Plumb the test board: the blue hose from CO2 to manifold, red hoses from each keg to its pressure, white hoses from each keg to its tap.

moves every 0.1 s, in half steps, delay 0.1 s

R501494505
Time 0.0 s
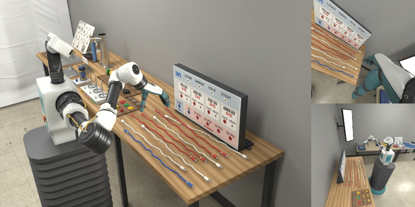C527 R488680596500600500590500544096t515488623i521606624m504606625r487607622l472604602e435671521

Rm500498500
Ri498500500m500481499r500489501l500498501
Ri496500500m500456485r500458494l502476507
Ri495500500m502444462r502436467l506446496
Ri496500500m502457456r503447447l507438468
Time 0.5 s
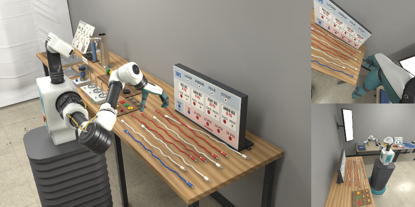C527 R488680596500600501590500544087t515488623i518605624m504574619r487580621l473591608e435671521

Rm502480467r502475452l504460454
hold
Rm500498493l501500485
Rm500500495r500500498l501500497
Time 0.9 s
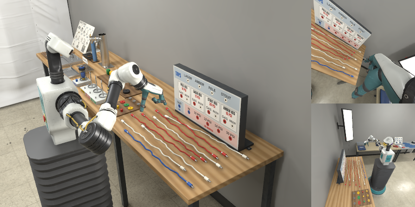C527 R488680596500600501590500544071t515488623i515605624m506543578r490540567l478539564e435671521

Rr500500499l501500498 E490503
E464512
Rl500500498 E431523
Rl500500498 E402533
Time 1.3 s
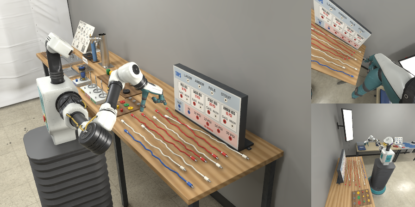C527 R488680596500600501590500544071t515488623i515605624m506543574r490540567l479539562e435671521

R499496506 E388537
E395534
E421526
hold
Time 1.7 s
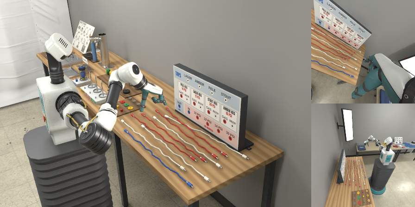C527 R488680596500600501590500544071t515488623i515605624m506543574r490540566l478539560e435671521

hold
R500494506
hold
hold
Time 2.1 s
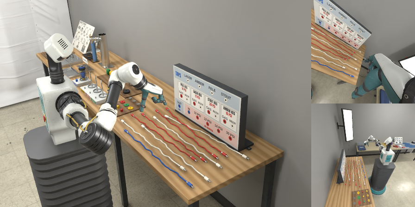C527 R488680596500600501590500544071t515488623i515605624m506543574r490540566l478539560e435671521

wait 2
R503496506
R511498507502502500500
R525506508506504501500
R545516510510506503500e527536511
R563530508515510507500e538556518
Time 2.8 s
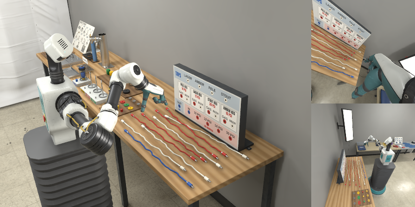C527 R490681597500600502590499543071t515488623i515605624m506543574r490540566l478539560e436672522

R577546507517514508500e541574524
R585566502517518510500e537582533
R584584498515522513500e532590535
R578600494513524515500e522592538
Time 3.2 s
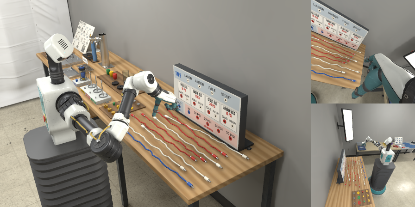C527 R504690597494599514594501535071t515488623i515605624m506543574r490540566l478539560e443686527

R565608492510524517500
R551608491508522515500
R535596491505518514500
R521576492501514510500
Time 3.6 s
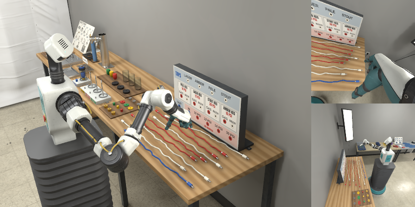C527 R517712596485596523597510520071t515488623i515605624m506543574r490540566l478539560e447705534

R510546497501510506500
R502518500
hold
R498496502
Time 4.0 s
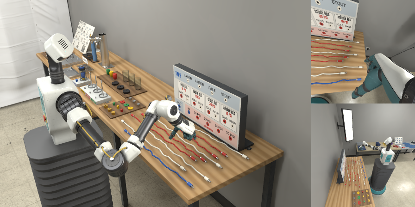C527 R520723594482595526598515513071t515488623i515605624m506543574r490540566l478539560e446712537

hold
hold
R491514515t500510501i500485501
R483532528504498500500t500512501i500483501
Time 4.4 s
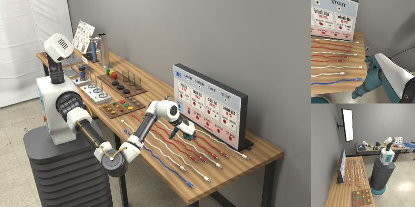C527 R520723594482595525598515513071t515488623i515605624m506543574r490540566l478539560e446712537

R474548539506498497500t500513501i500485501
R472552541506498497500t500512500i500487500
R472550541508498497500t500513500i500486500
R475538533t500513500i500488500
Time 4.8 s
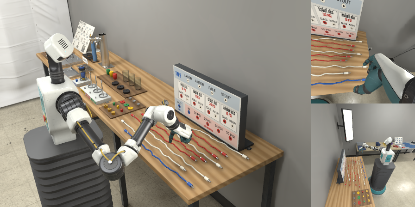C527 R515733602483594529598513515044t515504624i515584625m506543574r490540566l478539560e441719537

R484520518t500512500i500488500
Rt500511500i500490500
Rt500509500i500495500
Rt500509500i500496500
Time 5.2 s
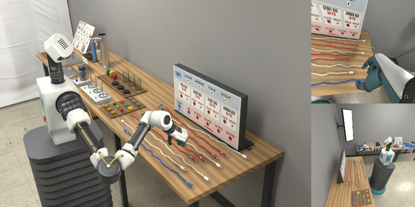C527 R513738605484594530598512515025t515517624i516571625m506543574r490540566l478539560e439721537

Rt500504499i500494499r500500499l501500499
Rt502521494i503475492m500500498r500500497l501500497
Rt500505499i500494499m501500500r500500499l500500499
R499494506t502522493i503482493m500500498r500500498l500500498
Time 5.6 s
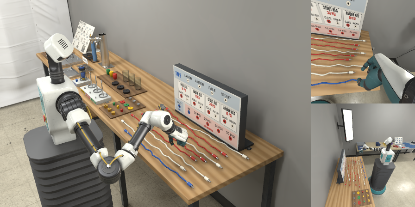C527 R513738604483594530598512515010t515527623i516561624m506543574r490540565l479539559e439721537

Rt499492503i498514504m500500502r500500502l500500501
hold
hold
B500501501
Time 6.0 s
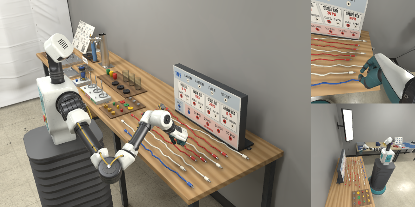C527 R513737605483594530598513515004t516532623i516561624m506543574r490540566l478539559e440722538

B503507508
B507518520
B511531534
B515543547
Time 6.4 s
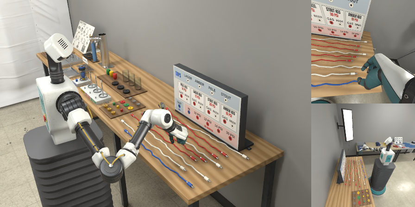C527 R513737611483594530598512518012t515527624i515566625m506543575r490540566l478539559e442722544

B518551556
R502498510500500500500 B519557562
B519558564
B519557562
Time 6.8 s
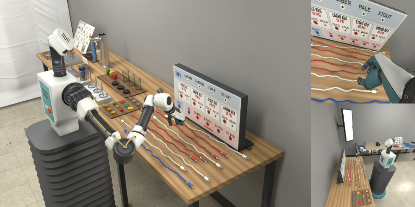C527 R511737658478594527594512533013t515527624i515566625m506543575r490540566l478539559e452723579

B517552557
B514543548
R497496493 B511533538
B508521524
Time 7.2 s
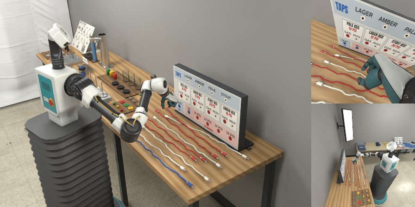C527 R501737705474594523586512549013t515527624i515566625m506543575r490540566l478539559e456721615

B503509510
hold
hold
hold
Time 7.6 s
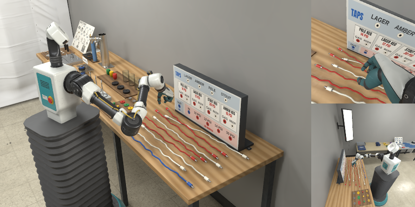C527 R497737716473594521584513552013t515527624i515566625m506543575r490540566l478539559e456720624

hold
hold
hold
hold
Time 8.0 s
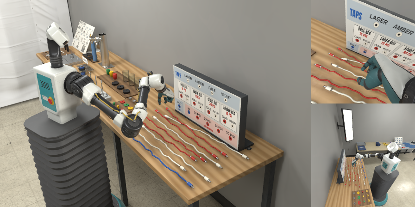C527 R497737716473594522584512552013t515527624i515566625m506543575r490540566l478539559e456721625

hold
R481508500504500501500
R461522504506500502500
R438540510511498504500
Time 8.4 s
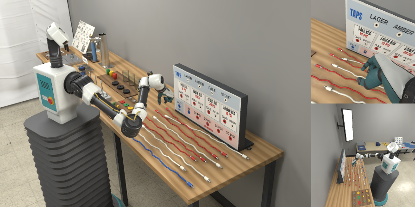C527 R496738716472593523584512552013t515527624i515566625m506543575r490540566l478539559e456720623

R426552516516498503500
R417562518519498506500
R413566516521500507500
R413566510521500507500
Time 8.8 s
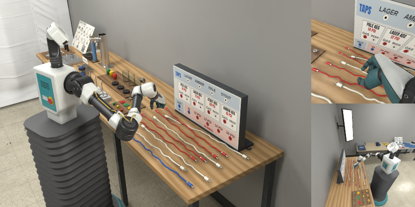C527 R483748718470590531583509554013t515527624i515566625m506543575r490540566l478539559e450720614

R410566501523500507500
R409564488523498507500
R410560473521498507500
R415550463519500506500
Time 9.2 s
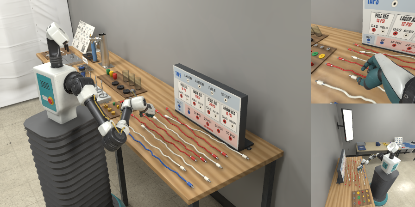C527 R463762717465582546583504556013t515527624i515566625m506543575r490540566l478539559e428730604

R424544455519500506500
R436538457517500507500
R449536463513500506500
R467532477509500505500
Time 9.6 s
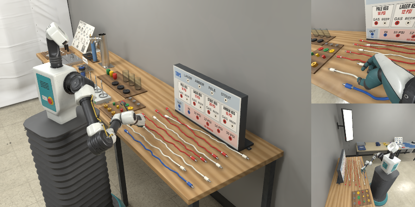C527 R450770710462575554583501556013t515527624i515566625m506543575r490540566l478539559e419724595

R481528494
R491518503502500501500
R496506505
hold
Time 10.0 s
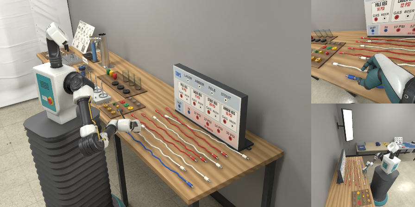C527 R445776707461572558583500556013t515527624i515566625m506543575r490540566l478539559e409727594

hold
hold
hold
R501500504
hold
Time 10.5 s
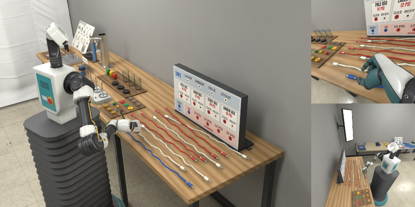C527 R445776706461572558583500556013t515527624i515566625m506543575r490540566l478539559e410726594

hold
R499500502
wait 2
R487506521498500499500
R473516538
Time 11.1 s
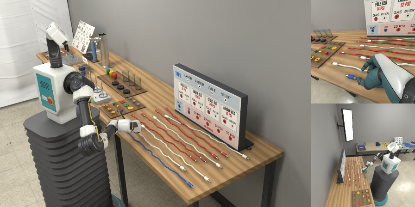C527 R445776707461572558583500556013t515527624i515566625m506543575r490540566l478539559e407729595

R466526548498498499500
R468532540
R481532526498498499500
R492526512
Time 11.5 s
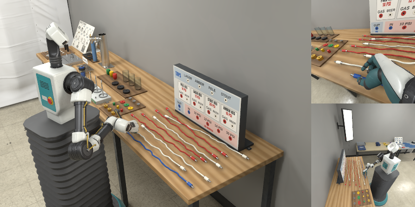C527 R439781714461573557583500556013t515527624i515566625m506543575r490540566l478539559e390743608

R499514504
hold
hold
hold
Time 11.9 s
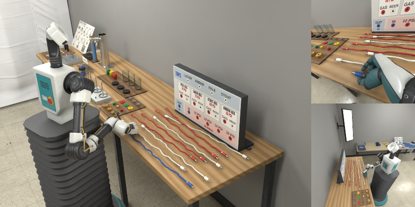C527 R438785715461573556582500557013t515527624i515566625m506543575r490540566l478539559e386746611

hold
R501500503
R501502503
R499504502499500497500
R499504504
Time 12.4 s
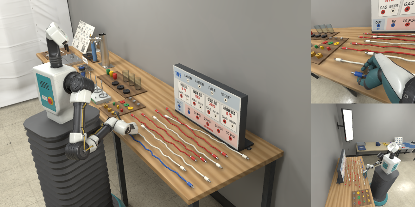C527 R439785715462573556582500557013t515527624i515566625m506543575r490540566l478539559e386746612

R499504504
R499504502
R499506502
R499498502t499500500
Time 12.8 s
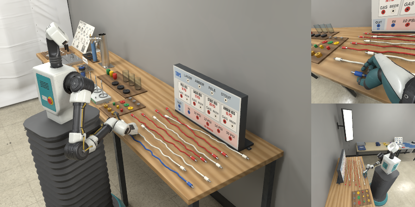C527 R439786715462573556582499557012t516527624i515566625m506543575r490540566l478539559e385746612

hold
hold
hold
Rt499500500
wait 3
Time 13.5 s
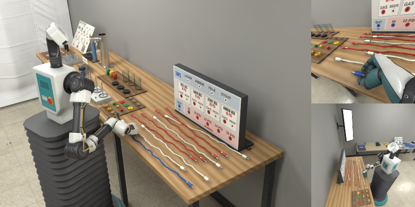C527 R439786715462574556582499557013t515527624i515566625m506543575r490540566l478539559e385746612

R499496502t498500500
hold
Rt499500500
Rt501500500
hold
Rt501503500i500499500
Rt500505500i500496500
Rt500505500
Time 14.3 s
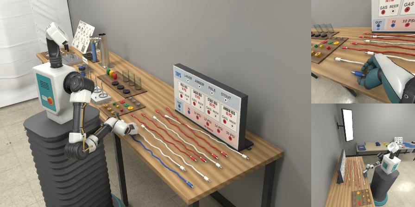C527 R438786715462574556582499557010t515529624i515565625m506543575r490540566l478539559e385746612

Rt500505500i500496500
Rt500504500i500496500
Rt500504500i500496500
Rt500502499i500498499
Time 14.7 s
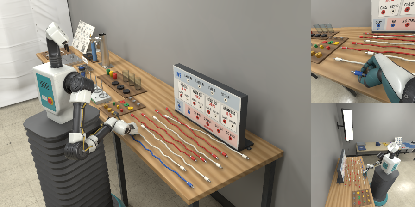C527 R438786715462574556582499557004t515533625i515561626m506543575r490540566l478539559e385746612

Rt501513496i502488496m500500498r500501498l500500499
Rt503523491i504478491m500500497r500500497l501500497
Rt503528488i505474488
R501498504m500500497r500500497l501501497
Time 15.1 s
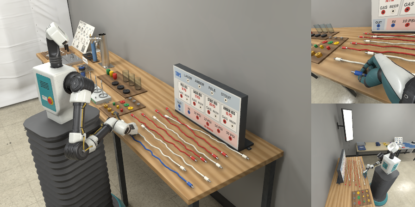C527 R438786715462574556582499557002t515534624i516559625m506544573r490540564l479539558e385746612

R505486506499504502500t503528488i505474488m500500497r500500497l501501498
R513470506498510506500m500500497l501501498
R529454509499518510500m500500497r500500497l500500498
R544450514498526514500
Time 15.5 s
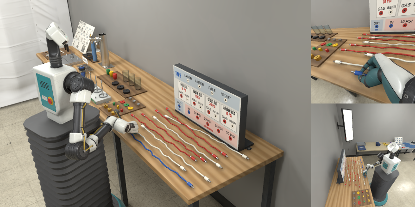C527 R440782715463573557585502553002t515535624i516560625m506544569r490540561l479540555e386747612

R560450517497532516500m500500497r500501497l500500498
R567456519497536516500
R569462520497536516500m500500497r500501498l500501498
R567468521495536515500
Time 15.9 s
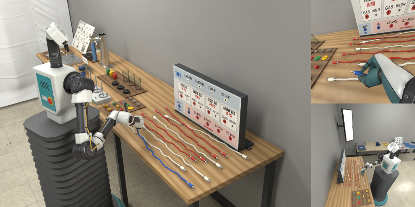C527 R452773718468570564594512533002t515535624i516560625m506544566r490541558l479540553e395749615

R567474521495536515500m500500497r500501498
R566480523498538514500
R566484525498538514500
R563486526498538514500m500501499r499502499l500501499
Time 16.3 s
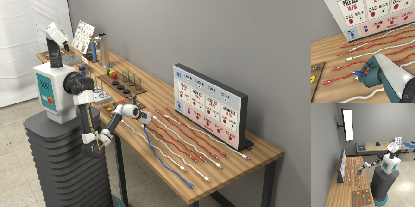C527 R466768723478568570597523509002t515535624i516560625m507544563r490542556l478541551e403754626

R564488529498538512500
R562492530496538511500
R561496534498538512500
R557498537498538512500
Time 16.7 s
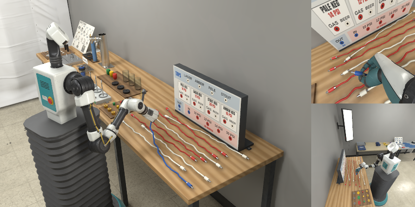C527 R480767728490568573593532483002t514535624i516560625m507545563r490543556l478542551e407759643

R556500541499540510500
R553500544499540510500
R552504548501540511500t507527488
R550504554501538511500
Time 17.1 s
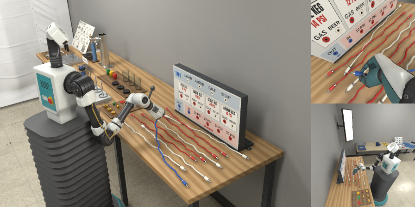C527 R493768738506567574581540457002t513535624i516560625m507545563r489543556l478542551e412760668

R547506557501538509500
R546506561501540509500
R543508562503540509500
R541508563504536508500
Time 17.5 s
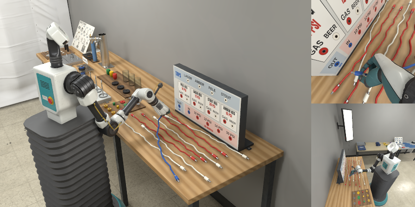C527 R502769748519568571566545440002t514535624i516560625m507545563r489543556l478542551e415756682

R537508556502532507500
R533506548503528505500
R526504538503520503500
R521504526503514503500
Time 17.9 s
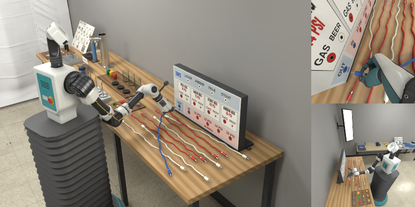C527 R510772759530567568550549429002t514535624i516560625m507545563r489543556l478542551e420749696

R514502515
R505498506500504500500
R498498499
hold
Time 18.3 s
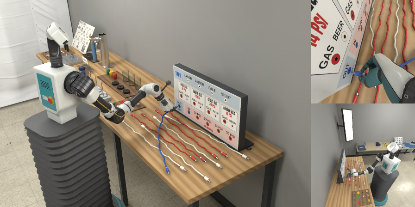C527 R513773762533567566546550427002t514535624i516560625m507545563r489543556l478542551e423745700

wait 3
R496494499
hold
R496494499t507527488
hold
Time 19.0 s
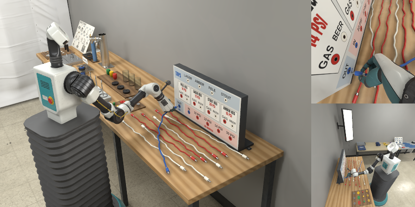C527 R513773761533567566546550427002t514535624i516560625m507545563r489543556l478542551e423746700

hold
hold
R498496499500506500500
R497496501500510500500
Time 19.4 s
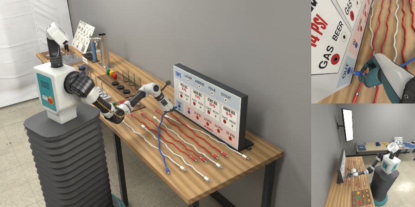C527 R513773761533567566546550427002t515535624i516560625m507545563r489543556l478542551e423746700

R497496503500512500500
R499496504500512500500
R503496505
R506496506
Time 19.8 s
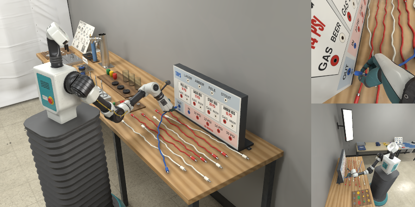C527 R513772762538567564540550423002t515535624i516560625m507545563r489543556l478542551e423744702

R508496507
R509496505
R507496504
R503496503
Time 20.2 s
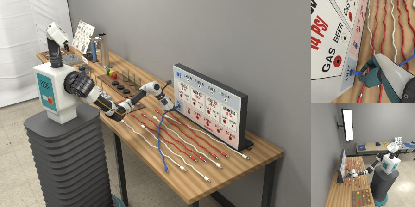C527 R515773763538567563539550423002t515535624i516560625m507545563r489543556l478542551e425743703

R501496503
hold
Rt508527488
hold
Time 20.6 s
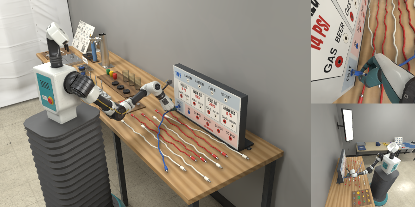C527 R516773763538567563539550423002t514535624i516560625m507545563r489543556l478542551e425742704

hold
R504492508t508530486i506471486
R508490513501502498500i506470485
R512488516t508531485
R513490519t504532485i506469484
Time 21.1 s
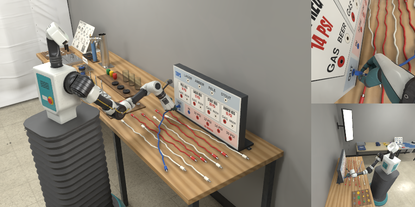C527 R517772764539567563539550423002t515536624i516560625m507545563r489543556l478542551e426741704

R515488519
R516488522
R514488523503498497500
R514488523
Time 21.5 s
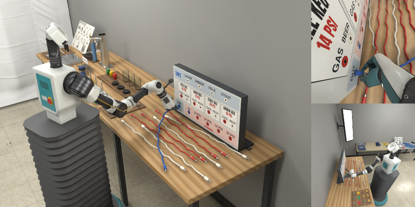C527 R518771765539568562538549422000t510539623i515562625m507545563r489543556l478542551e428738707

hold
hold
hold
R505498506t505514495i503481494
R500504494503498499500t500499500i500499500
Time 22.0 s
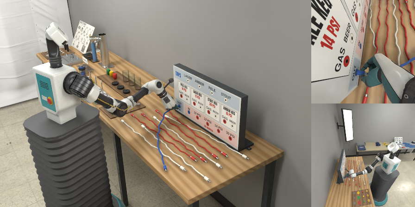C527 R519771766539568562538549422000t509540622i515564626m507545563r489543556l478542551e428738707

R498506493t500498500i500502500
R497502497500498500500t500496500i500504500
R489502494501496496500t501497500i500505500
R481500488504492495500
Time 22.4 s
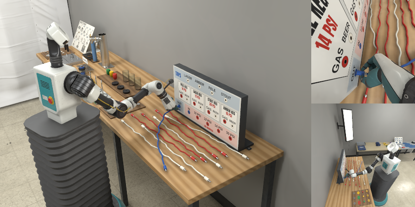C527 R519772765539567563540550423005t508536622i515566626m507545563r489543556l478542551e427741705

R476502484504490493500t500499500i500499500
R479500487504490493500i500498500
R485500493t502495501m500499505r500499502l500499501
Rt504494501m500498507r500498506l501498505
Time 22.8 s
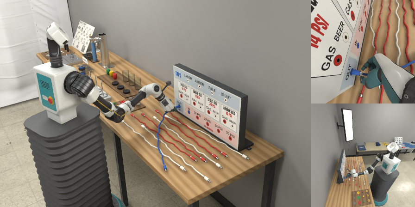C527 R515773763538564567546550426007t509534623i515567626m507545563r489543556l478542551e423745701

Rt505494502m500499504r500498504l501498504
Rt504497501m500500506r500498507l501498506
R496496499m500500505
Rr500499505l500500504
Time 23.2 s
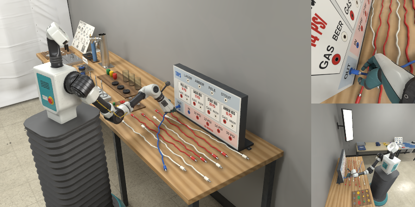C527 R515773763537564568546550427012t513528624i515567626m507543569r490541561l478540555e423746700

Rl500500502
R498496499t501499500m499501502
Rt501505500i501493500l501500501
R498496499501500498500
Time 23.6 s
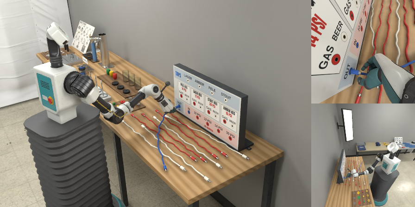C527 R514773762537564568546550427012t515528624i515567626m506543574r490540566l478539559e422746700

Ri500493499
R496498499t500504500i500493499
Rt499503500i500494500
Rt499504500i500499500
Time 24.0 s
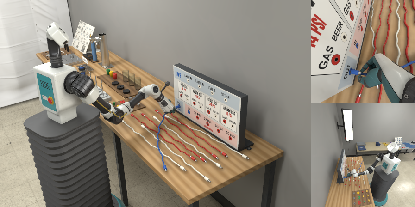C527 R514773762538563568547550427002t515534624i516558625m506544574r490540566l479539559e422746700

Rt500504500i500502500
Rt500501500i500498499
Rt501509497i502487496m500499498r500500499l500500499
Rt501515494i503480493m500500497r500500497l500500497
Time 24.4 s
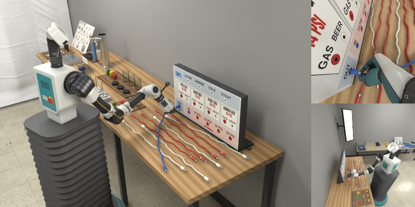C527 R514773762538563568547550427001t515536625i516559626m506544575r490540566l479539560e422746700

R499494502t501512496i502484495l501500497
R503492505m501500497r500500497
R509488511t501513495i503485494m501500497r500500497l501501498
R514488517501500498500t502517494i504481493m500500497l500500498
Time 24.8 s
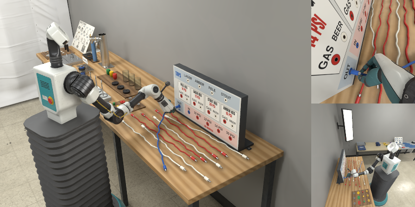C527 R515773762538563568547550427000t515536624i516556626m506544571r490540563l479539557e422746700

R519486521t503519493i504478491m500500497r500500497l500500498
R522486522t504521492i502475489m500500497r500501497l500500498
R521484526504500495500t503524490i499474487m500500497l500501498
R517486524t505527489i503470485m500500497r500501497l500501498
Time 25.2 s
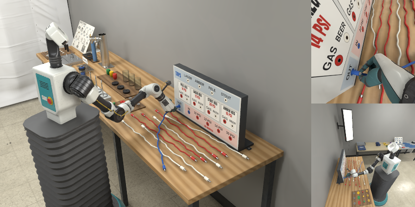C527 R516773763538564567546550426000t512537624i517556626m506544567r490540559l479540554e424744702

R516488524t507527489i505470485m500500497l500501498
R516488524m500500497r500501498
Ri506469485m500501498l500501499
Rr500501499l500501499
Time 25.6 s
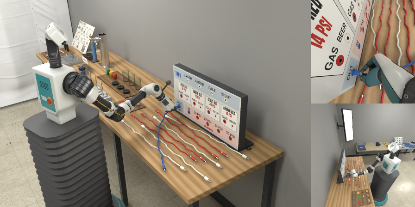C527 R516772763539564566546549426000t510538623i516557626m506544564r490541557l478541552e425743702

R516490524r500501499
R514490521
R505496512t507518493i504477490m500500502r500500501l500499501
R496500501503496499500t505503499i501494497m500497505r500499506l500499503
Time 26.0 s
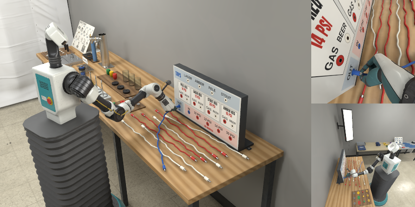C527 R516772763539564566546549426000t510538623i516557626m506545563r490542556l478542551e425743702

R494500500t505492501i499507499m500499509l501498507
R496498501t504490501i498509499m500499509r500499504l501499505
Rt504490501i498509499m500499504r500500502
R495492496500500500500t501495500m500500502r500500502l500500502
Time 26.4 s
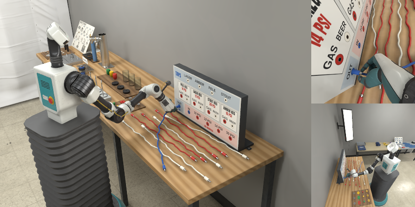C527 R516773764538563567547550427008t515530624i515563625m507543573r490541562l479540557e424745701

R497480484496498499500t500499500i500501500m500500501
R499466470492494499500r500500502l500500502
R503456453484486499500r500500502
R506456441475480498500t500501500
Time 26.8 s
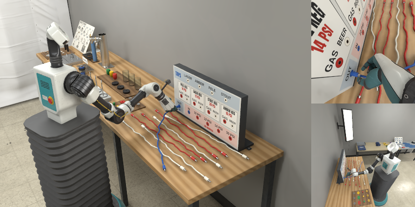C527 R516769760536566566549547427012t515528624i515566625m507543574r490541564l478540559e424746700

R504462436469476499500l501499501
R501468437469476499500r500499501
R497476438468476500500
R492480439468476500500
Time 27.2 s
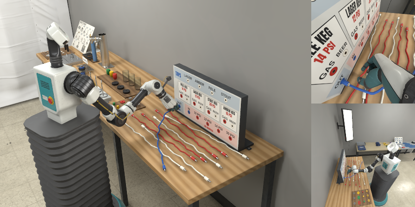C527 R516763745525580555563530428011t515528624i515566625m507543574r490540566l479539560e428747692

R486484439466476500500
R482488438466476500500
R478494438466478500500
R473500439466478502500
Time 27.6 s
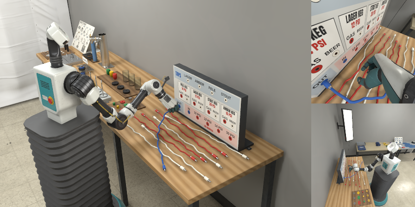C527 R514761733518589541573516433011t515528624i515566625m507543574r490540566l479539560e428749688

R471504440464478501500
R469508440464478501500
R469512440466480500500
R468514442466482500500
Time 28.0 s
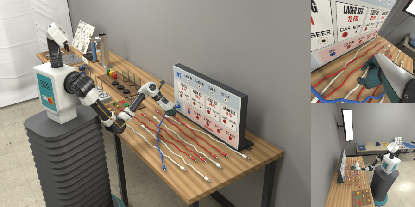C527 R507764719513597519583500445011t515528624i515566625m507543574r490540566l479539560e425754679

R468516442464480501500
R469518444464480501500
R473516445464480501500
R476514450466482502500
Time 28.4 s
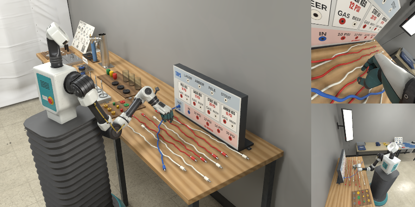C527 R502767708511599499589490456011t515528624i515566625m507543574r490540566l479539560e420756674

R479510453470482503500
R481506460474484502500
R483502467479488502500
R487500475483492501500
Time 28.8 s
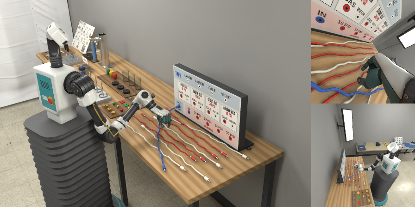C527 R499769698511597480594483470011t515528624i515566625m507543574r490540566l479539560e416759667

R492500487489494501500
R497498495
hold
hold
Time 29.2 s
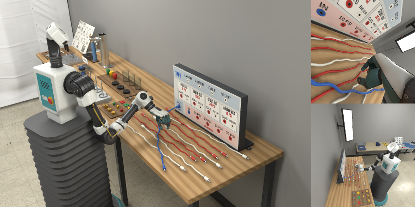C527 R498770696511596474595482474011t515528624i515566625m507543574r490540566l479539560e414759665

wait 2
B498495500
B495488500
B491479501
R500498494 B488472501
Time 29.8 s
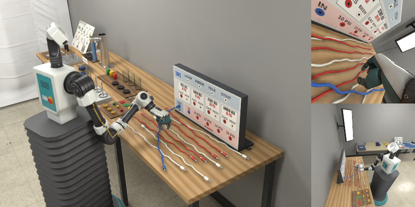C527 R499770694511596474595482474011t515528624i515566625m507543574r490540566l479539560e416759663

B486466501
B485462501
B484461501
B485462501
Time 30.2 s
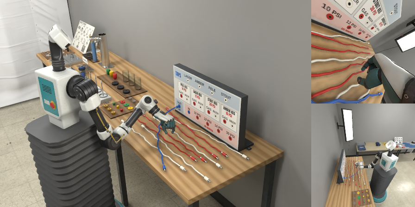C527 R507770678511596475595482475011t515528624i515566625m507543574r490540566l479539560e425759645

B486466501
B488470501
B490477501
B494485501
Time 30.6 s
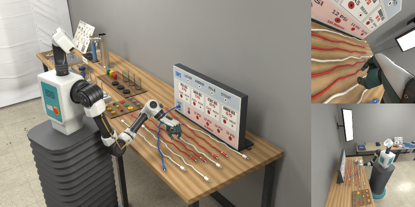C527 R513770666511596475595482475011t515528624i515566625m507543574r490540566l479539560e430759636

B497494501
hold
hold
hold
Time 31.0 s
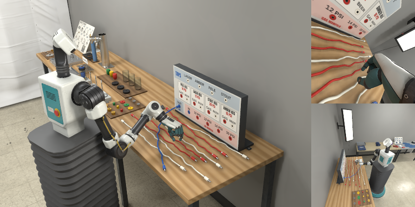C527 R515770663511596475595482475011t515528624i515566625m507543574r490540566l479539560e432759632

hold
hold
hold
hold
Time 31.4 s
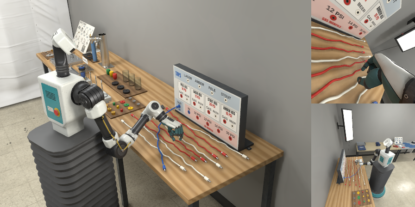C527 R515770663511596475595482475011t515528624i515566625m507543574r490540566l479539560e432759631

hold
R488494486493496502500
R479490468486492504500
R468486450477488505500
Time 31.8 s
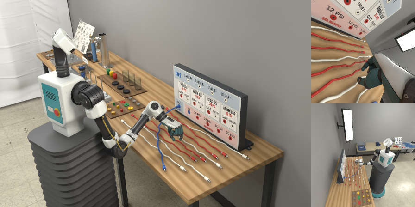C527 R514769661511595472596482477011t515528624i515566625m507543574r490540566l479539560e431760629

R460484441470486507500
R458484436465482510500
R458486436465482512500
R458490436465482512500
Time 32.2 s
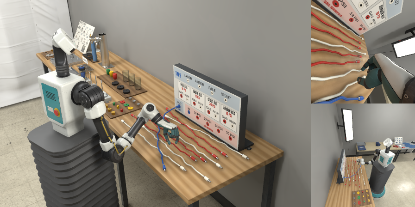C527 R507767650510590457598484489011t515528624i515566625m507543574r490540566l479539560e428760623

R457498438465482512500
R459508440465482512500
R462518441467484512500
R470528450472486510500
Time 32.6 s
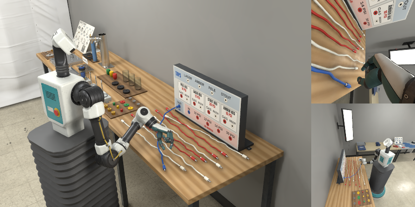C527 R499766636510578438599491505011t515528624i515566625m507543574r490540566l479539560e421760611

R479534462477488507500
R489536475483492507500
R496532488490496505500
R497518497495498503500
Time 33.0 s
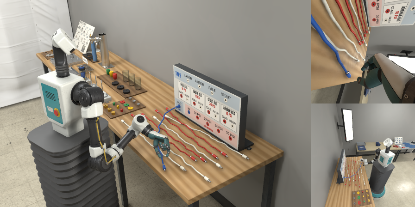C527 R495773627511566426599499514011t515528624i515566625m507543574r490540566l479539560e414758602

R497506501
hold
hold
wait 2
R501498504
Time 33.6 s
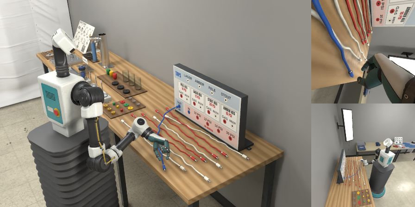C527 R495775627511565425599500515011t515528624i515566625m507543574r490540566l479539560e414758602

hold
hold
hold
R500512494502500501500
R501530485504500501500
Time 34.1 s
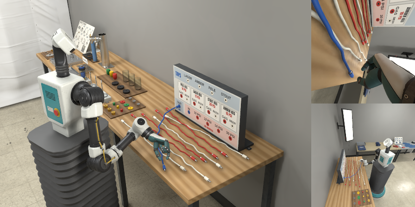C527 R495775627511565425599500515011t515528624i515566625m507543574r490540566l479539560e414758602

R499540485
R499540491
R499532497
R497522501
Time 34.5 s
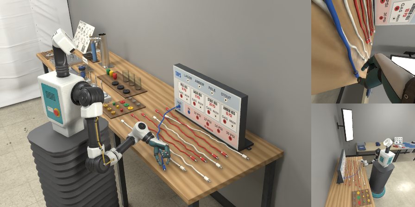C527 R495783624511567426599500515011t515528624i515566625m507543574r490540566l479539560e413757598

R499510504
R499502502
hold
hold
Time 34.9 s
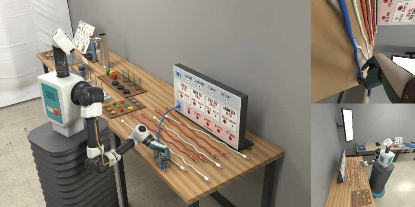C527 R495786624511567426599500515011t515528624i515566625m507543574r490540566l479539560e412757598

hold
Rt500505500i500496500
hold
Rt500505500i500496500
Rt499505500i500496500
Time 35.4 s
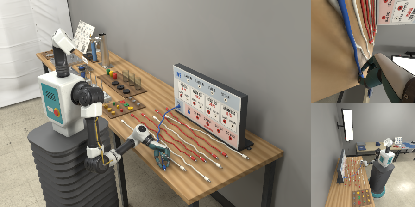C527 R495786624511567426599500515007t515531625i515563625m507543574r490540566l479539560e412757598

Rt500502500i501496500
Rt500505499i500496499
Rt502515494i503485494m500500498r500501498l500500498
Rt503526489i504476489m500500497r500500497l500500497
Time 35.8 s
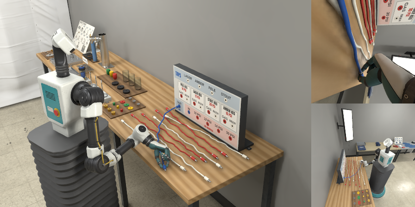C527 R495786624511567426599500515004t515533625i516561626m507543574r490540566l479539560e412757598

R502486507500496500500t503528487i505474488l501500497
R506468513500490500500i503474488m500500497r500500497l501500497
R517452526497482501500t505526489m500500497r500500497
R528440543497472503500m500500497l500500497
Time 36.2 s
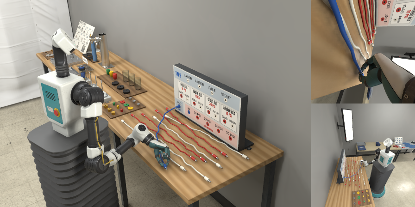C527 R496782626514567427598500519001t513536624i516560625m507543570r490540562l479539556e413757598

R536438558496466505500t507527488m500500497r500500497
R537440567496462507500
R535448573496460505500m500500497r500501497l500501498
R535454574496458505500
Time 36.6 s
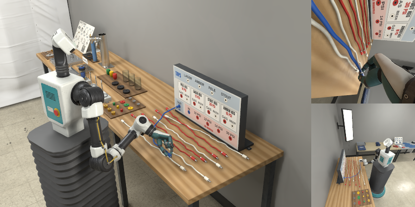C527 R503772635526566429592504538001t515535624i516560625m507543567r491540559l479539554e418759603

R532462576496460505500t504527488m500500497
R529466577496460505500m500501498r499501498l500501499
R526470576499460504500
R523474577499458504500
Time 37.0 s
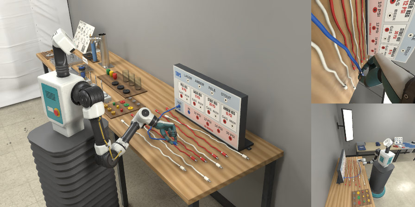C527 R510764650543565437578509562001t516535624i516560625m507544564r490541557l479540552e422760614

R521478578499458504500m500501499r500502499l500501499
R519482578499460504500
R517486577499460504500
R514490578499458504500
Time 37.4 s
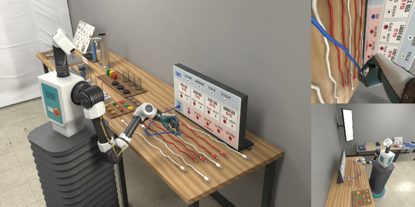C527 R515760666557566451557512581002t516535624i516560625m507545563r490543556l478541551e426761623

R511494582499458504500
R509496581499458502500
R507500580499460502500
R507502580501460503500
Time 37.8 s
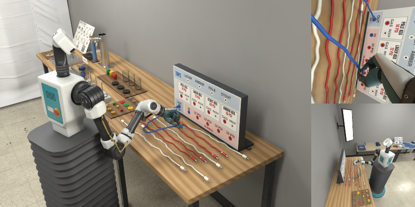C527 R519759683567566467531514594002t516535624i516560625m507545563r490543556l478541551e429760631

R505504580501460503500
R505508580499458502500
R503510581499458502500
R502514583499458502500
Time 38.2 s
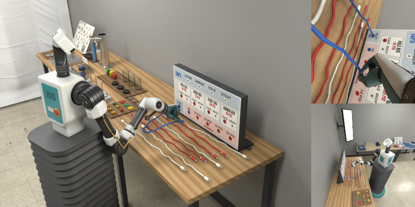C527 R521761700573567487504515599002t516535624i516560625m507545563r490543556l478541551e433758638

R502516585500460500500
R504518585500460500500
R506518586500460500500
R508520585500460500500
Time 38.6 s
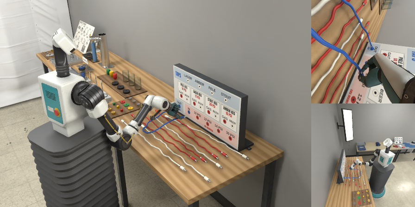C527 R522765720573568510473516595002t516535624i516560625m507545563r490543556l478541551e439754649

R509522576500464500500
R512520567500470500500
R513516551501478498500
R515512537501484498500
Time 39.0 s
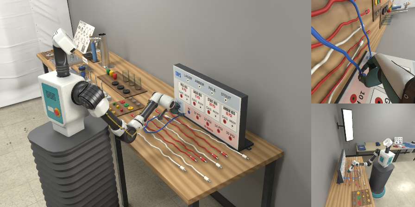C527 R524770734569568524453516587002t516535624i516560625m507545563r490543556l478541551e444750655

R512508521500490500500
R507500511
hold
hold
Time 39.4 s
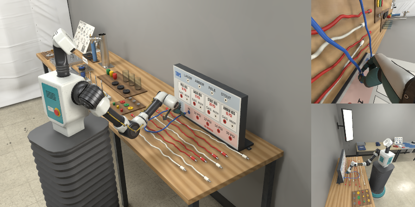C527 R527772739567568530447517583002t516535624i516560625m507545563r490543556l478541551e448746658

hold
hold
R496496499
R494496498
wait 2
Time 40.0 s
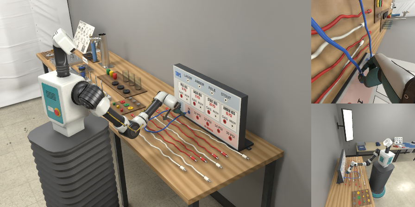C527 R527772739567568530447516583002t516535624i516560625m507545563r490543556l478541551e448746658

hold
R502498501495500503500
R508500502494500506500
R511498506494500504500
R510496508
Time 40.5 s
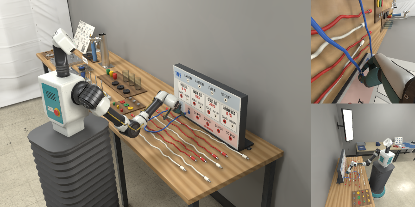C527 R527773739566570528446517582002t516535624i516560625m507545563r490543556l478541551e449745659

R508496507
R506496506
R505496504
R505496504
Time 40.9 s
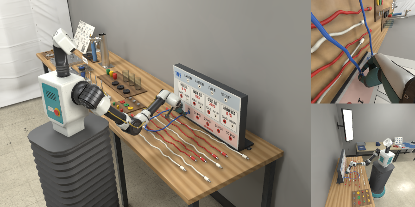C527 R530773741565570528446518582002t516535624i516560625m507545563r490543556l478541551e451743661

hold
hold
hold
R508494502t504530486i506471486
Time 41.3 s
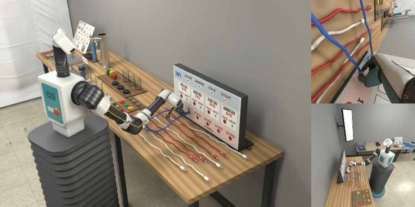C527 R530773741565571528446518582002t516535624i516560625m507545563r490543556l478541551e452742662

R516492503t504531485
R522490505
R525492506i506470485
R524494504501502498500
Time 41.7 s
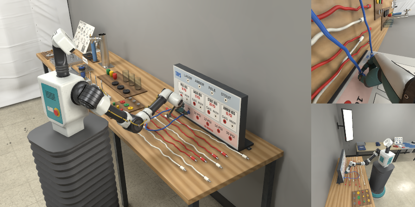C527 R532773742565571528445518582002t517536624i516560625m507545563r490543556l478541551e454740663

R528490503
R530492504501502496500
R530492504
hold
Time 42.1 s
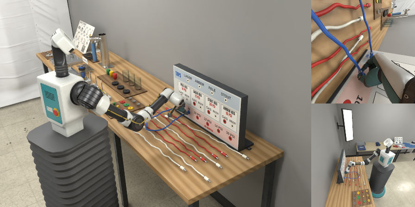C527 R533772742564571528445517582001t520538623i516562625m507545563r490543556l478541551e456738664

hold
hold
R520494504
R516494508
R519494506
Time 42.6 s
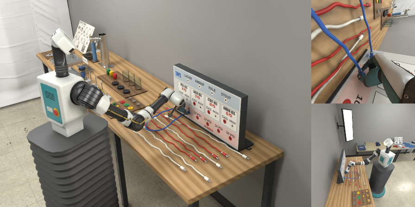C527 R534772742564571528445517582001t521538623i516562625m507545563r490543556l478541551e456738664

R523494506
hold
hold
hold
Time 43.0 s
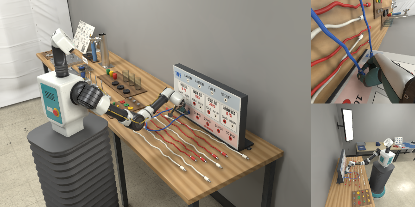C527 R534772743564571528445517582001t522538623i516562625m507545563r490543556l478541551e456738664

R507498504t498515494i502483494
R493500502501502498500t499500500i500499500
R491502503t500498500i500502500
R493500502t501497500i501504500
R487500496501500496500i500504500
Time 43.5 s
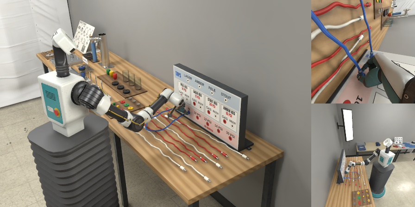C527 R533773743565571528446517582004t521535623i516564625m507545563r490543556l478541551e455739664

R478500491504500493500
R473500487505502491500t500500499i500499500
R475498486505502491500
R484498491t500499500i500499500m500500501
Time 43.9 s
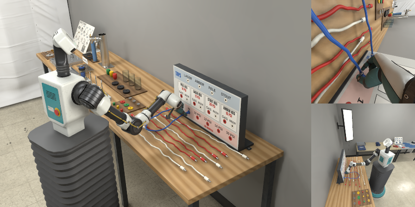C527 R530773741567568529447518583008t522533623i516567625m507545563r490543556l478541551e451743661

Rt497496501m500499505r500499502l501498503
Rt495495501i499501500m500498507r500498506l501498505
Rt495496501m499498508r500498504l500499504
Rt496497501m499500506r500497504l500499502
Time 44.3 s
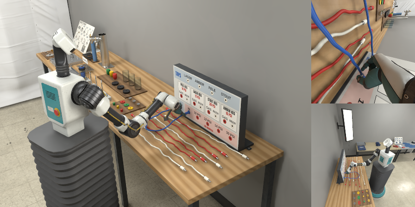C527 R529774740569566529447518583009t519531623i516565625m507544567r490542558l479540553e449745659

Rt498502501i500496500m499501505r500499506l500500505
R496494499503500499500t499504500m500501503
Rt499505500i500495500
R497496501t499505500i500495500
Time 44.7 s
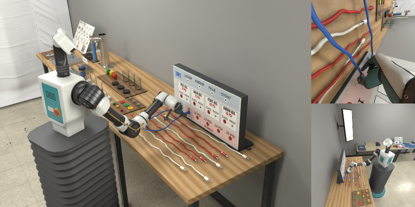C527 R529773740569566530447518583008t516530624i516564625m506544574r490540565l478539559e449746659

Ri500495500
Rt500504500i500495500
Rt500499500i501495500
Rt500499500i501495500
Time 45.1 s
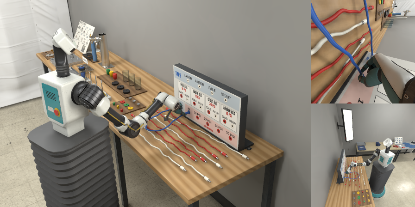C527 R529773740569565530448517583002t515534625i516558626m506544574r490540566l478540560e449746659

R500496500t501507498i501494498r500500499l500500499
R506492502t502519494i503483493m500500497r500500497l500500498
R511490504t503529489i505475487l501500497
R518490508501500498500t503529488i505472486m500500497r500500497
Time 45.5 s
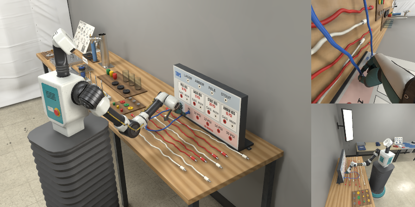C527 R529773741569566530447517583000t515535624i516556626m506544574r490540565l478540559e449745659

R524488510m500500497r500500497l501501497
R530488512m500500497r500500497
R531488514m500500497r500500497l500500498
R533490515m500500497r500500497l500500498
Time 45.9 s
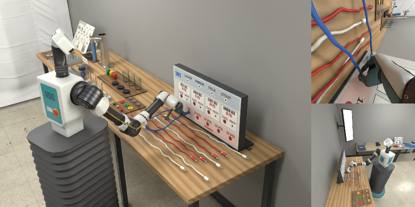C527 R530773741568567530447517583000t516537624i517556626m506544569r490540561l479540555e451744660

hold
Rm500500497r500501497l500501498
hold
Rm500500497l500501498
hold
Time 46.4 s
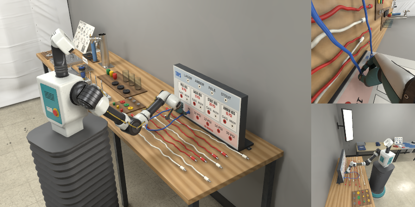C527 R531773741568567530447517583000t516537624i517556626m506544565r490541557l479541553e452743661

R525490508i504472486r499501499
R510494503t501519492i502480491m500500501r499500501l500500501
R494496498501500496500t500504498i500496497m500498504r500499504l501499504
R492498498t498493500i497507499m500500508r500499509l500499505
R490500497t496491500i493509499m500501508
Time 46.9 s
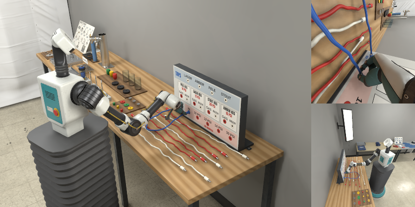C527 R531773741569566530447517583000t517537624i521558626m506543566r490540559l479541554e450744660

Rt498490501i496509500m500501506
R492490498500502500500t499495501i497505501m500500503r500500502l500500502
R488474492500506500500i499501500
R487456483500512500500t500501500i500499500m500500501
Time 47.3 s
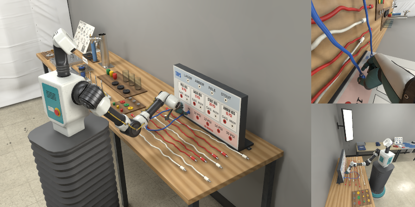C527 R530772741569566530447517583012t515527624i515566625m506544573r490540566l478540557e450745660

R489438463502524501500
R500428441502534501500l500499501
R515434423502540501500
R527444416502542501500
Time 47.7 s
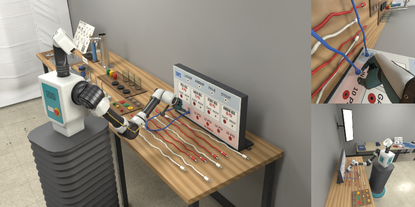C527 R529760732573566518463516592011t515528624i515566625m506544574r490540566l478540558e447748655

R536460417502542501500l501500501
R540468416503542499500l501500501
R543478419503542499500
R545482420503542499500
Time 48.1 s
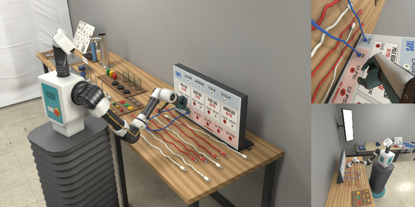C527 R537753714575566498491514599011t515528624i515566625m506544574r490540566l479539560e450749647

R545490420503542499500
R547496421503542497500
R548502423503542497500
R548506423503542497500
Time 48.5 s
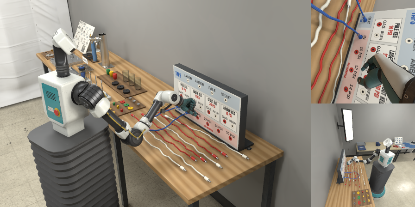C527 R545752700573566480516512598011t515528624i515566625m506544574r490540566l479539560e453749642

R548512423503542497500
R548516423503542497500
R551520422504542495500
R553524423504542495500
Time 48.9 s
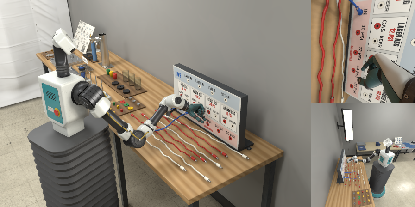C527 R557756681564566460547509588011t515528624i515566625m506544574r490540566l479539560e458747634

R553530421504542495500
R553534421504542495500
R551540422504540495500
R548542425504538495500
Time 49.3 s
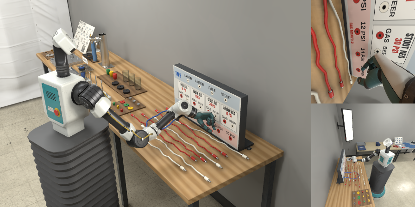C527 R566762667553565446568505574011t515528624i515566625m506544574r490540566l479539560e462745631

R543544434506532496500
R535540446506528496500
R523536463503518497500
R511528478501512498500
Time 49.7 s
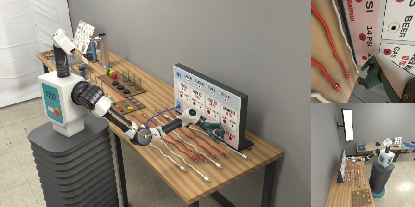C527 R576772652540566437584501554011t515528624i515566625m506544574r490540566l479539560e466741632

R503516490
R499504497501502498500
hold
hold
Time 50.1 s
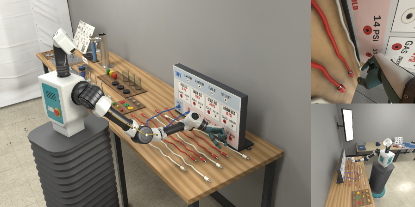C527 R577775650538566435586500551011t515528624i515566625m506544574r490540566l479539560e467740633

hold
R501510490
R506526483502500501500
R506538481
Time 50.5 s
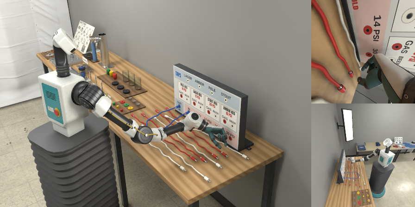C527 R577777649538566436586500551011t515528624i515566625m506544574r490540566l479539560e467740633

R504536489
R499530496
R496520499
R496508499
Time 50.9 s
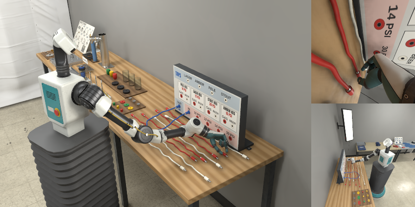C527 R579785647538567436586500551011t515528624i515566625m506544574r490540566l479539560e467740634

R496500499
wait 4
R498494499
hold
hold
Rt500505500i500495500
hold
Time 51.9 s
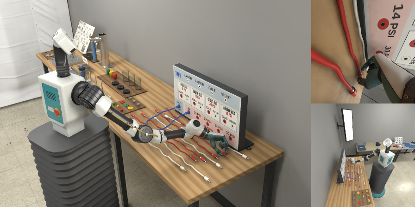C527 R579786647538567436586500551011t515528624i515566625m506544574r490540566l479539560e467740634

Ri500495500
Rt500504500i500495500
Rt500501500i500499500
Rt501511496i502489496m500500499r500500499l500500499
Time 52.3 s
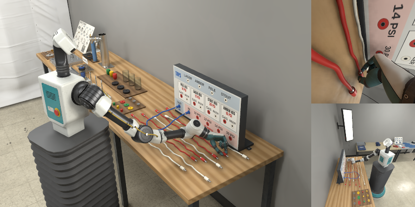C527 R579786647538567436586500551005t515532625i515561626m506544574r490540566l479539560e467740634

Rt503521492i504479491m500500497r500500497l500500497
Rt503528488i505473487
R496490501m500500497r500500497l501500497
R496484501m500500497r500500497l501501498
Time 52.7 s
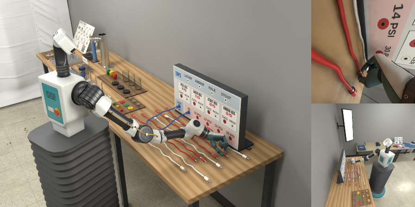C527 R579786647538567436586500551002t515534624i516559625m506544572r490540564l479540557e467740634

R496476501t504527489m500500497l501501498
R496468499m500500497r500500497l500500498
R498468499m500500497r500500497l500500498
R498478499
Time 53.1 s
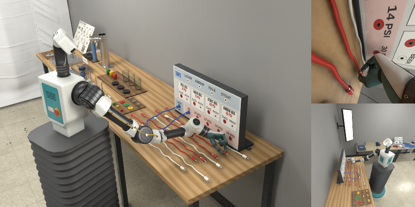C527 R578782647538567436586500551002t515535624i517559625m507544568r490540560l479540554e467740632

Rm500500497r500501497l500501498
hold
Rm500500497l500501498
R496492499t505527488i504473487m500501498r500501499
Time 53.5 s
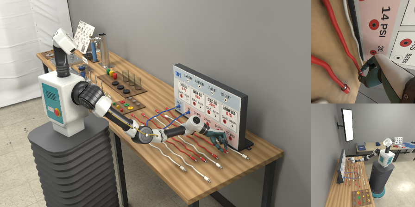C527 R578780647538567436586500551002t515535624i517559625m507544565r490540558l478541552e467740632

R497474497496500499500
R494450492492500499500
R489422490486500498500t504528488m500500499r499501499
R482404490480502496500
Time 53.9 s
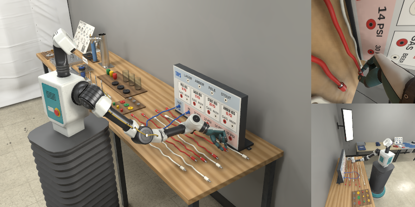C527 R578776646539565434586501551002t515535624i516559625m507545563r490541557l478541551e467740631

R476392490477502494500
R471388491473504493500
R470386490473504493500
R468388489473506493500
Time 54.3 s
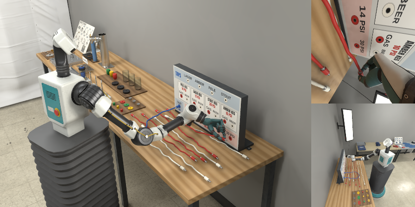C527 R575756644540553425586505550002t515535624i516559625m507545562r490542556l478542551e468740628

R468388489473506493500
R466388489473508493500
R466386489473508493500
R464390488475510494500
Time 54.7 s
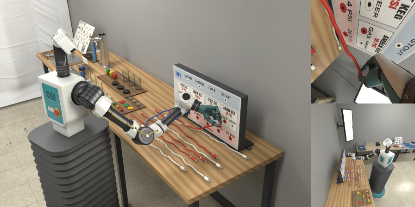C527 R568731641539534414589510544002t515535624i516559625m507545562r490542556l478542551e469738630

R464390488475510494500
R464392488475510494500
R463390486475512494500
R461390485475514494500
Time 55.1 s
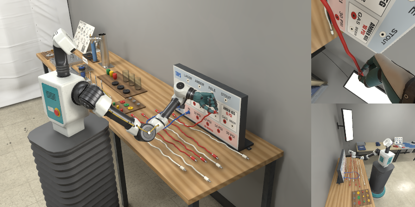C527 R562712639535519408592513538002t515535624i516559625m507545562r490542556l478542551e471736632

R461390485477514494500
R460390487477514494500
R461390485478516495500
R461390485478516495500
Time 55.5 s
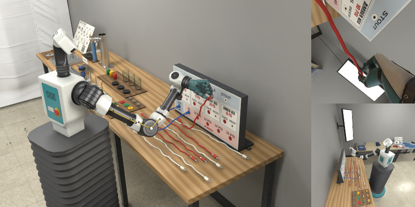C527 R554690636527502404595515527002t515535624i516559625m507545562r490542556l478542551e475731637

R459392483478516495500
R458392482480516496500
R458390482480518498500
R457390484482518498500
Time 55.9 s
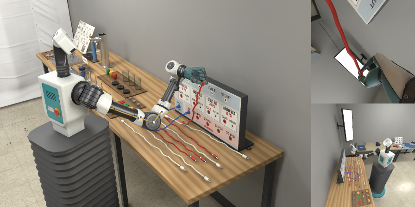C527 R546665632514486402598515512002t515535624i516559625m507545562r490542556l478542551e480722644

R457392484482518498500
R458392482484518499500
R458392482485518501500
R458396482485518501500
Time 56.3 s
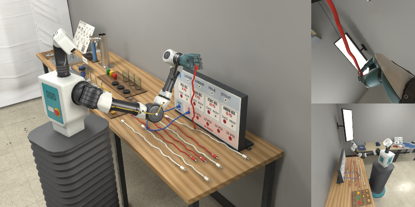C527 R538646629503475403599515500002t515535624i516559625m507545562r490542556l478542551e483715648

R459402484487516502500
R463412486489516503500
R468426488491512501500
R476442490494508500500
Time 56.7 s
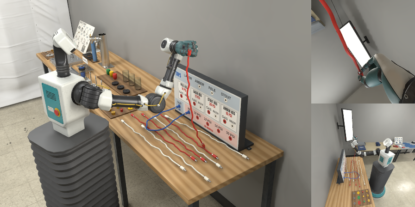C527 R530625626492466406598516485002t515535624i516559625m507545562r490542556l478542551e486701654

R485464493496504501500
hold
hold
hold
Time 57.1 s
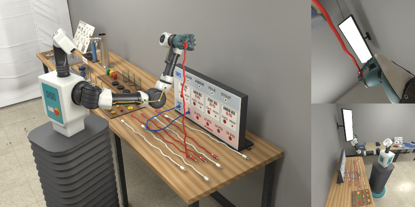C527 R528619625489464407597516482002t515535624i516559625m507545562r490542556l478542551e487699655

hold
hold
R494496500
R494498500
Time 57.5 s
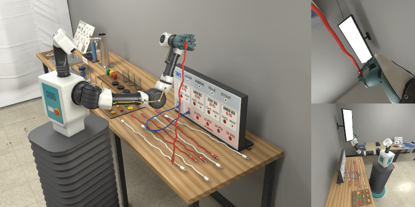C527 R528620625489464407597516482002t515535624i516559625m507545562r490542556l478542551e487699655

hold
hold
hold
hold
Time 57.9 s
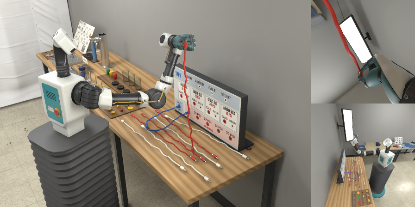C527 R528620625489464407597516483002t516535624i516559625m507545562r490542556l478542551e487699655

hold
hold
hold
hold
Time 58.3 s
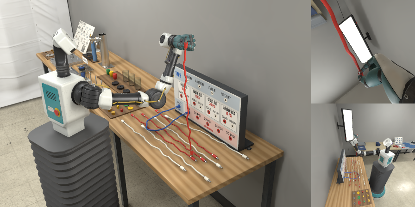C527 R528620625489464407597516482002t516535624i516559625m507545562r490542556l478542551e487699655

hold
hold
hold
hold
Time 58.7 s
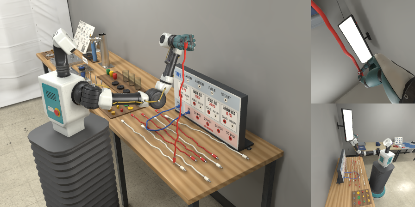C527 R528620625489464407597516482002t515535624i516559625m507545562r490542556l478542551e487699655

hold
hold
hold
hold
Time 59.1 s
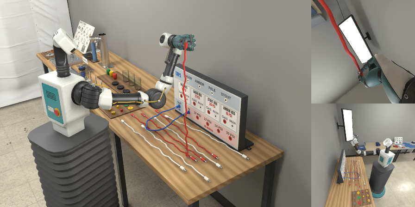C527 R528620625489464407597516482002t516535624i516559625m507545562r490542556l478542551e487699655

hold
hold
hold
hold
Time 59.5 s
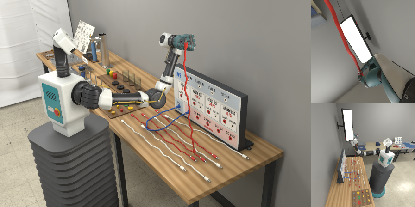C527 R528620625489464407597516482002t516535624i516559625m507545562r490542556l478542551e487699655

hold
hold
hold
hold
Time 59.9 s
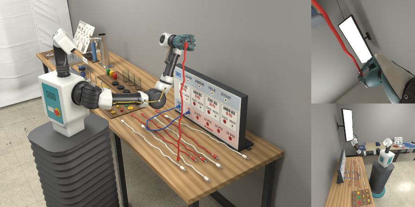C527 R528620625489464407597516482002t516535624i516559625m507545562r490542556l478542551e487699655

hold
hold
hold
hold
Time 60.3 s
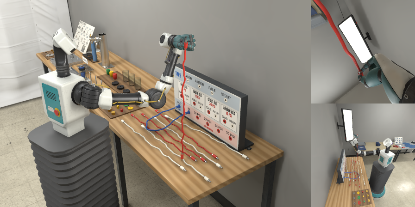C527 R528620625489464407597516483002t516535624i516559625m507545562r490542556l478542551e487699655

hold
hold
hold
hold
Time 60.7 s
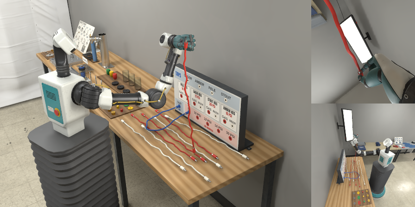C527 R528620625489464407597516482002t516535624i516559625m507545562r490542556l478542551e487699655

hold
hold
hold
R482502517502496501500
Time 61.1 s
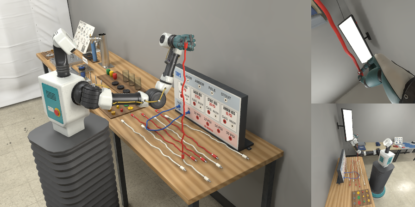C527 R528620625489464407597516482002t516535624i516559625m507545562r490542556l478542551e487699655

R466508539505492504500
R447514567510484509500
R435516584511476512500
R430520593514470515500
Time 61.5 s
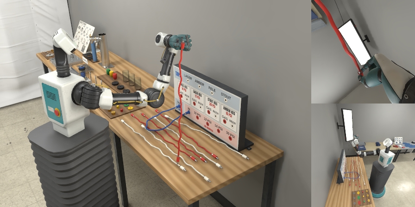C527 R521623634498467405597521491002t516535624i516559625m507545562r490542556l478542551e480701668

R433524596516470516500
R447532598515470518500
R463544599515468518500
R480554594517466518500
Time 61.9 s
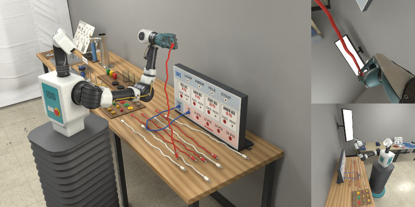C527 R511629653522478405594532515002t516535624i516559625m507545562r490542556l478542551e464702686

R494562589517466518500
R505566582517466518500
R509570576515466518500
R512572571517466518500
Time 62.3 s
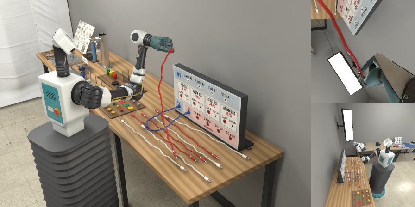C527 R511641669543491410584539536002t516535624i516559625m507545562r490542556l478542551e454705692

R513572570517466518500
R514574566517466518500
R514574561517466518500
R512574559517466518500
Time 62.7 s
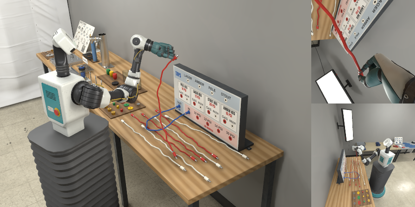C527 R515657684563507423568544559002t516535624i516559625m507545562r490542556l478542551e446711694

R512574561517464518500
R510574558515466518500
R509576558515466518500
R507578557517466518500
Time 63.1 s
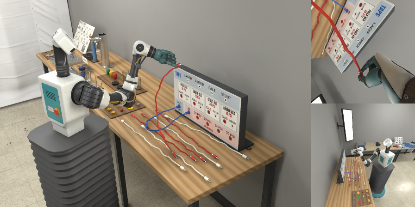C527 R518673697577523441546543578002t516535624i516559625m507545562r490542556l478542551e443717693

R507578557517466518500
R504578558517464518500
R502578558517464518500
R500580559517466518500
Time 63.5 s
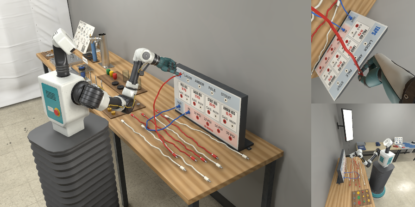C527 R521690709585539464521538590002t516535624i516559625m507545562r490542556l478542551e441725689

R499582561515466518500
R497582562515466518500
R495584561517464518500
R492586563517464520500
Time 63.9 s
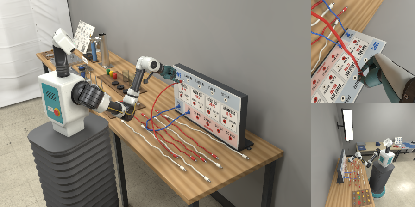C527 R521708722584552489495529596002t516535624i516559625m507545562r490542556l478542551e441733682

R490588564517464518500
R486588567517466518500
R484590568515468518500
R485584566516468516500
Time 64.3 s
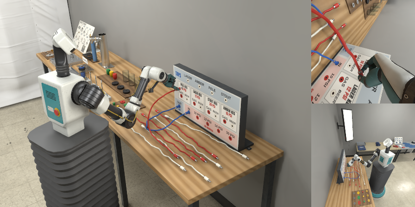C527 R519727736576563515469516594002t516535624i516559625m507545562r490542556l478542551e443740673

R485580565514470515500
R488570557513476513500
R492556550508482509500
R498540539505490504500
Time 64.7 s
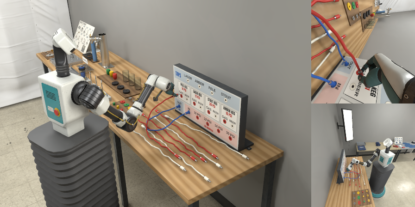C527 R516745751563569536450502586002t516535624i516559625m507545562r490542556l478542551e445742669

R503526530
R501512515
hold
hold
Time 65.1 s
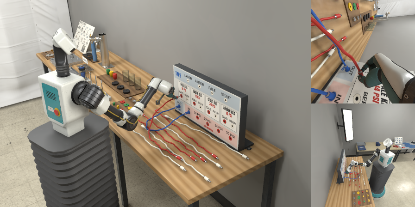C527 R516750756561569538447500585002t516535624i516559625m507545562r490542556l478542551e445741670

R498496499
hold
R501496503499498502500
R508496507496496505500
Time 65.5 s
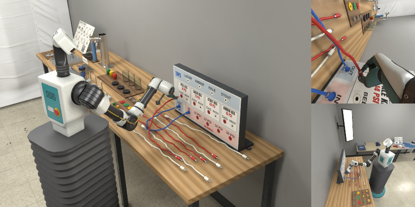C527 R516750756561569539447500585002t516535624i516559625m507545562r490542556l478542551e445741670

R514496509496496507500
R512496508
R510494508
R506494506
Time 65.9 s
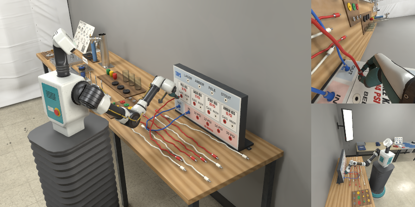C527 R519751758558572538445500584002t516535624i516559625m507545562r490542556l478542551e449737672

R507494504
R505498504
hold
R501496503
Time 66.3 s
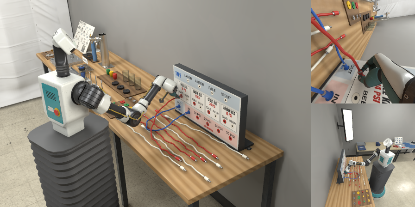C527 R521750759558572539445500584002t516535624i516559625m507545562r490542556l478542551e450736673

hold
Rt501528488i505472487r500501500
hold
hold
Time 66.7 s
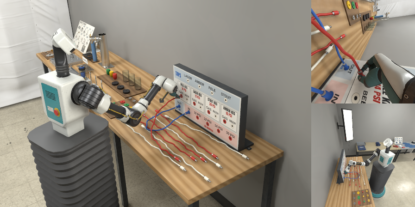C527 R521750759558572538445500584002t516535624i516559625m507545562r490542556l478542551e450735673

hold
hold
hold
hold
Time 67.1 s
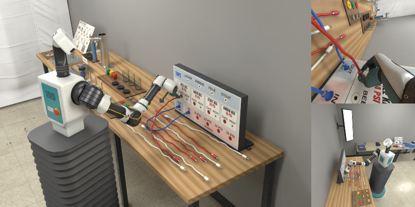C527 R521750759558572538445500584002t516535624i516559625m507545562r490543556l478542551e450735673

R508496502t502529487i506471485
R515496501t502530486i506470484
R520494502501502498500i506469484
R522496503
R526494504
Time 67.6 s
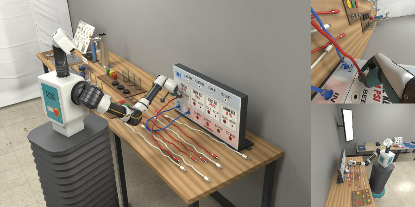C527 R522750760558572538445499584002t516535624i516559625m507545562r490543556l478542551e452734673

R528494503
R530496504t503530485
R531498502499502496500
hold
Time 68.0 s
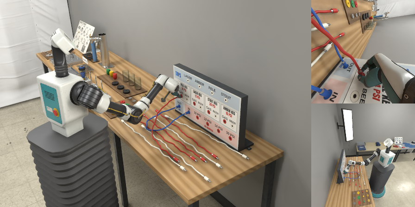C527 R523750760557572539445499583001t518536623i516560625m507545562r490543556l478542551e454732674

hold
hold
R507500504t499521491i504474489
R494500506501502498500t499507498i501491498
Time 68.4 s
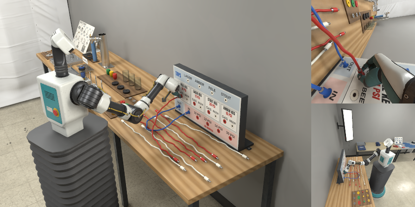C527 R524750760558572539445500583000t520538622i516562626m507545562r490543556l478542551e454732674

R492500506t500499500i500501500
R495500503t500497500i500503500
R487500496501502496500t500496500i500505500
R476502490502502492500
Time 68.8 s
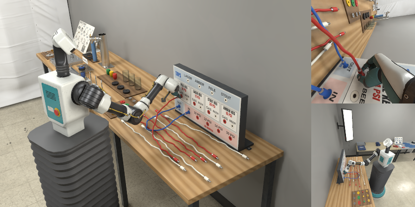C527 R524750760558572538445500584004t520535623i516564626m507545562r490543556l478542551e453733674

R468502483505502491500i500502500
R470500484504502493500
R481498487
R491498495501500498500t498498501m500499505r500499502l500499501
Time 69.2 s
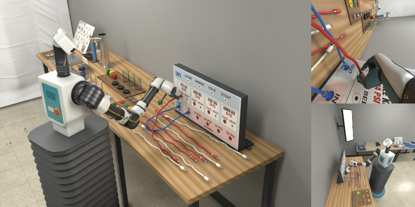C527 R519751758562568540446500584008t520532623i516567626m507545562r490543556l478542551e447739671

Rt497497501m500499506r500498506l501498505
Rt496496501i499500500m500500506r500499505l500499504
Rm500500503r500499503l500499503
Rm500500502r500500502l500500502
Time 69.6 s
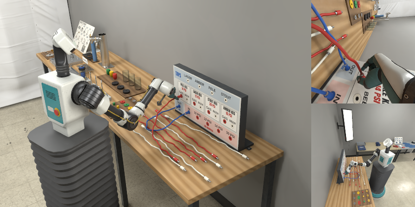C527 R518751757563567540446500584010t517530624i516567626m507544568r490541561l478540555e446740671

Rt499499500m500500502r500500502
R498494499r500500502l501500502
Rm500500502r500500502
Rm499500502r500500502l500500502
Rm499500502r500500502l500500502
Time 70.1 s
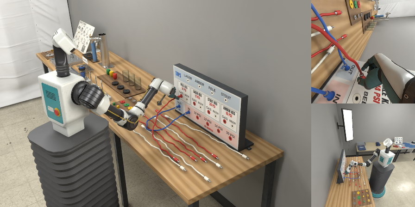C527 R518751757563567540446500584012t516528624i515567626m507544570r490541564l479540557e446740671

Rm500500502
Rm500500502r500499501
Rt499504500i500494500m500500502
R496496501
Ri501493499
R493496502t500504500i501493499
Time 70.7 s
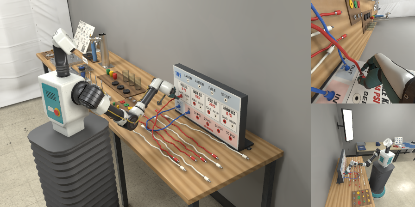C527 R518751757563567540446500584008t515530624i515563626m506543574r490540566l478540559e446740671

Ri501494500
Rt500504500
Rt500504500i500496500
Rt500501500i500498499
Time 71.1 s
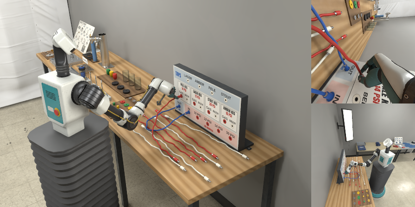C527 R518751758563567540446500584001t515534624i516557626m506544574r490540566l478540559e446740671

Rt501511496i502487495m500500499r500500499l501500499
Rt502522492i504477490m500500497r500500497l501500497
R500496500503500499500t503529488i506471486
R504496499m500500497r500500497
R512494502m500500497r500500497l500500498
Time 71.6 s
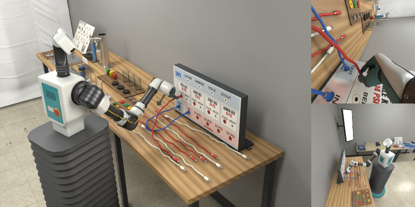C527 R518751758563567540446500584000t516535624i517555626m506544571r490540563l479540557e446740671

R519494506m500500497l500500498
R525494508501502498500m500500497r500500497l501501498
R530494512501502496500m500500497r500501497l501501498
R532494512
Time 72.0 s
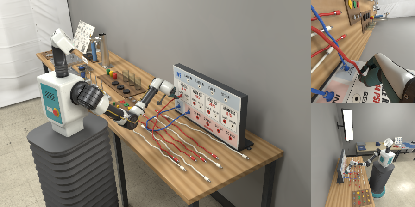C527 R519751758562567540446499584000t515535624i516555626m506544568r490540560l479540554e447739671

R528496511i506471486m500500497r500501497l500500498
hold
hold
R527496509m500501498r500501499l500501499
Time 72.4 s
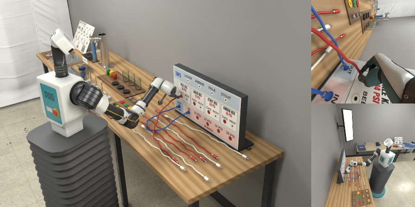C527 R519751759562567540446499584000t516535624i516555626m506544565r490541557l479540552e448738671

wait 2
R512498502t503526489i505474487
R497498495t501513495i502488495m500498503r500499502l500499501
R497498497499500497500t500499499i500504499m500499508r500499505l501498505
R499498497498500499500t500493500i499510500m500499509l501498507
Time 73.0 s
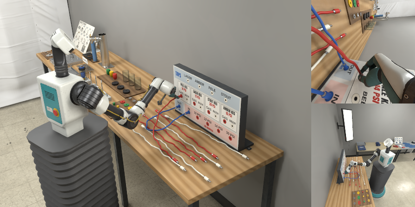C527 R519751758563566540446499584000t515535624i516555626m506544565r491541557l478541552e447739671

Rt500492501i499511500m500500507l500499506
R495490496i498510500m500499503r500500502
R485472493500506500500t499498500i499504500m500500502r500500502l500500502
R479452487499512502500i499500500
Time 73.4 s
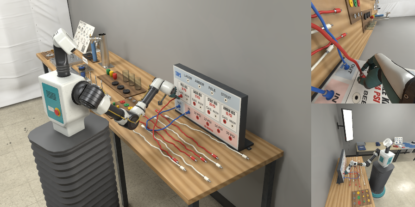C527 R519750758563567540447500585012t515528625i515567625m506543573r491540562l478539559e446740671

R470430475496520505500i500498500r500500502
R467416460494528506500r500500502
R470420438493534508500
R477436417493538508500r500500502
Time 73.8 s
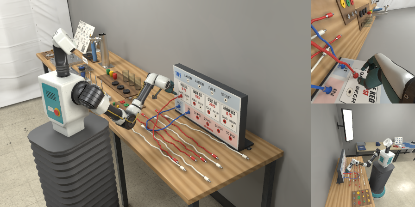C527 R515739753565569531457500590011t515528624i515566625m506543574r491540564l479539560e442740674

R489466399491540508500
R498492392492540506500
R506512391492540504500
R508522391491542501500
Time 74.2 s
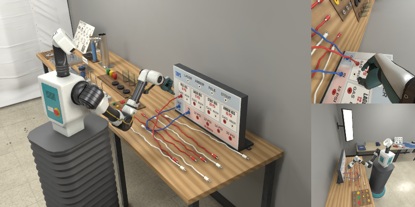C527 R512731734567574510482503598011t515528624i515566625m506543574r491540566l479539560e437743672

R510528392491542501500
R508532393491542501500
R508532393492542499500
R505534394492540498500
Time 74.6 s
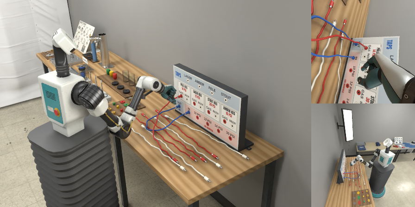C527 R514737711565575487510508599011t515528624i515565625m506543574r491540566l479539560e435750662

R503534396495540496500
R501536395496540494500
R496536396496540494500
R494538395496540492500
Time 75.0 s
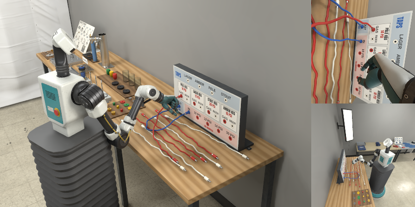C527 R515746686560572465540511591011t515528624i515565625m506543574r491540566l479539560e432758644

R490540396497538491500
R487544397499536491500
R483548398501536492500
R482552401501536490500
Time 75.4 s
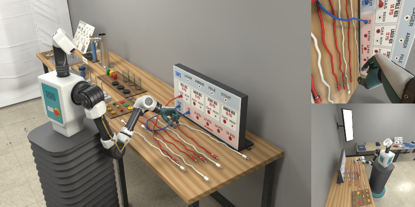C527 R514753668553569451560509579011t515528624i515565625m506543574r491540566l479539560e428760628

R479556411501534490500
R480560420501530490500
R483558437502524492500
R486556451502520494500
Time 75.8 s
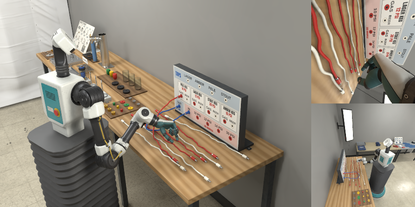C527 R510764649545566441577504563011t515528624i515565625m506543574r491540566l479539560e422759608

R490546472501514496500
R495536484501508496500
R497520495501504498500
hold
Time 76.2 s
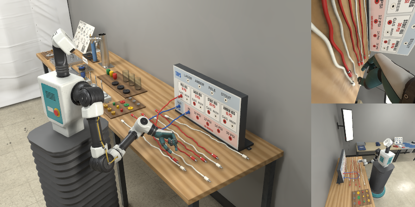C527 R508775641541566437584500555011t515528624i515565625m506543574r491540566l479539560e417757600

hold
hold
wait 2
R501498504
hold
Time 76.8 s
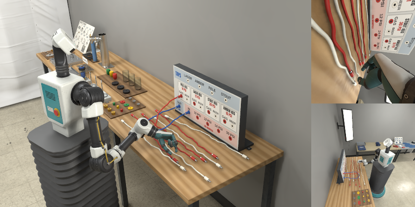C527 R508776641541566437584500554011t515528624i515565625m506543574r491540566l479539560e417758600

hold
hold
R504512495502502501500
R506526487
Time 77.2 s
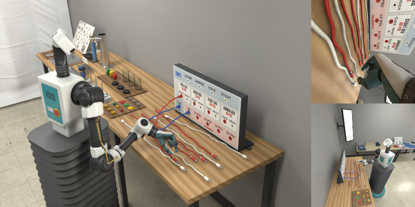C527 R508776641541566437584500554011t515528624i515565625m506543574r491540566l479539560e418757600

R506532487502502501500
R502532492
R501526498
R497518501
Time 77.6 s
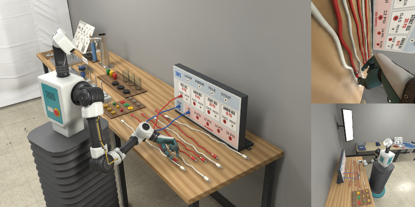C527 R509783638540567437585500553011t515528624i515565625m506543574r491540566l479539560e418757597

R489508496500508500500
R480502489500514500500
R484498491500512500500
R492496498
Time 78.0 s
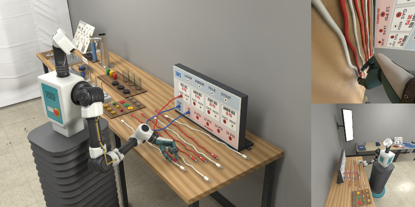C527 R507785637536567435588500548011t515528624i515566625m506543574r491540566l479539560e415757598

R508496507500494500500
R520496515500484500500
R525498519500480500500
R525498519500480500500
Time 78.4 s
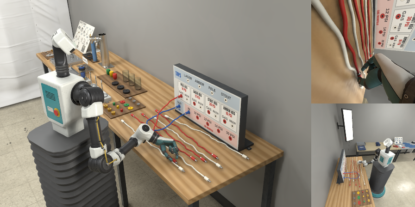C527 R509784638540567437585500553011t514528624i515566625m506543574r491540566l479539560e417757598

R517498514500486500500t501500500
R508498507500492500500
R499502502500500500500
R496504501500506500500
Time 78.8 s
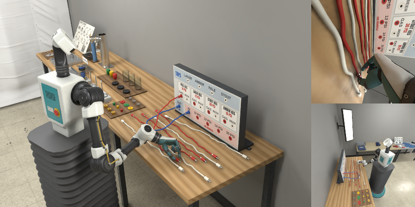C527 R513785641545567441580500560011t514528624i515566625m506543574r491540566l479539560e420756596

R497506501
R499506502
R496504499t502502500
R492500498
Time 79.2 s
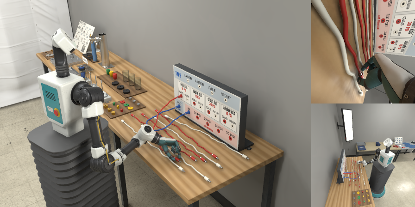C527 R512786640543567440582500558012t515528624i515566625m506543574r491540566l479539560e419756597

Rt500501500
hold
Rt500499500
Rt500498500
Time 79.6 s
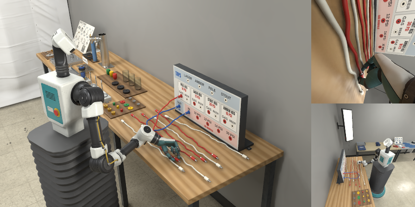C527 R511786640543567440582500558010t515529624i515566625m506543574r491540566l479539560e418756597

hold
Rt500499501
R499496502
hold
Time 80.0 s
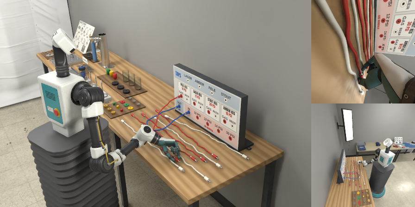C527 R511786640543567440582500558011t515528625i515566625m506543574r491540566l479539560e418756597

hold
hold
Rt500507499i500495500
hold
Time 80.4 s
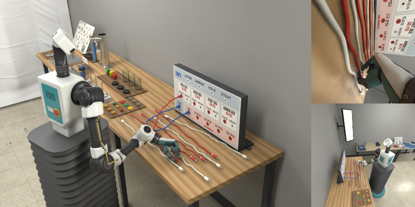C527 R511786640543567440582500558011t515528625i515565625m506543574r491540566l479539560e418756597

Rt500507499
Rt500503500i500495500
Rt501509497i502490497m500500499r499500499l500500499
Rt503519493i504480492m500500497r500500497l500500497
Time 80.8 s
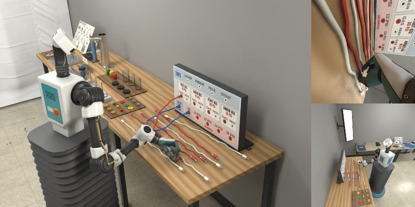C527 R511786640543567440582500558004t515533625i515561626m506543574r491540566l479539560e418756597

Rt504529487i505473487
Rm500500497r500500497l501500497
R497494501i504473487m500500497r500500497l501501498
R497488501m500500497l501501498
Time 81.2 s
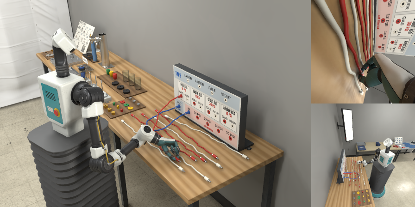C527 R511786640543567440582500558001t515535624i517560625m506544571r490540563l479539556e418756597

R499476502m500500497r500500497l500500498
R499468502m500500497r500500497l500500498
R499470502
R499482502m500500497r500501497l500501498
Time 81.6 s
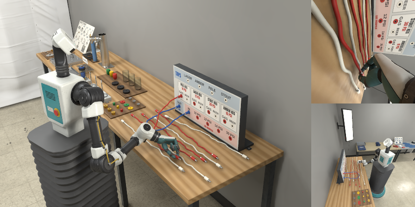C527 R511782640543567440582500558001t515535624i516560625m507544567r490540559l479540554e419756596

R499492502
Rm500500497l500501498
hold
R499494502m500501498r499501499l500501499
R501482504497496501500t505528488i505472487
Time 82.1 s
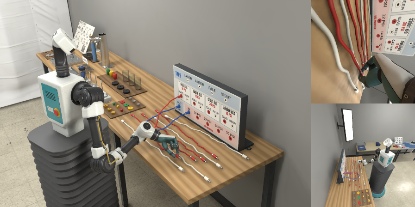C527 R511780640543567440582500558001t515535624i516560625m507544563r490541557l478541551e420756596

R504468508494490500500
R513456513489480503500r500502499
R522452522484472503500
R529456528484468503500
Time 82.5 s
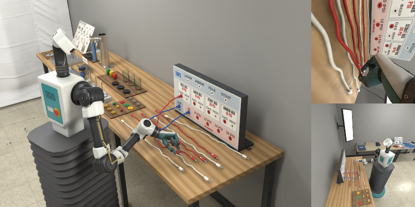C527 R513774641548565440576504565002t515535624i516560625m507545563r490543556l478542551e423755595

R534462532482466503500
R535468535482466505500
R537476535482466505500
R539484536484466505500
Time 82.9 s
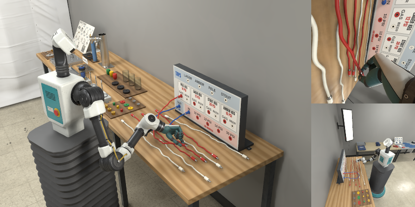C527 R521767648559559445559515580002t515535624i516560625m507545563r490543556l478542551e431753595

R539490534484464503500
R540492532482464503500
R541496530482466505500
R540496532482466505500
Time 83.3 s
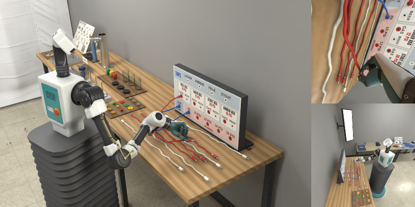C527 R531766655571554455535528589002t515535624i516560625m507545563r490543556l478542551e442751597

R540500532484466505500
R541500530484464503500
R541500528482464503500
R541502528482464505500
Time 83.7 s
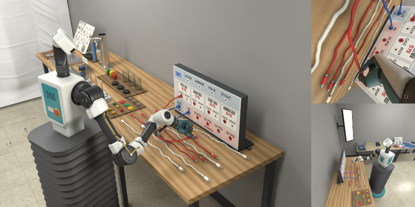C527 R540766662579551467512540591002t515535624i516560625m507545563r490543556l478542551e449748600

R541504528482466505500
R543504529484466505500
R543506529484466505500
R545506529482464505500
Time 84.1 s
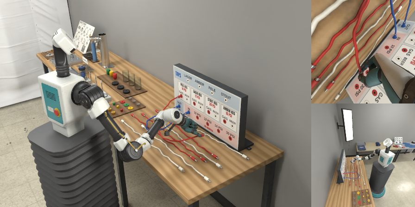C527 R549768668584551480490551586002t516535624i516560625m507545563r490543556l478542551e456746607

R545508529482464503500
R545510529482466503500
R543510529484468503500
R537508527486472504500
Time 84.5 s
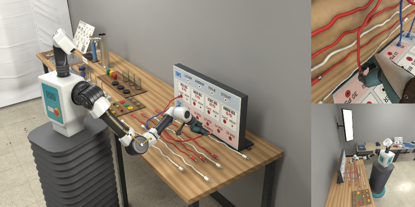C527 R557770673586551492472559575002t516535624i516560625m507545563r490543556l478542551e461744614

R533506521489476503500
R526506517491482501500
R519504513494490500500
R510500508
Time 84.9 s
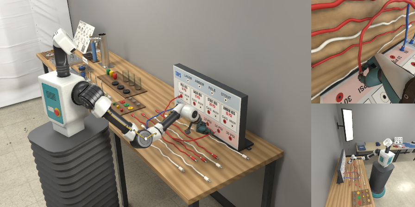C527 R565773678585552502460564565002t516536624i516560625m507545563r490543556l478542551e467741625

R501496503500498500500
R498496499
hold
hold
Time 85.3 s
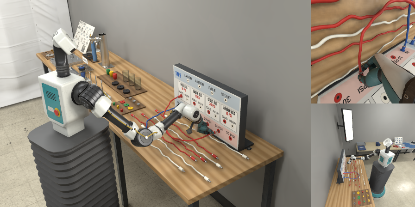C527 R565773679585552502459564565002t517536624i516560625m507545563r490543556l478542551e467740626

hold
R502494501497490501500
R506496500497482501500
R510494501
R509496505500494500500
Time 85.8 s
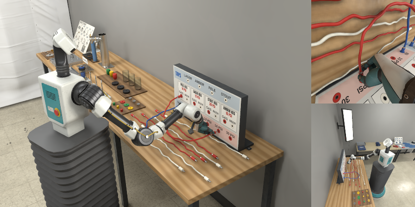C527 R566773679585553508454564561002t517536624i516560625m507545563r490543556l478542551e469739626

R508496509t501527488i505471486
R506496506
R505496504
R505494504
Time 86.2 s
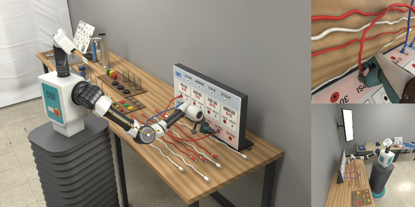C527 R568773680584553509453564561002t516536624i516560625m507545563r490543556l478542551e470738628

hold
hold
R499496502
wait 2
R507494504t502529486i506469484
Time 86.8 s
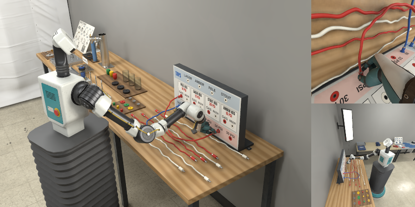C527 R569773680584553509453564561002t517536624i516560625m507545563r490543556l478542551e471737629

R513490504t502530486i506468484
R518488508i506468483
R520488509501498498500
R519488506
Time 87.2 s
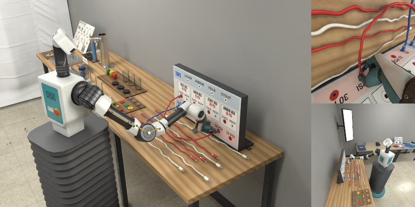C527 R571773681584554509453564561001t517536624i516560625m507545563r490543556l478542551e472736631

R519486506501500496500
R520488504
hold
hold
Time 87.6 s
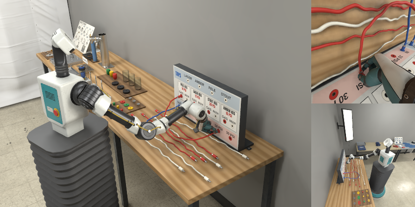C527 R571772681584554509452564560001t517537623i516562625m507545563r490543556l478542551e473735633

R503494503t501522490i504474489
R493500502t500508497i501491497
R491500501t500499500i500501500
R493498502500502500500t500497500i499503500
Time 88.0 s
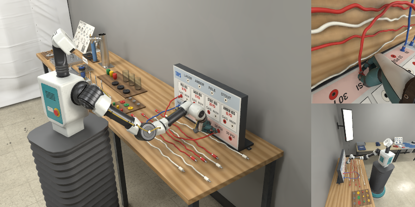C527 R571773681584553509453564560001t517537623i516562626m507545563r490543556l478542551e472736632

R488498498500504500500t500496500i500505500
R483500494501508498500t499493501i500505500m500499505r500498504l501498502
R480500491501510496500t498492501i499502500m500499506r500499503l500499503
R482498490501510496500m500500506r500498507l501498506
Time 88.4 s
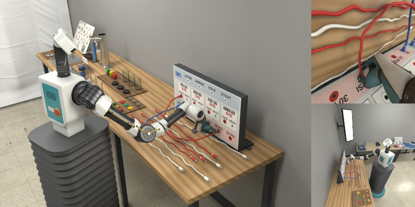C527 R569773681585552506456564562010t517531624i516567626m507544565r490542557l479541552e469738629

Rt498498500m500500506r500500504l500499505
Rt499500500m500500505r500499503l500499502
Ri500499500m500499504r500500502l500500502
Rm499500502r500500502
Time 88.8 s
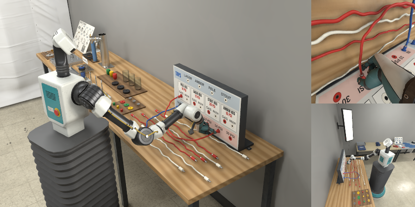C527 R567774679586551504459565564013t515527624i515567626m507544572r490541562l478539557e468739628

Rm499500502r500500502
Rr500500502l500500502
R496496499
R495496496r500499501
Rr500499501l501500500
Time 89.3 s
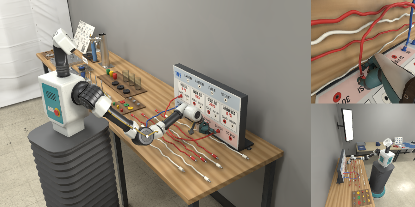C527 R567774679586551504459565564013t515527624i515567626m506543574r490541565l478539560e468740628

hold
hold
R497494501500502500500t500505500i500494500
hold
R497496503t500505500i500493500
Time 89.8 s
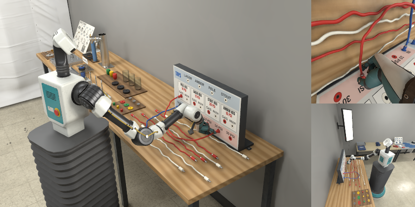C527 R567773679586551503459565564008t515530624i515563626m506543574r490540566l479539559e468740628

R497498503t500505500i501493500
R497496503503500499500t500504500i501493500
Rt500504500i501493500
Ri500498499
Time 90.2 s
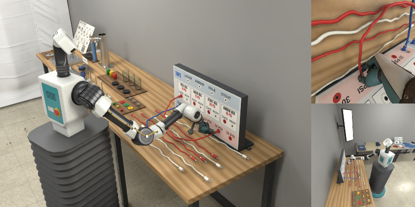C527 R567774680586551503459564565001t515534625i516557627m506543574r490540566l479539559e468740628

Rt501510497i502488495m500500499r500500499l500500499
Rt502523491i505474489m501500497r500500497l500500497
R500496500t503531487i506467484
R502492501m500500497r500500497
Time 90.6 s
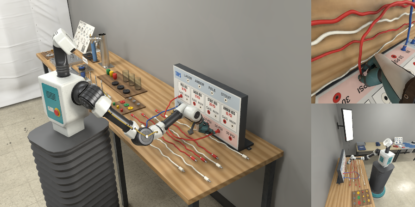C527 R567774680586551503459564565000t515536624i516556626m506543573r490540564l479539558e468740628

R508490502m500500497r500500497l501501498
R515488507i506468484m500500497l501501498
R521486513m500500497r500500497l501501498
R525486514501500496500m500500497r500500497l500500498
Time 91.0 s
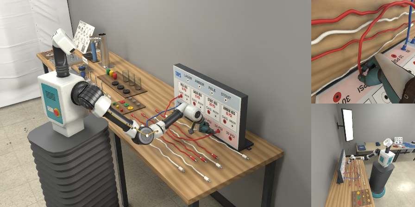C527 R568773680585552503459564565000t516536625i517555627m506544569r490540561l479540555e469739630

R529484516
R530484516m500500497r500501497l500500498
R529486516
Rm500500497l500501498
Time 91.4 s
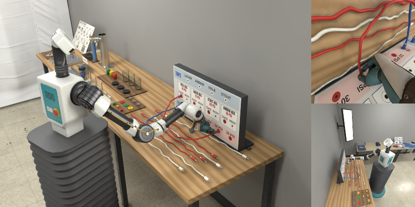C527 R569773681585553503458564565000t517536624i517556627m506544565r491541557l479540552e470738632

R525484513
Rm500501498r499501499
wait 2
R510490503t501526489i505471486m500500501r500501500
R495496496502500494500t500513495i502485494m500499505r500500503l501499502
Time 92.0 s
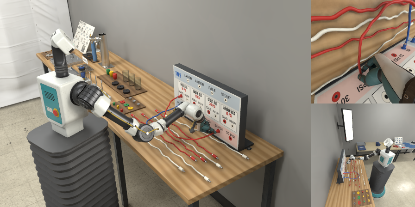C527 R569773681585553502458564565000t517536624i517556627m506545563r490542556l478541551e470737632

R496496494t498498499i499503498m500501507r500499508l501498506
R497496497t499492500i499509499m500501508l501498507
Rt498491500i498509498m500500504r500499505
R494492500t499492501i499509499m500500502r500499503l500500503
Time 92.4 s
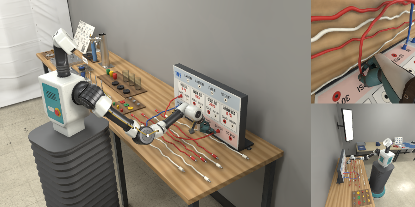C527 R569773680586551503460564565005t515533624i516561625m506545571r490541563l479539557e469739629

R485482499502504501500t500497500i499504499m500500502r500500502
R480474498504510499500i500500501m500500502l500500501
R475464494509520497500t500501500r500500501
R470460488514528496500m500499501
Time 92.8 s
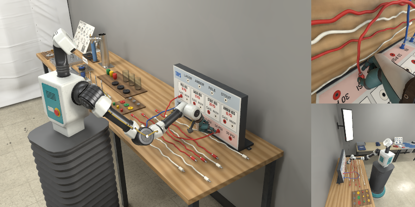C527 R567771680586551501462563567013t515528624i515567625m507545573r490540566l479539559e468740627

R468460483518534495500i500499500
R467462479518536495500m500499501
R468466475518536495500
R471472472518536495500
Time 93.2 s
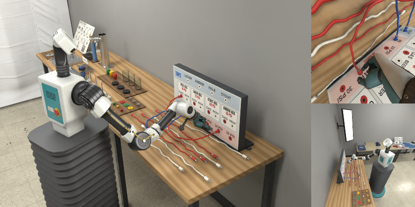C527 R561764676586549488479556580011t515528624i515565626m507544574r490540566l479539559e464743620

R472478470518536495500
R475482469518536495500
R476484465516536495500
R478486463516536495500
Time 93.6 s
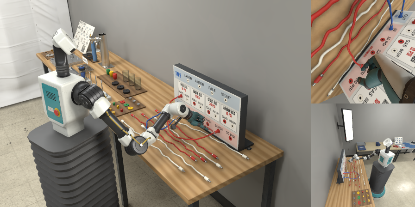C527 R555759669582550472505544590011t515528624i515565626m507543574r490540566l479539559e459745612

R479490462518536495500
R481494462518536495500
R483500463516536495500
R485502461516536495500
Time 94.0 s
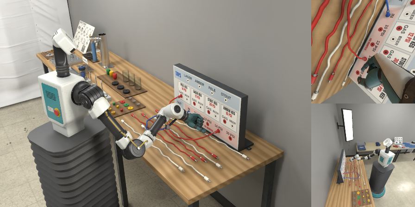C527 R552758662576551460525534591011t515528624i515565626m507543574r490540566l479539559e457746607

R485508461518536495500
R487510462518536495500
R489516463518536495500
R491518463516536495500
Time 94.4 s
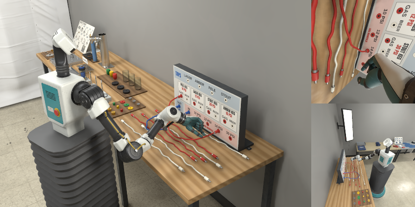C527 R549760653566555449548522585011t515528624i515565626m507543574r490540566l479539559e454746603

R491524463516536495500
R492526466516536497500
R494532468518534497500
R495532471516532495500
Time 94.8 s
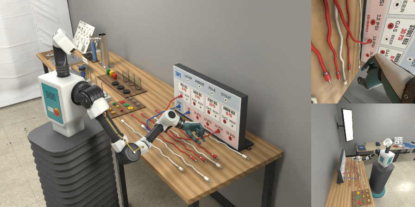C527 R547765646554560441568511572011t515528624i515565626m507543574r490540566l479539559e451747601

R497532478514528496500
R497528484511524497500
R499524491507516498500
R499520496505510497500
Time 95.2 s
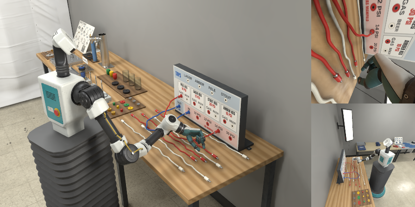C527 R546772640543565437582502558011t515528624i515565626m507543574r490540566l479539559e449749602

hold
R498502499
hold
hold
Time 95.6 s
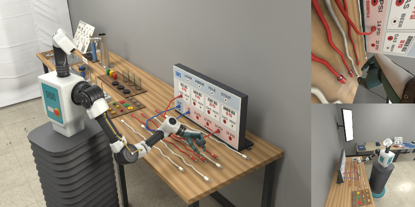C527 R546776640541566437584500554011t515528624i515565626m507543574r490540566l479539559e448750603

hold
hold
hold
R499496502500502500500
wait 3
R502514494502498501500
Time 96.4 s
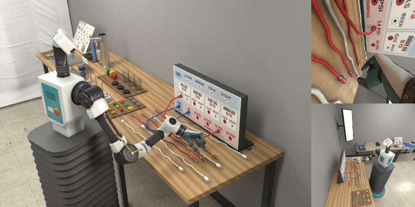C527 R546776640540566437585500553011t515528624i515565626m507543574r490540566l479539559e448750604

R506530489
R506542487
R502538492
R499532497
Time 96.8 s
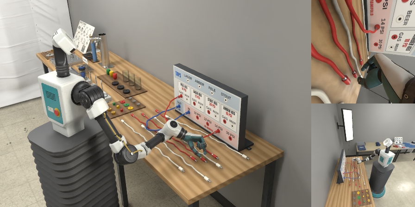C527 R547781638540567437584500554011t515528624i515565626m507543574r490540566l479539559e448750603

R497520501
R499510502
hold
hold
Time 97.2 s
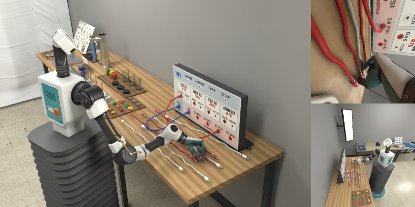C527 R547786638540567437584500554011t515528624i515565626m507543574r490540566l479539559e446751604

hold
Rt500505500i500494500
hold
Rt500505500i500494500
Rt500505500i501493500
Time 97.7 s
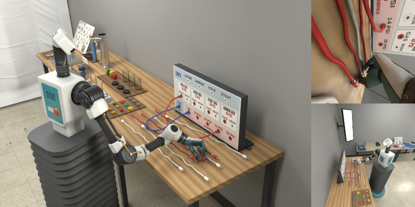C527 R548786638540567438584500554005t515532625i515561626m507543574r490540566l479539559e447751604

Rt501506498i501492497r500500499
Rt502517494i503482493m500500497r500500497l500500498
Rt503527489i505474487
Rt503529488i505473487m500500497r500500497l501500497
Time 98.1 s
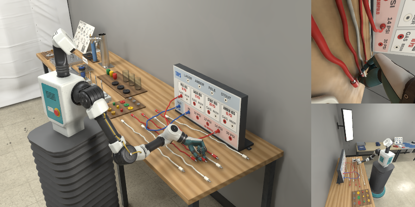C527 R548786638540567438584500554003t515533624i516558625m507543572r490540564l479539558e447751604

R497492501t503529488i505472487m500500497r500500497
R497486501m500500497r500500497l501501497
R497476501m500500497r500500497
R497468501t504528488m500500497r500500497l500500498
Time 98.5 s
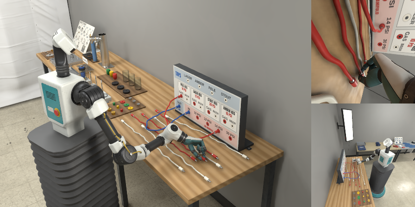C527 R547785638540567438584500554002t514534624i517558626m507544569r490540561l479540555e447751604

R497470501t505528488i504472486m500500497l500500498
Rm500500497r500501497l500500498
hold
Rm500500497l500501498
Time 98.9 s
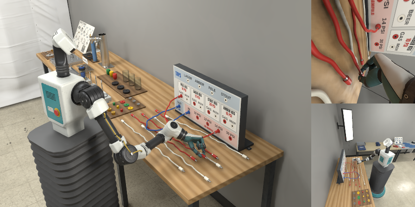C527 R547781638540567438584500554002t514534624i517558626m507544566r490540558l479540553e448750603

hold
Rt505528488m500501498r499501499
R498492499
R501474496498500499500t506529487i505471485r500501499l500501499
R502452492492500498500
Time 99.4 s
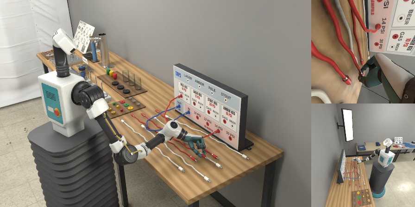C527 R548779637540567437584500554002t515534624i517558626m507545563r490542556l478541551e448749602

R506426487487502496500r500502499
R506406483481504494500
R506394481477504493500
R504390480475506494500
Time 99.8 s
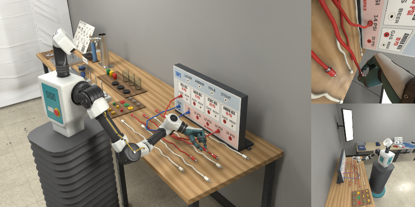C527 R549762634542557429585503553002t516534624i516558625m507545563r490543555l478542550e454745600

R503390478475506494500
R503388478475508492500
R502388475475508492500
R502390475475510492500
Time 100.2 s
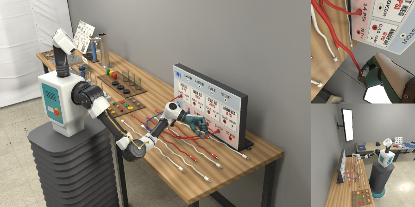C527 R550743630541544420587507548002t517534624i516558625m507545563r490543555l478542550e459742600

R502388475475510492500
R500390475475510494500t503529487i506471486
R500390473475512494500
R500388473475512492500
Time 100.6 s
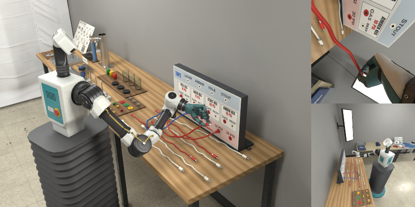C527 R551721624537528411591510541002t516534624i516558626m507545563r490543555l478542550e466736601

R500390473475514492500
R499390472477514494500
R497390472477514494500
R497388472477516494500
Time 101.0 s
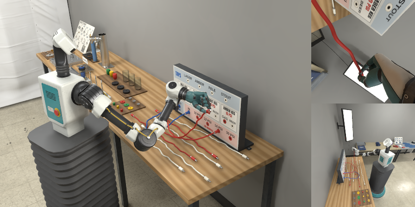C527 R551699618529511405594512531002t516534624i516558626m507545563r490543555l478542550e473730605

R497390472476516496500
R497392472478516497500
R495390469478516497500
R495390469480518498500
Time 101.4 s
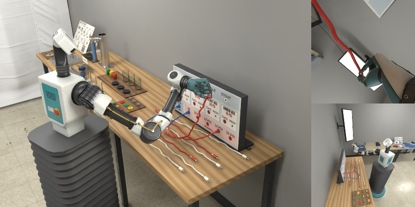C527 R550674611517494402598514516002t516534624i516558626m507545563r490543555l478542550e481722612

R494390468480518498500
R493390470479518499500t502529487
R491390470481516500500
R491390470483516501500
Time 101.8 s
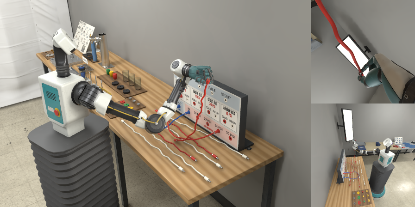C527 R549653605505481402599515502002t516534624i516559626m507545563r490543555l478542550e487713619

R490388467483518501500
R489392469482518503500
R488402471484516503500
R488410473487512502500
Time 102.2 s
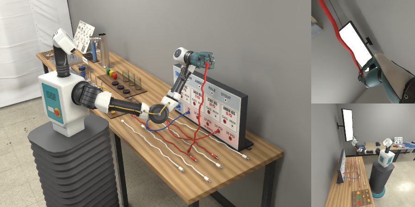C527 R548634599495471404598516490002t515534624i516559626m507545563r490543556l478542550e490705624

R490426478489510503500
R493440483491508501500
R494464492
hold
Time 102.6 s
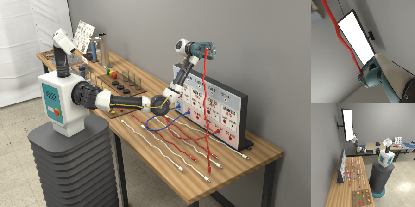C527 R547620595489465407597516482002t515534624i516559626m507545563r490543556l478542550e493696629

hold
hold
hold
hold
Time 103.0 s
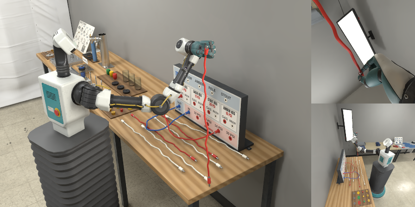C527 R547620595489464407597516482002t515534624i516559626m507545563r490543556l478542550e493695630

hold
R494496498
hold
R494496500
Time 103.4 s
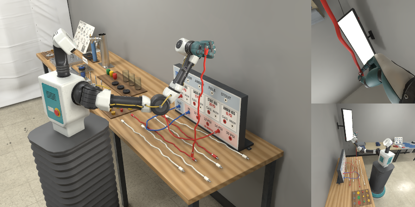C527 R546620595489464407597516482002t515534624i516559626m507545563r490543555l478542550e493695629

hold
hold
hold
hold
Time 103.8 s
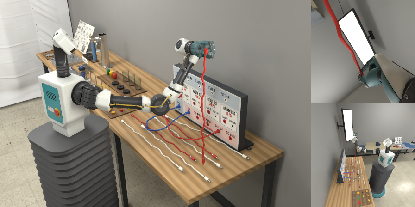C527 R546620595489464407597516482002t515534624i516559626m507545563r490543556l478542550e493695629

hold
hold
hold
hold
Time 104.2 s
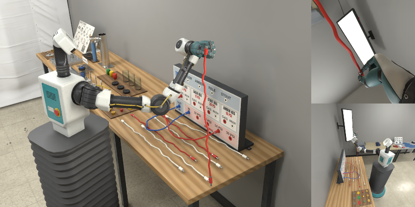C527 R546620595489464407597516482002t515534624i516559626m507545563r490543556l478542550e493695629

hold
hold
hold
hold
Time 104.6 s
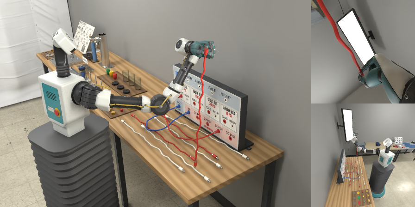C527 R546620595489464407597516482002t515534624i516559626m507545563r490543556l478542550e493695629

hold
hold
hold
hold
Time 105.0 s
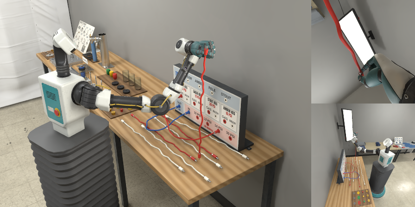C527 R546620595489464407597516482002t515534624i516559626m507545563r490543556l478542550e493695629

hold
hold
hold
hold
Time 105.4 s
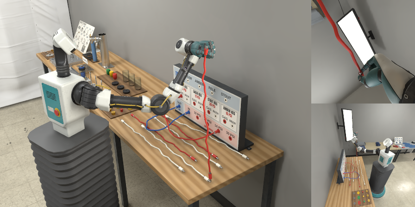C527 R546620595489464407597516482002t515534624i516559626m507545563r490543556l478542550e493695629

hold
hold
hold
hold
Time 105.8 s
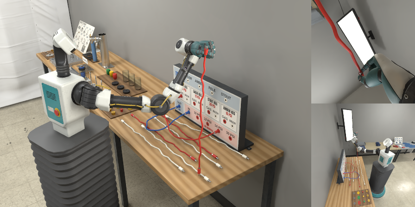C527 R546620595489464407597516482002t515534624i516559626m507545563r490543556l478542550e493695629

hold
hold
hold
hold
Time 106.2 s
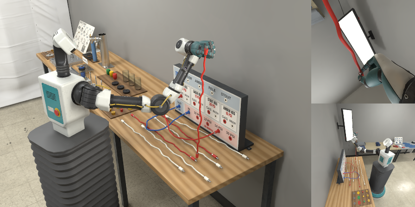C527 R546620595489464407597516482002t515534624i516559626m507545563r490543555l478542550e493695629

Rt502529487i506470485
hold
R492498504
R483504520501496503500
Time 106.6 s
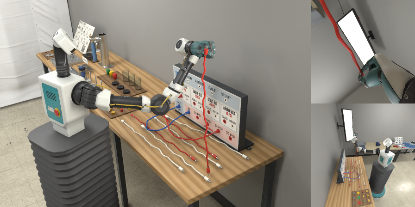C527 R546620595489464407597516482002t515534624i516559626m507545563r490543556l478542550e493695629

R474514542503490505500
R465526568505482510500
R462538584508476513500
R462548591510472516500
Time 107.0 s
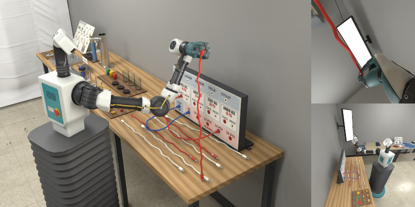C527 R541625607502467406597523494002t515534624i516559626m507545563r490543556l478542550e491701636

R462556591511472516500
R464560589511470518500
R468560586511470518500
R468564584513468519500
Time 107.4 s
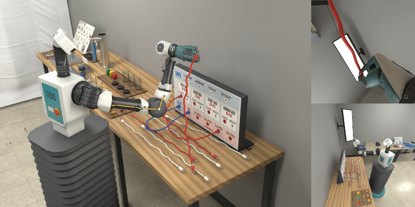C527 R536636623522474406594533513002t515534624i516559626m507545563r490543556l478542550e487708646

R470566585513468519500
R471564581513468519500
R474566578512468521500
R476566574512468521500
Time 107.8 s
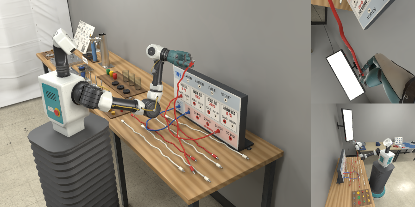C527 R531653642548488413581544539002t515534624i516559626m507545563r490543556l478542550e476717662

R476566572511468518500
R478566573513468519500
R479568571512468521500
R481568570512468521500
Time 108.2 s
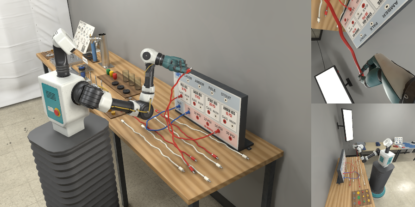C527 R528667657567502426564550559002t515534624i516559626m507545563r490543556l478542550e466724670

R484568568512466521500
R485568566512468521500
R486570567512468521500
R486570567514468521500
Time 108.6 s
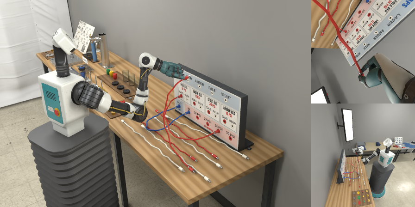C527 R526681670579516441544552573002t515534624i516559626m507545563r490543556l478542550e459729672

R489570566514468521500
R491572565514468521500
R492574563512468521500
R494576563512466521500
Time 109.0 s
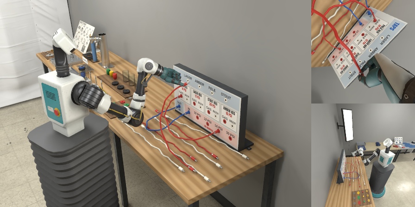C527 R525696684586532461519549585002t515534624i516559626m507545563r490543556l478542550e454735671

R496576564515468520500
R500578565515468520500
R502580566514468521500
R504582564514468521500
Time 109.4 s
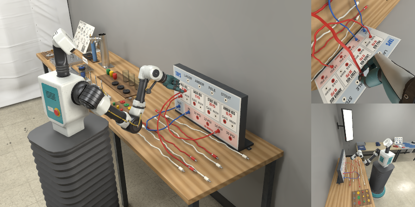C527 R525715700586549487490541591002t515534624i516559626m507545563r490543556l478542550e452742661

R507582563515468520500
R510584564515468520500
R515584564513470519500
R518580561513472517500
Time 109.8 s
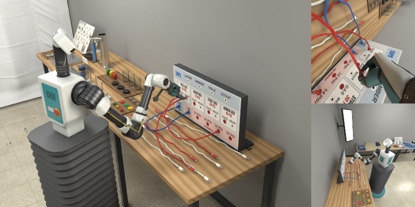C527 R527731712580560507469531590002t515534624i516559626m507545563r490543556l478542550e453745654

R522574556512474514500
R523562545511478512500
R524548537510482509500
R522532528506488506500
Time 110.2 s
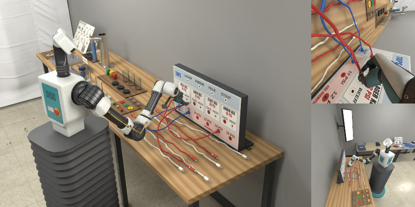C527 R531746723571566524452521585002t515534624i516559626m507545563r490543556l478542550e456745650

R519518519503492503500
R510504509
R503498503
hold
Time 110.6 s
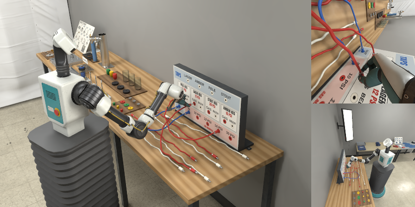C527 R534751727568568529447518583002t515534624i516559626m507545563r490543556l478542550e459743650

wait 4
R498496499
hold
hold
R501496503499500504500
R506498506498498506500
R510498509
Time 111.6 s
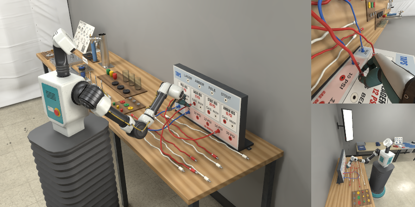C527 R535751727567569529447517583002t515534624i516559626m507545563r490543556l478542550e460741651

R510496508
R508496507
R506494506
R504496506
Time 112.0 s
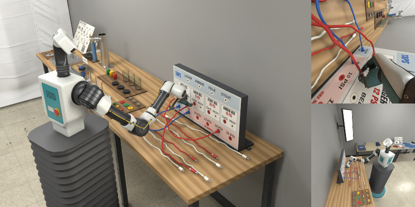C527 R537751728566569529446517582002t515534624i516559626m507545563r490543556l478542550e461740652

R503496503
hold
hold
R499496502
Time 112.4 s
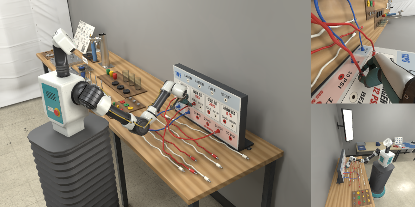C527 R538751729566569529446517583002t515534624i516559626m507545563r490543556l478542550e462739653

hold
Rt503530487i506469484
R506496502t504531486i507468483
R514494502t504532485
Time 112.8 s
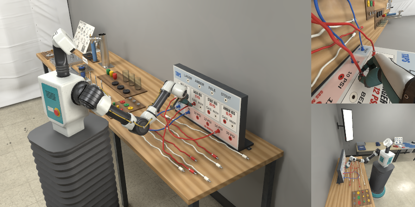C527 R538751729566569529446517583002t515534624i516558626m507545563r490543556l478542550e462739653

R520494504t503532485
R522492505501502498500
R518494502
R520492502
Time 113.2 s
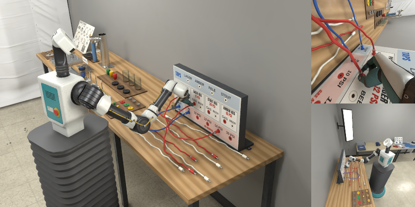C527 R540751730565570529446517583002t516535624i516559626m507545563r490543556l478542550e463737655

hold
R518494502
hold
hold
R504496501t501518493i503480492
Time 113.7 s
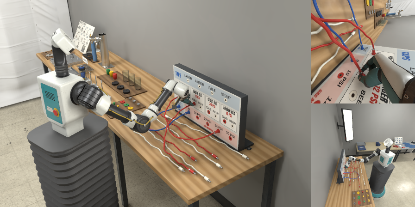C527 R540751730565570529446516582001t516535624i516559626m507545563r490543556l478542550e464736655

R493498502t500502500i500498500
R492498504t500498500i500502500
R493498502t501496500i500504500
R484496493502500494500t500493499i500507499m500500502r500499502l500499501
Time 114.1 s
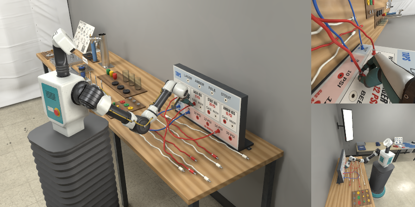C527 R540751730566569529447517583004t516533624i515561626m507545563r490543556l478542550e463738654

R473498485505500491500t499493500m500500504r500498504l500499503
R477498486t499496500i500503499m500499504r500496505l501498506
Rm500499507r500498506l500499504
Rm499500504
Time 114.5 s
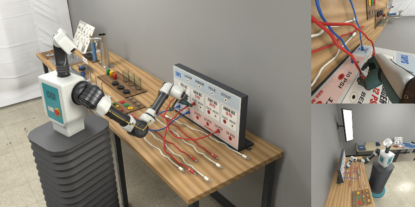C527 R537751728569566530447517583014t516527624i515567625m507544566r490541559l478540553e460742651

Rm499501504l500500502
Rm500500502r500500502
Rt499504501i499497501m500500504r500500503l501499504
hold
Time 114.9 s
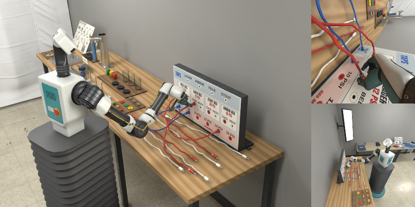C527 R537751728569566530447517583014t516527624i516567625m506544571r490540563l478540557e460742651

R496496501i500496500
R496498501t500505500i501493500
Rt500506500
Rt500506500i500495500
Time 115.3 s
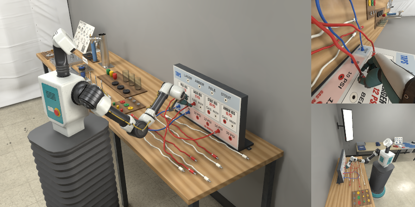C527 R537751728569566530447517583006t515532625i516561626m506544574r490540566l479539560e460742651

Rt500506500i501494500
Rt500501500i501494500
Rt501507498i501494498
Rt502519493i503482493m500500498r500500498l500501498
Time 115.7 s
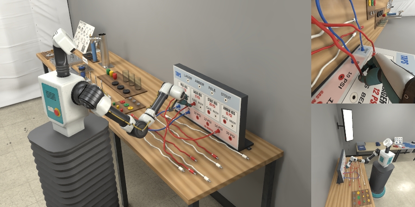C527 R537751728569566530447517583001t515535625i516558627m506544574r490540566l479539560e460742651

R499496502499500497500t503530488i505473487m500500497r500500497l501500497
R503494503t504532486i506470485
R509492505m500500497r500500497l501501497
R516490509m500500497r500500497l501500498
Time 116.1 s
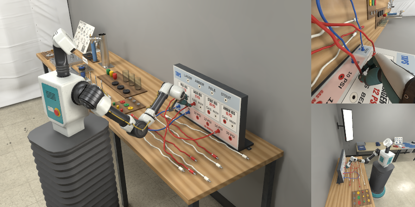C527 R537751728569566530447518583000t515537625i516557626m506544572r490540563l479539557e460742652

R522490511503500499500m500500497l500500498
R525492513503500497500m500500497r500500497l500500498
R529494514
R529494516m500500497r500501497l500501498
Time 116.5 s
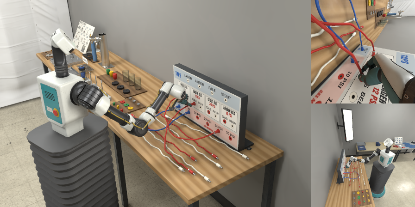C527 R538751729569566530447517583000t516537625i516557626m506544568r490540560l479540554e461740653

hold
Rm500500497r500501498l500501498
hold
Rm500501497r500501499
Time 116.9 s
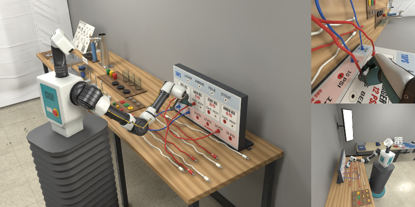C527 R538751729568567530447517583000t516537625i516557626m506544565r490541557l479541552e462739653

hold
R520494511l500501499
R507496504501502496500t501522491i504479490m500500502r499500501l500500501
R494496498t499505497i500495497m500499504r500499504l501499505
R494496498t499493499i499507499m500499510r500499509l501498505
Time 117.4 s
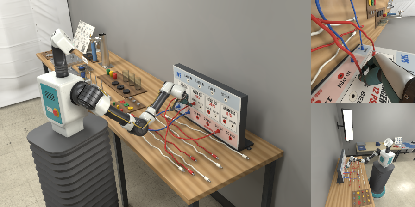C527 R538751729569566530447518583000t516537624i516558626m506545565r490541558l478541553e461740652

R494496500500500500500t499490500i499508500m500499505l501498506
Rt499490500i499509500m500500503l500499504
R492490498t500494500m500500502
R485474493500506500500t500499500i500501500
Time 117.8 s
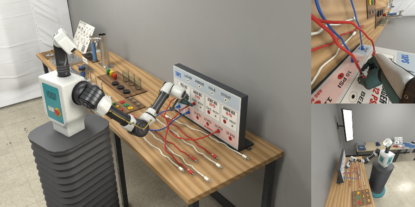C527 R538751729569566530447518583012t515528624i515565625m506544570r490540566l479539558e461741652

R478456491499512502500l500500501
R466432482497522503500m500500502
R459420472494530504500
R454422453494536504500
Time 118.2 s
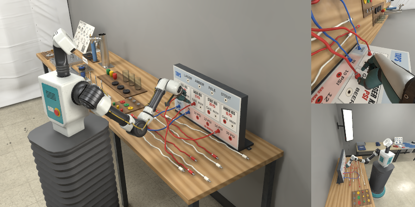C527 R533742726571567522456518588012t515528624i515566625m506544573r490541566l479539560e459741653

R455438439496540505500
R460464424496540505500
R467490415494540504500
R474514412492542504500
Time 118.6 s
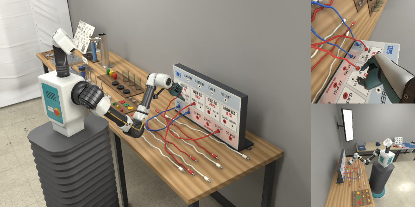C527 R525732712571570501479519596012t515528624i515566625m507544574r490541566l479539560e454744655

R481526416495542503500
R484536419496542501500
R486542422496540501500
R489550425496540501500
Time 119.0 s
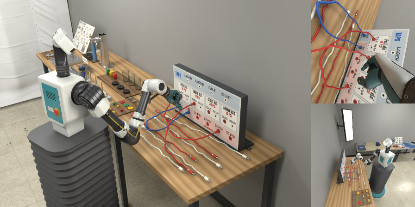C527 R522738695567571479507522597012t515528624i515566625m507544574r490541566l479539560e449750648

R492556428496540501500
R495562433498540499500
R496566436499540497500
R498570436499540497500
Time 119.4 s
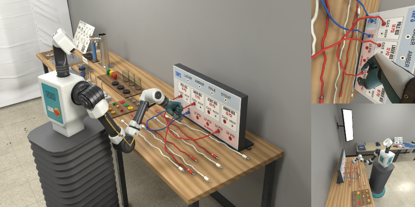C527 R520750680559571461533523591012t515528624i515566625m507544574r490541566l479539560e442755637

R500572437499538497500
R501568439499536497500
R500562443501532498500
R498548453501524498500
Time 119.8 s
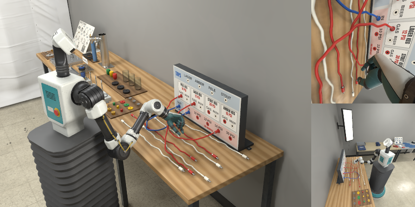C527 R520764667547570447556523580012t515528624i515566625m507544574r490541566l479539560e436758626

R497534463501518498500
R496518480501510498500
hold
hold
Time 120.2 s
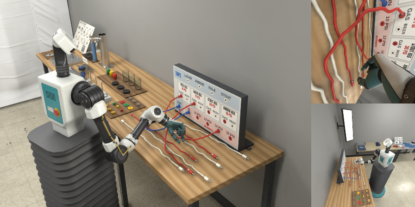C527 R520771660542570442564522573012t515528624i515566625m507544574r490541566l479539560e434759619

hold
hold
hold
R499498502
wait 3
B499497500
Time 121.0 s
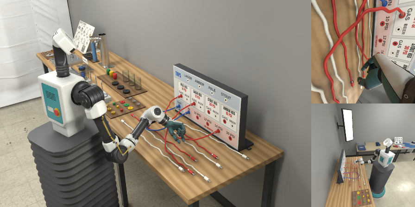C527 R520771660542570442564522573012t515528624i515566625m507544574r490541566l479539560e434759619

B497490500
B495480500
B492471500
B490465500
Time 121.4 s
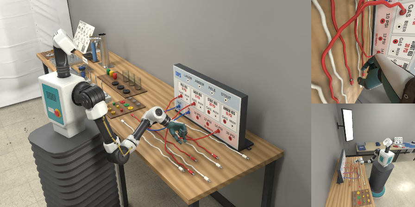C527 R523771656542570442564522573012t515528624i515566625m507544574r490541566l479539560e436758615

B490464500
B491467499
B492474499
B495482500
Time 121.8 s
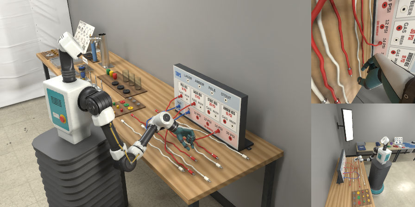C527 R533771641542570442564522573012t515528624i515566625m507544574r490541566l479539560e445758602

hold
hold
hold
hold
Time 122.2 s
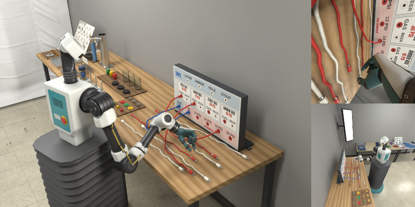C527 R533771640542570442564522573012t515528624i515566625m507544574r490541566l479539560e447759599

hold
hold
hold
hold
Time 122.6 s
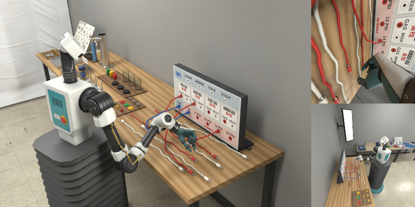C527 R534771640542570442564522573012t515528624i515566625m507544574r490541566l479539560e447759598

hold
hold
hold
R495494484501504496500
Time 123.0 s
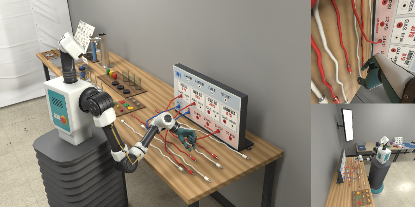C527 R534771640542570442564522573012t515528624i515566625m507544574r490541566l479539560e447759599

R489490463502510492500
R482486439506516487500
R476486425507520484500
R474492420508522482500
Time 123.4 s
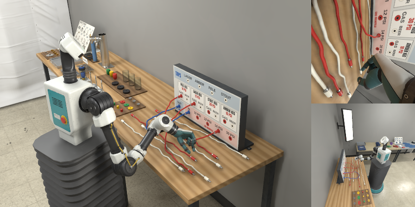C527 R532770631542569441571516569012t515528624i515566625m507544574r490541566l479539560e446758591

R476500425508520482500
R483514437507516485500
R486524453506512489500
R492528472503508490500
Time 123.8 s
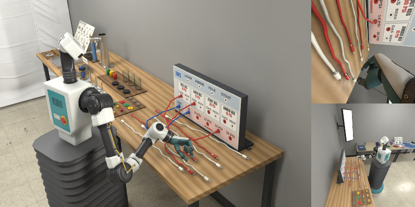C527 R528771617542568440580504560012t515528624i515566625m507544574r490541566l479539560e443752570

R496526486502506494500
R499518496
hold
hold
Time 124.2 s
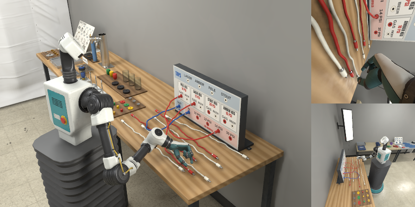C527 R527776614542567439582500557012t515528624i515566625m507544574r490541566l479539560e440750566

hold
R506512494
R513528485
R514540483498500499500
R509540490
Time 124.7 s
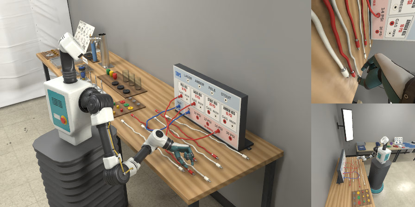C527 R529780611542567439582500557012t515528624i515566625m507544574r490541566l479539560e441749564

R503532497
R500520500
R499510502
hold
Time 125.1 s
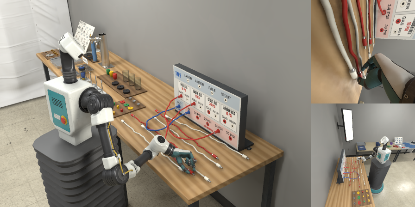C527 R530786610542567439582500557012t515528624i515566625m507544574r490541566l479539560e439750565

hold
hold
Rt500504500i500495500
hold
Rt500504500i500495500
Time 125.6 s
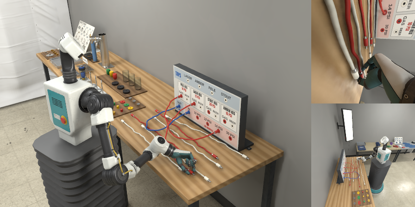C527 R530786610542567439582500557011t515529624i515565625m507544574r490541566l479539560e439750565

Rt500504500i501494500
Rt500501500
Rt501504499i501495498
Rt502515495i503485494m500500498r500500498l500500498
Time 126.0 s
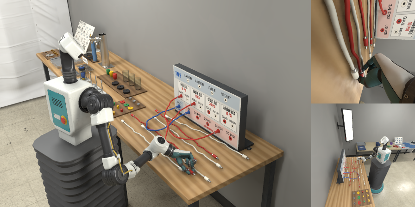C527 R530786610542567439582500557005t515531625i516560626m507544574r490541566l479539560e439750565

Rt503526490i504476489m500500497r500500497l501500497
R498486506500498500500t503528488i505474488
R498470512500492500500i504473487m500500497r500500497l501501497
R501452528498482499500t503527489m500500497r500500497
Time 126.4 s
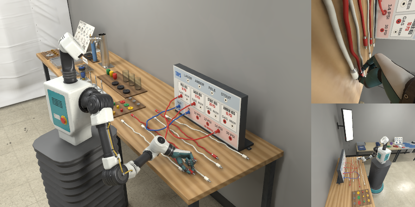C527 R530785611543567439582500558002t515534624i517558625m507544571r490540563l479539557e440749564

R505440548496472501500m500500497l500500498
R506440565495466503500m500500497r500500497l500500498
R507446576495462503500
R507456580497460501500m500500497r500501497l500501498
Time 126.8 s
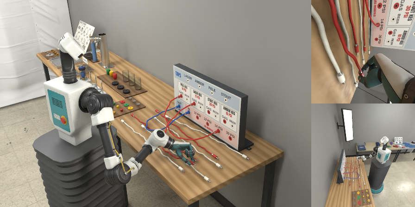C527 R531775619552566445571502570002t515534624i516558625m507544568r490540560l479540555e443749565

R507466580497460501500
R507474580496460501500
R507480582495460503500t504527488m500500497r499501498l500501498
R507484582495460503500
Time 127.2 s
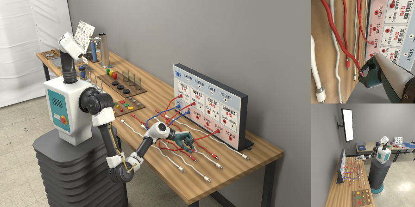C527 R533769635564565460549505587002t515534624i516558625m507544565r491541558l479540553e444753573

R509488581496460501500
R513492578496460501500
R513496576497460503500
R514498578497460503500
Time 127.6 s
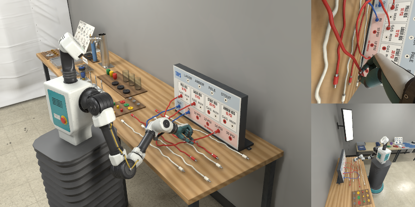C527 R536766654573564478521509597002t515534624i516558625m507544563r490542556l478541551e448756587

R515500576496460501500
R516502579496460501500
R519502578495460503500
R523504579497460503500
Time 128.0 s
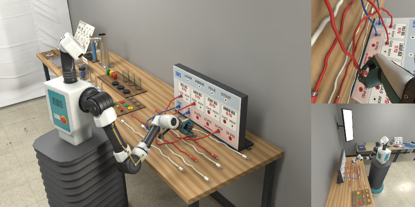C527 R539767668576565494497512599002t515534624i516558625m507544563r490542556l478541551e453756595

R526506580497460503500
R529508579497460503500
R531508578496462501500
R532508569496466501500t505527489m500501500r500501500
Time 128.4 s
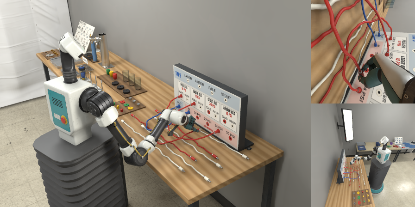C527 R545769685574566513470515594002t515534624i516558625m507544563r490542556l478541551e461754607

R531508561497470501500
R529506547497476501500
R525506533500484500500
R517502520500492500500
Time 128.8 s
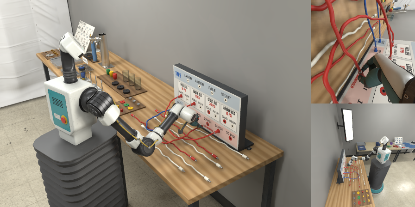C527 R551772698569567526451517585003t516534624i516558625m507545563r490543556l478541551e470748619

R506500508500496500500
R499496502
hold
hold
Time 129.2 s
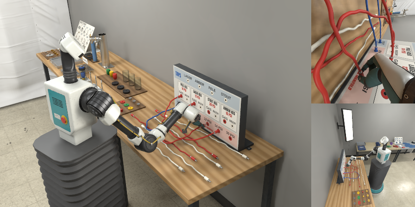C527 R554773700568567529447517583003t516534624i516558625m507545563r490543556l478541551e472745622

hold
hold
R496496499
R497496497
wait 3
R501498504497504501500
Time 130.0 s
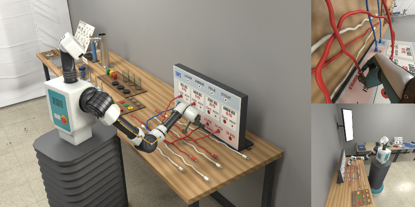C527 R554773700568567529447517583003t516534624i516558625m507545563r490543556l478541551e472745622

R504500508497508503500
R507498511497506501500
R508496509
R508496507
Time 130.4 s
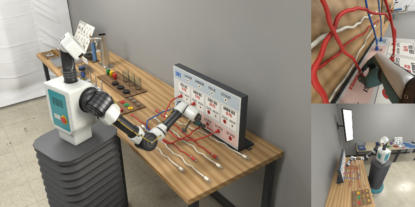C527 R555773701568569526450517585003t516534624i516558625m507545563r490543556l478541551e472745624

R507496504
R507494504
R505494504
R501496503
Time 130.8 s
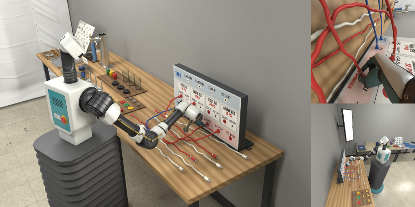C527 R557773702568569526450517585003t516534624i516558625m507545563r490543556l478541551e474743627

R499496502
hold
hold
R508494502t504530486i505471485
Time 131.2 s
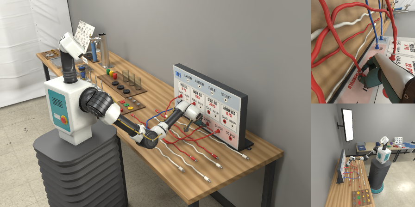C527 R557773702568569526450518585003t516534624i516558625m507545563r490543556l478541551e474743627

R514492502t504531486i505470485
R520490504
R523490506i505470484
R523492506501502498500
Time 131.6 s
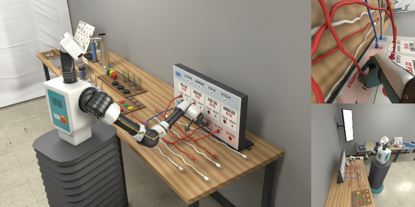C527 R559773703568569526449517584002t516534624i517558625m507545563r490543556l478541551e475742628

R520492502501502496500
R520492502
hold
hold
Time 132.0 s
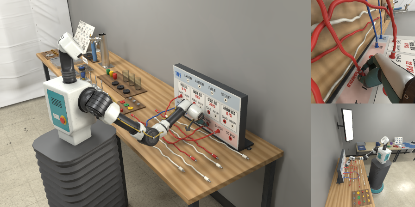C527 R559773703567569526449517585002t518534624i517559625m507545563r490543556l478541551e476740629

R504496501t500516494i502483493
R493498502501502498500t499500500i500499500
R491498501t500498500i500502500
Rt501496500i500504500
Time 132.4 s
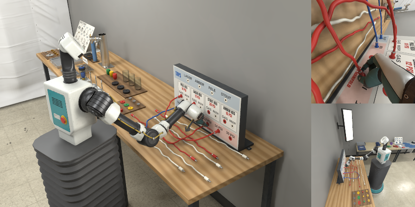C527 R559773703568569526450517585005t517533624i517560625m507545563r490543556l478541551e475741628

R487498494501498498500t500495500i499505500m500499503r500499502l500499501
R479498487501496496500t499495500i499506500m500499507r500499504l501497503
R474498483502494494500t498497500i498503500m500498507l500498505
R476494484502494494500m500499507r500499507
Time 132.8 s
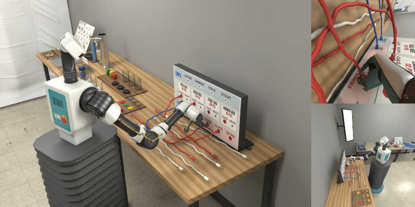C527 R557773702568568528449517584012t517528624i516566625m507544567r490542559l479539553e474743626

R483496488i499500500m500499504r500499505l500500503
Rr500499505
Rm499500502r500500502l501500502
hold
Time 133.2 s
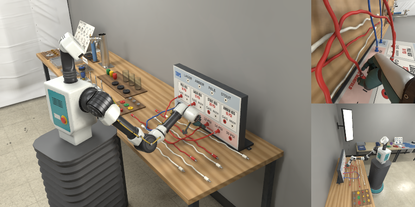C527 R554773700569566530447518583012t516527624i515566625m507543572r490540565l478539557e472746622

Rr500500501l501500502
Rt499503501i500495500m500501501l500500502
R497496501502500501500
R497496501t500504500i501495500
Rt500505500i501494500
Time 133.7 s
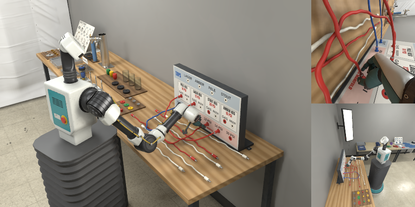C527 R554773700569566530447517583009t515529625i515563626m506543574r490540566l479539559e472746622

Rt500505500
Rt500504500i500495500
Rt500505500i500494500
Rt500501500i500494500
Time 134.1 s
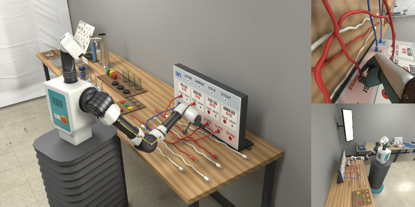C527 R554773700569566530447517583002t515534625i516558626m506544574r490540566l479539559e472746622

Rt500508498i501492498
Rt502520493i504480492m500500497r500500497l500501498
R502496501501500498500t503531488i506471486l501500497
R503494503t503531487i504469484m500500497r500500497l501501497
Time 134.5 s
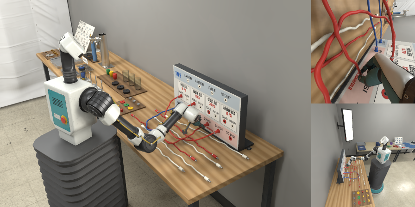C527 R554773700569566530447517583000t516535625i521555627m506544573r490540565l478539558e472745622

R508492507m500500497r500500497l501501498
R517488512m500500497r500500497l501500498
R524488516503500497500m500500497l500500498
R528488518m500500497r500500497l500500498
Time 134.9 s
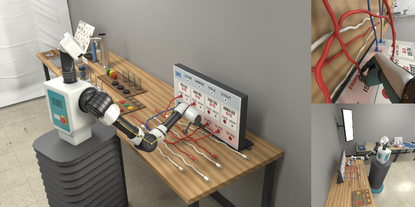C527 R555773700568567530447517583000t514536624i518555626m506544569r490540562l479540556e473745623

R530488518
R530488518m500500497r500501497l500501498
R527488515
R527488515m500500497r500501498l500501498
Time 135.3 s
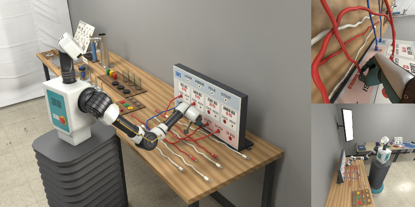C527 R556773701568567530447516583000t515537624i518555626m506544566r490540559l479540553e474744624

hold
hold
R508492507t503526489i503473486m500501500
R492494498501500496500t501513495i501487494m500500504r500500503l501499502
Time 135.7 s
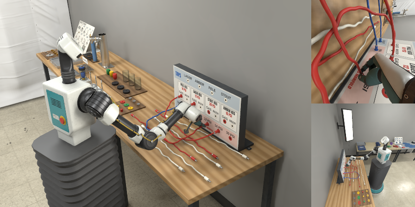C527 R556773701568566530447517583000t515537624i518556626m506544563r490541557l478541552e474744624

R492496498t500497499i499503498m500498507r500499504l501498505
Rt500491500i498509499m500498508r500499508l501498507
Rt500490501i498509499m500500506
R492490499500502500500t500491501i497509500m500501504
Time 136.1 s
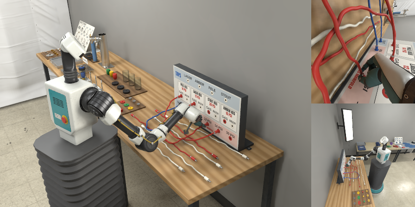C527 R556773701569566530447517583004t515532624i517561625m506542571r491540563l479539557e473745623

R487478494500506500500t500497500i499503500l500500502
R485466489500512500500i499500500m500501502r500500501
R483456482503524499500t500502500
R481452473504532499500t500501500i500499500
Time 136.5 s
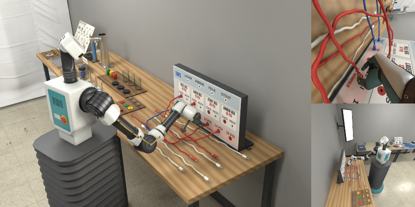C527 R553768699571566525455516588012t515527624i515566625m506544574r490540566l479539560e470747621

R485452463504538499500
R490456455503540499500
R495464450503542499500
R500470449504542499500
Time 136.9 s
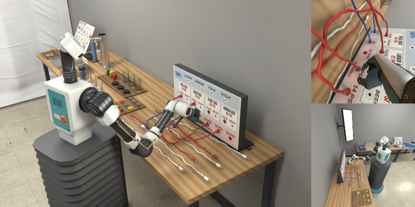C527 R552760690576565507480514597011t515528624i515566625m506544574r490540566l479539560e465751618

R503478451504542499500
R504484449503540499500
R507488447503540497500
R509494448503542497500
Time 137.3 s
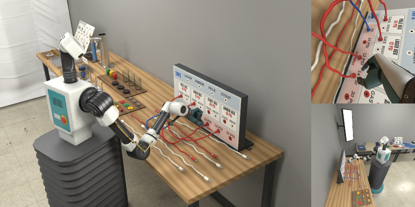C527 R553757679575565487507511599011t515528624i515566625m506544574r490540566l479539560e462753615

R510500449505542497500
R512504449504542499500
R514510450503540497500
R514514452503540497500
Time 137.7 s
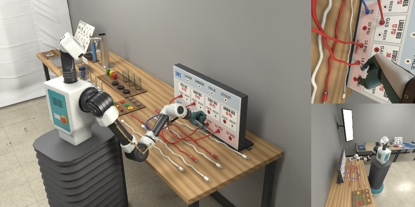C527 R556758668569565468535508593011t515528624i515566625m506544574r490540566l479539560e460754613

R514516452503540497500
R516518452503540497500
R517524453505542497500
R517528455505540497500
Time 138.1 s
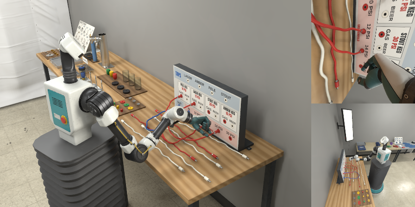C527 R559763657559565452560504580011t515528624i515566625m506544574r490540566l479539560e460754613

R516530457505540497500
R514534458503538497500
R511534466503532497500
R508534475503526497500
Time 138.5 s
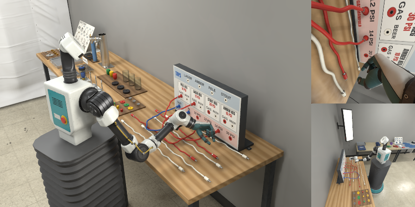C527 R562769649548566441577502564011t515528624i515566625m506544574r490540566l479539560e461753613

R505530485503520499500
R503524490503512499500
R499512496
R499502497500502500500
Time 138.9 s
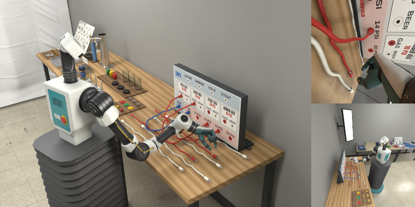C527 R563776646541566437584500554011t515528624i515566625m506544574r490540566l479539560e462753614

hold
hold
hold
R502512492
R507528484
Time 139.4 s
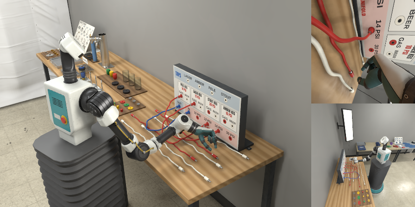C527 R563776646540566437584500554011t515528624i515566625m506544574r490540566l479539560e462753614

R508540482
R504538489502502501500
R499532496
R498520499
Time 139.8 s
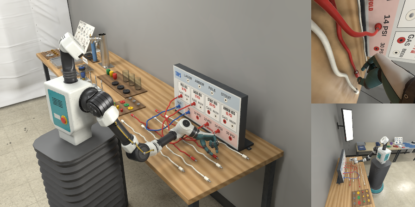C527 R564783643540567437584500554011t515528624i515566625m506544574r490540566l479539560e462753613

R498510499
hold
hold
hold
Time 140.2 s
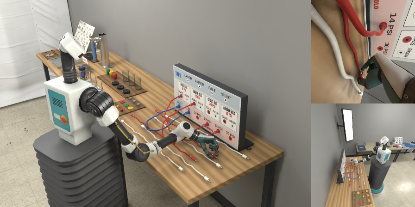C527 R565786643540567437585500553011t515528624i515566625m506544574r490540566l479539560e462753613

hold
R498494499
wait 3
Rt500504500i500496500
hold
Rt500504500i500496500
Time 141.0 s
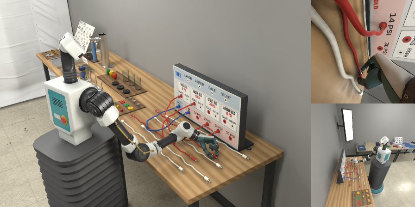C527 R565786643540567437585500553011t515529624i515565625m506544574r490540566l479539560e462753613

Rt500504500i500495500
Rt500504500
Rt500500499i500499500
Rt501510497i502490497m500500498r500500499l500500499
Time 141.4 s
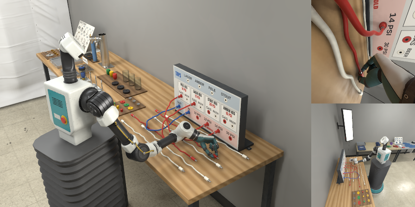C527 R565786643540567437585500553005t515532625i515561626m506544574r490540566l479539560e462753613

Rt502521492i504480491m500500497r500500497l500500497
Rt503528488i505473487
Rm500500497r500500497l501500497
R496492501t504527489m500500497r500500497l501501497
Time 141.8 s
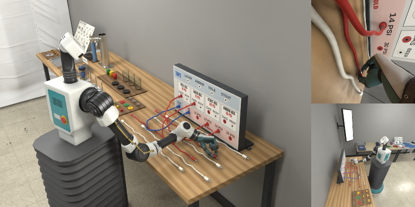C527 R565786643540567437585500553002t515534624i517559625m506544572r491540564l479539558e462753613

R496486501m500500497
R497476501m500500497r500500497l500500498
R498466499m500500497r499500497l500500498
R498466499
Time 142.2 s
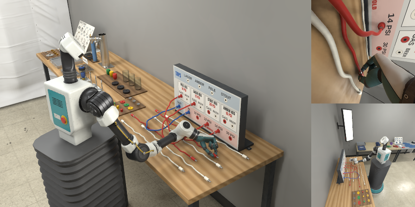C527 R564784643540567437585500553002t515534624i517559625m506544569r491540561l479540555e462753613

Rm500500497r500501497l500501498
hold
hold
R499474496496500499500t504528488i504474487m500501498r499501499l500501499
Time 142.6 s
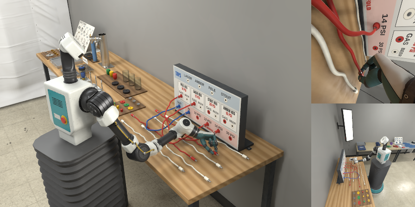C527 R564781643540567437585500553002t515534624i517559625m507544565r490541557l479540552e463753612

R499450489495500496500
R498422480491502495500
R494406475487502494500t505528488i505473487m500500499r500502499l500501499
R492392472484504493500
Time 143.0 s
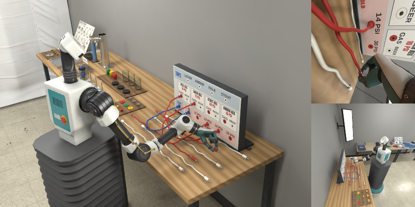C527 R565773641541564435585500553002t515534624i516559625m507545563r490541557l478541551e464752611

R491388470482504492500
R490386467480504491500
R488388467480504491500
R486388466480506489500
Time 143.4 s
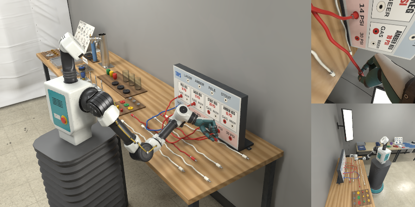C527 R564751635542553427586502551003t516534624i516559625m507545563r490543556l478542551e468750609

R486386466480506489500
R485390468480506491500
R486388466478506491500
R486390466478506491500
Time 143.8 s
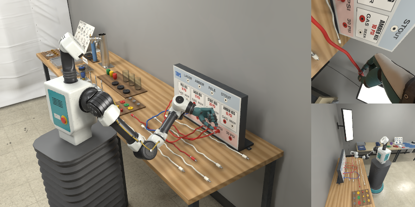C527 R561726627543538418588503547003t516534624i516559625m507545563r490543556l478542551e474746608

R486390464478506489500
R486392466480504489500
R485388463478504489500
R485390463478506491500
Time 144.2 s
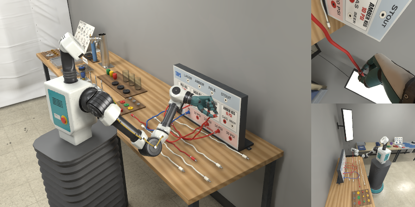C527 R559704620542523412590503544003t516534624i516559625m507545563r490543556l478542551e481740607

R485390463478506491500
R484390465480506489500
R484392465478506489500
R485390463478506489500
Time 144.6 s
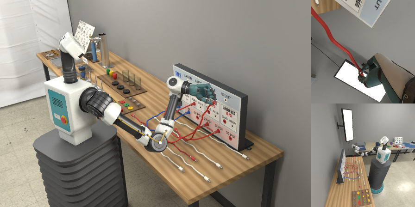C527 R557685613540509409591504541003t516534624i516559625m507545563r490543556l478542551e486735607

R485390463478504491500
R483388461480504491500
R483390461480506491500
R483392463480506489500
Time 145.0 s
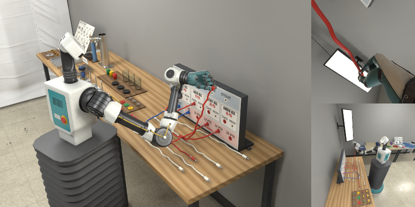C527 R554663606537493408593503537003t516534624i516559625m507545563r490543556l478542551e493726605

R485390463480506489500
R485390463482504490500
R485390462482504492500
R485400463484504493500
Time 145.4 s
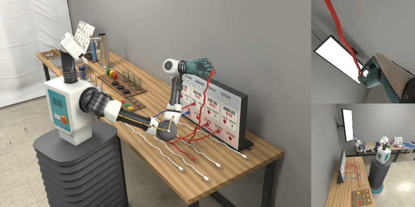C527 R552642598533478408594502533003t516534624i516559625m507545563r490543556l478542551e499716604

R485410468485504493500
R487426475489502494500
R491442482491502495500
R494464492
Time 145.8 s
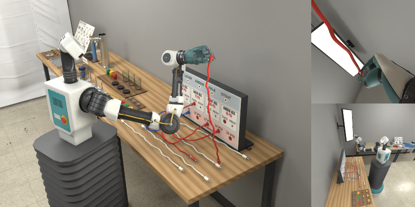C527 R550624591529468410595501531003t516534624i516559625m507545563r490543556l478542551e503707604

hold
R496494501
hold
hold
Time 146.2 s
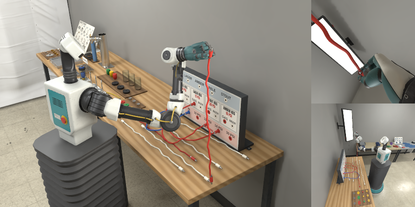C527 R549620590528466410595500530003t516534624i516559625m507545563r490543556l478542551e504705605

hold
hold
R495494503
hold
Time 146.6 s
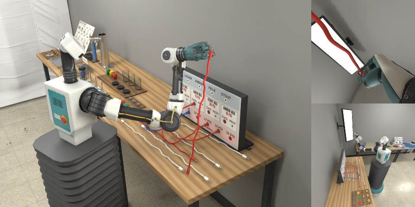C527 R549620590528466410595500530003t516534624i516559625m507545563r490543556l478542551e504705605

hold
R496496501t503529487
hold
hold
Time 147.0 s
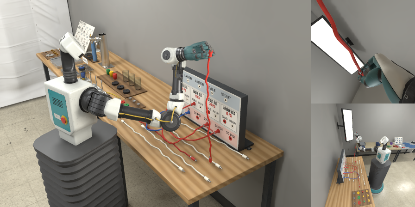C527 R549619590528466410595500530003t516534624i516559625m507545563r490543556l478542551e504705606

hold
hold
hold
hold
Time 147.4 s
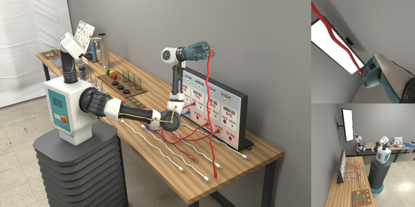C527 R549619590528466410595500530002t516534624i516559625m507545563r490543556l478542551e504705605

hold
hold
hold
hold
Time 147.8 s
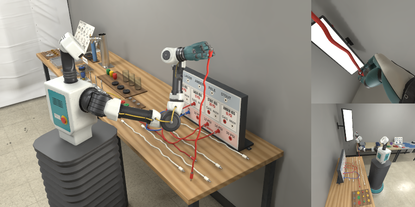C527 R549619590528466410595500530002t516534624i516559625m507545563r490543556l478542551e504705605

hold
hold
hold
hold
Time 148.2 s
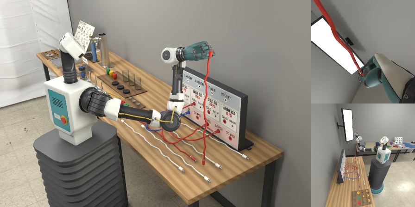C527 R549619590528466410595500530002t516534624i516559625m507545563r490543556l478542551e504705605

hold
hold
hold
hold
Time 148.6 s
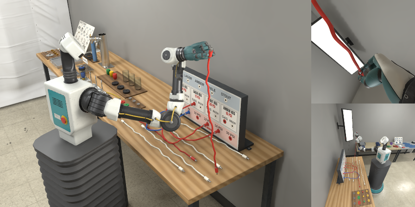C527 R549619590528466410595500530002t516534624i516559625m507545563r490543556l478542551e504705605

hold
hold
hold
hold
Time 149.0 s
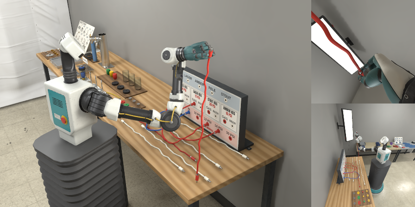C527 R549619590528466410595500530002t516534624i516559625m507545563r490543556l478542551e504705605

hold
hold
hold
hold
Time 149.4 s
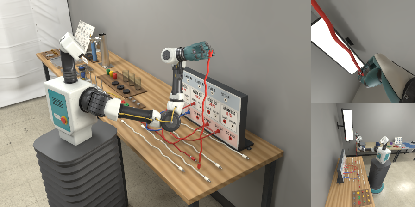C527 R549619590528466410595500530002t516534624i516559625m507545563r490543556l478542551e504705605

hold
hold
hold
hold
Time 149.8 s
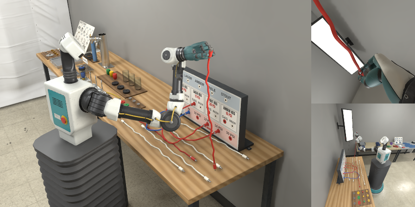C527 R549619590528466410595500530002t516534624i516559625m507545563r490543556l478542551e504705605

hold
R484502518499494502500
R471510539499488504500
R454520563499480508500
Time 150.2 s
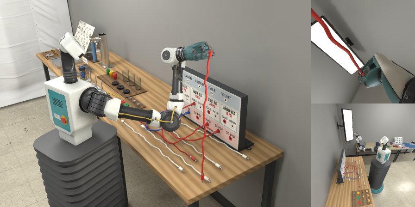C527 R549620591529466411595500531002t516534624i516559625m507545563r490543556l478542551e504705606

R445528579500474513500
R442536588501470515500
R445542591501468515500
R452552588501468517500
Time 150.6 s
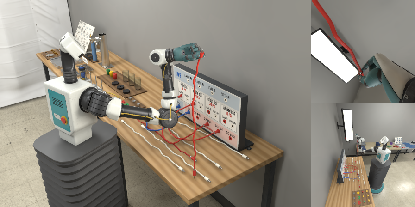C527 R540626606547468417588508547002t516534624i516559625m507545563r490543556l478542551e499711626

R460562584502466520500
R469570576502468520500
R476576572502468520500
R485582567503468522500
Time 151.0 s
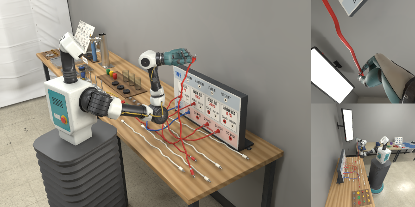C527 R532641625570477432572518567002t516534624i516559625m507545563r490543556l478542551e483720649

R490586562505466525500
R494590557505468525500
R499592554505468525500
R502594551506468525500
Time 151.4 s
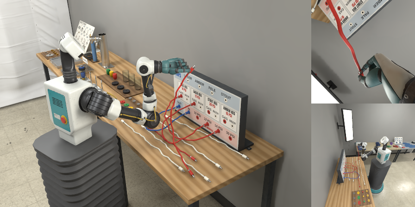C527 R532660638586491449551527582002t516534624i516559625m507545563r490543556l478542551e474731649

R505592548506468525500
R505594548506470527500
R508594547506470527500
R508594547508470528500
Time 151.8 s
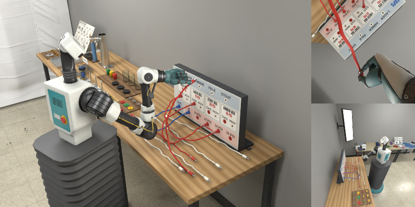C527 R534677648594507466530530590002t516534624i516559625m507545563r490543556l478542551e472739639

R510592547510472527500
R509592549512472527500
R510594552512472527500
R510594552512474529500
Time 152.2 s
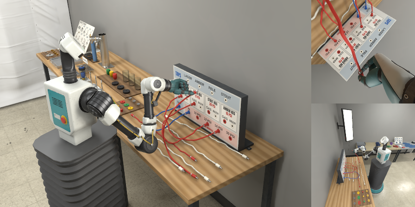C527 R537700659595529488504527596002t516535624i516559625m507545563r490543556l478542551e474746610

R510592554514474528500
R509590558515474526500
R508590559515474526500
R507590561517476526500
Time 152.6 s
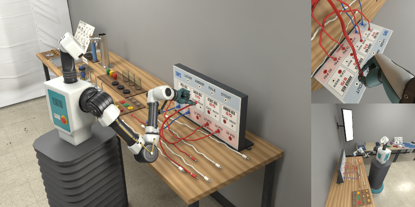C527 R538718668589544505486519597002t516535624i516559625m507545563r490543556l478542551e473746598

R507588563517478525500
R505586567520478523500
R505584569520478523500
R502582570520478521500
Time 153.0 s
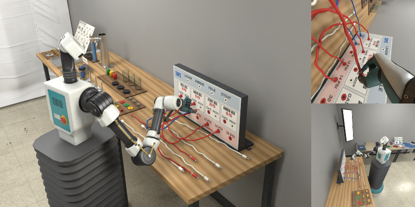C527 R539739683576559526467501594002t516535624i516559625m507545563r490543556l478542551e469749597

R501578574521480519500
R500578578521480519500t502528488
R497574581521482519500
R496568583522482518500
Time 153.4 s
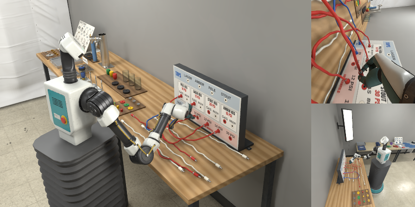C527 R539754696564565541457486589002t516535624i516559625m507545563r490543556l478542551e467750603

R497562581520484515500
R499550573517488512500
R500538563512492508500
R505524548508496502500
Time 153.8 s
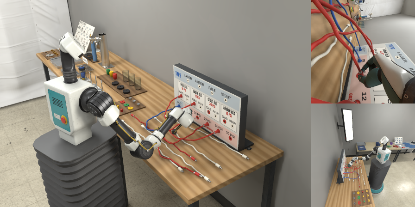C527 R538769714550565557450468581002t515535624i516559625m507545563r490543556l478542551e468749618

R508516534
R505506516
hold
hold
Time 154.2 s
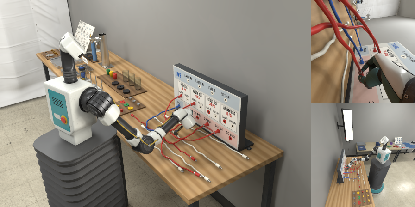C527 R539773720549564559450465579002t515535624i516559625m507545563r490543556l478542551e468748623

hold
hold
R500496500
hold
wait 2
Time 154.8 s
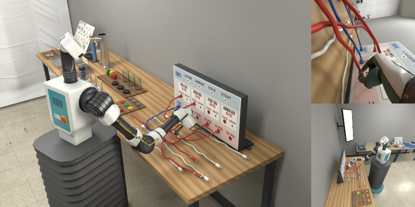C527 R540773720549564559450466579002t515535624i516559625m507545563r490543556l478542551e469748623

R502498501500502500500
R507498504497504501500
R508498509
R510496509
R508496507
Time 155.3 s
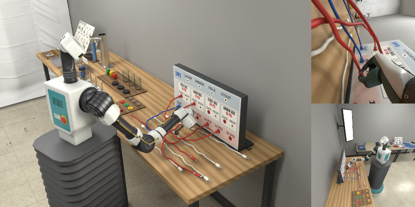C527 R541773721550565558451466580002t515535624i516559625m507545563r490543556l478542551e469747624

R509496505t504528488
R507496504
R505496504
hold
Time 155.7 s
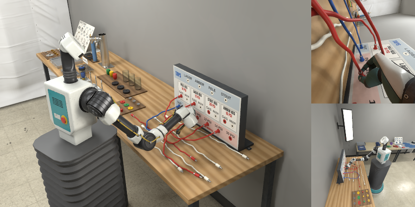C527 R543773722550565558451466580002t515535624i516559625m507545563r490543556l478542551e471745627

hold
hold
R508496502t504530486i506471485
R516496503501502498500t504531486i506470485
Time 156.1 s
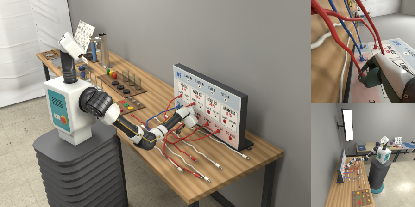C527 R543773722550565558451466580002t515535624i516559625m507545563r490543556l478542551e471745627

R522496505
R525496506
R522498505501500498500
R522496505
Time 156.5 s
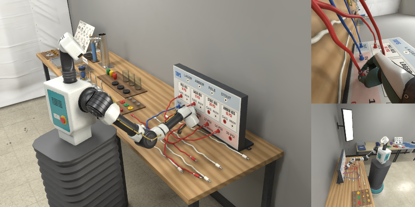C527 R545773723550565558451466580002t516535624i516559625m507545563r490543556l478542551e473743628

R522498505
hold
hold
hold
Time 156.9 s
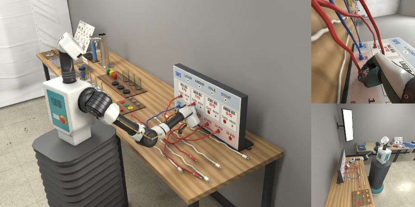C527 R546773723549564559450465580002t517535624i517559625m507545563r490543556l478542551e474742629

R503498503t500516494i502483494
R491498501t500499500i500499500
R491498501500502500500t500498500i500502500
R492498499t501496500i500504500
R480498489501498498500t500494500i500505500m500500502r500499502l500499501
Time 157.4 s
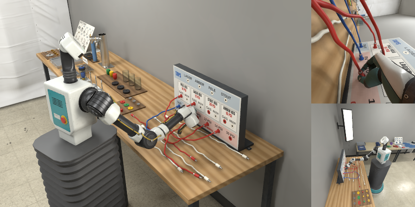C527 R545773723550564558451466580005t517533624i516562626m507545563r490543556l478542551e472744628

R468498481501496496500t499494500i499505499m500501504r500497503l501497503
R473498485t498496501i499503500m500500505r500499505l500499504
R487496494t499499500i499501500m500500506r500499503l501497504
Rt499500500m500497506r500501505l501499506
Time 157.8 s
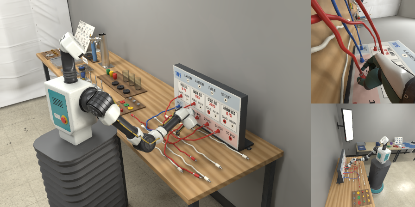C527 R541773721550563559449466579014t516527624i516567625m507545566r490541559l478540553e470747624

Rr500499505
Rm500499504r500499505
Rt499504500i500495500
R496496501501502498500t500504500
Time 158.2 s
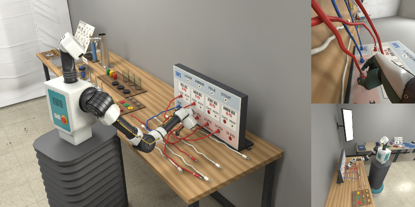C527 R541773721550563559449466579012t515527624i515567625m507543573r490540565l479539559e470747624

Ri500495500
R497498503t500503500i500495500
Rt500503500i501495500
Rt500503500i501495500
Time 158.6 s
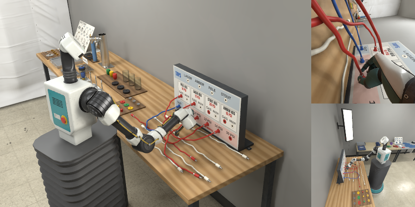C527 R541773721551563559450466580006t515531624i515561626m507543574r490540566l479539559e469747624

Rt500503500i501495500
Rt500504500i501495500
Rt500499500i500498499
Rt501511497i502487496m500500499r500500499l500500499
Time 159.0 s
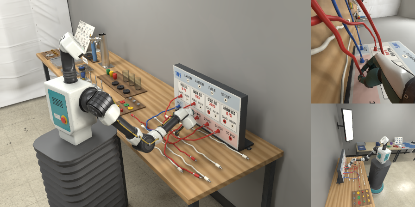C527 R541773721551563559450466579001t515534625i516557626m507543574r490540566l479539559e469747624

R499496502t502522492i504477490m500500497r500500497l500500498
R503494503t503530488i505471486l501500497
R511494506m500500497r500500497
R518492510m500500497r500500497l501501497
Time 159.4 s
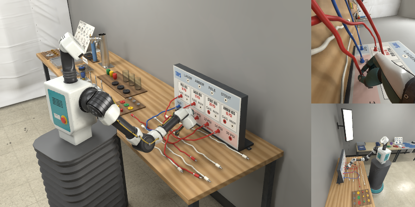C527 R541773721551563559450466579000t516535624i516554626m507543571r490540564l479539557e469747624

R523492514501502496500i505472486m500500497r500500497
R527492515m500500497r500500497l500500498
R530492518503502497500m500500497r500500497l500500498
R532492517
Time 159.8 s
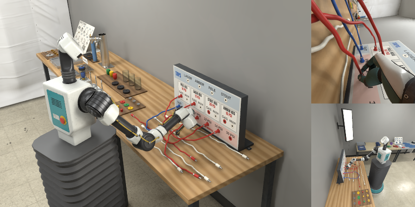C527 R542773722550563559450466579000t516535624i517555626m507544568r490540560l479540554e471745626

R525494514i505471485m500500497r500501498l500501498
hold
R525494514
Rm500501498r499501499l500501499
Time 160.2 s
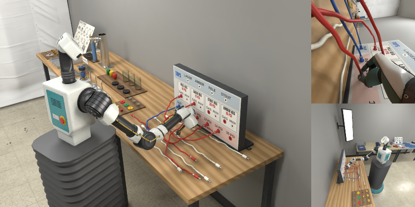C527 R543773722550563560449465579000t517535624i517555626m507544564r491541558l479540552e472744627

hold
hold
R510496503t502528488i505472486r500501499l500501499
R496496494501502498500t501520492i503480491m500500502r500500501l500500501
R494496494t500505497i500497497m500499504r500500502l501497503
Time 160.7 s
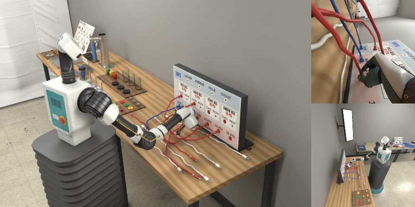C527 R542773722550563560450465579000t516535624i517555626m507545563r490542557l478542551e471746626

R495496496t499494500i499509500m499499509r500499506l501497506
Rt500492500i499510499m500499506l501498507
R493490496t500491501i499510500l500500505
R490478486t500496501i499506500m500500502r500500502
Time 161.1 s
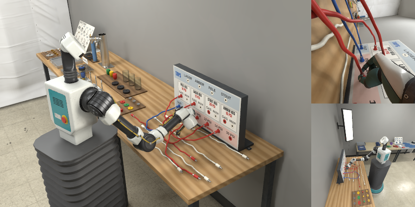C527 R543773722551563559450466579005t515532624i516561625m506543570r490541562l479539556e470746625

R488466473498502499500i500501500m500500502r500500502
R487458449493510502500i500499500r500500502
R487454431486518504500m500500502r500500502
R491460419482526505500
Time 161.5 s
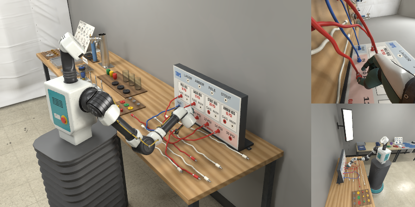C527 R541768716552564557452467581012t515528625i515566625m507543572r490541564l478539559e468749619

R493466420482530505500
R494476420479532506500
R496480423479532506500
R496486423479534506500
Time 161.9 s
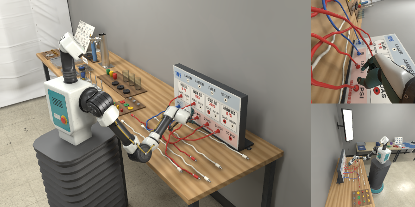C527 R540762697559573535472478594011t515528625i515566625m507543574r490541565l478539559e464752606

R497492425479534506500
R497500425477534505500
R496506429477532505500
R493518430479532506500
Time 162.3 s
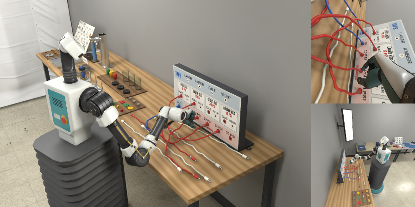C527 R540761681561579510495492600011t515528625i515566625m507543574r490541565l478539559e461754601

R491528432479534506500
R490538434479534506500
R489540437479532506500
R490534440480528504500
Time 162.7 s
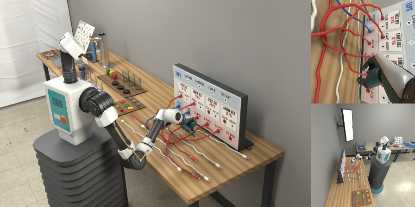C527 R538767668558581488515504599011t515528625i515566625m507543574r490541565l478539559e457755599

R494528441482526505500
R496518448486520504500
R497510457491516503500
R496502473494510500500
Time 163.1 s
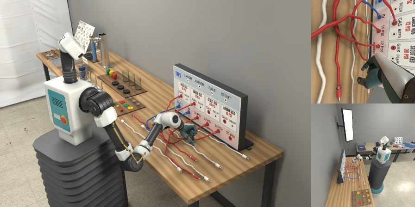C527 R537773654551580468533517593011t515528625i515566625m507543574r490541565l478539559e454756595

hold
hold
hold
R499498502
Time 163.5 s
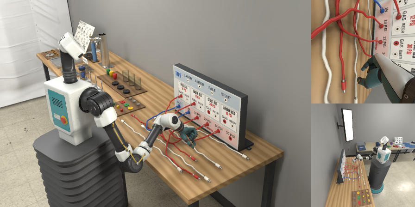C527 R537774652550579464536519591011t515528625i515566625m507543574r490541565l478539559e454756594

B501503495
B502510481
B504520464
B506525454
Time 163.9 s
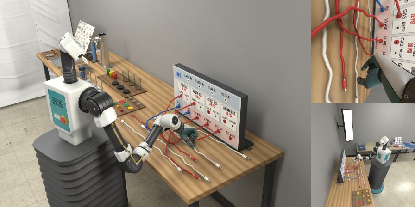C527 R537774649548579463538519591011t515528625i515566625m507543574r490541565l478539559e452756594

B506524457
B504516470
hold
hold
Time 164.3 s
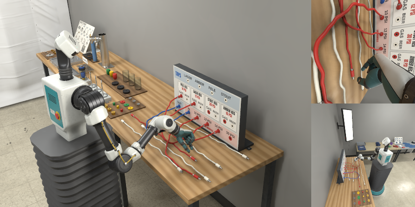C527 R531773641544579458549519585011t515528625i515566625m507543574r490541565l478539559e441756595

hold
hold
hold
hold
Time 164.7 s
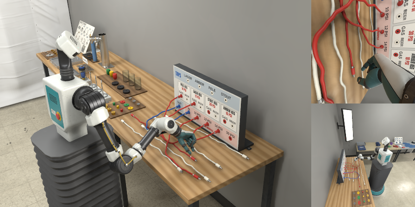C527 R533774639544579458549519585011t515528625i515566625m507543574r490541565l478539559e442756594

hold
hold
hold
hold
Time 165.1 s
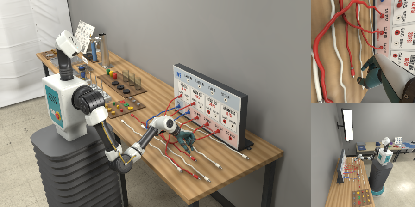C527 R532774640544579458549519585011t515528625i515566625m507543574r490541565l478539559e442756595

hold
R498492479499506496500
R500488455500512490500
R501484425499520484500
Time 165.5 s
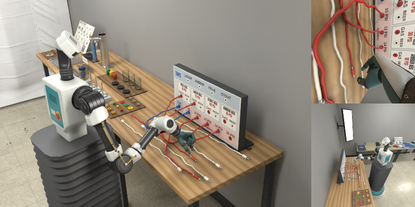C527 R532774638544579457550518585011t515528625i515566625m507543574r490541565l478539559e442756593

R500480407500526478500
R498482396501526474500
R495486400501524474500
R497502414500518478500
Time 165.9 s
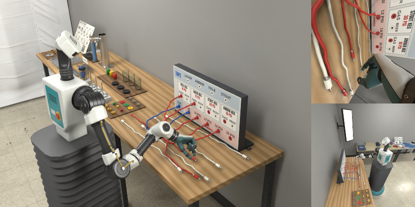C527 R532770618548571449566509574011t515528625i515566625m507543574r490541565l478539559e440744565

R497516433501512482500
R500528455500508488500
R502528478499506492500
R501520492
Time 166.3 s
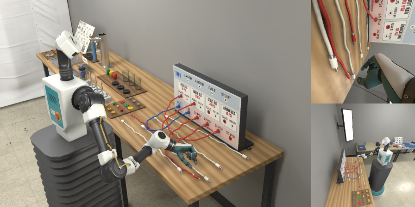C527 R532773605551566446572501569011t515528625i515566625m507543574r490541565l478539559e439736555

hold
hold
hold
hold
hold
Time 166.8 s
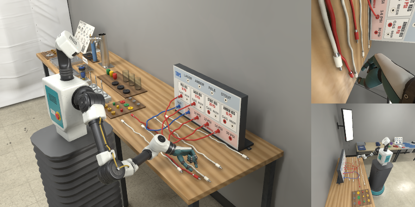C527 R532776604551565445573500568011t515528625i515566625m507543574r490541565l478539559e437738556

R501498504
hold
hold
hold
R507512493502502502500
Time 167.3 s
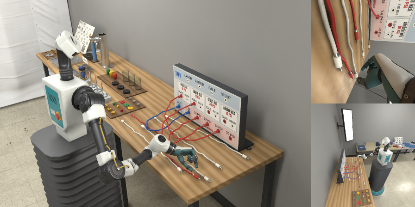C527 R533776604551565445573500568011t515528625i515566625m507543574r490541565l478539559e437738556

R513526482504502503500
R513538482
R508540489
R503534496
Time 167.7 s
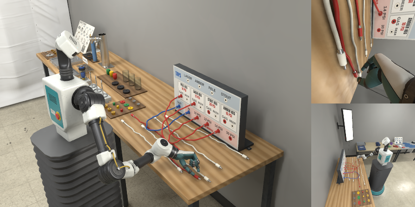C527 R535782601550567445574500567011t515528625i515566625m507543574r490541565l478539559e437737556

R500522500
R500510502
hold
hold
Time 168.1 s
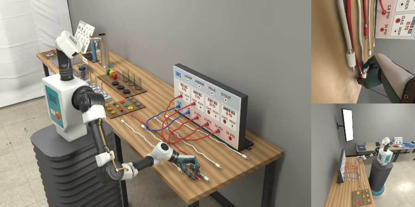C527 R535786601550567445574500567011t515528625i515566625m507543574r490541565l478539559e435741559

hold
Rt500506499i500496500
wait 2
Rt500504500i500496500
Rt500499500i500496500
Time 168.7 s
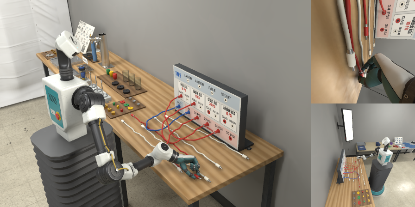C527 R535786601550567445574500567005t515532624i515562625m507543574r490541565l478539559e435741559

Rt500499500i500499500
Rt501510497i502490497m500500499r500500499l500500499
Rt503523492i504481492m500500497r500500497l501500497
Rt504529488i505475488
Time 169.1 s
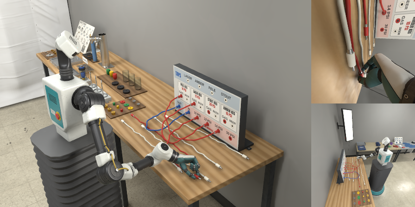C527 R535786601550567445574500567005t515532624i516560625m507543574r490541565l478539559e435741559

Rt503527488m500500497r500500497
R499488504498498502500t503527488i504474488m500500497r500500497l501501498
R502470511496494501500m500500497l501501498
R508452526491486503500m500500497r500500497l500500498
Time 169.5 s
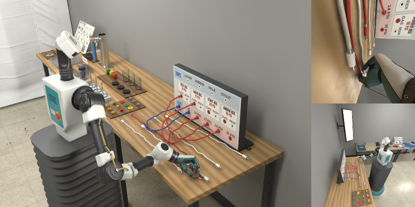C527 R535786601550567445574500568001t515535624i516559625m507543570r490541562l479539556e435741558

R513442541485478504500m500500497l500500498
R517438554481472503500m500500497r500501497l500500498
R520438558479468504500
R522446561479466504500m500500497r500501498l500501498
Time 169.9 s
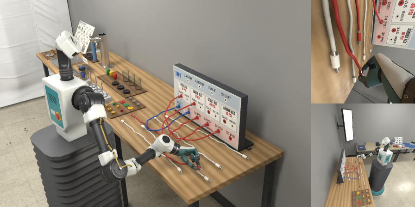C527 R538776608556563447564508577001t515535624i516560625m507544566r490541559l479540553e440739559

R522450563479466504500
R522456563481466505500
R522458563481464505500m500501499r499501499l500501499
R522460561481464505500
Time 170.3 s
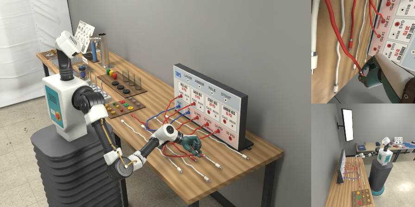C527 R543766620566558452544521587001t515535624i516560625m507544564r490541557l478541551e446743568

R522464561481464505500
R524466561481466503500
R526468561481466503500
R526472561481464505500
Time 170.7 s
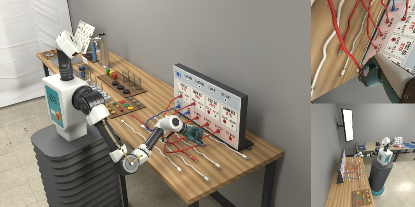C527 R549758634576554464519536592002t515535624i516560625m507545563r490542556l478542551e454747584

R526474559481464505500
R528476560481464503500
R532476560481466503500
R534478561481464503500
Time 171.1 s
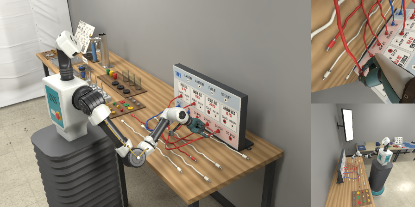C527 R555754646582552476495548588002t515535624i516560625m507545563r490542556l478542551e461747600

R536480561481464503500
R540484560483464503500
R543486558483466503500
R542490550486470502500
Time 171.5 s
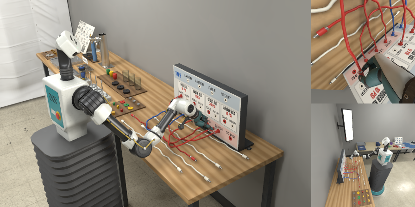C527 R562751658585552488476557579002t515535623i516560625m507545563r490542556l478542551e467743612

R539494543487474502500
R535496534490480500500
R526498525494486501500
R516500515496492499500
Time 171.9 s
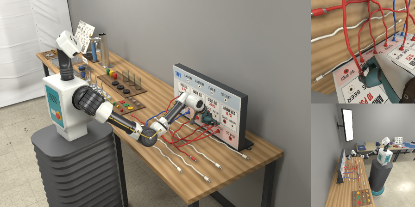C527 R571750667585552499462563568002t515535623i516560625m507545563r490542556l478542551e474736624

R507498507
hold
hold
hold
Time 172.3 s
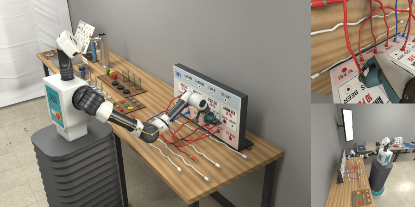C527 R573751669585552501460564565002t515535623i516560625m507545563r490542556l478542551e475733627

hold
hold
R494496499
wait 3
R502496500498502502500
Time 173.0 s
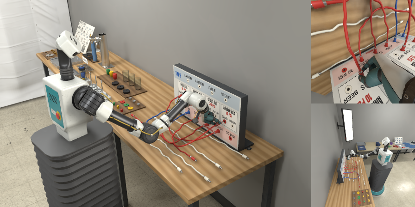C527 R573751669585552501460564565002t515535623i516560625m507545563r490542556l478542551e475734626

R506498503t504526489r500501500
R509496506498502502500
R509496508
R507494507
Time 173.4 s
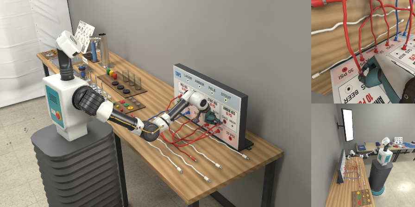C527 R575751670585553500460565565002t516535624i516560625m507545563r490543556l478542551e476732628

R507496505
R505496505
R503496505
hold
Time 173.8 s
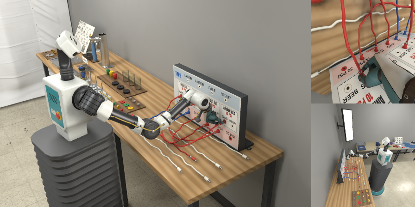C527 R577751671585553500460565565002t516535624i516560625m507545563r490543556l478542551e477730630

hold
R506492501t504528487i506472486
R514490502t504530486i506470485
R519488505
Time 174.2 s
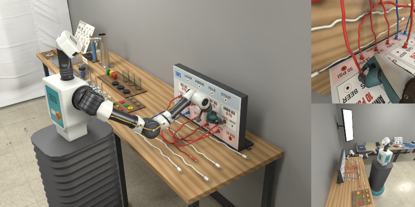C527 R577751671584554500459565565002t516535624i516560625m507545563r490543556l478542551e477729631

R521488508
R517488505
R518488503503500496500
R518488503
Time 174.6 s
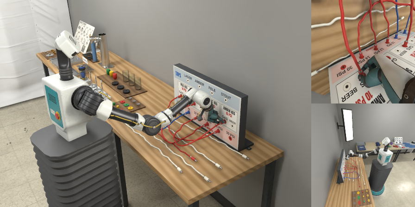C527 R579751672584554500459564564001t517536623i516560625m507545563r490543556l478542551e479726633

hold
hold
hold
R504494501501502496500t500515495i502483494
R494500501t499500500i500499500
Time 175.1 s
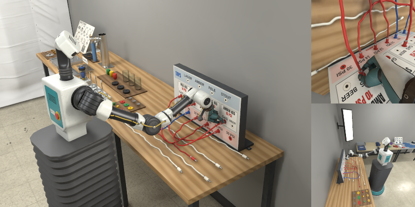C527 R579751672584554500458564565001t517537623i516561625m507545563r490543556l478542551e479726633

R494500501t500498500i500502500
R494498499t500497500i500504500
R487498496500498498500t501497500i500504500
R477498490500496498500
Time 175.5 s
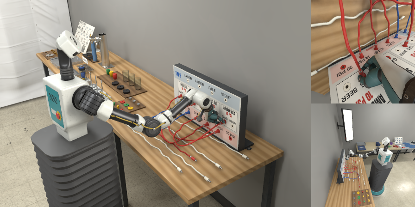C527 R578751672585553500460564565007t516533624i516565625m507545563r490543556l478542551e478729631

R472498485500496498500i500501500
R474496485503496496500i500499500
R483496491t500498500i500499500m500500501r500500501l500500501
Rt499497500m500499505r500498503l500499504
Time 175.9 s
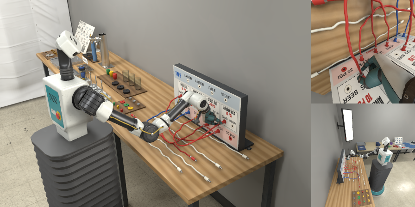C527 R574751669586551503459564565008t517531624i516565625m507545563r490543556l478542551e475734626

Ri499501500m500498507r500497504l500499503
Rt498498501m499498507r500498507l501498505
Rl501499503
R496496499t499503501i500495500m499501505r500500506l501499505
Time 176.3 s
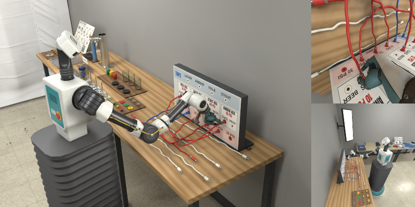C527 R574751669586551503459564565011t515528624i515566626m506542571r490540563l478540556e475733626

R496498499500498500500t499505500r500500503
Rt500506500i500494500
R498498502t500506500i501494500
R498498502t500505500i501494500
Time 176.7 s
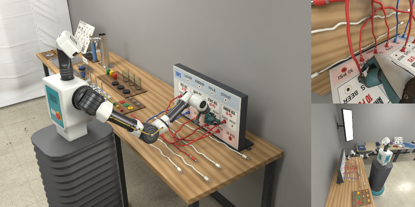C527 R574752669586551504459564564004t515533625i515561626m506543574r490540566l479539559e475734626

Rt500505500i501494500
Rt500500499i501494500
Rt501512496i502488496m500500499r500500499l500500499
Rt502524491i504477490m500500497r500500497l500500497
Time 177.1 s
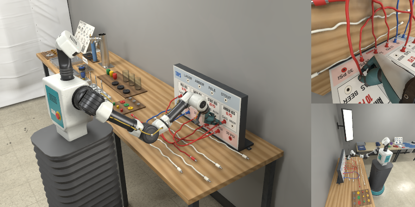C527 R574752669586551504459564564001t515534625i517556627m506544574r490540566l479539559e475734626

Rt503533486i505471484
R498494502m500500497r500500497l501501497
R501492504i506471485m501500497r500500497l501501498
R507488507m501500497l501501498
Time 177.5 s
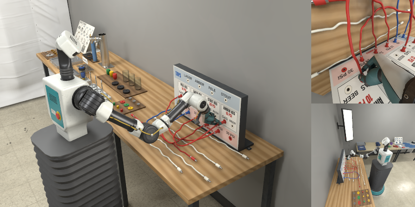C527 R574752669586552504458564564000t516537624i516556626m506544570r490540562l479540556e475733626

R514486513m500500497r500500497l500500498
R520486516t503529487m500500497l500500498
R523488518503500496500m500500497r500501497l500500498
R526488517
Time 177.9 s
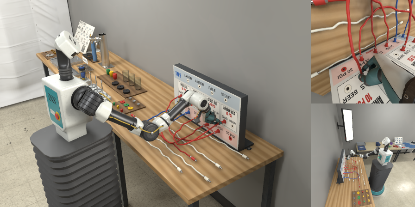C527 R575751670585552503458564564000t516538624i517557626m506544567r490540559l479540553e477731629

R524488516m500500497r500501498l500501498
hold
Rm500501498r500501498
R522486516
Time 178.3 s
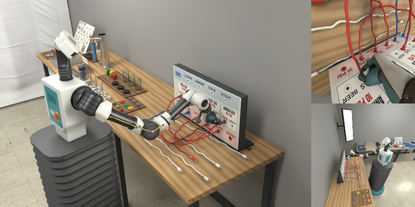C527 R576751670585553503458564564000t516538624i517557626m507544564r490541557l478541551e477730629

hold
Rm500501499r500502499l500501500
R518486515r500501500
R507492507t501520492i503479490m500500502r500500501l500500501
R494496499501500496500t500504498i500495497m500498507r500498506l501498505
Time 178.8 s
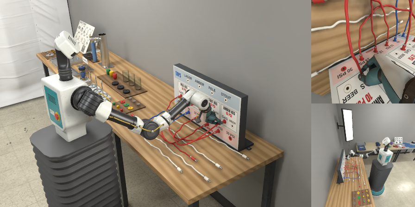C527 R576751670585553503458564564000t516538624i517557626m507545563r490543556l478542551e477730629

R492498499t499492500i498507499m500498510
Rt499490500i498508499m500499505r500498508l500499504
Rt499490500i498509500m500500502
R494490499t499493500i499505500m500500502r500499503l500500502
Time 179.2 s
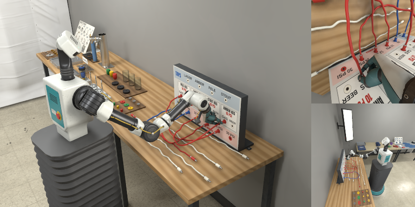C527 R575752670586552503459565564005t516532624i516561625m507543571r490541562l479540556e476732628

R484474497t500499500r500500502
R474456497502502500500l500500502
R462432497506506499500i500499500m499500502
R454414496509514497500
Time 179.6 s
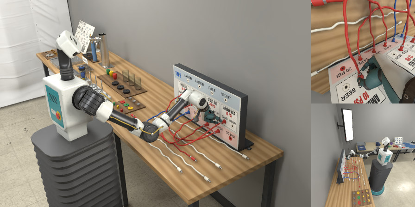C527 R573748670586551503459564565012t515527624i515566625m507543573r490540566l478540558e476733627

R451404489515522496500t500501500l501499501
R450404483519528495500l501499501
R454414474521532494500
R459426467519534493500
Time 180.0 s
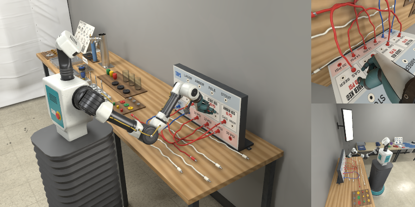C527 R564730668587549497470558575011t515528624i515565625m506543574r490540566l479539559e474735624

R463440457519534495500
R462448449517536495500
R458458438515536495500
R454466427511538494500
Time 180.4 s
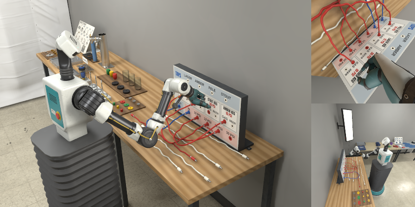C527 R555717657586547480494547588011t515528624i515565625m506543574r490540567l479539559e473737617

R447476418507538493500
R442486415503538494500
R433498415499538494500
R429508419499540494500
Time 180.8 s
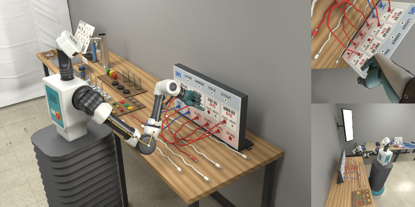C527 R545713640580545461519542589011t515528624i515565625m506543574r490540567l479539559e470741604

R431520431501540496500
R435530444505540497500
R445540464511538498500
R457546480516536499500
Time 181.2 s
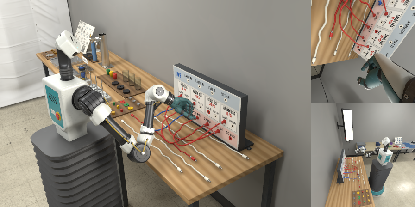C527 R533717627570543444541540582011t515528624i515565625m506543574r490540567l479539559e463745598

R472550499521532498500
R484552511525532498500
R494558523527530497500
R500562533527530495500
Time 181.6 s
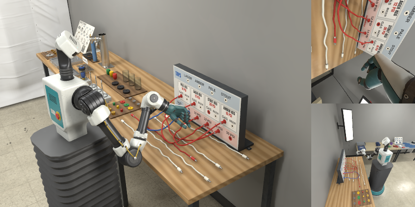C527 R526727625557551436559528575011t515528624i515565625m506543574r490540567l479539559e452753602

R507572542526528492500
R514580549524528492500
R517590554522522492500
R517594552518518491500
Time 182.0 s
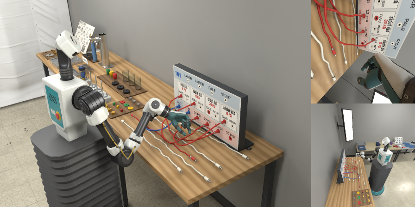C527 R528745634545562436576511564011t515528624i515565625m506543574r490540567l479539559e438759615

R517596542514512492500
R515594533511508494500
R511582520
R508572512505502497500
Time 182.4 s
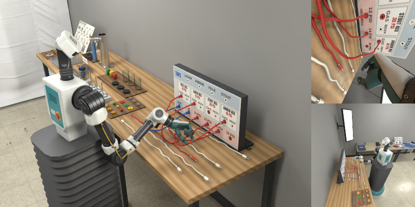C527 R531762641543565438581502558011t515528624i515565625m506543574r490540567l479539559e432760617

R505556505
R502542502
R498522500
hold
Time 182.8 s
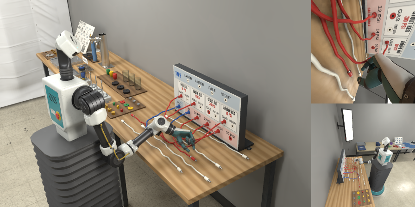C527 R532775643543566438582500557011t515528624i515565625m506543574r490540567l479539559e429761615

hold
hold
hold
R508512491
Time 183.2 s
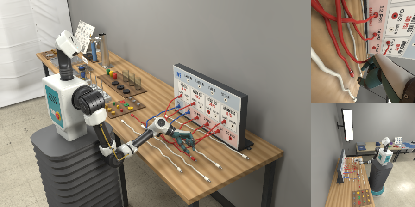C527 R532776643543566439582500557011t515528624i515565625m506543574r490540567l479539559e429761615

R513526482500502500500
R513538482i500499500
R508540489i500499501
R503534494502500500500
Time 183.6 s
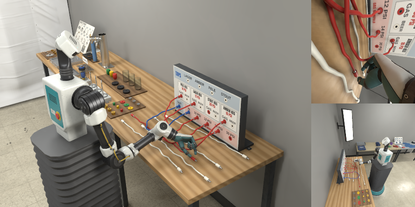C527 R535782640542566438582500557011t515528624i515565625m506543574r490540567l479539559e431760612

R500522498
R498510500500500500500
hold
hold
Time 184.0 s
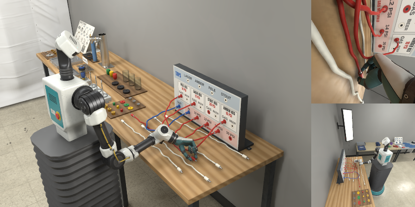C527 R535786639542567439582500557010t515528624i515565626m506543575r490540567l479539559e431760611

Ri500500499
hold
Rt500504500i501493499
Ri500496500
Rt500504500i500496500
Rt500501500i500496500
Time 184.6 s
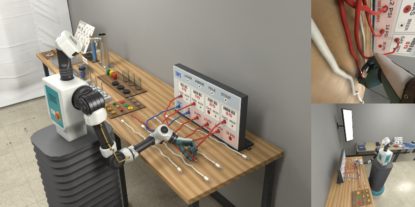C527 R535786639542567439582500557006t515531624i516561625m506543575r490540567l479539559e430760611

Rt501509497i502490497m500500498r500500498l500500499
Rt502520493i504480492m500500497r500500497l500500497
Rt503530488i505472486
Rm500500497r500500497
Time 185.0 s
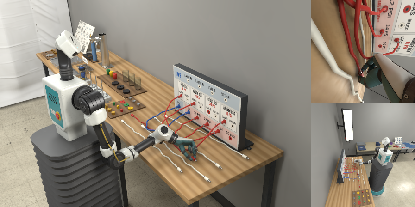C527 R535786639542567439582500557003t515533624i517558625m506543573r490540564l479539558e430760611

R498496502t503528489m500500497r500500497l501501498
R498488502i504473487m500500497l501501498
R498478502m500500497r500500497l501501498
R498466502t504528488m500500497r500500497l500500498
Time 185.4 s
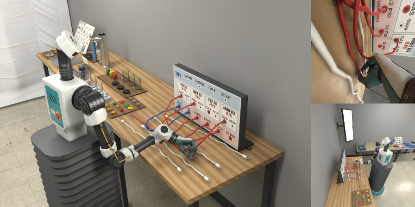C527 R535785639542567439582500557002t514533624i516558625m506544569r491540561l479540555e431760611

R498468500
R500480500i505472487m500500497r500501497l500500498
hold
Rm500500497r499501498l500501498
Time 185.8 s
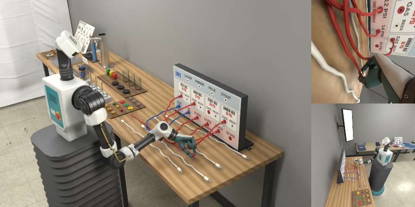C527 R535781639542567439582500557002t514534624i516558625m506544566r491540558l479540553e431760611

hold
R498496502
Rt504529488i504471486m500501498r500502499l500501499
hold
hold
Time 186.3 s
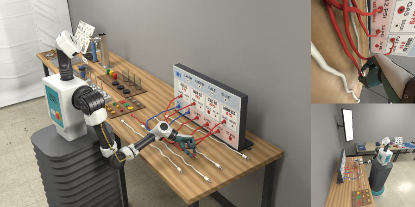C527 R535781639542567439582500557002t514534624i517558626m506544564r490541557l478541551e431760611

hold
R497490483504506501500t505530487i505470485
R495482461508512501500
R492474430511522498500
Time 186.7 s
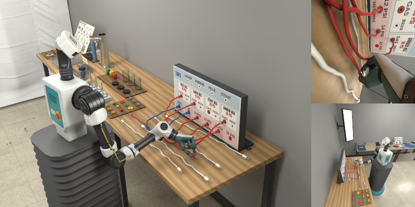C527 R535780637541568439584499555002t513534624i516558626m506545562r490542556l478542551e432760608

R493468410509528493500
R502452407504528489500
R513432415497524483500
R524416433487520481500
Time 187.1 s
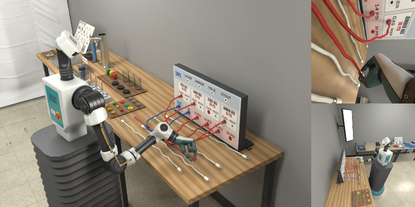C527 R535773620533569436592492539002t513534624i516558626m506545562r490543556l478542551e436757593

R530406446481514480500
R533398459477510480500
R532394467475508481500
R531390475472508483500
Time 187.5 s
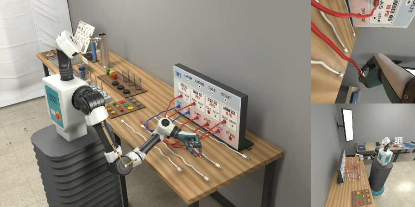C527 R540757610535558426593485533002t513534624i516558626m506545562r490543556l478542551e443754588

R528392478472508483500
R525392482472510485500
R523390484470510487500
R519388485469510489500
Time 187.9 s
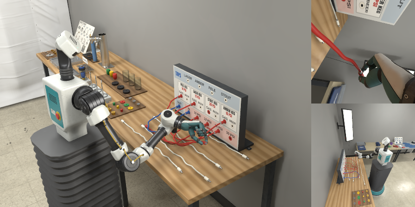C527 R546735604536539415593480531002t513534624i516558626m506545562r490543556l478542551e453750589

R515386486469512491500
R510386488471514493500
R508386487471516493500
R504384487470516495500
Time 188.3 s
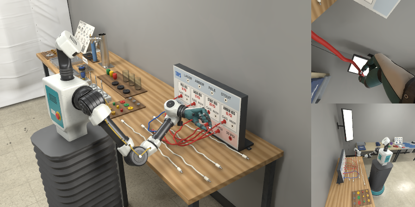C527 R550709601530516406594480526002t513534624i516558626m506545562r490543556l478542551e465743596

R500386486470518497500
R494384487471520501500
R492386486473522503500
R490384488475524504500
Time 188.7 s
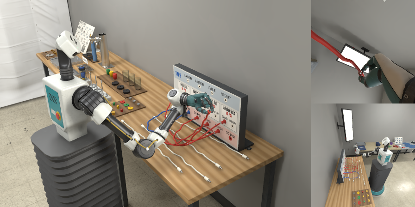C527 R550689598519498402597483519002t513534624i516558626m506545562r490543556l478542551e472738600

R490384488475524506500
R488386488478524510500
R486384487480524513500
R486384487481524515500
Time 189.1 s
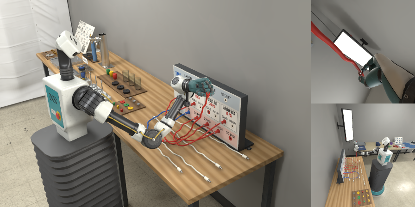C527 R548666595503482402599490505002t513534624i516558626m506545562r490543556l478542551e481729609

R488384488483524517500
R492382488484522520500
R498386489486518522500
R506392491490512521500
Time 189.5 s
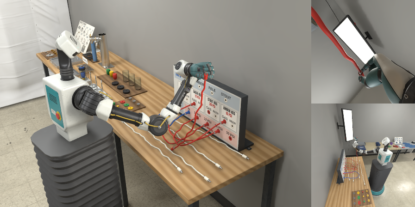C527 R546640593489469406599504487002t513534624i516558626m506545562r490543556l478542551e491711620

R510404490495506517500
R512422490498502514500
R510440492498500510500
R503464494499500506500
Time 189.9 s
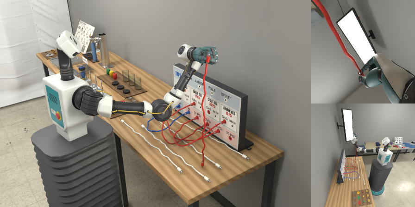C527 R549624591488464407597514482002t513534624i516558626m506545562r490543556l478542551e494699625

R498484498
hold
hold
hold
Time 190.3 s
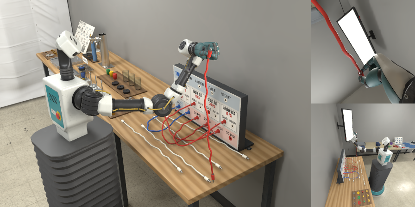C527 R550620590489464408597516482002t513534624i516558626m506545562r490543556l478542551e495695626

hold
hold
R494496499
hold
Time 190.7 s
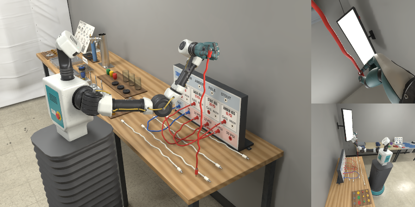C527 R550620590489464408597516482002t513534624i516558626m506545562r490543556l478542551e495695626

R494496499
hold
hold
hold
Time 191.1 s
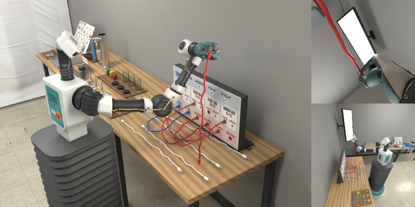C527 R549620590489464408597516482002t513534624i516558626m506545562r490543556l478542551e495695626

hold
hold
hold
hold
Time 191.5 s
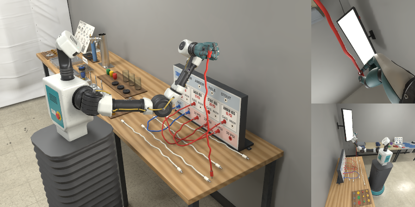C527 R549620590489464408597516482002t513534624i516558626m506545562r490543556l478542551e495695626

hold
hold
hold
hold
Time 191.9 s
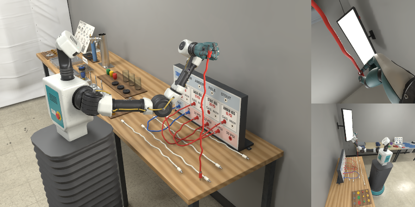C527 R549620590489464408597516482002t513534624i516558626m506545562r490543556l478542551e495695626

hold
hold
hold
hold
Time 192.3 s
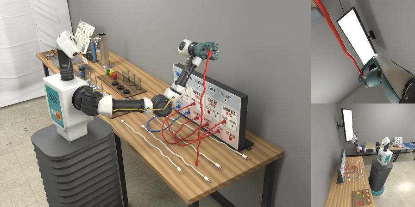C527 R549620590489464408597516482002t513534624i516558626m506545562r490543556l478542551e495695626

hold
hold
hold
hold
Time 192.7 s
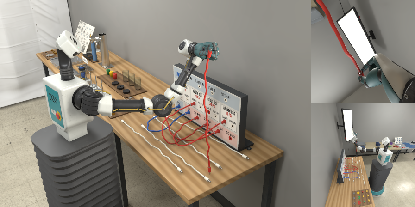C527 R549620590489464408597516482002t513534624i516558626m506545562r490543556l478542551e495695626

hold
hold
hold
hold
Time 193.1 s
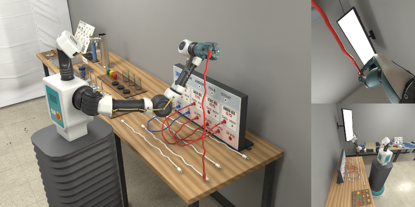C527 R549620590489464408597516482002t513534624i516558626m506545562r490543556l478542551e495695626

hold
hold
hold
hold
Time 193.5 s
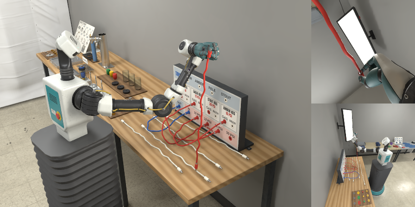C527 R549620590489464408597516482002t513534624i516558626m506545562r490543556l478542551e495695626

hold
hold
hold
hold
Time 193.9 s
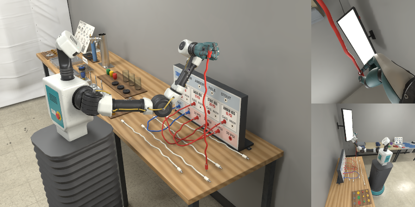C527 R549620590489464408597516482002t513534624i516558626m506545562r490543556l478542551e495695626

R487506518502496502500t506531487
R479520539505490505500
R475540565506480511500
R474554579509474516500
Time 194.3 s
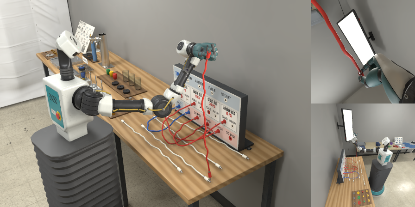C527 R548622593492465407597518485002t513534624i516558626m506545562r490543556l478542551e494697628

R475566583511470518500
R476572581513468519500
R476574579513468520500
R479572575513468520500
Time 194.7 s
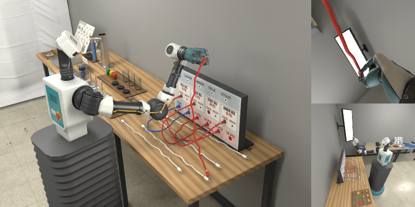C527 R544637611518473405594531509002t513534624i516558626m506545562r490543556l478542551e485710641

R479570572513468520500
R480570570515468521500
R482570568515466521500
R483568564513466520500
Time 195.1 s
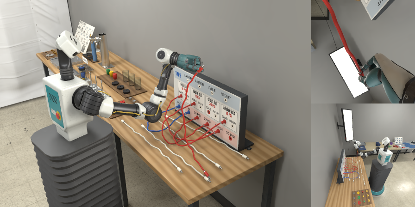C527 R542651624539484410586542530002t513534624i516558626m506545562r490543556l478542551e479716648

R485570562513468520500
R485570560515468521500
R488568559515468521500
R488568559513466520500
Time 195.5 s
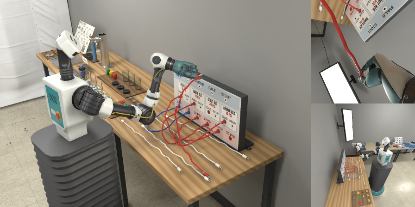C527 R540666638560499420570549552002t513534624i516558626m506545562r490543556l478542551e470722654

R490570557513466520500
R492568556515468521500
R494570556515468521500
R497570554515466521500
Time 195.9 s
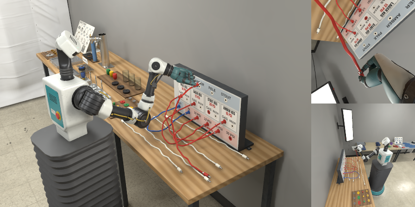C527 R540682650576515437549552570002t514534624i516558626m506545562r490543556l478542551e464728655

R497572552515466521500
R499572553515466521500
R501574553513466520500
R503574553513466520500
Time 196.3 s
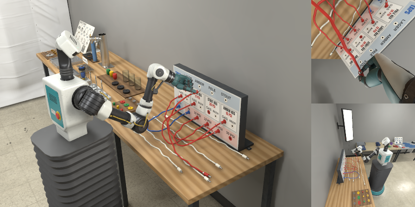C527 R540697661585532458523549584002t514534624i516558626m506545562r490543556l478542551e461734651

R507576554515466521500
R509576552515468521500
R511580553515466521500
R515582553515466521500
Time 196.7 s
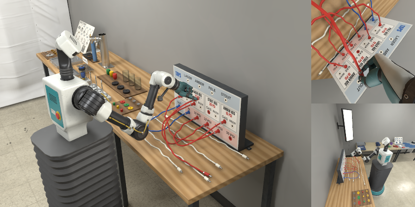C527 R542714673586547481497543590002t514534624i516558626m506545562r490543556l478542551e461740643

R519582554515466521500
R523584555515466519500
R527584555515468519500
R530580552515470517500
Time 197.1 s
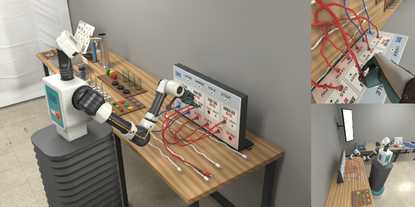C527 R545732685580560505471532590002t514534624i516558626m506545562r490543556l478542551e464742632

R533566546514474515500
R530554538510478512500
R527538529507484507500
R523522522505490505500
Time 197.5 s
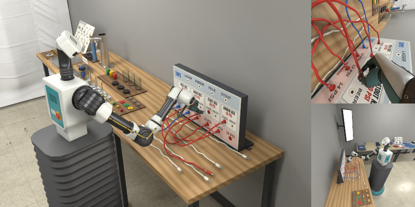C527 R551747695570567524452520585002t514534624i516558626m506545562r490543556l478542551e468739630

R514508513
hold
R498496500
hold
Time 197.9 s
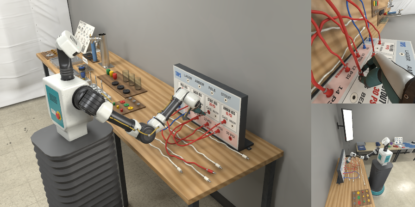C527 R554751698567568529448517584002t514534624i516558626m506545562r490543556l478542551e471737631

hold
hold
Rt504530487i506469484
R500496500
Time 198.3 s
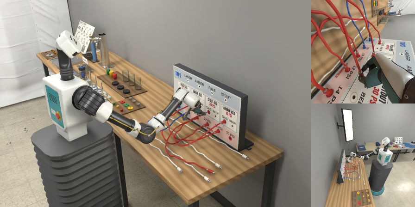C527 R554751698568568529448517584002t514534624i516558626m506545562r490543556l478542551e471737631

hold
hold
hold
hold
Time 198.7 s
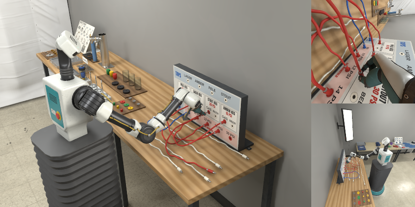C527 R555751698568568529448517584002t514534624i516558626m506545562r490543556l478542551e471737631

hold
R501498504501504496500
R505500509501508494500
R507500509
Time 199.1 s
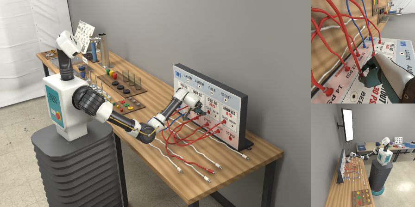C527 R555751698569567528449517585002t514534624i516558626m506545562r490543556l478542551e471737631

R507498509
R509496508
R507496507
R505496505
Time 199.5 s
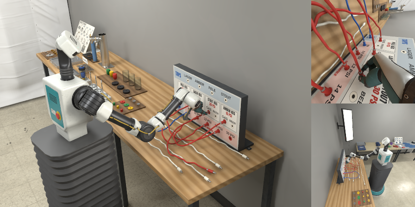C527 R558751700570566526451518586002t514534624i516558626m506545562r490543556l478542551e470736634

R503496505
hold
R502494502
hold
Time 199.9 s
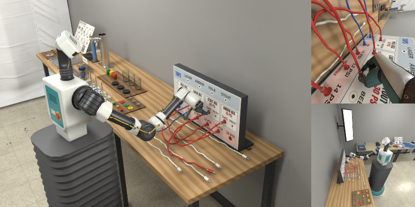C527 R558751701570566526451518585002t514534624i516558626m506545562r490543556l478542551e471735634

hold
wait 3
R502494502
R508494501t503532486i506466482
R516492503502502498500t503532485
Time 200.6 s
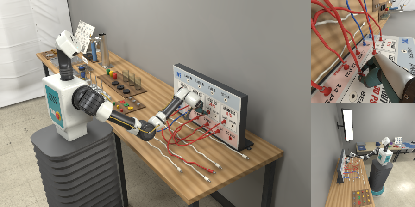C527 R558751701570566526451518585002t514534624i516558626m506545562r490543556l478542551e471735635

R522492504i506466481
R521494506t504532485
R522492504
R522492504
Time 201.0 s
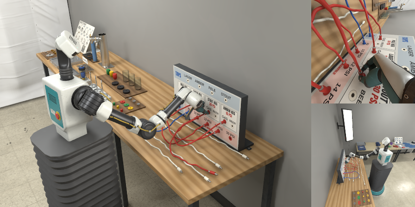C527 R560751701570567527451517586002t514535624i517558626m506545562r490543556l478542551e473732636

Rt505533485i506466482
R520494503
hold
hold
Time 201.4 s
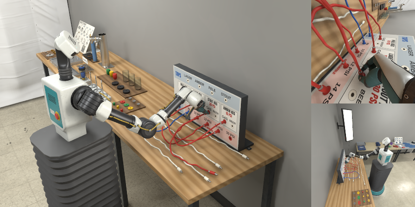C527 R560751701569567527451517586002t515535624i517559626m506545562r490543556l478542551e473732636

R506496501t503525490i504473488
R494498501t501509497i501490497
R492498501t500499500i500501500
R492496499498500500500t501497500i500503500
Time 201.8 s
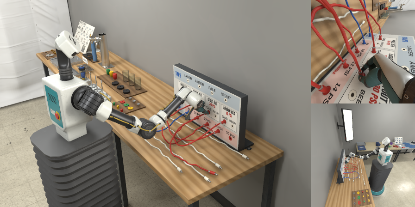C527 R560751701570566527452517586002t514534624i517559626m506545562r490543556l478542551e472733635

R480496488498494500500t501495500i500505500
R467496480500488498500t501493500i499507499m500499505r500500503l500498504
R471498481500490498500m500499504r500499504l500499503
Rt500498500i499502499m500499508r500498507l501498506
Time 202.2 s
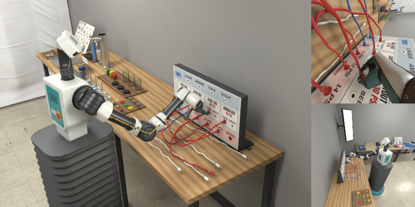C527 R556751699570565530448518583011t515528624i516566626m506544565r490542557l478541552e471737631

Rm500500504r500499504l500500504
Rr500500504
Rm500500502r500500502l500500502
Rt500504500i500496500m500500505r500499503l501499503
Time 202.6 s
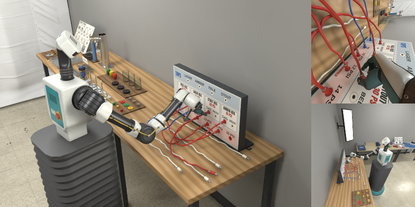C527 R556751699569566530447518583013t515527624i515567625m506543569r490541563l478540557e471737631

R496496501
R496496501502502502500i500496500
R495496503t500503500i500496500
R497496504500500500500t500503500i500496500
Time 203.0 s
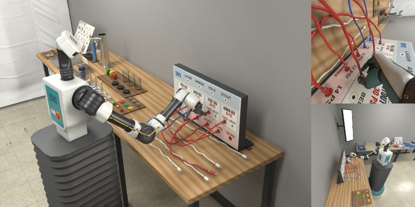C527 R555751699569566530447517583007t515531624i516564625m506543574r490540566l479539560e470737631

Ri500496500
Rt499503500i500495500
Rt500503500i501495500
Rt500499500i501495500
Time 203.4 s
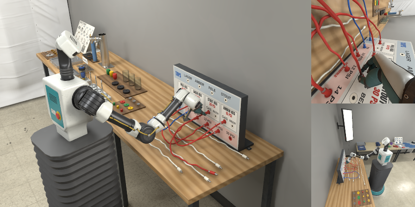C527 R555751699569566530447517583003t515533624i516559625m506543574r490540566l479539560e470737631

Rt500499500i500497500
R500496500t501511497i502489496m500500499r500500499l500500499
R504494501t502522493i504480491m500500497r500500497l500500497
R510492504t503529488i505473486l501500497
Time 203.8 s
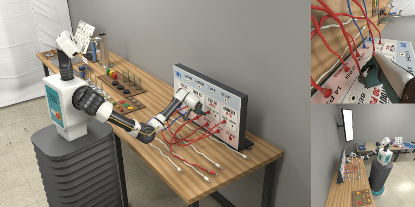C527 R556751699569566530447517583000t516534624i516556626m506543574r490540565l479539559e471736631

R515492509m500500497r500500497
R520492512m500500497r500500497l501501497
R524492512503502496500m500500497
R526492515m500500497r500500497
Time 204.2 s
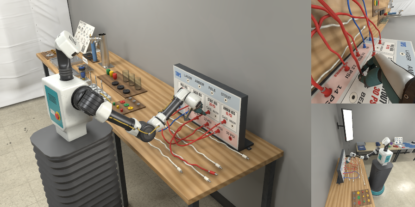C527 R556751699568567530447517583000t516536624i517556626m506544571r490540562l479539556e472735633

R526494515i504472486m500500497r500500497l500500498
R522492512
Rt502527489m500500497r500501498l500500498
hold
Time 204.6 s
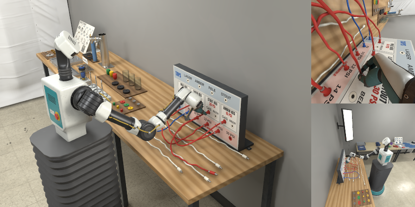C527 R557751700568567530447517583000t517536624i518556626m506544567r491540559l479540553e472734633

Rm500500497r499501499l500501498
hold
R520494512t501526489m500501499r499501499
R507496505501500496500t500519493i502480491m500500502r500500501l500500501
R494498499t499504498i500496497m500500505r500498503l500499503
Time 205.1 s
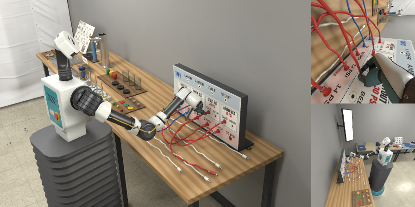C527 R557751700568567530447517583000t517536624i518556626m506544564r490541557l479541551e472734633

R492500497500500498500t498493500i497508499m500499510r500499506l501498507
Rt497491501i496509500l500499504
Rt498491501i497510500m500500503r500500504
R492490499t499495501i499505501m500500502l500500502
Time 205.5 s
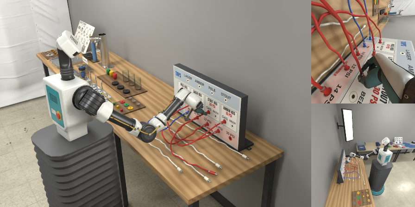C527 R557751700569566530447517583008t515530624i516563625m506543573r490540563l478539557e471736632

R485474495500504500500t500499500i500501500m500500501r500500502
R479456492498508502500t500501500i500499500r500500502
R468434488497518504500l501500502
R456418482497526506500
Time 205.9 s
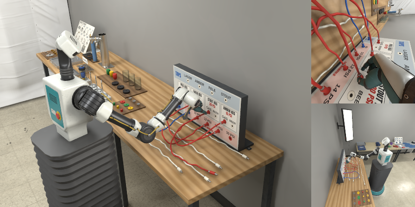C527 R555747698569566528449517584012t515527624i515566625m506543574r490540565l478539558e471736632

R444414474495532505500
R437420463495536505500
R433444444495538505500
R435474428495538503500
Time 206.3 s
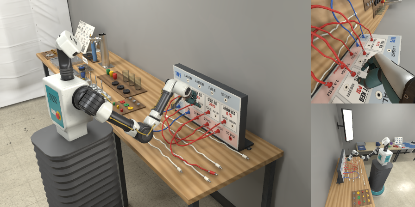C527 R544730691571569510470518594011t515528624i515566625m506543574r490540566l479539560e465740635

R445508417495538503500
R457532411495540503500
R467546409496540501500
R473550408496540499500
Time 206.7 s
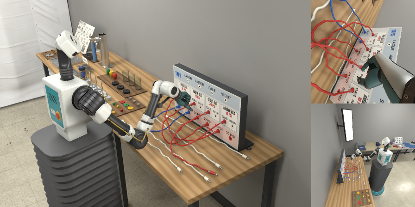C527 R534733674570571489495520598011t515528624i515566625m506543574r490540566l479539560e456749627

R479550411498538500500
R481554411500538500500
R483558414500536498500
R484560416501534496500
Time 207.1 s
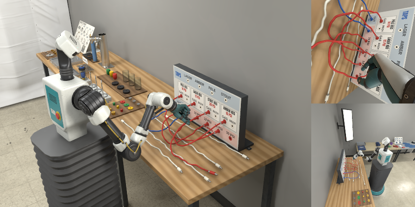C527 R530743657565571473518520596011t515528624i515566625m506543574r490540566l479539560e450754614

R484562418501532496500
R483564424503530496500
R483560432503528496500
R484554442503524496500
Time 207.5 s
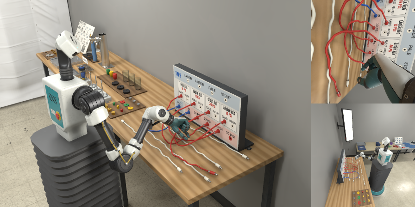C527 R526757638558570459541518589011t515528624i515566625m506543574r490540566l479539560e439756590

R486540453503518496500
R486530463502512498500
R491514480500506498500
hold
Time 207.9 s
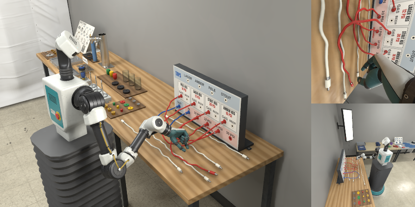C527 R524765630555570454551516584011t515528624i515566625m506543574r490540566l479539560e435754580

hold
hold
hold
R500498502
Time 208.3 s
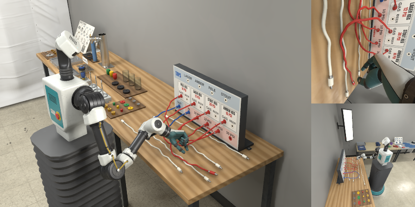C527 R524765629555570453552515584011t515528624i515566625m506543574r490540566l479539560e434754579

hold
R500498502
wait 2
B500498501
B498493503
B497485506
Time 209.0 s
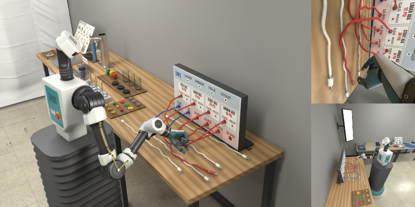C527 R524765629555569453552516584011t515528624i515566625m506543574r490540566l479539560e434754579

B495477510
B494470512
B492465515
B492461516
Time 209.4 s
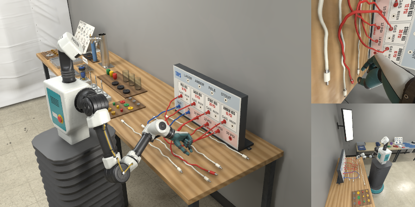C527 R530766623556569455549516586011t515528624i515566625m506543574r490540566l479539560e440753572

B492458518
B491457518
B491458518
B492460517
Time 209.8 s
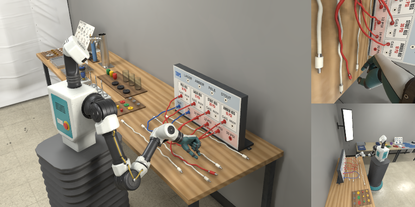C527 R541766614559570459544516588011t515528624i515566625m506543574r490540566l479539560e456754557

B493464515
B494469513
B495475510
B496483507
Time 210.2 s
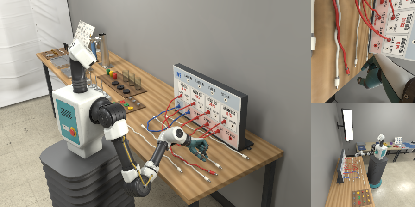C527 R550766608560570461540515590011t515528624i515566625m506543574r490540566l479539560e466754549

B498491504
hold
hold
hold
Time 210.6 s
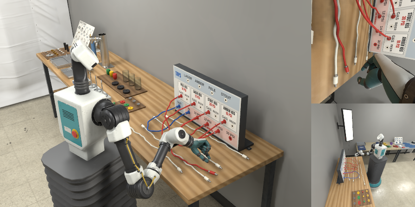C527 R550765608561569461540515590011t515528624i515566625m506543574r490540566l479539560e468754547

hold
hold
hold
hold
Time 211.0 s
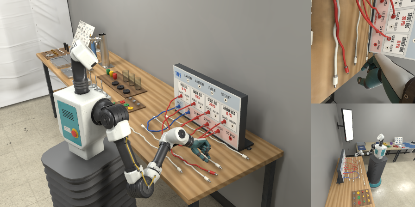C527 R551766608561570461540516590011t515528624i515566625m506543574r490540566l479539560e468754547

hold
R502504507503506497500
R507512511506512494500
R509522511509518490500
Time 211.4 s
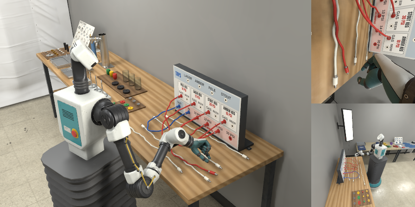C527 R551766608560569461542514590011t515528624i515566625m506543574r490540566l479539560e468754547

R508526509510520489500
R504528506509520486500
R503528503508516488500
R502524501507512492500
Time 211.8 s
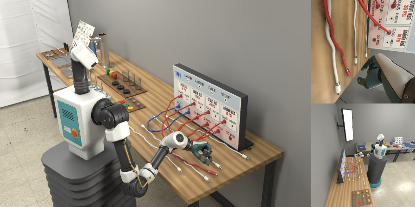C527 R553773610560567457555503583011t515528624i515566625m506543574r490540566l479539560e459759555

R500520500504508495500
R500512500501504496500
hold
hold
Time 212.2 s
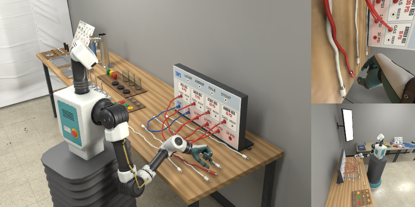C527 R553776609561566456559500581011t515528624i515566625m506543574r490540566l479539560e457759556

hold
R509512492502502501500
R517528487
R518538485
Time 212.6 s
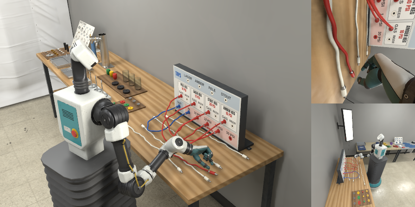C527 R554778608560567456559500581011t515528624i515566625m506543574r490540566l479539560e458759555

R511540491
R503532497500500500500
R500524500
hold
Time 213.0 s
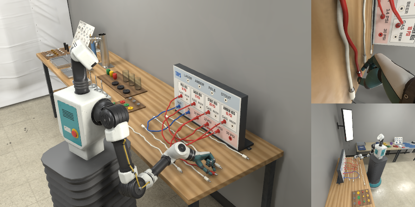C527 R557785607560567456559500580011t515528624i515566625m506543574r490540566l479539560e459758553

hold
R497498501
hold
hold
R499496502
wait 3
Rt500505500i500495500
hold
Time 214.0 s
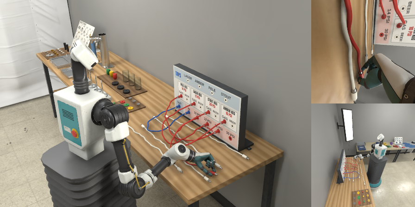C527 R557786607560567456559500581010t515529624i515565625m506543574r490540566l479539560e458758553

Rt500505500i500495500
Rt500505500i500495500
Rt501506498i501494498l500500499
Rt502517494i503483494m500500497r500501498l500500498
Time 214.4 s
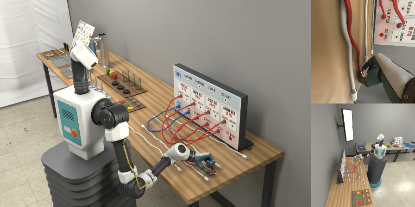C527 R557786607560567456559500581004t515533625i515561626m506543574r490540566l479539560e458758553

Rt503526489i505474488r500500497l500500497
Rt503528488i505473487m500500497
R499494502i505472487m500500497r500500497l501501497
R501478504499496502500t504527489m500500497r500500497
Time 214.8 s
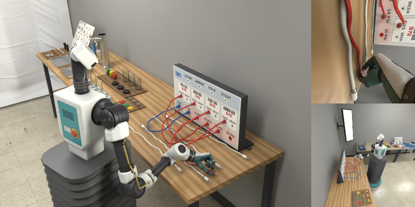C527 R557786607560567456559500581001t514535624i516560625m506543571r490540563l479539557e458758553

R505462510499490502500t505526489m500500497l501501498
R513458519497478501500m500500497r500500497l500500498
R521464526495470503500
R524472529495464503500m500500497r500501497l500500498
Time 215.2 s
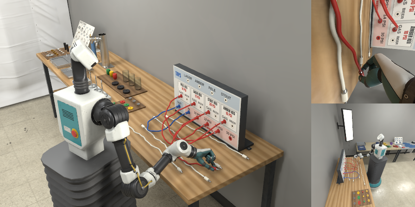C527 R559780609563567461551502586001t513535624i517560625m507544567r490540560l479540554e462757551

R528478530496462501500
R528482530497460501500t507527488i504473487m500500497r500501498l500501498
R529484533498460499500
R529486533496460501500
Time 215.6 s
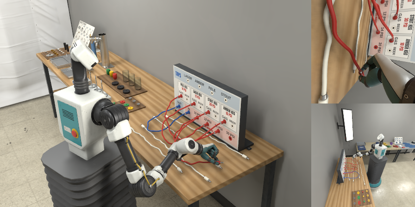C527 R566776616572567479523505597001t514535624i517560625m507544564r490541557l478541552e473752546

R531490533496460501500m500501499r500501499l500501499
R535490536497460501500
R536492539497462501500
R535494547499462504500r499502499
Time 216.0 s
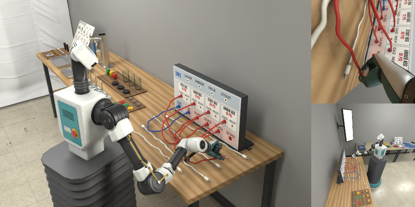C527 R573775624575567497497508600002t514535624i517560625m507544563r490542556l478542551e483747547

R530496556498462506500
R523494566500460506500
R514492574504460506500
R508488578507462504500t507526489
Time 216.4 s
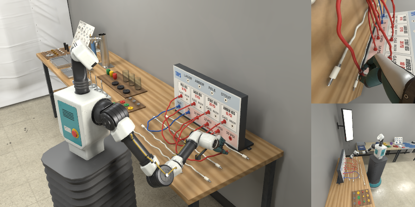C527 R578775635571569514474508596002t514535624i517560625m507545563r490543556l478542551e490746554

R504486579507464504500
R499484573508470502500
R501484563508476502500
R505490550506484502500
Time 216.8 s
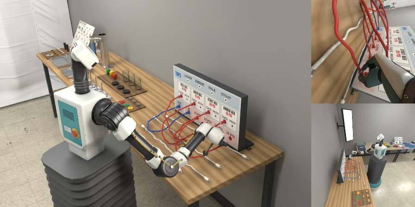C527 R579773651564569533452502588002t515535624i517560625m507545563r490543556l478542551e497744568

R508494534504490501500
R507498519
hold
hold
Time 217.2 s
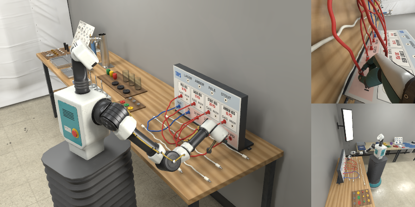C527 R581773658561569539447500585002t515535624i517560625m507545563r490543556l478542551e500742576

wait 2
R496496499
R497494497
R497494497t507527488
hold
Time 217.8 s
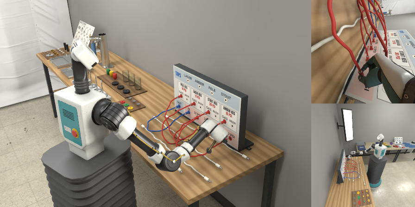C527 R581772657561569539447500585002t515535624i517560625m507545563r490543556l478542551e500742576

hold
hold
hold
hold
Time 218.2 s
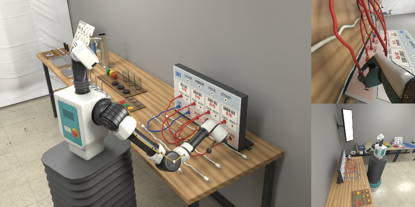C527 R581772657561569539447500585002t517535624i517560625m507545563r490543556l478542551e500742576

R501498503501500498500
R506500506501500496500
R510500509
R510498509
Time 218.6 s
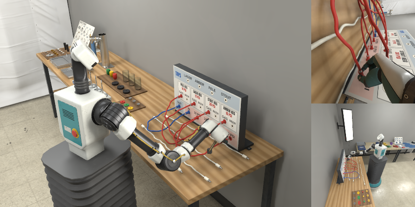C527 R582773658562568539447500585002t517535624i517560625m507545563r490543556l478542551e500741577

R510496509
R508494507
R505496504
R503496503
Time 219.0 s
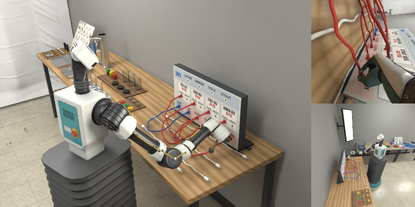C527 R584773660562568539447500585002t517535624i517560625m507545563r490543556l478542551e501740580

hold
Rt504526489
hold
hold
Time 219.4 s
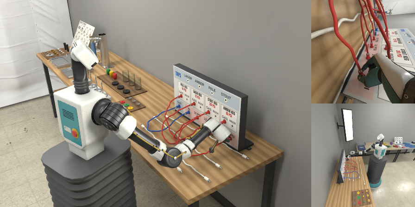C527 R584773660562568539447500585002t517535624i517560625m507545563r490543556l478542551e501740581

R508494502t504530487i505470485
R516492503t504530486i506469484
R520492504501502498500
R523492505t504530486
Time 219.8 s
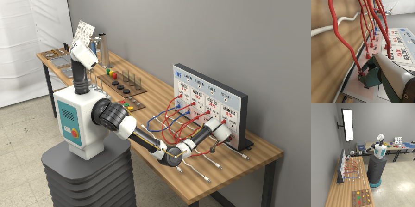C527 R586773660562568539447500585002t517535624i516560625m507545563r490543556l478542551e502739582

R520494504
R520492502
hold
R518494502t500530485i506469484
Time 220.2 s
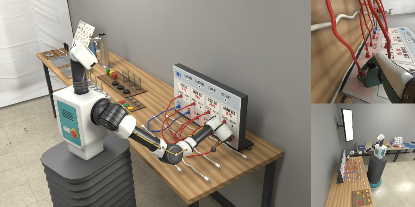C527 R587773661562568539447499585001t519536624i516560625m507545563r490543556l478542551e503737584

hold
hold
hold
R502498501t499515495i502482494
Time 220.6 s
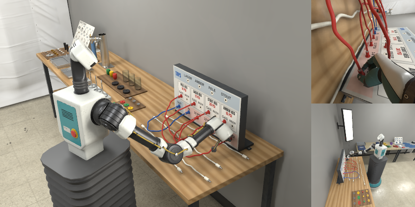C527 R587773661562568539447499585001t520537623i516561625m507545563r490543556l478542551e504737584

R491498501499502497500t500499500i500499500
R491498501t501498500i500502500
R491498501t501496500i500504500
R485498495t501497500i500504500
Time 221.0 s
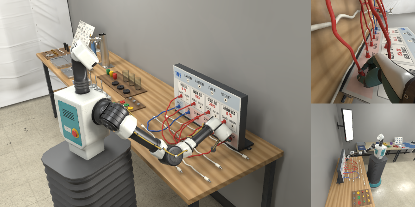C527 R587773661563568539447500585005t519533624i516563626m507545563r490543556l478542551e503739583

R475498488501498498500
R472496483i500501500
R474498483501498498500
R482498490t498498500m500499503r500498502l500499502
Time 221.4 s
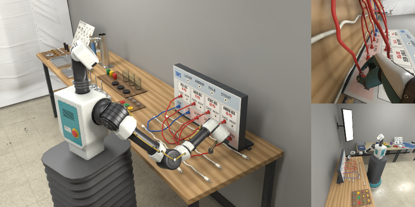C527 R582773658563567539446501584009t520531624i516566626m507545563r490543556l478542551e500741577

Rt497497501i499500500m500500506r500499504l500499503
Rt496497501m500500507r500498507l501498506
Rm500500503r500499506l501499504
Rt498499500m500500502r500499503l500500503
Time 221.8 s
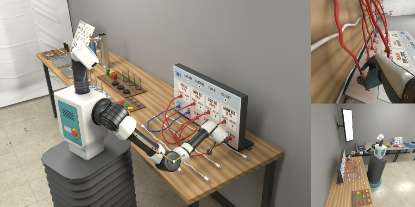C527 R581773658563567540446501584012t516528625i515566626m507544569r490541562l478540556e499742576

Rm500500502r500500502l500500502
Rt499506500i500494500m499500505r500500503l501499503
R496496501503500499500t499505500
Rt500505500i501493500
R496496501t500505500i501493500m500500501
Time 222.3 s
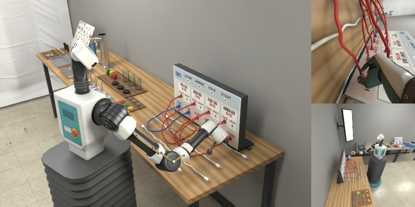C527 R581773658563566540446500584005t515532625i515561626m506544574r490541565l479539559e499742576

R497494501t500505500i501494500
Rt500505500i501493500
Rt500505498i501494498
Rt501518494i503481493m500500498r500500498l500500498
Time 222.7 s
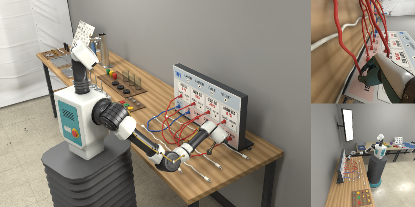C527 R581773658563566540446500584001t515534625i516557627m506544574r490541566l479539559e499742576

R497498501t503529488i505471486m500500497r500500497
Rt503534486i505470484m500500497l501500497
Ri505470484m500500497r500500497l501501497
R501494503m500500497r500500497
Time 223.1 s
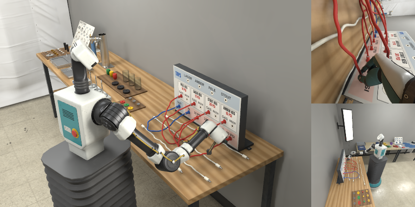C527 R581773658563566540446500584000t516536625i517555627m506544572r490541563l479539557e499742576

R506492506m500500497l500500498
R514492509m500500497r500500497l500500498
R521490513
R524490516503502497500m500500497r500501497l500501498
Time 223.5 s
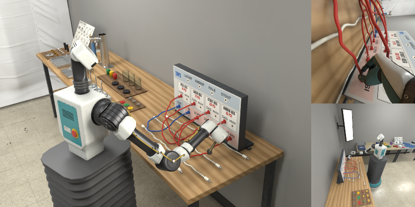C527 R581773658562567540446500584000t516537625i517556627m506544568r490540560l479540555e500741577

R528490517
R530492518m500500497r500501498l500501498
R525492514
hold
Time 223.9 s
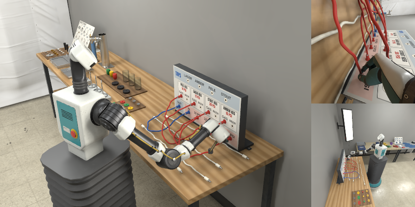C527 R583773659562567541446499584000t516537625i517556627m506544565r490541557l478541552e501740579

Rm500501498r500501499l500501499
hold
hold
R508496507t502527488i504471486m500500501l500500501
R494498500501502496500t500513494i501486493m500499505r500498502
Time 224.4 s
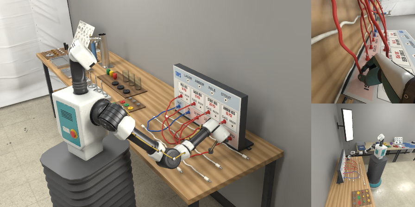C527 R583773659562567540446499584000t517537625i517556627m506545562r490542556l478542551e501740580

R492498498t499498499i499503498m500499506r500499505l501498505
R494496500500500500500t499492500i498509499m500498507r500499509l501498507
Rt500491501i499510499m500500507r500499507l501498506
R494492498t500491501i499509500l500499504
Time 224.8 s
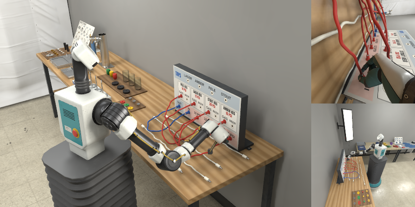C527 R582773659563566540447499585004t515532624i516561625m506543570r490541563l479540557e500741577

R491482482t500497500i500503500m500500502r500500502
R490470467499502504500m500500502l500500501
R489466450502510513500t500502500i500499500m500500501
R489470442505518523500t500501500
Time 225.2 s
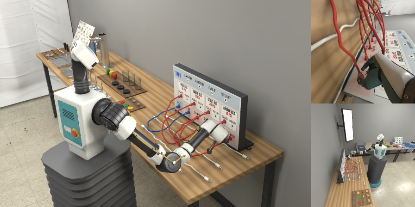C527 R581769653562569539449497586012t515528624i515566625m506543574r490540566l478539559e500741570

R487474435507524530500
R483478436509524532500
R478482438509524532500
R473486441508524534500
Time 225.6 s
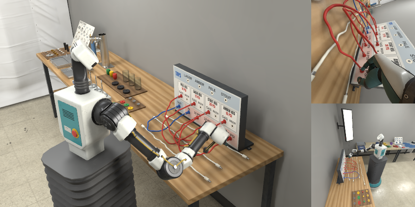C527 R578766642553577534463485592011t515528624i515566625m506544574r490540566l479539559e501738557

R469488448506524533500
R462492454507524532500
R455496462509524532500
R451498469509524532500
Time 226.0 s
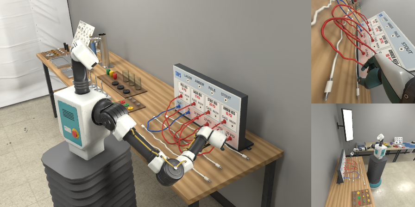C527 R571764631540586530484474595011t515528624i515566625m506544574r490540566l479539559e501729540

R446500478509526532500
R444502486509526532500
R443504494509524532500
R444504499508524534500
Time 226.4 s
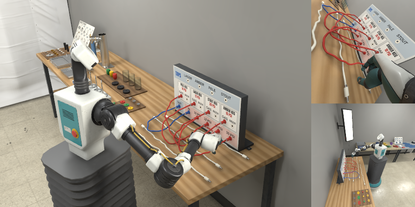C527 R561765627526592530507467594011t515528624i515566625m506544574r490540566l479539559e500720527

R444506503508524534500
R443506507510524533500
R444506509510524533500
R446506512509524532500
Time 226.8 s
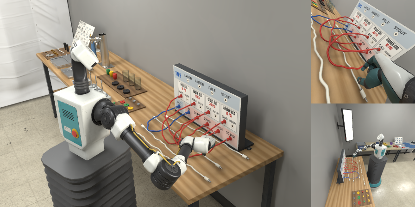C527 R549767627509594533529465589011t515528624i515566625m506544574r490540566l479539559e497718523

R445508514509526532500
R445508514509526532500
R444508516510524533500
R444508516510522533500
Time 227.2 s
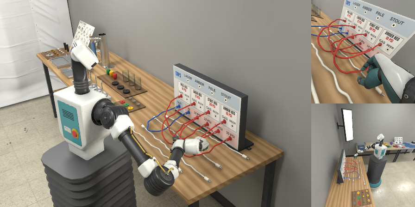C527 R538769630495592539552469580011t515528624i515566625m506544574r490540566l479539559e490724522

R442508517509522532500
R440508516509524532500
R438510516510524533500
R439510514509522532500
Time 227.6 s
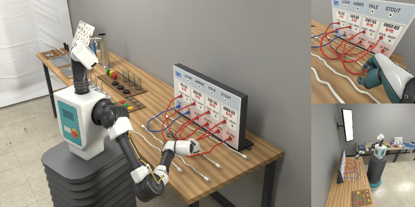C527 R526771633481586547570478568011t515528624i515566625m506544574r490540566l479539559e480734523

R442508511509520530500
R447506508508518526500
R455506502506514521500
R464502501503510516500
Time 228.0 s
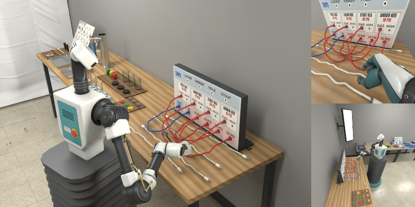C527 R513773635471578556583490555011t515528624i515566625m506544574r490540566l479539559e464744526

R479500500501506509500
hold
hold
hold
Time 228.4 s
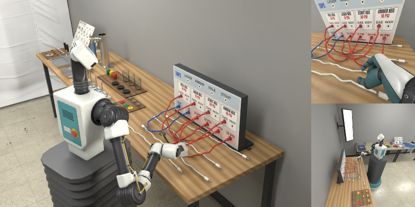C527 R510773635470576558585493553011t515528624i515566625m506544574r490540566l479539559e461745526

hold
hold
R498500506
R500500506
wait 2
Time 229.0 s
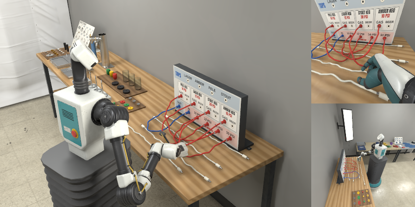C527 R511773635470576557584493553011t515528624i515566625m506544574r490540566l479539559e461745527

hold
B500502500
B502507501
B505516503
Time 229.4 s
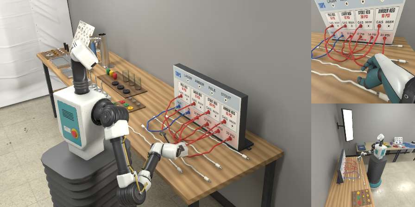C527 R510773635470576557584493553011t515528624i515566625m506544574r490540566l479539559e460745527

B507525505
B509534507
B511541509
B513548510
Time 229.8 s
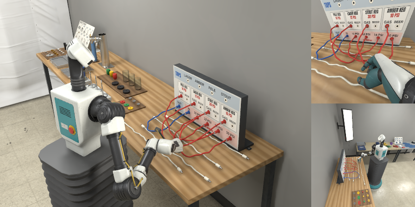C527 R503773648469576557583493555011t515528624i515566625m506544574r490540566l479539559e455746537

B515554511
R499500504500500500500 B516559512
B517564513
B517565513
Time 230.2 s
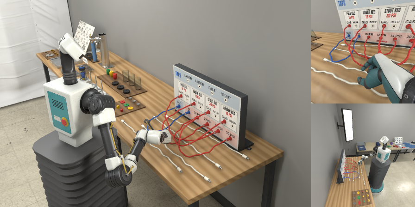C527 R484773675467576556581493558011t515528624i515566625m506544574r490540566l479539559e440746565

B518567513
B518567514
B518566514
B517564513
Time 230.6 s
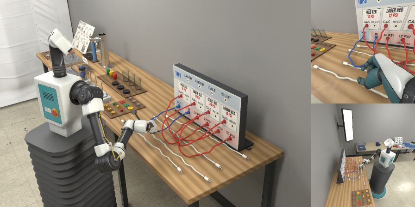C527 R464773703464576554579493561011t515528624i515566625m506544574r490540566l479539559e425746590

B516561512
B515556511
B513549510
B511542509
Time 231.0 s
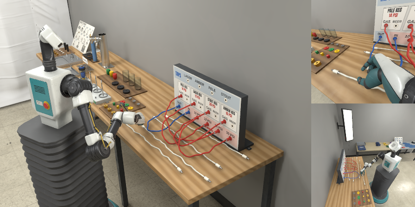C527 R447773724463576553577493564011t515528624i515566625m506544574r490540566l479539559e414745607

B510535507
B508527505
B505519504
B503511502
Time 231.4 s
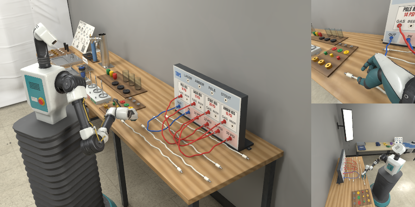C527 R437773737462576552576493565011t515528624i515566625m506544574r490540566l479539559e405745621

hold
hold
hold
hold
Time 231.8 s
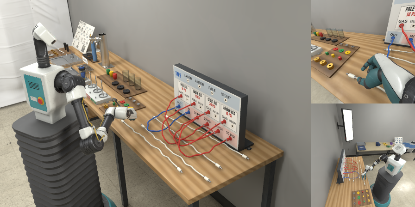C527 R436773738462576553575493565011t515528624i515566625m506544574r490540566l479539559e403745623

R496496504
hold
hold
hold
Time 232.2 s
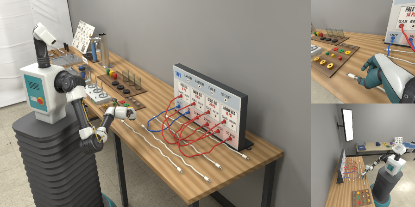C527 R436773738462576552575493565011t515528624i515566625m506544574r490540566l479539559e402746623

hold
R499482497502502505500
R496474494502506510500
R497494496504508513500
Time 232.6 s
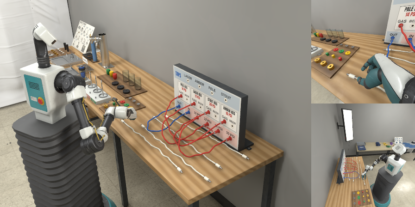C527 R436771737460575553576494565011t515528624i515566625m506544574r490540566l479539559e404744622

R499526502504508515500
R498538508503508513500
R496530512503506508500
R496516509
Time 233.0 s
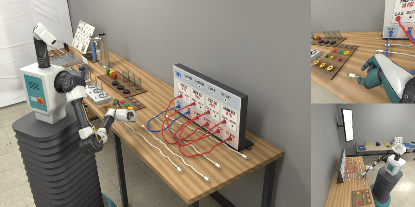C527 R435776738457569558580500560011t515528624i515566625m506544574r490540566l479539559e401746623

hold
hold
hold
hold
R487508522497500496500
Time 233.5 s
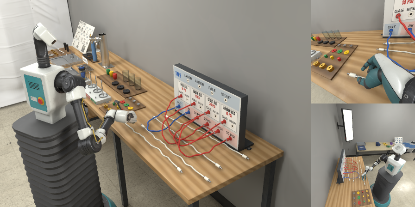C527 R435777738457569558580500560011t515528624i515566625m506544574r490540566l479539559e400747623

R477518542494502495500
R473528549492502494500
R477534542494502495500
R485534526
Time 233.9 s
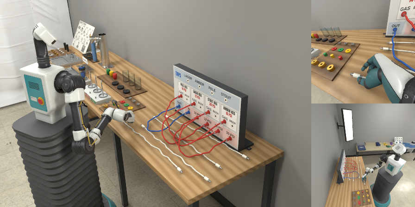C527 R431781745460572556581500559011t515528624i515566625m506544574r490540566l479539559e388755635

R494528513498500499500
R499514502
hold
hold
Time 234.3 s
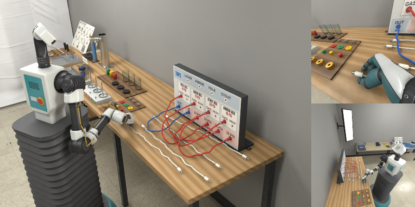C527 R430786747460573555581500559011t516529624i515566625m506544574r490540566l479539559e382758642

hold
Rt498500500
R499498502
Rt498499500
hold
Rt498499500
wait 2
Rt499504500i500496500
R499498502t499505500
Ri500496500
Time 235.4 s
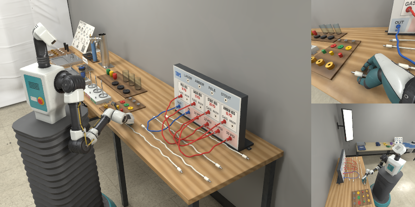C527 R430786747460573555581500559009t516529625i515564625m506544574r490540566l479539559e382758642

Rt499505500i500495500
Rt499505500
Rt499501500i500499500
Rt500511496i502490496m500500499r500500499l500500499
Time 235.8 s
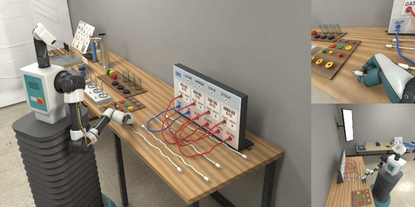C527 R430786747460573555581500559004t516533625i515561626m506544574r490540566l479539559e382758642

Rt502522491i504480491m500500497r500500497l501500497
hold
Rt500513496i501489497m500500497r500500497
R499494502t500512496m500500497r500500497l501500498
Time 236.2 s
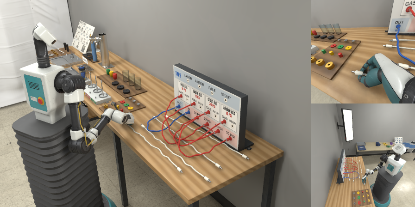C527 R430786747460573555581500559002t516535624i517560625m506544571r490540563l479539557e382758642

R499486502i501488496m500500497l500500498
R499478502t501511496m500500497r500500497l500500498
R497468501m500500497r500500497l500500498
R497470501
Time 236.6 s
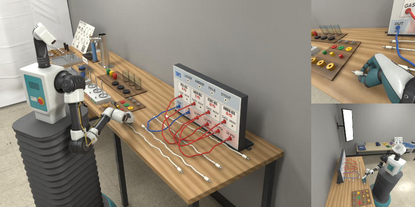C527 R430783747460573555581500559003t515534624i516560625m506544568r491540560l479539555e382758642

Rt502512496m500500497r499501497l500501498
R499492502
Rm500500497
R499498502m500501498r500501499l500501499
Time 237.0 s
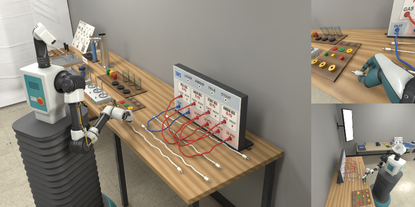C527 R430780747460573555581500559003t516534624i516560625m507544564r490541557l479540552e383758642

R499496502500502500500t502514496i502487496m500501498
R504478502500506500500t502515495i502486495r500501499l500501499
R512456504499510502500r500501499l500501499
R528434507498520504500
R543422508498530504500
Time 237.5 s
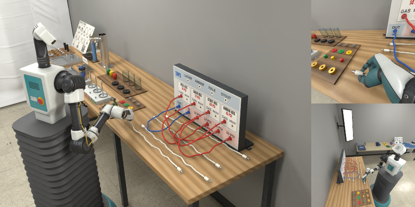C527 R431776747462573557583500556003t516534624i516560625m507545563r490542556l478541551e383758642

R555416507498536504500
R562416506498538504500t502517494i503484494r500501500
R565422504497540505500t502515495i503485495
R567428500497540505500
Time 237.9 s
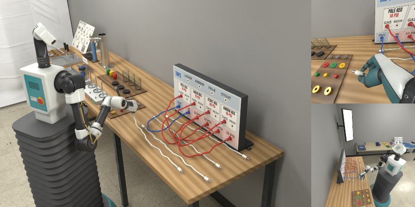C527 R442761749473573563593503535003t516534624i516560625m507545563r490542556l478542551e390759649

R566434497498538504500t502518494i502482493
R568434494498540504500t501515495i501485494
R567440491498540504500t502515495
R568444489498540504500t502516494i503484494
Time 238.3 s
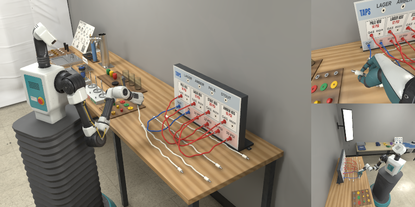C527 R457747748489573568599507509003t516534624i516560625m507545563r490543556l478542551e401759659

R568446489498540504500t502515495i503486495
R569448487498538504500
R572450487498538504500
R572452485498540504500
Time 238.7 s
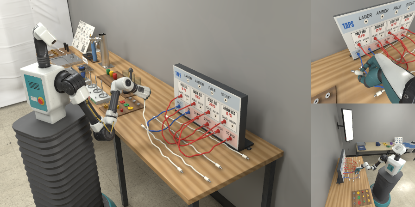C527 R473736745507573568597511479003t516535624i517560625m507545563r490543556l478542551e416754670

R573454483500540504500
R572456485500540504500
R577458485498540504500
R579458486498540504500t502516495i501484494
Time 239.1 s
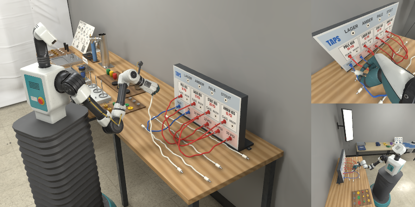C527 R487729742521574564589513456003t516535624i517560625m507545563r490543556l478542551e424749676

R582458487498540504500t503520493i502480492
R585460486500540504500t503523491i503477490
R586464489500538504500t503520492i503481492
R581468494498534504500t503523491i503477490
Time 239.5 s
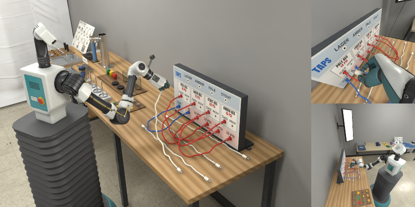C527 R505721739535575556573516434002t516535624i517560625m507545563r490543556l478542551e434740687

R576472500499530502500t504525489i502474487
R564480505499526502500t505528487i504471485
R547490508499518502500t506531485i502468482
R533494510500512500500i505469484
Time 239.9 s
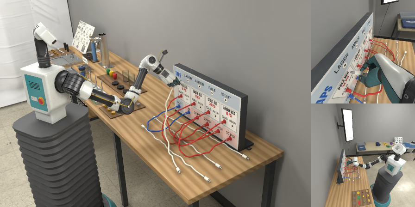C527 R521717739544576547557517420002t515535624i517560625m507545563r490543556l478542551e440729697

R517496506t507529487i505472486
Rt506521492i504479492m500500499r499500499
Rt505514495i502486495
Rt503514495
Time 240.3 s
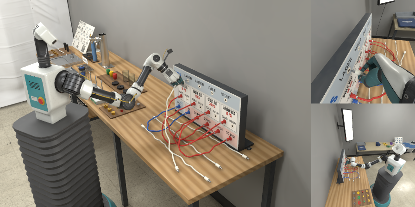C527 R527717740546577545553517417002t517535624i517560625m507545563r490543556l478542551e441725701

Ri499485494
Rm500500501
R496496500
R495496497
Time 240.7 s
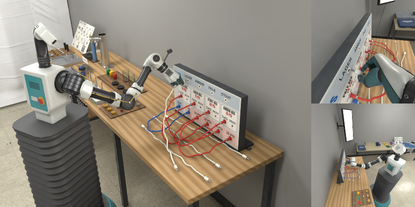C527 R526717740546576545553517417003t517535624i516560625m507545562r489543555l478542551e441725701

hold
hold
R496494498
hold
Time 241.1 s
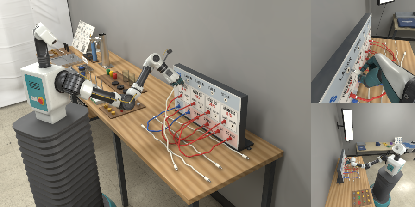C527 R526717740546576545553517417003t517535624i517560625m507545563r489543555l478542551e440726701

hold
hold
hold
hold
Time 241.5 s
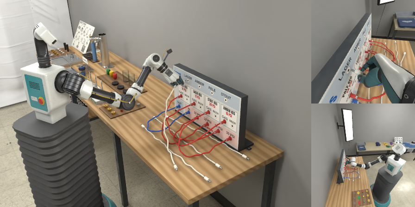C527 R526717740546576545553517417003t517535624i517560625m507545563r489543555l478542551e441726701

hold
hold
hold
hold
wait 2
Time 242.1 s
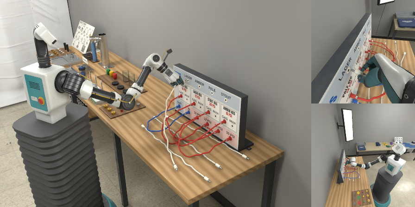C527 R526716740546576545553517417003t517535624i517560625m507545563r489543555l478542551e441726701

hold
hold
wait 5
Rt501513496
hold
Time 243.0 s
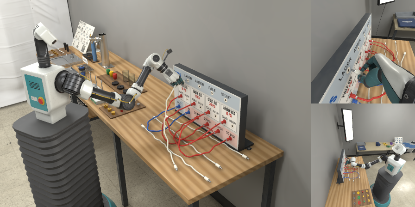C527 R526716740546576545553517417003t517535624i517560625m507545563r489543555l478542551e441726701

R497496501499502502500
R498500504497504505500
R501502507495504511500
R501504507494504513500
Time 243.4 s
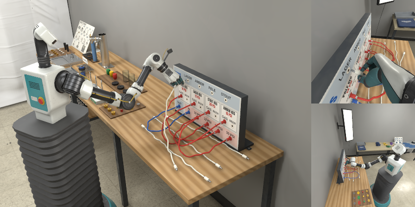C527 R526717740545577544552517416003t517534624i517560625m507545563r489543555l478542551e441725702

R502502505495504511500
R504500506
R508498506
R508496506
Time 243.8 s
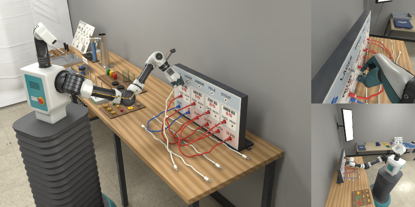C527 R527718741541582540548518414003t517534624i517560625m507545563r489543555l478542551e441721706

R506496505
Rt503515495
hold
hold
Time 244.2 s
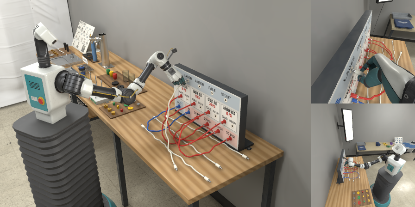C527 R529719743541582540548518414003t517534624i517560625m507545563r489543555l478542551e441719707

R496494498
hold
hold
hold
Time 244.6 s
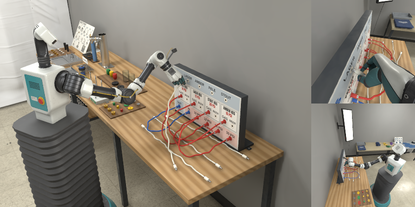C527 R529718742541582540548518414003t517534624i517560625m507545563r489543555l478542551e442719707

hold
hold
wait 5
R500494500500496500500
R504494502500494500500
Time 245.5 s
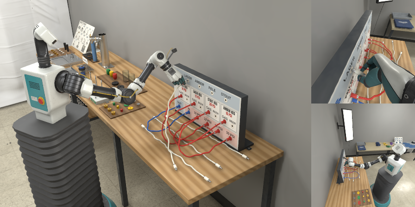C527 R529718742541582540548518414003t517534624i517560625m507545563r489543555l478542551e442719707

hold
R502492501501498498500t503516495i502484494
R502488501t503520493i503480492
R502488501t504523491i504477490
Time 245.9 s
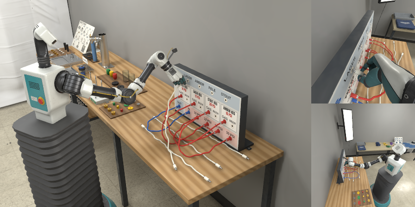C527 R530718742539582541551518416003t516534624i516560625m507545563r489543555l478542551e442719706

R502486501t505526489i505474488
R502486501t506529487i506471486
Rt506532485i507469484
R500488500
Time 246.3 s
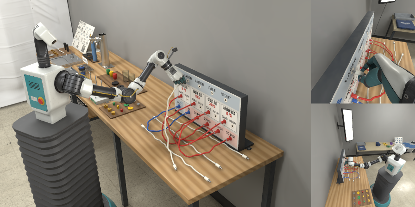C527 R530717742539582541551518416002t516535624i516560625m507545563r489543555l478542551e442718707

Rt506531485
hold
hold
hold
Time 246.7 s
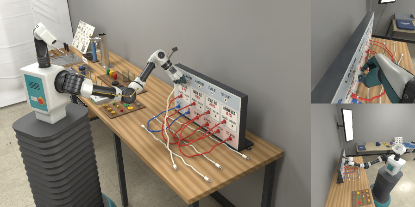C527 R530716742539582541551518416002t516535624i516560625m507545563r489543555l478542551e443717707

R499492506
R501492512
R505492516
R510492516t506529486
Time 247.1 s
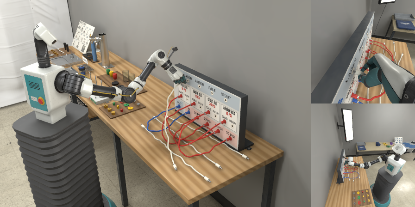C527 R530716743539582541551518416002t516536624i516560625m507545563r489543555l478542551e442717708

R510494516
R506494514
R504494513
R504494513
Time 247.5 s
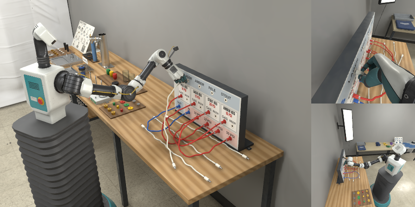C527 R532716744539582541550518415001t515536623i515560625m507545563r489543555l478542551e442715709

hold
hold
R501496503t503515495i503483494
R500496496t501500500i500499500
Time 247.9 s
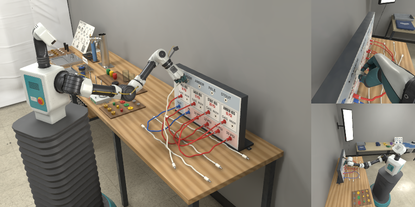C527 R532716744540582541550518415002t515536623i515561625m507545563r489543555l478542551e443715709

R500496496t500498500i500502500
R499496497t500496500i500504500
R493498496503500495500t500493500i500505500m500500502r500499502l500499501
R485498490505500489500i499505500m500500504r500498506l501497503
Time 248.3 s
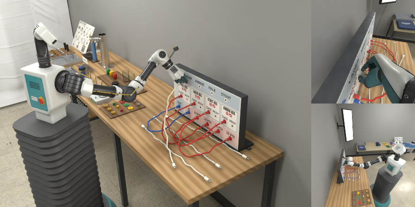C527 R532716744540582542551518416006t515533624i515564625m507545563r489543555l478542551e443716708

R481500488507502486500i500501500m500499505r500499504l500499504
R479502487510502485500m500499508r501498504l501499503
R482502491509502487500r500499505l501500506
R484500492508500488500m500501504
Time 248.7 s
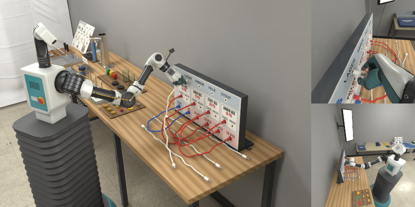C527 R529717742548575546552518416012t515528624i515567625m507544570r490541561l478540555e441723703

Rm500500502r500500504
Rm499500502
Rr500500501
Rr500500501
Rm500500501
Rt500503501i500495500
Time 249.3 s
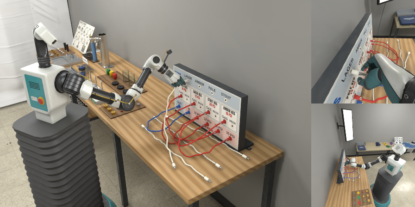C527 R528717741551572548553518417012t515528624i516566625m506544574r490540566l479540559e440727700

R496498500498500499500
R494498499t500504500i500495500
Rt500505500i500495500
Rt500505500i500495500
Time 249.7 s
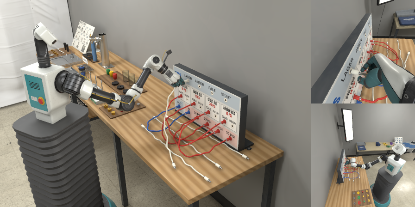C527 R528717741551572547553517417007t515531624i516561626m506544574r490540566l479540559e440727700

Rt500504500i500495500
Rt500505500i500499500
Rt500505500
Rt500504499i501493498
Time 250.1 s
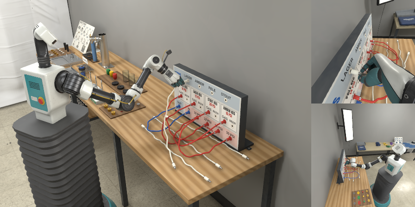C527 R528717741551572547553517417001t515535625i516558626m506544574r490540566l479540559e440727700

Rt502513495i503484495m500500497r500500498l500500498
R500496500t502520492i504476491r500500497
R503494504t502521491i504477490m500500497l501500497
R506494510501500498500t502523490i503476489m500500497r500500497
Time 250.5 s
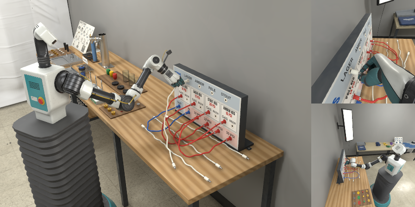C527 R528717741551573547552517417000t516536625i518556626m506544572r490540564l479540558e440727700

R512494517t502526489i503474487m500500497r500500497l501501498
R514494521t503528488i504471486m500500497l500500498
R518494522t504528488i504471485m500500497r500500497l500500498
R518498522m500500497l500500498
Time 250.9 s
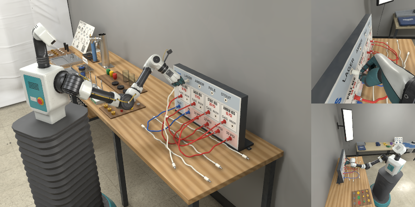C527 R529717742551573546552517416000t513537624i516557626m506544569r490540561l479540555e440726702

R518500522i506470485m500500497r500501497l500501498
R514500521
Rm500500497r500501498l500501498
hold
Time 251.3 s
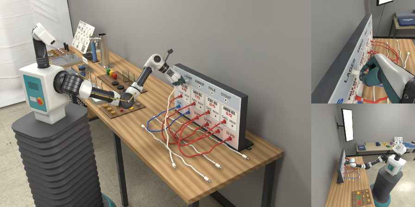C527 R530717742551573546551517416000t512538624i516557626m506544565r490541558l478541552e440724703

hold
Rm500501499r499501499l500501499
R509500513t505524490i505473487r499501500
R503500504t504511496i502486494m500500504r500499502l501499502
R498498499t503496500i500502499m500497507r500499506l501497506
Rt503491500i499508499m500499506l501498507
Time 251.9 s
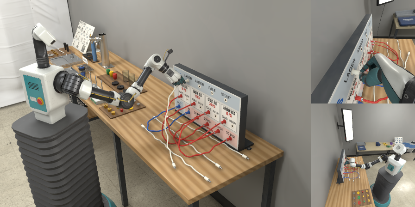C527 R530717742551572546552517416000t512537624i516557626m506545564r490541557l478542551e440725703

Rt503490501i499508500r500500504l500499505
Ri499508500m500500502r500500502l500500503
R491484496497498501500t500497500m500500502r500500502
R485464486493496501500i500501500m500500502r500500502
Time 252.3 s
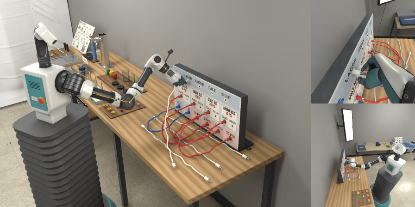C527 R530717743551572547553517417012t515528624i515566625m506543571r490540563l479539559e440725702

R481440475484492501500t500501500i500499500m500500502r500500502l500500501
R479424462476488504500m500500502
R478426445469484504500m500500502r500500501
R482446424466482505500i500499500
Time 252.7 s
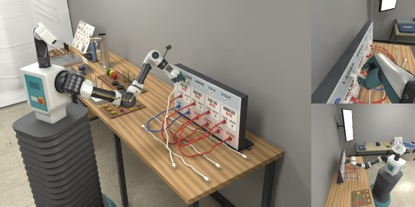C527 R527706737547578541558508419011t515528624i515566625m506543573r490540566l478539560e443721702

R488478416464480505500
R495504415463480506500
R497526420465480507500
R496538427465482507500
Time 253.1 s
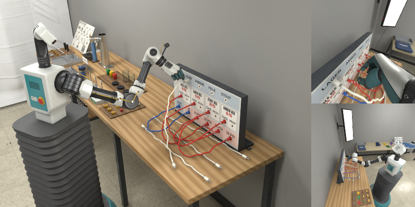C527 R525703722540587528567493426011t515528624i515566625m507543574r490540566l478539560e447722692

R494544432465480507500
R491546437464480509500
R487550442464480509500
R482552446466480510500
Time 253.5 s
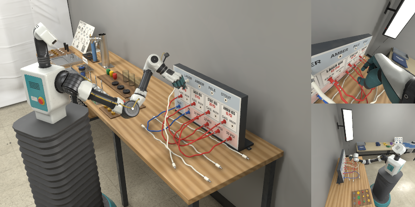C527 R524713706531595509578479441011t515528624i515566625m507543574r490540566l478539560e449726669

R478552451467480508500
R473552455467480508500
R470556458466480510500
R466556461466480510500
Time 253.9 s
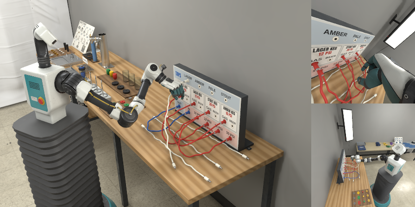C527 R520723697527596492586473456011t515528624i515566625m507543574r490540566l478539560e447726654

R464556464468480511500
R462558468468480511500
R462560470467480513500
R460564469467478513500
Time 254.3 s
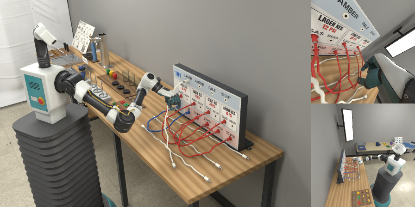C527 R513737687522593472593471478011t515528624i515566625m507543574r490540566l478539560e444722636

R460564469468478511500
R459566471468478511500
R461562471472480511500
R464558473475482510500
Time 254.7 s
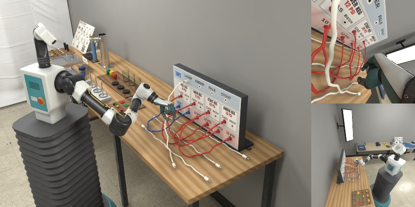C527 R505750680521586454597476498011t515528624i515566625m507543574r490540566l478539560e439722627

R470548476478484509500
R474540480483486507500
R480526486487490504500
hold
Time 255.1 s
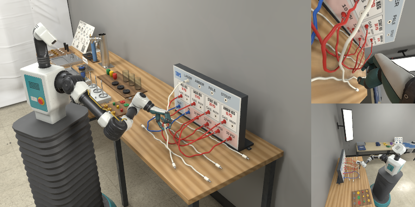C527 R499760674522580445598482512011t515528624i515566625m507543574r490540566l478539560e434724623

hold
hold
hold
hold
hold
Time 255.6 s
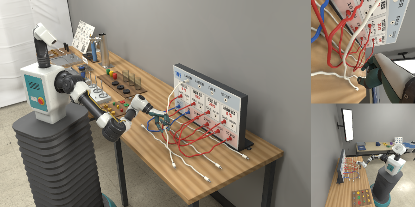C527 R499761674522580443598483513011t515528624i515566625m507543574r490540566l478539560e434724623

R500498504
hold
hold
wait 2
B500494495
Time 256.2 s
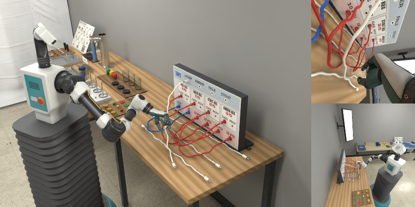C527 R499761674522580443598483513011t515528624i515566625m507543574r490540566l478539560e433726624

B500483487
B501472479
B501465473
B500460469
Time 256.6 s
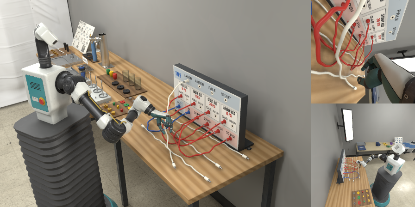C527 R503760666520579443598482510011t515528624i515566625m507543574r490540566l478539560e436725617

B500461469
B500465473
B501473479
B500484487
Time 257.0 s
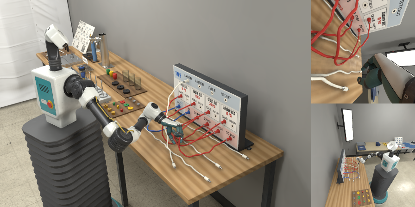C527 R516761641514580441599483501011t515528624i515566625m507543574r490540566l478539560e444725600

hold
hold
hold
hold
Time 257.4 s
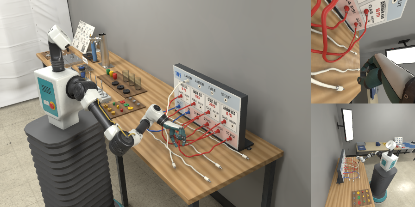C527 R517760636513580441598482499011t515528624i515566625m507543574r490540566l478539560e445726596

hold
hold
hold
hold
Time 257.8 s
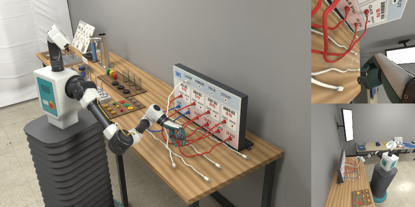C527 R517761635513580441598483499011t515528624i515566625m507543574r490540566l478539560e445725595

hold
R484506497494496504500
R471518491487490508500
R463532486481486513500
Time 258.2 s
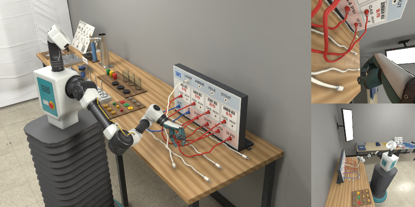C527 R516761635513579440599484500011t515528624i515566625m507543574r490540566l478539560e445725595

R459542484479484514500
R466546487477484513500
R480546491479484512500
R490540497486488510500
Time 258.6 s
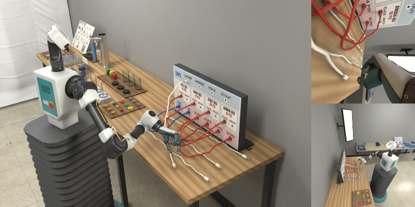C527 R509769632513571431599493512011t515528624i515566625m507543574r490540566l478539560e436732594

R496532499491492508500
hold
R499504502497500501500
R499498502
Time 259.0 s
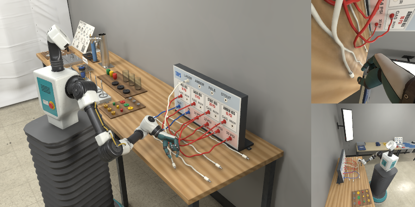C527 R508776631514566427598500518011t515528624i515566625m507543574r490540566l478539560e431738597

hold
hold
R500514494
R501530485503500499500
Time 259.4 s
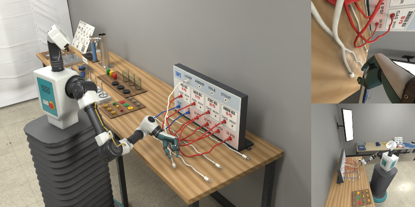C527 R508776631513566426598500518011t515528624i515566625m507543574r490540566l478539560e430738598

R499540485
R499540491
R499532497
R499522502
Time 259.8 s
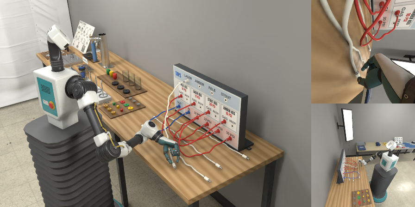C527 R508784628513567427598500518011t515528624i515566625m507543574r490540566l478539560e427741598

hold
R499502502
hold
hold
hold
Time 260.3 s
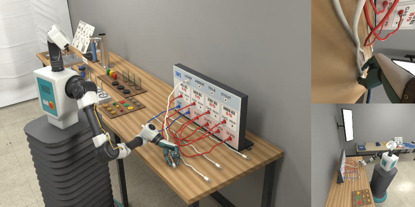C527 R508786628513567427598499518011t515529624i515566625m507543574r490540566l478539560e426742599

hold
R500498500
hold
hold
hold
R499496502
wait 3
R497496501
R499494502
hold
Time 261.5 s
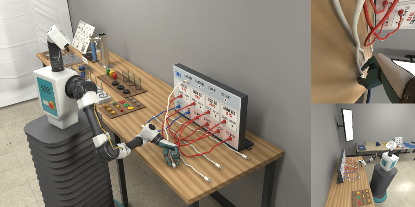C527 R508786628513567427598499518011t515528624i515566625m507543574r490540566l478539560e426741599

hold
R499498504
hold
hold
Rt500505500i500495500
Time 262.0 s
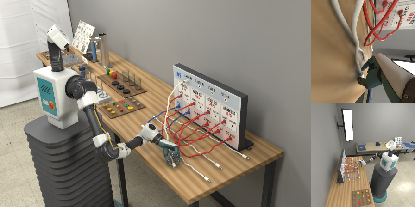C527 R508786628514567427598499518011t515528624i515566625m507543574r490540566l478539560e426741599

hold
Ri500495500
Rt500505500i501495500
Rt501506498i501494498
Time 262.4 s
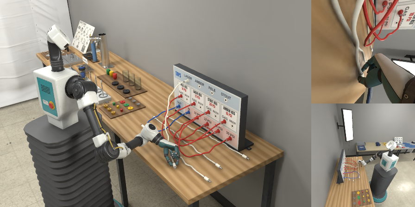C527 R508786628514567427598499518005t515532625i515562626m507543574r490540566l478539560e426741599

Rt502516494i503484494m500500498r500500498l501500498
Rt503526489i505475488m500500497r500500497
Rt503528488i505474488l501500497
R500486506500496500500i505474488m500500497r500500497
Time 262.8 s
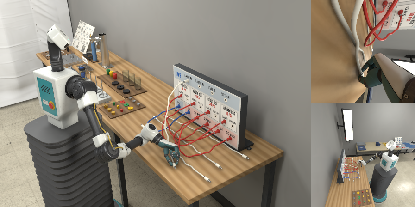C527 R508786628514567427598499518002t516534624i516559625m507544572r490540564l479539558e426741599

R502468513497492501500m500500497r500500497l501500497
R505448529496482501500m500500497
R510438545495474503500m500500497r500500497l500500498
R514434559495466503500m500500497l500500498
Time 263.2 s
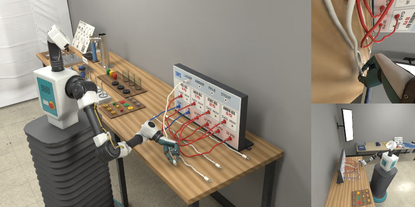C527 R509781630518566427597500523002t516534624i516559625m507544569r490540561l479539555e428739597

R516436568495462503500
R515440570495460503500m500500497r500501498l500501498
R513444569495460503500
R513448569497458503500
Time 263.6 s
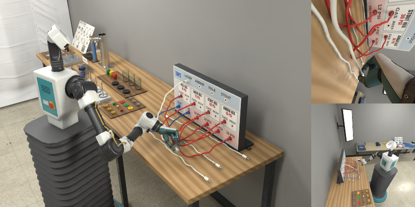C527 R513769643534564431588503547002t516534624i516559625m507544566r490540559l479540553e433737597

R513452569497460503500m500501498r500501499l500501499
R514454572497460503500
R512458571497460503500
R513460569497460503500r499501499l500501499
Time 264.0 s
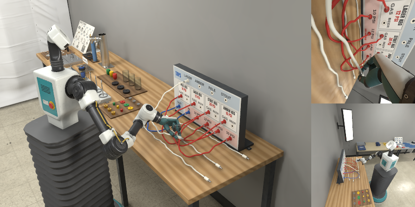C527 R516759657551563441572507569002t516534624i516559625m507545563r490541557l478541552e437735599

R514462568495460503500
R514462568497460503500
R514466568497460503500
R516470566497458503500
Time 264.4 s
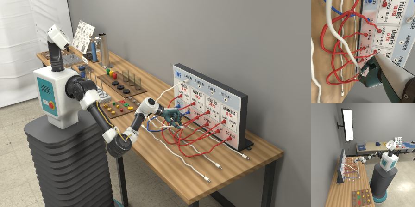C527 R520751672565563457547511588003t516534624i516559625m507545563r490542556l478542551e444734604

R517474563497458503500
R519476559496460505500
R519480557496460505500
R520484555496460505500
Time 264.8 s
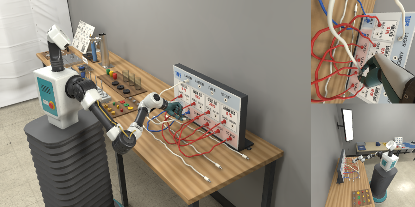C527 R525747685573564475520514597003t516534624i516559625m507545563r490542556l478542551e449733608

R522488554496460505500
R525490552496460505500
R526496549496460505500
R527500545496460505500
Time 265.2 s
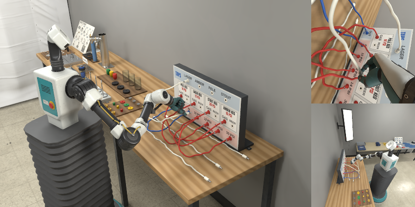C527 R529745694575566492496517598003t516534624i516559625m507545563r490542556l478542551e453733614

R528502543498460506500
R527506540499460504500
R526508538499462502500
R526510538502464501500
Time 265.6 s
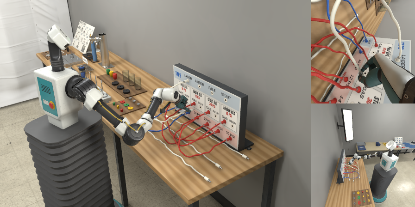C527 R535746704572568510469518593003t516534624i516559625m507545563r490542556l478542551e458732623

R524510535503470499500
R524512531503476499500
R523510526501484498500
R517506518500492500500
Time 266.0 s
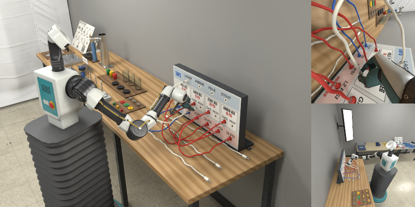C527 R541750712568568528449517584003t516534624i516559625m507545563r490542556l478542551e462732635

hold
R497498501
hold
hold
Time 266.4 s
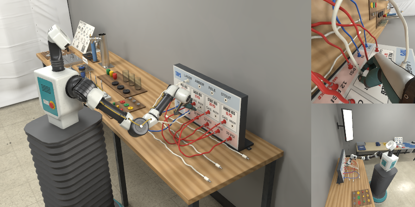C527 R543751714567568529447517583003t516534624i516559625m507545563r490542556l478542551e462732638

hold
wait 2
R497494497
hold
hold
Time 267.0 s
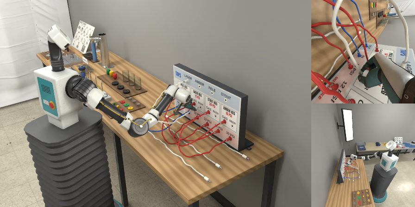C527 R543751714567568529447517583003t516534624i516559625m507545563r490542556l478542551e462732638

hold
R501498504499504502500
R504498508497506503500
R506498508497506503500
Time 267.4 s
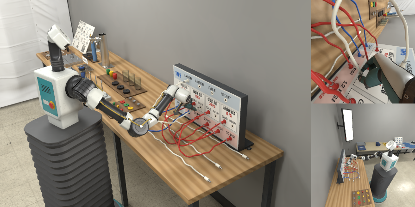C527 R544751714567569527448517584003t516534624i516559625m507545563r490542556l478542551e462732639

R508496507
R508496507
R509494505
R505496504
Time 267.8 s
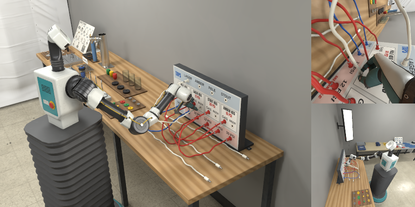C527 R546751715567570526450517585003t516534624i516559625m507545563r490542556l478542551e463732643

R503496505
hold
hold
R500496500
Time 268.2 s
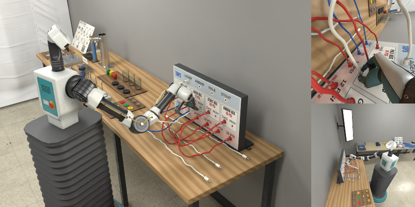C527 R546751716567570526450518585002t516534624i516559625m507545563r490542556l478542551e463732645

hold
hold
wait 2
R506494502t503529487i505472487r500501499
R512494502t503531486i506471486
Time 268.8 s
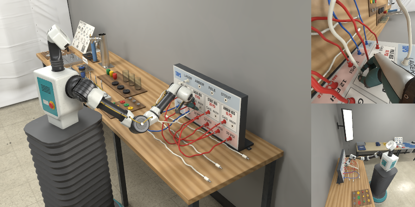C527 R546751716567570526449518584002t516534624i516559625m507545563r490542556l478542551e463732645

R518494504501500498500i506470485
R521492507
R519494506
R520494504
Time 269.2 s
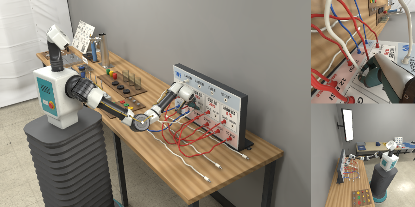C527 R548751716567570526449517584002t516535624i516559625m507545563r490543556l478542551e464730647

hold
hold
hold
R504498501t501516494i503484494
R493498502501502498500t499500500i500499500
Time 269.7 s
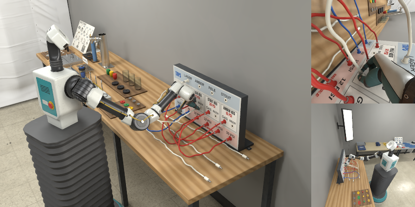C527 R549751717566570526449517584002t517535624i516559625m507545563r490543556l478542551e465730648

R493500502t500498500i500502500
R494498500t500496500i499504500
R484498493502496494500t500495500i499506500m500500502r500499502l500499501
R475498486506494489500t499494500i499506500m500497504r500498506l501498505
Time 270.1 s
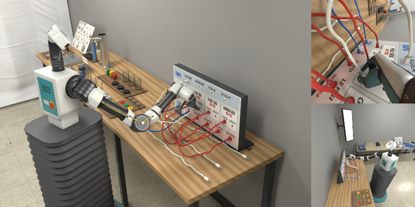C527 R548751717567569526449517584007t516531624i515563625m507545563r490543556l478542551e464731645

R477498486505494491500t499497500i500503500m500500505r500499504l500499503
Rm500500504r500497504l501498506
Ri500499500m500499504r500499505
Rm499500506
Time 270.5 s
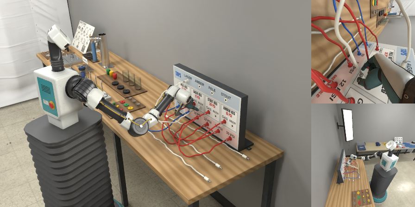C527 R545751715570565530447518583013t516527624i515567625m507544568r490541560l478540555e462732639

Rl500500502
Rr500500502
Rt499504500i500496500m500500502l500500501
R496496499499500502500r500500501
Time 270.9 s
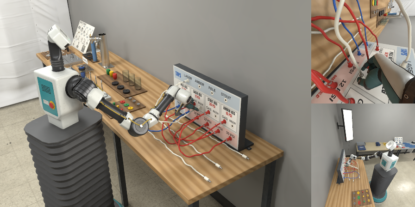C527 R545751715569566530447518583013t516527624i515567625m506544573r490540565l478539559e462732639

Ri500496500m500500501
R497496501t500504500i500495500
hold
Rt500503500i500495500
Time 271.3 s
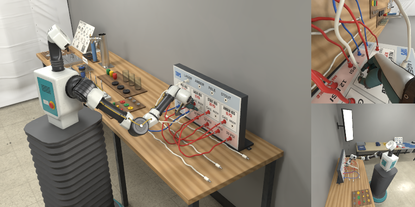C527 R545751715569566530447517583006t515531624i515562625m506543574r490540566l478539559e462732640

Rt500504500i501495500
Ri501495500
Rt500499500i501495500
Rt501505498i501494498
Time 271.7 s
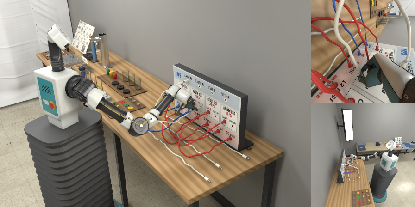C527 R545751715569566530447517583001t515534625i516557626m506543574r490540566l478539559e462732640

R499496502t502518494i503482493m500500497r500501498l501500498
R503494503t503528489i505474487r500500497
R508492507t503529488i505472486m500500497l501501497
R514492509503500499500m500500497r500500497
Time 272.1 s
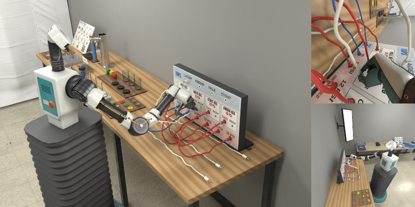C527 R545751715568566530447517583000t516536624i517556626m506544572r490540564l479539558e463732640

R521492513m500500497r500500497l501500498
R525492514m500500497l500500498
R526492517m500500497r500500497l500500498
R526492517
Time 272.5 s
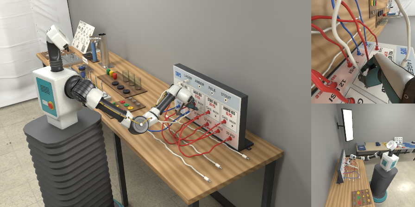C527 R546751716568567530447516583000t516536624i517556626m506544568r490540561l479540555e464731644

R521494513501502496500m500500497r500501497l500501498
R522494511
Rm500500497r500501498l500501498
hold
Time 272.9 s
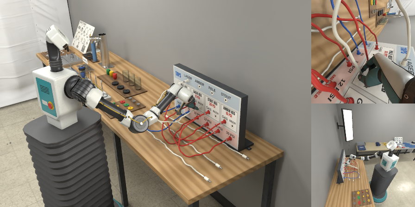C527 R547751716568567530447517583000t517536624i517556626m506544565r490541558l478541552e464731645

hold
Rm500501499r500501499l500501499
R514496509t502524490i504475488m500501500
R499498502501500496500t500512495i501488494m500501503r500500503l500500501
R492498498501500498500t499497500i499504499m500499509r500499508l501498506
Rt499492501i499509500m500500507l501497507
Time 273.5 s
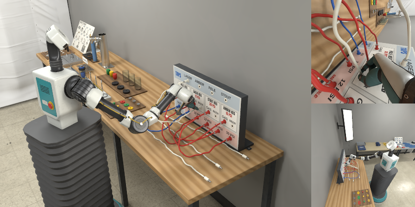C527 R547751716569566530447517583000t516536624i516556626m506545564r490542557l478542551e463731643

Rt500491501i499510500m500500504
Rt500492501m500500502r500500502
R489482496500504500500t500497500i499503500m500500502r500500502l500500502
R484466493500508500500t499500500
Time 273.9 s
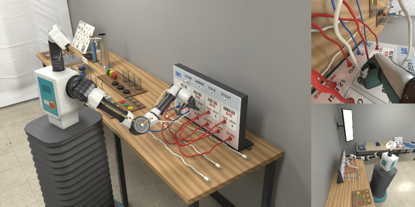C527 R547751716569566530447517583012t515528624i515566625m506544571r490540565l479539558e463732642

R478442484500516500500t500501500i500499500m500500502
R474420477502526501500t500501500
R479412462503534499500
R493418443503538499500
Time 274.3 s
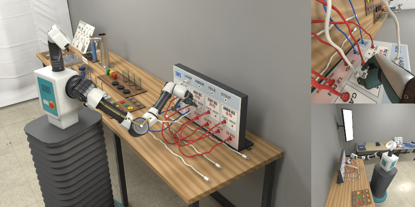C527 R542739712572566521459516590012t515528624i515566625m506544574r490540566l479539560e463730633

R512438426502540501500
R529460417502540501500
R539482414503540499500
R542498415503540499500
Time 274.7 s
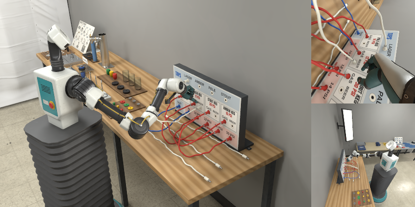C527 R545729699575566505481515597012t515528624i515566625m506544574r490540566l479539560e465724623

R542506415503540497500
R542512417503540497500
R539518418503540497500
R537522418503540497500
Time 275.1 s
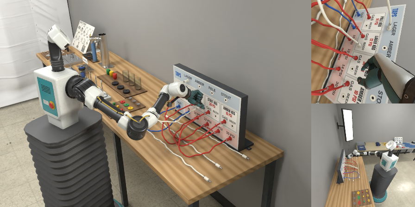C527 R554730681574565485508513599012t515528624i515566625m506544574r490540566l479539560e464715610

R534526416501540496500
R530528415501540496500
R527534416503540497500
R524538415503540497500
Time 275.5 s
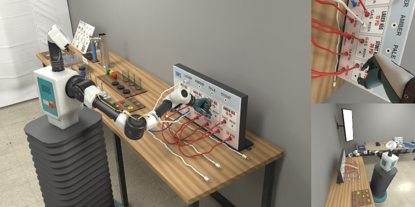C527 R561736663569564467535511593012t515528624i515566625m506544574r490540566l479539560e463710603

R519546416504540495500
R513552416504540495500
R508562416504540495500
R503570421502540494500
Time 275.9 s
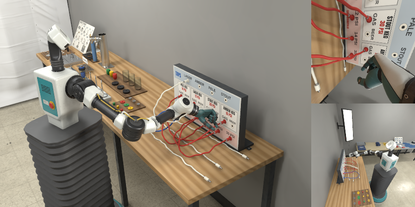C527 R565745646559564451559507580012t515528624i515566625m506544574r490540566l479539560e460711600

R498578430502538494500
R494582441504534495500
R493576456504530495500
R493570470504526495500
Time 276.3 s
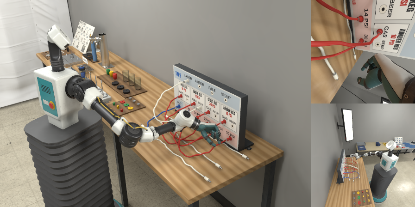C527 R565761630547564438578503562012t515528624i515566625m506544574r490540566l479539560e456722604

R495558484501518496500
R497546491501512498500
R497526495501506498500
R498510499
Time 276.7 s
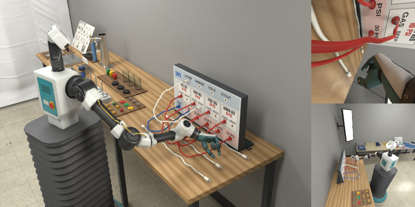C527 R564774626539564434586500551012t515528624i515566625m506544574r490540566l479539560e453732612

hold
hold
hold
R499510491503500503500
R501526484507498504500
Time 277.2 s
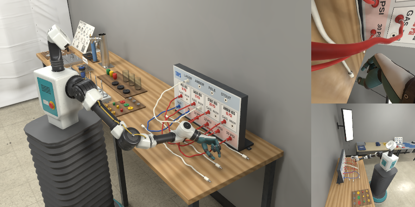C527 R565776625539564434586500550012t515528624i515566625m506544574r490540566l479539560e453733613

R503538484
R501538492
R498530499
R497516501500498500500
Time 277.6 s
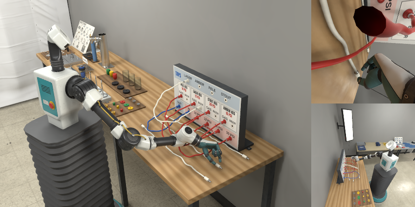C527 R565783623538567436586500551012t515528624i515566625m506544574r490540566l479539560e452735615

R497508501
hold
hold
hold
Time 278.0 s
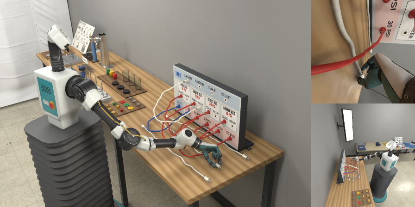C527 R565786623538567436586500552012t515528624i515566625m506544574r490540566l479539560e452736617

hold
hold
R498494499
hold
R497494501
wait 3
Rt500505500i500496500
hold
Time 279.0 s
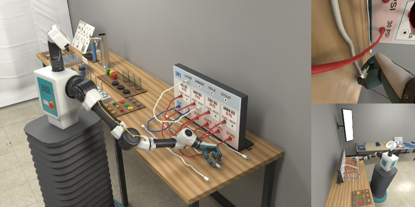C527 R565786623538567436586500552011t515529624i515565625m506544574r490540566l479539560e452736617

Rt500505500i500495500
Rt500505500i500495500
Rt500505500i501495500
Rt501505498i501495498
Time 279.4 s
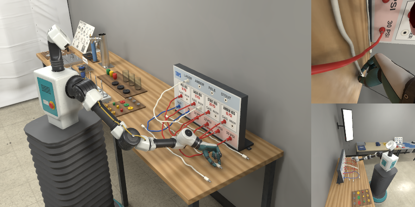C527 R565786623538567436586500552004t515533625i515561626m506544574r490540566l479539560e452736617

Rt502516494i503484494m500500497r500500497l500500498
R498496499t503526488i505475488l501500497
R498492499t503528488i505474488m500500497
R497484501i505473487m500500497r500500497l501501497
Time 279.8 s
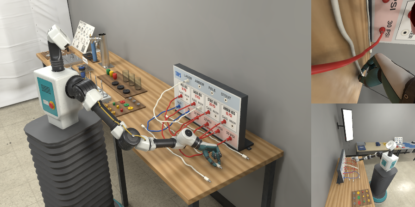C527 R565786623538567436586500552002t515535624i516560625m506544572r490540564l479539558e452736617

R497476501m500500497
R496466501m500500497r500500497l500500498
R496468501m500500497r500500497l500500498
hold
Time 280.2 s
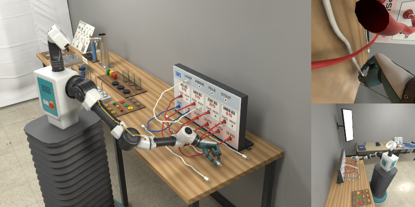C527 R565782623538567436586500552002t515535624i517560625m506544568r491540561l479540555e452734614

Rm500500497r499500497l500501498
hold
Rm500500497r500501498l500501498
R498492499
R501474496498502499500t504528488i504472487m500501498r500501499
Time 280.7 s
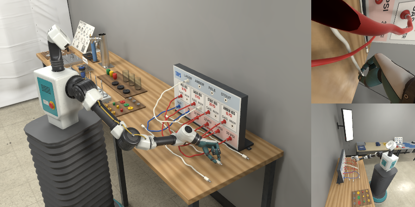C527 R565780623538567436586500552002t515535624i517560625m507544564r490541557l479541552e452733613

R502452492494504500500
R506424487489506501500r499501499l500501499
R507406485485508499500
R509390484482510498500
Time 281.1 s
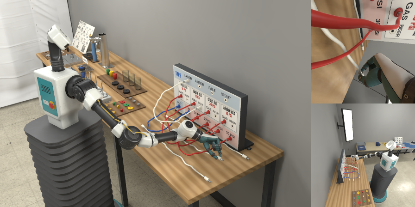C527 R566770621536564432587503549002t515535624i516560625m507545563r490542557l478541551e454730611

R507388485479510499500
R505384485477510499500
R503386484477512499500
R501386485477512499500
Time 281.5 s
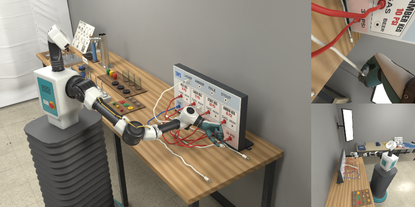C527 R568748617532553421590508542002t515535624i516560625m507545563r490542556l478542551e459722609

R501386485477512499500
R499386485477512499500
R495386482475512498500
R493388483475512498500
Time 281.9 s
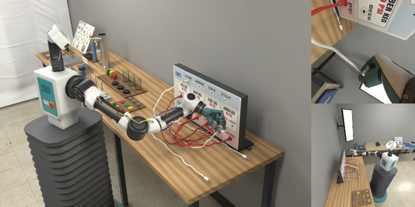C527 R568726614526539412593514533002t515535624i516560625m507545563r490542556l478542551e464717612

R491388482475512498500
R489390482475512498500
R487390481475512498500
R486388479475514498500
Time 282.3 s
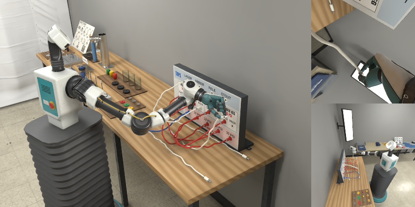C527 R567701609518521404596518521002t515535624i516560625m507545563r490542556l478542551e470713620

R482390479475514498500
R480390479475512498500
R478390478475512498500
R477390474475512498500
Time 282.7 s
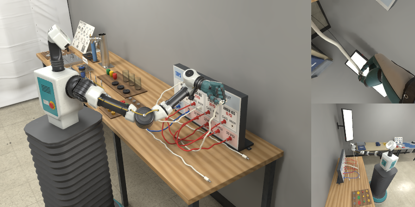C527 R563679605509505401598520510002t515535624i516560625m507545563r490542556l478542551e474709626

R476392475475512498500
R475390475475512498500
R473392474477512499500
R471394474477510499500
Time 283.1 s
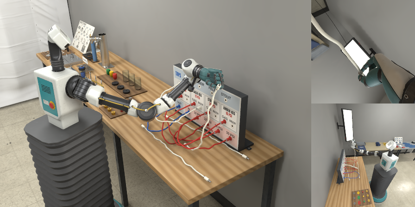C527 R559660600502490400598520500002t515535624i516560625m507545563r490542556l478542551e476704629

R471394474477510499500
R469394471477510499500
R471394472479510499500
R473402474482510498500
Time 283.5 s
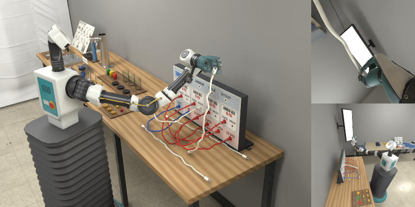C527 R553636594494474404598518489002t515535624i516560625m507545563r490542556l478542551e479695633

R475412479484508499500
R480428483485506499500
R483444486490504499500
R488466492494502500500
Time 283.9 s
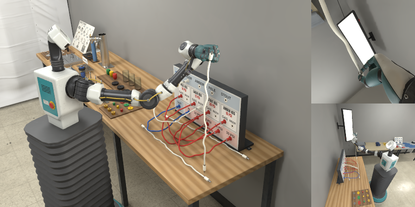C527 R550622591489466407597516483002t515535624i516560625m507545563r490542556l478542551e481689636

R492484498
Rt505527488i505472486r500501499
hold
hold
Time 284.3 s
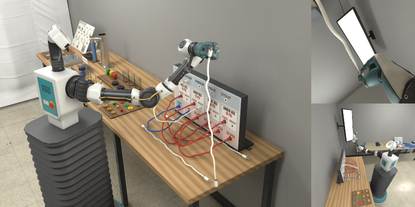C527 R550620590489464407597516482002t517535624i516560625m507545563r490543556l478542551e481688636

hold
hold
R494498500
hold
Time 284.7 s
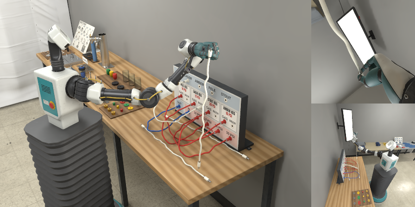C527 R550620590489464407597516482002t517535624i516560625m507545563r490543556l478542551e481688636

hold
hold
R494496500
hold
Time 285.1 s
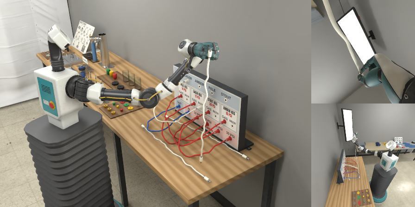C527 R549620590489464407597516482002t517535624i516560625m507545563r490543556l478542551e481688636

hold
hold
hold
hold
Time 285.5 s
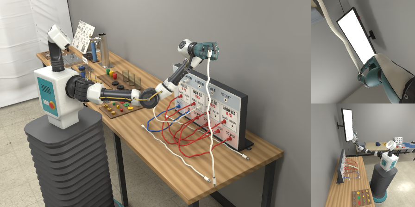C527 R549620590489464407597516482002t517535624i516560625m507545563r490543556l478542551e481688636

hold
hold
Rt502527488i505472486
hold
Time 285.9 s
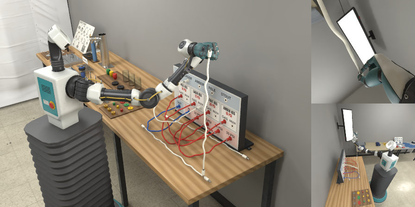C527 R549620590489464407597516482002t517535624i516560625m507545563r490543556l478542551e481688636

hold
R496496499501500498500
hold
hold
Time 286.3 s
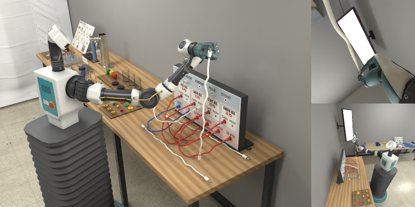C527 R549620590489464407597516482002t517535624i516560625m507545563r490543556l478542551e481688636

hold
hold
hold
hold
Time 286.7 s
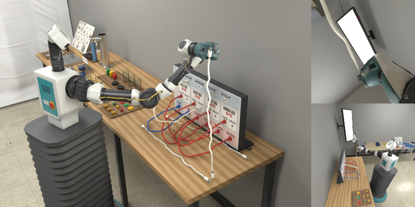C527 R549620590489464407597516482002t517535624i516560625m507545563r490543556l478542551e481688636

hold
Rt501527488
hold
hold
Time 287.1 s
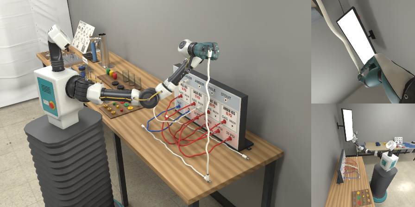C527 R549620590489464407597516482002t516535624i516560625m507545563r490543556l478542551e481688636

hold
hold
hold
hold
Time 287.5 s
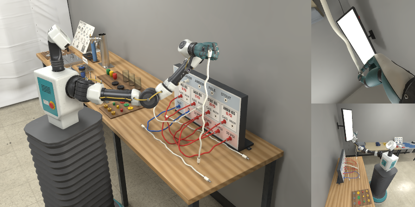C527 R549620590489464407597516482002t516535624i516560625m507545563r490543556l478542551e481688636

hold
hold
hold
hold
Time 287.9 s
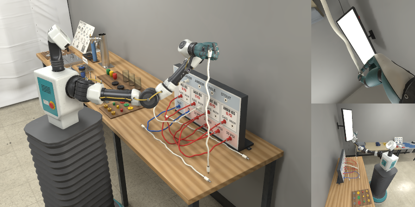C527 R549620590489464407597516482002t516535624i516560625m507545563r490543556l478542551e481688636

hold
hold
hold
hold
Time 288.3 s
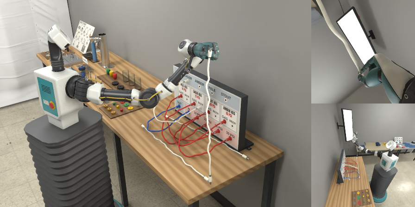C527 R549620590489464407597516482002t516535624i516560625m507545563r490543556l478542551e481688636

hold
hold
hold
Rt501527488i506471486
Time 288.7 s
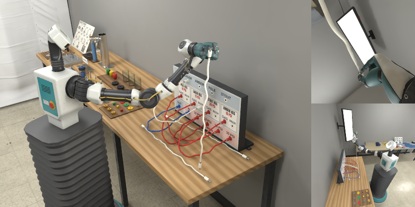C527 R549620590489464407597516482002t516535624i516560625m507545563r490543556l478542551e481688636

hold
hold
hold
hold
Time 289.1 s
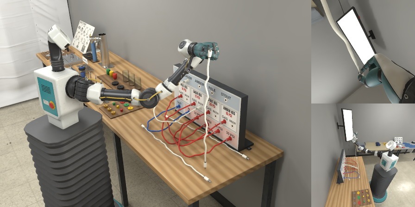C527 R549620590489464407597516482002t516535624i516560625m507545563r490543556l478542551e481688636

hold
hold
hold
hold
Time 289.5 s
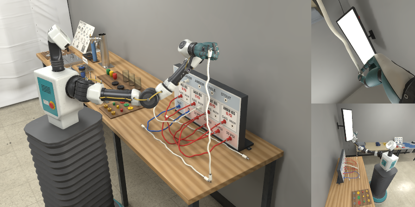C527 R549620590489464407597516482002t516535624i516560625m507545563r490543556l478542551e481688636

hold
hold
hold
hold
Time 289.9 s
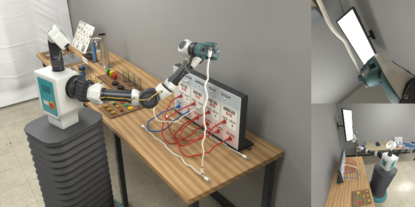C527 R549620590489464407597516482002t516535624i516560625m507545563r490543556l478542551e481688636

hold
hold
hold
hold
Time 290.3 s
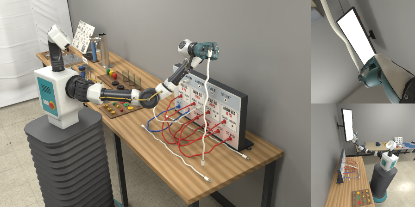C527 R549620590489464407597516482002t516535624i516560625m507545563r490543556l478542551e481688636

hold
hold
hold
hold
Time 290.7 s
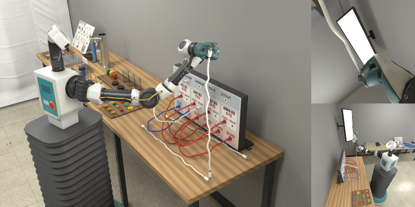C527 R549620590489464407597516482002t516535624i516560625m507545563r490543556l478542551e481688636

hold
hold
hold
hold
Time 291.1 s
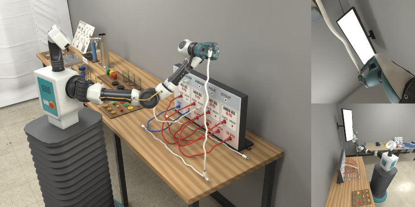C527 R549620590489464407597516482002t516535624i516560625m507545563r490543556l478542551e481688636

hold
hold
Rt500527488
hold
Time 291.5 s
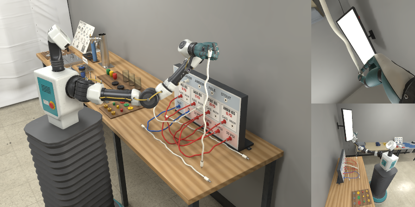C527 R549620590489464407597516482002t516535624i516560625m507545563r490543556l478542551e481688636

hold
hold
hold
hold
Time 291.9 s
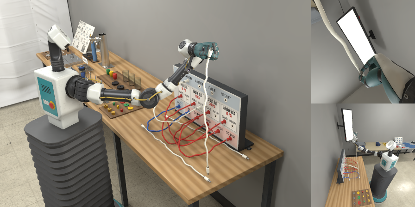C527 R549620590489464407597516482002t513535624i516560625m507545563r490543556l478542551e481688636

Rt505526489
hold
hold
hold
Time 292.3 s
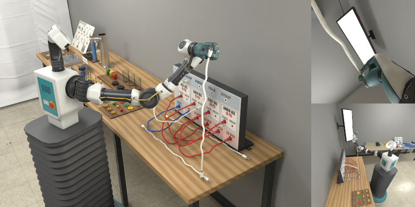C527 R549620590489464407597516482002t514535624i516560625m507545563r490543556l478542551e481688636

hold
hold
hold
hold
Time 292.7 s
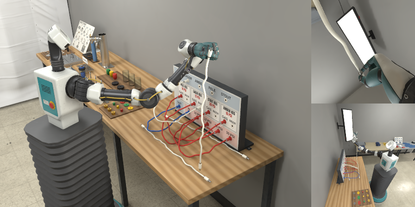C527 R549620590489464407597516482002t514535624i516560625m507545563r490543556l478542551e481688636

hold
hold
hold
hold
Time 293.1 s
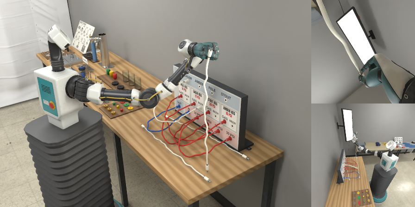C527 R549620590489464407597516482002t514535624i516560625m507545563r490543556l478542551e481688636

hold
hold
hold
Rt505527489
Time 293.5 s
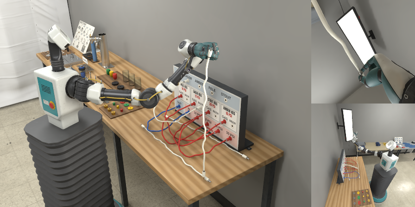C527 R549620590489464407597516482002t514535624i516560625m507545563r490543556l478542551e481688636

hold
hold
hold
hold
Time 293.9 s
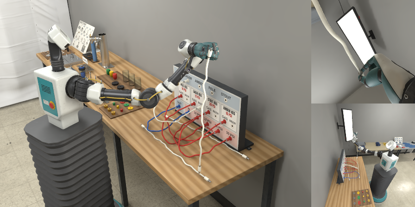C527 R549620590489464407597516482002t514535624i516559625m507545563r490543556l478542551e481688636

hold
hold
hold
hold
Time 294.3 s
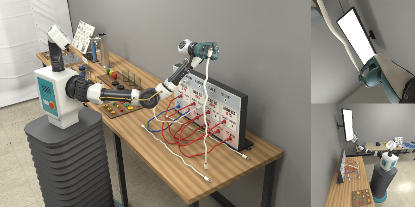C527 R549620590489464407597516482002t515535624i516559625m507545563r490543556l478542551e481688636

hold
hold
hold
hold
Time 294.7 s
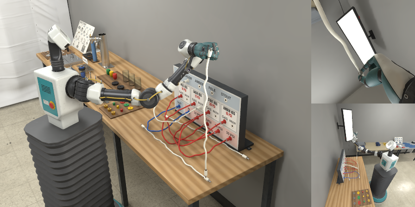C527 R549620590489464407597516482002t515535624i516559625m507545563r490543556l478542551e481688636

hold
Rt505528488i506472486
hold
hold
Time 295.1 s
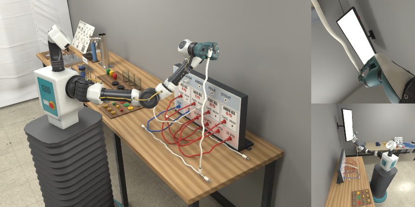C527 R549620590489464407597516482002t515535624i516559625m507545563r490543556l478542551e481688636

hold
hold
hold
hold
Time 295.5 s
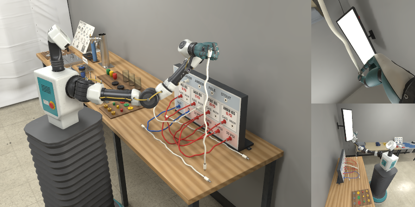C527 R549620590489464407597516482002t516535624i516559625m507545563r490543556l478542551e481688636

hold
hold
hold
hold
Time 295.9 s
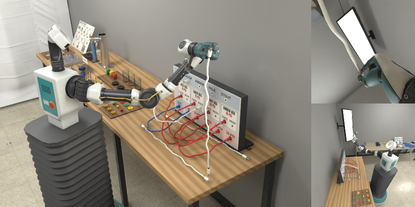C527 R549620590489464407597516482002t516535624i516559625m507545563r490543556l478542551e481688636

hold
hold
hold
hold
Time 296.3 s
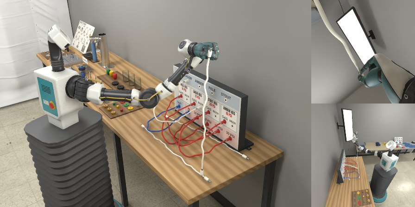C527 R549620590489464407597516482002t516535624i516559625m507545563r490543556l478542551e481688636

hold
hold
hold
hold
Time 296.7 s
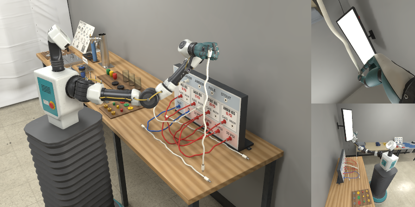C527 R549620590489464407597516482002t516535624i516559625m507545563r490543556l478542551e481688636

hold
hold
hold
hold
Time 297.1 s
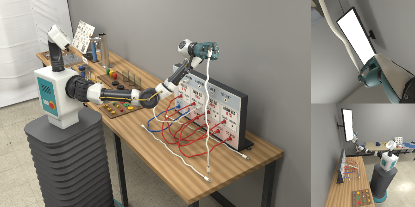C527 R549620590489464407597516482002t516535624i516559625m507545563r490543556l478542551e481688636

hold
hold
hold
R483502520
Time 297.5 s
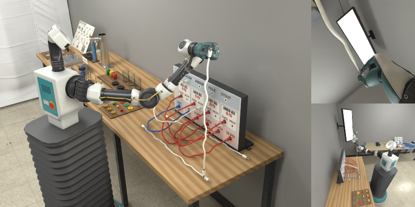C527 R549620590489464407597516482002t516535624i516559625m507545563r490543556l478542551e481688636

R470508541
R455510567
R445512583
R439514596
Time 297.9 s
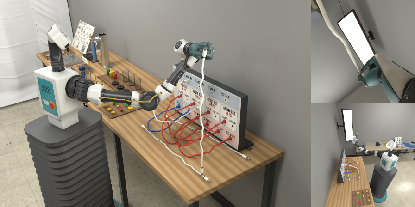C527 R542623602489464407597516482002t516535624i516559625m507545563r490543556l478542551e480694638

R440518600
R444526600
R451536600t502528487
R456546597503494503500
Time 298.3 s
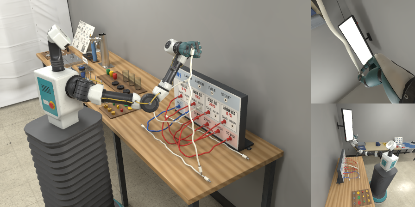C527 R533627619489464407597516483002t516535624i516559625m507545563r490543556l478542551e479700646

R462552591508484507500
R467558582514476509500
R473562575516470509500
R480566569517466512500
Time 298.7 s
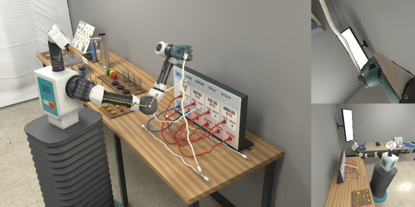C527 R526641639506471405598522499002t516535624i516559625m507545563r490543556l478542551e474712660

R484568562517466512500
R486568556518466514500
R489568553518466514500
R491566552518466514500
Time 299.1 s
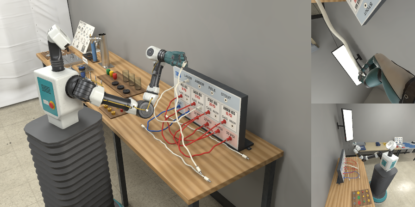C527 R525656651531484406592530526002t516535624i516559625m507545563r490543556l478542551e468721665

R493566548517466514500
R493564546518466514500
R494564544518466514500
R494564544518466514500
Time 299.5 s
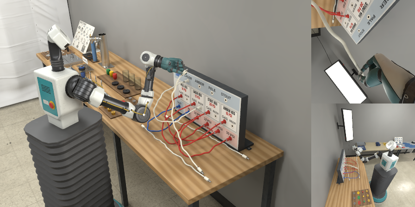C527 R525669659551497414582533547002t516535624i516559625m507545563r490543556l478542551e464727666

R495564542518468514500
R495562541518468516500
R497562541518466516500
R497560541520466517500
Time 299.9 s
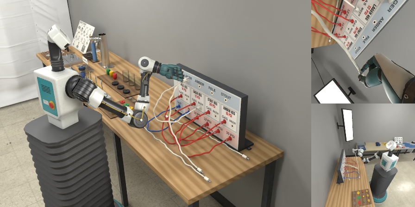C527 R525683668568513428565534568002t516535624i516559625m507545563r490543556l478542551e460733662

R497560541520466517500
R496560543520466517500
R498560546520466515500
R498560546520468515500
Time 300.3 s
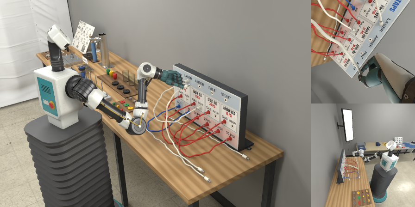C527 R526696678580530448543530585002t516535624i516559625m507545563r490543556l478542551e459737649

R498558546520468517500
R497558549520466517500
R496556551520466517500
R497558554522466518500
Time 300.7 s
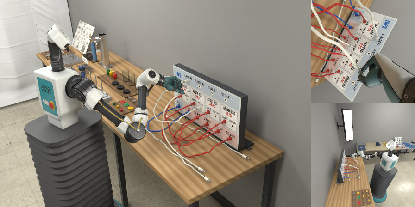C527 R526711689585546475517521596002t515535624i516559625m507545563r490543556l478542551e459731622

R497558554522468518500
R498556558522468518500
R497554560522466518500
R498554563522466516500
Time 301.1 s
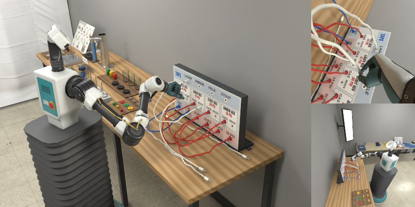C527 R525722699582557497497509600002t515535624i516559625m507545563r490543556l478542551e459726613

R500554563522468516500
R499554567522468516500
R496552570522468516500
R495550574522468516500
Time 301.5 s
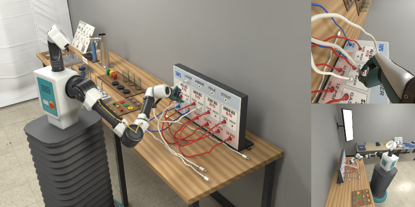C527 R525736714571565527473491596002t515535624i516559625m507545563r490543556l478542551e456733618

R494548576522470516500
R494544578522470516500
R492540577522472516500
R493532572519476513500
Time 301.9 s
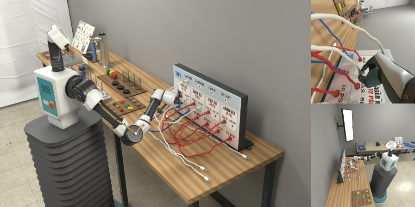C527 R523746730556566550456473586002t515535624i516559625m507545563r490543556l478542551e455739632

R498526565514482509500
R502516551507490504500
R505510537
R502504520
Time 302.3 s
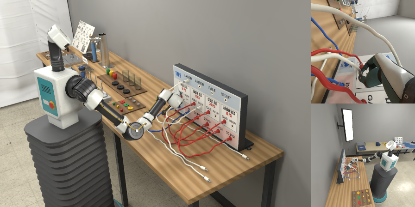C527 R524750742549565558450466580002t514535624i516559625m507545563r490543556l478542551e455741645

R500498506500500500500
R498496499
hold
Rt505527488
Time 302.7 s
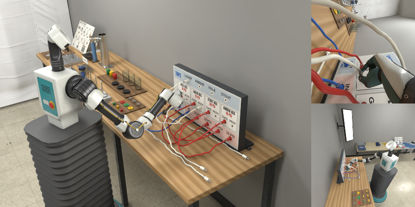C527 R524751742549565558450466580002t514535624i516559625m507545563r490543556l478542551e455741646

hold
hold
R498494499
R500494500
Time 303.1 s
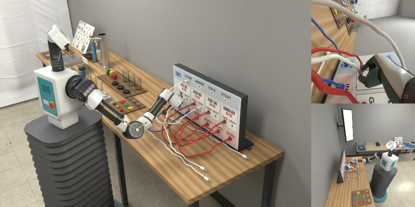C527 R524751743549565558450466580002t514535624i516559625m507545563r490543556l478542551e455741646

hold
R498496499
hold
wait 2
R501498504499508502500
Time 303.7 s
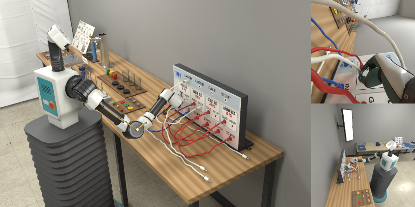C527 R524750742549565558450466580002t514535624i516559625m507545563r490543556l478542551e455741646

R506498508496514505500
R507498511
R510496509
R508496507
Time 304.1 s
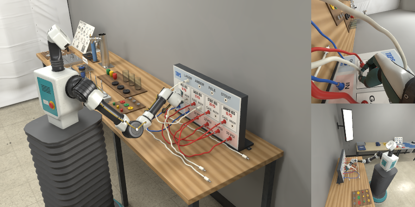C527 R526751744551567554456466583002t514535624i516559625m507545563r490543556l478542551e454741649

R506496506
R505496504
R503496503
R501496503
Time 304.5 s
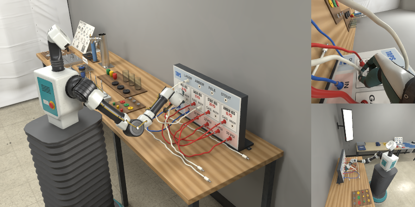C527 R528751745551567554456466583002t515535624i516559625m507545563r490543556l478542551e455740651

hold
hold
hold
R508498502501502498500t505530487i506470485
R514498502t505531486
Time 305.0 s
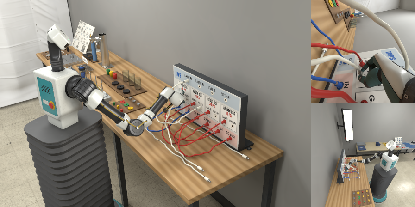C527 R528751745551567554456466583002t515534624i516559625m507545563r490543556l478542551e455740652

R519498506i506470484
R523498507
R519500506
R518500504
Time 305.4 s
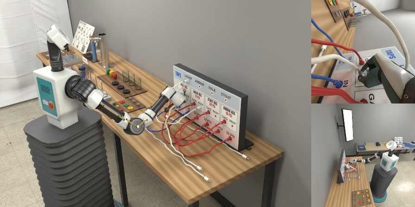C527 R530751746551567555456466583002t516534624i517559625m507545563r490543556l478542551e456739653

R518502504
Rt503532485i505471485
hold
hold
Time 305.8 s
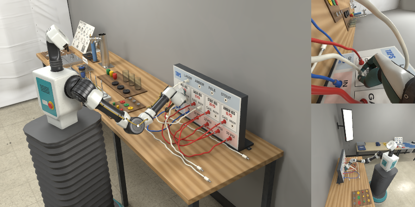C527 R530751746550567555456465583002t517534624i517559624m507545563r490543556l478542551e457738654

R505500504t501517494i502484494
R494498504t500499500i500499500
R492498504t500498500i500502500
R495498503500500500500t500496500i500504500
R490498497501496498500t501497500i500504500
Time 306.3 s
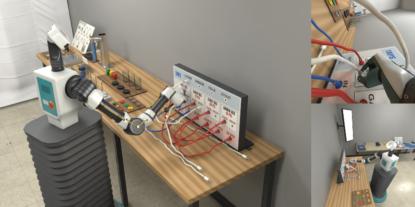C527 R530751746551567554456466583006t516532624i516560625m507545563r490543556l478542551e456740653

R484498493504494495500i500503500
R479498487504492493500t500497500i500501500m500499502r500499501l500499501
R481498487504492493500t499498500i499501500m500499505r500499502
Ri499502500m500500506r500500505l501498505
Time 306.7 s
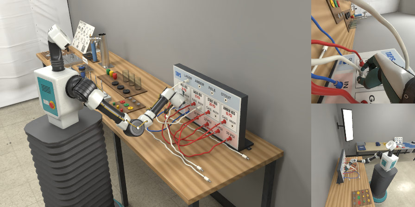C527 R527751744551564558452466581011t517528624i516564625m507545564r490542556l478541551e455740649

R494498498t499499500m500500506r500499504l501499504
Rr500499507l501499506
Rt499500500
Rm500500502r500499505l500499504
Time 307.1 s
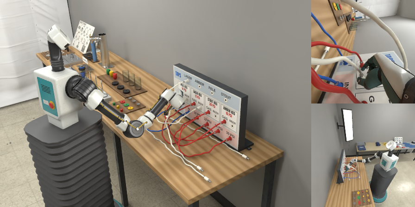C527 R527751744551563559450466580013t516527624i516566625m507544570r490541561l479540556e455740648

R496496499500498500500t499505500i499497500m500499504
hold
R498494499
Rt500504500i500497500
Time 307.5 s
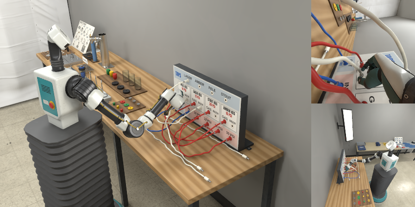C527 R527751744550563559450465579008t515530624i515564625m507543574r490540566l478539559e455740648

Rt500504500i500497500
Rt500504500i500497500
Rt500499500i500497500
Ri500497501
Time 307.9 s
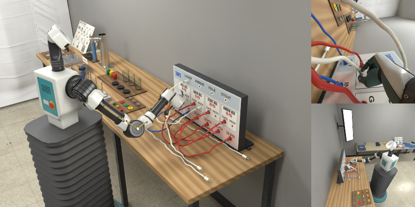C527 R527751744550563559450466579003t515534624i515561625m507543574r490540566l478539560e455740648

Ri500496501
Ri501495500
R500496500i501493499
R503496503t500505499i501493498
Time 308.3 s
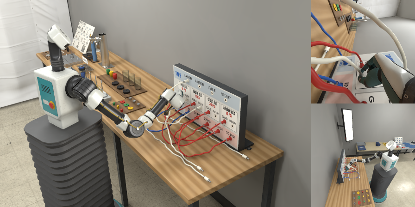C527 R527751744550563559450465579003t515532624i516557626m507543574r490540566l478539560e455740648

R506496506499500497500t501515495i502485494m500500497r500500498l501501498
R513496511t502524491i504477489r500500497
R519494513t503529488i505473486m500500497l501501497
R523494514m500500497r500500497
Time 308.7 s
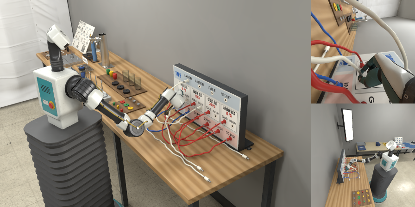C527 R527751745550563559449466579000t515534624i516554625m507543572r490540564l479540558e456740650

R525496514m500500497r500500497l500500498
R526498517i504473486m500500497l500500498
Rm500500497r500500497l500500498
hold
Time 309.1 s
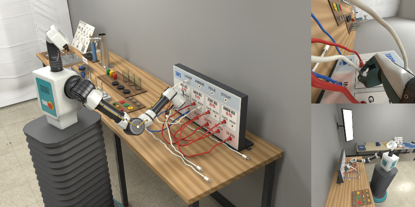C527 R528751745550563559449466579000t517535624i518554625m507543569r490540561l479540555e457738652

Rm500500497r500501497l500501498
hold
Rm500500497r500501498l500501498
R518498510i504473486
R508498502t501520493i503481491m500500501r500500501l500499500
R497498497t499505498i500498497m500500506r500500504l500500503
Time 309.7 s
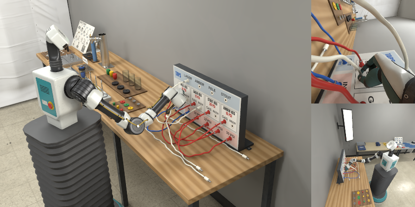C527 R528751746550563559449466579000t517535624i517554625m507543564r490541557l478541552e457738653

R495498496t499495501i499509500m499500510r500499504l500499504
R496496499500500500500t499493501i499510500r500499507
Rt500492501i499510500
R497492497t500495500i499506500r500501503l500500502
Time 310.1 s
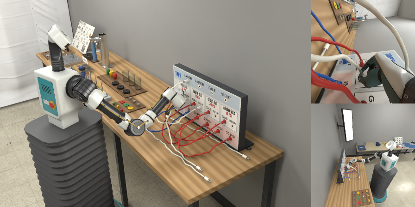C527 R529751745550563559449466579005t515532624i516561625m506543573r490540562l478540556e456739650

R501482484500502500500t500499500i499502500r500501502
R509470467499506502500i500499501
R522456444497510503500l500500501
R532448428495514503500i500499500l501499502
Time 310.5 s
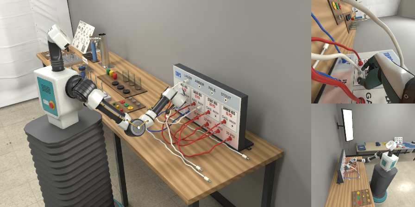C527 R529748742551563558451466580012t515528624i515566625m506543574r490541566l478540558e457738647

R537440418492516504500
R534438414491516503500
R530432415490516505500
R524430413487518506500
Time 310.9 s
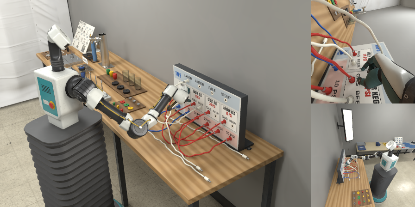C527 R537738726555567550460469586011t515528624i515565625m506543574r490541567l479539559e462731633

R513424414483520507500
R502424417479520506500
R486432426477522507500
R474444432472524508500
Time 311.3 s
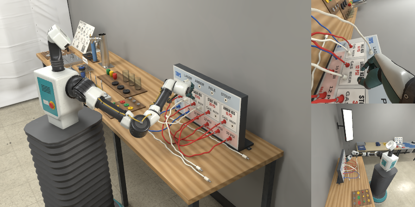C527 R541724708557574535473477593011t515528624i515565625m506543574r490541567l479539559e467717617

R462464448470526507500
R457482457468526507500
R453506470471526505500
R451522476472530503500
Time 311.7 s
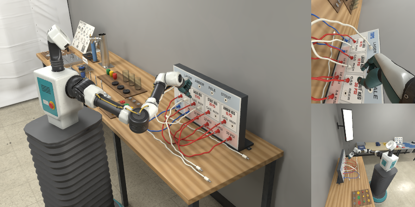C527 R534717696557582509490495599011t515528624i515565625m506543574r490541567l479539559e468702606

R453542483479532501500
R457556490485534501500
R465568497491534503500
R475572505496530507500
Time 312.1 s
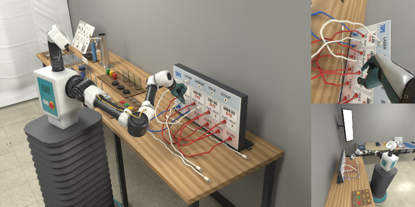C527 R526725690555582485511511599011t515528624i515565625m506543574r490541567l479539559e465712609

R490564505500524506500
R499548502503518503500
R501524498502510501500
hold
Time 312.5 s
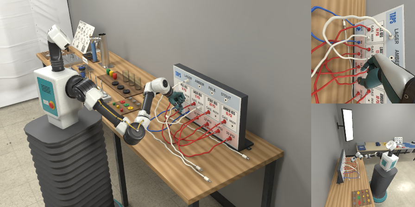C527 R523738690548584475528512595011t515528624i515565625m506543574r490541567l479539559e458731620

R497500501
hold
hold
B500497495
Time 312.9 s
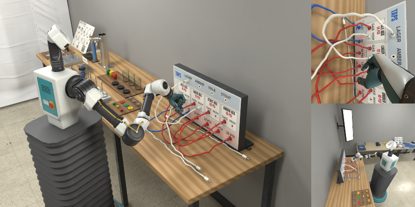C527 R523739690548584475530512595011t515528624i515565625m506543574r490541567l479539559e457732620

B498490481
B497482463
B496477453
B496478455
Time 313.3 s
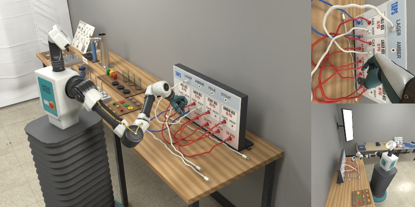C527 R526739679546584472535512593011t515528624i515565625m506543574r490541567l479539559e457732612

B497484468
R492492509 B498493485
hold
hold
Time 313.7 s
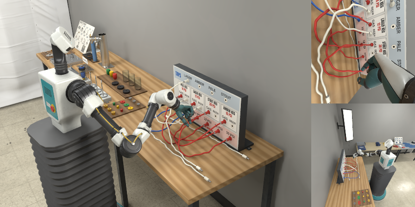C527 R531740655543584468544511589011t515528624i515565625m506543574r490541567l479539559e455732598

hold
hold
hold
hold
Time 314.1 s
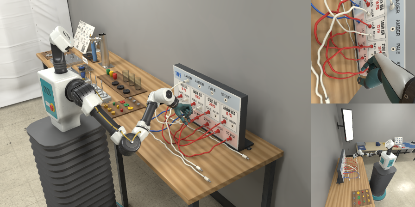C527 R530739657543584468544512589011t515528624i515565625m506543574r490541567l479539559e455732597

hold
hold
hold
hold
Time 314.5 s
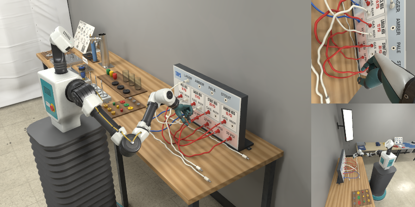C527 R530739656543584468544512589011t515528624i515565625m506543574r490541567l479539559e455732598

R502508488498504498500
R507522473499510494500
R510538453498518489500
R514548439496524485500
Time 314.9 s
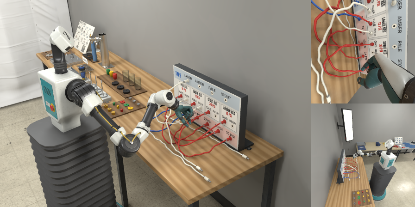C527 R531742653544583465548511587011t515528624i515565625m506543574r490541567l479539559e452730591

R515556434495528483500
R515560432493530483500
R513564431493532481500
R511566431493530481500
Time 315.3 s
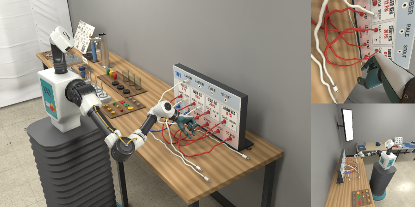C527 R534752640545577455563508577011t515528624i515565625m506543574r490541567l479539559e447730585

R510566437493528483500
R509564443492524485500
R507558457492520485500
R505552468494516487500
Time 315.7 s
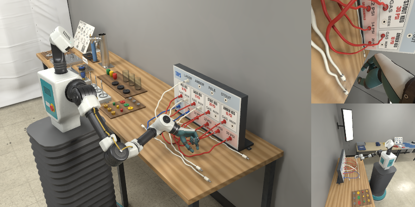C527 R537766627544570443577503563011t515528624i515565625m506543574r490541567l479539559e439737586

R505540483495510491500
R504530490497506495500
R501516496
hold
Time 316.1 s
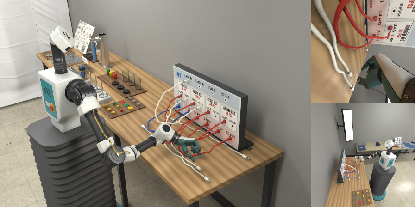C527 R538775622543565437582500557011t515528624i515565625m506543574r490541567l479539559e434743591

hold
hold
R505510497504500501500
R510524491506500503500
R510532491
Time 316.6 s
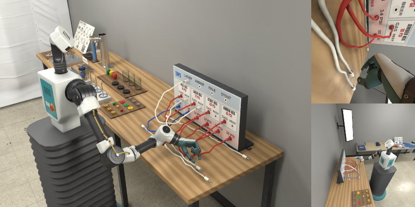C527 R538777621543565438582500557011t515528624i515565625m506543574r490541567l479539559e434743591

R505530497
R500524500
R502516502500498500500
R509506508500490500500
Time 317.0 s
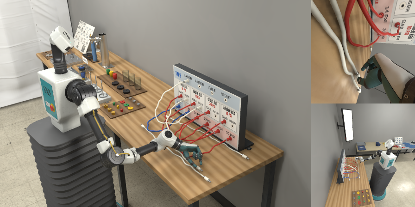C527 R540784620542567439582500557011t515528624i515565625m506543574r490541567l479539559e433745593

R514500510500484500500
R513496510500486500500
R505498507
R500500502500500500500
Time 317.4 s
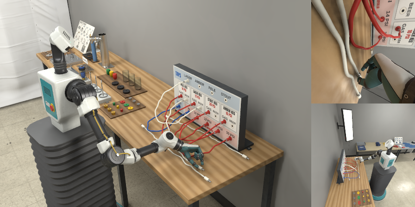C527 R542784621547567442578500563011t515528625i515565625m506543574r490541567l479539559e434744593

R498504500500506500500t501501500
R498506500
R496508499
R494506499
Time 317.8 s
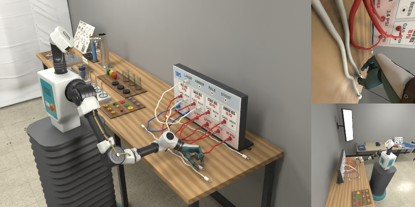C527 R542785621545567441579500561012t514528625i515565625m506543574r490541567l479539559e434745594

R494502497
hold
R496496499
hold
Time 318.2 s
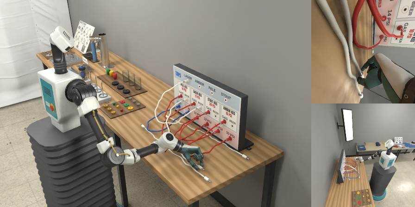C527 R541786621545567441579500561011t515528625i515565625m506543574r490541567l479539559e433745593

hold
hold
Rt500505500i500496500
hold
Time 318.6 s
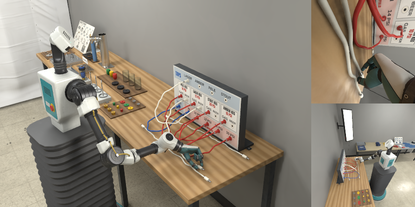C527 R541786621545567441579500561010t515529625i515565625m506543574r490541567l479539559e433745593

Rt500505500i500495500
Rt500505500i501495500
Rt500501500i500497500
Rt501511497i502490497m500500499r500500498l500500499
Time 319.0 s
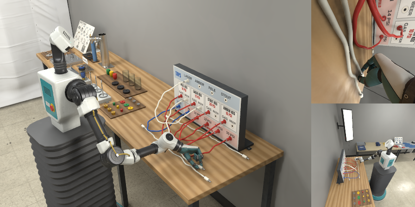C527 R541786621545567441579500561004t515533625i516561626m506543574r490541567l479539559e433745593

Rt502521492i503480492m500500497r500500497l500500497
Rt503529487i505473487
R500494502m500500497r500500497
R500486502t503529487i505472487m500500497r500500497l501501498
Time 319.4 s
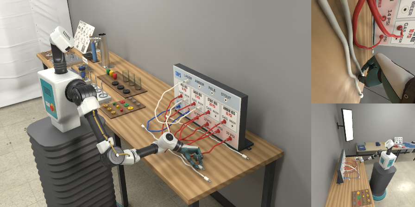C527 R541786621545567441579500561001t515535624i516560625m506544571r491541564l479539557e433745593

R498476502m500500497l501501498
R498468502m500500497r499500497l501501498
R498468502m500500497r499500497l500500498
hold
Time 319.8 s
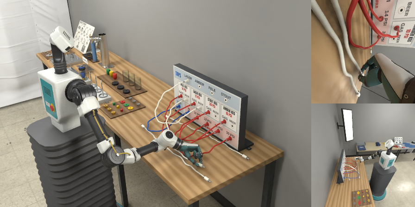C527 R541782621545567441579500561001t515535624i517560626m506544568r490541561l479540555e434744592

Rt504528488m500500497r500501497l500500498
hold
Rt505528488m500500497r500501498l500501498
hold
Rm500501498r500501499
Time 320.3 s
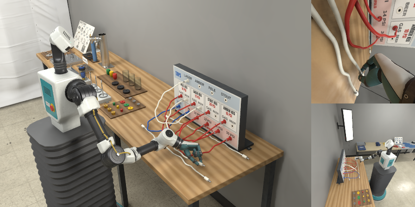C527 R541781621545567441579500561001t515535624i517560626m506544565r490541557l479540552e434743591

R500496502
hold
hold
hold
R499476506498494500500t505529487i504471486r500501499l500501500
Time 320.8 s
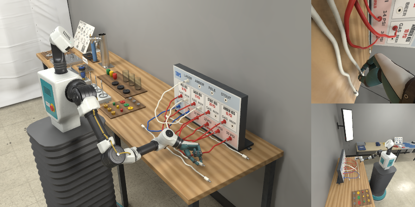C527 R541781621545567441579500561002t515535624i517560626m506545563r490542557l478541551e434743591

R498454512496488501500
R496430524491480503500
R494418537489472504500
R494414550485466504500
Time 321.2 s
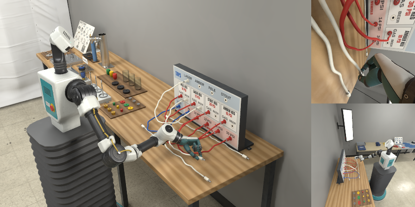C527 R541769625552565444571505571002t515535624i516560625m506545563r490543556l478542551e438736585

R495418554485462504500
R497422556485462504500
R499426559485462504500
R499432559485464504500
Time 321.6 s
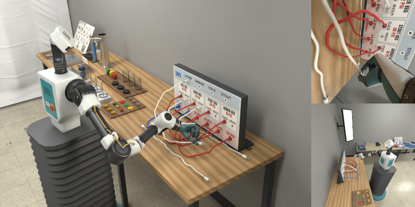C527 R541756635562561451553513584002t515535624i516560625m506545563r490543556l478542551e443730582

R499434559485462504500
R499436559487462504500
R500438559487462504500
R502442559487464504500
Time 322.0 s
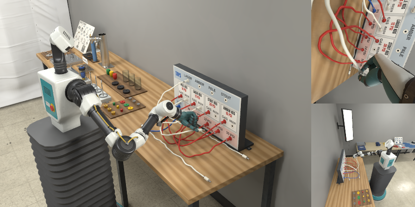C527 R542743647572559463529523593002t515535624i516560625m506545563r490543556l478542551e449727585

R504444561485464504500
R506444562485462504500
R508444564485462504500
R510446564485462504500
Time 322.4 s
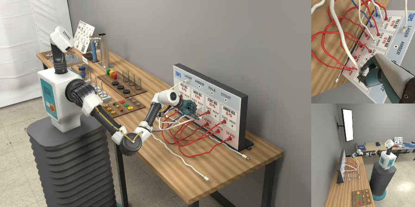C527 R543732659578558477504533594002t515535624i516560625m506545563r490543556l478542551e456731598

R511450569487462504500
R515450571487462504500
R519452572486462502500
R525456573486464502500
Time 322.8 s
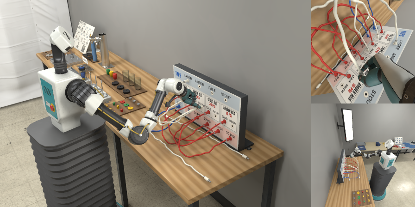C527 R547722675581558494476542587002t516535624i516560625m506545563r490543556l478542551e466731625

R527462569488466502500
R528470561489470502500
R530480552492474501500
R528490539494482501500
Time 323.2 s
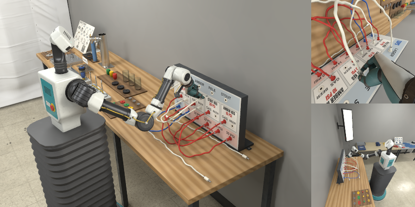C527 R553716688580560507457548577002t516535624i516560625m506545563r490543556l478542551e471722644

R522496526496488499500
R512498514
Rt505529487
hold
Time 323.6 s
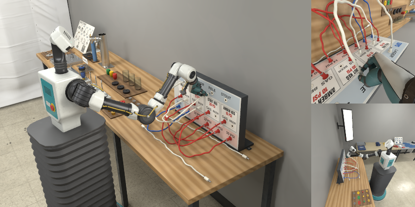C527 R557717692580560511453549573002t516535624i516560625m506545563r490543556l478542551e472719649

hold
hold
R496496499
hold
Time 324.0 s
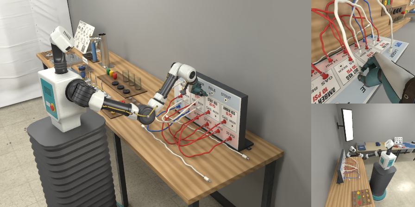C527 R557717692580559511454549574002t517535624i516560625m506545563r490543556l478542551e472719649

hold
R500496500498498500500
R504496503
R507494507498498500500
R509494510
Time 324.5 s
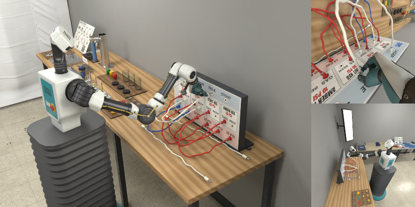C527 R557717692580560511453550573002t517535624i516560625m506545563r490543556l478542551e472718649

R507494509
R507496507
R505496505
R503496505
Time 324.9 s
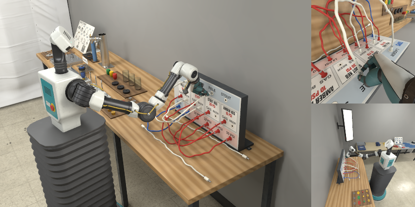C527 R560717694580560511453550572002t517535624i516560625m506545563r490543556l478542551e473716652

hold
hold
hold
R506494501t502530486i506469484
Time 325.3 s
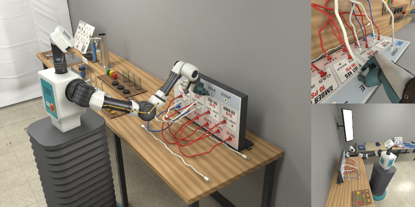C527 R560717694580560511453550572002t517535624i516560625m506545563r490543556l478542551e473715653

R512494502t502531485i506468483
R515492505
R517492507
R515492505
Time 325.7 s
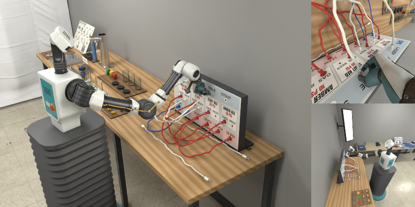C527 R562716695579560511452550572001t517536624i516560625m506545563r490543556l478542551e474714654

R516492503
R516494503503500496500
R514494502
Rt502531485
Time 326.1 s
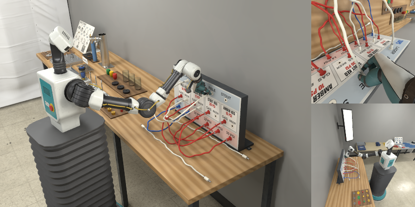C527 R563716695579560512452550572001t517537623i516561626m506545563r490543556l478542551e474712654

hold
hold
R502498502500502498500t501516494i503482494
R491500503t500499500i500499500
R491500503t500498500i499502500
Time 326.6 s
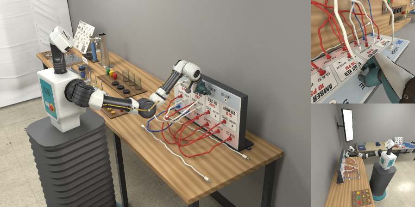C527 R562716695579560511452550572002t517536624i517562626m506545563r490543556l478542551e474713654

R492498501t500496500i499504500
R481498493500500498500t499494500i499506500m500500502r500499502l500499501
R470500485501500496500t498493500i499504499m500497504r500497503l501498505
R474500486i499501499m500500507r500498506l500499503
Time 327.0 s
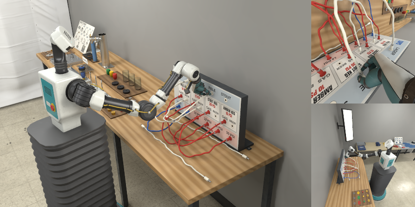C527 R561717694580559511453550572010t517531624i516566626m506545563r490542557l478541552e473715653

Rt499498500m500500506r500499504l501499506
Ri500499500m500500504l501499504
R498496502m500500502r500500502
Rm500500502r500500502l500500502
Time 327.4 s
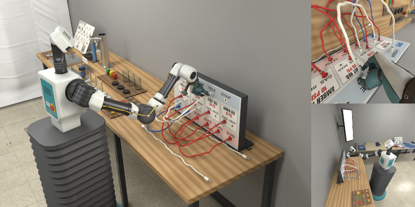C527 R559717693580558511453551573013t515527624i515567625m506543570r490541562l479540558e472718650

Rm500500502l500500501
Rm500500502r500500502l500500501
R496494499m500500502r500500502
Rm500500502
Rm500500502r500500502
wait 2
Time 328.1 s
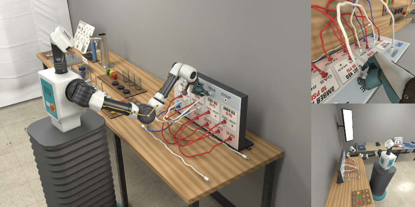C527 R558717693580558511453550573012t515527624i515567625m506543574r490540566l479539559e472718650

R496496501502502498500t500503500i500496500
R498496502
R498498502t500503500i500496500
R498498502t499503500i500496500
Ri500496500
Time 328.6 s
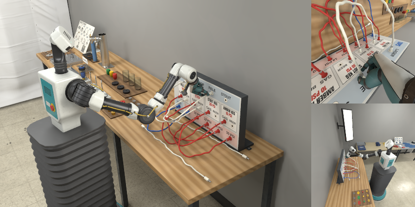C527 R559717693581558511454550573008t516530624i515563625m506543574r490540566l479539559e472719650

Rt499503500i500496500
Rt500503500i500495500
Rt500503500i500495500
Rt500503500i500495500
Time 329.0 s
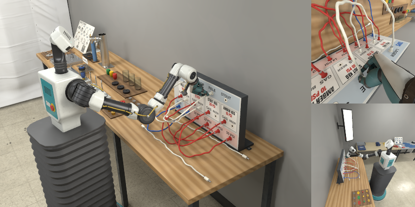C527 R559717693581558511454550573002t515534624i516558626m506543574r490540566l479539559e472719650

R498496502t500499500i500498499
R502494502t501509497i502489496m500500499r500500498l500500499
R505492505t502522492i504478490m500500497r500500497l500500497
R511490508t503529488i505471486l501500497
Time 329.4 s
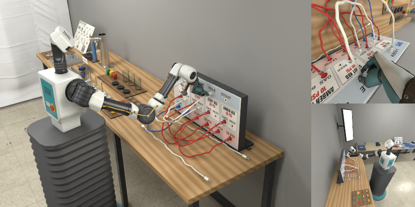C527 R559717693581558511454550573001t515534624i516556625m506543574r490540566l479539559e472719650

R514490512502500498500i505472486m500500497r500500497
R518492515m500500497r500500497l501501498
R522492516m500500497l500500498
R524492516m500500497r500500497l500500498
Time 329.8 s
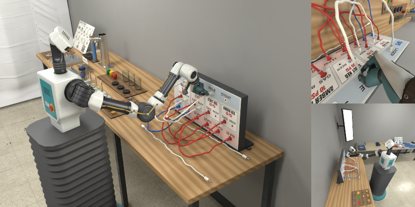C527 R560716694580558511454549574000t516536624i517555625m506543570r490540562l479540556e473716652

R522494514m500500497l500500498
Rm500500497r500500497l500501498
hold
Rm500500497r499501498l500501498
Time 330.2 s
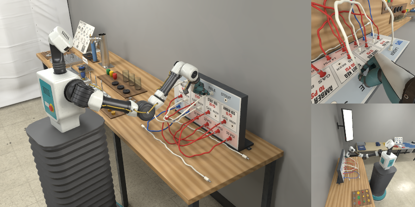C527 R560716695580559511454550573000t516536624i517555625m506543566r491540558l479540553e473715653

hold
hold
R507496505t502524490i504475488m500501500
R496498499501500496500t500512496i501488495m500500502r500500502l501499502
R496498497t499498500i499504499m500500506r500499506l501499505
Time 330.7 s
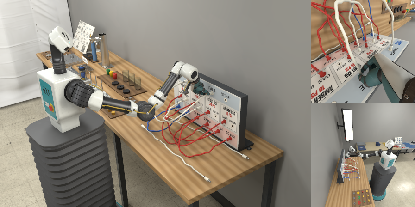C527 R560717694581558511454550574000t516536624i516555625m506544564r490541558l479541552e473717652

Rt500493501i499510500m500500509l500499504
Rt500492501i499510500m500500508
R494492501t499492501i498509501r500500502l500500502
R486482498502504502500t499497500i499503500r500500502
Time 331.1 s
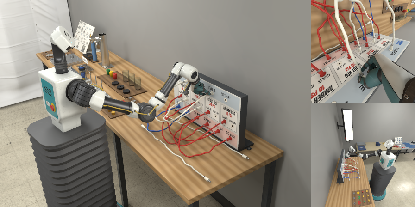C527 R560717695581558511454550574011t515528625i515566625m507543573r490540563l478540556e473717652

R481470495503510505500r500500502
R473460490507520509500t500501500i500499500r500500502l500500502
R468456485510526512500i500499500
R465458478512530514500
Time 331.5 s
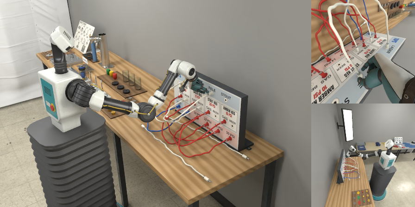C527 R557712693579561506459546579012t515528625i515566625m507544574r490540565l478540558e473717652

R464462470512534516500l500499501
R467470464512534516500
R470476459510534516500
R475484455510534516500
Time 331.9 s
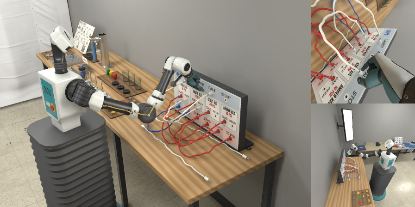C527 R550705686572569494474535590011t515528625i515565625m507543574r490540566l478539560e473717649

R477486454510534516500l501500500
R481490452512534516500
R482492450512534516500
R484494449510534514500
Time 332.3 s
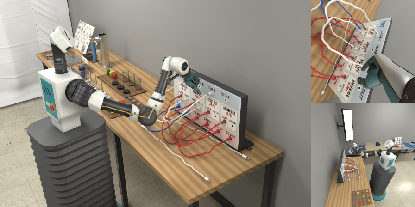C527 R546704675560578482496525597011t515528625i515565625m507543574r490540566l479539560e475717639

R482496448510534514500
R482500448510536516500
R482500446510536516500
R481502444508534513500
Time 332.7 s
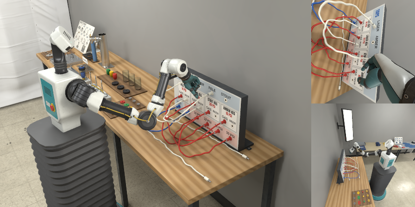C527 R543705665548584476514520597011t515528625i515565625m507543574r490540566l479539560e475717631

R481502444508532511500
R480502446508530511500
R482500450506528511500
R482500459505522509500
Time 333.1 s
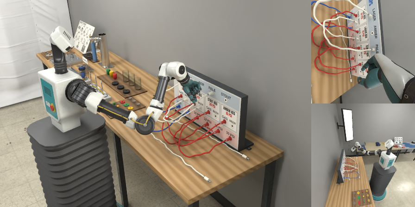C527 R539706654535589471534517593011t515528625i515565625m507543574r490540566l479539560e474715615

R485500469505516505500
R491498482504510503500
R495496493
hold
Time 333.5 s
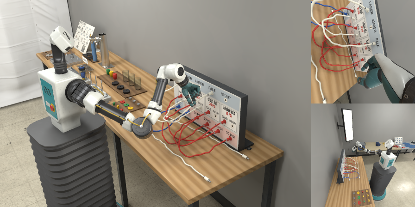C527 R537706648528591471543515589011t515528625i515565625m507543574r490540566l479539560e471711602

hold
hold
hold
R500496500
hold
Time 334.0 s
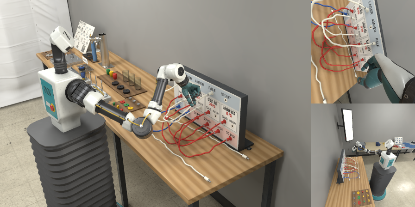C527 R537706648528591471543516589011t515528625i515565625m507543574r490540566l479539560e472711602

hold
hold
B499499501
B498495505
B496489512
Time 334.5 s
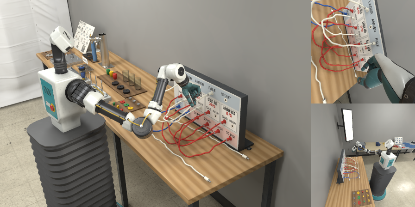C527 R537706648528591471542516589011t515528625i515565625m507543574r490540566l479539560e472711602

B494483518
B492478523
B490473528
B488468533
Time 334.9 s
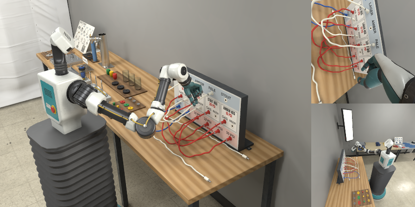C527 R540706650530591472538516591011t515528625i515565625m507543574r490540566l479539560e477711600

B487465537
B487463539
B487461541
B486460542
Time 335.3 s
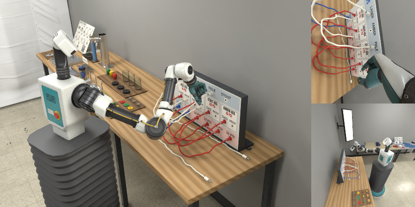C527 R548706654533591476526515595011t515528625i515565625m507543574r490540566l479539560e493711598

B486459543
B486459542
B486461541
B487463539
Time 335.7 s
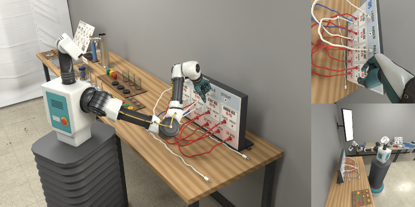C527 R555706660536591480514516598011t515528625i515565625m507543574r490540566l479539560e507711598

B488467535
B490471530
B491476526
R495496504 B493480522
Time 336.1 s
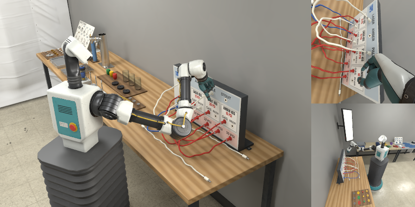C527 R560706666538591484504515599011t515528625i515565625m507543574r490540566l479539560e518711599

B495486515
B496491509
hold
hold
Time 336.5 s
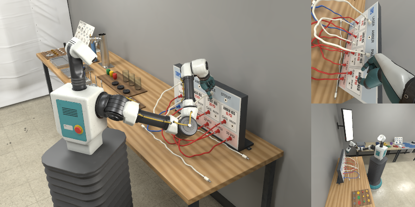C527 R561707668538591486500515599011t515528625i515565625m507543574r490540566l479539560e522711599

hold
hold
hold
hold
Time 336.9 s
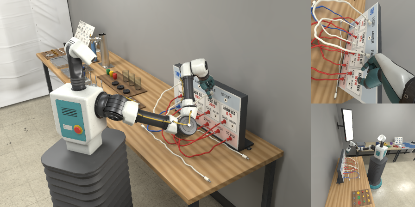C527 R561706668538591486500516599011t515528625i515565625m507543574r490540566l479539560e522711599

hold
hold
hold
R505502486496506502500
R517510468491514506500
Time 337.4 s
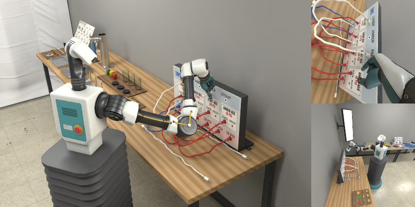C527 R561707668538591486500516599011t515528625i515565625m507543574r490540566l479539560e522711599

R528518446484522509500
R532522430480528508500
R535522417477530508500
R538522414477532508500
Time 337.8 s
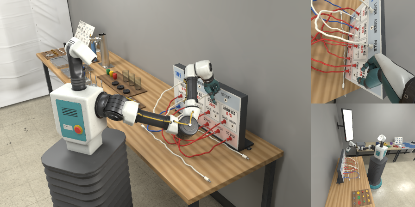C527 R566710658531591472512525596011t515528625i515565625m507543574r490540566l479539560e523708593

R542524412479534510500
R544528416480536508500
R550534418484538506500
R555542424489538505500
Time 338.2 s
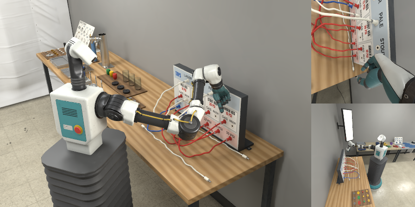C527 R575717638514586452534542584011t515528625i515565625m507543574r490540566l479539560e524700580

R564552430496540502500
R567562442504540498500
R567574459510538492500
R564580474517536490500
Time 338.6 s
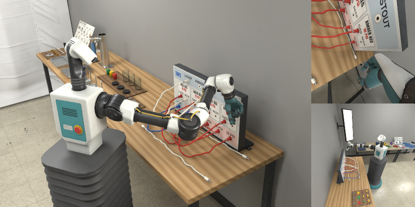C527 R588729625499586449555543571011t515528625i515565625m507543574r490540566l479539560e524696575

R559584492524532487500
R553584505527530485500
R542582520530526485500
R533580530532522486500
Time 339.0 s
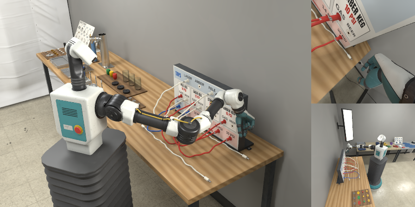C527 R600746624496593463573528562011t515528625i515565625m507543574r490540566l479539560e522704576

R522574542534518487500
R513572551534516490500
R507564553531514490500
R502552550526510494500
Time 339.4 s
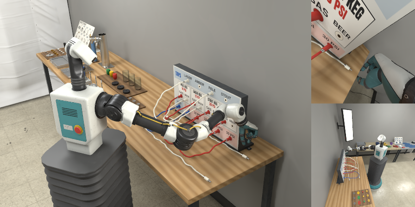C527 R605760631499598483581511557011t515528625i515565625m507543574r490540566l479539560e520712578

R496542537518506495500
R497532522509504497500
R496518509
hold
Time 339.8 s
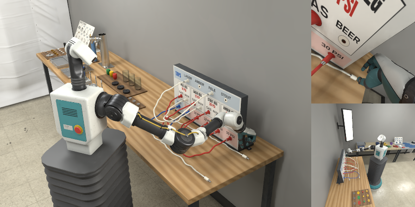C527 R605770639502600496585501553011t515528625i515565625m507543574r490540566l479539560e516720583

hold
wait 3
R494496501
hold
hold
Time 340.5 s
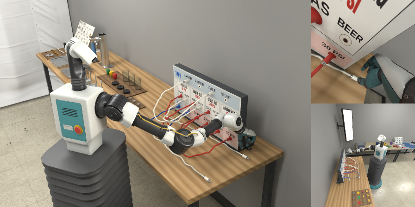C527 R605771640502600496585500553011t515528625i515565625m507543574r490540566l479539560e516721584

hold
R497520498506496502500
R498544496509494504500
R497558493508496503500
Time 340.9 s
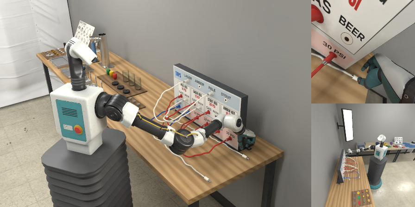C527 R605775640501600499584500555011t515528625i515565625m507543574r490540566l479539560e516722584

R500554497
R496544499
R496528499
R496512499
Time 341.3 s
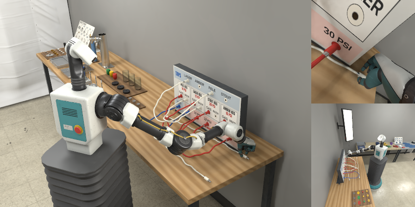C527 R605785639500600501583499555011t515528625i515565625m507543574r490540566l479539560e514725589

hold
hold
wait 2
R498494499
hold
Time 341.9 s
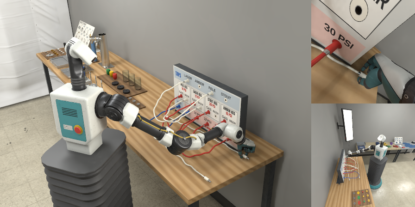C527 R605786639500600500583499555011t515528625i515565625m507543574r490540566l479539560e514726589

hold
R496494499
hold
hold
hold
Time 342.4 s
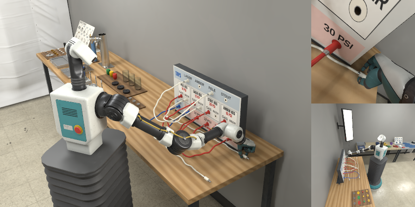C527 R605785639500600501583499555011t515528625i515565625m507543574r490540566l479539560e514726589

Rt500506500i500495500
hold
Rt500506500i500495500
Rt500506500i501495500
Rt501506498i501494498
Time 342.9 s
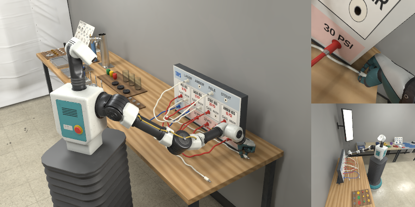C527 R605785639500600501583499555004t515533625i515562626m507543574r490540566l479539560e514726589

Rt502515495i503485495m500500498r500501498l500500498
Rt503524490i504477490m500500497r500500497
Rt503525489i504476489l501500497
R496492499t502525490i504475489m500500497r500500497
R496488499t503525490m500500497r500500497l501501497
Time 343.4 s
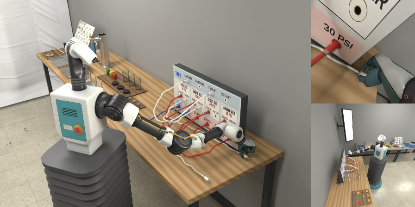C527 R605786639500600500583499555001t515535624i516560625m507544571r490540564l479539558e514726589

R499486487500502500500m500500497
R503486468500506500500m500500497r500500497l500500498
R507490449500508500500m500500497l500500498
R509494438500510500500
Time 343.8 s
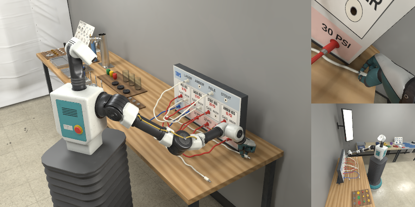C527 R606784635500600500585499553001t515535624i518560625m507544567r490540560l479540554e514723584

R508496440499508502500t504525490m500500497r500501497l500501498
R505496450499508502500
R503500468
R499504484t505525490m500501498r500501499l500501499
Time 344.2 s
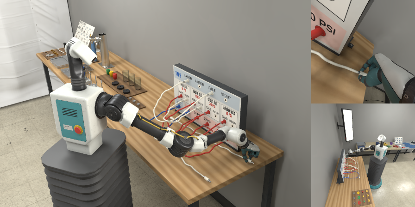C527 R608784625499600500587500549001t515535624i518560625m507544564r490541557l479540552e515721579

R496506495
hold
Rr499501499l500501499
hold
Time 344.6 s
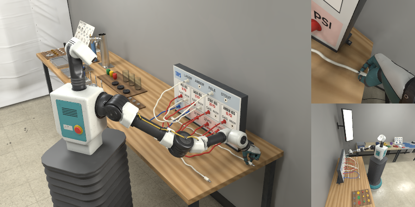C527 R608786623499600500588501548002t515535624i518560625m507545562r490542556l478542551e515721579

hold
Rt502513496i500487496
Rt499500500i500499500r501500501l500499501
Rt500498500i500502500
Rt500496500i501504500
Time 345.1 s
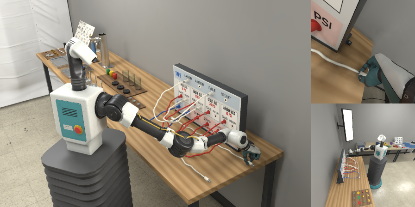C527 R608785623500600500588500548004t515534625i517561626m507545562r490542556l478542551e515721579

Rt501496500i501504500
hold
Rt500497500i499501500m500499504r500498502l501499502
Rm500499505r500498503
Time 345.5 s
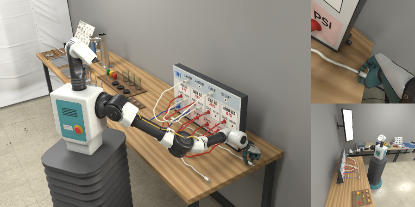C527 R608786623499600500588501548010t515530625i518565626m507545563r491542557l478541552e515721579

Rm500499506r500498503l501499504
Ri499500500m500500506r500498503l500499504
Ri499500500m500500506r499500502
Rr499500502l500499504
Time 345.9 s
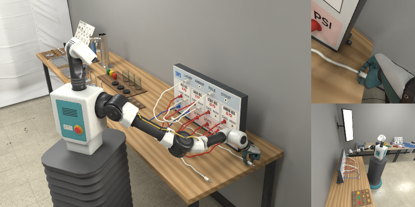C527 R608786623499600500588501548010t515529624i517565626m507543569r491540560l479540555e515721579

R496486499498500499500i499500500r500500502l500500502
R497468498493500495500m500500502r500500502
R496456495485498490500r500500502l501500501
R496456492477496484500r500500502
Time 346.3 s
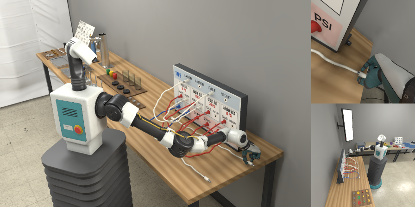C527 R609783623501600498588500548011t515529624i515565626m507543573r490539563l478539558e515720577

R497462493470494479500
R498466496470492477500r500501502
R496472502470490477500
R492476504467490477500
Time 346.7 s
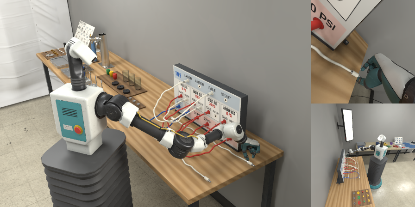C527 R609775621516596478585498553011t515529624i515566626m507543574r490540565l479539559e515718573

R490482508466490479500
R490484510466492479500
R488490514466496479500
R487494518466498479500
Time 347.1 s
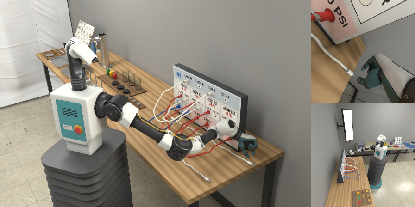C527 R609772622532585459581498558011t515529624i515565626m507543574r490540566l479539559e511726577

R486500520469500481500
R488504521475502483500
R489512519480502486500
R491520513487500491500
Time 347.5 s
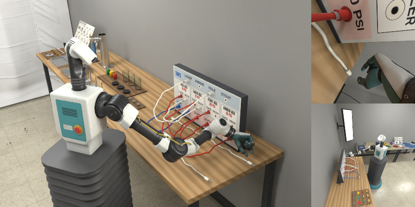C527 R607772626541571443581499558011t515529624i515565626m507543574r490540566l479539559e506735587

R493520507492500494500
R496510502
hold
hold
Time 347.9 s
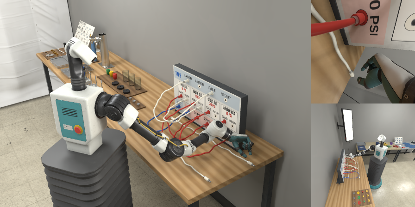C527 R606776627543567440581500558011t515529624i515565626m507543574r490540566l479539559e505737591

hold
R503512492
R506528487498502499500
R506540487
R505538493
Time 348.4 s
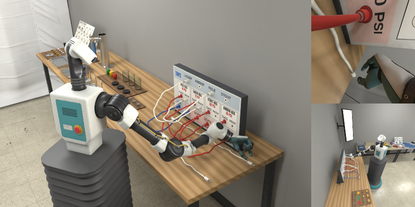C527 R607779626543567439582500558011t515529624i515565626m507543574r490540566l479539559e504737592

R500530497
R497518500
R497508500
hold
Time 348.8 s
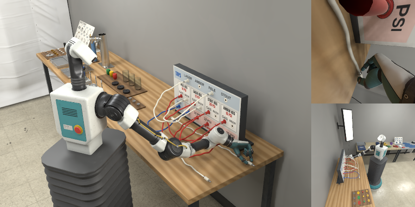C527 R608786625543566439582500557011t515529624i515565626m507543574r490540566l479539559e503739595

R497496498
hold
hold
Rt500505500i500493500
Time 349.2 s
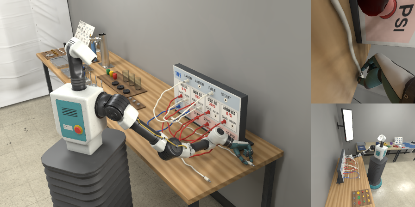C527 R608786625543566439582500557011t515529624i515565626m507543574r490540566l479539559e503739595

hold
R498496499t500505500i501493500
Ri501494500
Rt501510497i502488496m500500499r500500499l500500499
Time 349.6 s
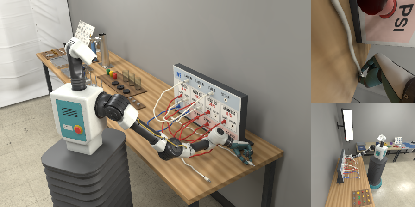C527 R608786625543566439582500557005t515532625i515560626m507543574r490540566l479539559e503739595

Rt502521492i504478490m500500497r500500497l500500498
Rt503530487i505471485l501500497
Ri505472486m500500497r500500497
R496494499i504471486m500500497r500500497l501501497
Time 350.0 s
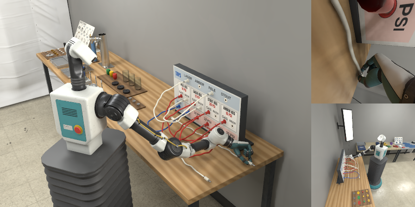C527 R608786625543566439582500557002t515534624i518558626m507543572r490540564l479539558e503739596

R497486500t505528488i504471486m500500497r500500497
R497474500m500500497r500500497l500500498
R497466500m500500497r500500497l500500498
R498468499
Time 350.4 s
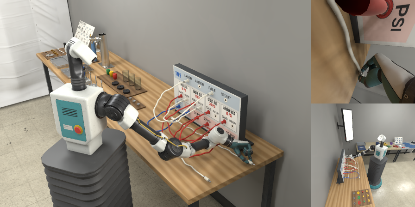C527 R608784625543566439582500557002t514534624i516558626m507544569r490540561l479540555e503738595

R498478499m500500497r500501497l500501498
hold
Rm500500497
Rm500501498r499501499l500501499
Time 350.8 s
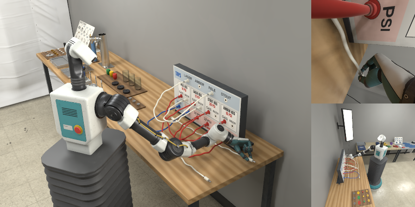C527 R608781625543566439582500557002t515534624i516558626m507544565r491541557l479540552e504738593

R497492498
R499476492t505529487i505470485m500501499r499501499
R501454484
R500426476492500497500
R495408472483502496500r500502499
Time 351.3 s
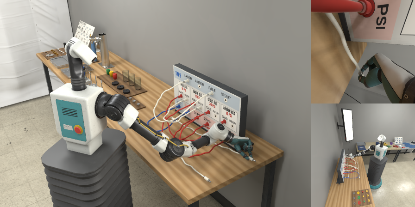C527 R608777624543566439582500557002t515534624i517558626m507545563r490542556l478541551e505736590

R489396473477504494500
R484390477476504493500
R479390481474506492500
R475390483473506493500
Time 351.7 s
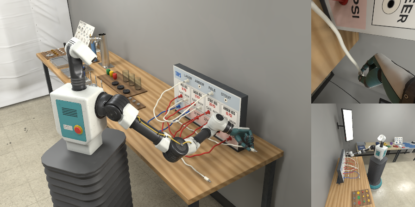C527 R607755618545554429583504556002t515534624i517559626m507545563r490543556l478541551e510728580

R472390488475508495500
R470388491476508493500t506529488
R467388492474508492500
R464392492474510492500
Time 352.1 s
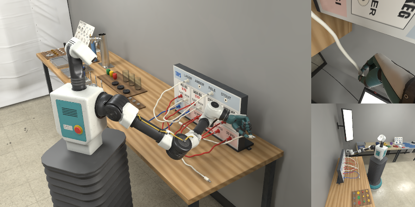C527 R602736615544540420586509551002t515534624i517559626m507545563r490543556l478541551e513724579

R464390492474510492500
R461394493476512493500
R461394493476512493500
R460394491476514493500
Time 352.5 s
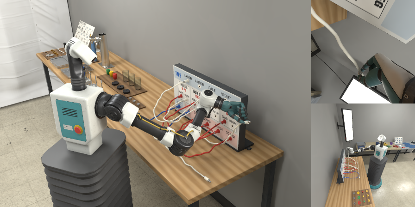C527 R595714613540523411589513543002t517534624i517558626m507545563r490543556l478541551e516721582

R458394490476514493500
R456396489477514494500
R455396488477516494500
R453396487479516495500
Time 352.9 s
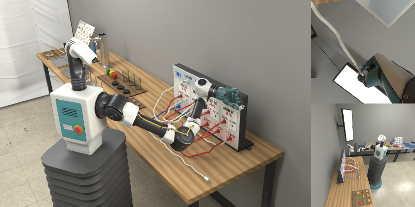C527 R587693611532507406593515533002t517534624i517558626m507545563r490543556l478541551e517720590

R453396484479516495500
R449398482479516495500
R449400479481518496500
R450400477482518497500
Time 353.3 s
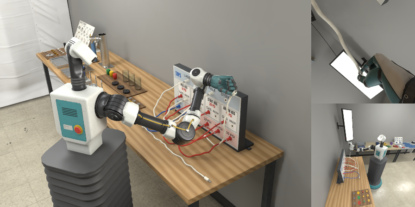C527 R577670608521490403597515519002t517534624i517558626m507545563r490543556l478541551e519716599

R449400475482518497500
R447400471482518497500
R447402468482520497500
R448404466484520499500
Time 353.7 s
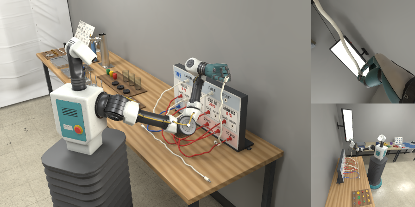C527 R566650602508479403599515505002t517534624i517558626m507545563r490543556l478541551e522711604

R446406465484520501500t502529487
R446406462486518502500
R450416463489516502500
R455424466489514502500
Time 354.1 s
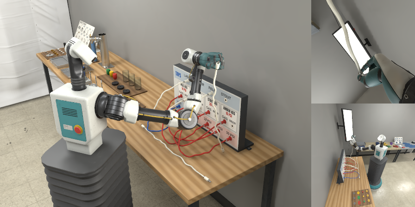C527 R556632595496469405598516491002t517534624i517558626m507545563r490543556l478541551e524703609

R463436472492512501500
R472448478493510500500
R482470487
R491488496497502500500
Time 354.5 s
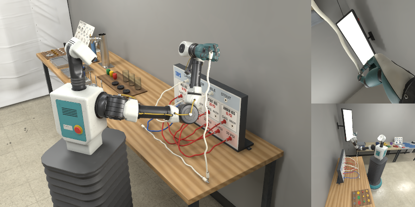C527 R550621591490465407597516483002t517534624i517558626m507545563r490543556l478541551e524699611

hold
R497496500
hold
hold
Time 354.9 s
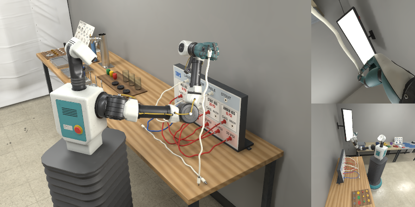C527 R549620590489464408597516482002t517534624i517559626m507545563r490543556l478541551e525698610

hold
hold
hold
hold
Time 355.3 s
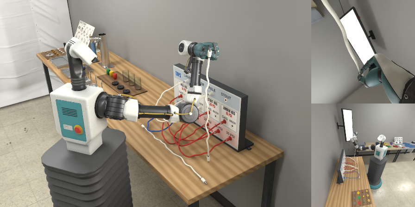C527 R549620590489464408597516482002t517534624i517559626m507545563r490543556l478541551e525699611

hold
hold
hold
hold
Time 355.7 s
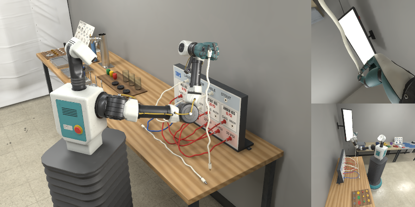C527 R549620590489464408597516482002t517534624i517559626m507545563r490543556l478541551e525699611

hold
hold
hold
hold
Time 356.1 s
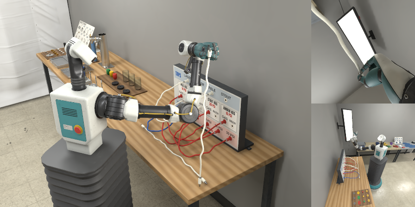C527 R549620590489464408597516482002t517534624i517559626m507545563r490543556l478541551e525699611

hold
hold
hold
hold
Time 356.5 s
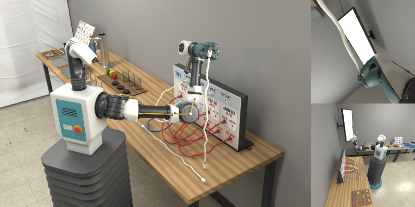C527 R549620590489464408597516482002t517534624i517559626m507545563r490543556l478541551e525699611

hold
hold
hold
hold
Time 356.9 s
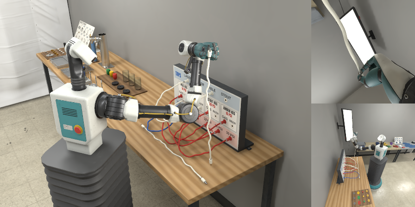C527 R549620590489464408597516482002t517534624i517559626m507545563r490543556l478541551e525699611

hold
hold
hold
hold
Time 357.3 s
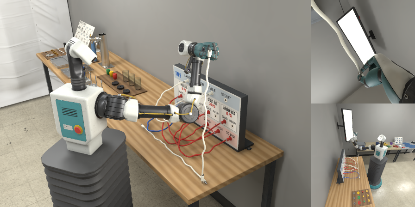C527 R549620590489464408597516482002t517534624i517559626m507545563r490543556l478541551e525699611

Rt501528487i505469484
hold
hold
hold
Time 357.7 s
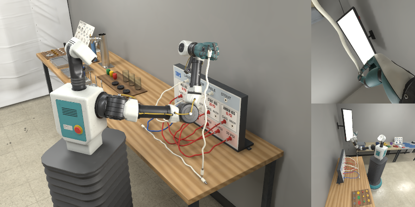C527 R549620590489464408597516482002t516534624i517558626m507545563r490543556l478541551e525699611

hold
R495498504
R487504518502494501500
R478514538503488502500
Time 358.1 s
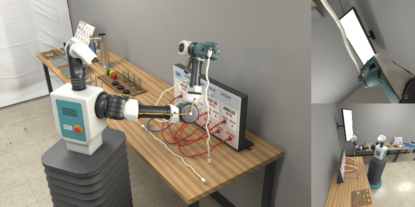C527 R549620591489464407597516482002t515534624i517558626m507545563r490543556l478541551e524699612

R467526565505478506500
R464534587508470510500
R464538597509464511500
R467538596509462511500
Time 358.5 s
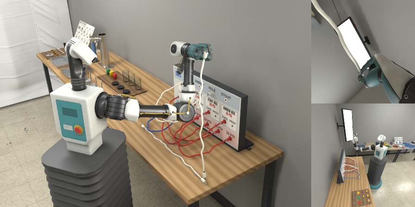C527 R545625602503467406598521496002t515534624i517558626m507545563r490543556l478541551e519704625

R470536592508464513500
R473534588507464515500t504528488
R474534587507464515500
R474536587509462516500
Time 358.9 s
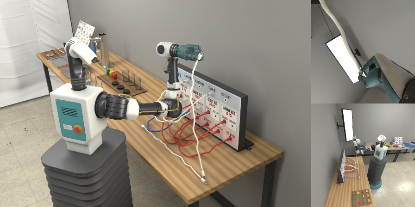C527 R541634621530473408593529522002t515534624i517558626m507545563r490543556l478541551e504709646

R475538585507462517500
R476538581506464519500
R478538577506464519500
R481540577506464519500
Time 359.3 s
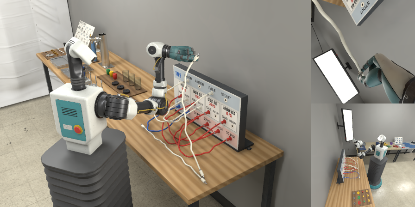C527 R537643641558484420578539549002t516534624i517558626m507545563r490543556l478541551e484713661

R481542577508464520500
R483542573508466520500
R484542572507466522500
R485546570507466522500
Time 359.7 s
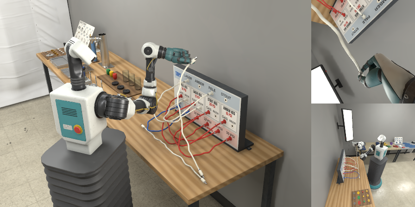C527 R535651655575495434560545566002t516534624i517558626m507545563r490543556l478541551e474714665

R486548569508466523500
R489548568508466523500
R490550566507468525500
R490552566507468525500
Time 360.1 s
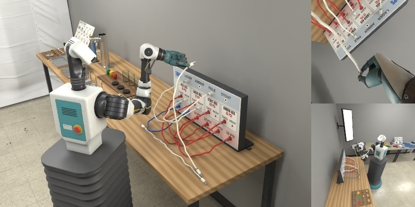C527 R533662670588511454536548580002t516534624i517558626m507545563r490543556l478541551e467715667

R494554564509468526500
R495558563509468526500
R498562559511468527500
R499562560511468527500
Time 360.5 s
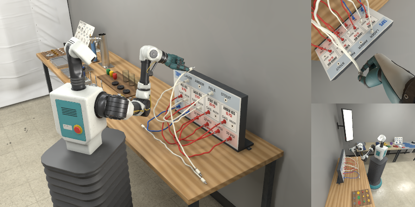C527 R533675684592528475509548587002t516534624i517558626m507545563r490543556l478541551e467718666

R502564560511468527500
R505568559511470527500
R507572556512470528500
R511574554513470526500
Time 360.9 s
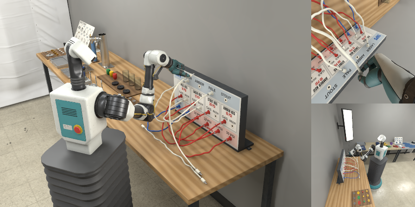C527 R533691699588548499479540589002t516534624i517558626m507545563r490543556l478541551e474725658

R515576552515472527500
R520574548513474526500
R522566542513478524500
R522558535512482518500
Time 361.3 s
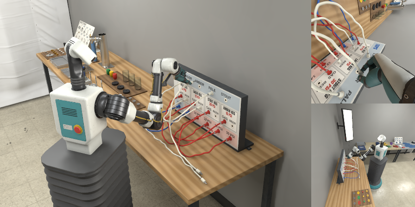C527 R537707710576563519457526586002t516534624i517558626m507545563r490543556l478541551e485732646

R522542528510486514500
R521526519506490509500
R512510511
hold
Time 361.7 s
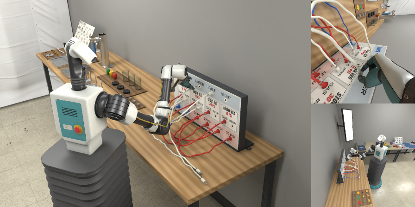C527 R541716716568568528448518583002t516534624i517558626m507545563r490543556l478541551e491732640

hold
hold
hold
hold
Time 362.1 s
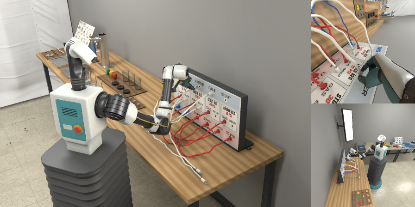C527 R541716716568568529447517583002t516534624i517558626m507545563r490543556l478541551e491733640

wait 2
R498496499
R502496501498500503500
R507496505495500507500
R509496508t505528488
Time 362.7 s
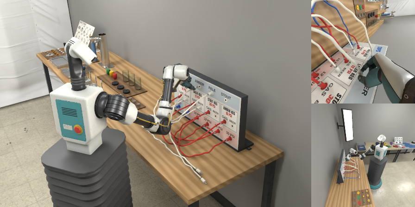C527 R542716716567569528447517583002t516534624i517558626m507545563r490543556l478541551e491732640

R509496508
R508496506
R507494505
R505496503
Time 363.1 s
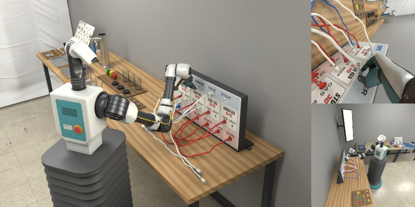C527 R544716718566570527447518583002t517534624i517558626m507545563r490543556l478541551e493729642

R502496504
R502496501
hold
hold
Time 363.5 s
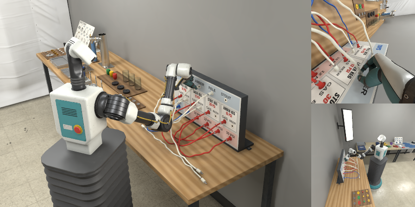C527 R545716719566570527447518583002t517534624i517558626m507545563r490543556l478541551e493729642

hold
R507496500t503531486i506467482
R514496500
R519496501
R522496503
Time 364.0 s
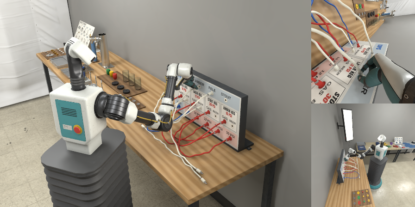C527 R546716719565571527446517583002t516534624i516558626m507545563r490543556l478541551e493728642

R520496502
R522496500
hold
Rt502532485
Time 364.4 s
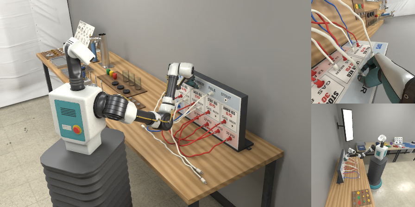C527 R547716719565571528446517582002t518534624i516558626m507545563r490543556l478541551e495727642

hold
hold
R504498501t501516494i503482493
R494498501t500499500i500499500
R493500503t500498500i500502500
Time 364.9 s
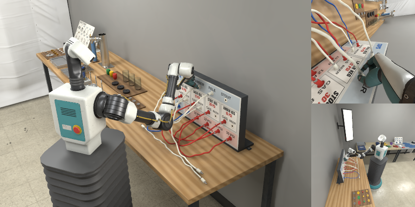C527 R547716719565571528446517583003t518534624i517559626m507545563r490543556l478541551e495727642

R493498500t500496500i499504500
R487498494502500497500t499493500i499507499m500500502r500499502l500499502
R481498489505500493500t498493500m500500504r500496503l500499504
R478498487506500492500t498497500i499504499m500499504r500499505l500499503
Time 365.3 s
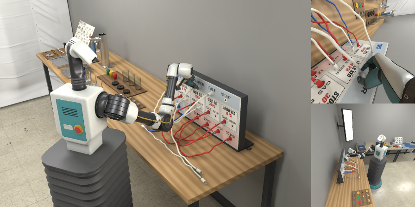C527 R546717719566570528447517583011t517529624i516565626m507545564r490543557l478541552e493728642

R479498488506500492500i499501500m499498508r500499503l501499505
Rm499499507r500501505l501499504
R495498497i500499500r500499505l501499504
Rm500500502r500499505l500500502
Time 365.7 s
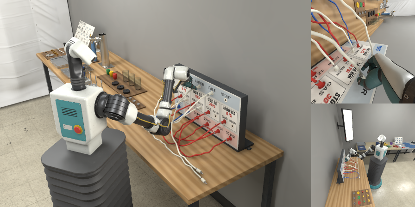C527 R543717717569566530448517583013t516527624i515568625m506543572r490541562l479539558e491733639

R497496498m500500502r500500502l500500501
Rr500500501l500500501
Rt500503500i500496500
R497498500498498499500
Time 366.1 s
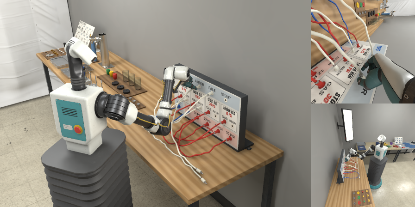C527 R543717717569566530448517583013t516527624i515567625m506543574r490540566l478539559e491733639

Rt500503500i500496500
R497498500t499503500i500496500
R497498498i500496500
Rt499503500i500495500
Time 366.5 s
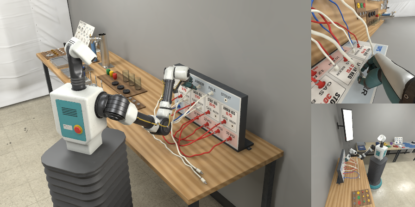C527 R543717717569566530447518583006t515531624i516561625m506543574r490540566l478539560e491733639

Rt500503500i500495500
Rt500503500i500495500
Rt500503500i500495500
Rt500503501i500500499
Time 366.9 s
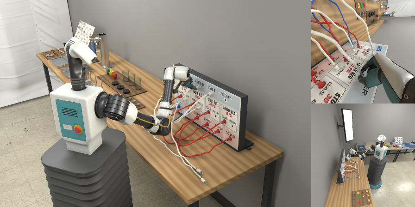C527 R543717717569566530447518583001t515534624i516557626m506543574r490540566l478539560e491733639

R500496500t500504499i501493498
R503494502t502516495i503482493m500500497r500500498l501500498
R508492506t503525489i505473488r500500497
R514492507t503528488i506471486m500500497l501500497
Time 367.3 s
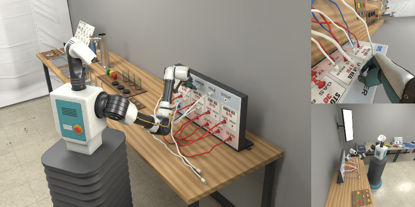C527 R544717718569566530447518583000t516535624i516555625m506543572r490540564l479539558e491732639

R520492509501502498500m500500497r500500497l501500497
R525494510m500500497r500500497
R526496511m500500497l500500498
R529498511m500500497r500500497l500500498
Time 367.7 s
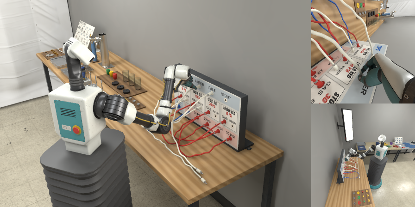C527 R544716718568566530447518583000t517535624i517554625m506543569r490540561l479539555e492731640

R528498512
Rt502528488m500500497r500501497l500501498
hold
Ri505471486m500500497l500501498
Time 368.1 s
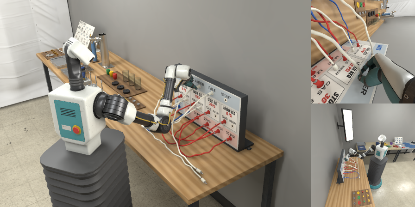C527 R545717719568567530447518583000t517535624i517555626m506543565r490541558l479540553e493730640

Rm500501498r499501498
R521496505t501527488i505472486
R509498501t500520492i503480491m500500502r500500501l500500501
R498498496501500498500t498505498i500497497m500500504r500499506l501499505
R496496495t498494500i499509499m500499509r500499505l500499504
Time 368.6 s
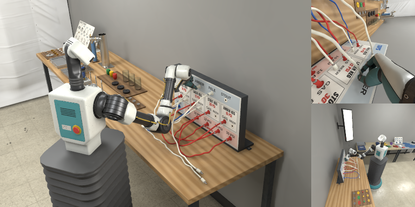C527 R545717719569566530447518583000t517535624i517555626m506544564r490541557l478540552e492731640

Rt498493500i499510499
Rt498491501i499510500m500500505r500500502l500500502
R491492499t499496500i499508500m500500502r500500502
R487480498500504500500t500499500i500502500r500500502
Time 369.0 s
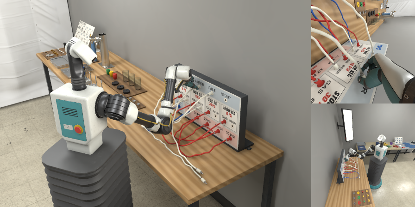C527 R546717718569566530447518583009t515529624i516564625m506543573r490540562l478539556e492731640

R483468493499508502500i500499500m500500501r500500502l500500502
R476456488497516505500r500500502
R474452485494522505500r500500502
R473452483495522507500l501500501
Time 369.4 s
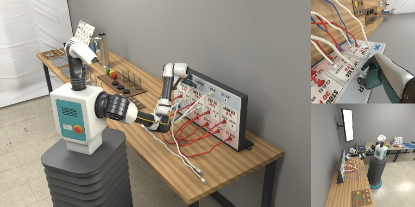C527 R542711716569568524453518586011t515528624i515566625m506543574r490540565l478539559e489729646

R474456482495520507500r500500501
R477464481495518507500
R480472484497516505500
R487482491
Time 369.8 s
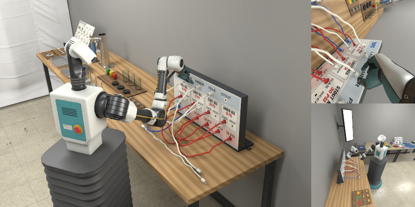C527 R538704713569571514463519591011t515528624i515566625m506543574r490540566l479539559e486725651

hold
hold
R498496499500500500500
hold
R496496499 B501501495
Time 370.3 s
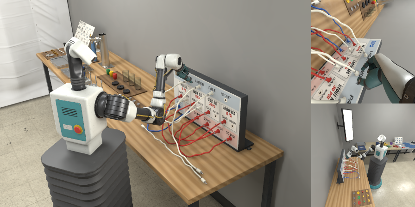C527 R537702712568572511466519592011t515528624i515566625m506543574r490540566l479539559e485724653

B502505483
B505510465
B508514449
B509516440
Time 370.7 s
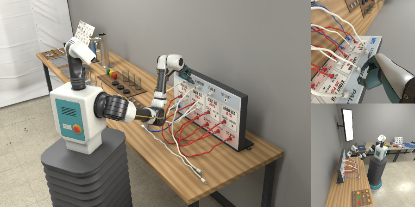C527 R542702704569572506473519594011t515528624i515566625m506543574r490540566l479539559e486724648

B509517438
B509516441
B507513452
B505508467
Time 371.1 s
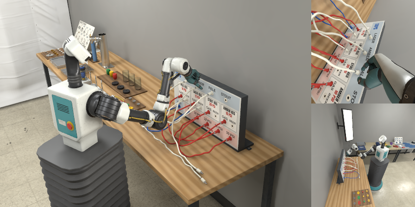C527 R552702685569572493490519598011t515528624i515566625m506543574r490540566l479539559e487724639

B502503485
hold
hold
hold
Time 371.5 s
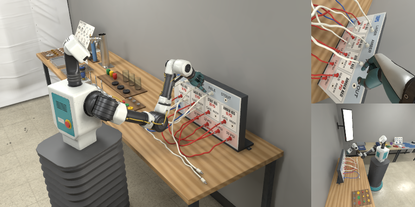C527 R554703679569572490494519598011t515528624i515566625m506543574r490540566l479539559e487724637

hold
hold
hold
hold
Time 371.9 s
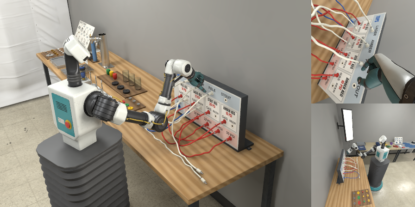C527 R554702679569572490494519598011t515528624i515566625m506543574r490540566l479539559e487724638

hold
R492512485500506500500
R488530467503514499500
R484552446503524499500
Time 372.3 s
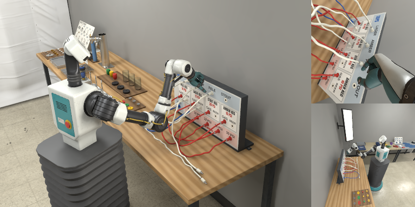C527 R553704678568572489497519598011t515528624i515566625m506543574r490540566l479539559e486728635

R484564432503532497500
R483572423503536497500
R480576420503540497500
R480578420503542497500
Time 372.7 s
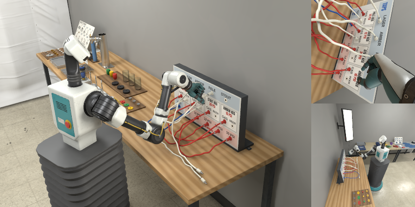C527 R551718663566571476518516597011t515528624i515566625m506543574r490540566l479539559e479742622

R481578424504542495500
R481580424504540495500
R480580426502540494500
R482574433502536494500
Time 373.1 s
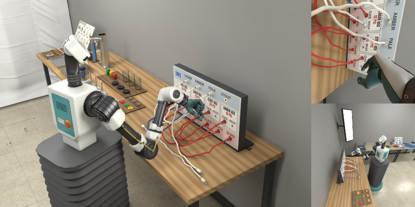C527 R547734647559571460545512588011t515528624i515566625m506543574r490540566l479539559e469753607

R483566442502532494500
R486554453502526494500
R488540465501518496500
R492522480499510497500
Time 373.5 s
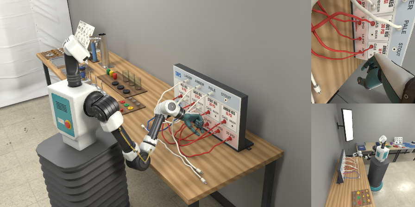C527 R544746637553569451561509578011t515528624i515566625m506543574r490540566l479539559e462756598

hold
hold
R497498501500500500500
hold
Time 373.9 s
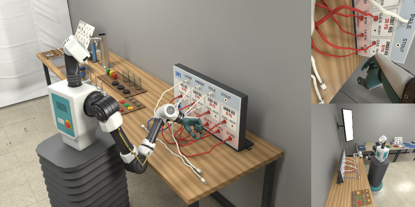C527 R543749634551569448565509576011t515528624i515566625m506543574r490540566l479539559e460757595

hold
R495510488501504498500
R489526475501510496500
R485548457504516495500
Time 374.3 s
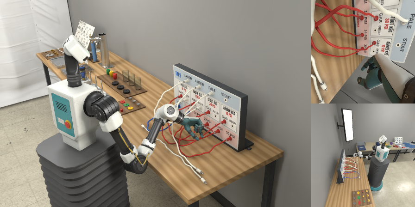C527 R543750633551569448566508575011t515528624i515566625m506543574r490540566l479539559e459758594

R482560446504522493500
R479566441502522492500
R479566447502520492500
R484562459502516492500
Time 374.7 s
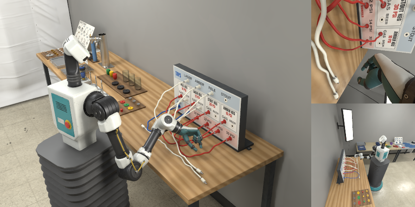C527 R540761623546568443575504566011t515528624i515566625m506543574r490540566l479539559e452759582

R489556469502514494500
R495546482
R499532491
R499516497
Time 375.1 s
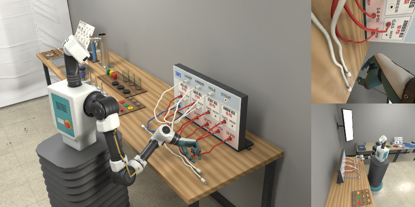C527 R538774616543567440581500558011t515528624i515566625m506543574r490540566l479539559e446758574

hold
R497500501
hold
hold
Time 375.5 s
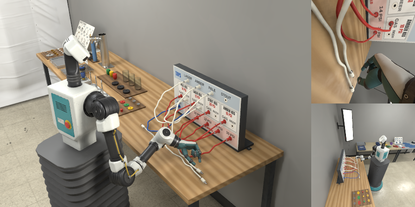C527 R538776615543567440581500559011t515528624i515566625m506543574r490540566l479539559e445758573

hold
hold
R501498503
hold
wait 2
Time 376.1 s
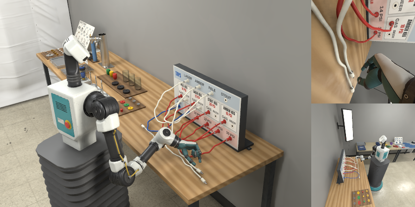C527 R538776615543567440581500559011t515528624i515566625m506543574r490540566l479539559e446758574

R503510497500502500500
R509524492
R509532492499502497500
R506532496
R502524501
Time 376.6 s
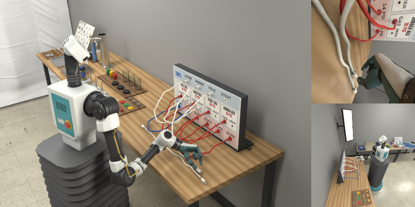C527 R539780614543567439582500558011t515528624i515566625m506543574r490540566l479539559e446758573

R499516502
R504506506500494500500
R510502509500488500500
R513498511500486500500
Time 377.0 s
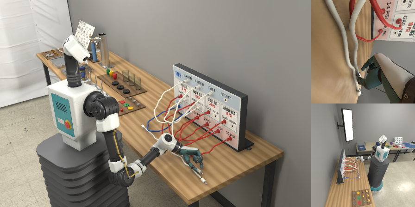C527 R540784614544566439581500558011t515528624i515566625m506543574r490540566l479539559e445758573

R513498511500486500500
R510498508
hold
R499500502500502500500t501501500
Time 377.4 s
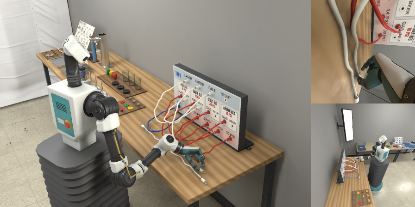C527 R543784616549566443576500565012t514528624i515566625m506543574r490540566l479539559e447757571

R497504501500506500500
R497506501t501502500
R497508501
R496506499t503502500
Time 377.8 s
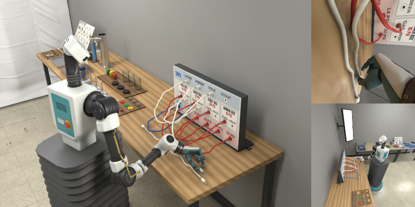C527 R543785616548566442577500563012t513527624i515566625m506543574r490540566l479539559e447758572

R493504496
Rt505503500
Rt504503500
Rt500501500
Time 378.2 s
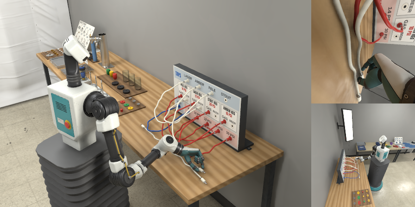C527 R542786615547567442577500563011t515528624i515566625m506543574r490540566l479539559e446758571

hold
Rt499499500
hold
hold
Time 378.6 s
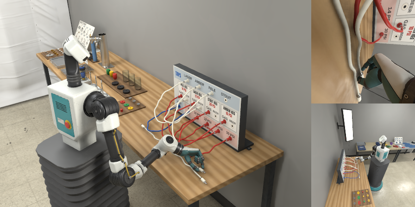C527 R542786616547567442577500563010t516529624i515566625m506543574r490540566l479539559e446758571

hold
hold
hold
Rt500505500i500497500
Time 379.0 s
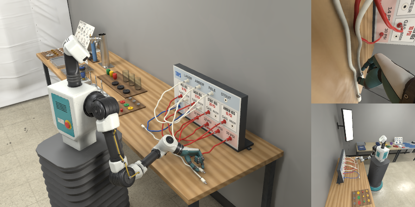C527 R542786616547567442577500563011t515528624i515566625m506543574r490540566l479539559e446758571

R499496502
Rt500505500i500497500
Rt500505500i500497500
Rt500505500i500497500
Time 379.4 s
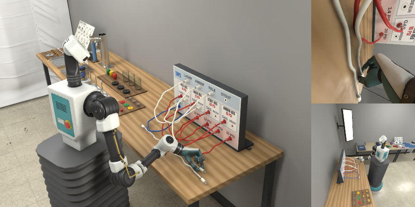C527 R542786616547567442577500563005t515533625i516563625m506543574r490540566l479539559e446758572

Rt499500500i500496501
Rt501508497i501493498r500500499
Rt502518493i503482493m500500497r500500497l500500498
Rt504529487i505475487
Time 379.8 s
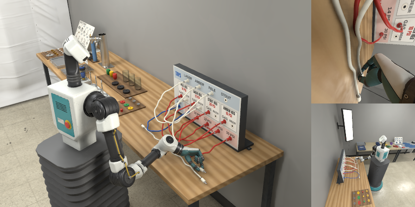C527 R542786616547567442577500563003t515534624i516561626m506544574r490540566l479539559e446758572

Rm500500497r500500497l501500497
R497494501t503528488i505475489m500500497r500500497
R497488501m500500497l501501498
R497480501m500500497r500500497l500500498
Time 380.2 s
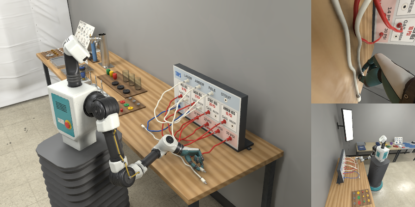C527 R542786616547567442577500563001t515536624i516561625m506544570r490540562l479539556e446758572

R500470500
R500468500i505474488m500500497r500500497l500500498
R499478502
Rm500500497r500501498l500501498
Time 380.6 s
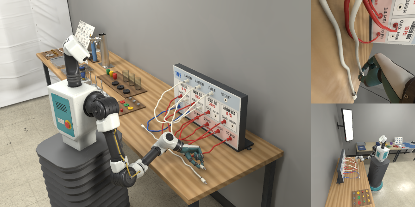C527 R542781615547567442577500563001t515536624i516561625m507544567r490540559l479540554e447757571

hold
Rm500500497r500501498l500501498
R497496501
R499482504500496500500i505473487m500501498r499501499l500501499
R500466506497488501500
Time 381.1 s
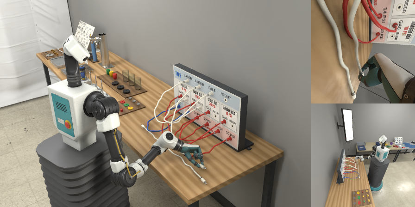C527 R542780615547566442577500563001t515536624i516561625m507544563r490541557l478541552e447757571

R506450513497478503500t504528487r499502499
R512444521495468503500
R520444528495462503500
R526448531494460504500
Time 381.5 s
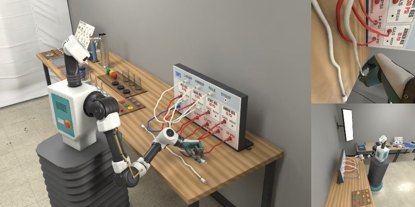C527 R544772618554566448568502573001t515536624i516561625m507545562r490543556l478542551e452755566

R529450533494460504500
R531454533495460503500
R534458532495458503500
R534462530495458503500
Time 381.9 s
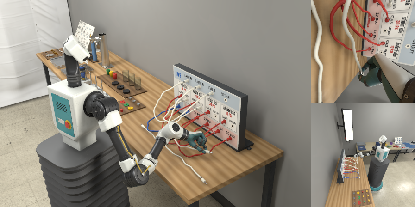C527 R550763624565566462546507589001t515536624i516561625m507545562r489543556l478542551e464747559

R537464529495458503500
R536466531495458503500
R538466531497458503500
R538468531497460503500
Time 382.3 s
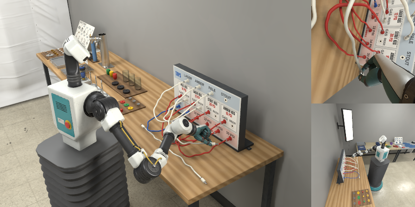C527 R558756631573566479518511598001t515536624i516561625m507545562r489543556l478542551e479733551

R540472532497460503500
R539474536497458503500
R540476538496458501500
R541478541496458501500
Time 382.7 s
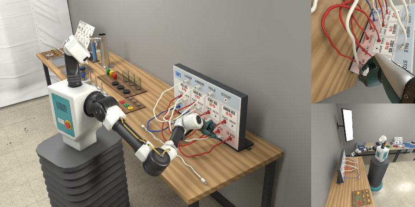C527 R567751639574567501486514598001t515537624i516561625m507545562r489543556l478542551e490723553

R538484546497460501500
R534490549497460501500
R529498545497464501500
R527504540498470499500
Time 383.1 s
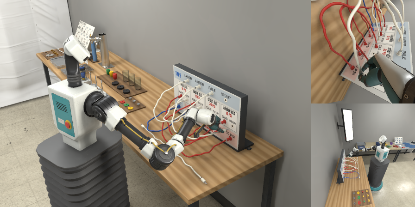C527 R575748647572567517463516592001t515537624i516561625m507545562r489543556l478542551e494726565

R522508530498478499500
R518506521498484499500
R511502512
hold
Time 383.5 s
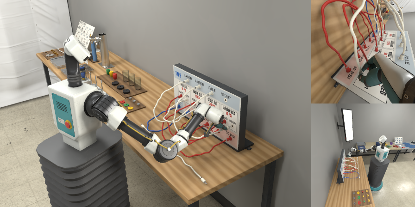C527 R580750654568568529448517583001t515537624i516561625m507545562r489543556l478542551e498729580

hold
hold
hold
hold
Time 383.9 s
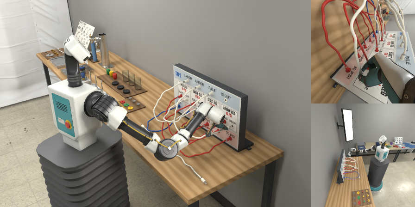C527 R580751655568568529448517583001t515537624i516561625m507545562r489543556l478542551e498729580

R496496499
hold
R496494499
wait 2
R502496501501496498500
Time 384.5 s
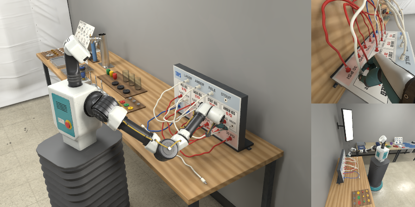C527 R580751654568568529448517583001t515537624i516561625m507545562r489543556l478542551e498729579

R506498502501492496500
R510498503501494496500
R508498507
R508496507
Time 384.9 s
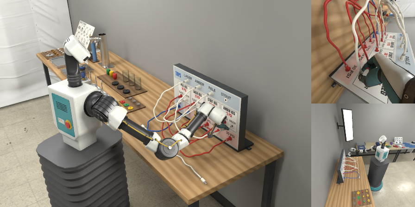C527 R582751655568566531445518582001t515537624i516561625m507545562r489543556l478542551e498728581

R506494508
R505496504
R503496503
R503496503
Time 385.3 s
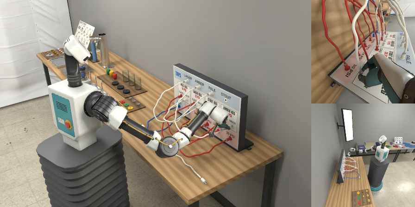C527 R584751656568566531445517582001t516537624i516561625m507545562r489543556l478542551e499728584

hold
hold
hold
R508496502t503529486i506470485
R514494502501500498500t503530486i506469485
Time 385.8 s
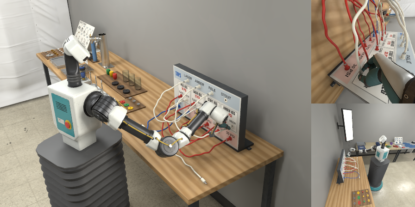C527 R584751656568567531445518582001t516537624i516561625m507545562r489543556l478542551e499728585

R520494504
R521494507
R520494504
R520494504
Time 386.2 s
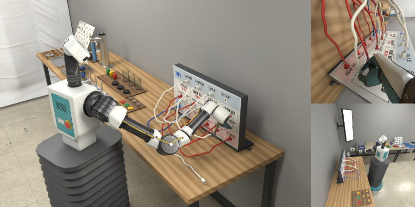C527 R586751657567567532444517581001t517537624i516561625m507545562r489543556l478542551e500727588

Rt502531485i505470485
R518498504
hold
hold
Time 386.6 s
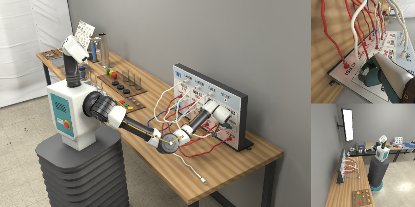C527 R586750657567567532444517581000t517538623i516562625m507545562r489543556l478542551e501726589

R515496505
R509498505t500515494i502483494
R496498505t500499500i500499500
R491500503t500498500i500502500
Rt500496500i500504500
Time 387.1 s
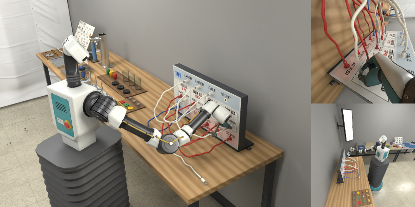C527 R586750657568566532445517581001t517537624i516563625m507545562r489543556l478542551e500727588

R490498499500502500500
R477498494500504500500
R473498491501504498500i500499500
R481496494i500497500
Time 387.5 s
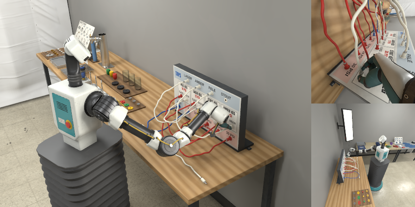C527 R584751656569566530446518582008t517533624i516567625m507545562r489543556l478542551e498729583

Rt500496500i500498500m500499502r500499502l500500501
Rt499495500m500499506r500498504l501498503
Ri499501500r500499503l500499503
Rt498495500i499503500m500500506r500499506l501498505
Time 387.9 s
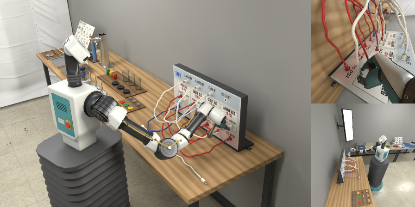C527 R582751656569566530447518583009t517530624i516565625m507544565r490542558l478541552e498729582

R498496499500502500500t498496501i499503500m500500502
Rt499497501m500500502l500500503
R498496499499502502500m500500502r500500502l500500502
Rr500500502
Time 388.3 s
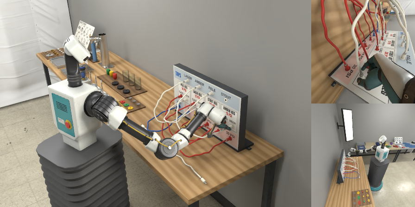C527 R583751656569566530447518583015t515525624i515568625m507544570r490541563l478540557e498729582

Rm499500502
Rm499500502r500500502l501500501
Rm500500502
R496496501t500506500i500496500m500500502
R496496501501498498500
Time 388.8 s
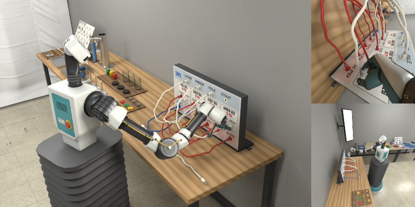C527 R583751656569566529448517583016t515525625i515568625m506543573r490541566l479539559e498729583

R494496500t500506500i500496500
R494496500t500505500i500495500
Rt500505500
Rt500505500i501495500
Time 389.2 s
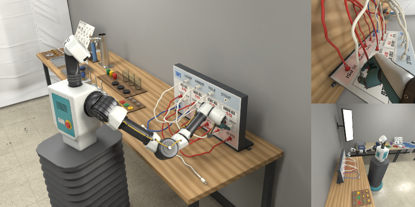C527 R582751656569566530447517583007t515532625i515564625m506543574r490541566l479539559e498729582

Rt500505500i501495500
Rt500500499i501495500
Rt500500499i500495500
Rt500502499i500498500
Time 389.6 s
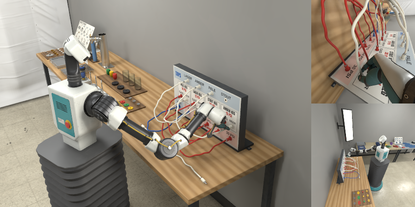C527 R582751656569566530447517583001t515534625i516558626m506543574r490541566l479539559e498729582

Rt501513496i501490496m500500499r500500499l500500499
Rt502524492i503481491m500500497r500500497l500500497
R500496500t503531487i505474486
R501494503i505474487m500500497r500500497l501501497
R506492506m500500497r500500497l501501498
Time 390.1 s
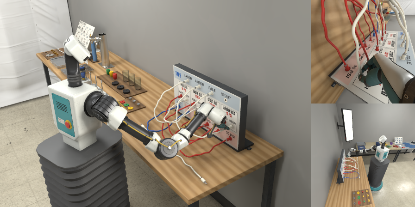C527 R583751656569566530447517583000t515537624i516557625m506544571r490541563l478539557e498729582

R514492509503500499500m500500497l501501498
R519492513m500500497r500500497l500500498
R522494516m500500497l500500498
R524494516m500500497r500501497l500500498
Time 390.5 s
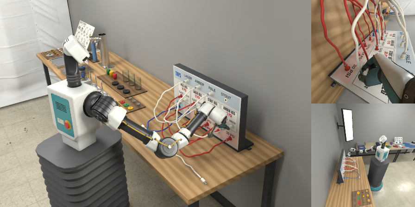C527 R583751656569566531447517583000t516538624i517557625m506544568r490541561l479540554e498729584

R520494515
R520494515m500500497r500501498l500501498
R520494515502502494500
Rm500501498r500501498
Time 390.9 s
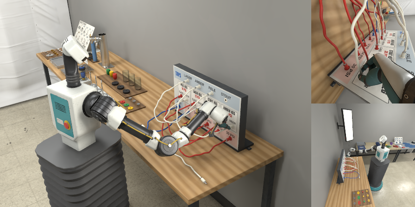C527 R584751657568567530447517583000t517538624i518557625m506544565r490541558l478541552e499728587

hold
hold
R504496506501500496500t502524490i503476489r500501500
R494498500501500498500t500511496i501488495m500501503r500498502l500499501
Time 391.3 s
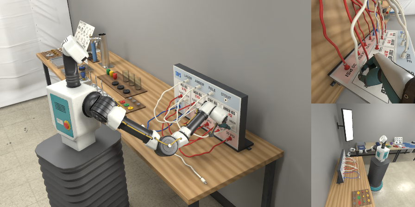C527 R584751656569566530447517583000t516538624i517557625m506545563r490542556l478541551e499729586

R492498499t499496500i499503499m500497506r500498505l501498506
Rt499491500i498508500m500499506r500498509l501498505
Rt499491500i498509500
R494492500t499492501m500500503l500500502
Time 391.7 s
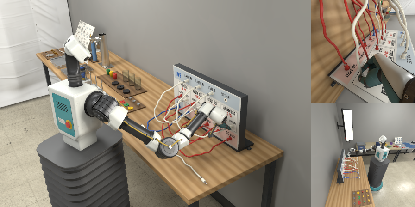C527 R584751657569566530447517583008t515531624i515563625m506543569r490540564l479539556e498729584

R487476496500506500500t500497500i500502500m500500502r500500502l500500502
R478458491500514500500m500500502
R466442487500524500500t501501500i500499500m500500502l500500502
R454432485501532503500t500501500m500500502
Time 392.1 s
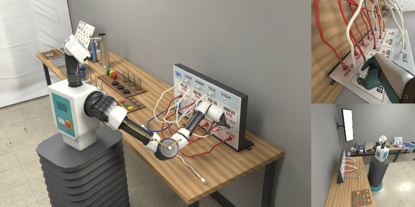C527 R581746655571566526452517586012t515528624i516566625m506543571r490540566l478539558e498729581

R443432481501538503500m500500502
R436440477502540501500m500500502
R431460471502542501500
R431476465502542501500
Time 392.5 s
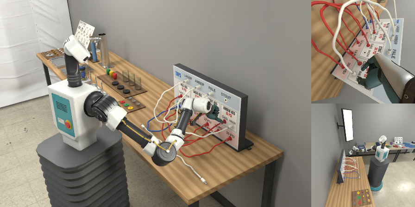C527 R570734650574566508476516596011t515528624i515565625m507543574r490540566l478539559e495728571

R433496459502542501500
R439508455503542499500
R448518452503540499500
R455524450501540498500
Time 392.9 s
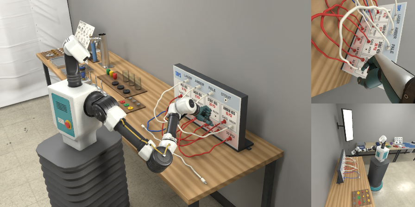C527 R558734641574566488504514599011t515528624i515565625m507543574r490540566l478539559e491728560

R462530448501542498500
R467534447503542499500
R472536445503542497500
R476536446501540496500
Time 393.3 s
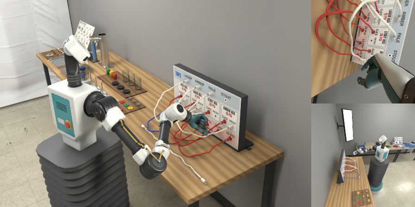C527 R550742628568566466535512593011t515528624i515565625m507543574r490540566l478539559e482732553

R478540444503540497500
R481542443503540497500
R485544443503540497500
R486548445503542497500
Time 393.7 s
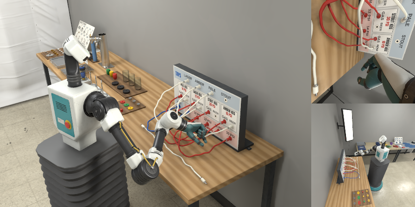C527 R546749617559565453556509582011t515528624i515565625m507543574r490540566l478539559e475737552

R486550445504542495500
R486556447504540495500
R489560450504538495500
R490562455504536495500
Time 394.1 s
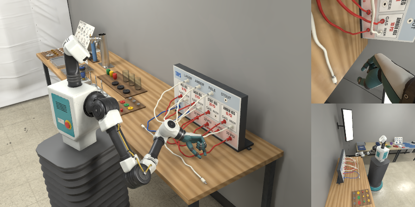C527 R543760605546566440577505564011t515528624i515565625m507543574r490540566l478539559e465743552

R492558466504532495500
R494552475504526495500
R497542484503520497500
R497532491503512499500
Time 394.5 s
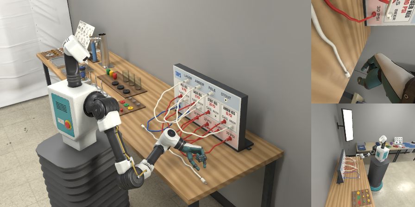C527 R542773598534566433589500545011t515528624i515565625m507543574r490540566l478539559e456749556

R499518497
R498506499500502500500
R499498502
hold
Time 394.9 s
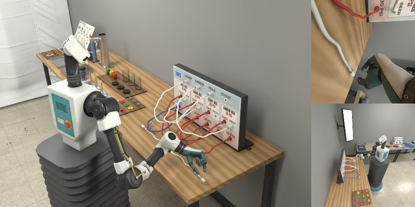C527 R541776597532567432590500543011t515528624i515565625m507543574r490540566l478539559e455750557

hold
hold
hold
R501498503
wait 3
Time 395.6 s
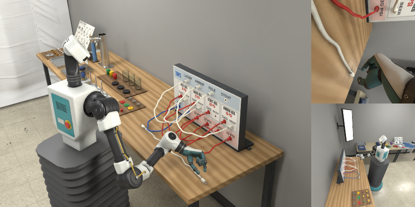C527 R542776597532567432590500543011t515528624i515565625m507543574r490540566l478539559e456750558

R501512496
R504530489
R504540489
R502540492
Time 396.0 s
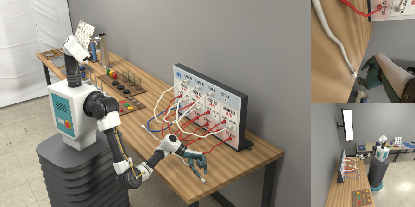C527 R542780595532567432590500543011t515528624i515565625m507543574r490540566l478539559e455750557

R501530498
R500522500
hold
R499502502
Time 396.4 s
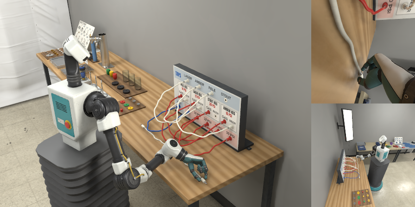C527 R543786595532567432590500543011t515528624i515565625m507543574r490540566l478539559e453751558

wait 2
Rt500505500i500496500
hold
Ri500496500
Rt500504500i500496500
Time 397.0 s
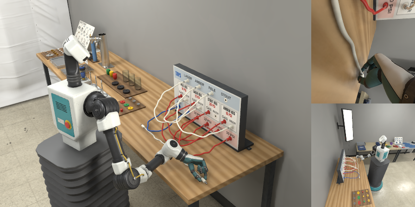C527 R543786595532567432590500543005t515532624i515562625m507543574r490540566l478539559e453751558

Rt500504500i500495500
Rt501509497i502491497m500500499r500500499
Rt502519492i503481492m500500497r500500497l501500497
Rt503528488i505473487
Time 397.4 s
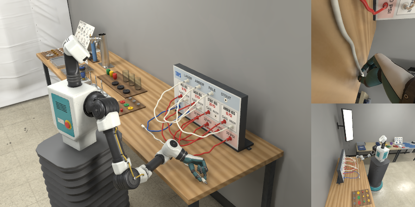C527 R543786595532567433590500543002t515534624i516560625m507543573r490540565l478539559e453751558

R497494501i505475488m500500497r500500497
R497486501i505474488m500500497r500500497l501501498
R499476502m500500497r500500497l501501498
R499468502m500500497r500500497l500500498
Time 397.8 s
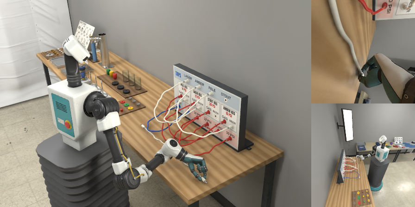C527 R543784595532567433590500543002t515535624i516559625m507543569r490540561l479540555e453750557

R497472501m500500497r500500497l500500498
R497482501
Rm500500497r500501497l500501498
hold
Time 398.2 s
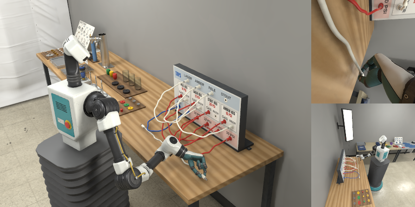C527 R543781595532567433590500543002t515535624i516559625m507543567r490540559l479540553e455749556

Rm500500497l500501498
R499494502t504528488m500501498r499501499
R502476501498502499500
R503450499494502498500
R504422499486502498500i505473487m500501499r500502499l500501500
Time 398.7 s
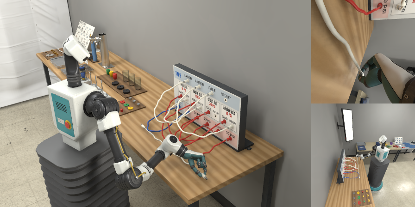C527 R543778595532566432591500542002t515535624i516559625m507544563r490541557l478541551e455749556

R506400500480502496500
R506388502477504494500
R505384504475504494500
R504384506473504493500
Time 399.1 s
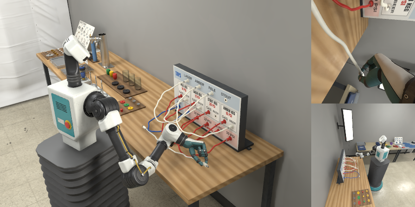C527 R544758594532555423591503540002t515535624i516559625m507545563r490543556l478542551e463747557

R507382504473506493500
R505382504473508493500
R505384504475508494500
R505384504474508496500
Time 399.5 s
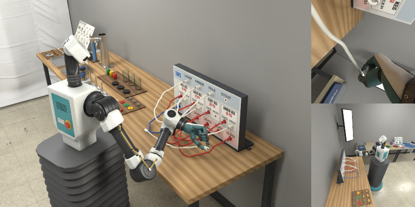C527 R546735594531539413593506536002t515535624i516559625m507545563r490543556l478542551e471747567

R508382502472510495500
R506384502472512495500
R506386502474512496500
R506384502474512496500
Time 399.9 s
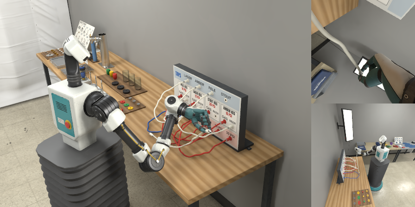C527 R547708594525520405596509527002t515535624i516559625m507545563r490543556l478542551e483744584

R506384500474512496500
R505380497473512498500
R505384497475514498500
R503382497475514498500
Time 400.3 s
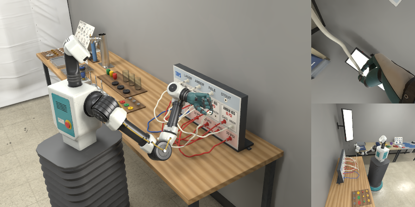C527 R549685594516502401598511516002t515535624i516559625m507545563r490543556l478542551e493737596

R503384497477514499500
R502384494477516499500
R502382494477516501500
R500380494479516501500
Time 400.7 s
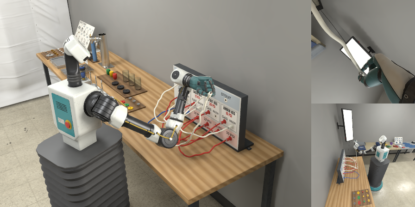C527 R550662593505487401599513504002t515535624i516559625m507545563r490543556l478542551e500726607

R499380491479516501500
R499382491480516502500
R498386493480514504500
R496392494482512505500
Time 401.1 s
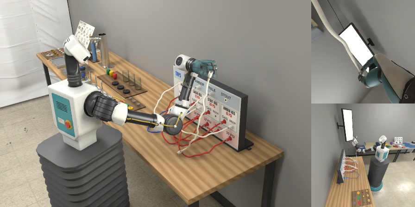C527 R550638591495473404599514491002t515535624i516559625m507545563r490543556l478542551e506711616

R496404494484512503500
R496418494489510503500
R496436494491508503500
R495462496
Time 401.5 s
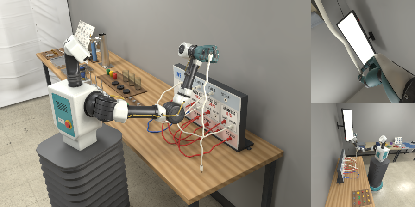C527 R550623591489466407597516483002t515535624i516559625m507545563r490543556l478542551e508702620

hold
hold
hold
hold
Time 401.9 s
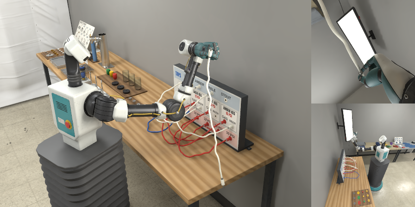C527 R550620590489464407597516482002t515535624i516559625m507545563r490543556l478542551e509699621

hold
hold
R492496498
Rt505528487
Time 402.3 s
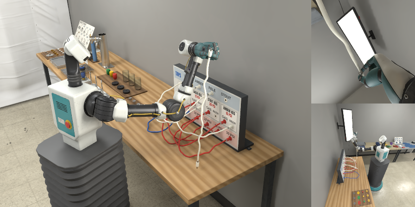C527 R549620590489464407597516482002t515535624i516559625m507545563r490543556l478542551e509699621

hold
hold
hold
hold
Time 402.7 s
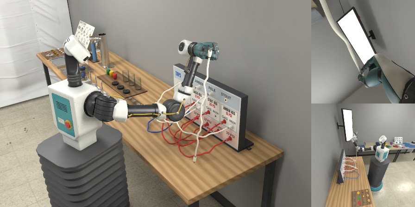C527 R549620590489464407597516482002t517535624i516560625m507545563r490543556l478542551e509699621

hold
hold
hold
Rt502527488
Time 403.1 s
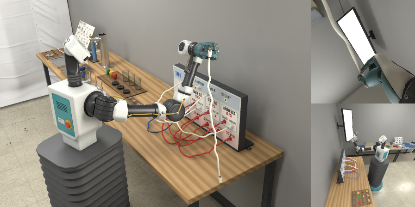C527 R549620590489464407597516482002t517535624i516560625m507545563r490543556l478542551e509699621

hold
hold
hold
hold
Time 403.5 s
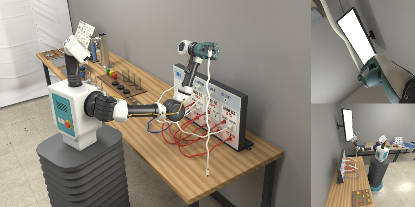C527 R549620590489464407597516482002t517535624i516560625m507545563r490543556l478542551e509699621

hold
hold
hold
hold
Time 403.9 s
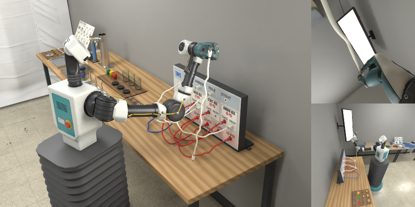C527 R549620590489464407597516482002t517535624i516560625m507545563r490543556l478542551e509699621

hold
hold
hold
hold
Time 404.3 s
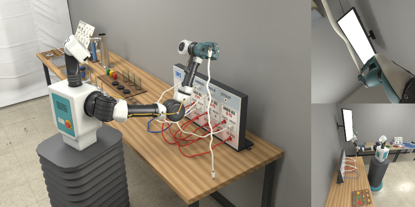C527 R549620590489464407597516482002t517535624i516560625m507545563r490543556l478542551e509699621

hold
hold
hold
hold
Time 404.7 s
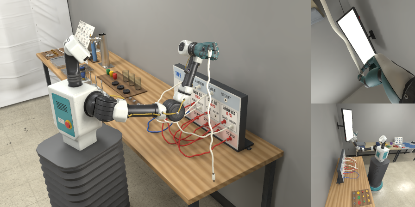C527 R549620590489464407597516482002t517535624i516560625m507545563r490543556l478542551e509699621

R484504518502496501500t501527488
R473512538505488504500
R463524562508480507500
R459534575511472510500
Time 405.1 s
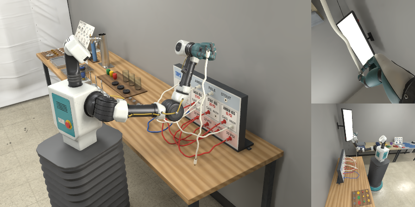C527 R546623597496467406598519490002t516535624i516560625m507545563r490543556l478542551e505702627

R461546580513468513500
R469554576512466514500
R481560565514466515500
R490568558514466515500
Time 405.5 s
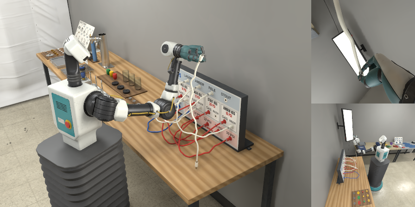C527 R541632610518474405596527511002t516535624i516560625m507545563r490543556l478542551e498707638

R497570547514466515500
R503574543514466515500
R508572534516466516500
R509574530515466518500
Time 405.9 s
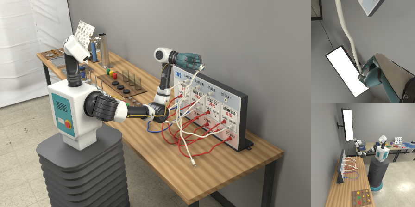C527 R543648620542486410587534536002t516535624i516560625m507545563r490543556l478542551e488715644

R511572525515466518500
R513574523515466518500
R514572521515468518500
R515572520515468518500
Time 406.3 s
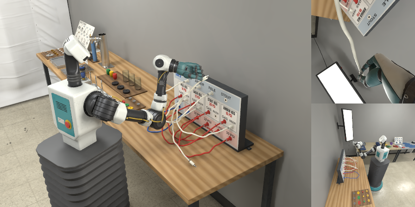C527 R547666626565503424569540561002t516535624i516560625m507545563r490543556l478542551e485725640

R515572520515468518500
R515572518515466518500
R515572520515466518500
R515570520517466518500
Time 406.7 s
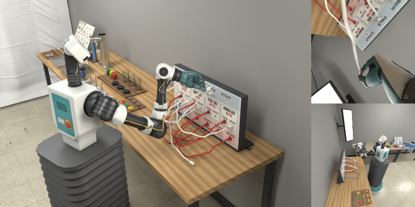C527 R551682631579519442548540578002t516535624i516560625m507545563r490543556l478542551e486733628

R513568523517468518500i505472486
R513568523517468520500
R514570528517468520500
R513570530517468518500
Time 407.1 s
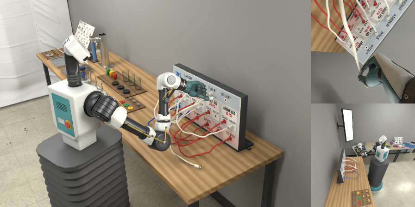C527 R555695636585534460528536589002t516535624i516560625m507545563r490543556l478542551e489737612

R510568533517468518500
R509570537517466518500
R507570542519466519500
R508570547520468521500
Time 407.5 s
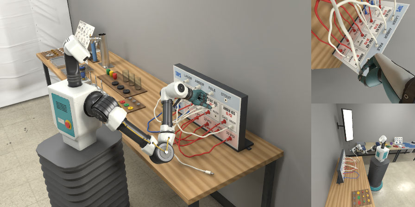C527 R557711643586547483504528596002t516535624i516560625m507545563r490543556l478542551e493735583

R507568551520468521500
R508566553521468519500
R509566557522468518500
R507566561522468518500
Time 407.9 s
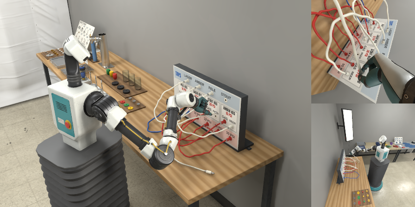C527 R558725653580560508480514597002t516535624i516560625m507545563r490543556l478542551e493729567

R506564567522470518500
R505560569522470518500
R506558573522470518500t501526489
R504554573520472515500
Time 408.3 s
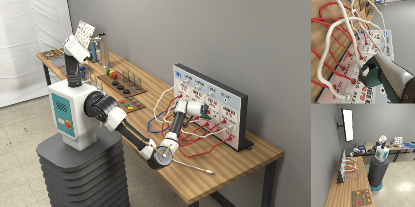C527 R559741669565567535458494590002t516535624i516560625m507545563r490543556l478542551e490736576

R503546568517478512500
R504536560511484510500
R508524547506490506500
R508514532
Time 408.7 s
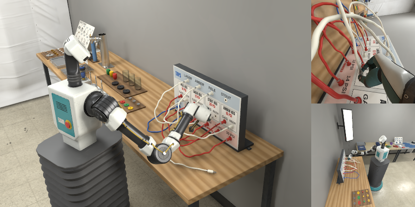C527 R560749680556568548448483584002t516535624i516560625m507545563r490543556l478542551e490739587

R505506516
hold
hold
hold
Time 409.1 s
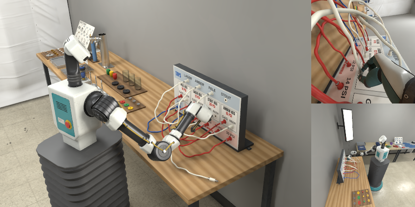C527 R562751684555568549448483583002t515535624i516559625m507545563r490543556l478542551e490739593

hold
hold
R500494500
hold
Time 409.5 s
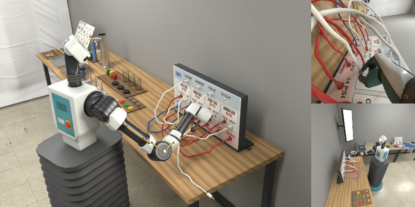C527 R562751684555568549448483583002t515535624i516559625m507545563r490543556l478542551e490739593

hold
hold
hold
R499500502501506496500
R503502505504510495500
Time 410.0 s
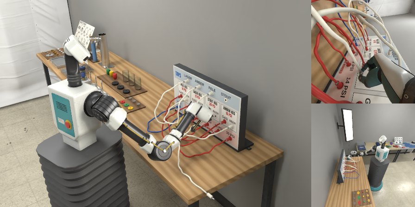C527 R562750684555568549448483583002t514535624i516559625m507545563r490543556l478542551e490739593

R504500508
R508496507t504527488
R511494506
R508496507
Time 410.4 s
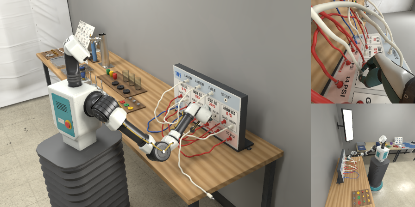C527 R564751685559566547451482585002t514535624i516559625m507545563r490543556l478542551e489740595

R504496506
R503496505
hold
hold
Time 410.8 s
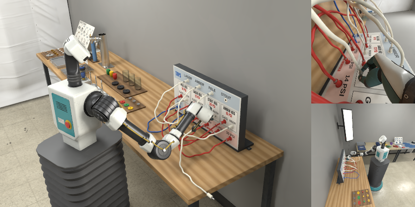C527 R565751686558566547451482585002t515535624i516559625m507545563r490543556l478542551e490739596

hold
R508496502t504529487i506470485
R514496502t504530486i506470484
R520496504
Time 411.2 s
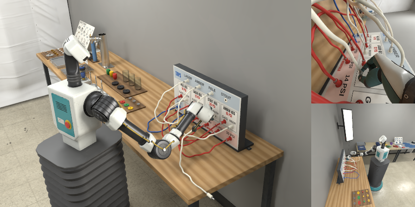C527 R566751686558566547451482585002t515535624i516559625m507545563r490543556l478542551e490739597

R520498504
R520498504499502497500
R520500504
hold
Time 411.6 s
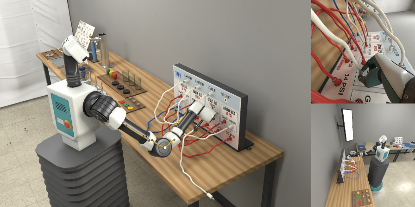C527 R567751686558566547451482585002t516535624i516559625m507545563r490543556l478542551e491738599

hold
R506498502t502524490i504477490
R495498503t500508498i501492498
R493498502500502500500t500499500i500501500
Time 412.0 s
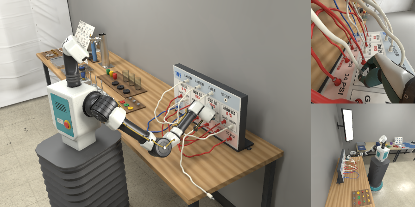C527 R567751686559566547451483585003t516535624i517560625m507545563r490543556l478542551e491738598

R493498502t500497500i499503500
R485498493500496500500t501496500i500504500
R477498488501490498500
R478496489i500501500
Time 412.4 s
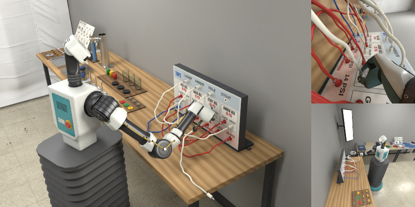C527 R565751686557566549449483584009t516531624i516564625m507545563r490543556l478542551e490739596

R487496494t499497500i499501500m500499505r500498504l501498503
Ri499501500m500498507r500499504l500499503
Ri499502500m499499508r500498507l500499504
Rm499500506l500499502
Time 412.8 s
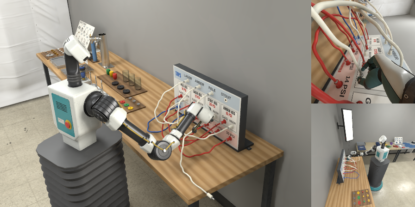C527 R564751685557566550448483583011t516528624i515565625m507544568r490541559l478541554e490739594

Rt499505500i500496500m499500505r500499506l501498506
R498494499500498500500t499504500i500496500
Rt499504500m500500502
Rt500504500i500496500l500500501
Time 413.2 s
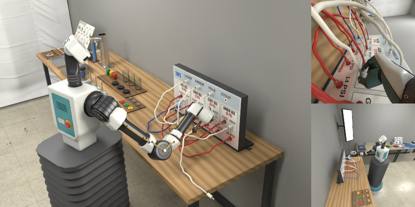C527 R564751685557566550447483583006t515532624i515563625m506543573r490540566l479539559e490739594

Ri500496500
Rt500503500i500496500
Rt500504500i500496500
Ri500496500
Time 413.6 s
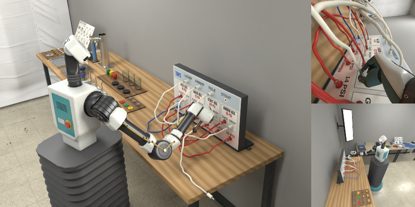C527 R564751685556566550447483583001t515535624i516559625m506543574r490540566l479539560e490739594

Rt500499500i500498500
Rt501509496i502490496m500500499r500500499l500500499
R499496502t502522492i504478491m500500497r500500497l501500497
R503496505t503530487i505472486
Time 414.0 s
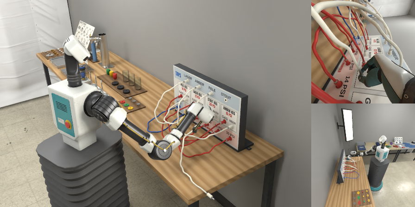C527 R564751685556566550447482583000t515536624i516557625m506544573r490540565l479539559e490739595

R508494507i505473487m500500497r500500497
R513494511m500500497r500500497l501500497
R519494513m500500497
R525496514m500500497r500500497
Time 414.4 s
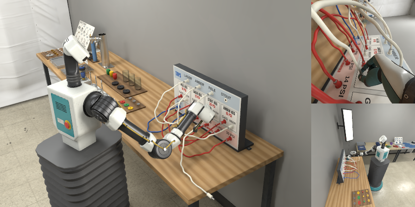C527 R564751685556566550447482583000t516537624i517557625m506544570r490540562l479539556e491738596

R527496515501502496500m500500497r500500497l500500498
R524500516
Rm500500497r500501497l500501498
hold
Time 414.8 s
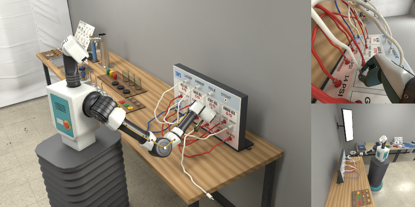C527 R566751686556566550447482583000t516537624i517557625m506544566r490540559l479539553e492737598

Rm500500497l500501499
hold
Rm500501498r499501499l500501499
R519498513t503527488
R506498506501502498500t501519492i503481491m500500502r500500501l500500501
R494498500t500504498i500496497m500499504r500500504l501499505
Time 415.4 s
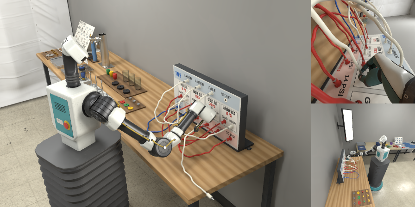C527 R566751686556566550447482583000t516537624i517557625m506545563r490541557l479541552e492737598

R492498499t499493501i498507500m500499509r500499509l500499505
R492496499500500500500t499491501i498509500m500499506r500499507l500499503
Rt499490501i498509501l500500502
R495490496t500494500i499504500m500500502r500500502l500500502
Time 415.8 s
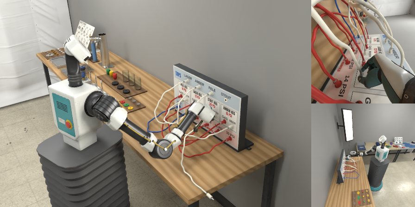C527 R565751686556566550447482583007t515531624i515564625m506543571r490540565l478540556e491738596

R495476488t500499500m500500502
R500458475498502499500i500499500m500500502l500500502
R514444456498510499500m500500502
R530440440497522501500
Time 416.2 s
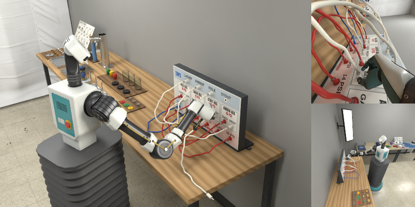C527 R565746683557566549448483584011t515528624i515566625m506543573r490540566l478540559e492737593

R538446428495532503500
R539458424495538503500
R536470421495540503500
R530480421495542503500
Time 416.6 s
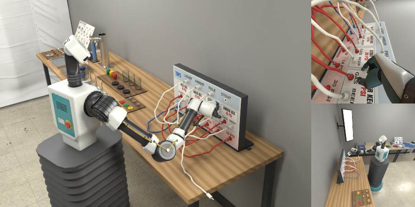C527 R574737667565569533468485594011t515528624i515566625m507543574r490540566l478540559e495732582

R524488420494542500500
R515496421494542500500
R507502420494542500500
R498510422495542503500
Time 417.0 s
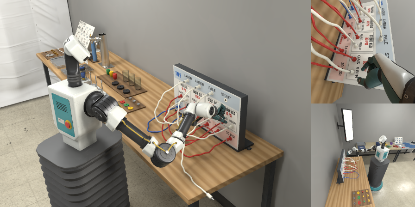C527 R579736651570570511496489599011t515528624i515566625m506543574r490540566l478540559e495729570

R491516425495542503500
R485520430496542501500
R480524432494542500500
R475528435494542500500
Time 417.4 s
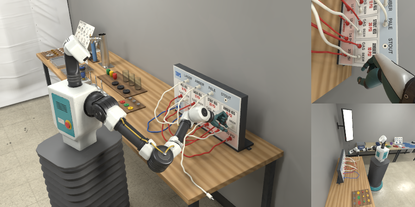C527 R577740635570571488525492597011t515528624i515566625m507543574r490540566l478540559e492724557

R470532438496542501500
R467534439496542501500
R467534445496538501500
R471530455496534501500
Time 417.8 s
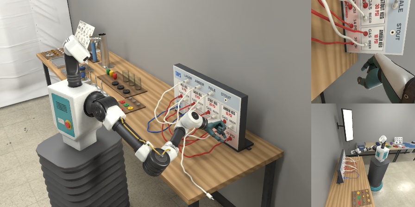C527 R571746621563570467551495586011t515528624i515566625m507543574r490540566l478540559e487723550

R473526466496528501500
R478520476496522501500
R487512487
R495502496
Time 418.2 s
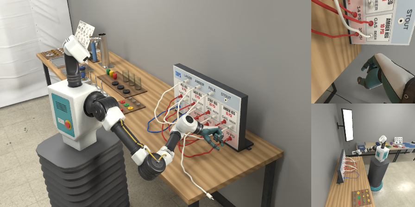C527 R566752614555570455565497576011t515528624i515566625m507543574r490540566l478540559e482729551

hold
R499496502500500500500
hold
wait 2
R499498504
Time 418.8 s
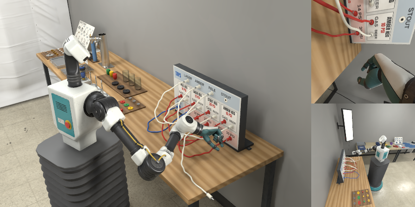C527 R566752613555570454566498575011t515528624i515566625m506543574r490540566l478540559e482730551

hold
hold
hold
R483510501
R466522500502502501500
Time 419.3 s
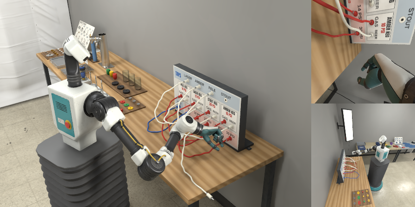C527 R566752614555570454566498575011t515528624i515566625m507543574r490540566l478540559e482731552

R448536498501502503500
R438542497501504504500
R435544493
R439542493501504503500
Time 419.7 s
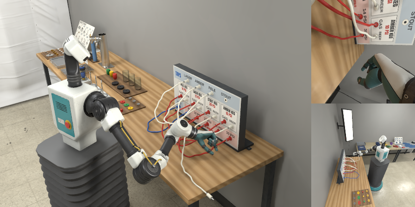C527 R556760613553571454567498574011t515528624i515566625m506543574r490540566l478540559e472737550

R450536492501502503500
R462526494501502503500
R478514497
hold
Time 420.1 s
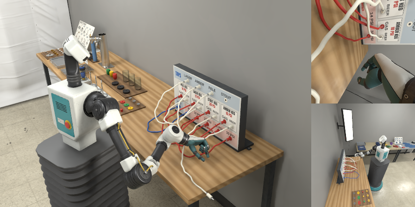C527 R547767611551572454568498573011t515528624i515566625m506543574r490540566l478540559e466740548

hold
R499498502
R499498502
B499498498
B497491491
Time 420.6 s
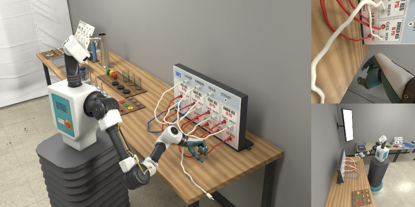C527 R546767611551572454568499573011t515528624i515566625m506543574r490540566l478540559e465740548

B494481482
B492472475
B490467471
B489466469
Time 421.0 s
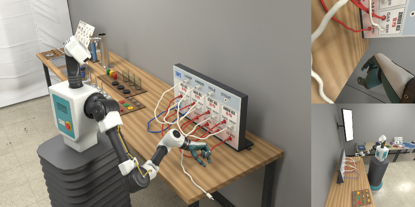C527 R550767598549572451572499570011t515528624i515566625m506543574r490540566l478540559e466740538

B490469471
B492475476
B495484484
hold
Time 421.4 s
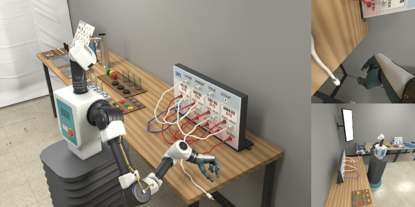C527 R555768572544573448577499563011t515528624i515566625m507543574r490540566l478540559e465740521

hold
hold
hold
hold
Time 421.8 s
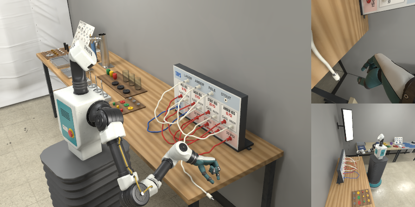C527 R554767570544572447578499562011t515528624i515566625m506543574r490540566l478540559e465741519

hold
hold
hold
hold
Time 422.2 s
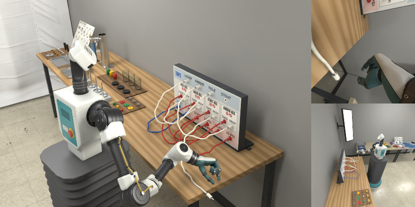C527 R555768569544572447578499562011t515528624i515566625m506543574r490540566l478540559e465740519

hold
hold
R479502504502504502500
R459508505503506505500
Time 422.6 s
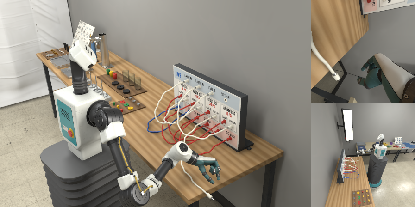C527 R555767569544572447578499562011t515528624i515566625m506543574r490540566l478540559e465740519

R448524507503508505500
R454538506503510505500
R471544505503510505500
R489536502
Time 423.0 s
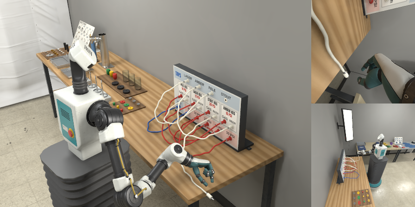C527 R545773570538575446582500557011t515528624i515566625m506543574r490540566l478540559e454748525

R500520500502502502500
hold
hold
hold
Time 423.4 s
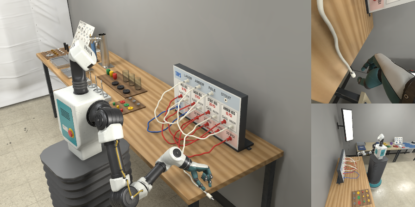C527 R545777570536576446583500556011t515528624i515566625m506543574r490540566l478540559e453748526

R502512498496500497500
R505526493494498497500
R508534489495498495500
R508530489495498495500
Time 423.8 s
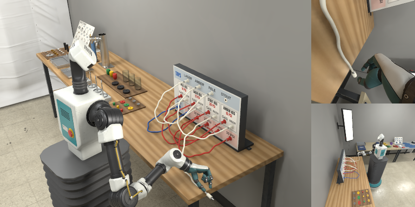C527 R546781569537575445582501557011t515528624i515566625m506543574r490540566l478540559e451749526

R505520495
hold
hold
hold
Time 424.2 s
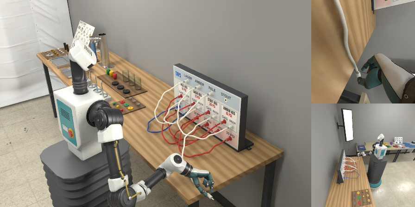C527 R547785567539573444582500557011t515528624i515566625m506543574r490540566l478540559e450750527

R499506504
R499514506500500502500
R499516506
R499510504
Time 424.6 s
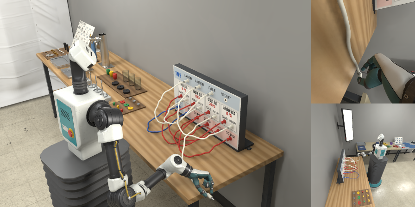C527 R547787568539573444582501557011t515528624i515566625m506543574r490540566l478540559e450751529

hold
hold
hold
Rt500505500i500495500
hold
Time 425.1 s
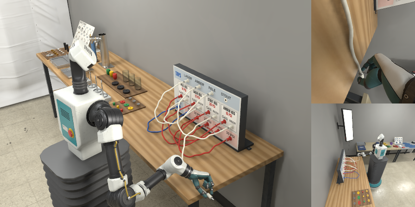C527 R547788568538573444582501557010t515529624i515565625m506543574r490540566l478540559e449751529

Rt500505500i501495500
Rt500505500i501495500
Rt501505499i501495499
Rt501512496i502487496m500500498r500500498l501500499
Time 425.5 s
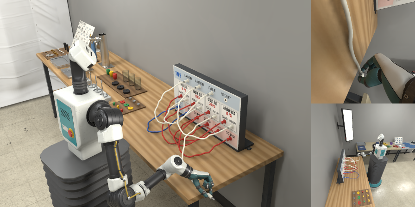C527 R547788568539573444582501557004t515532625i516561626m506543574r490540566l478540559e449751529

Rt502520492i503480492m500500497r500500497l501500497
Rt502521491i503480491m500500497
R500494502t503522492i504478491m500500497r500500497
R500488502m500500497r500500497l501500498
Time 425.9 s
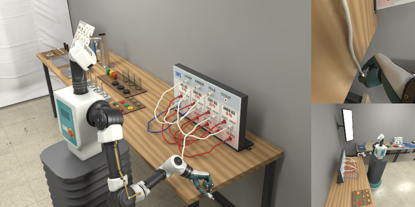C527 R547788568539573444582501557002t514534624i516560625m507543571r490540563l479540556e449751529

R500478502t503521493m500500497l501501498
R500468502t504520493m500500497r500500497l500501498
R498468502
Rt507519493i498478490m500500497r500501497l500500498
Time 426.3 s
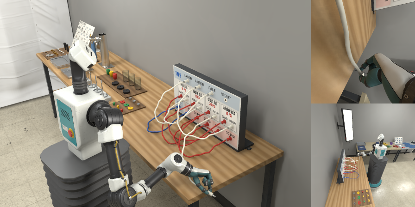C527 R547783568539573444582500557000t513536623i521559626m507543567r490540560l479541554e451750528

hold
Rt508519493m500500497r500501498l500501498
Ri503479492m500501498r500501498
hold
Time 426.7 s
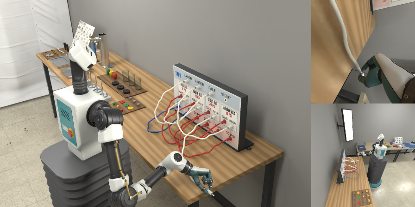C527 R547782568539573444582501557002t517534624i517560625m507544564r490541557l478541552e451749527

hold
Rt503521492i502478490m500501499r499501499l500500499
hold
R499490506t503526489i499473486r499501499
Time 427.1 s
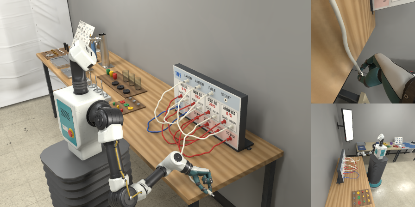C527 R547782568539573444582501557001t517535624i526558626m507545563r490542556l478542551e451749527

R502472514500494500500t507528487i493471484
R503452527498488500500t511527488r500501500
R506432548496478499500t514528488i501471485
R507420566496470501500t513530486i504472486
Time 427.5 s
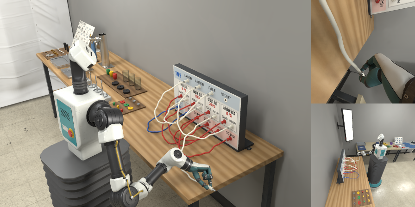C527 R548774573543572446577501563003t516534624i516558625m507545562r490543556l478542551e454750528

R509416579496464501500i505473487
R510420585496462501500t503531486i505474488
R511422587496460499500
R511424587494458499500t499529487i506473487
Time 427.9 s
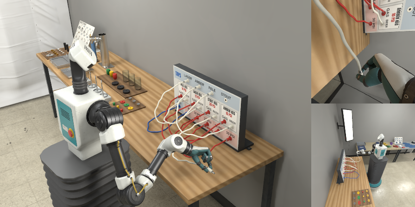C527 R550761587554571455562503579002t523535624i516559625m507545562r490543556l478542551e459752535

R512428585494458499500
R512432583496458501500
R512436583496460501500t499529487
R514436584496458499500
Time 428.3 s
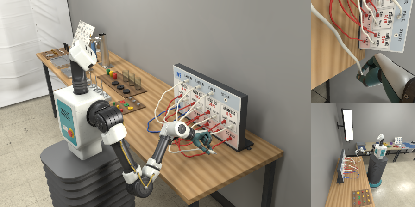C527 R553745606566570472533507594002t521535624i516559625m507545562r490543556l478542551e470755555

R514440584496460499500
R514440586496458499500
R514442586496458499500t500528487i506471486
R516444586496458499500
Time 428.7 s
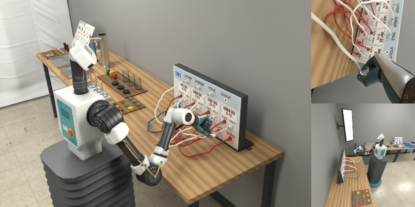C527 R556735622571569487509510599002t520535624i516559625m507545562r490543556l478542551e477753568

R517444588496460499500
R519446591496460499500
R521448593496460497500
R522450593496458497500
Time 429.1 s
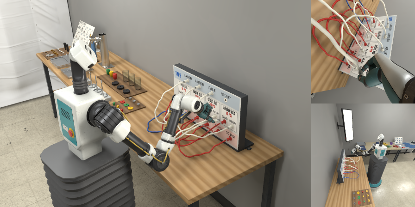C527 R561725640573568505481513597002t517534624i516559625m507545562r490543556l478542551e487746585

R526454594496460497500
R529460588498464500500
R531470576498470500500
R530482562498476498500t502529487
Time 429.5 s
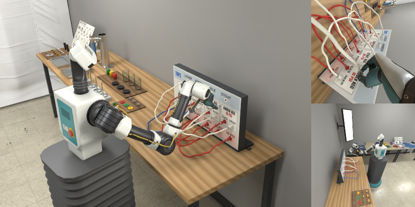C527 R568717661569568524454516588002t517534624i516559625m507545562r490543556l478542551e496730602

R527492545498484498500
R520498528500490498500
R510498512
hold
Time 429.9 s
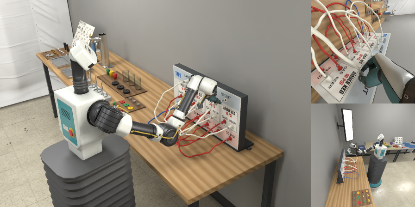C527 R572717668568568529447517583002t513535624i516559625m507545562r490543556l478542551e499724606

R498494500
hold
Rt507528488
hold
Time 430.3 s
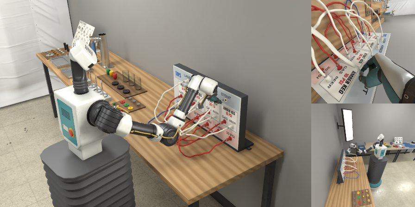C527 R573716668568567529447517583002t513535624i516559625m507545562r490543556l478542551e499724606

hold
R494496499
hold
hold
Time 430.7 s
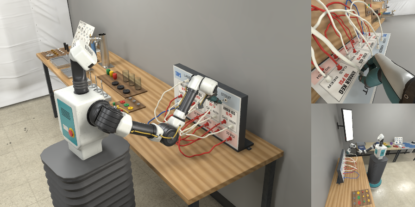C527 R572716667568567529447517583002t514535624i516559625m507545562r490543556l478542551e499724606

hold
R500496502498506502500
R501498504498512502500
R501498506498514502500
R501500506498514502500
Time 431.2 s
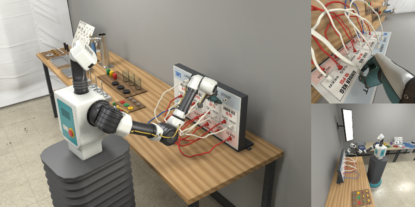C527 R573716668568568526450517585002t514535624i516559625m507545562r490543556l478542551e499724607

R503498507t508529488
R507496507
R507496507
R507496507
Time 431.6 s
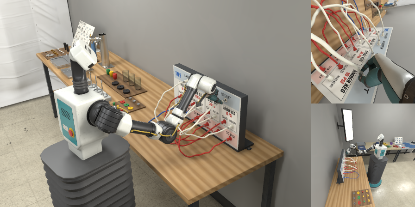C527 R574717669569569521455518588002t515534624i516559625m507545562r490543556l478542551e498722610

R505496505
R503496505
hold
hold
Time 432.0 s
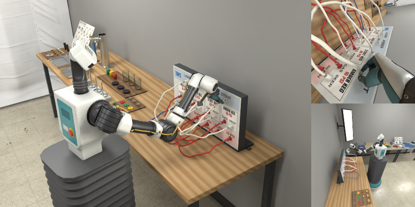C527 R576717670569569521455518588002t515534624i516559625m507545562r490543556l478542551e498721610

hold
hold
hold
R506496501
R514496500t506532485i506469484
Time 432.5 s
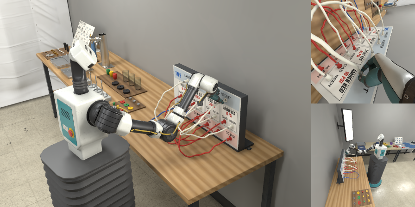C527 R576717670569569521455518588002t515534624i516559625m507545562r490543556l478542551e498721610

R518496503
R522494504502502498500
R522496504
R518496501
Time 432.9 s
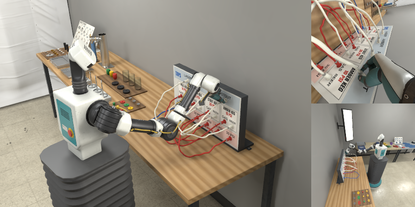C527 R578717670569569522455517588002t516535624i517559625m507545562r490543556l478542551e500719610

R518498501t503532485
hold
hold
R506500503t502517494i502483493
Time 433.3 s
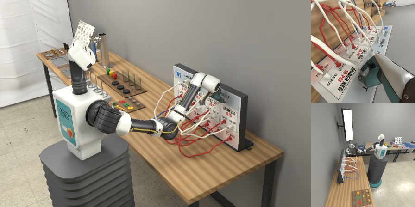C527 R578716670569569522455517588002t516535624i517559625m507545562r490543556l478542551e500719610

R495500503498502498500t501500500i500499500
R493500503t501498500i500502500
Rt501496500i500504500
R490498496500494498500t500494500i499506500m500499503r500499502l500499501
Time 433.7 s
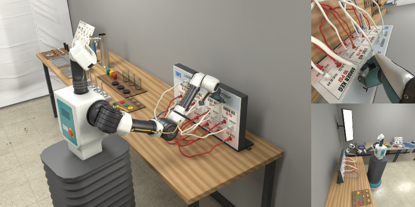C527 R578717671569569521456518588006t516532624i517561626m507545562r490543556l478542551e499720610

R481496491503488496500t499494500i498506500m500499506r500500504l501497503
R478496486503486494500i498503500r500499504l501498505
R480496486503486494500t500499500m500500506r500498506
R487496492m500500506r500498505
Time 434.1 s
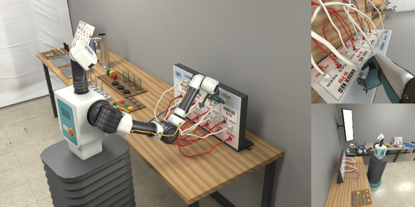C527 R575717669569567527450518585014t515527624i515567626m507544568r490542560l479539554e499722608

Rt500501500r500500503l500501503
R496498501m500499503r500500502
Rm499500502r500500502l500500502
Rl500500502
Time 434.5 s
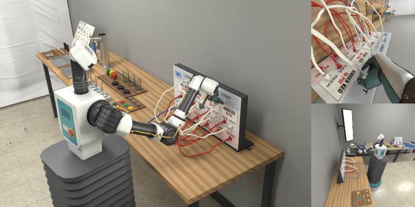C527 R574717669569566530447518583013t515527624i515567626m507543573r490541564l478540558e499724606

Rt500505500i500494500l501499502
R498496500
Ri500494500
Rt500504500i501494500
R498496500t500504500i501494500
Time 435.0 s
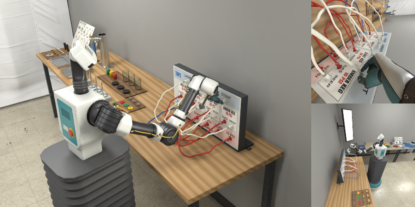C527 R574717669569566530448517583005t515532624i516561626m506544574r490541566l479539560e499724606

Rt500504500i501494500
Rt500502500i501494500
Rt500506498i501493497
Rt501518494i503480492m501500497r500500498l500500498
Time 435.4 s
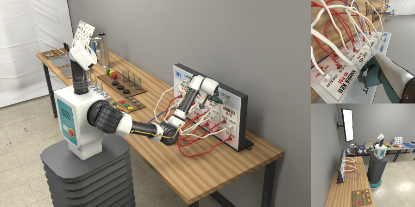C527 R574717669569566530448517583001t515534625i516557627m506544574r490541566l479539560e499724606

Rt503529488i505471485r500500497
R500496502t503530487i506469485m500500497l501500497
R501494504m500500497r500500497l501501497
R507494507m500500497r500500497
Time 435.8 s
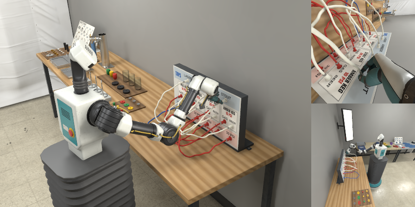C527 R574717669569566530447517583000t515536624i516556626m507544571r490541563l479539558e499724606

R514494511502500498500m500500497l500500498
R520496514m500500497r500500497l500500498
R524496514
R526498515m500500497r500501497l500501498
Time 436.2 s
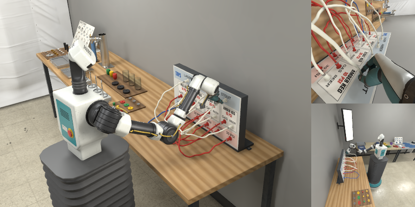C527 R575717669569566530447517583000t516536624i516555626m506544567r490540560l479540554e500722607

R526498515
Rm500500497r500501498l500501498
R521496510
hold
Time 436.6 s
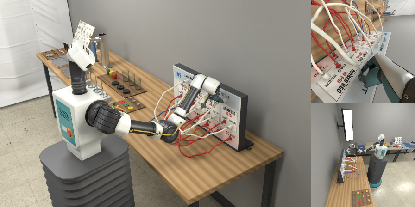C527 R576717670568567530447517583000t516536624i517555626m506544564r490541557l478541552e501721607

Rm500501499r499501499l500501499
hold
R519496509t502528488i505470485
R508496503t501518493i503482491m500500502r500500502l500499501
R496498499501500496500t499496499i499504498m500497504r500499504l501497503
R494498499t499482500i498520499m500500508r500500506l501498507
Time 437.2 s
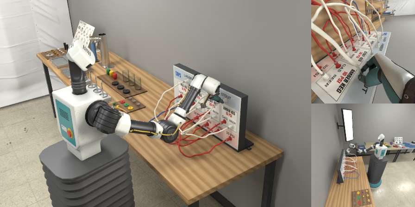C527 R576717670568566530447517583000t516536624i518556626m506545563r490542557l478542551e501721607

Rt498478500i497522499m500501507r500499504
Rt499480501i498521500m500500506l500500505
R490488498500500500500t499492500i499508500m500499504r500500502l500500502
R483474493500496500500t500498500i500501500r500500502
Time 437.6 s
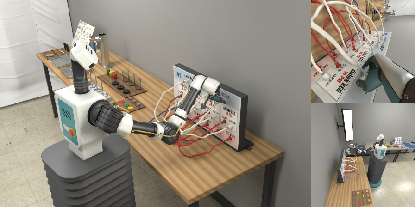C527 R576717670569566530447517583028t515517624i515577625m506544572r490541562l478539558e500723607

R476454488502490498500t500501500r500500502l501500501
R463430477503482496500r500500502
R449416467503474494500i500499500
R433416456501468492500r500499501
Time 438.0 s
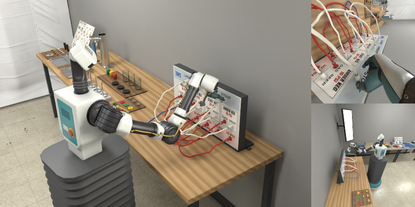C527 R571707667567564537441517579030t515515624i515578625m506543574r490541565l479539560e503721604

R420426446501464492500r500499501
R412448436499460492500
R411468428497460491500
R409484426495458493500
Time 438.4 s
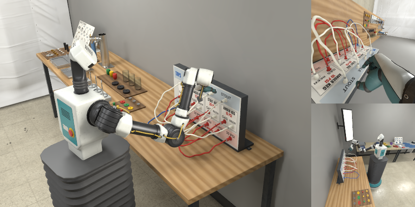C527 R557695658561560551427520565030t515516624i515578625m506543574r490540566l479539560e507721595

R410492424493458493500
R414500424491458494500
R420504425489460496500
R430506435490466496500
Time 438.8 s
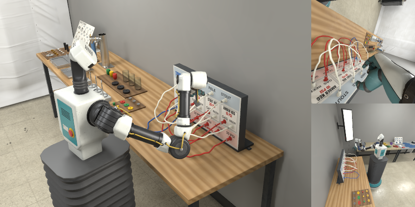C527 R540693643549559564413528541030t515516624i515578625m506543574r490540566l479539560e512720570

R440506445492472499500
R453504457494478499500
R465502470494484499500
R478498484
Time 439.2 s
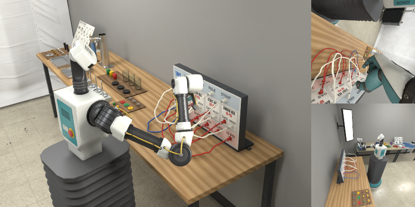C527 R528695632538562569408532522030t515516624i515578625m506543574r490540566l479539560e513713548

R491498494
R498498502500498502500
hold
hold
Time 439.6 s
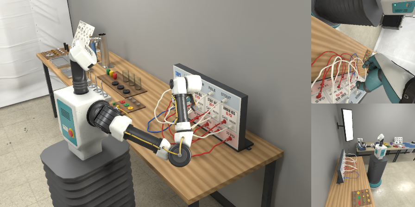C527 R525695629535563569407532518030t515516624i515578625m506543574r490540566l479539560e512711544

hold
hold
hold
hold
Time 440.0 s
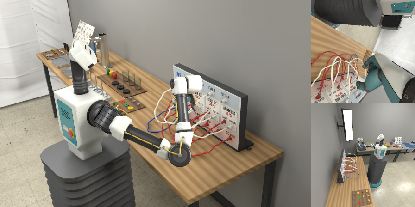C527 R525695630535563570407532518030t515516624i515578625m506543574r490540566l479539560e512711545

hold
hold
hold
hold
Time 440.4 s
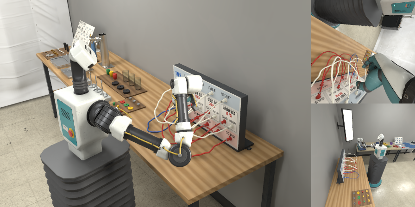C527 R526695630535563570407532518030t515516624i515578625m506543574r490540566l479539560e512711545

done
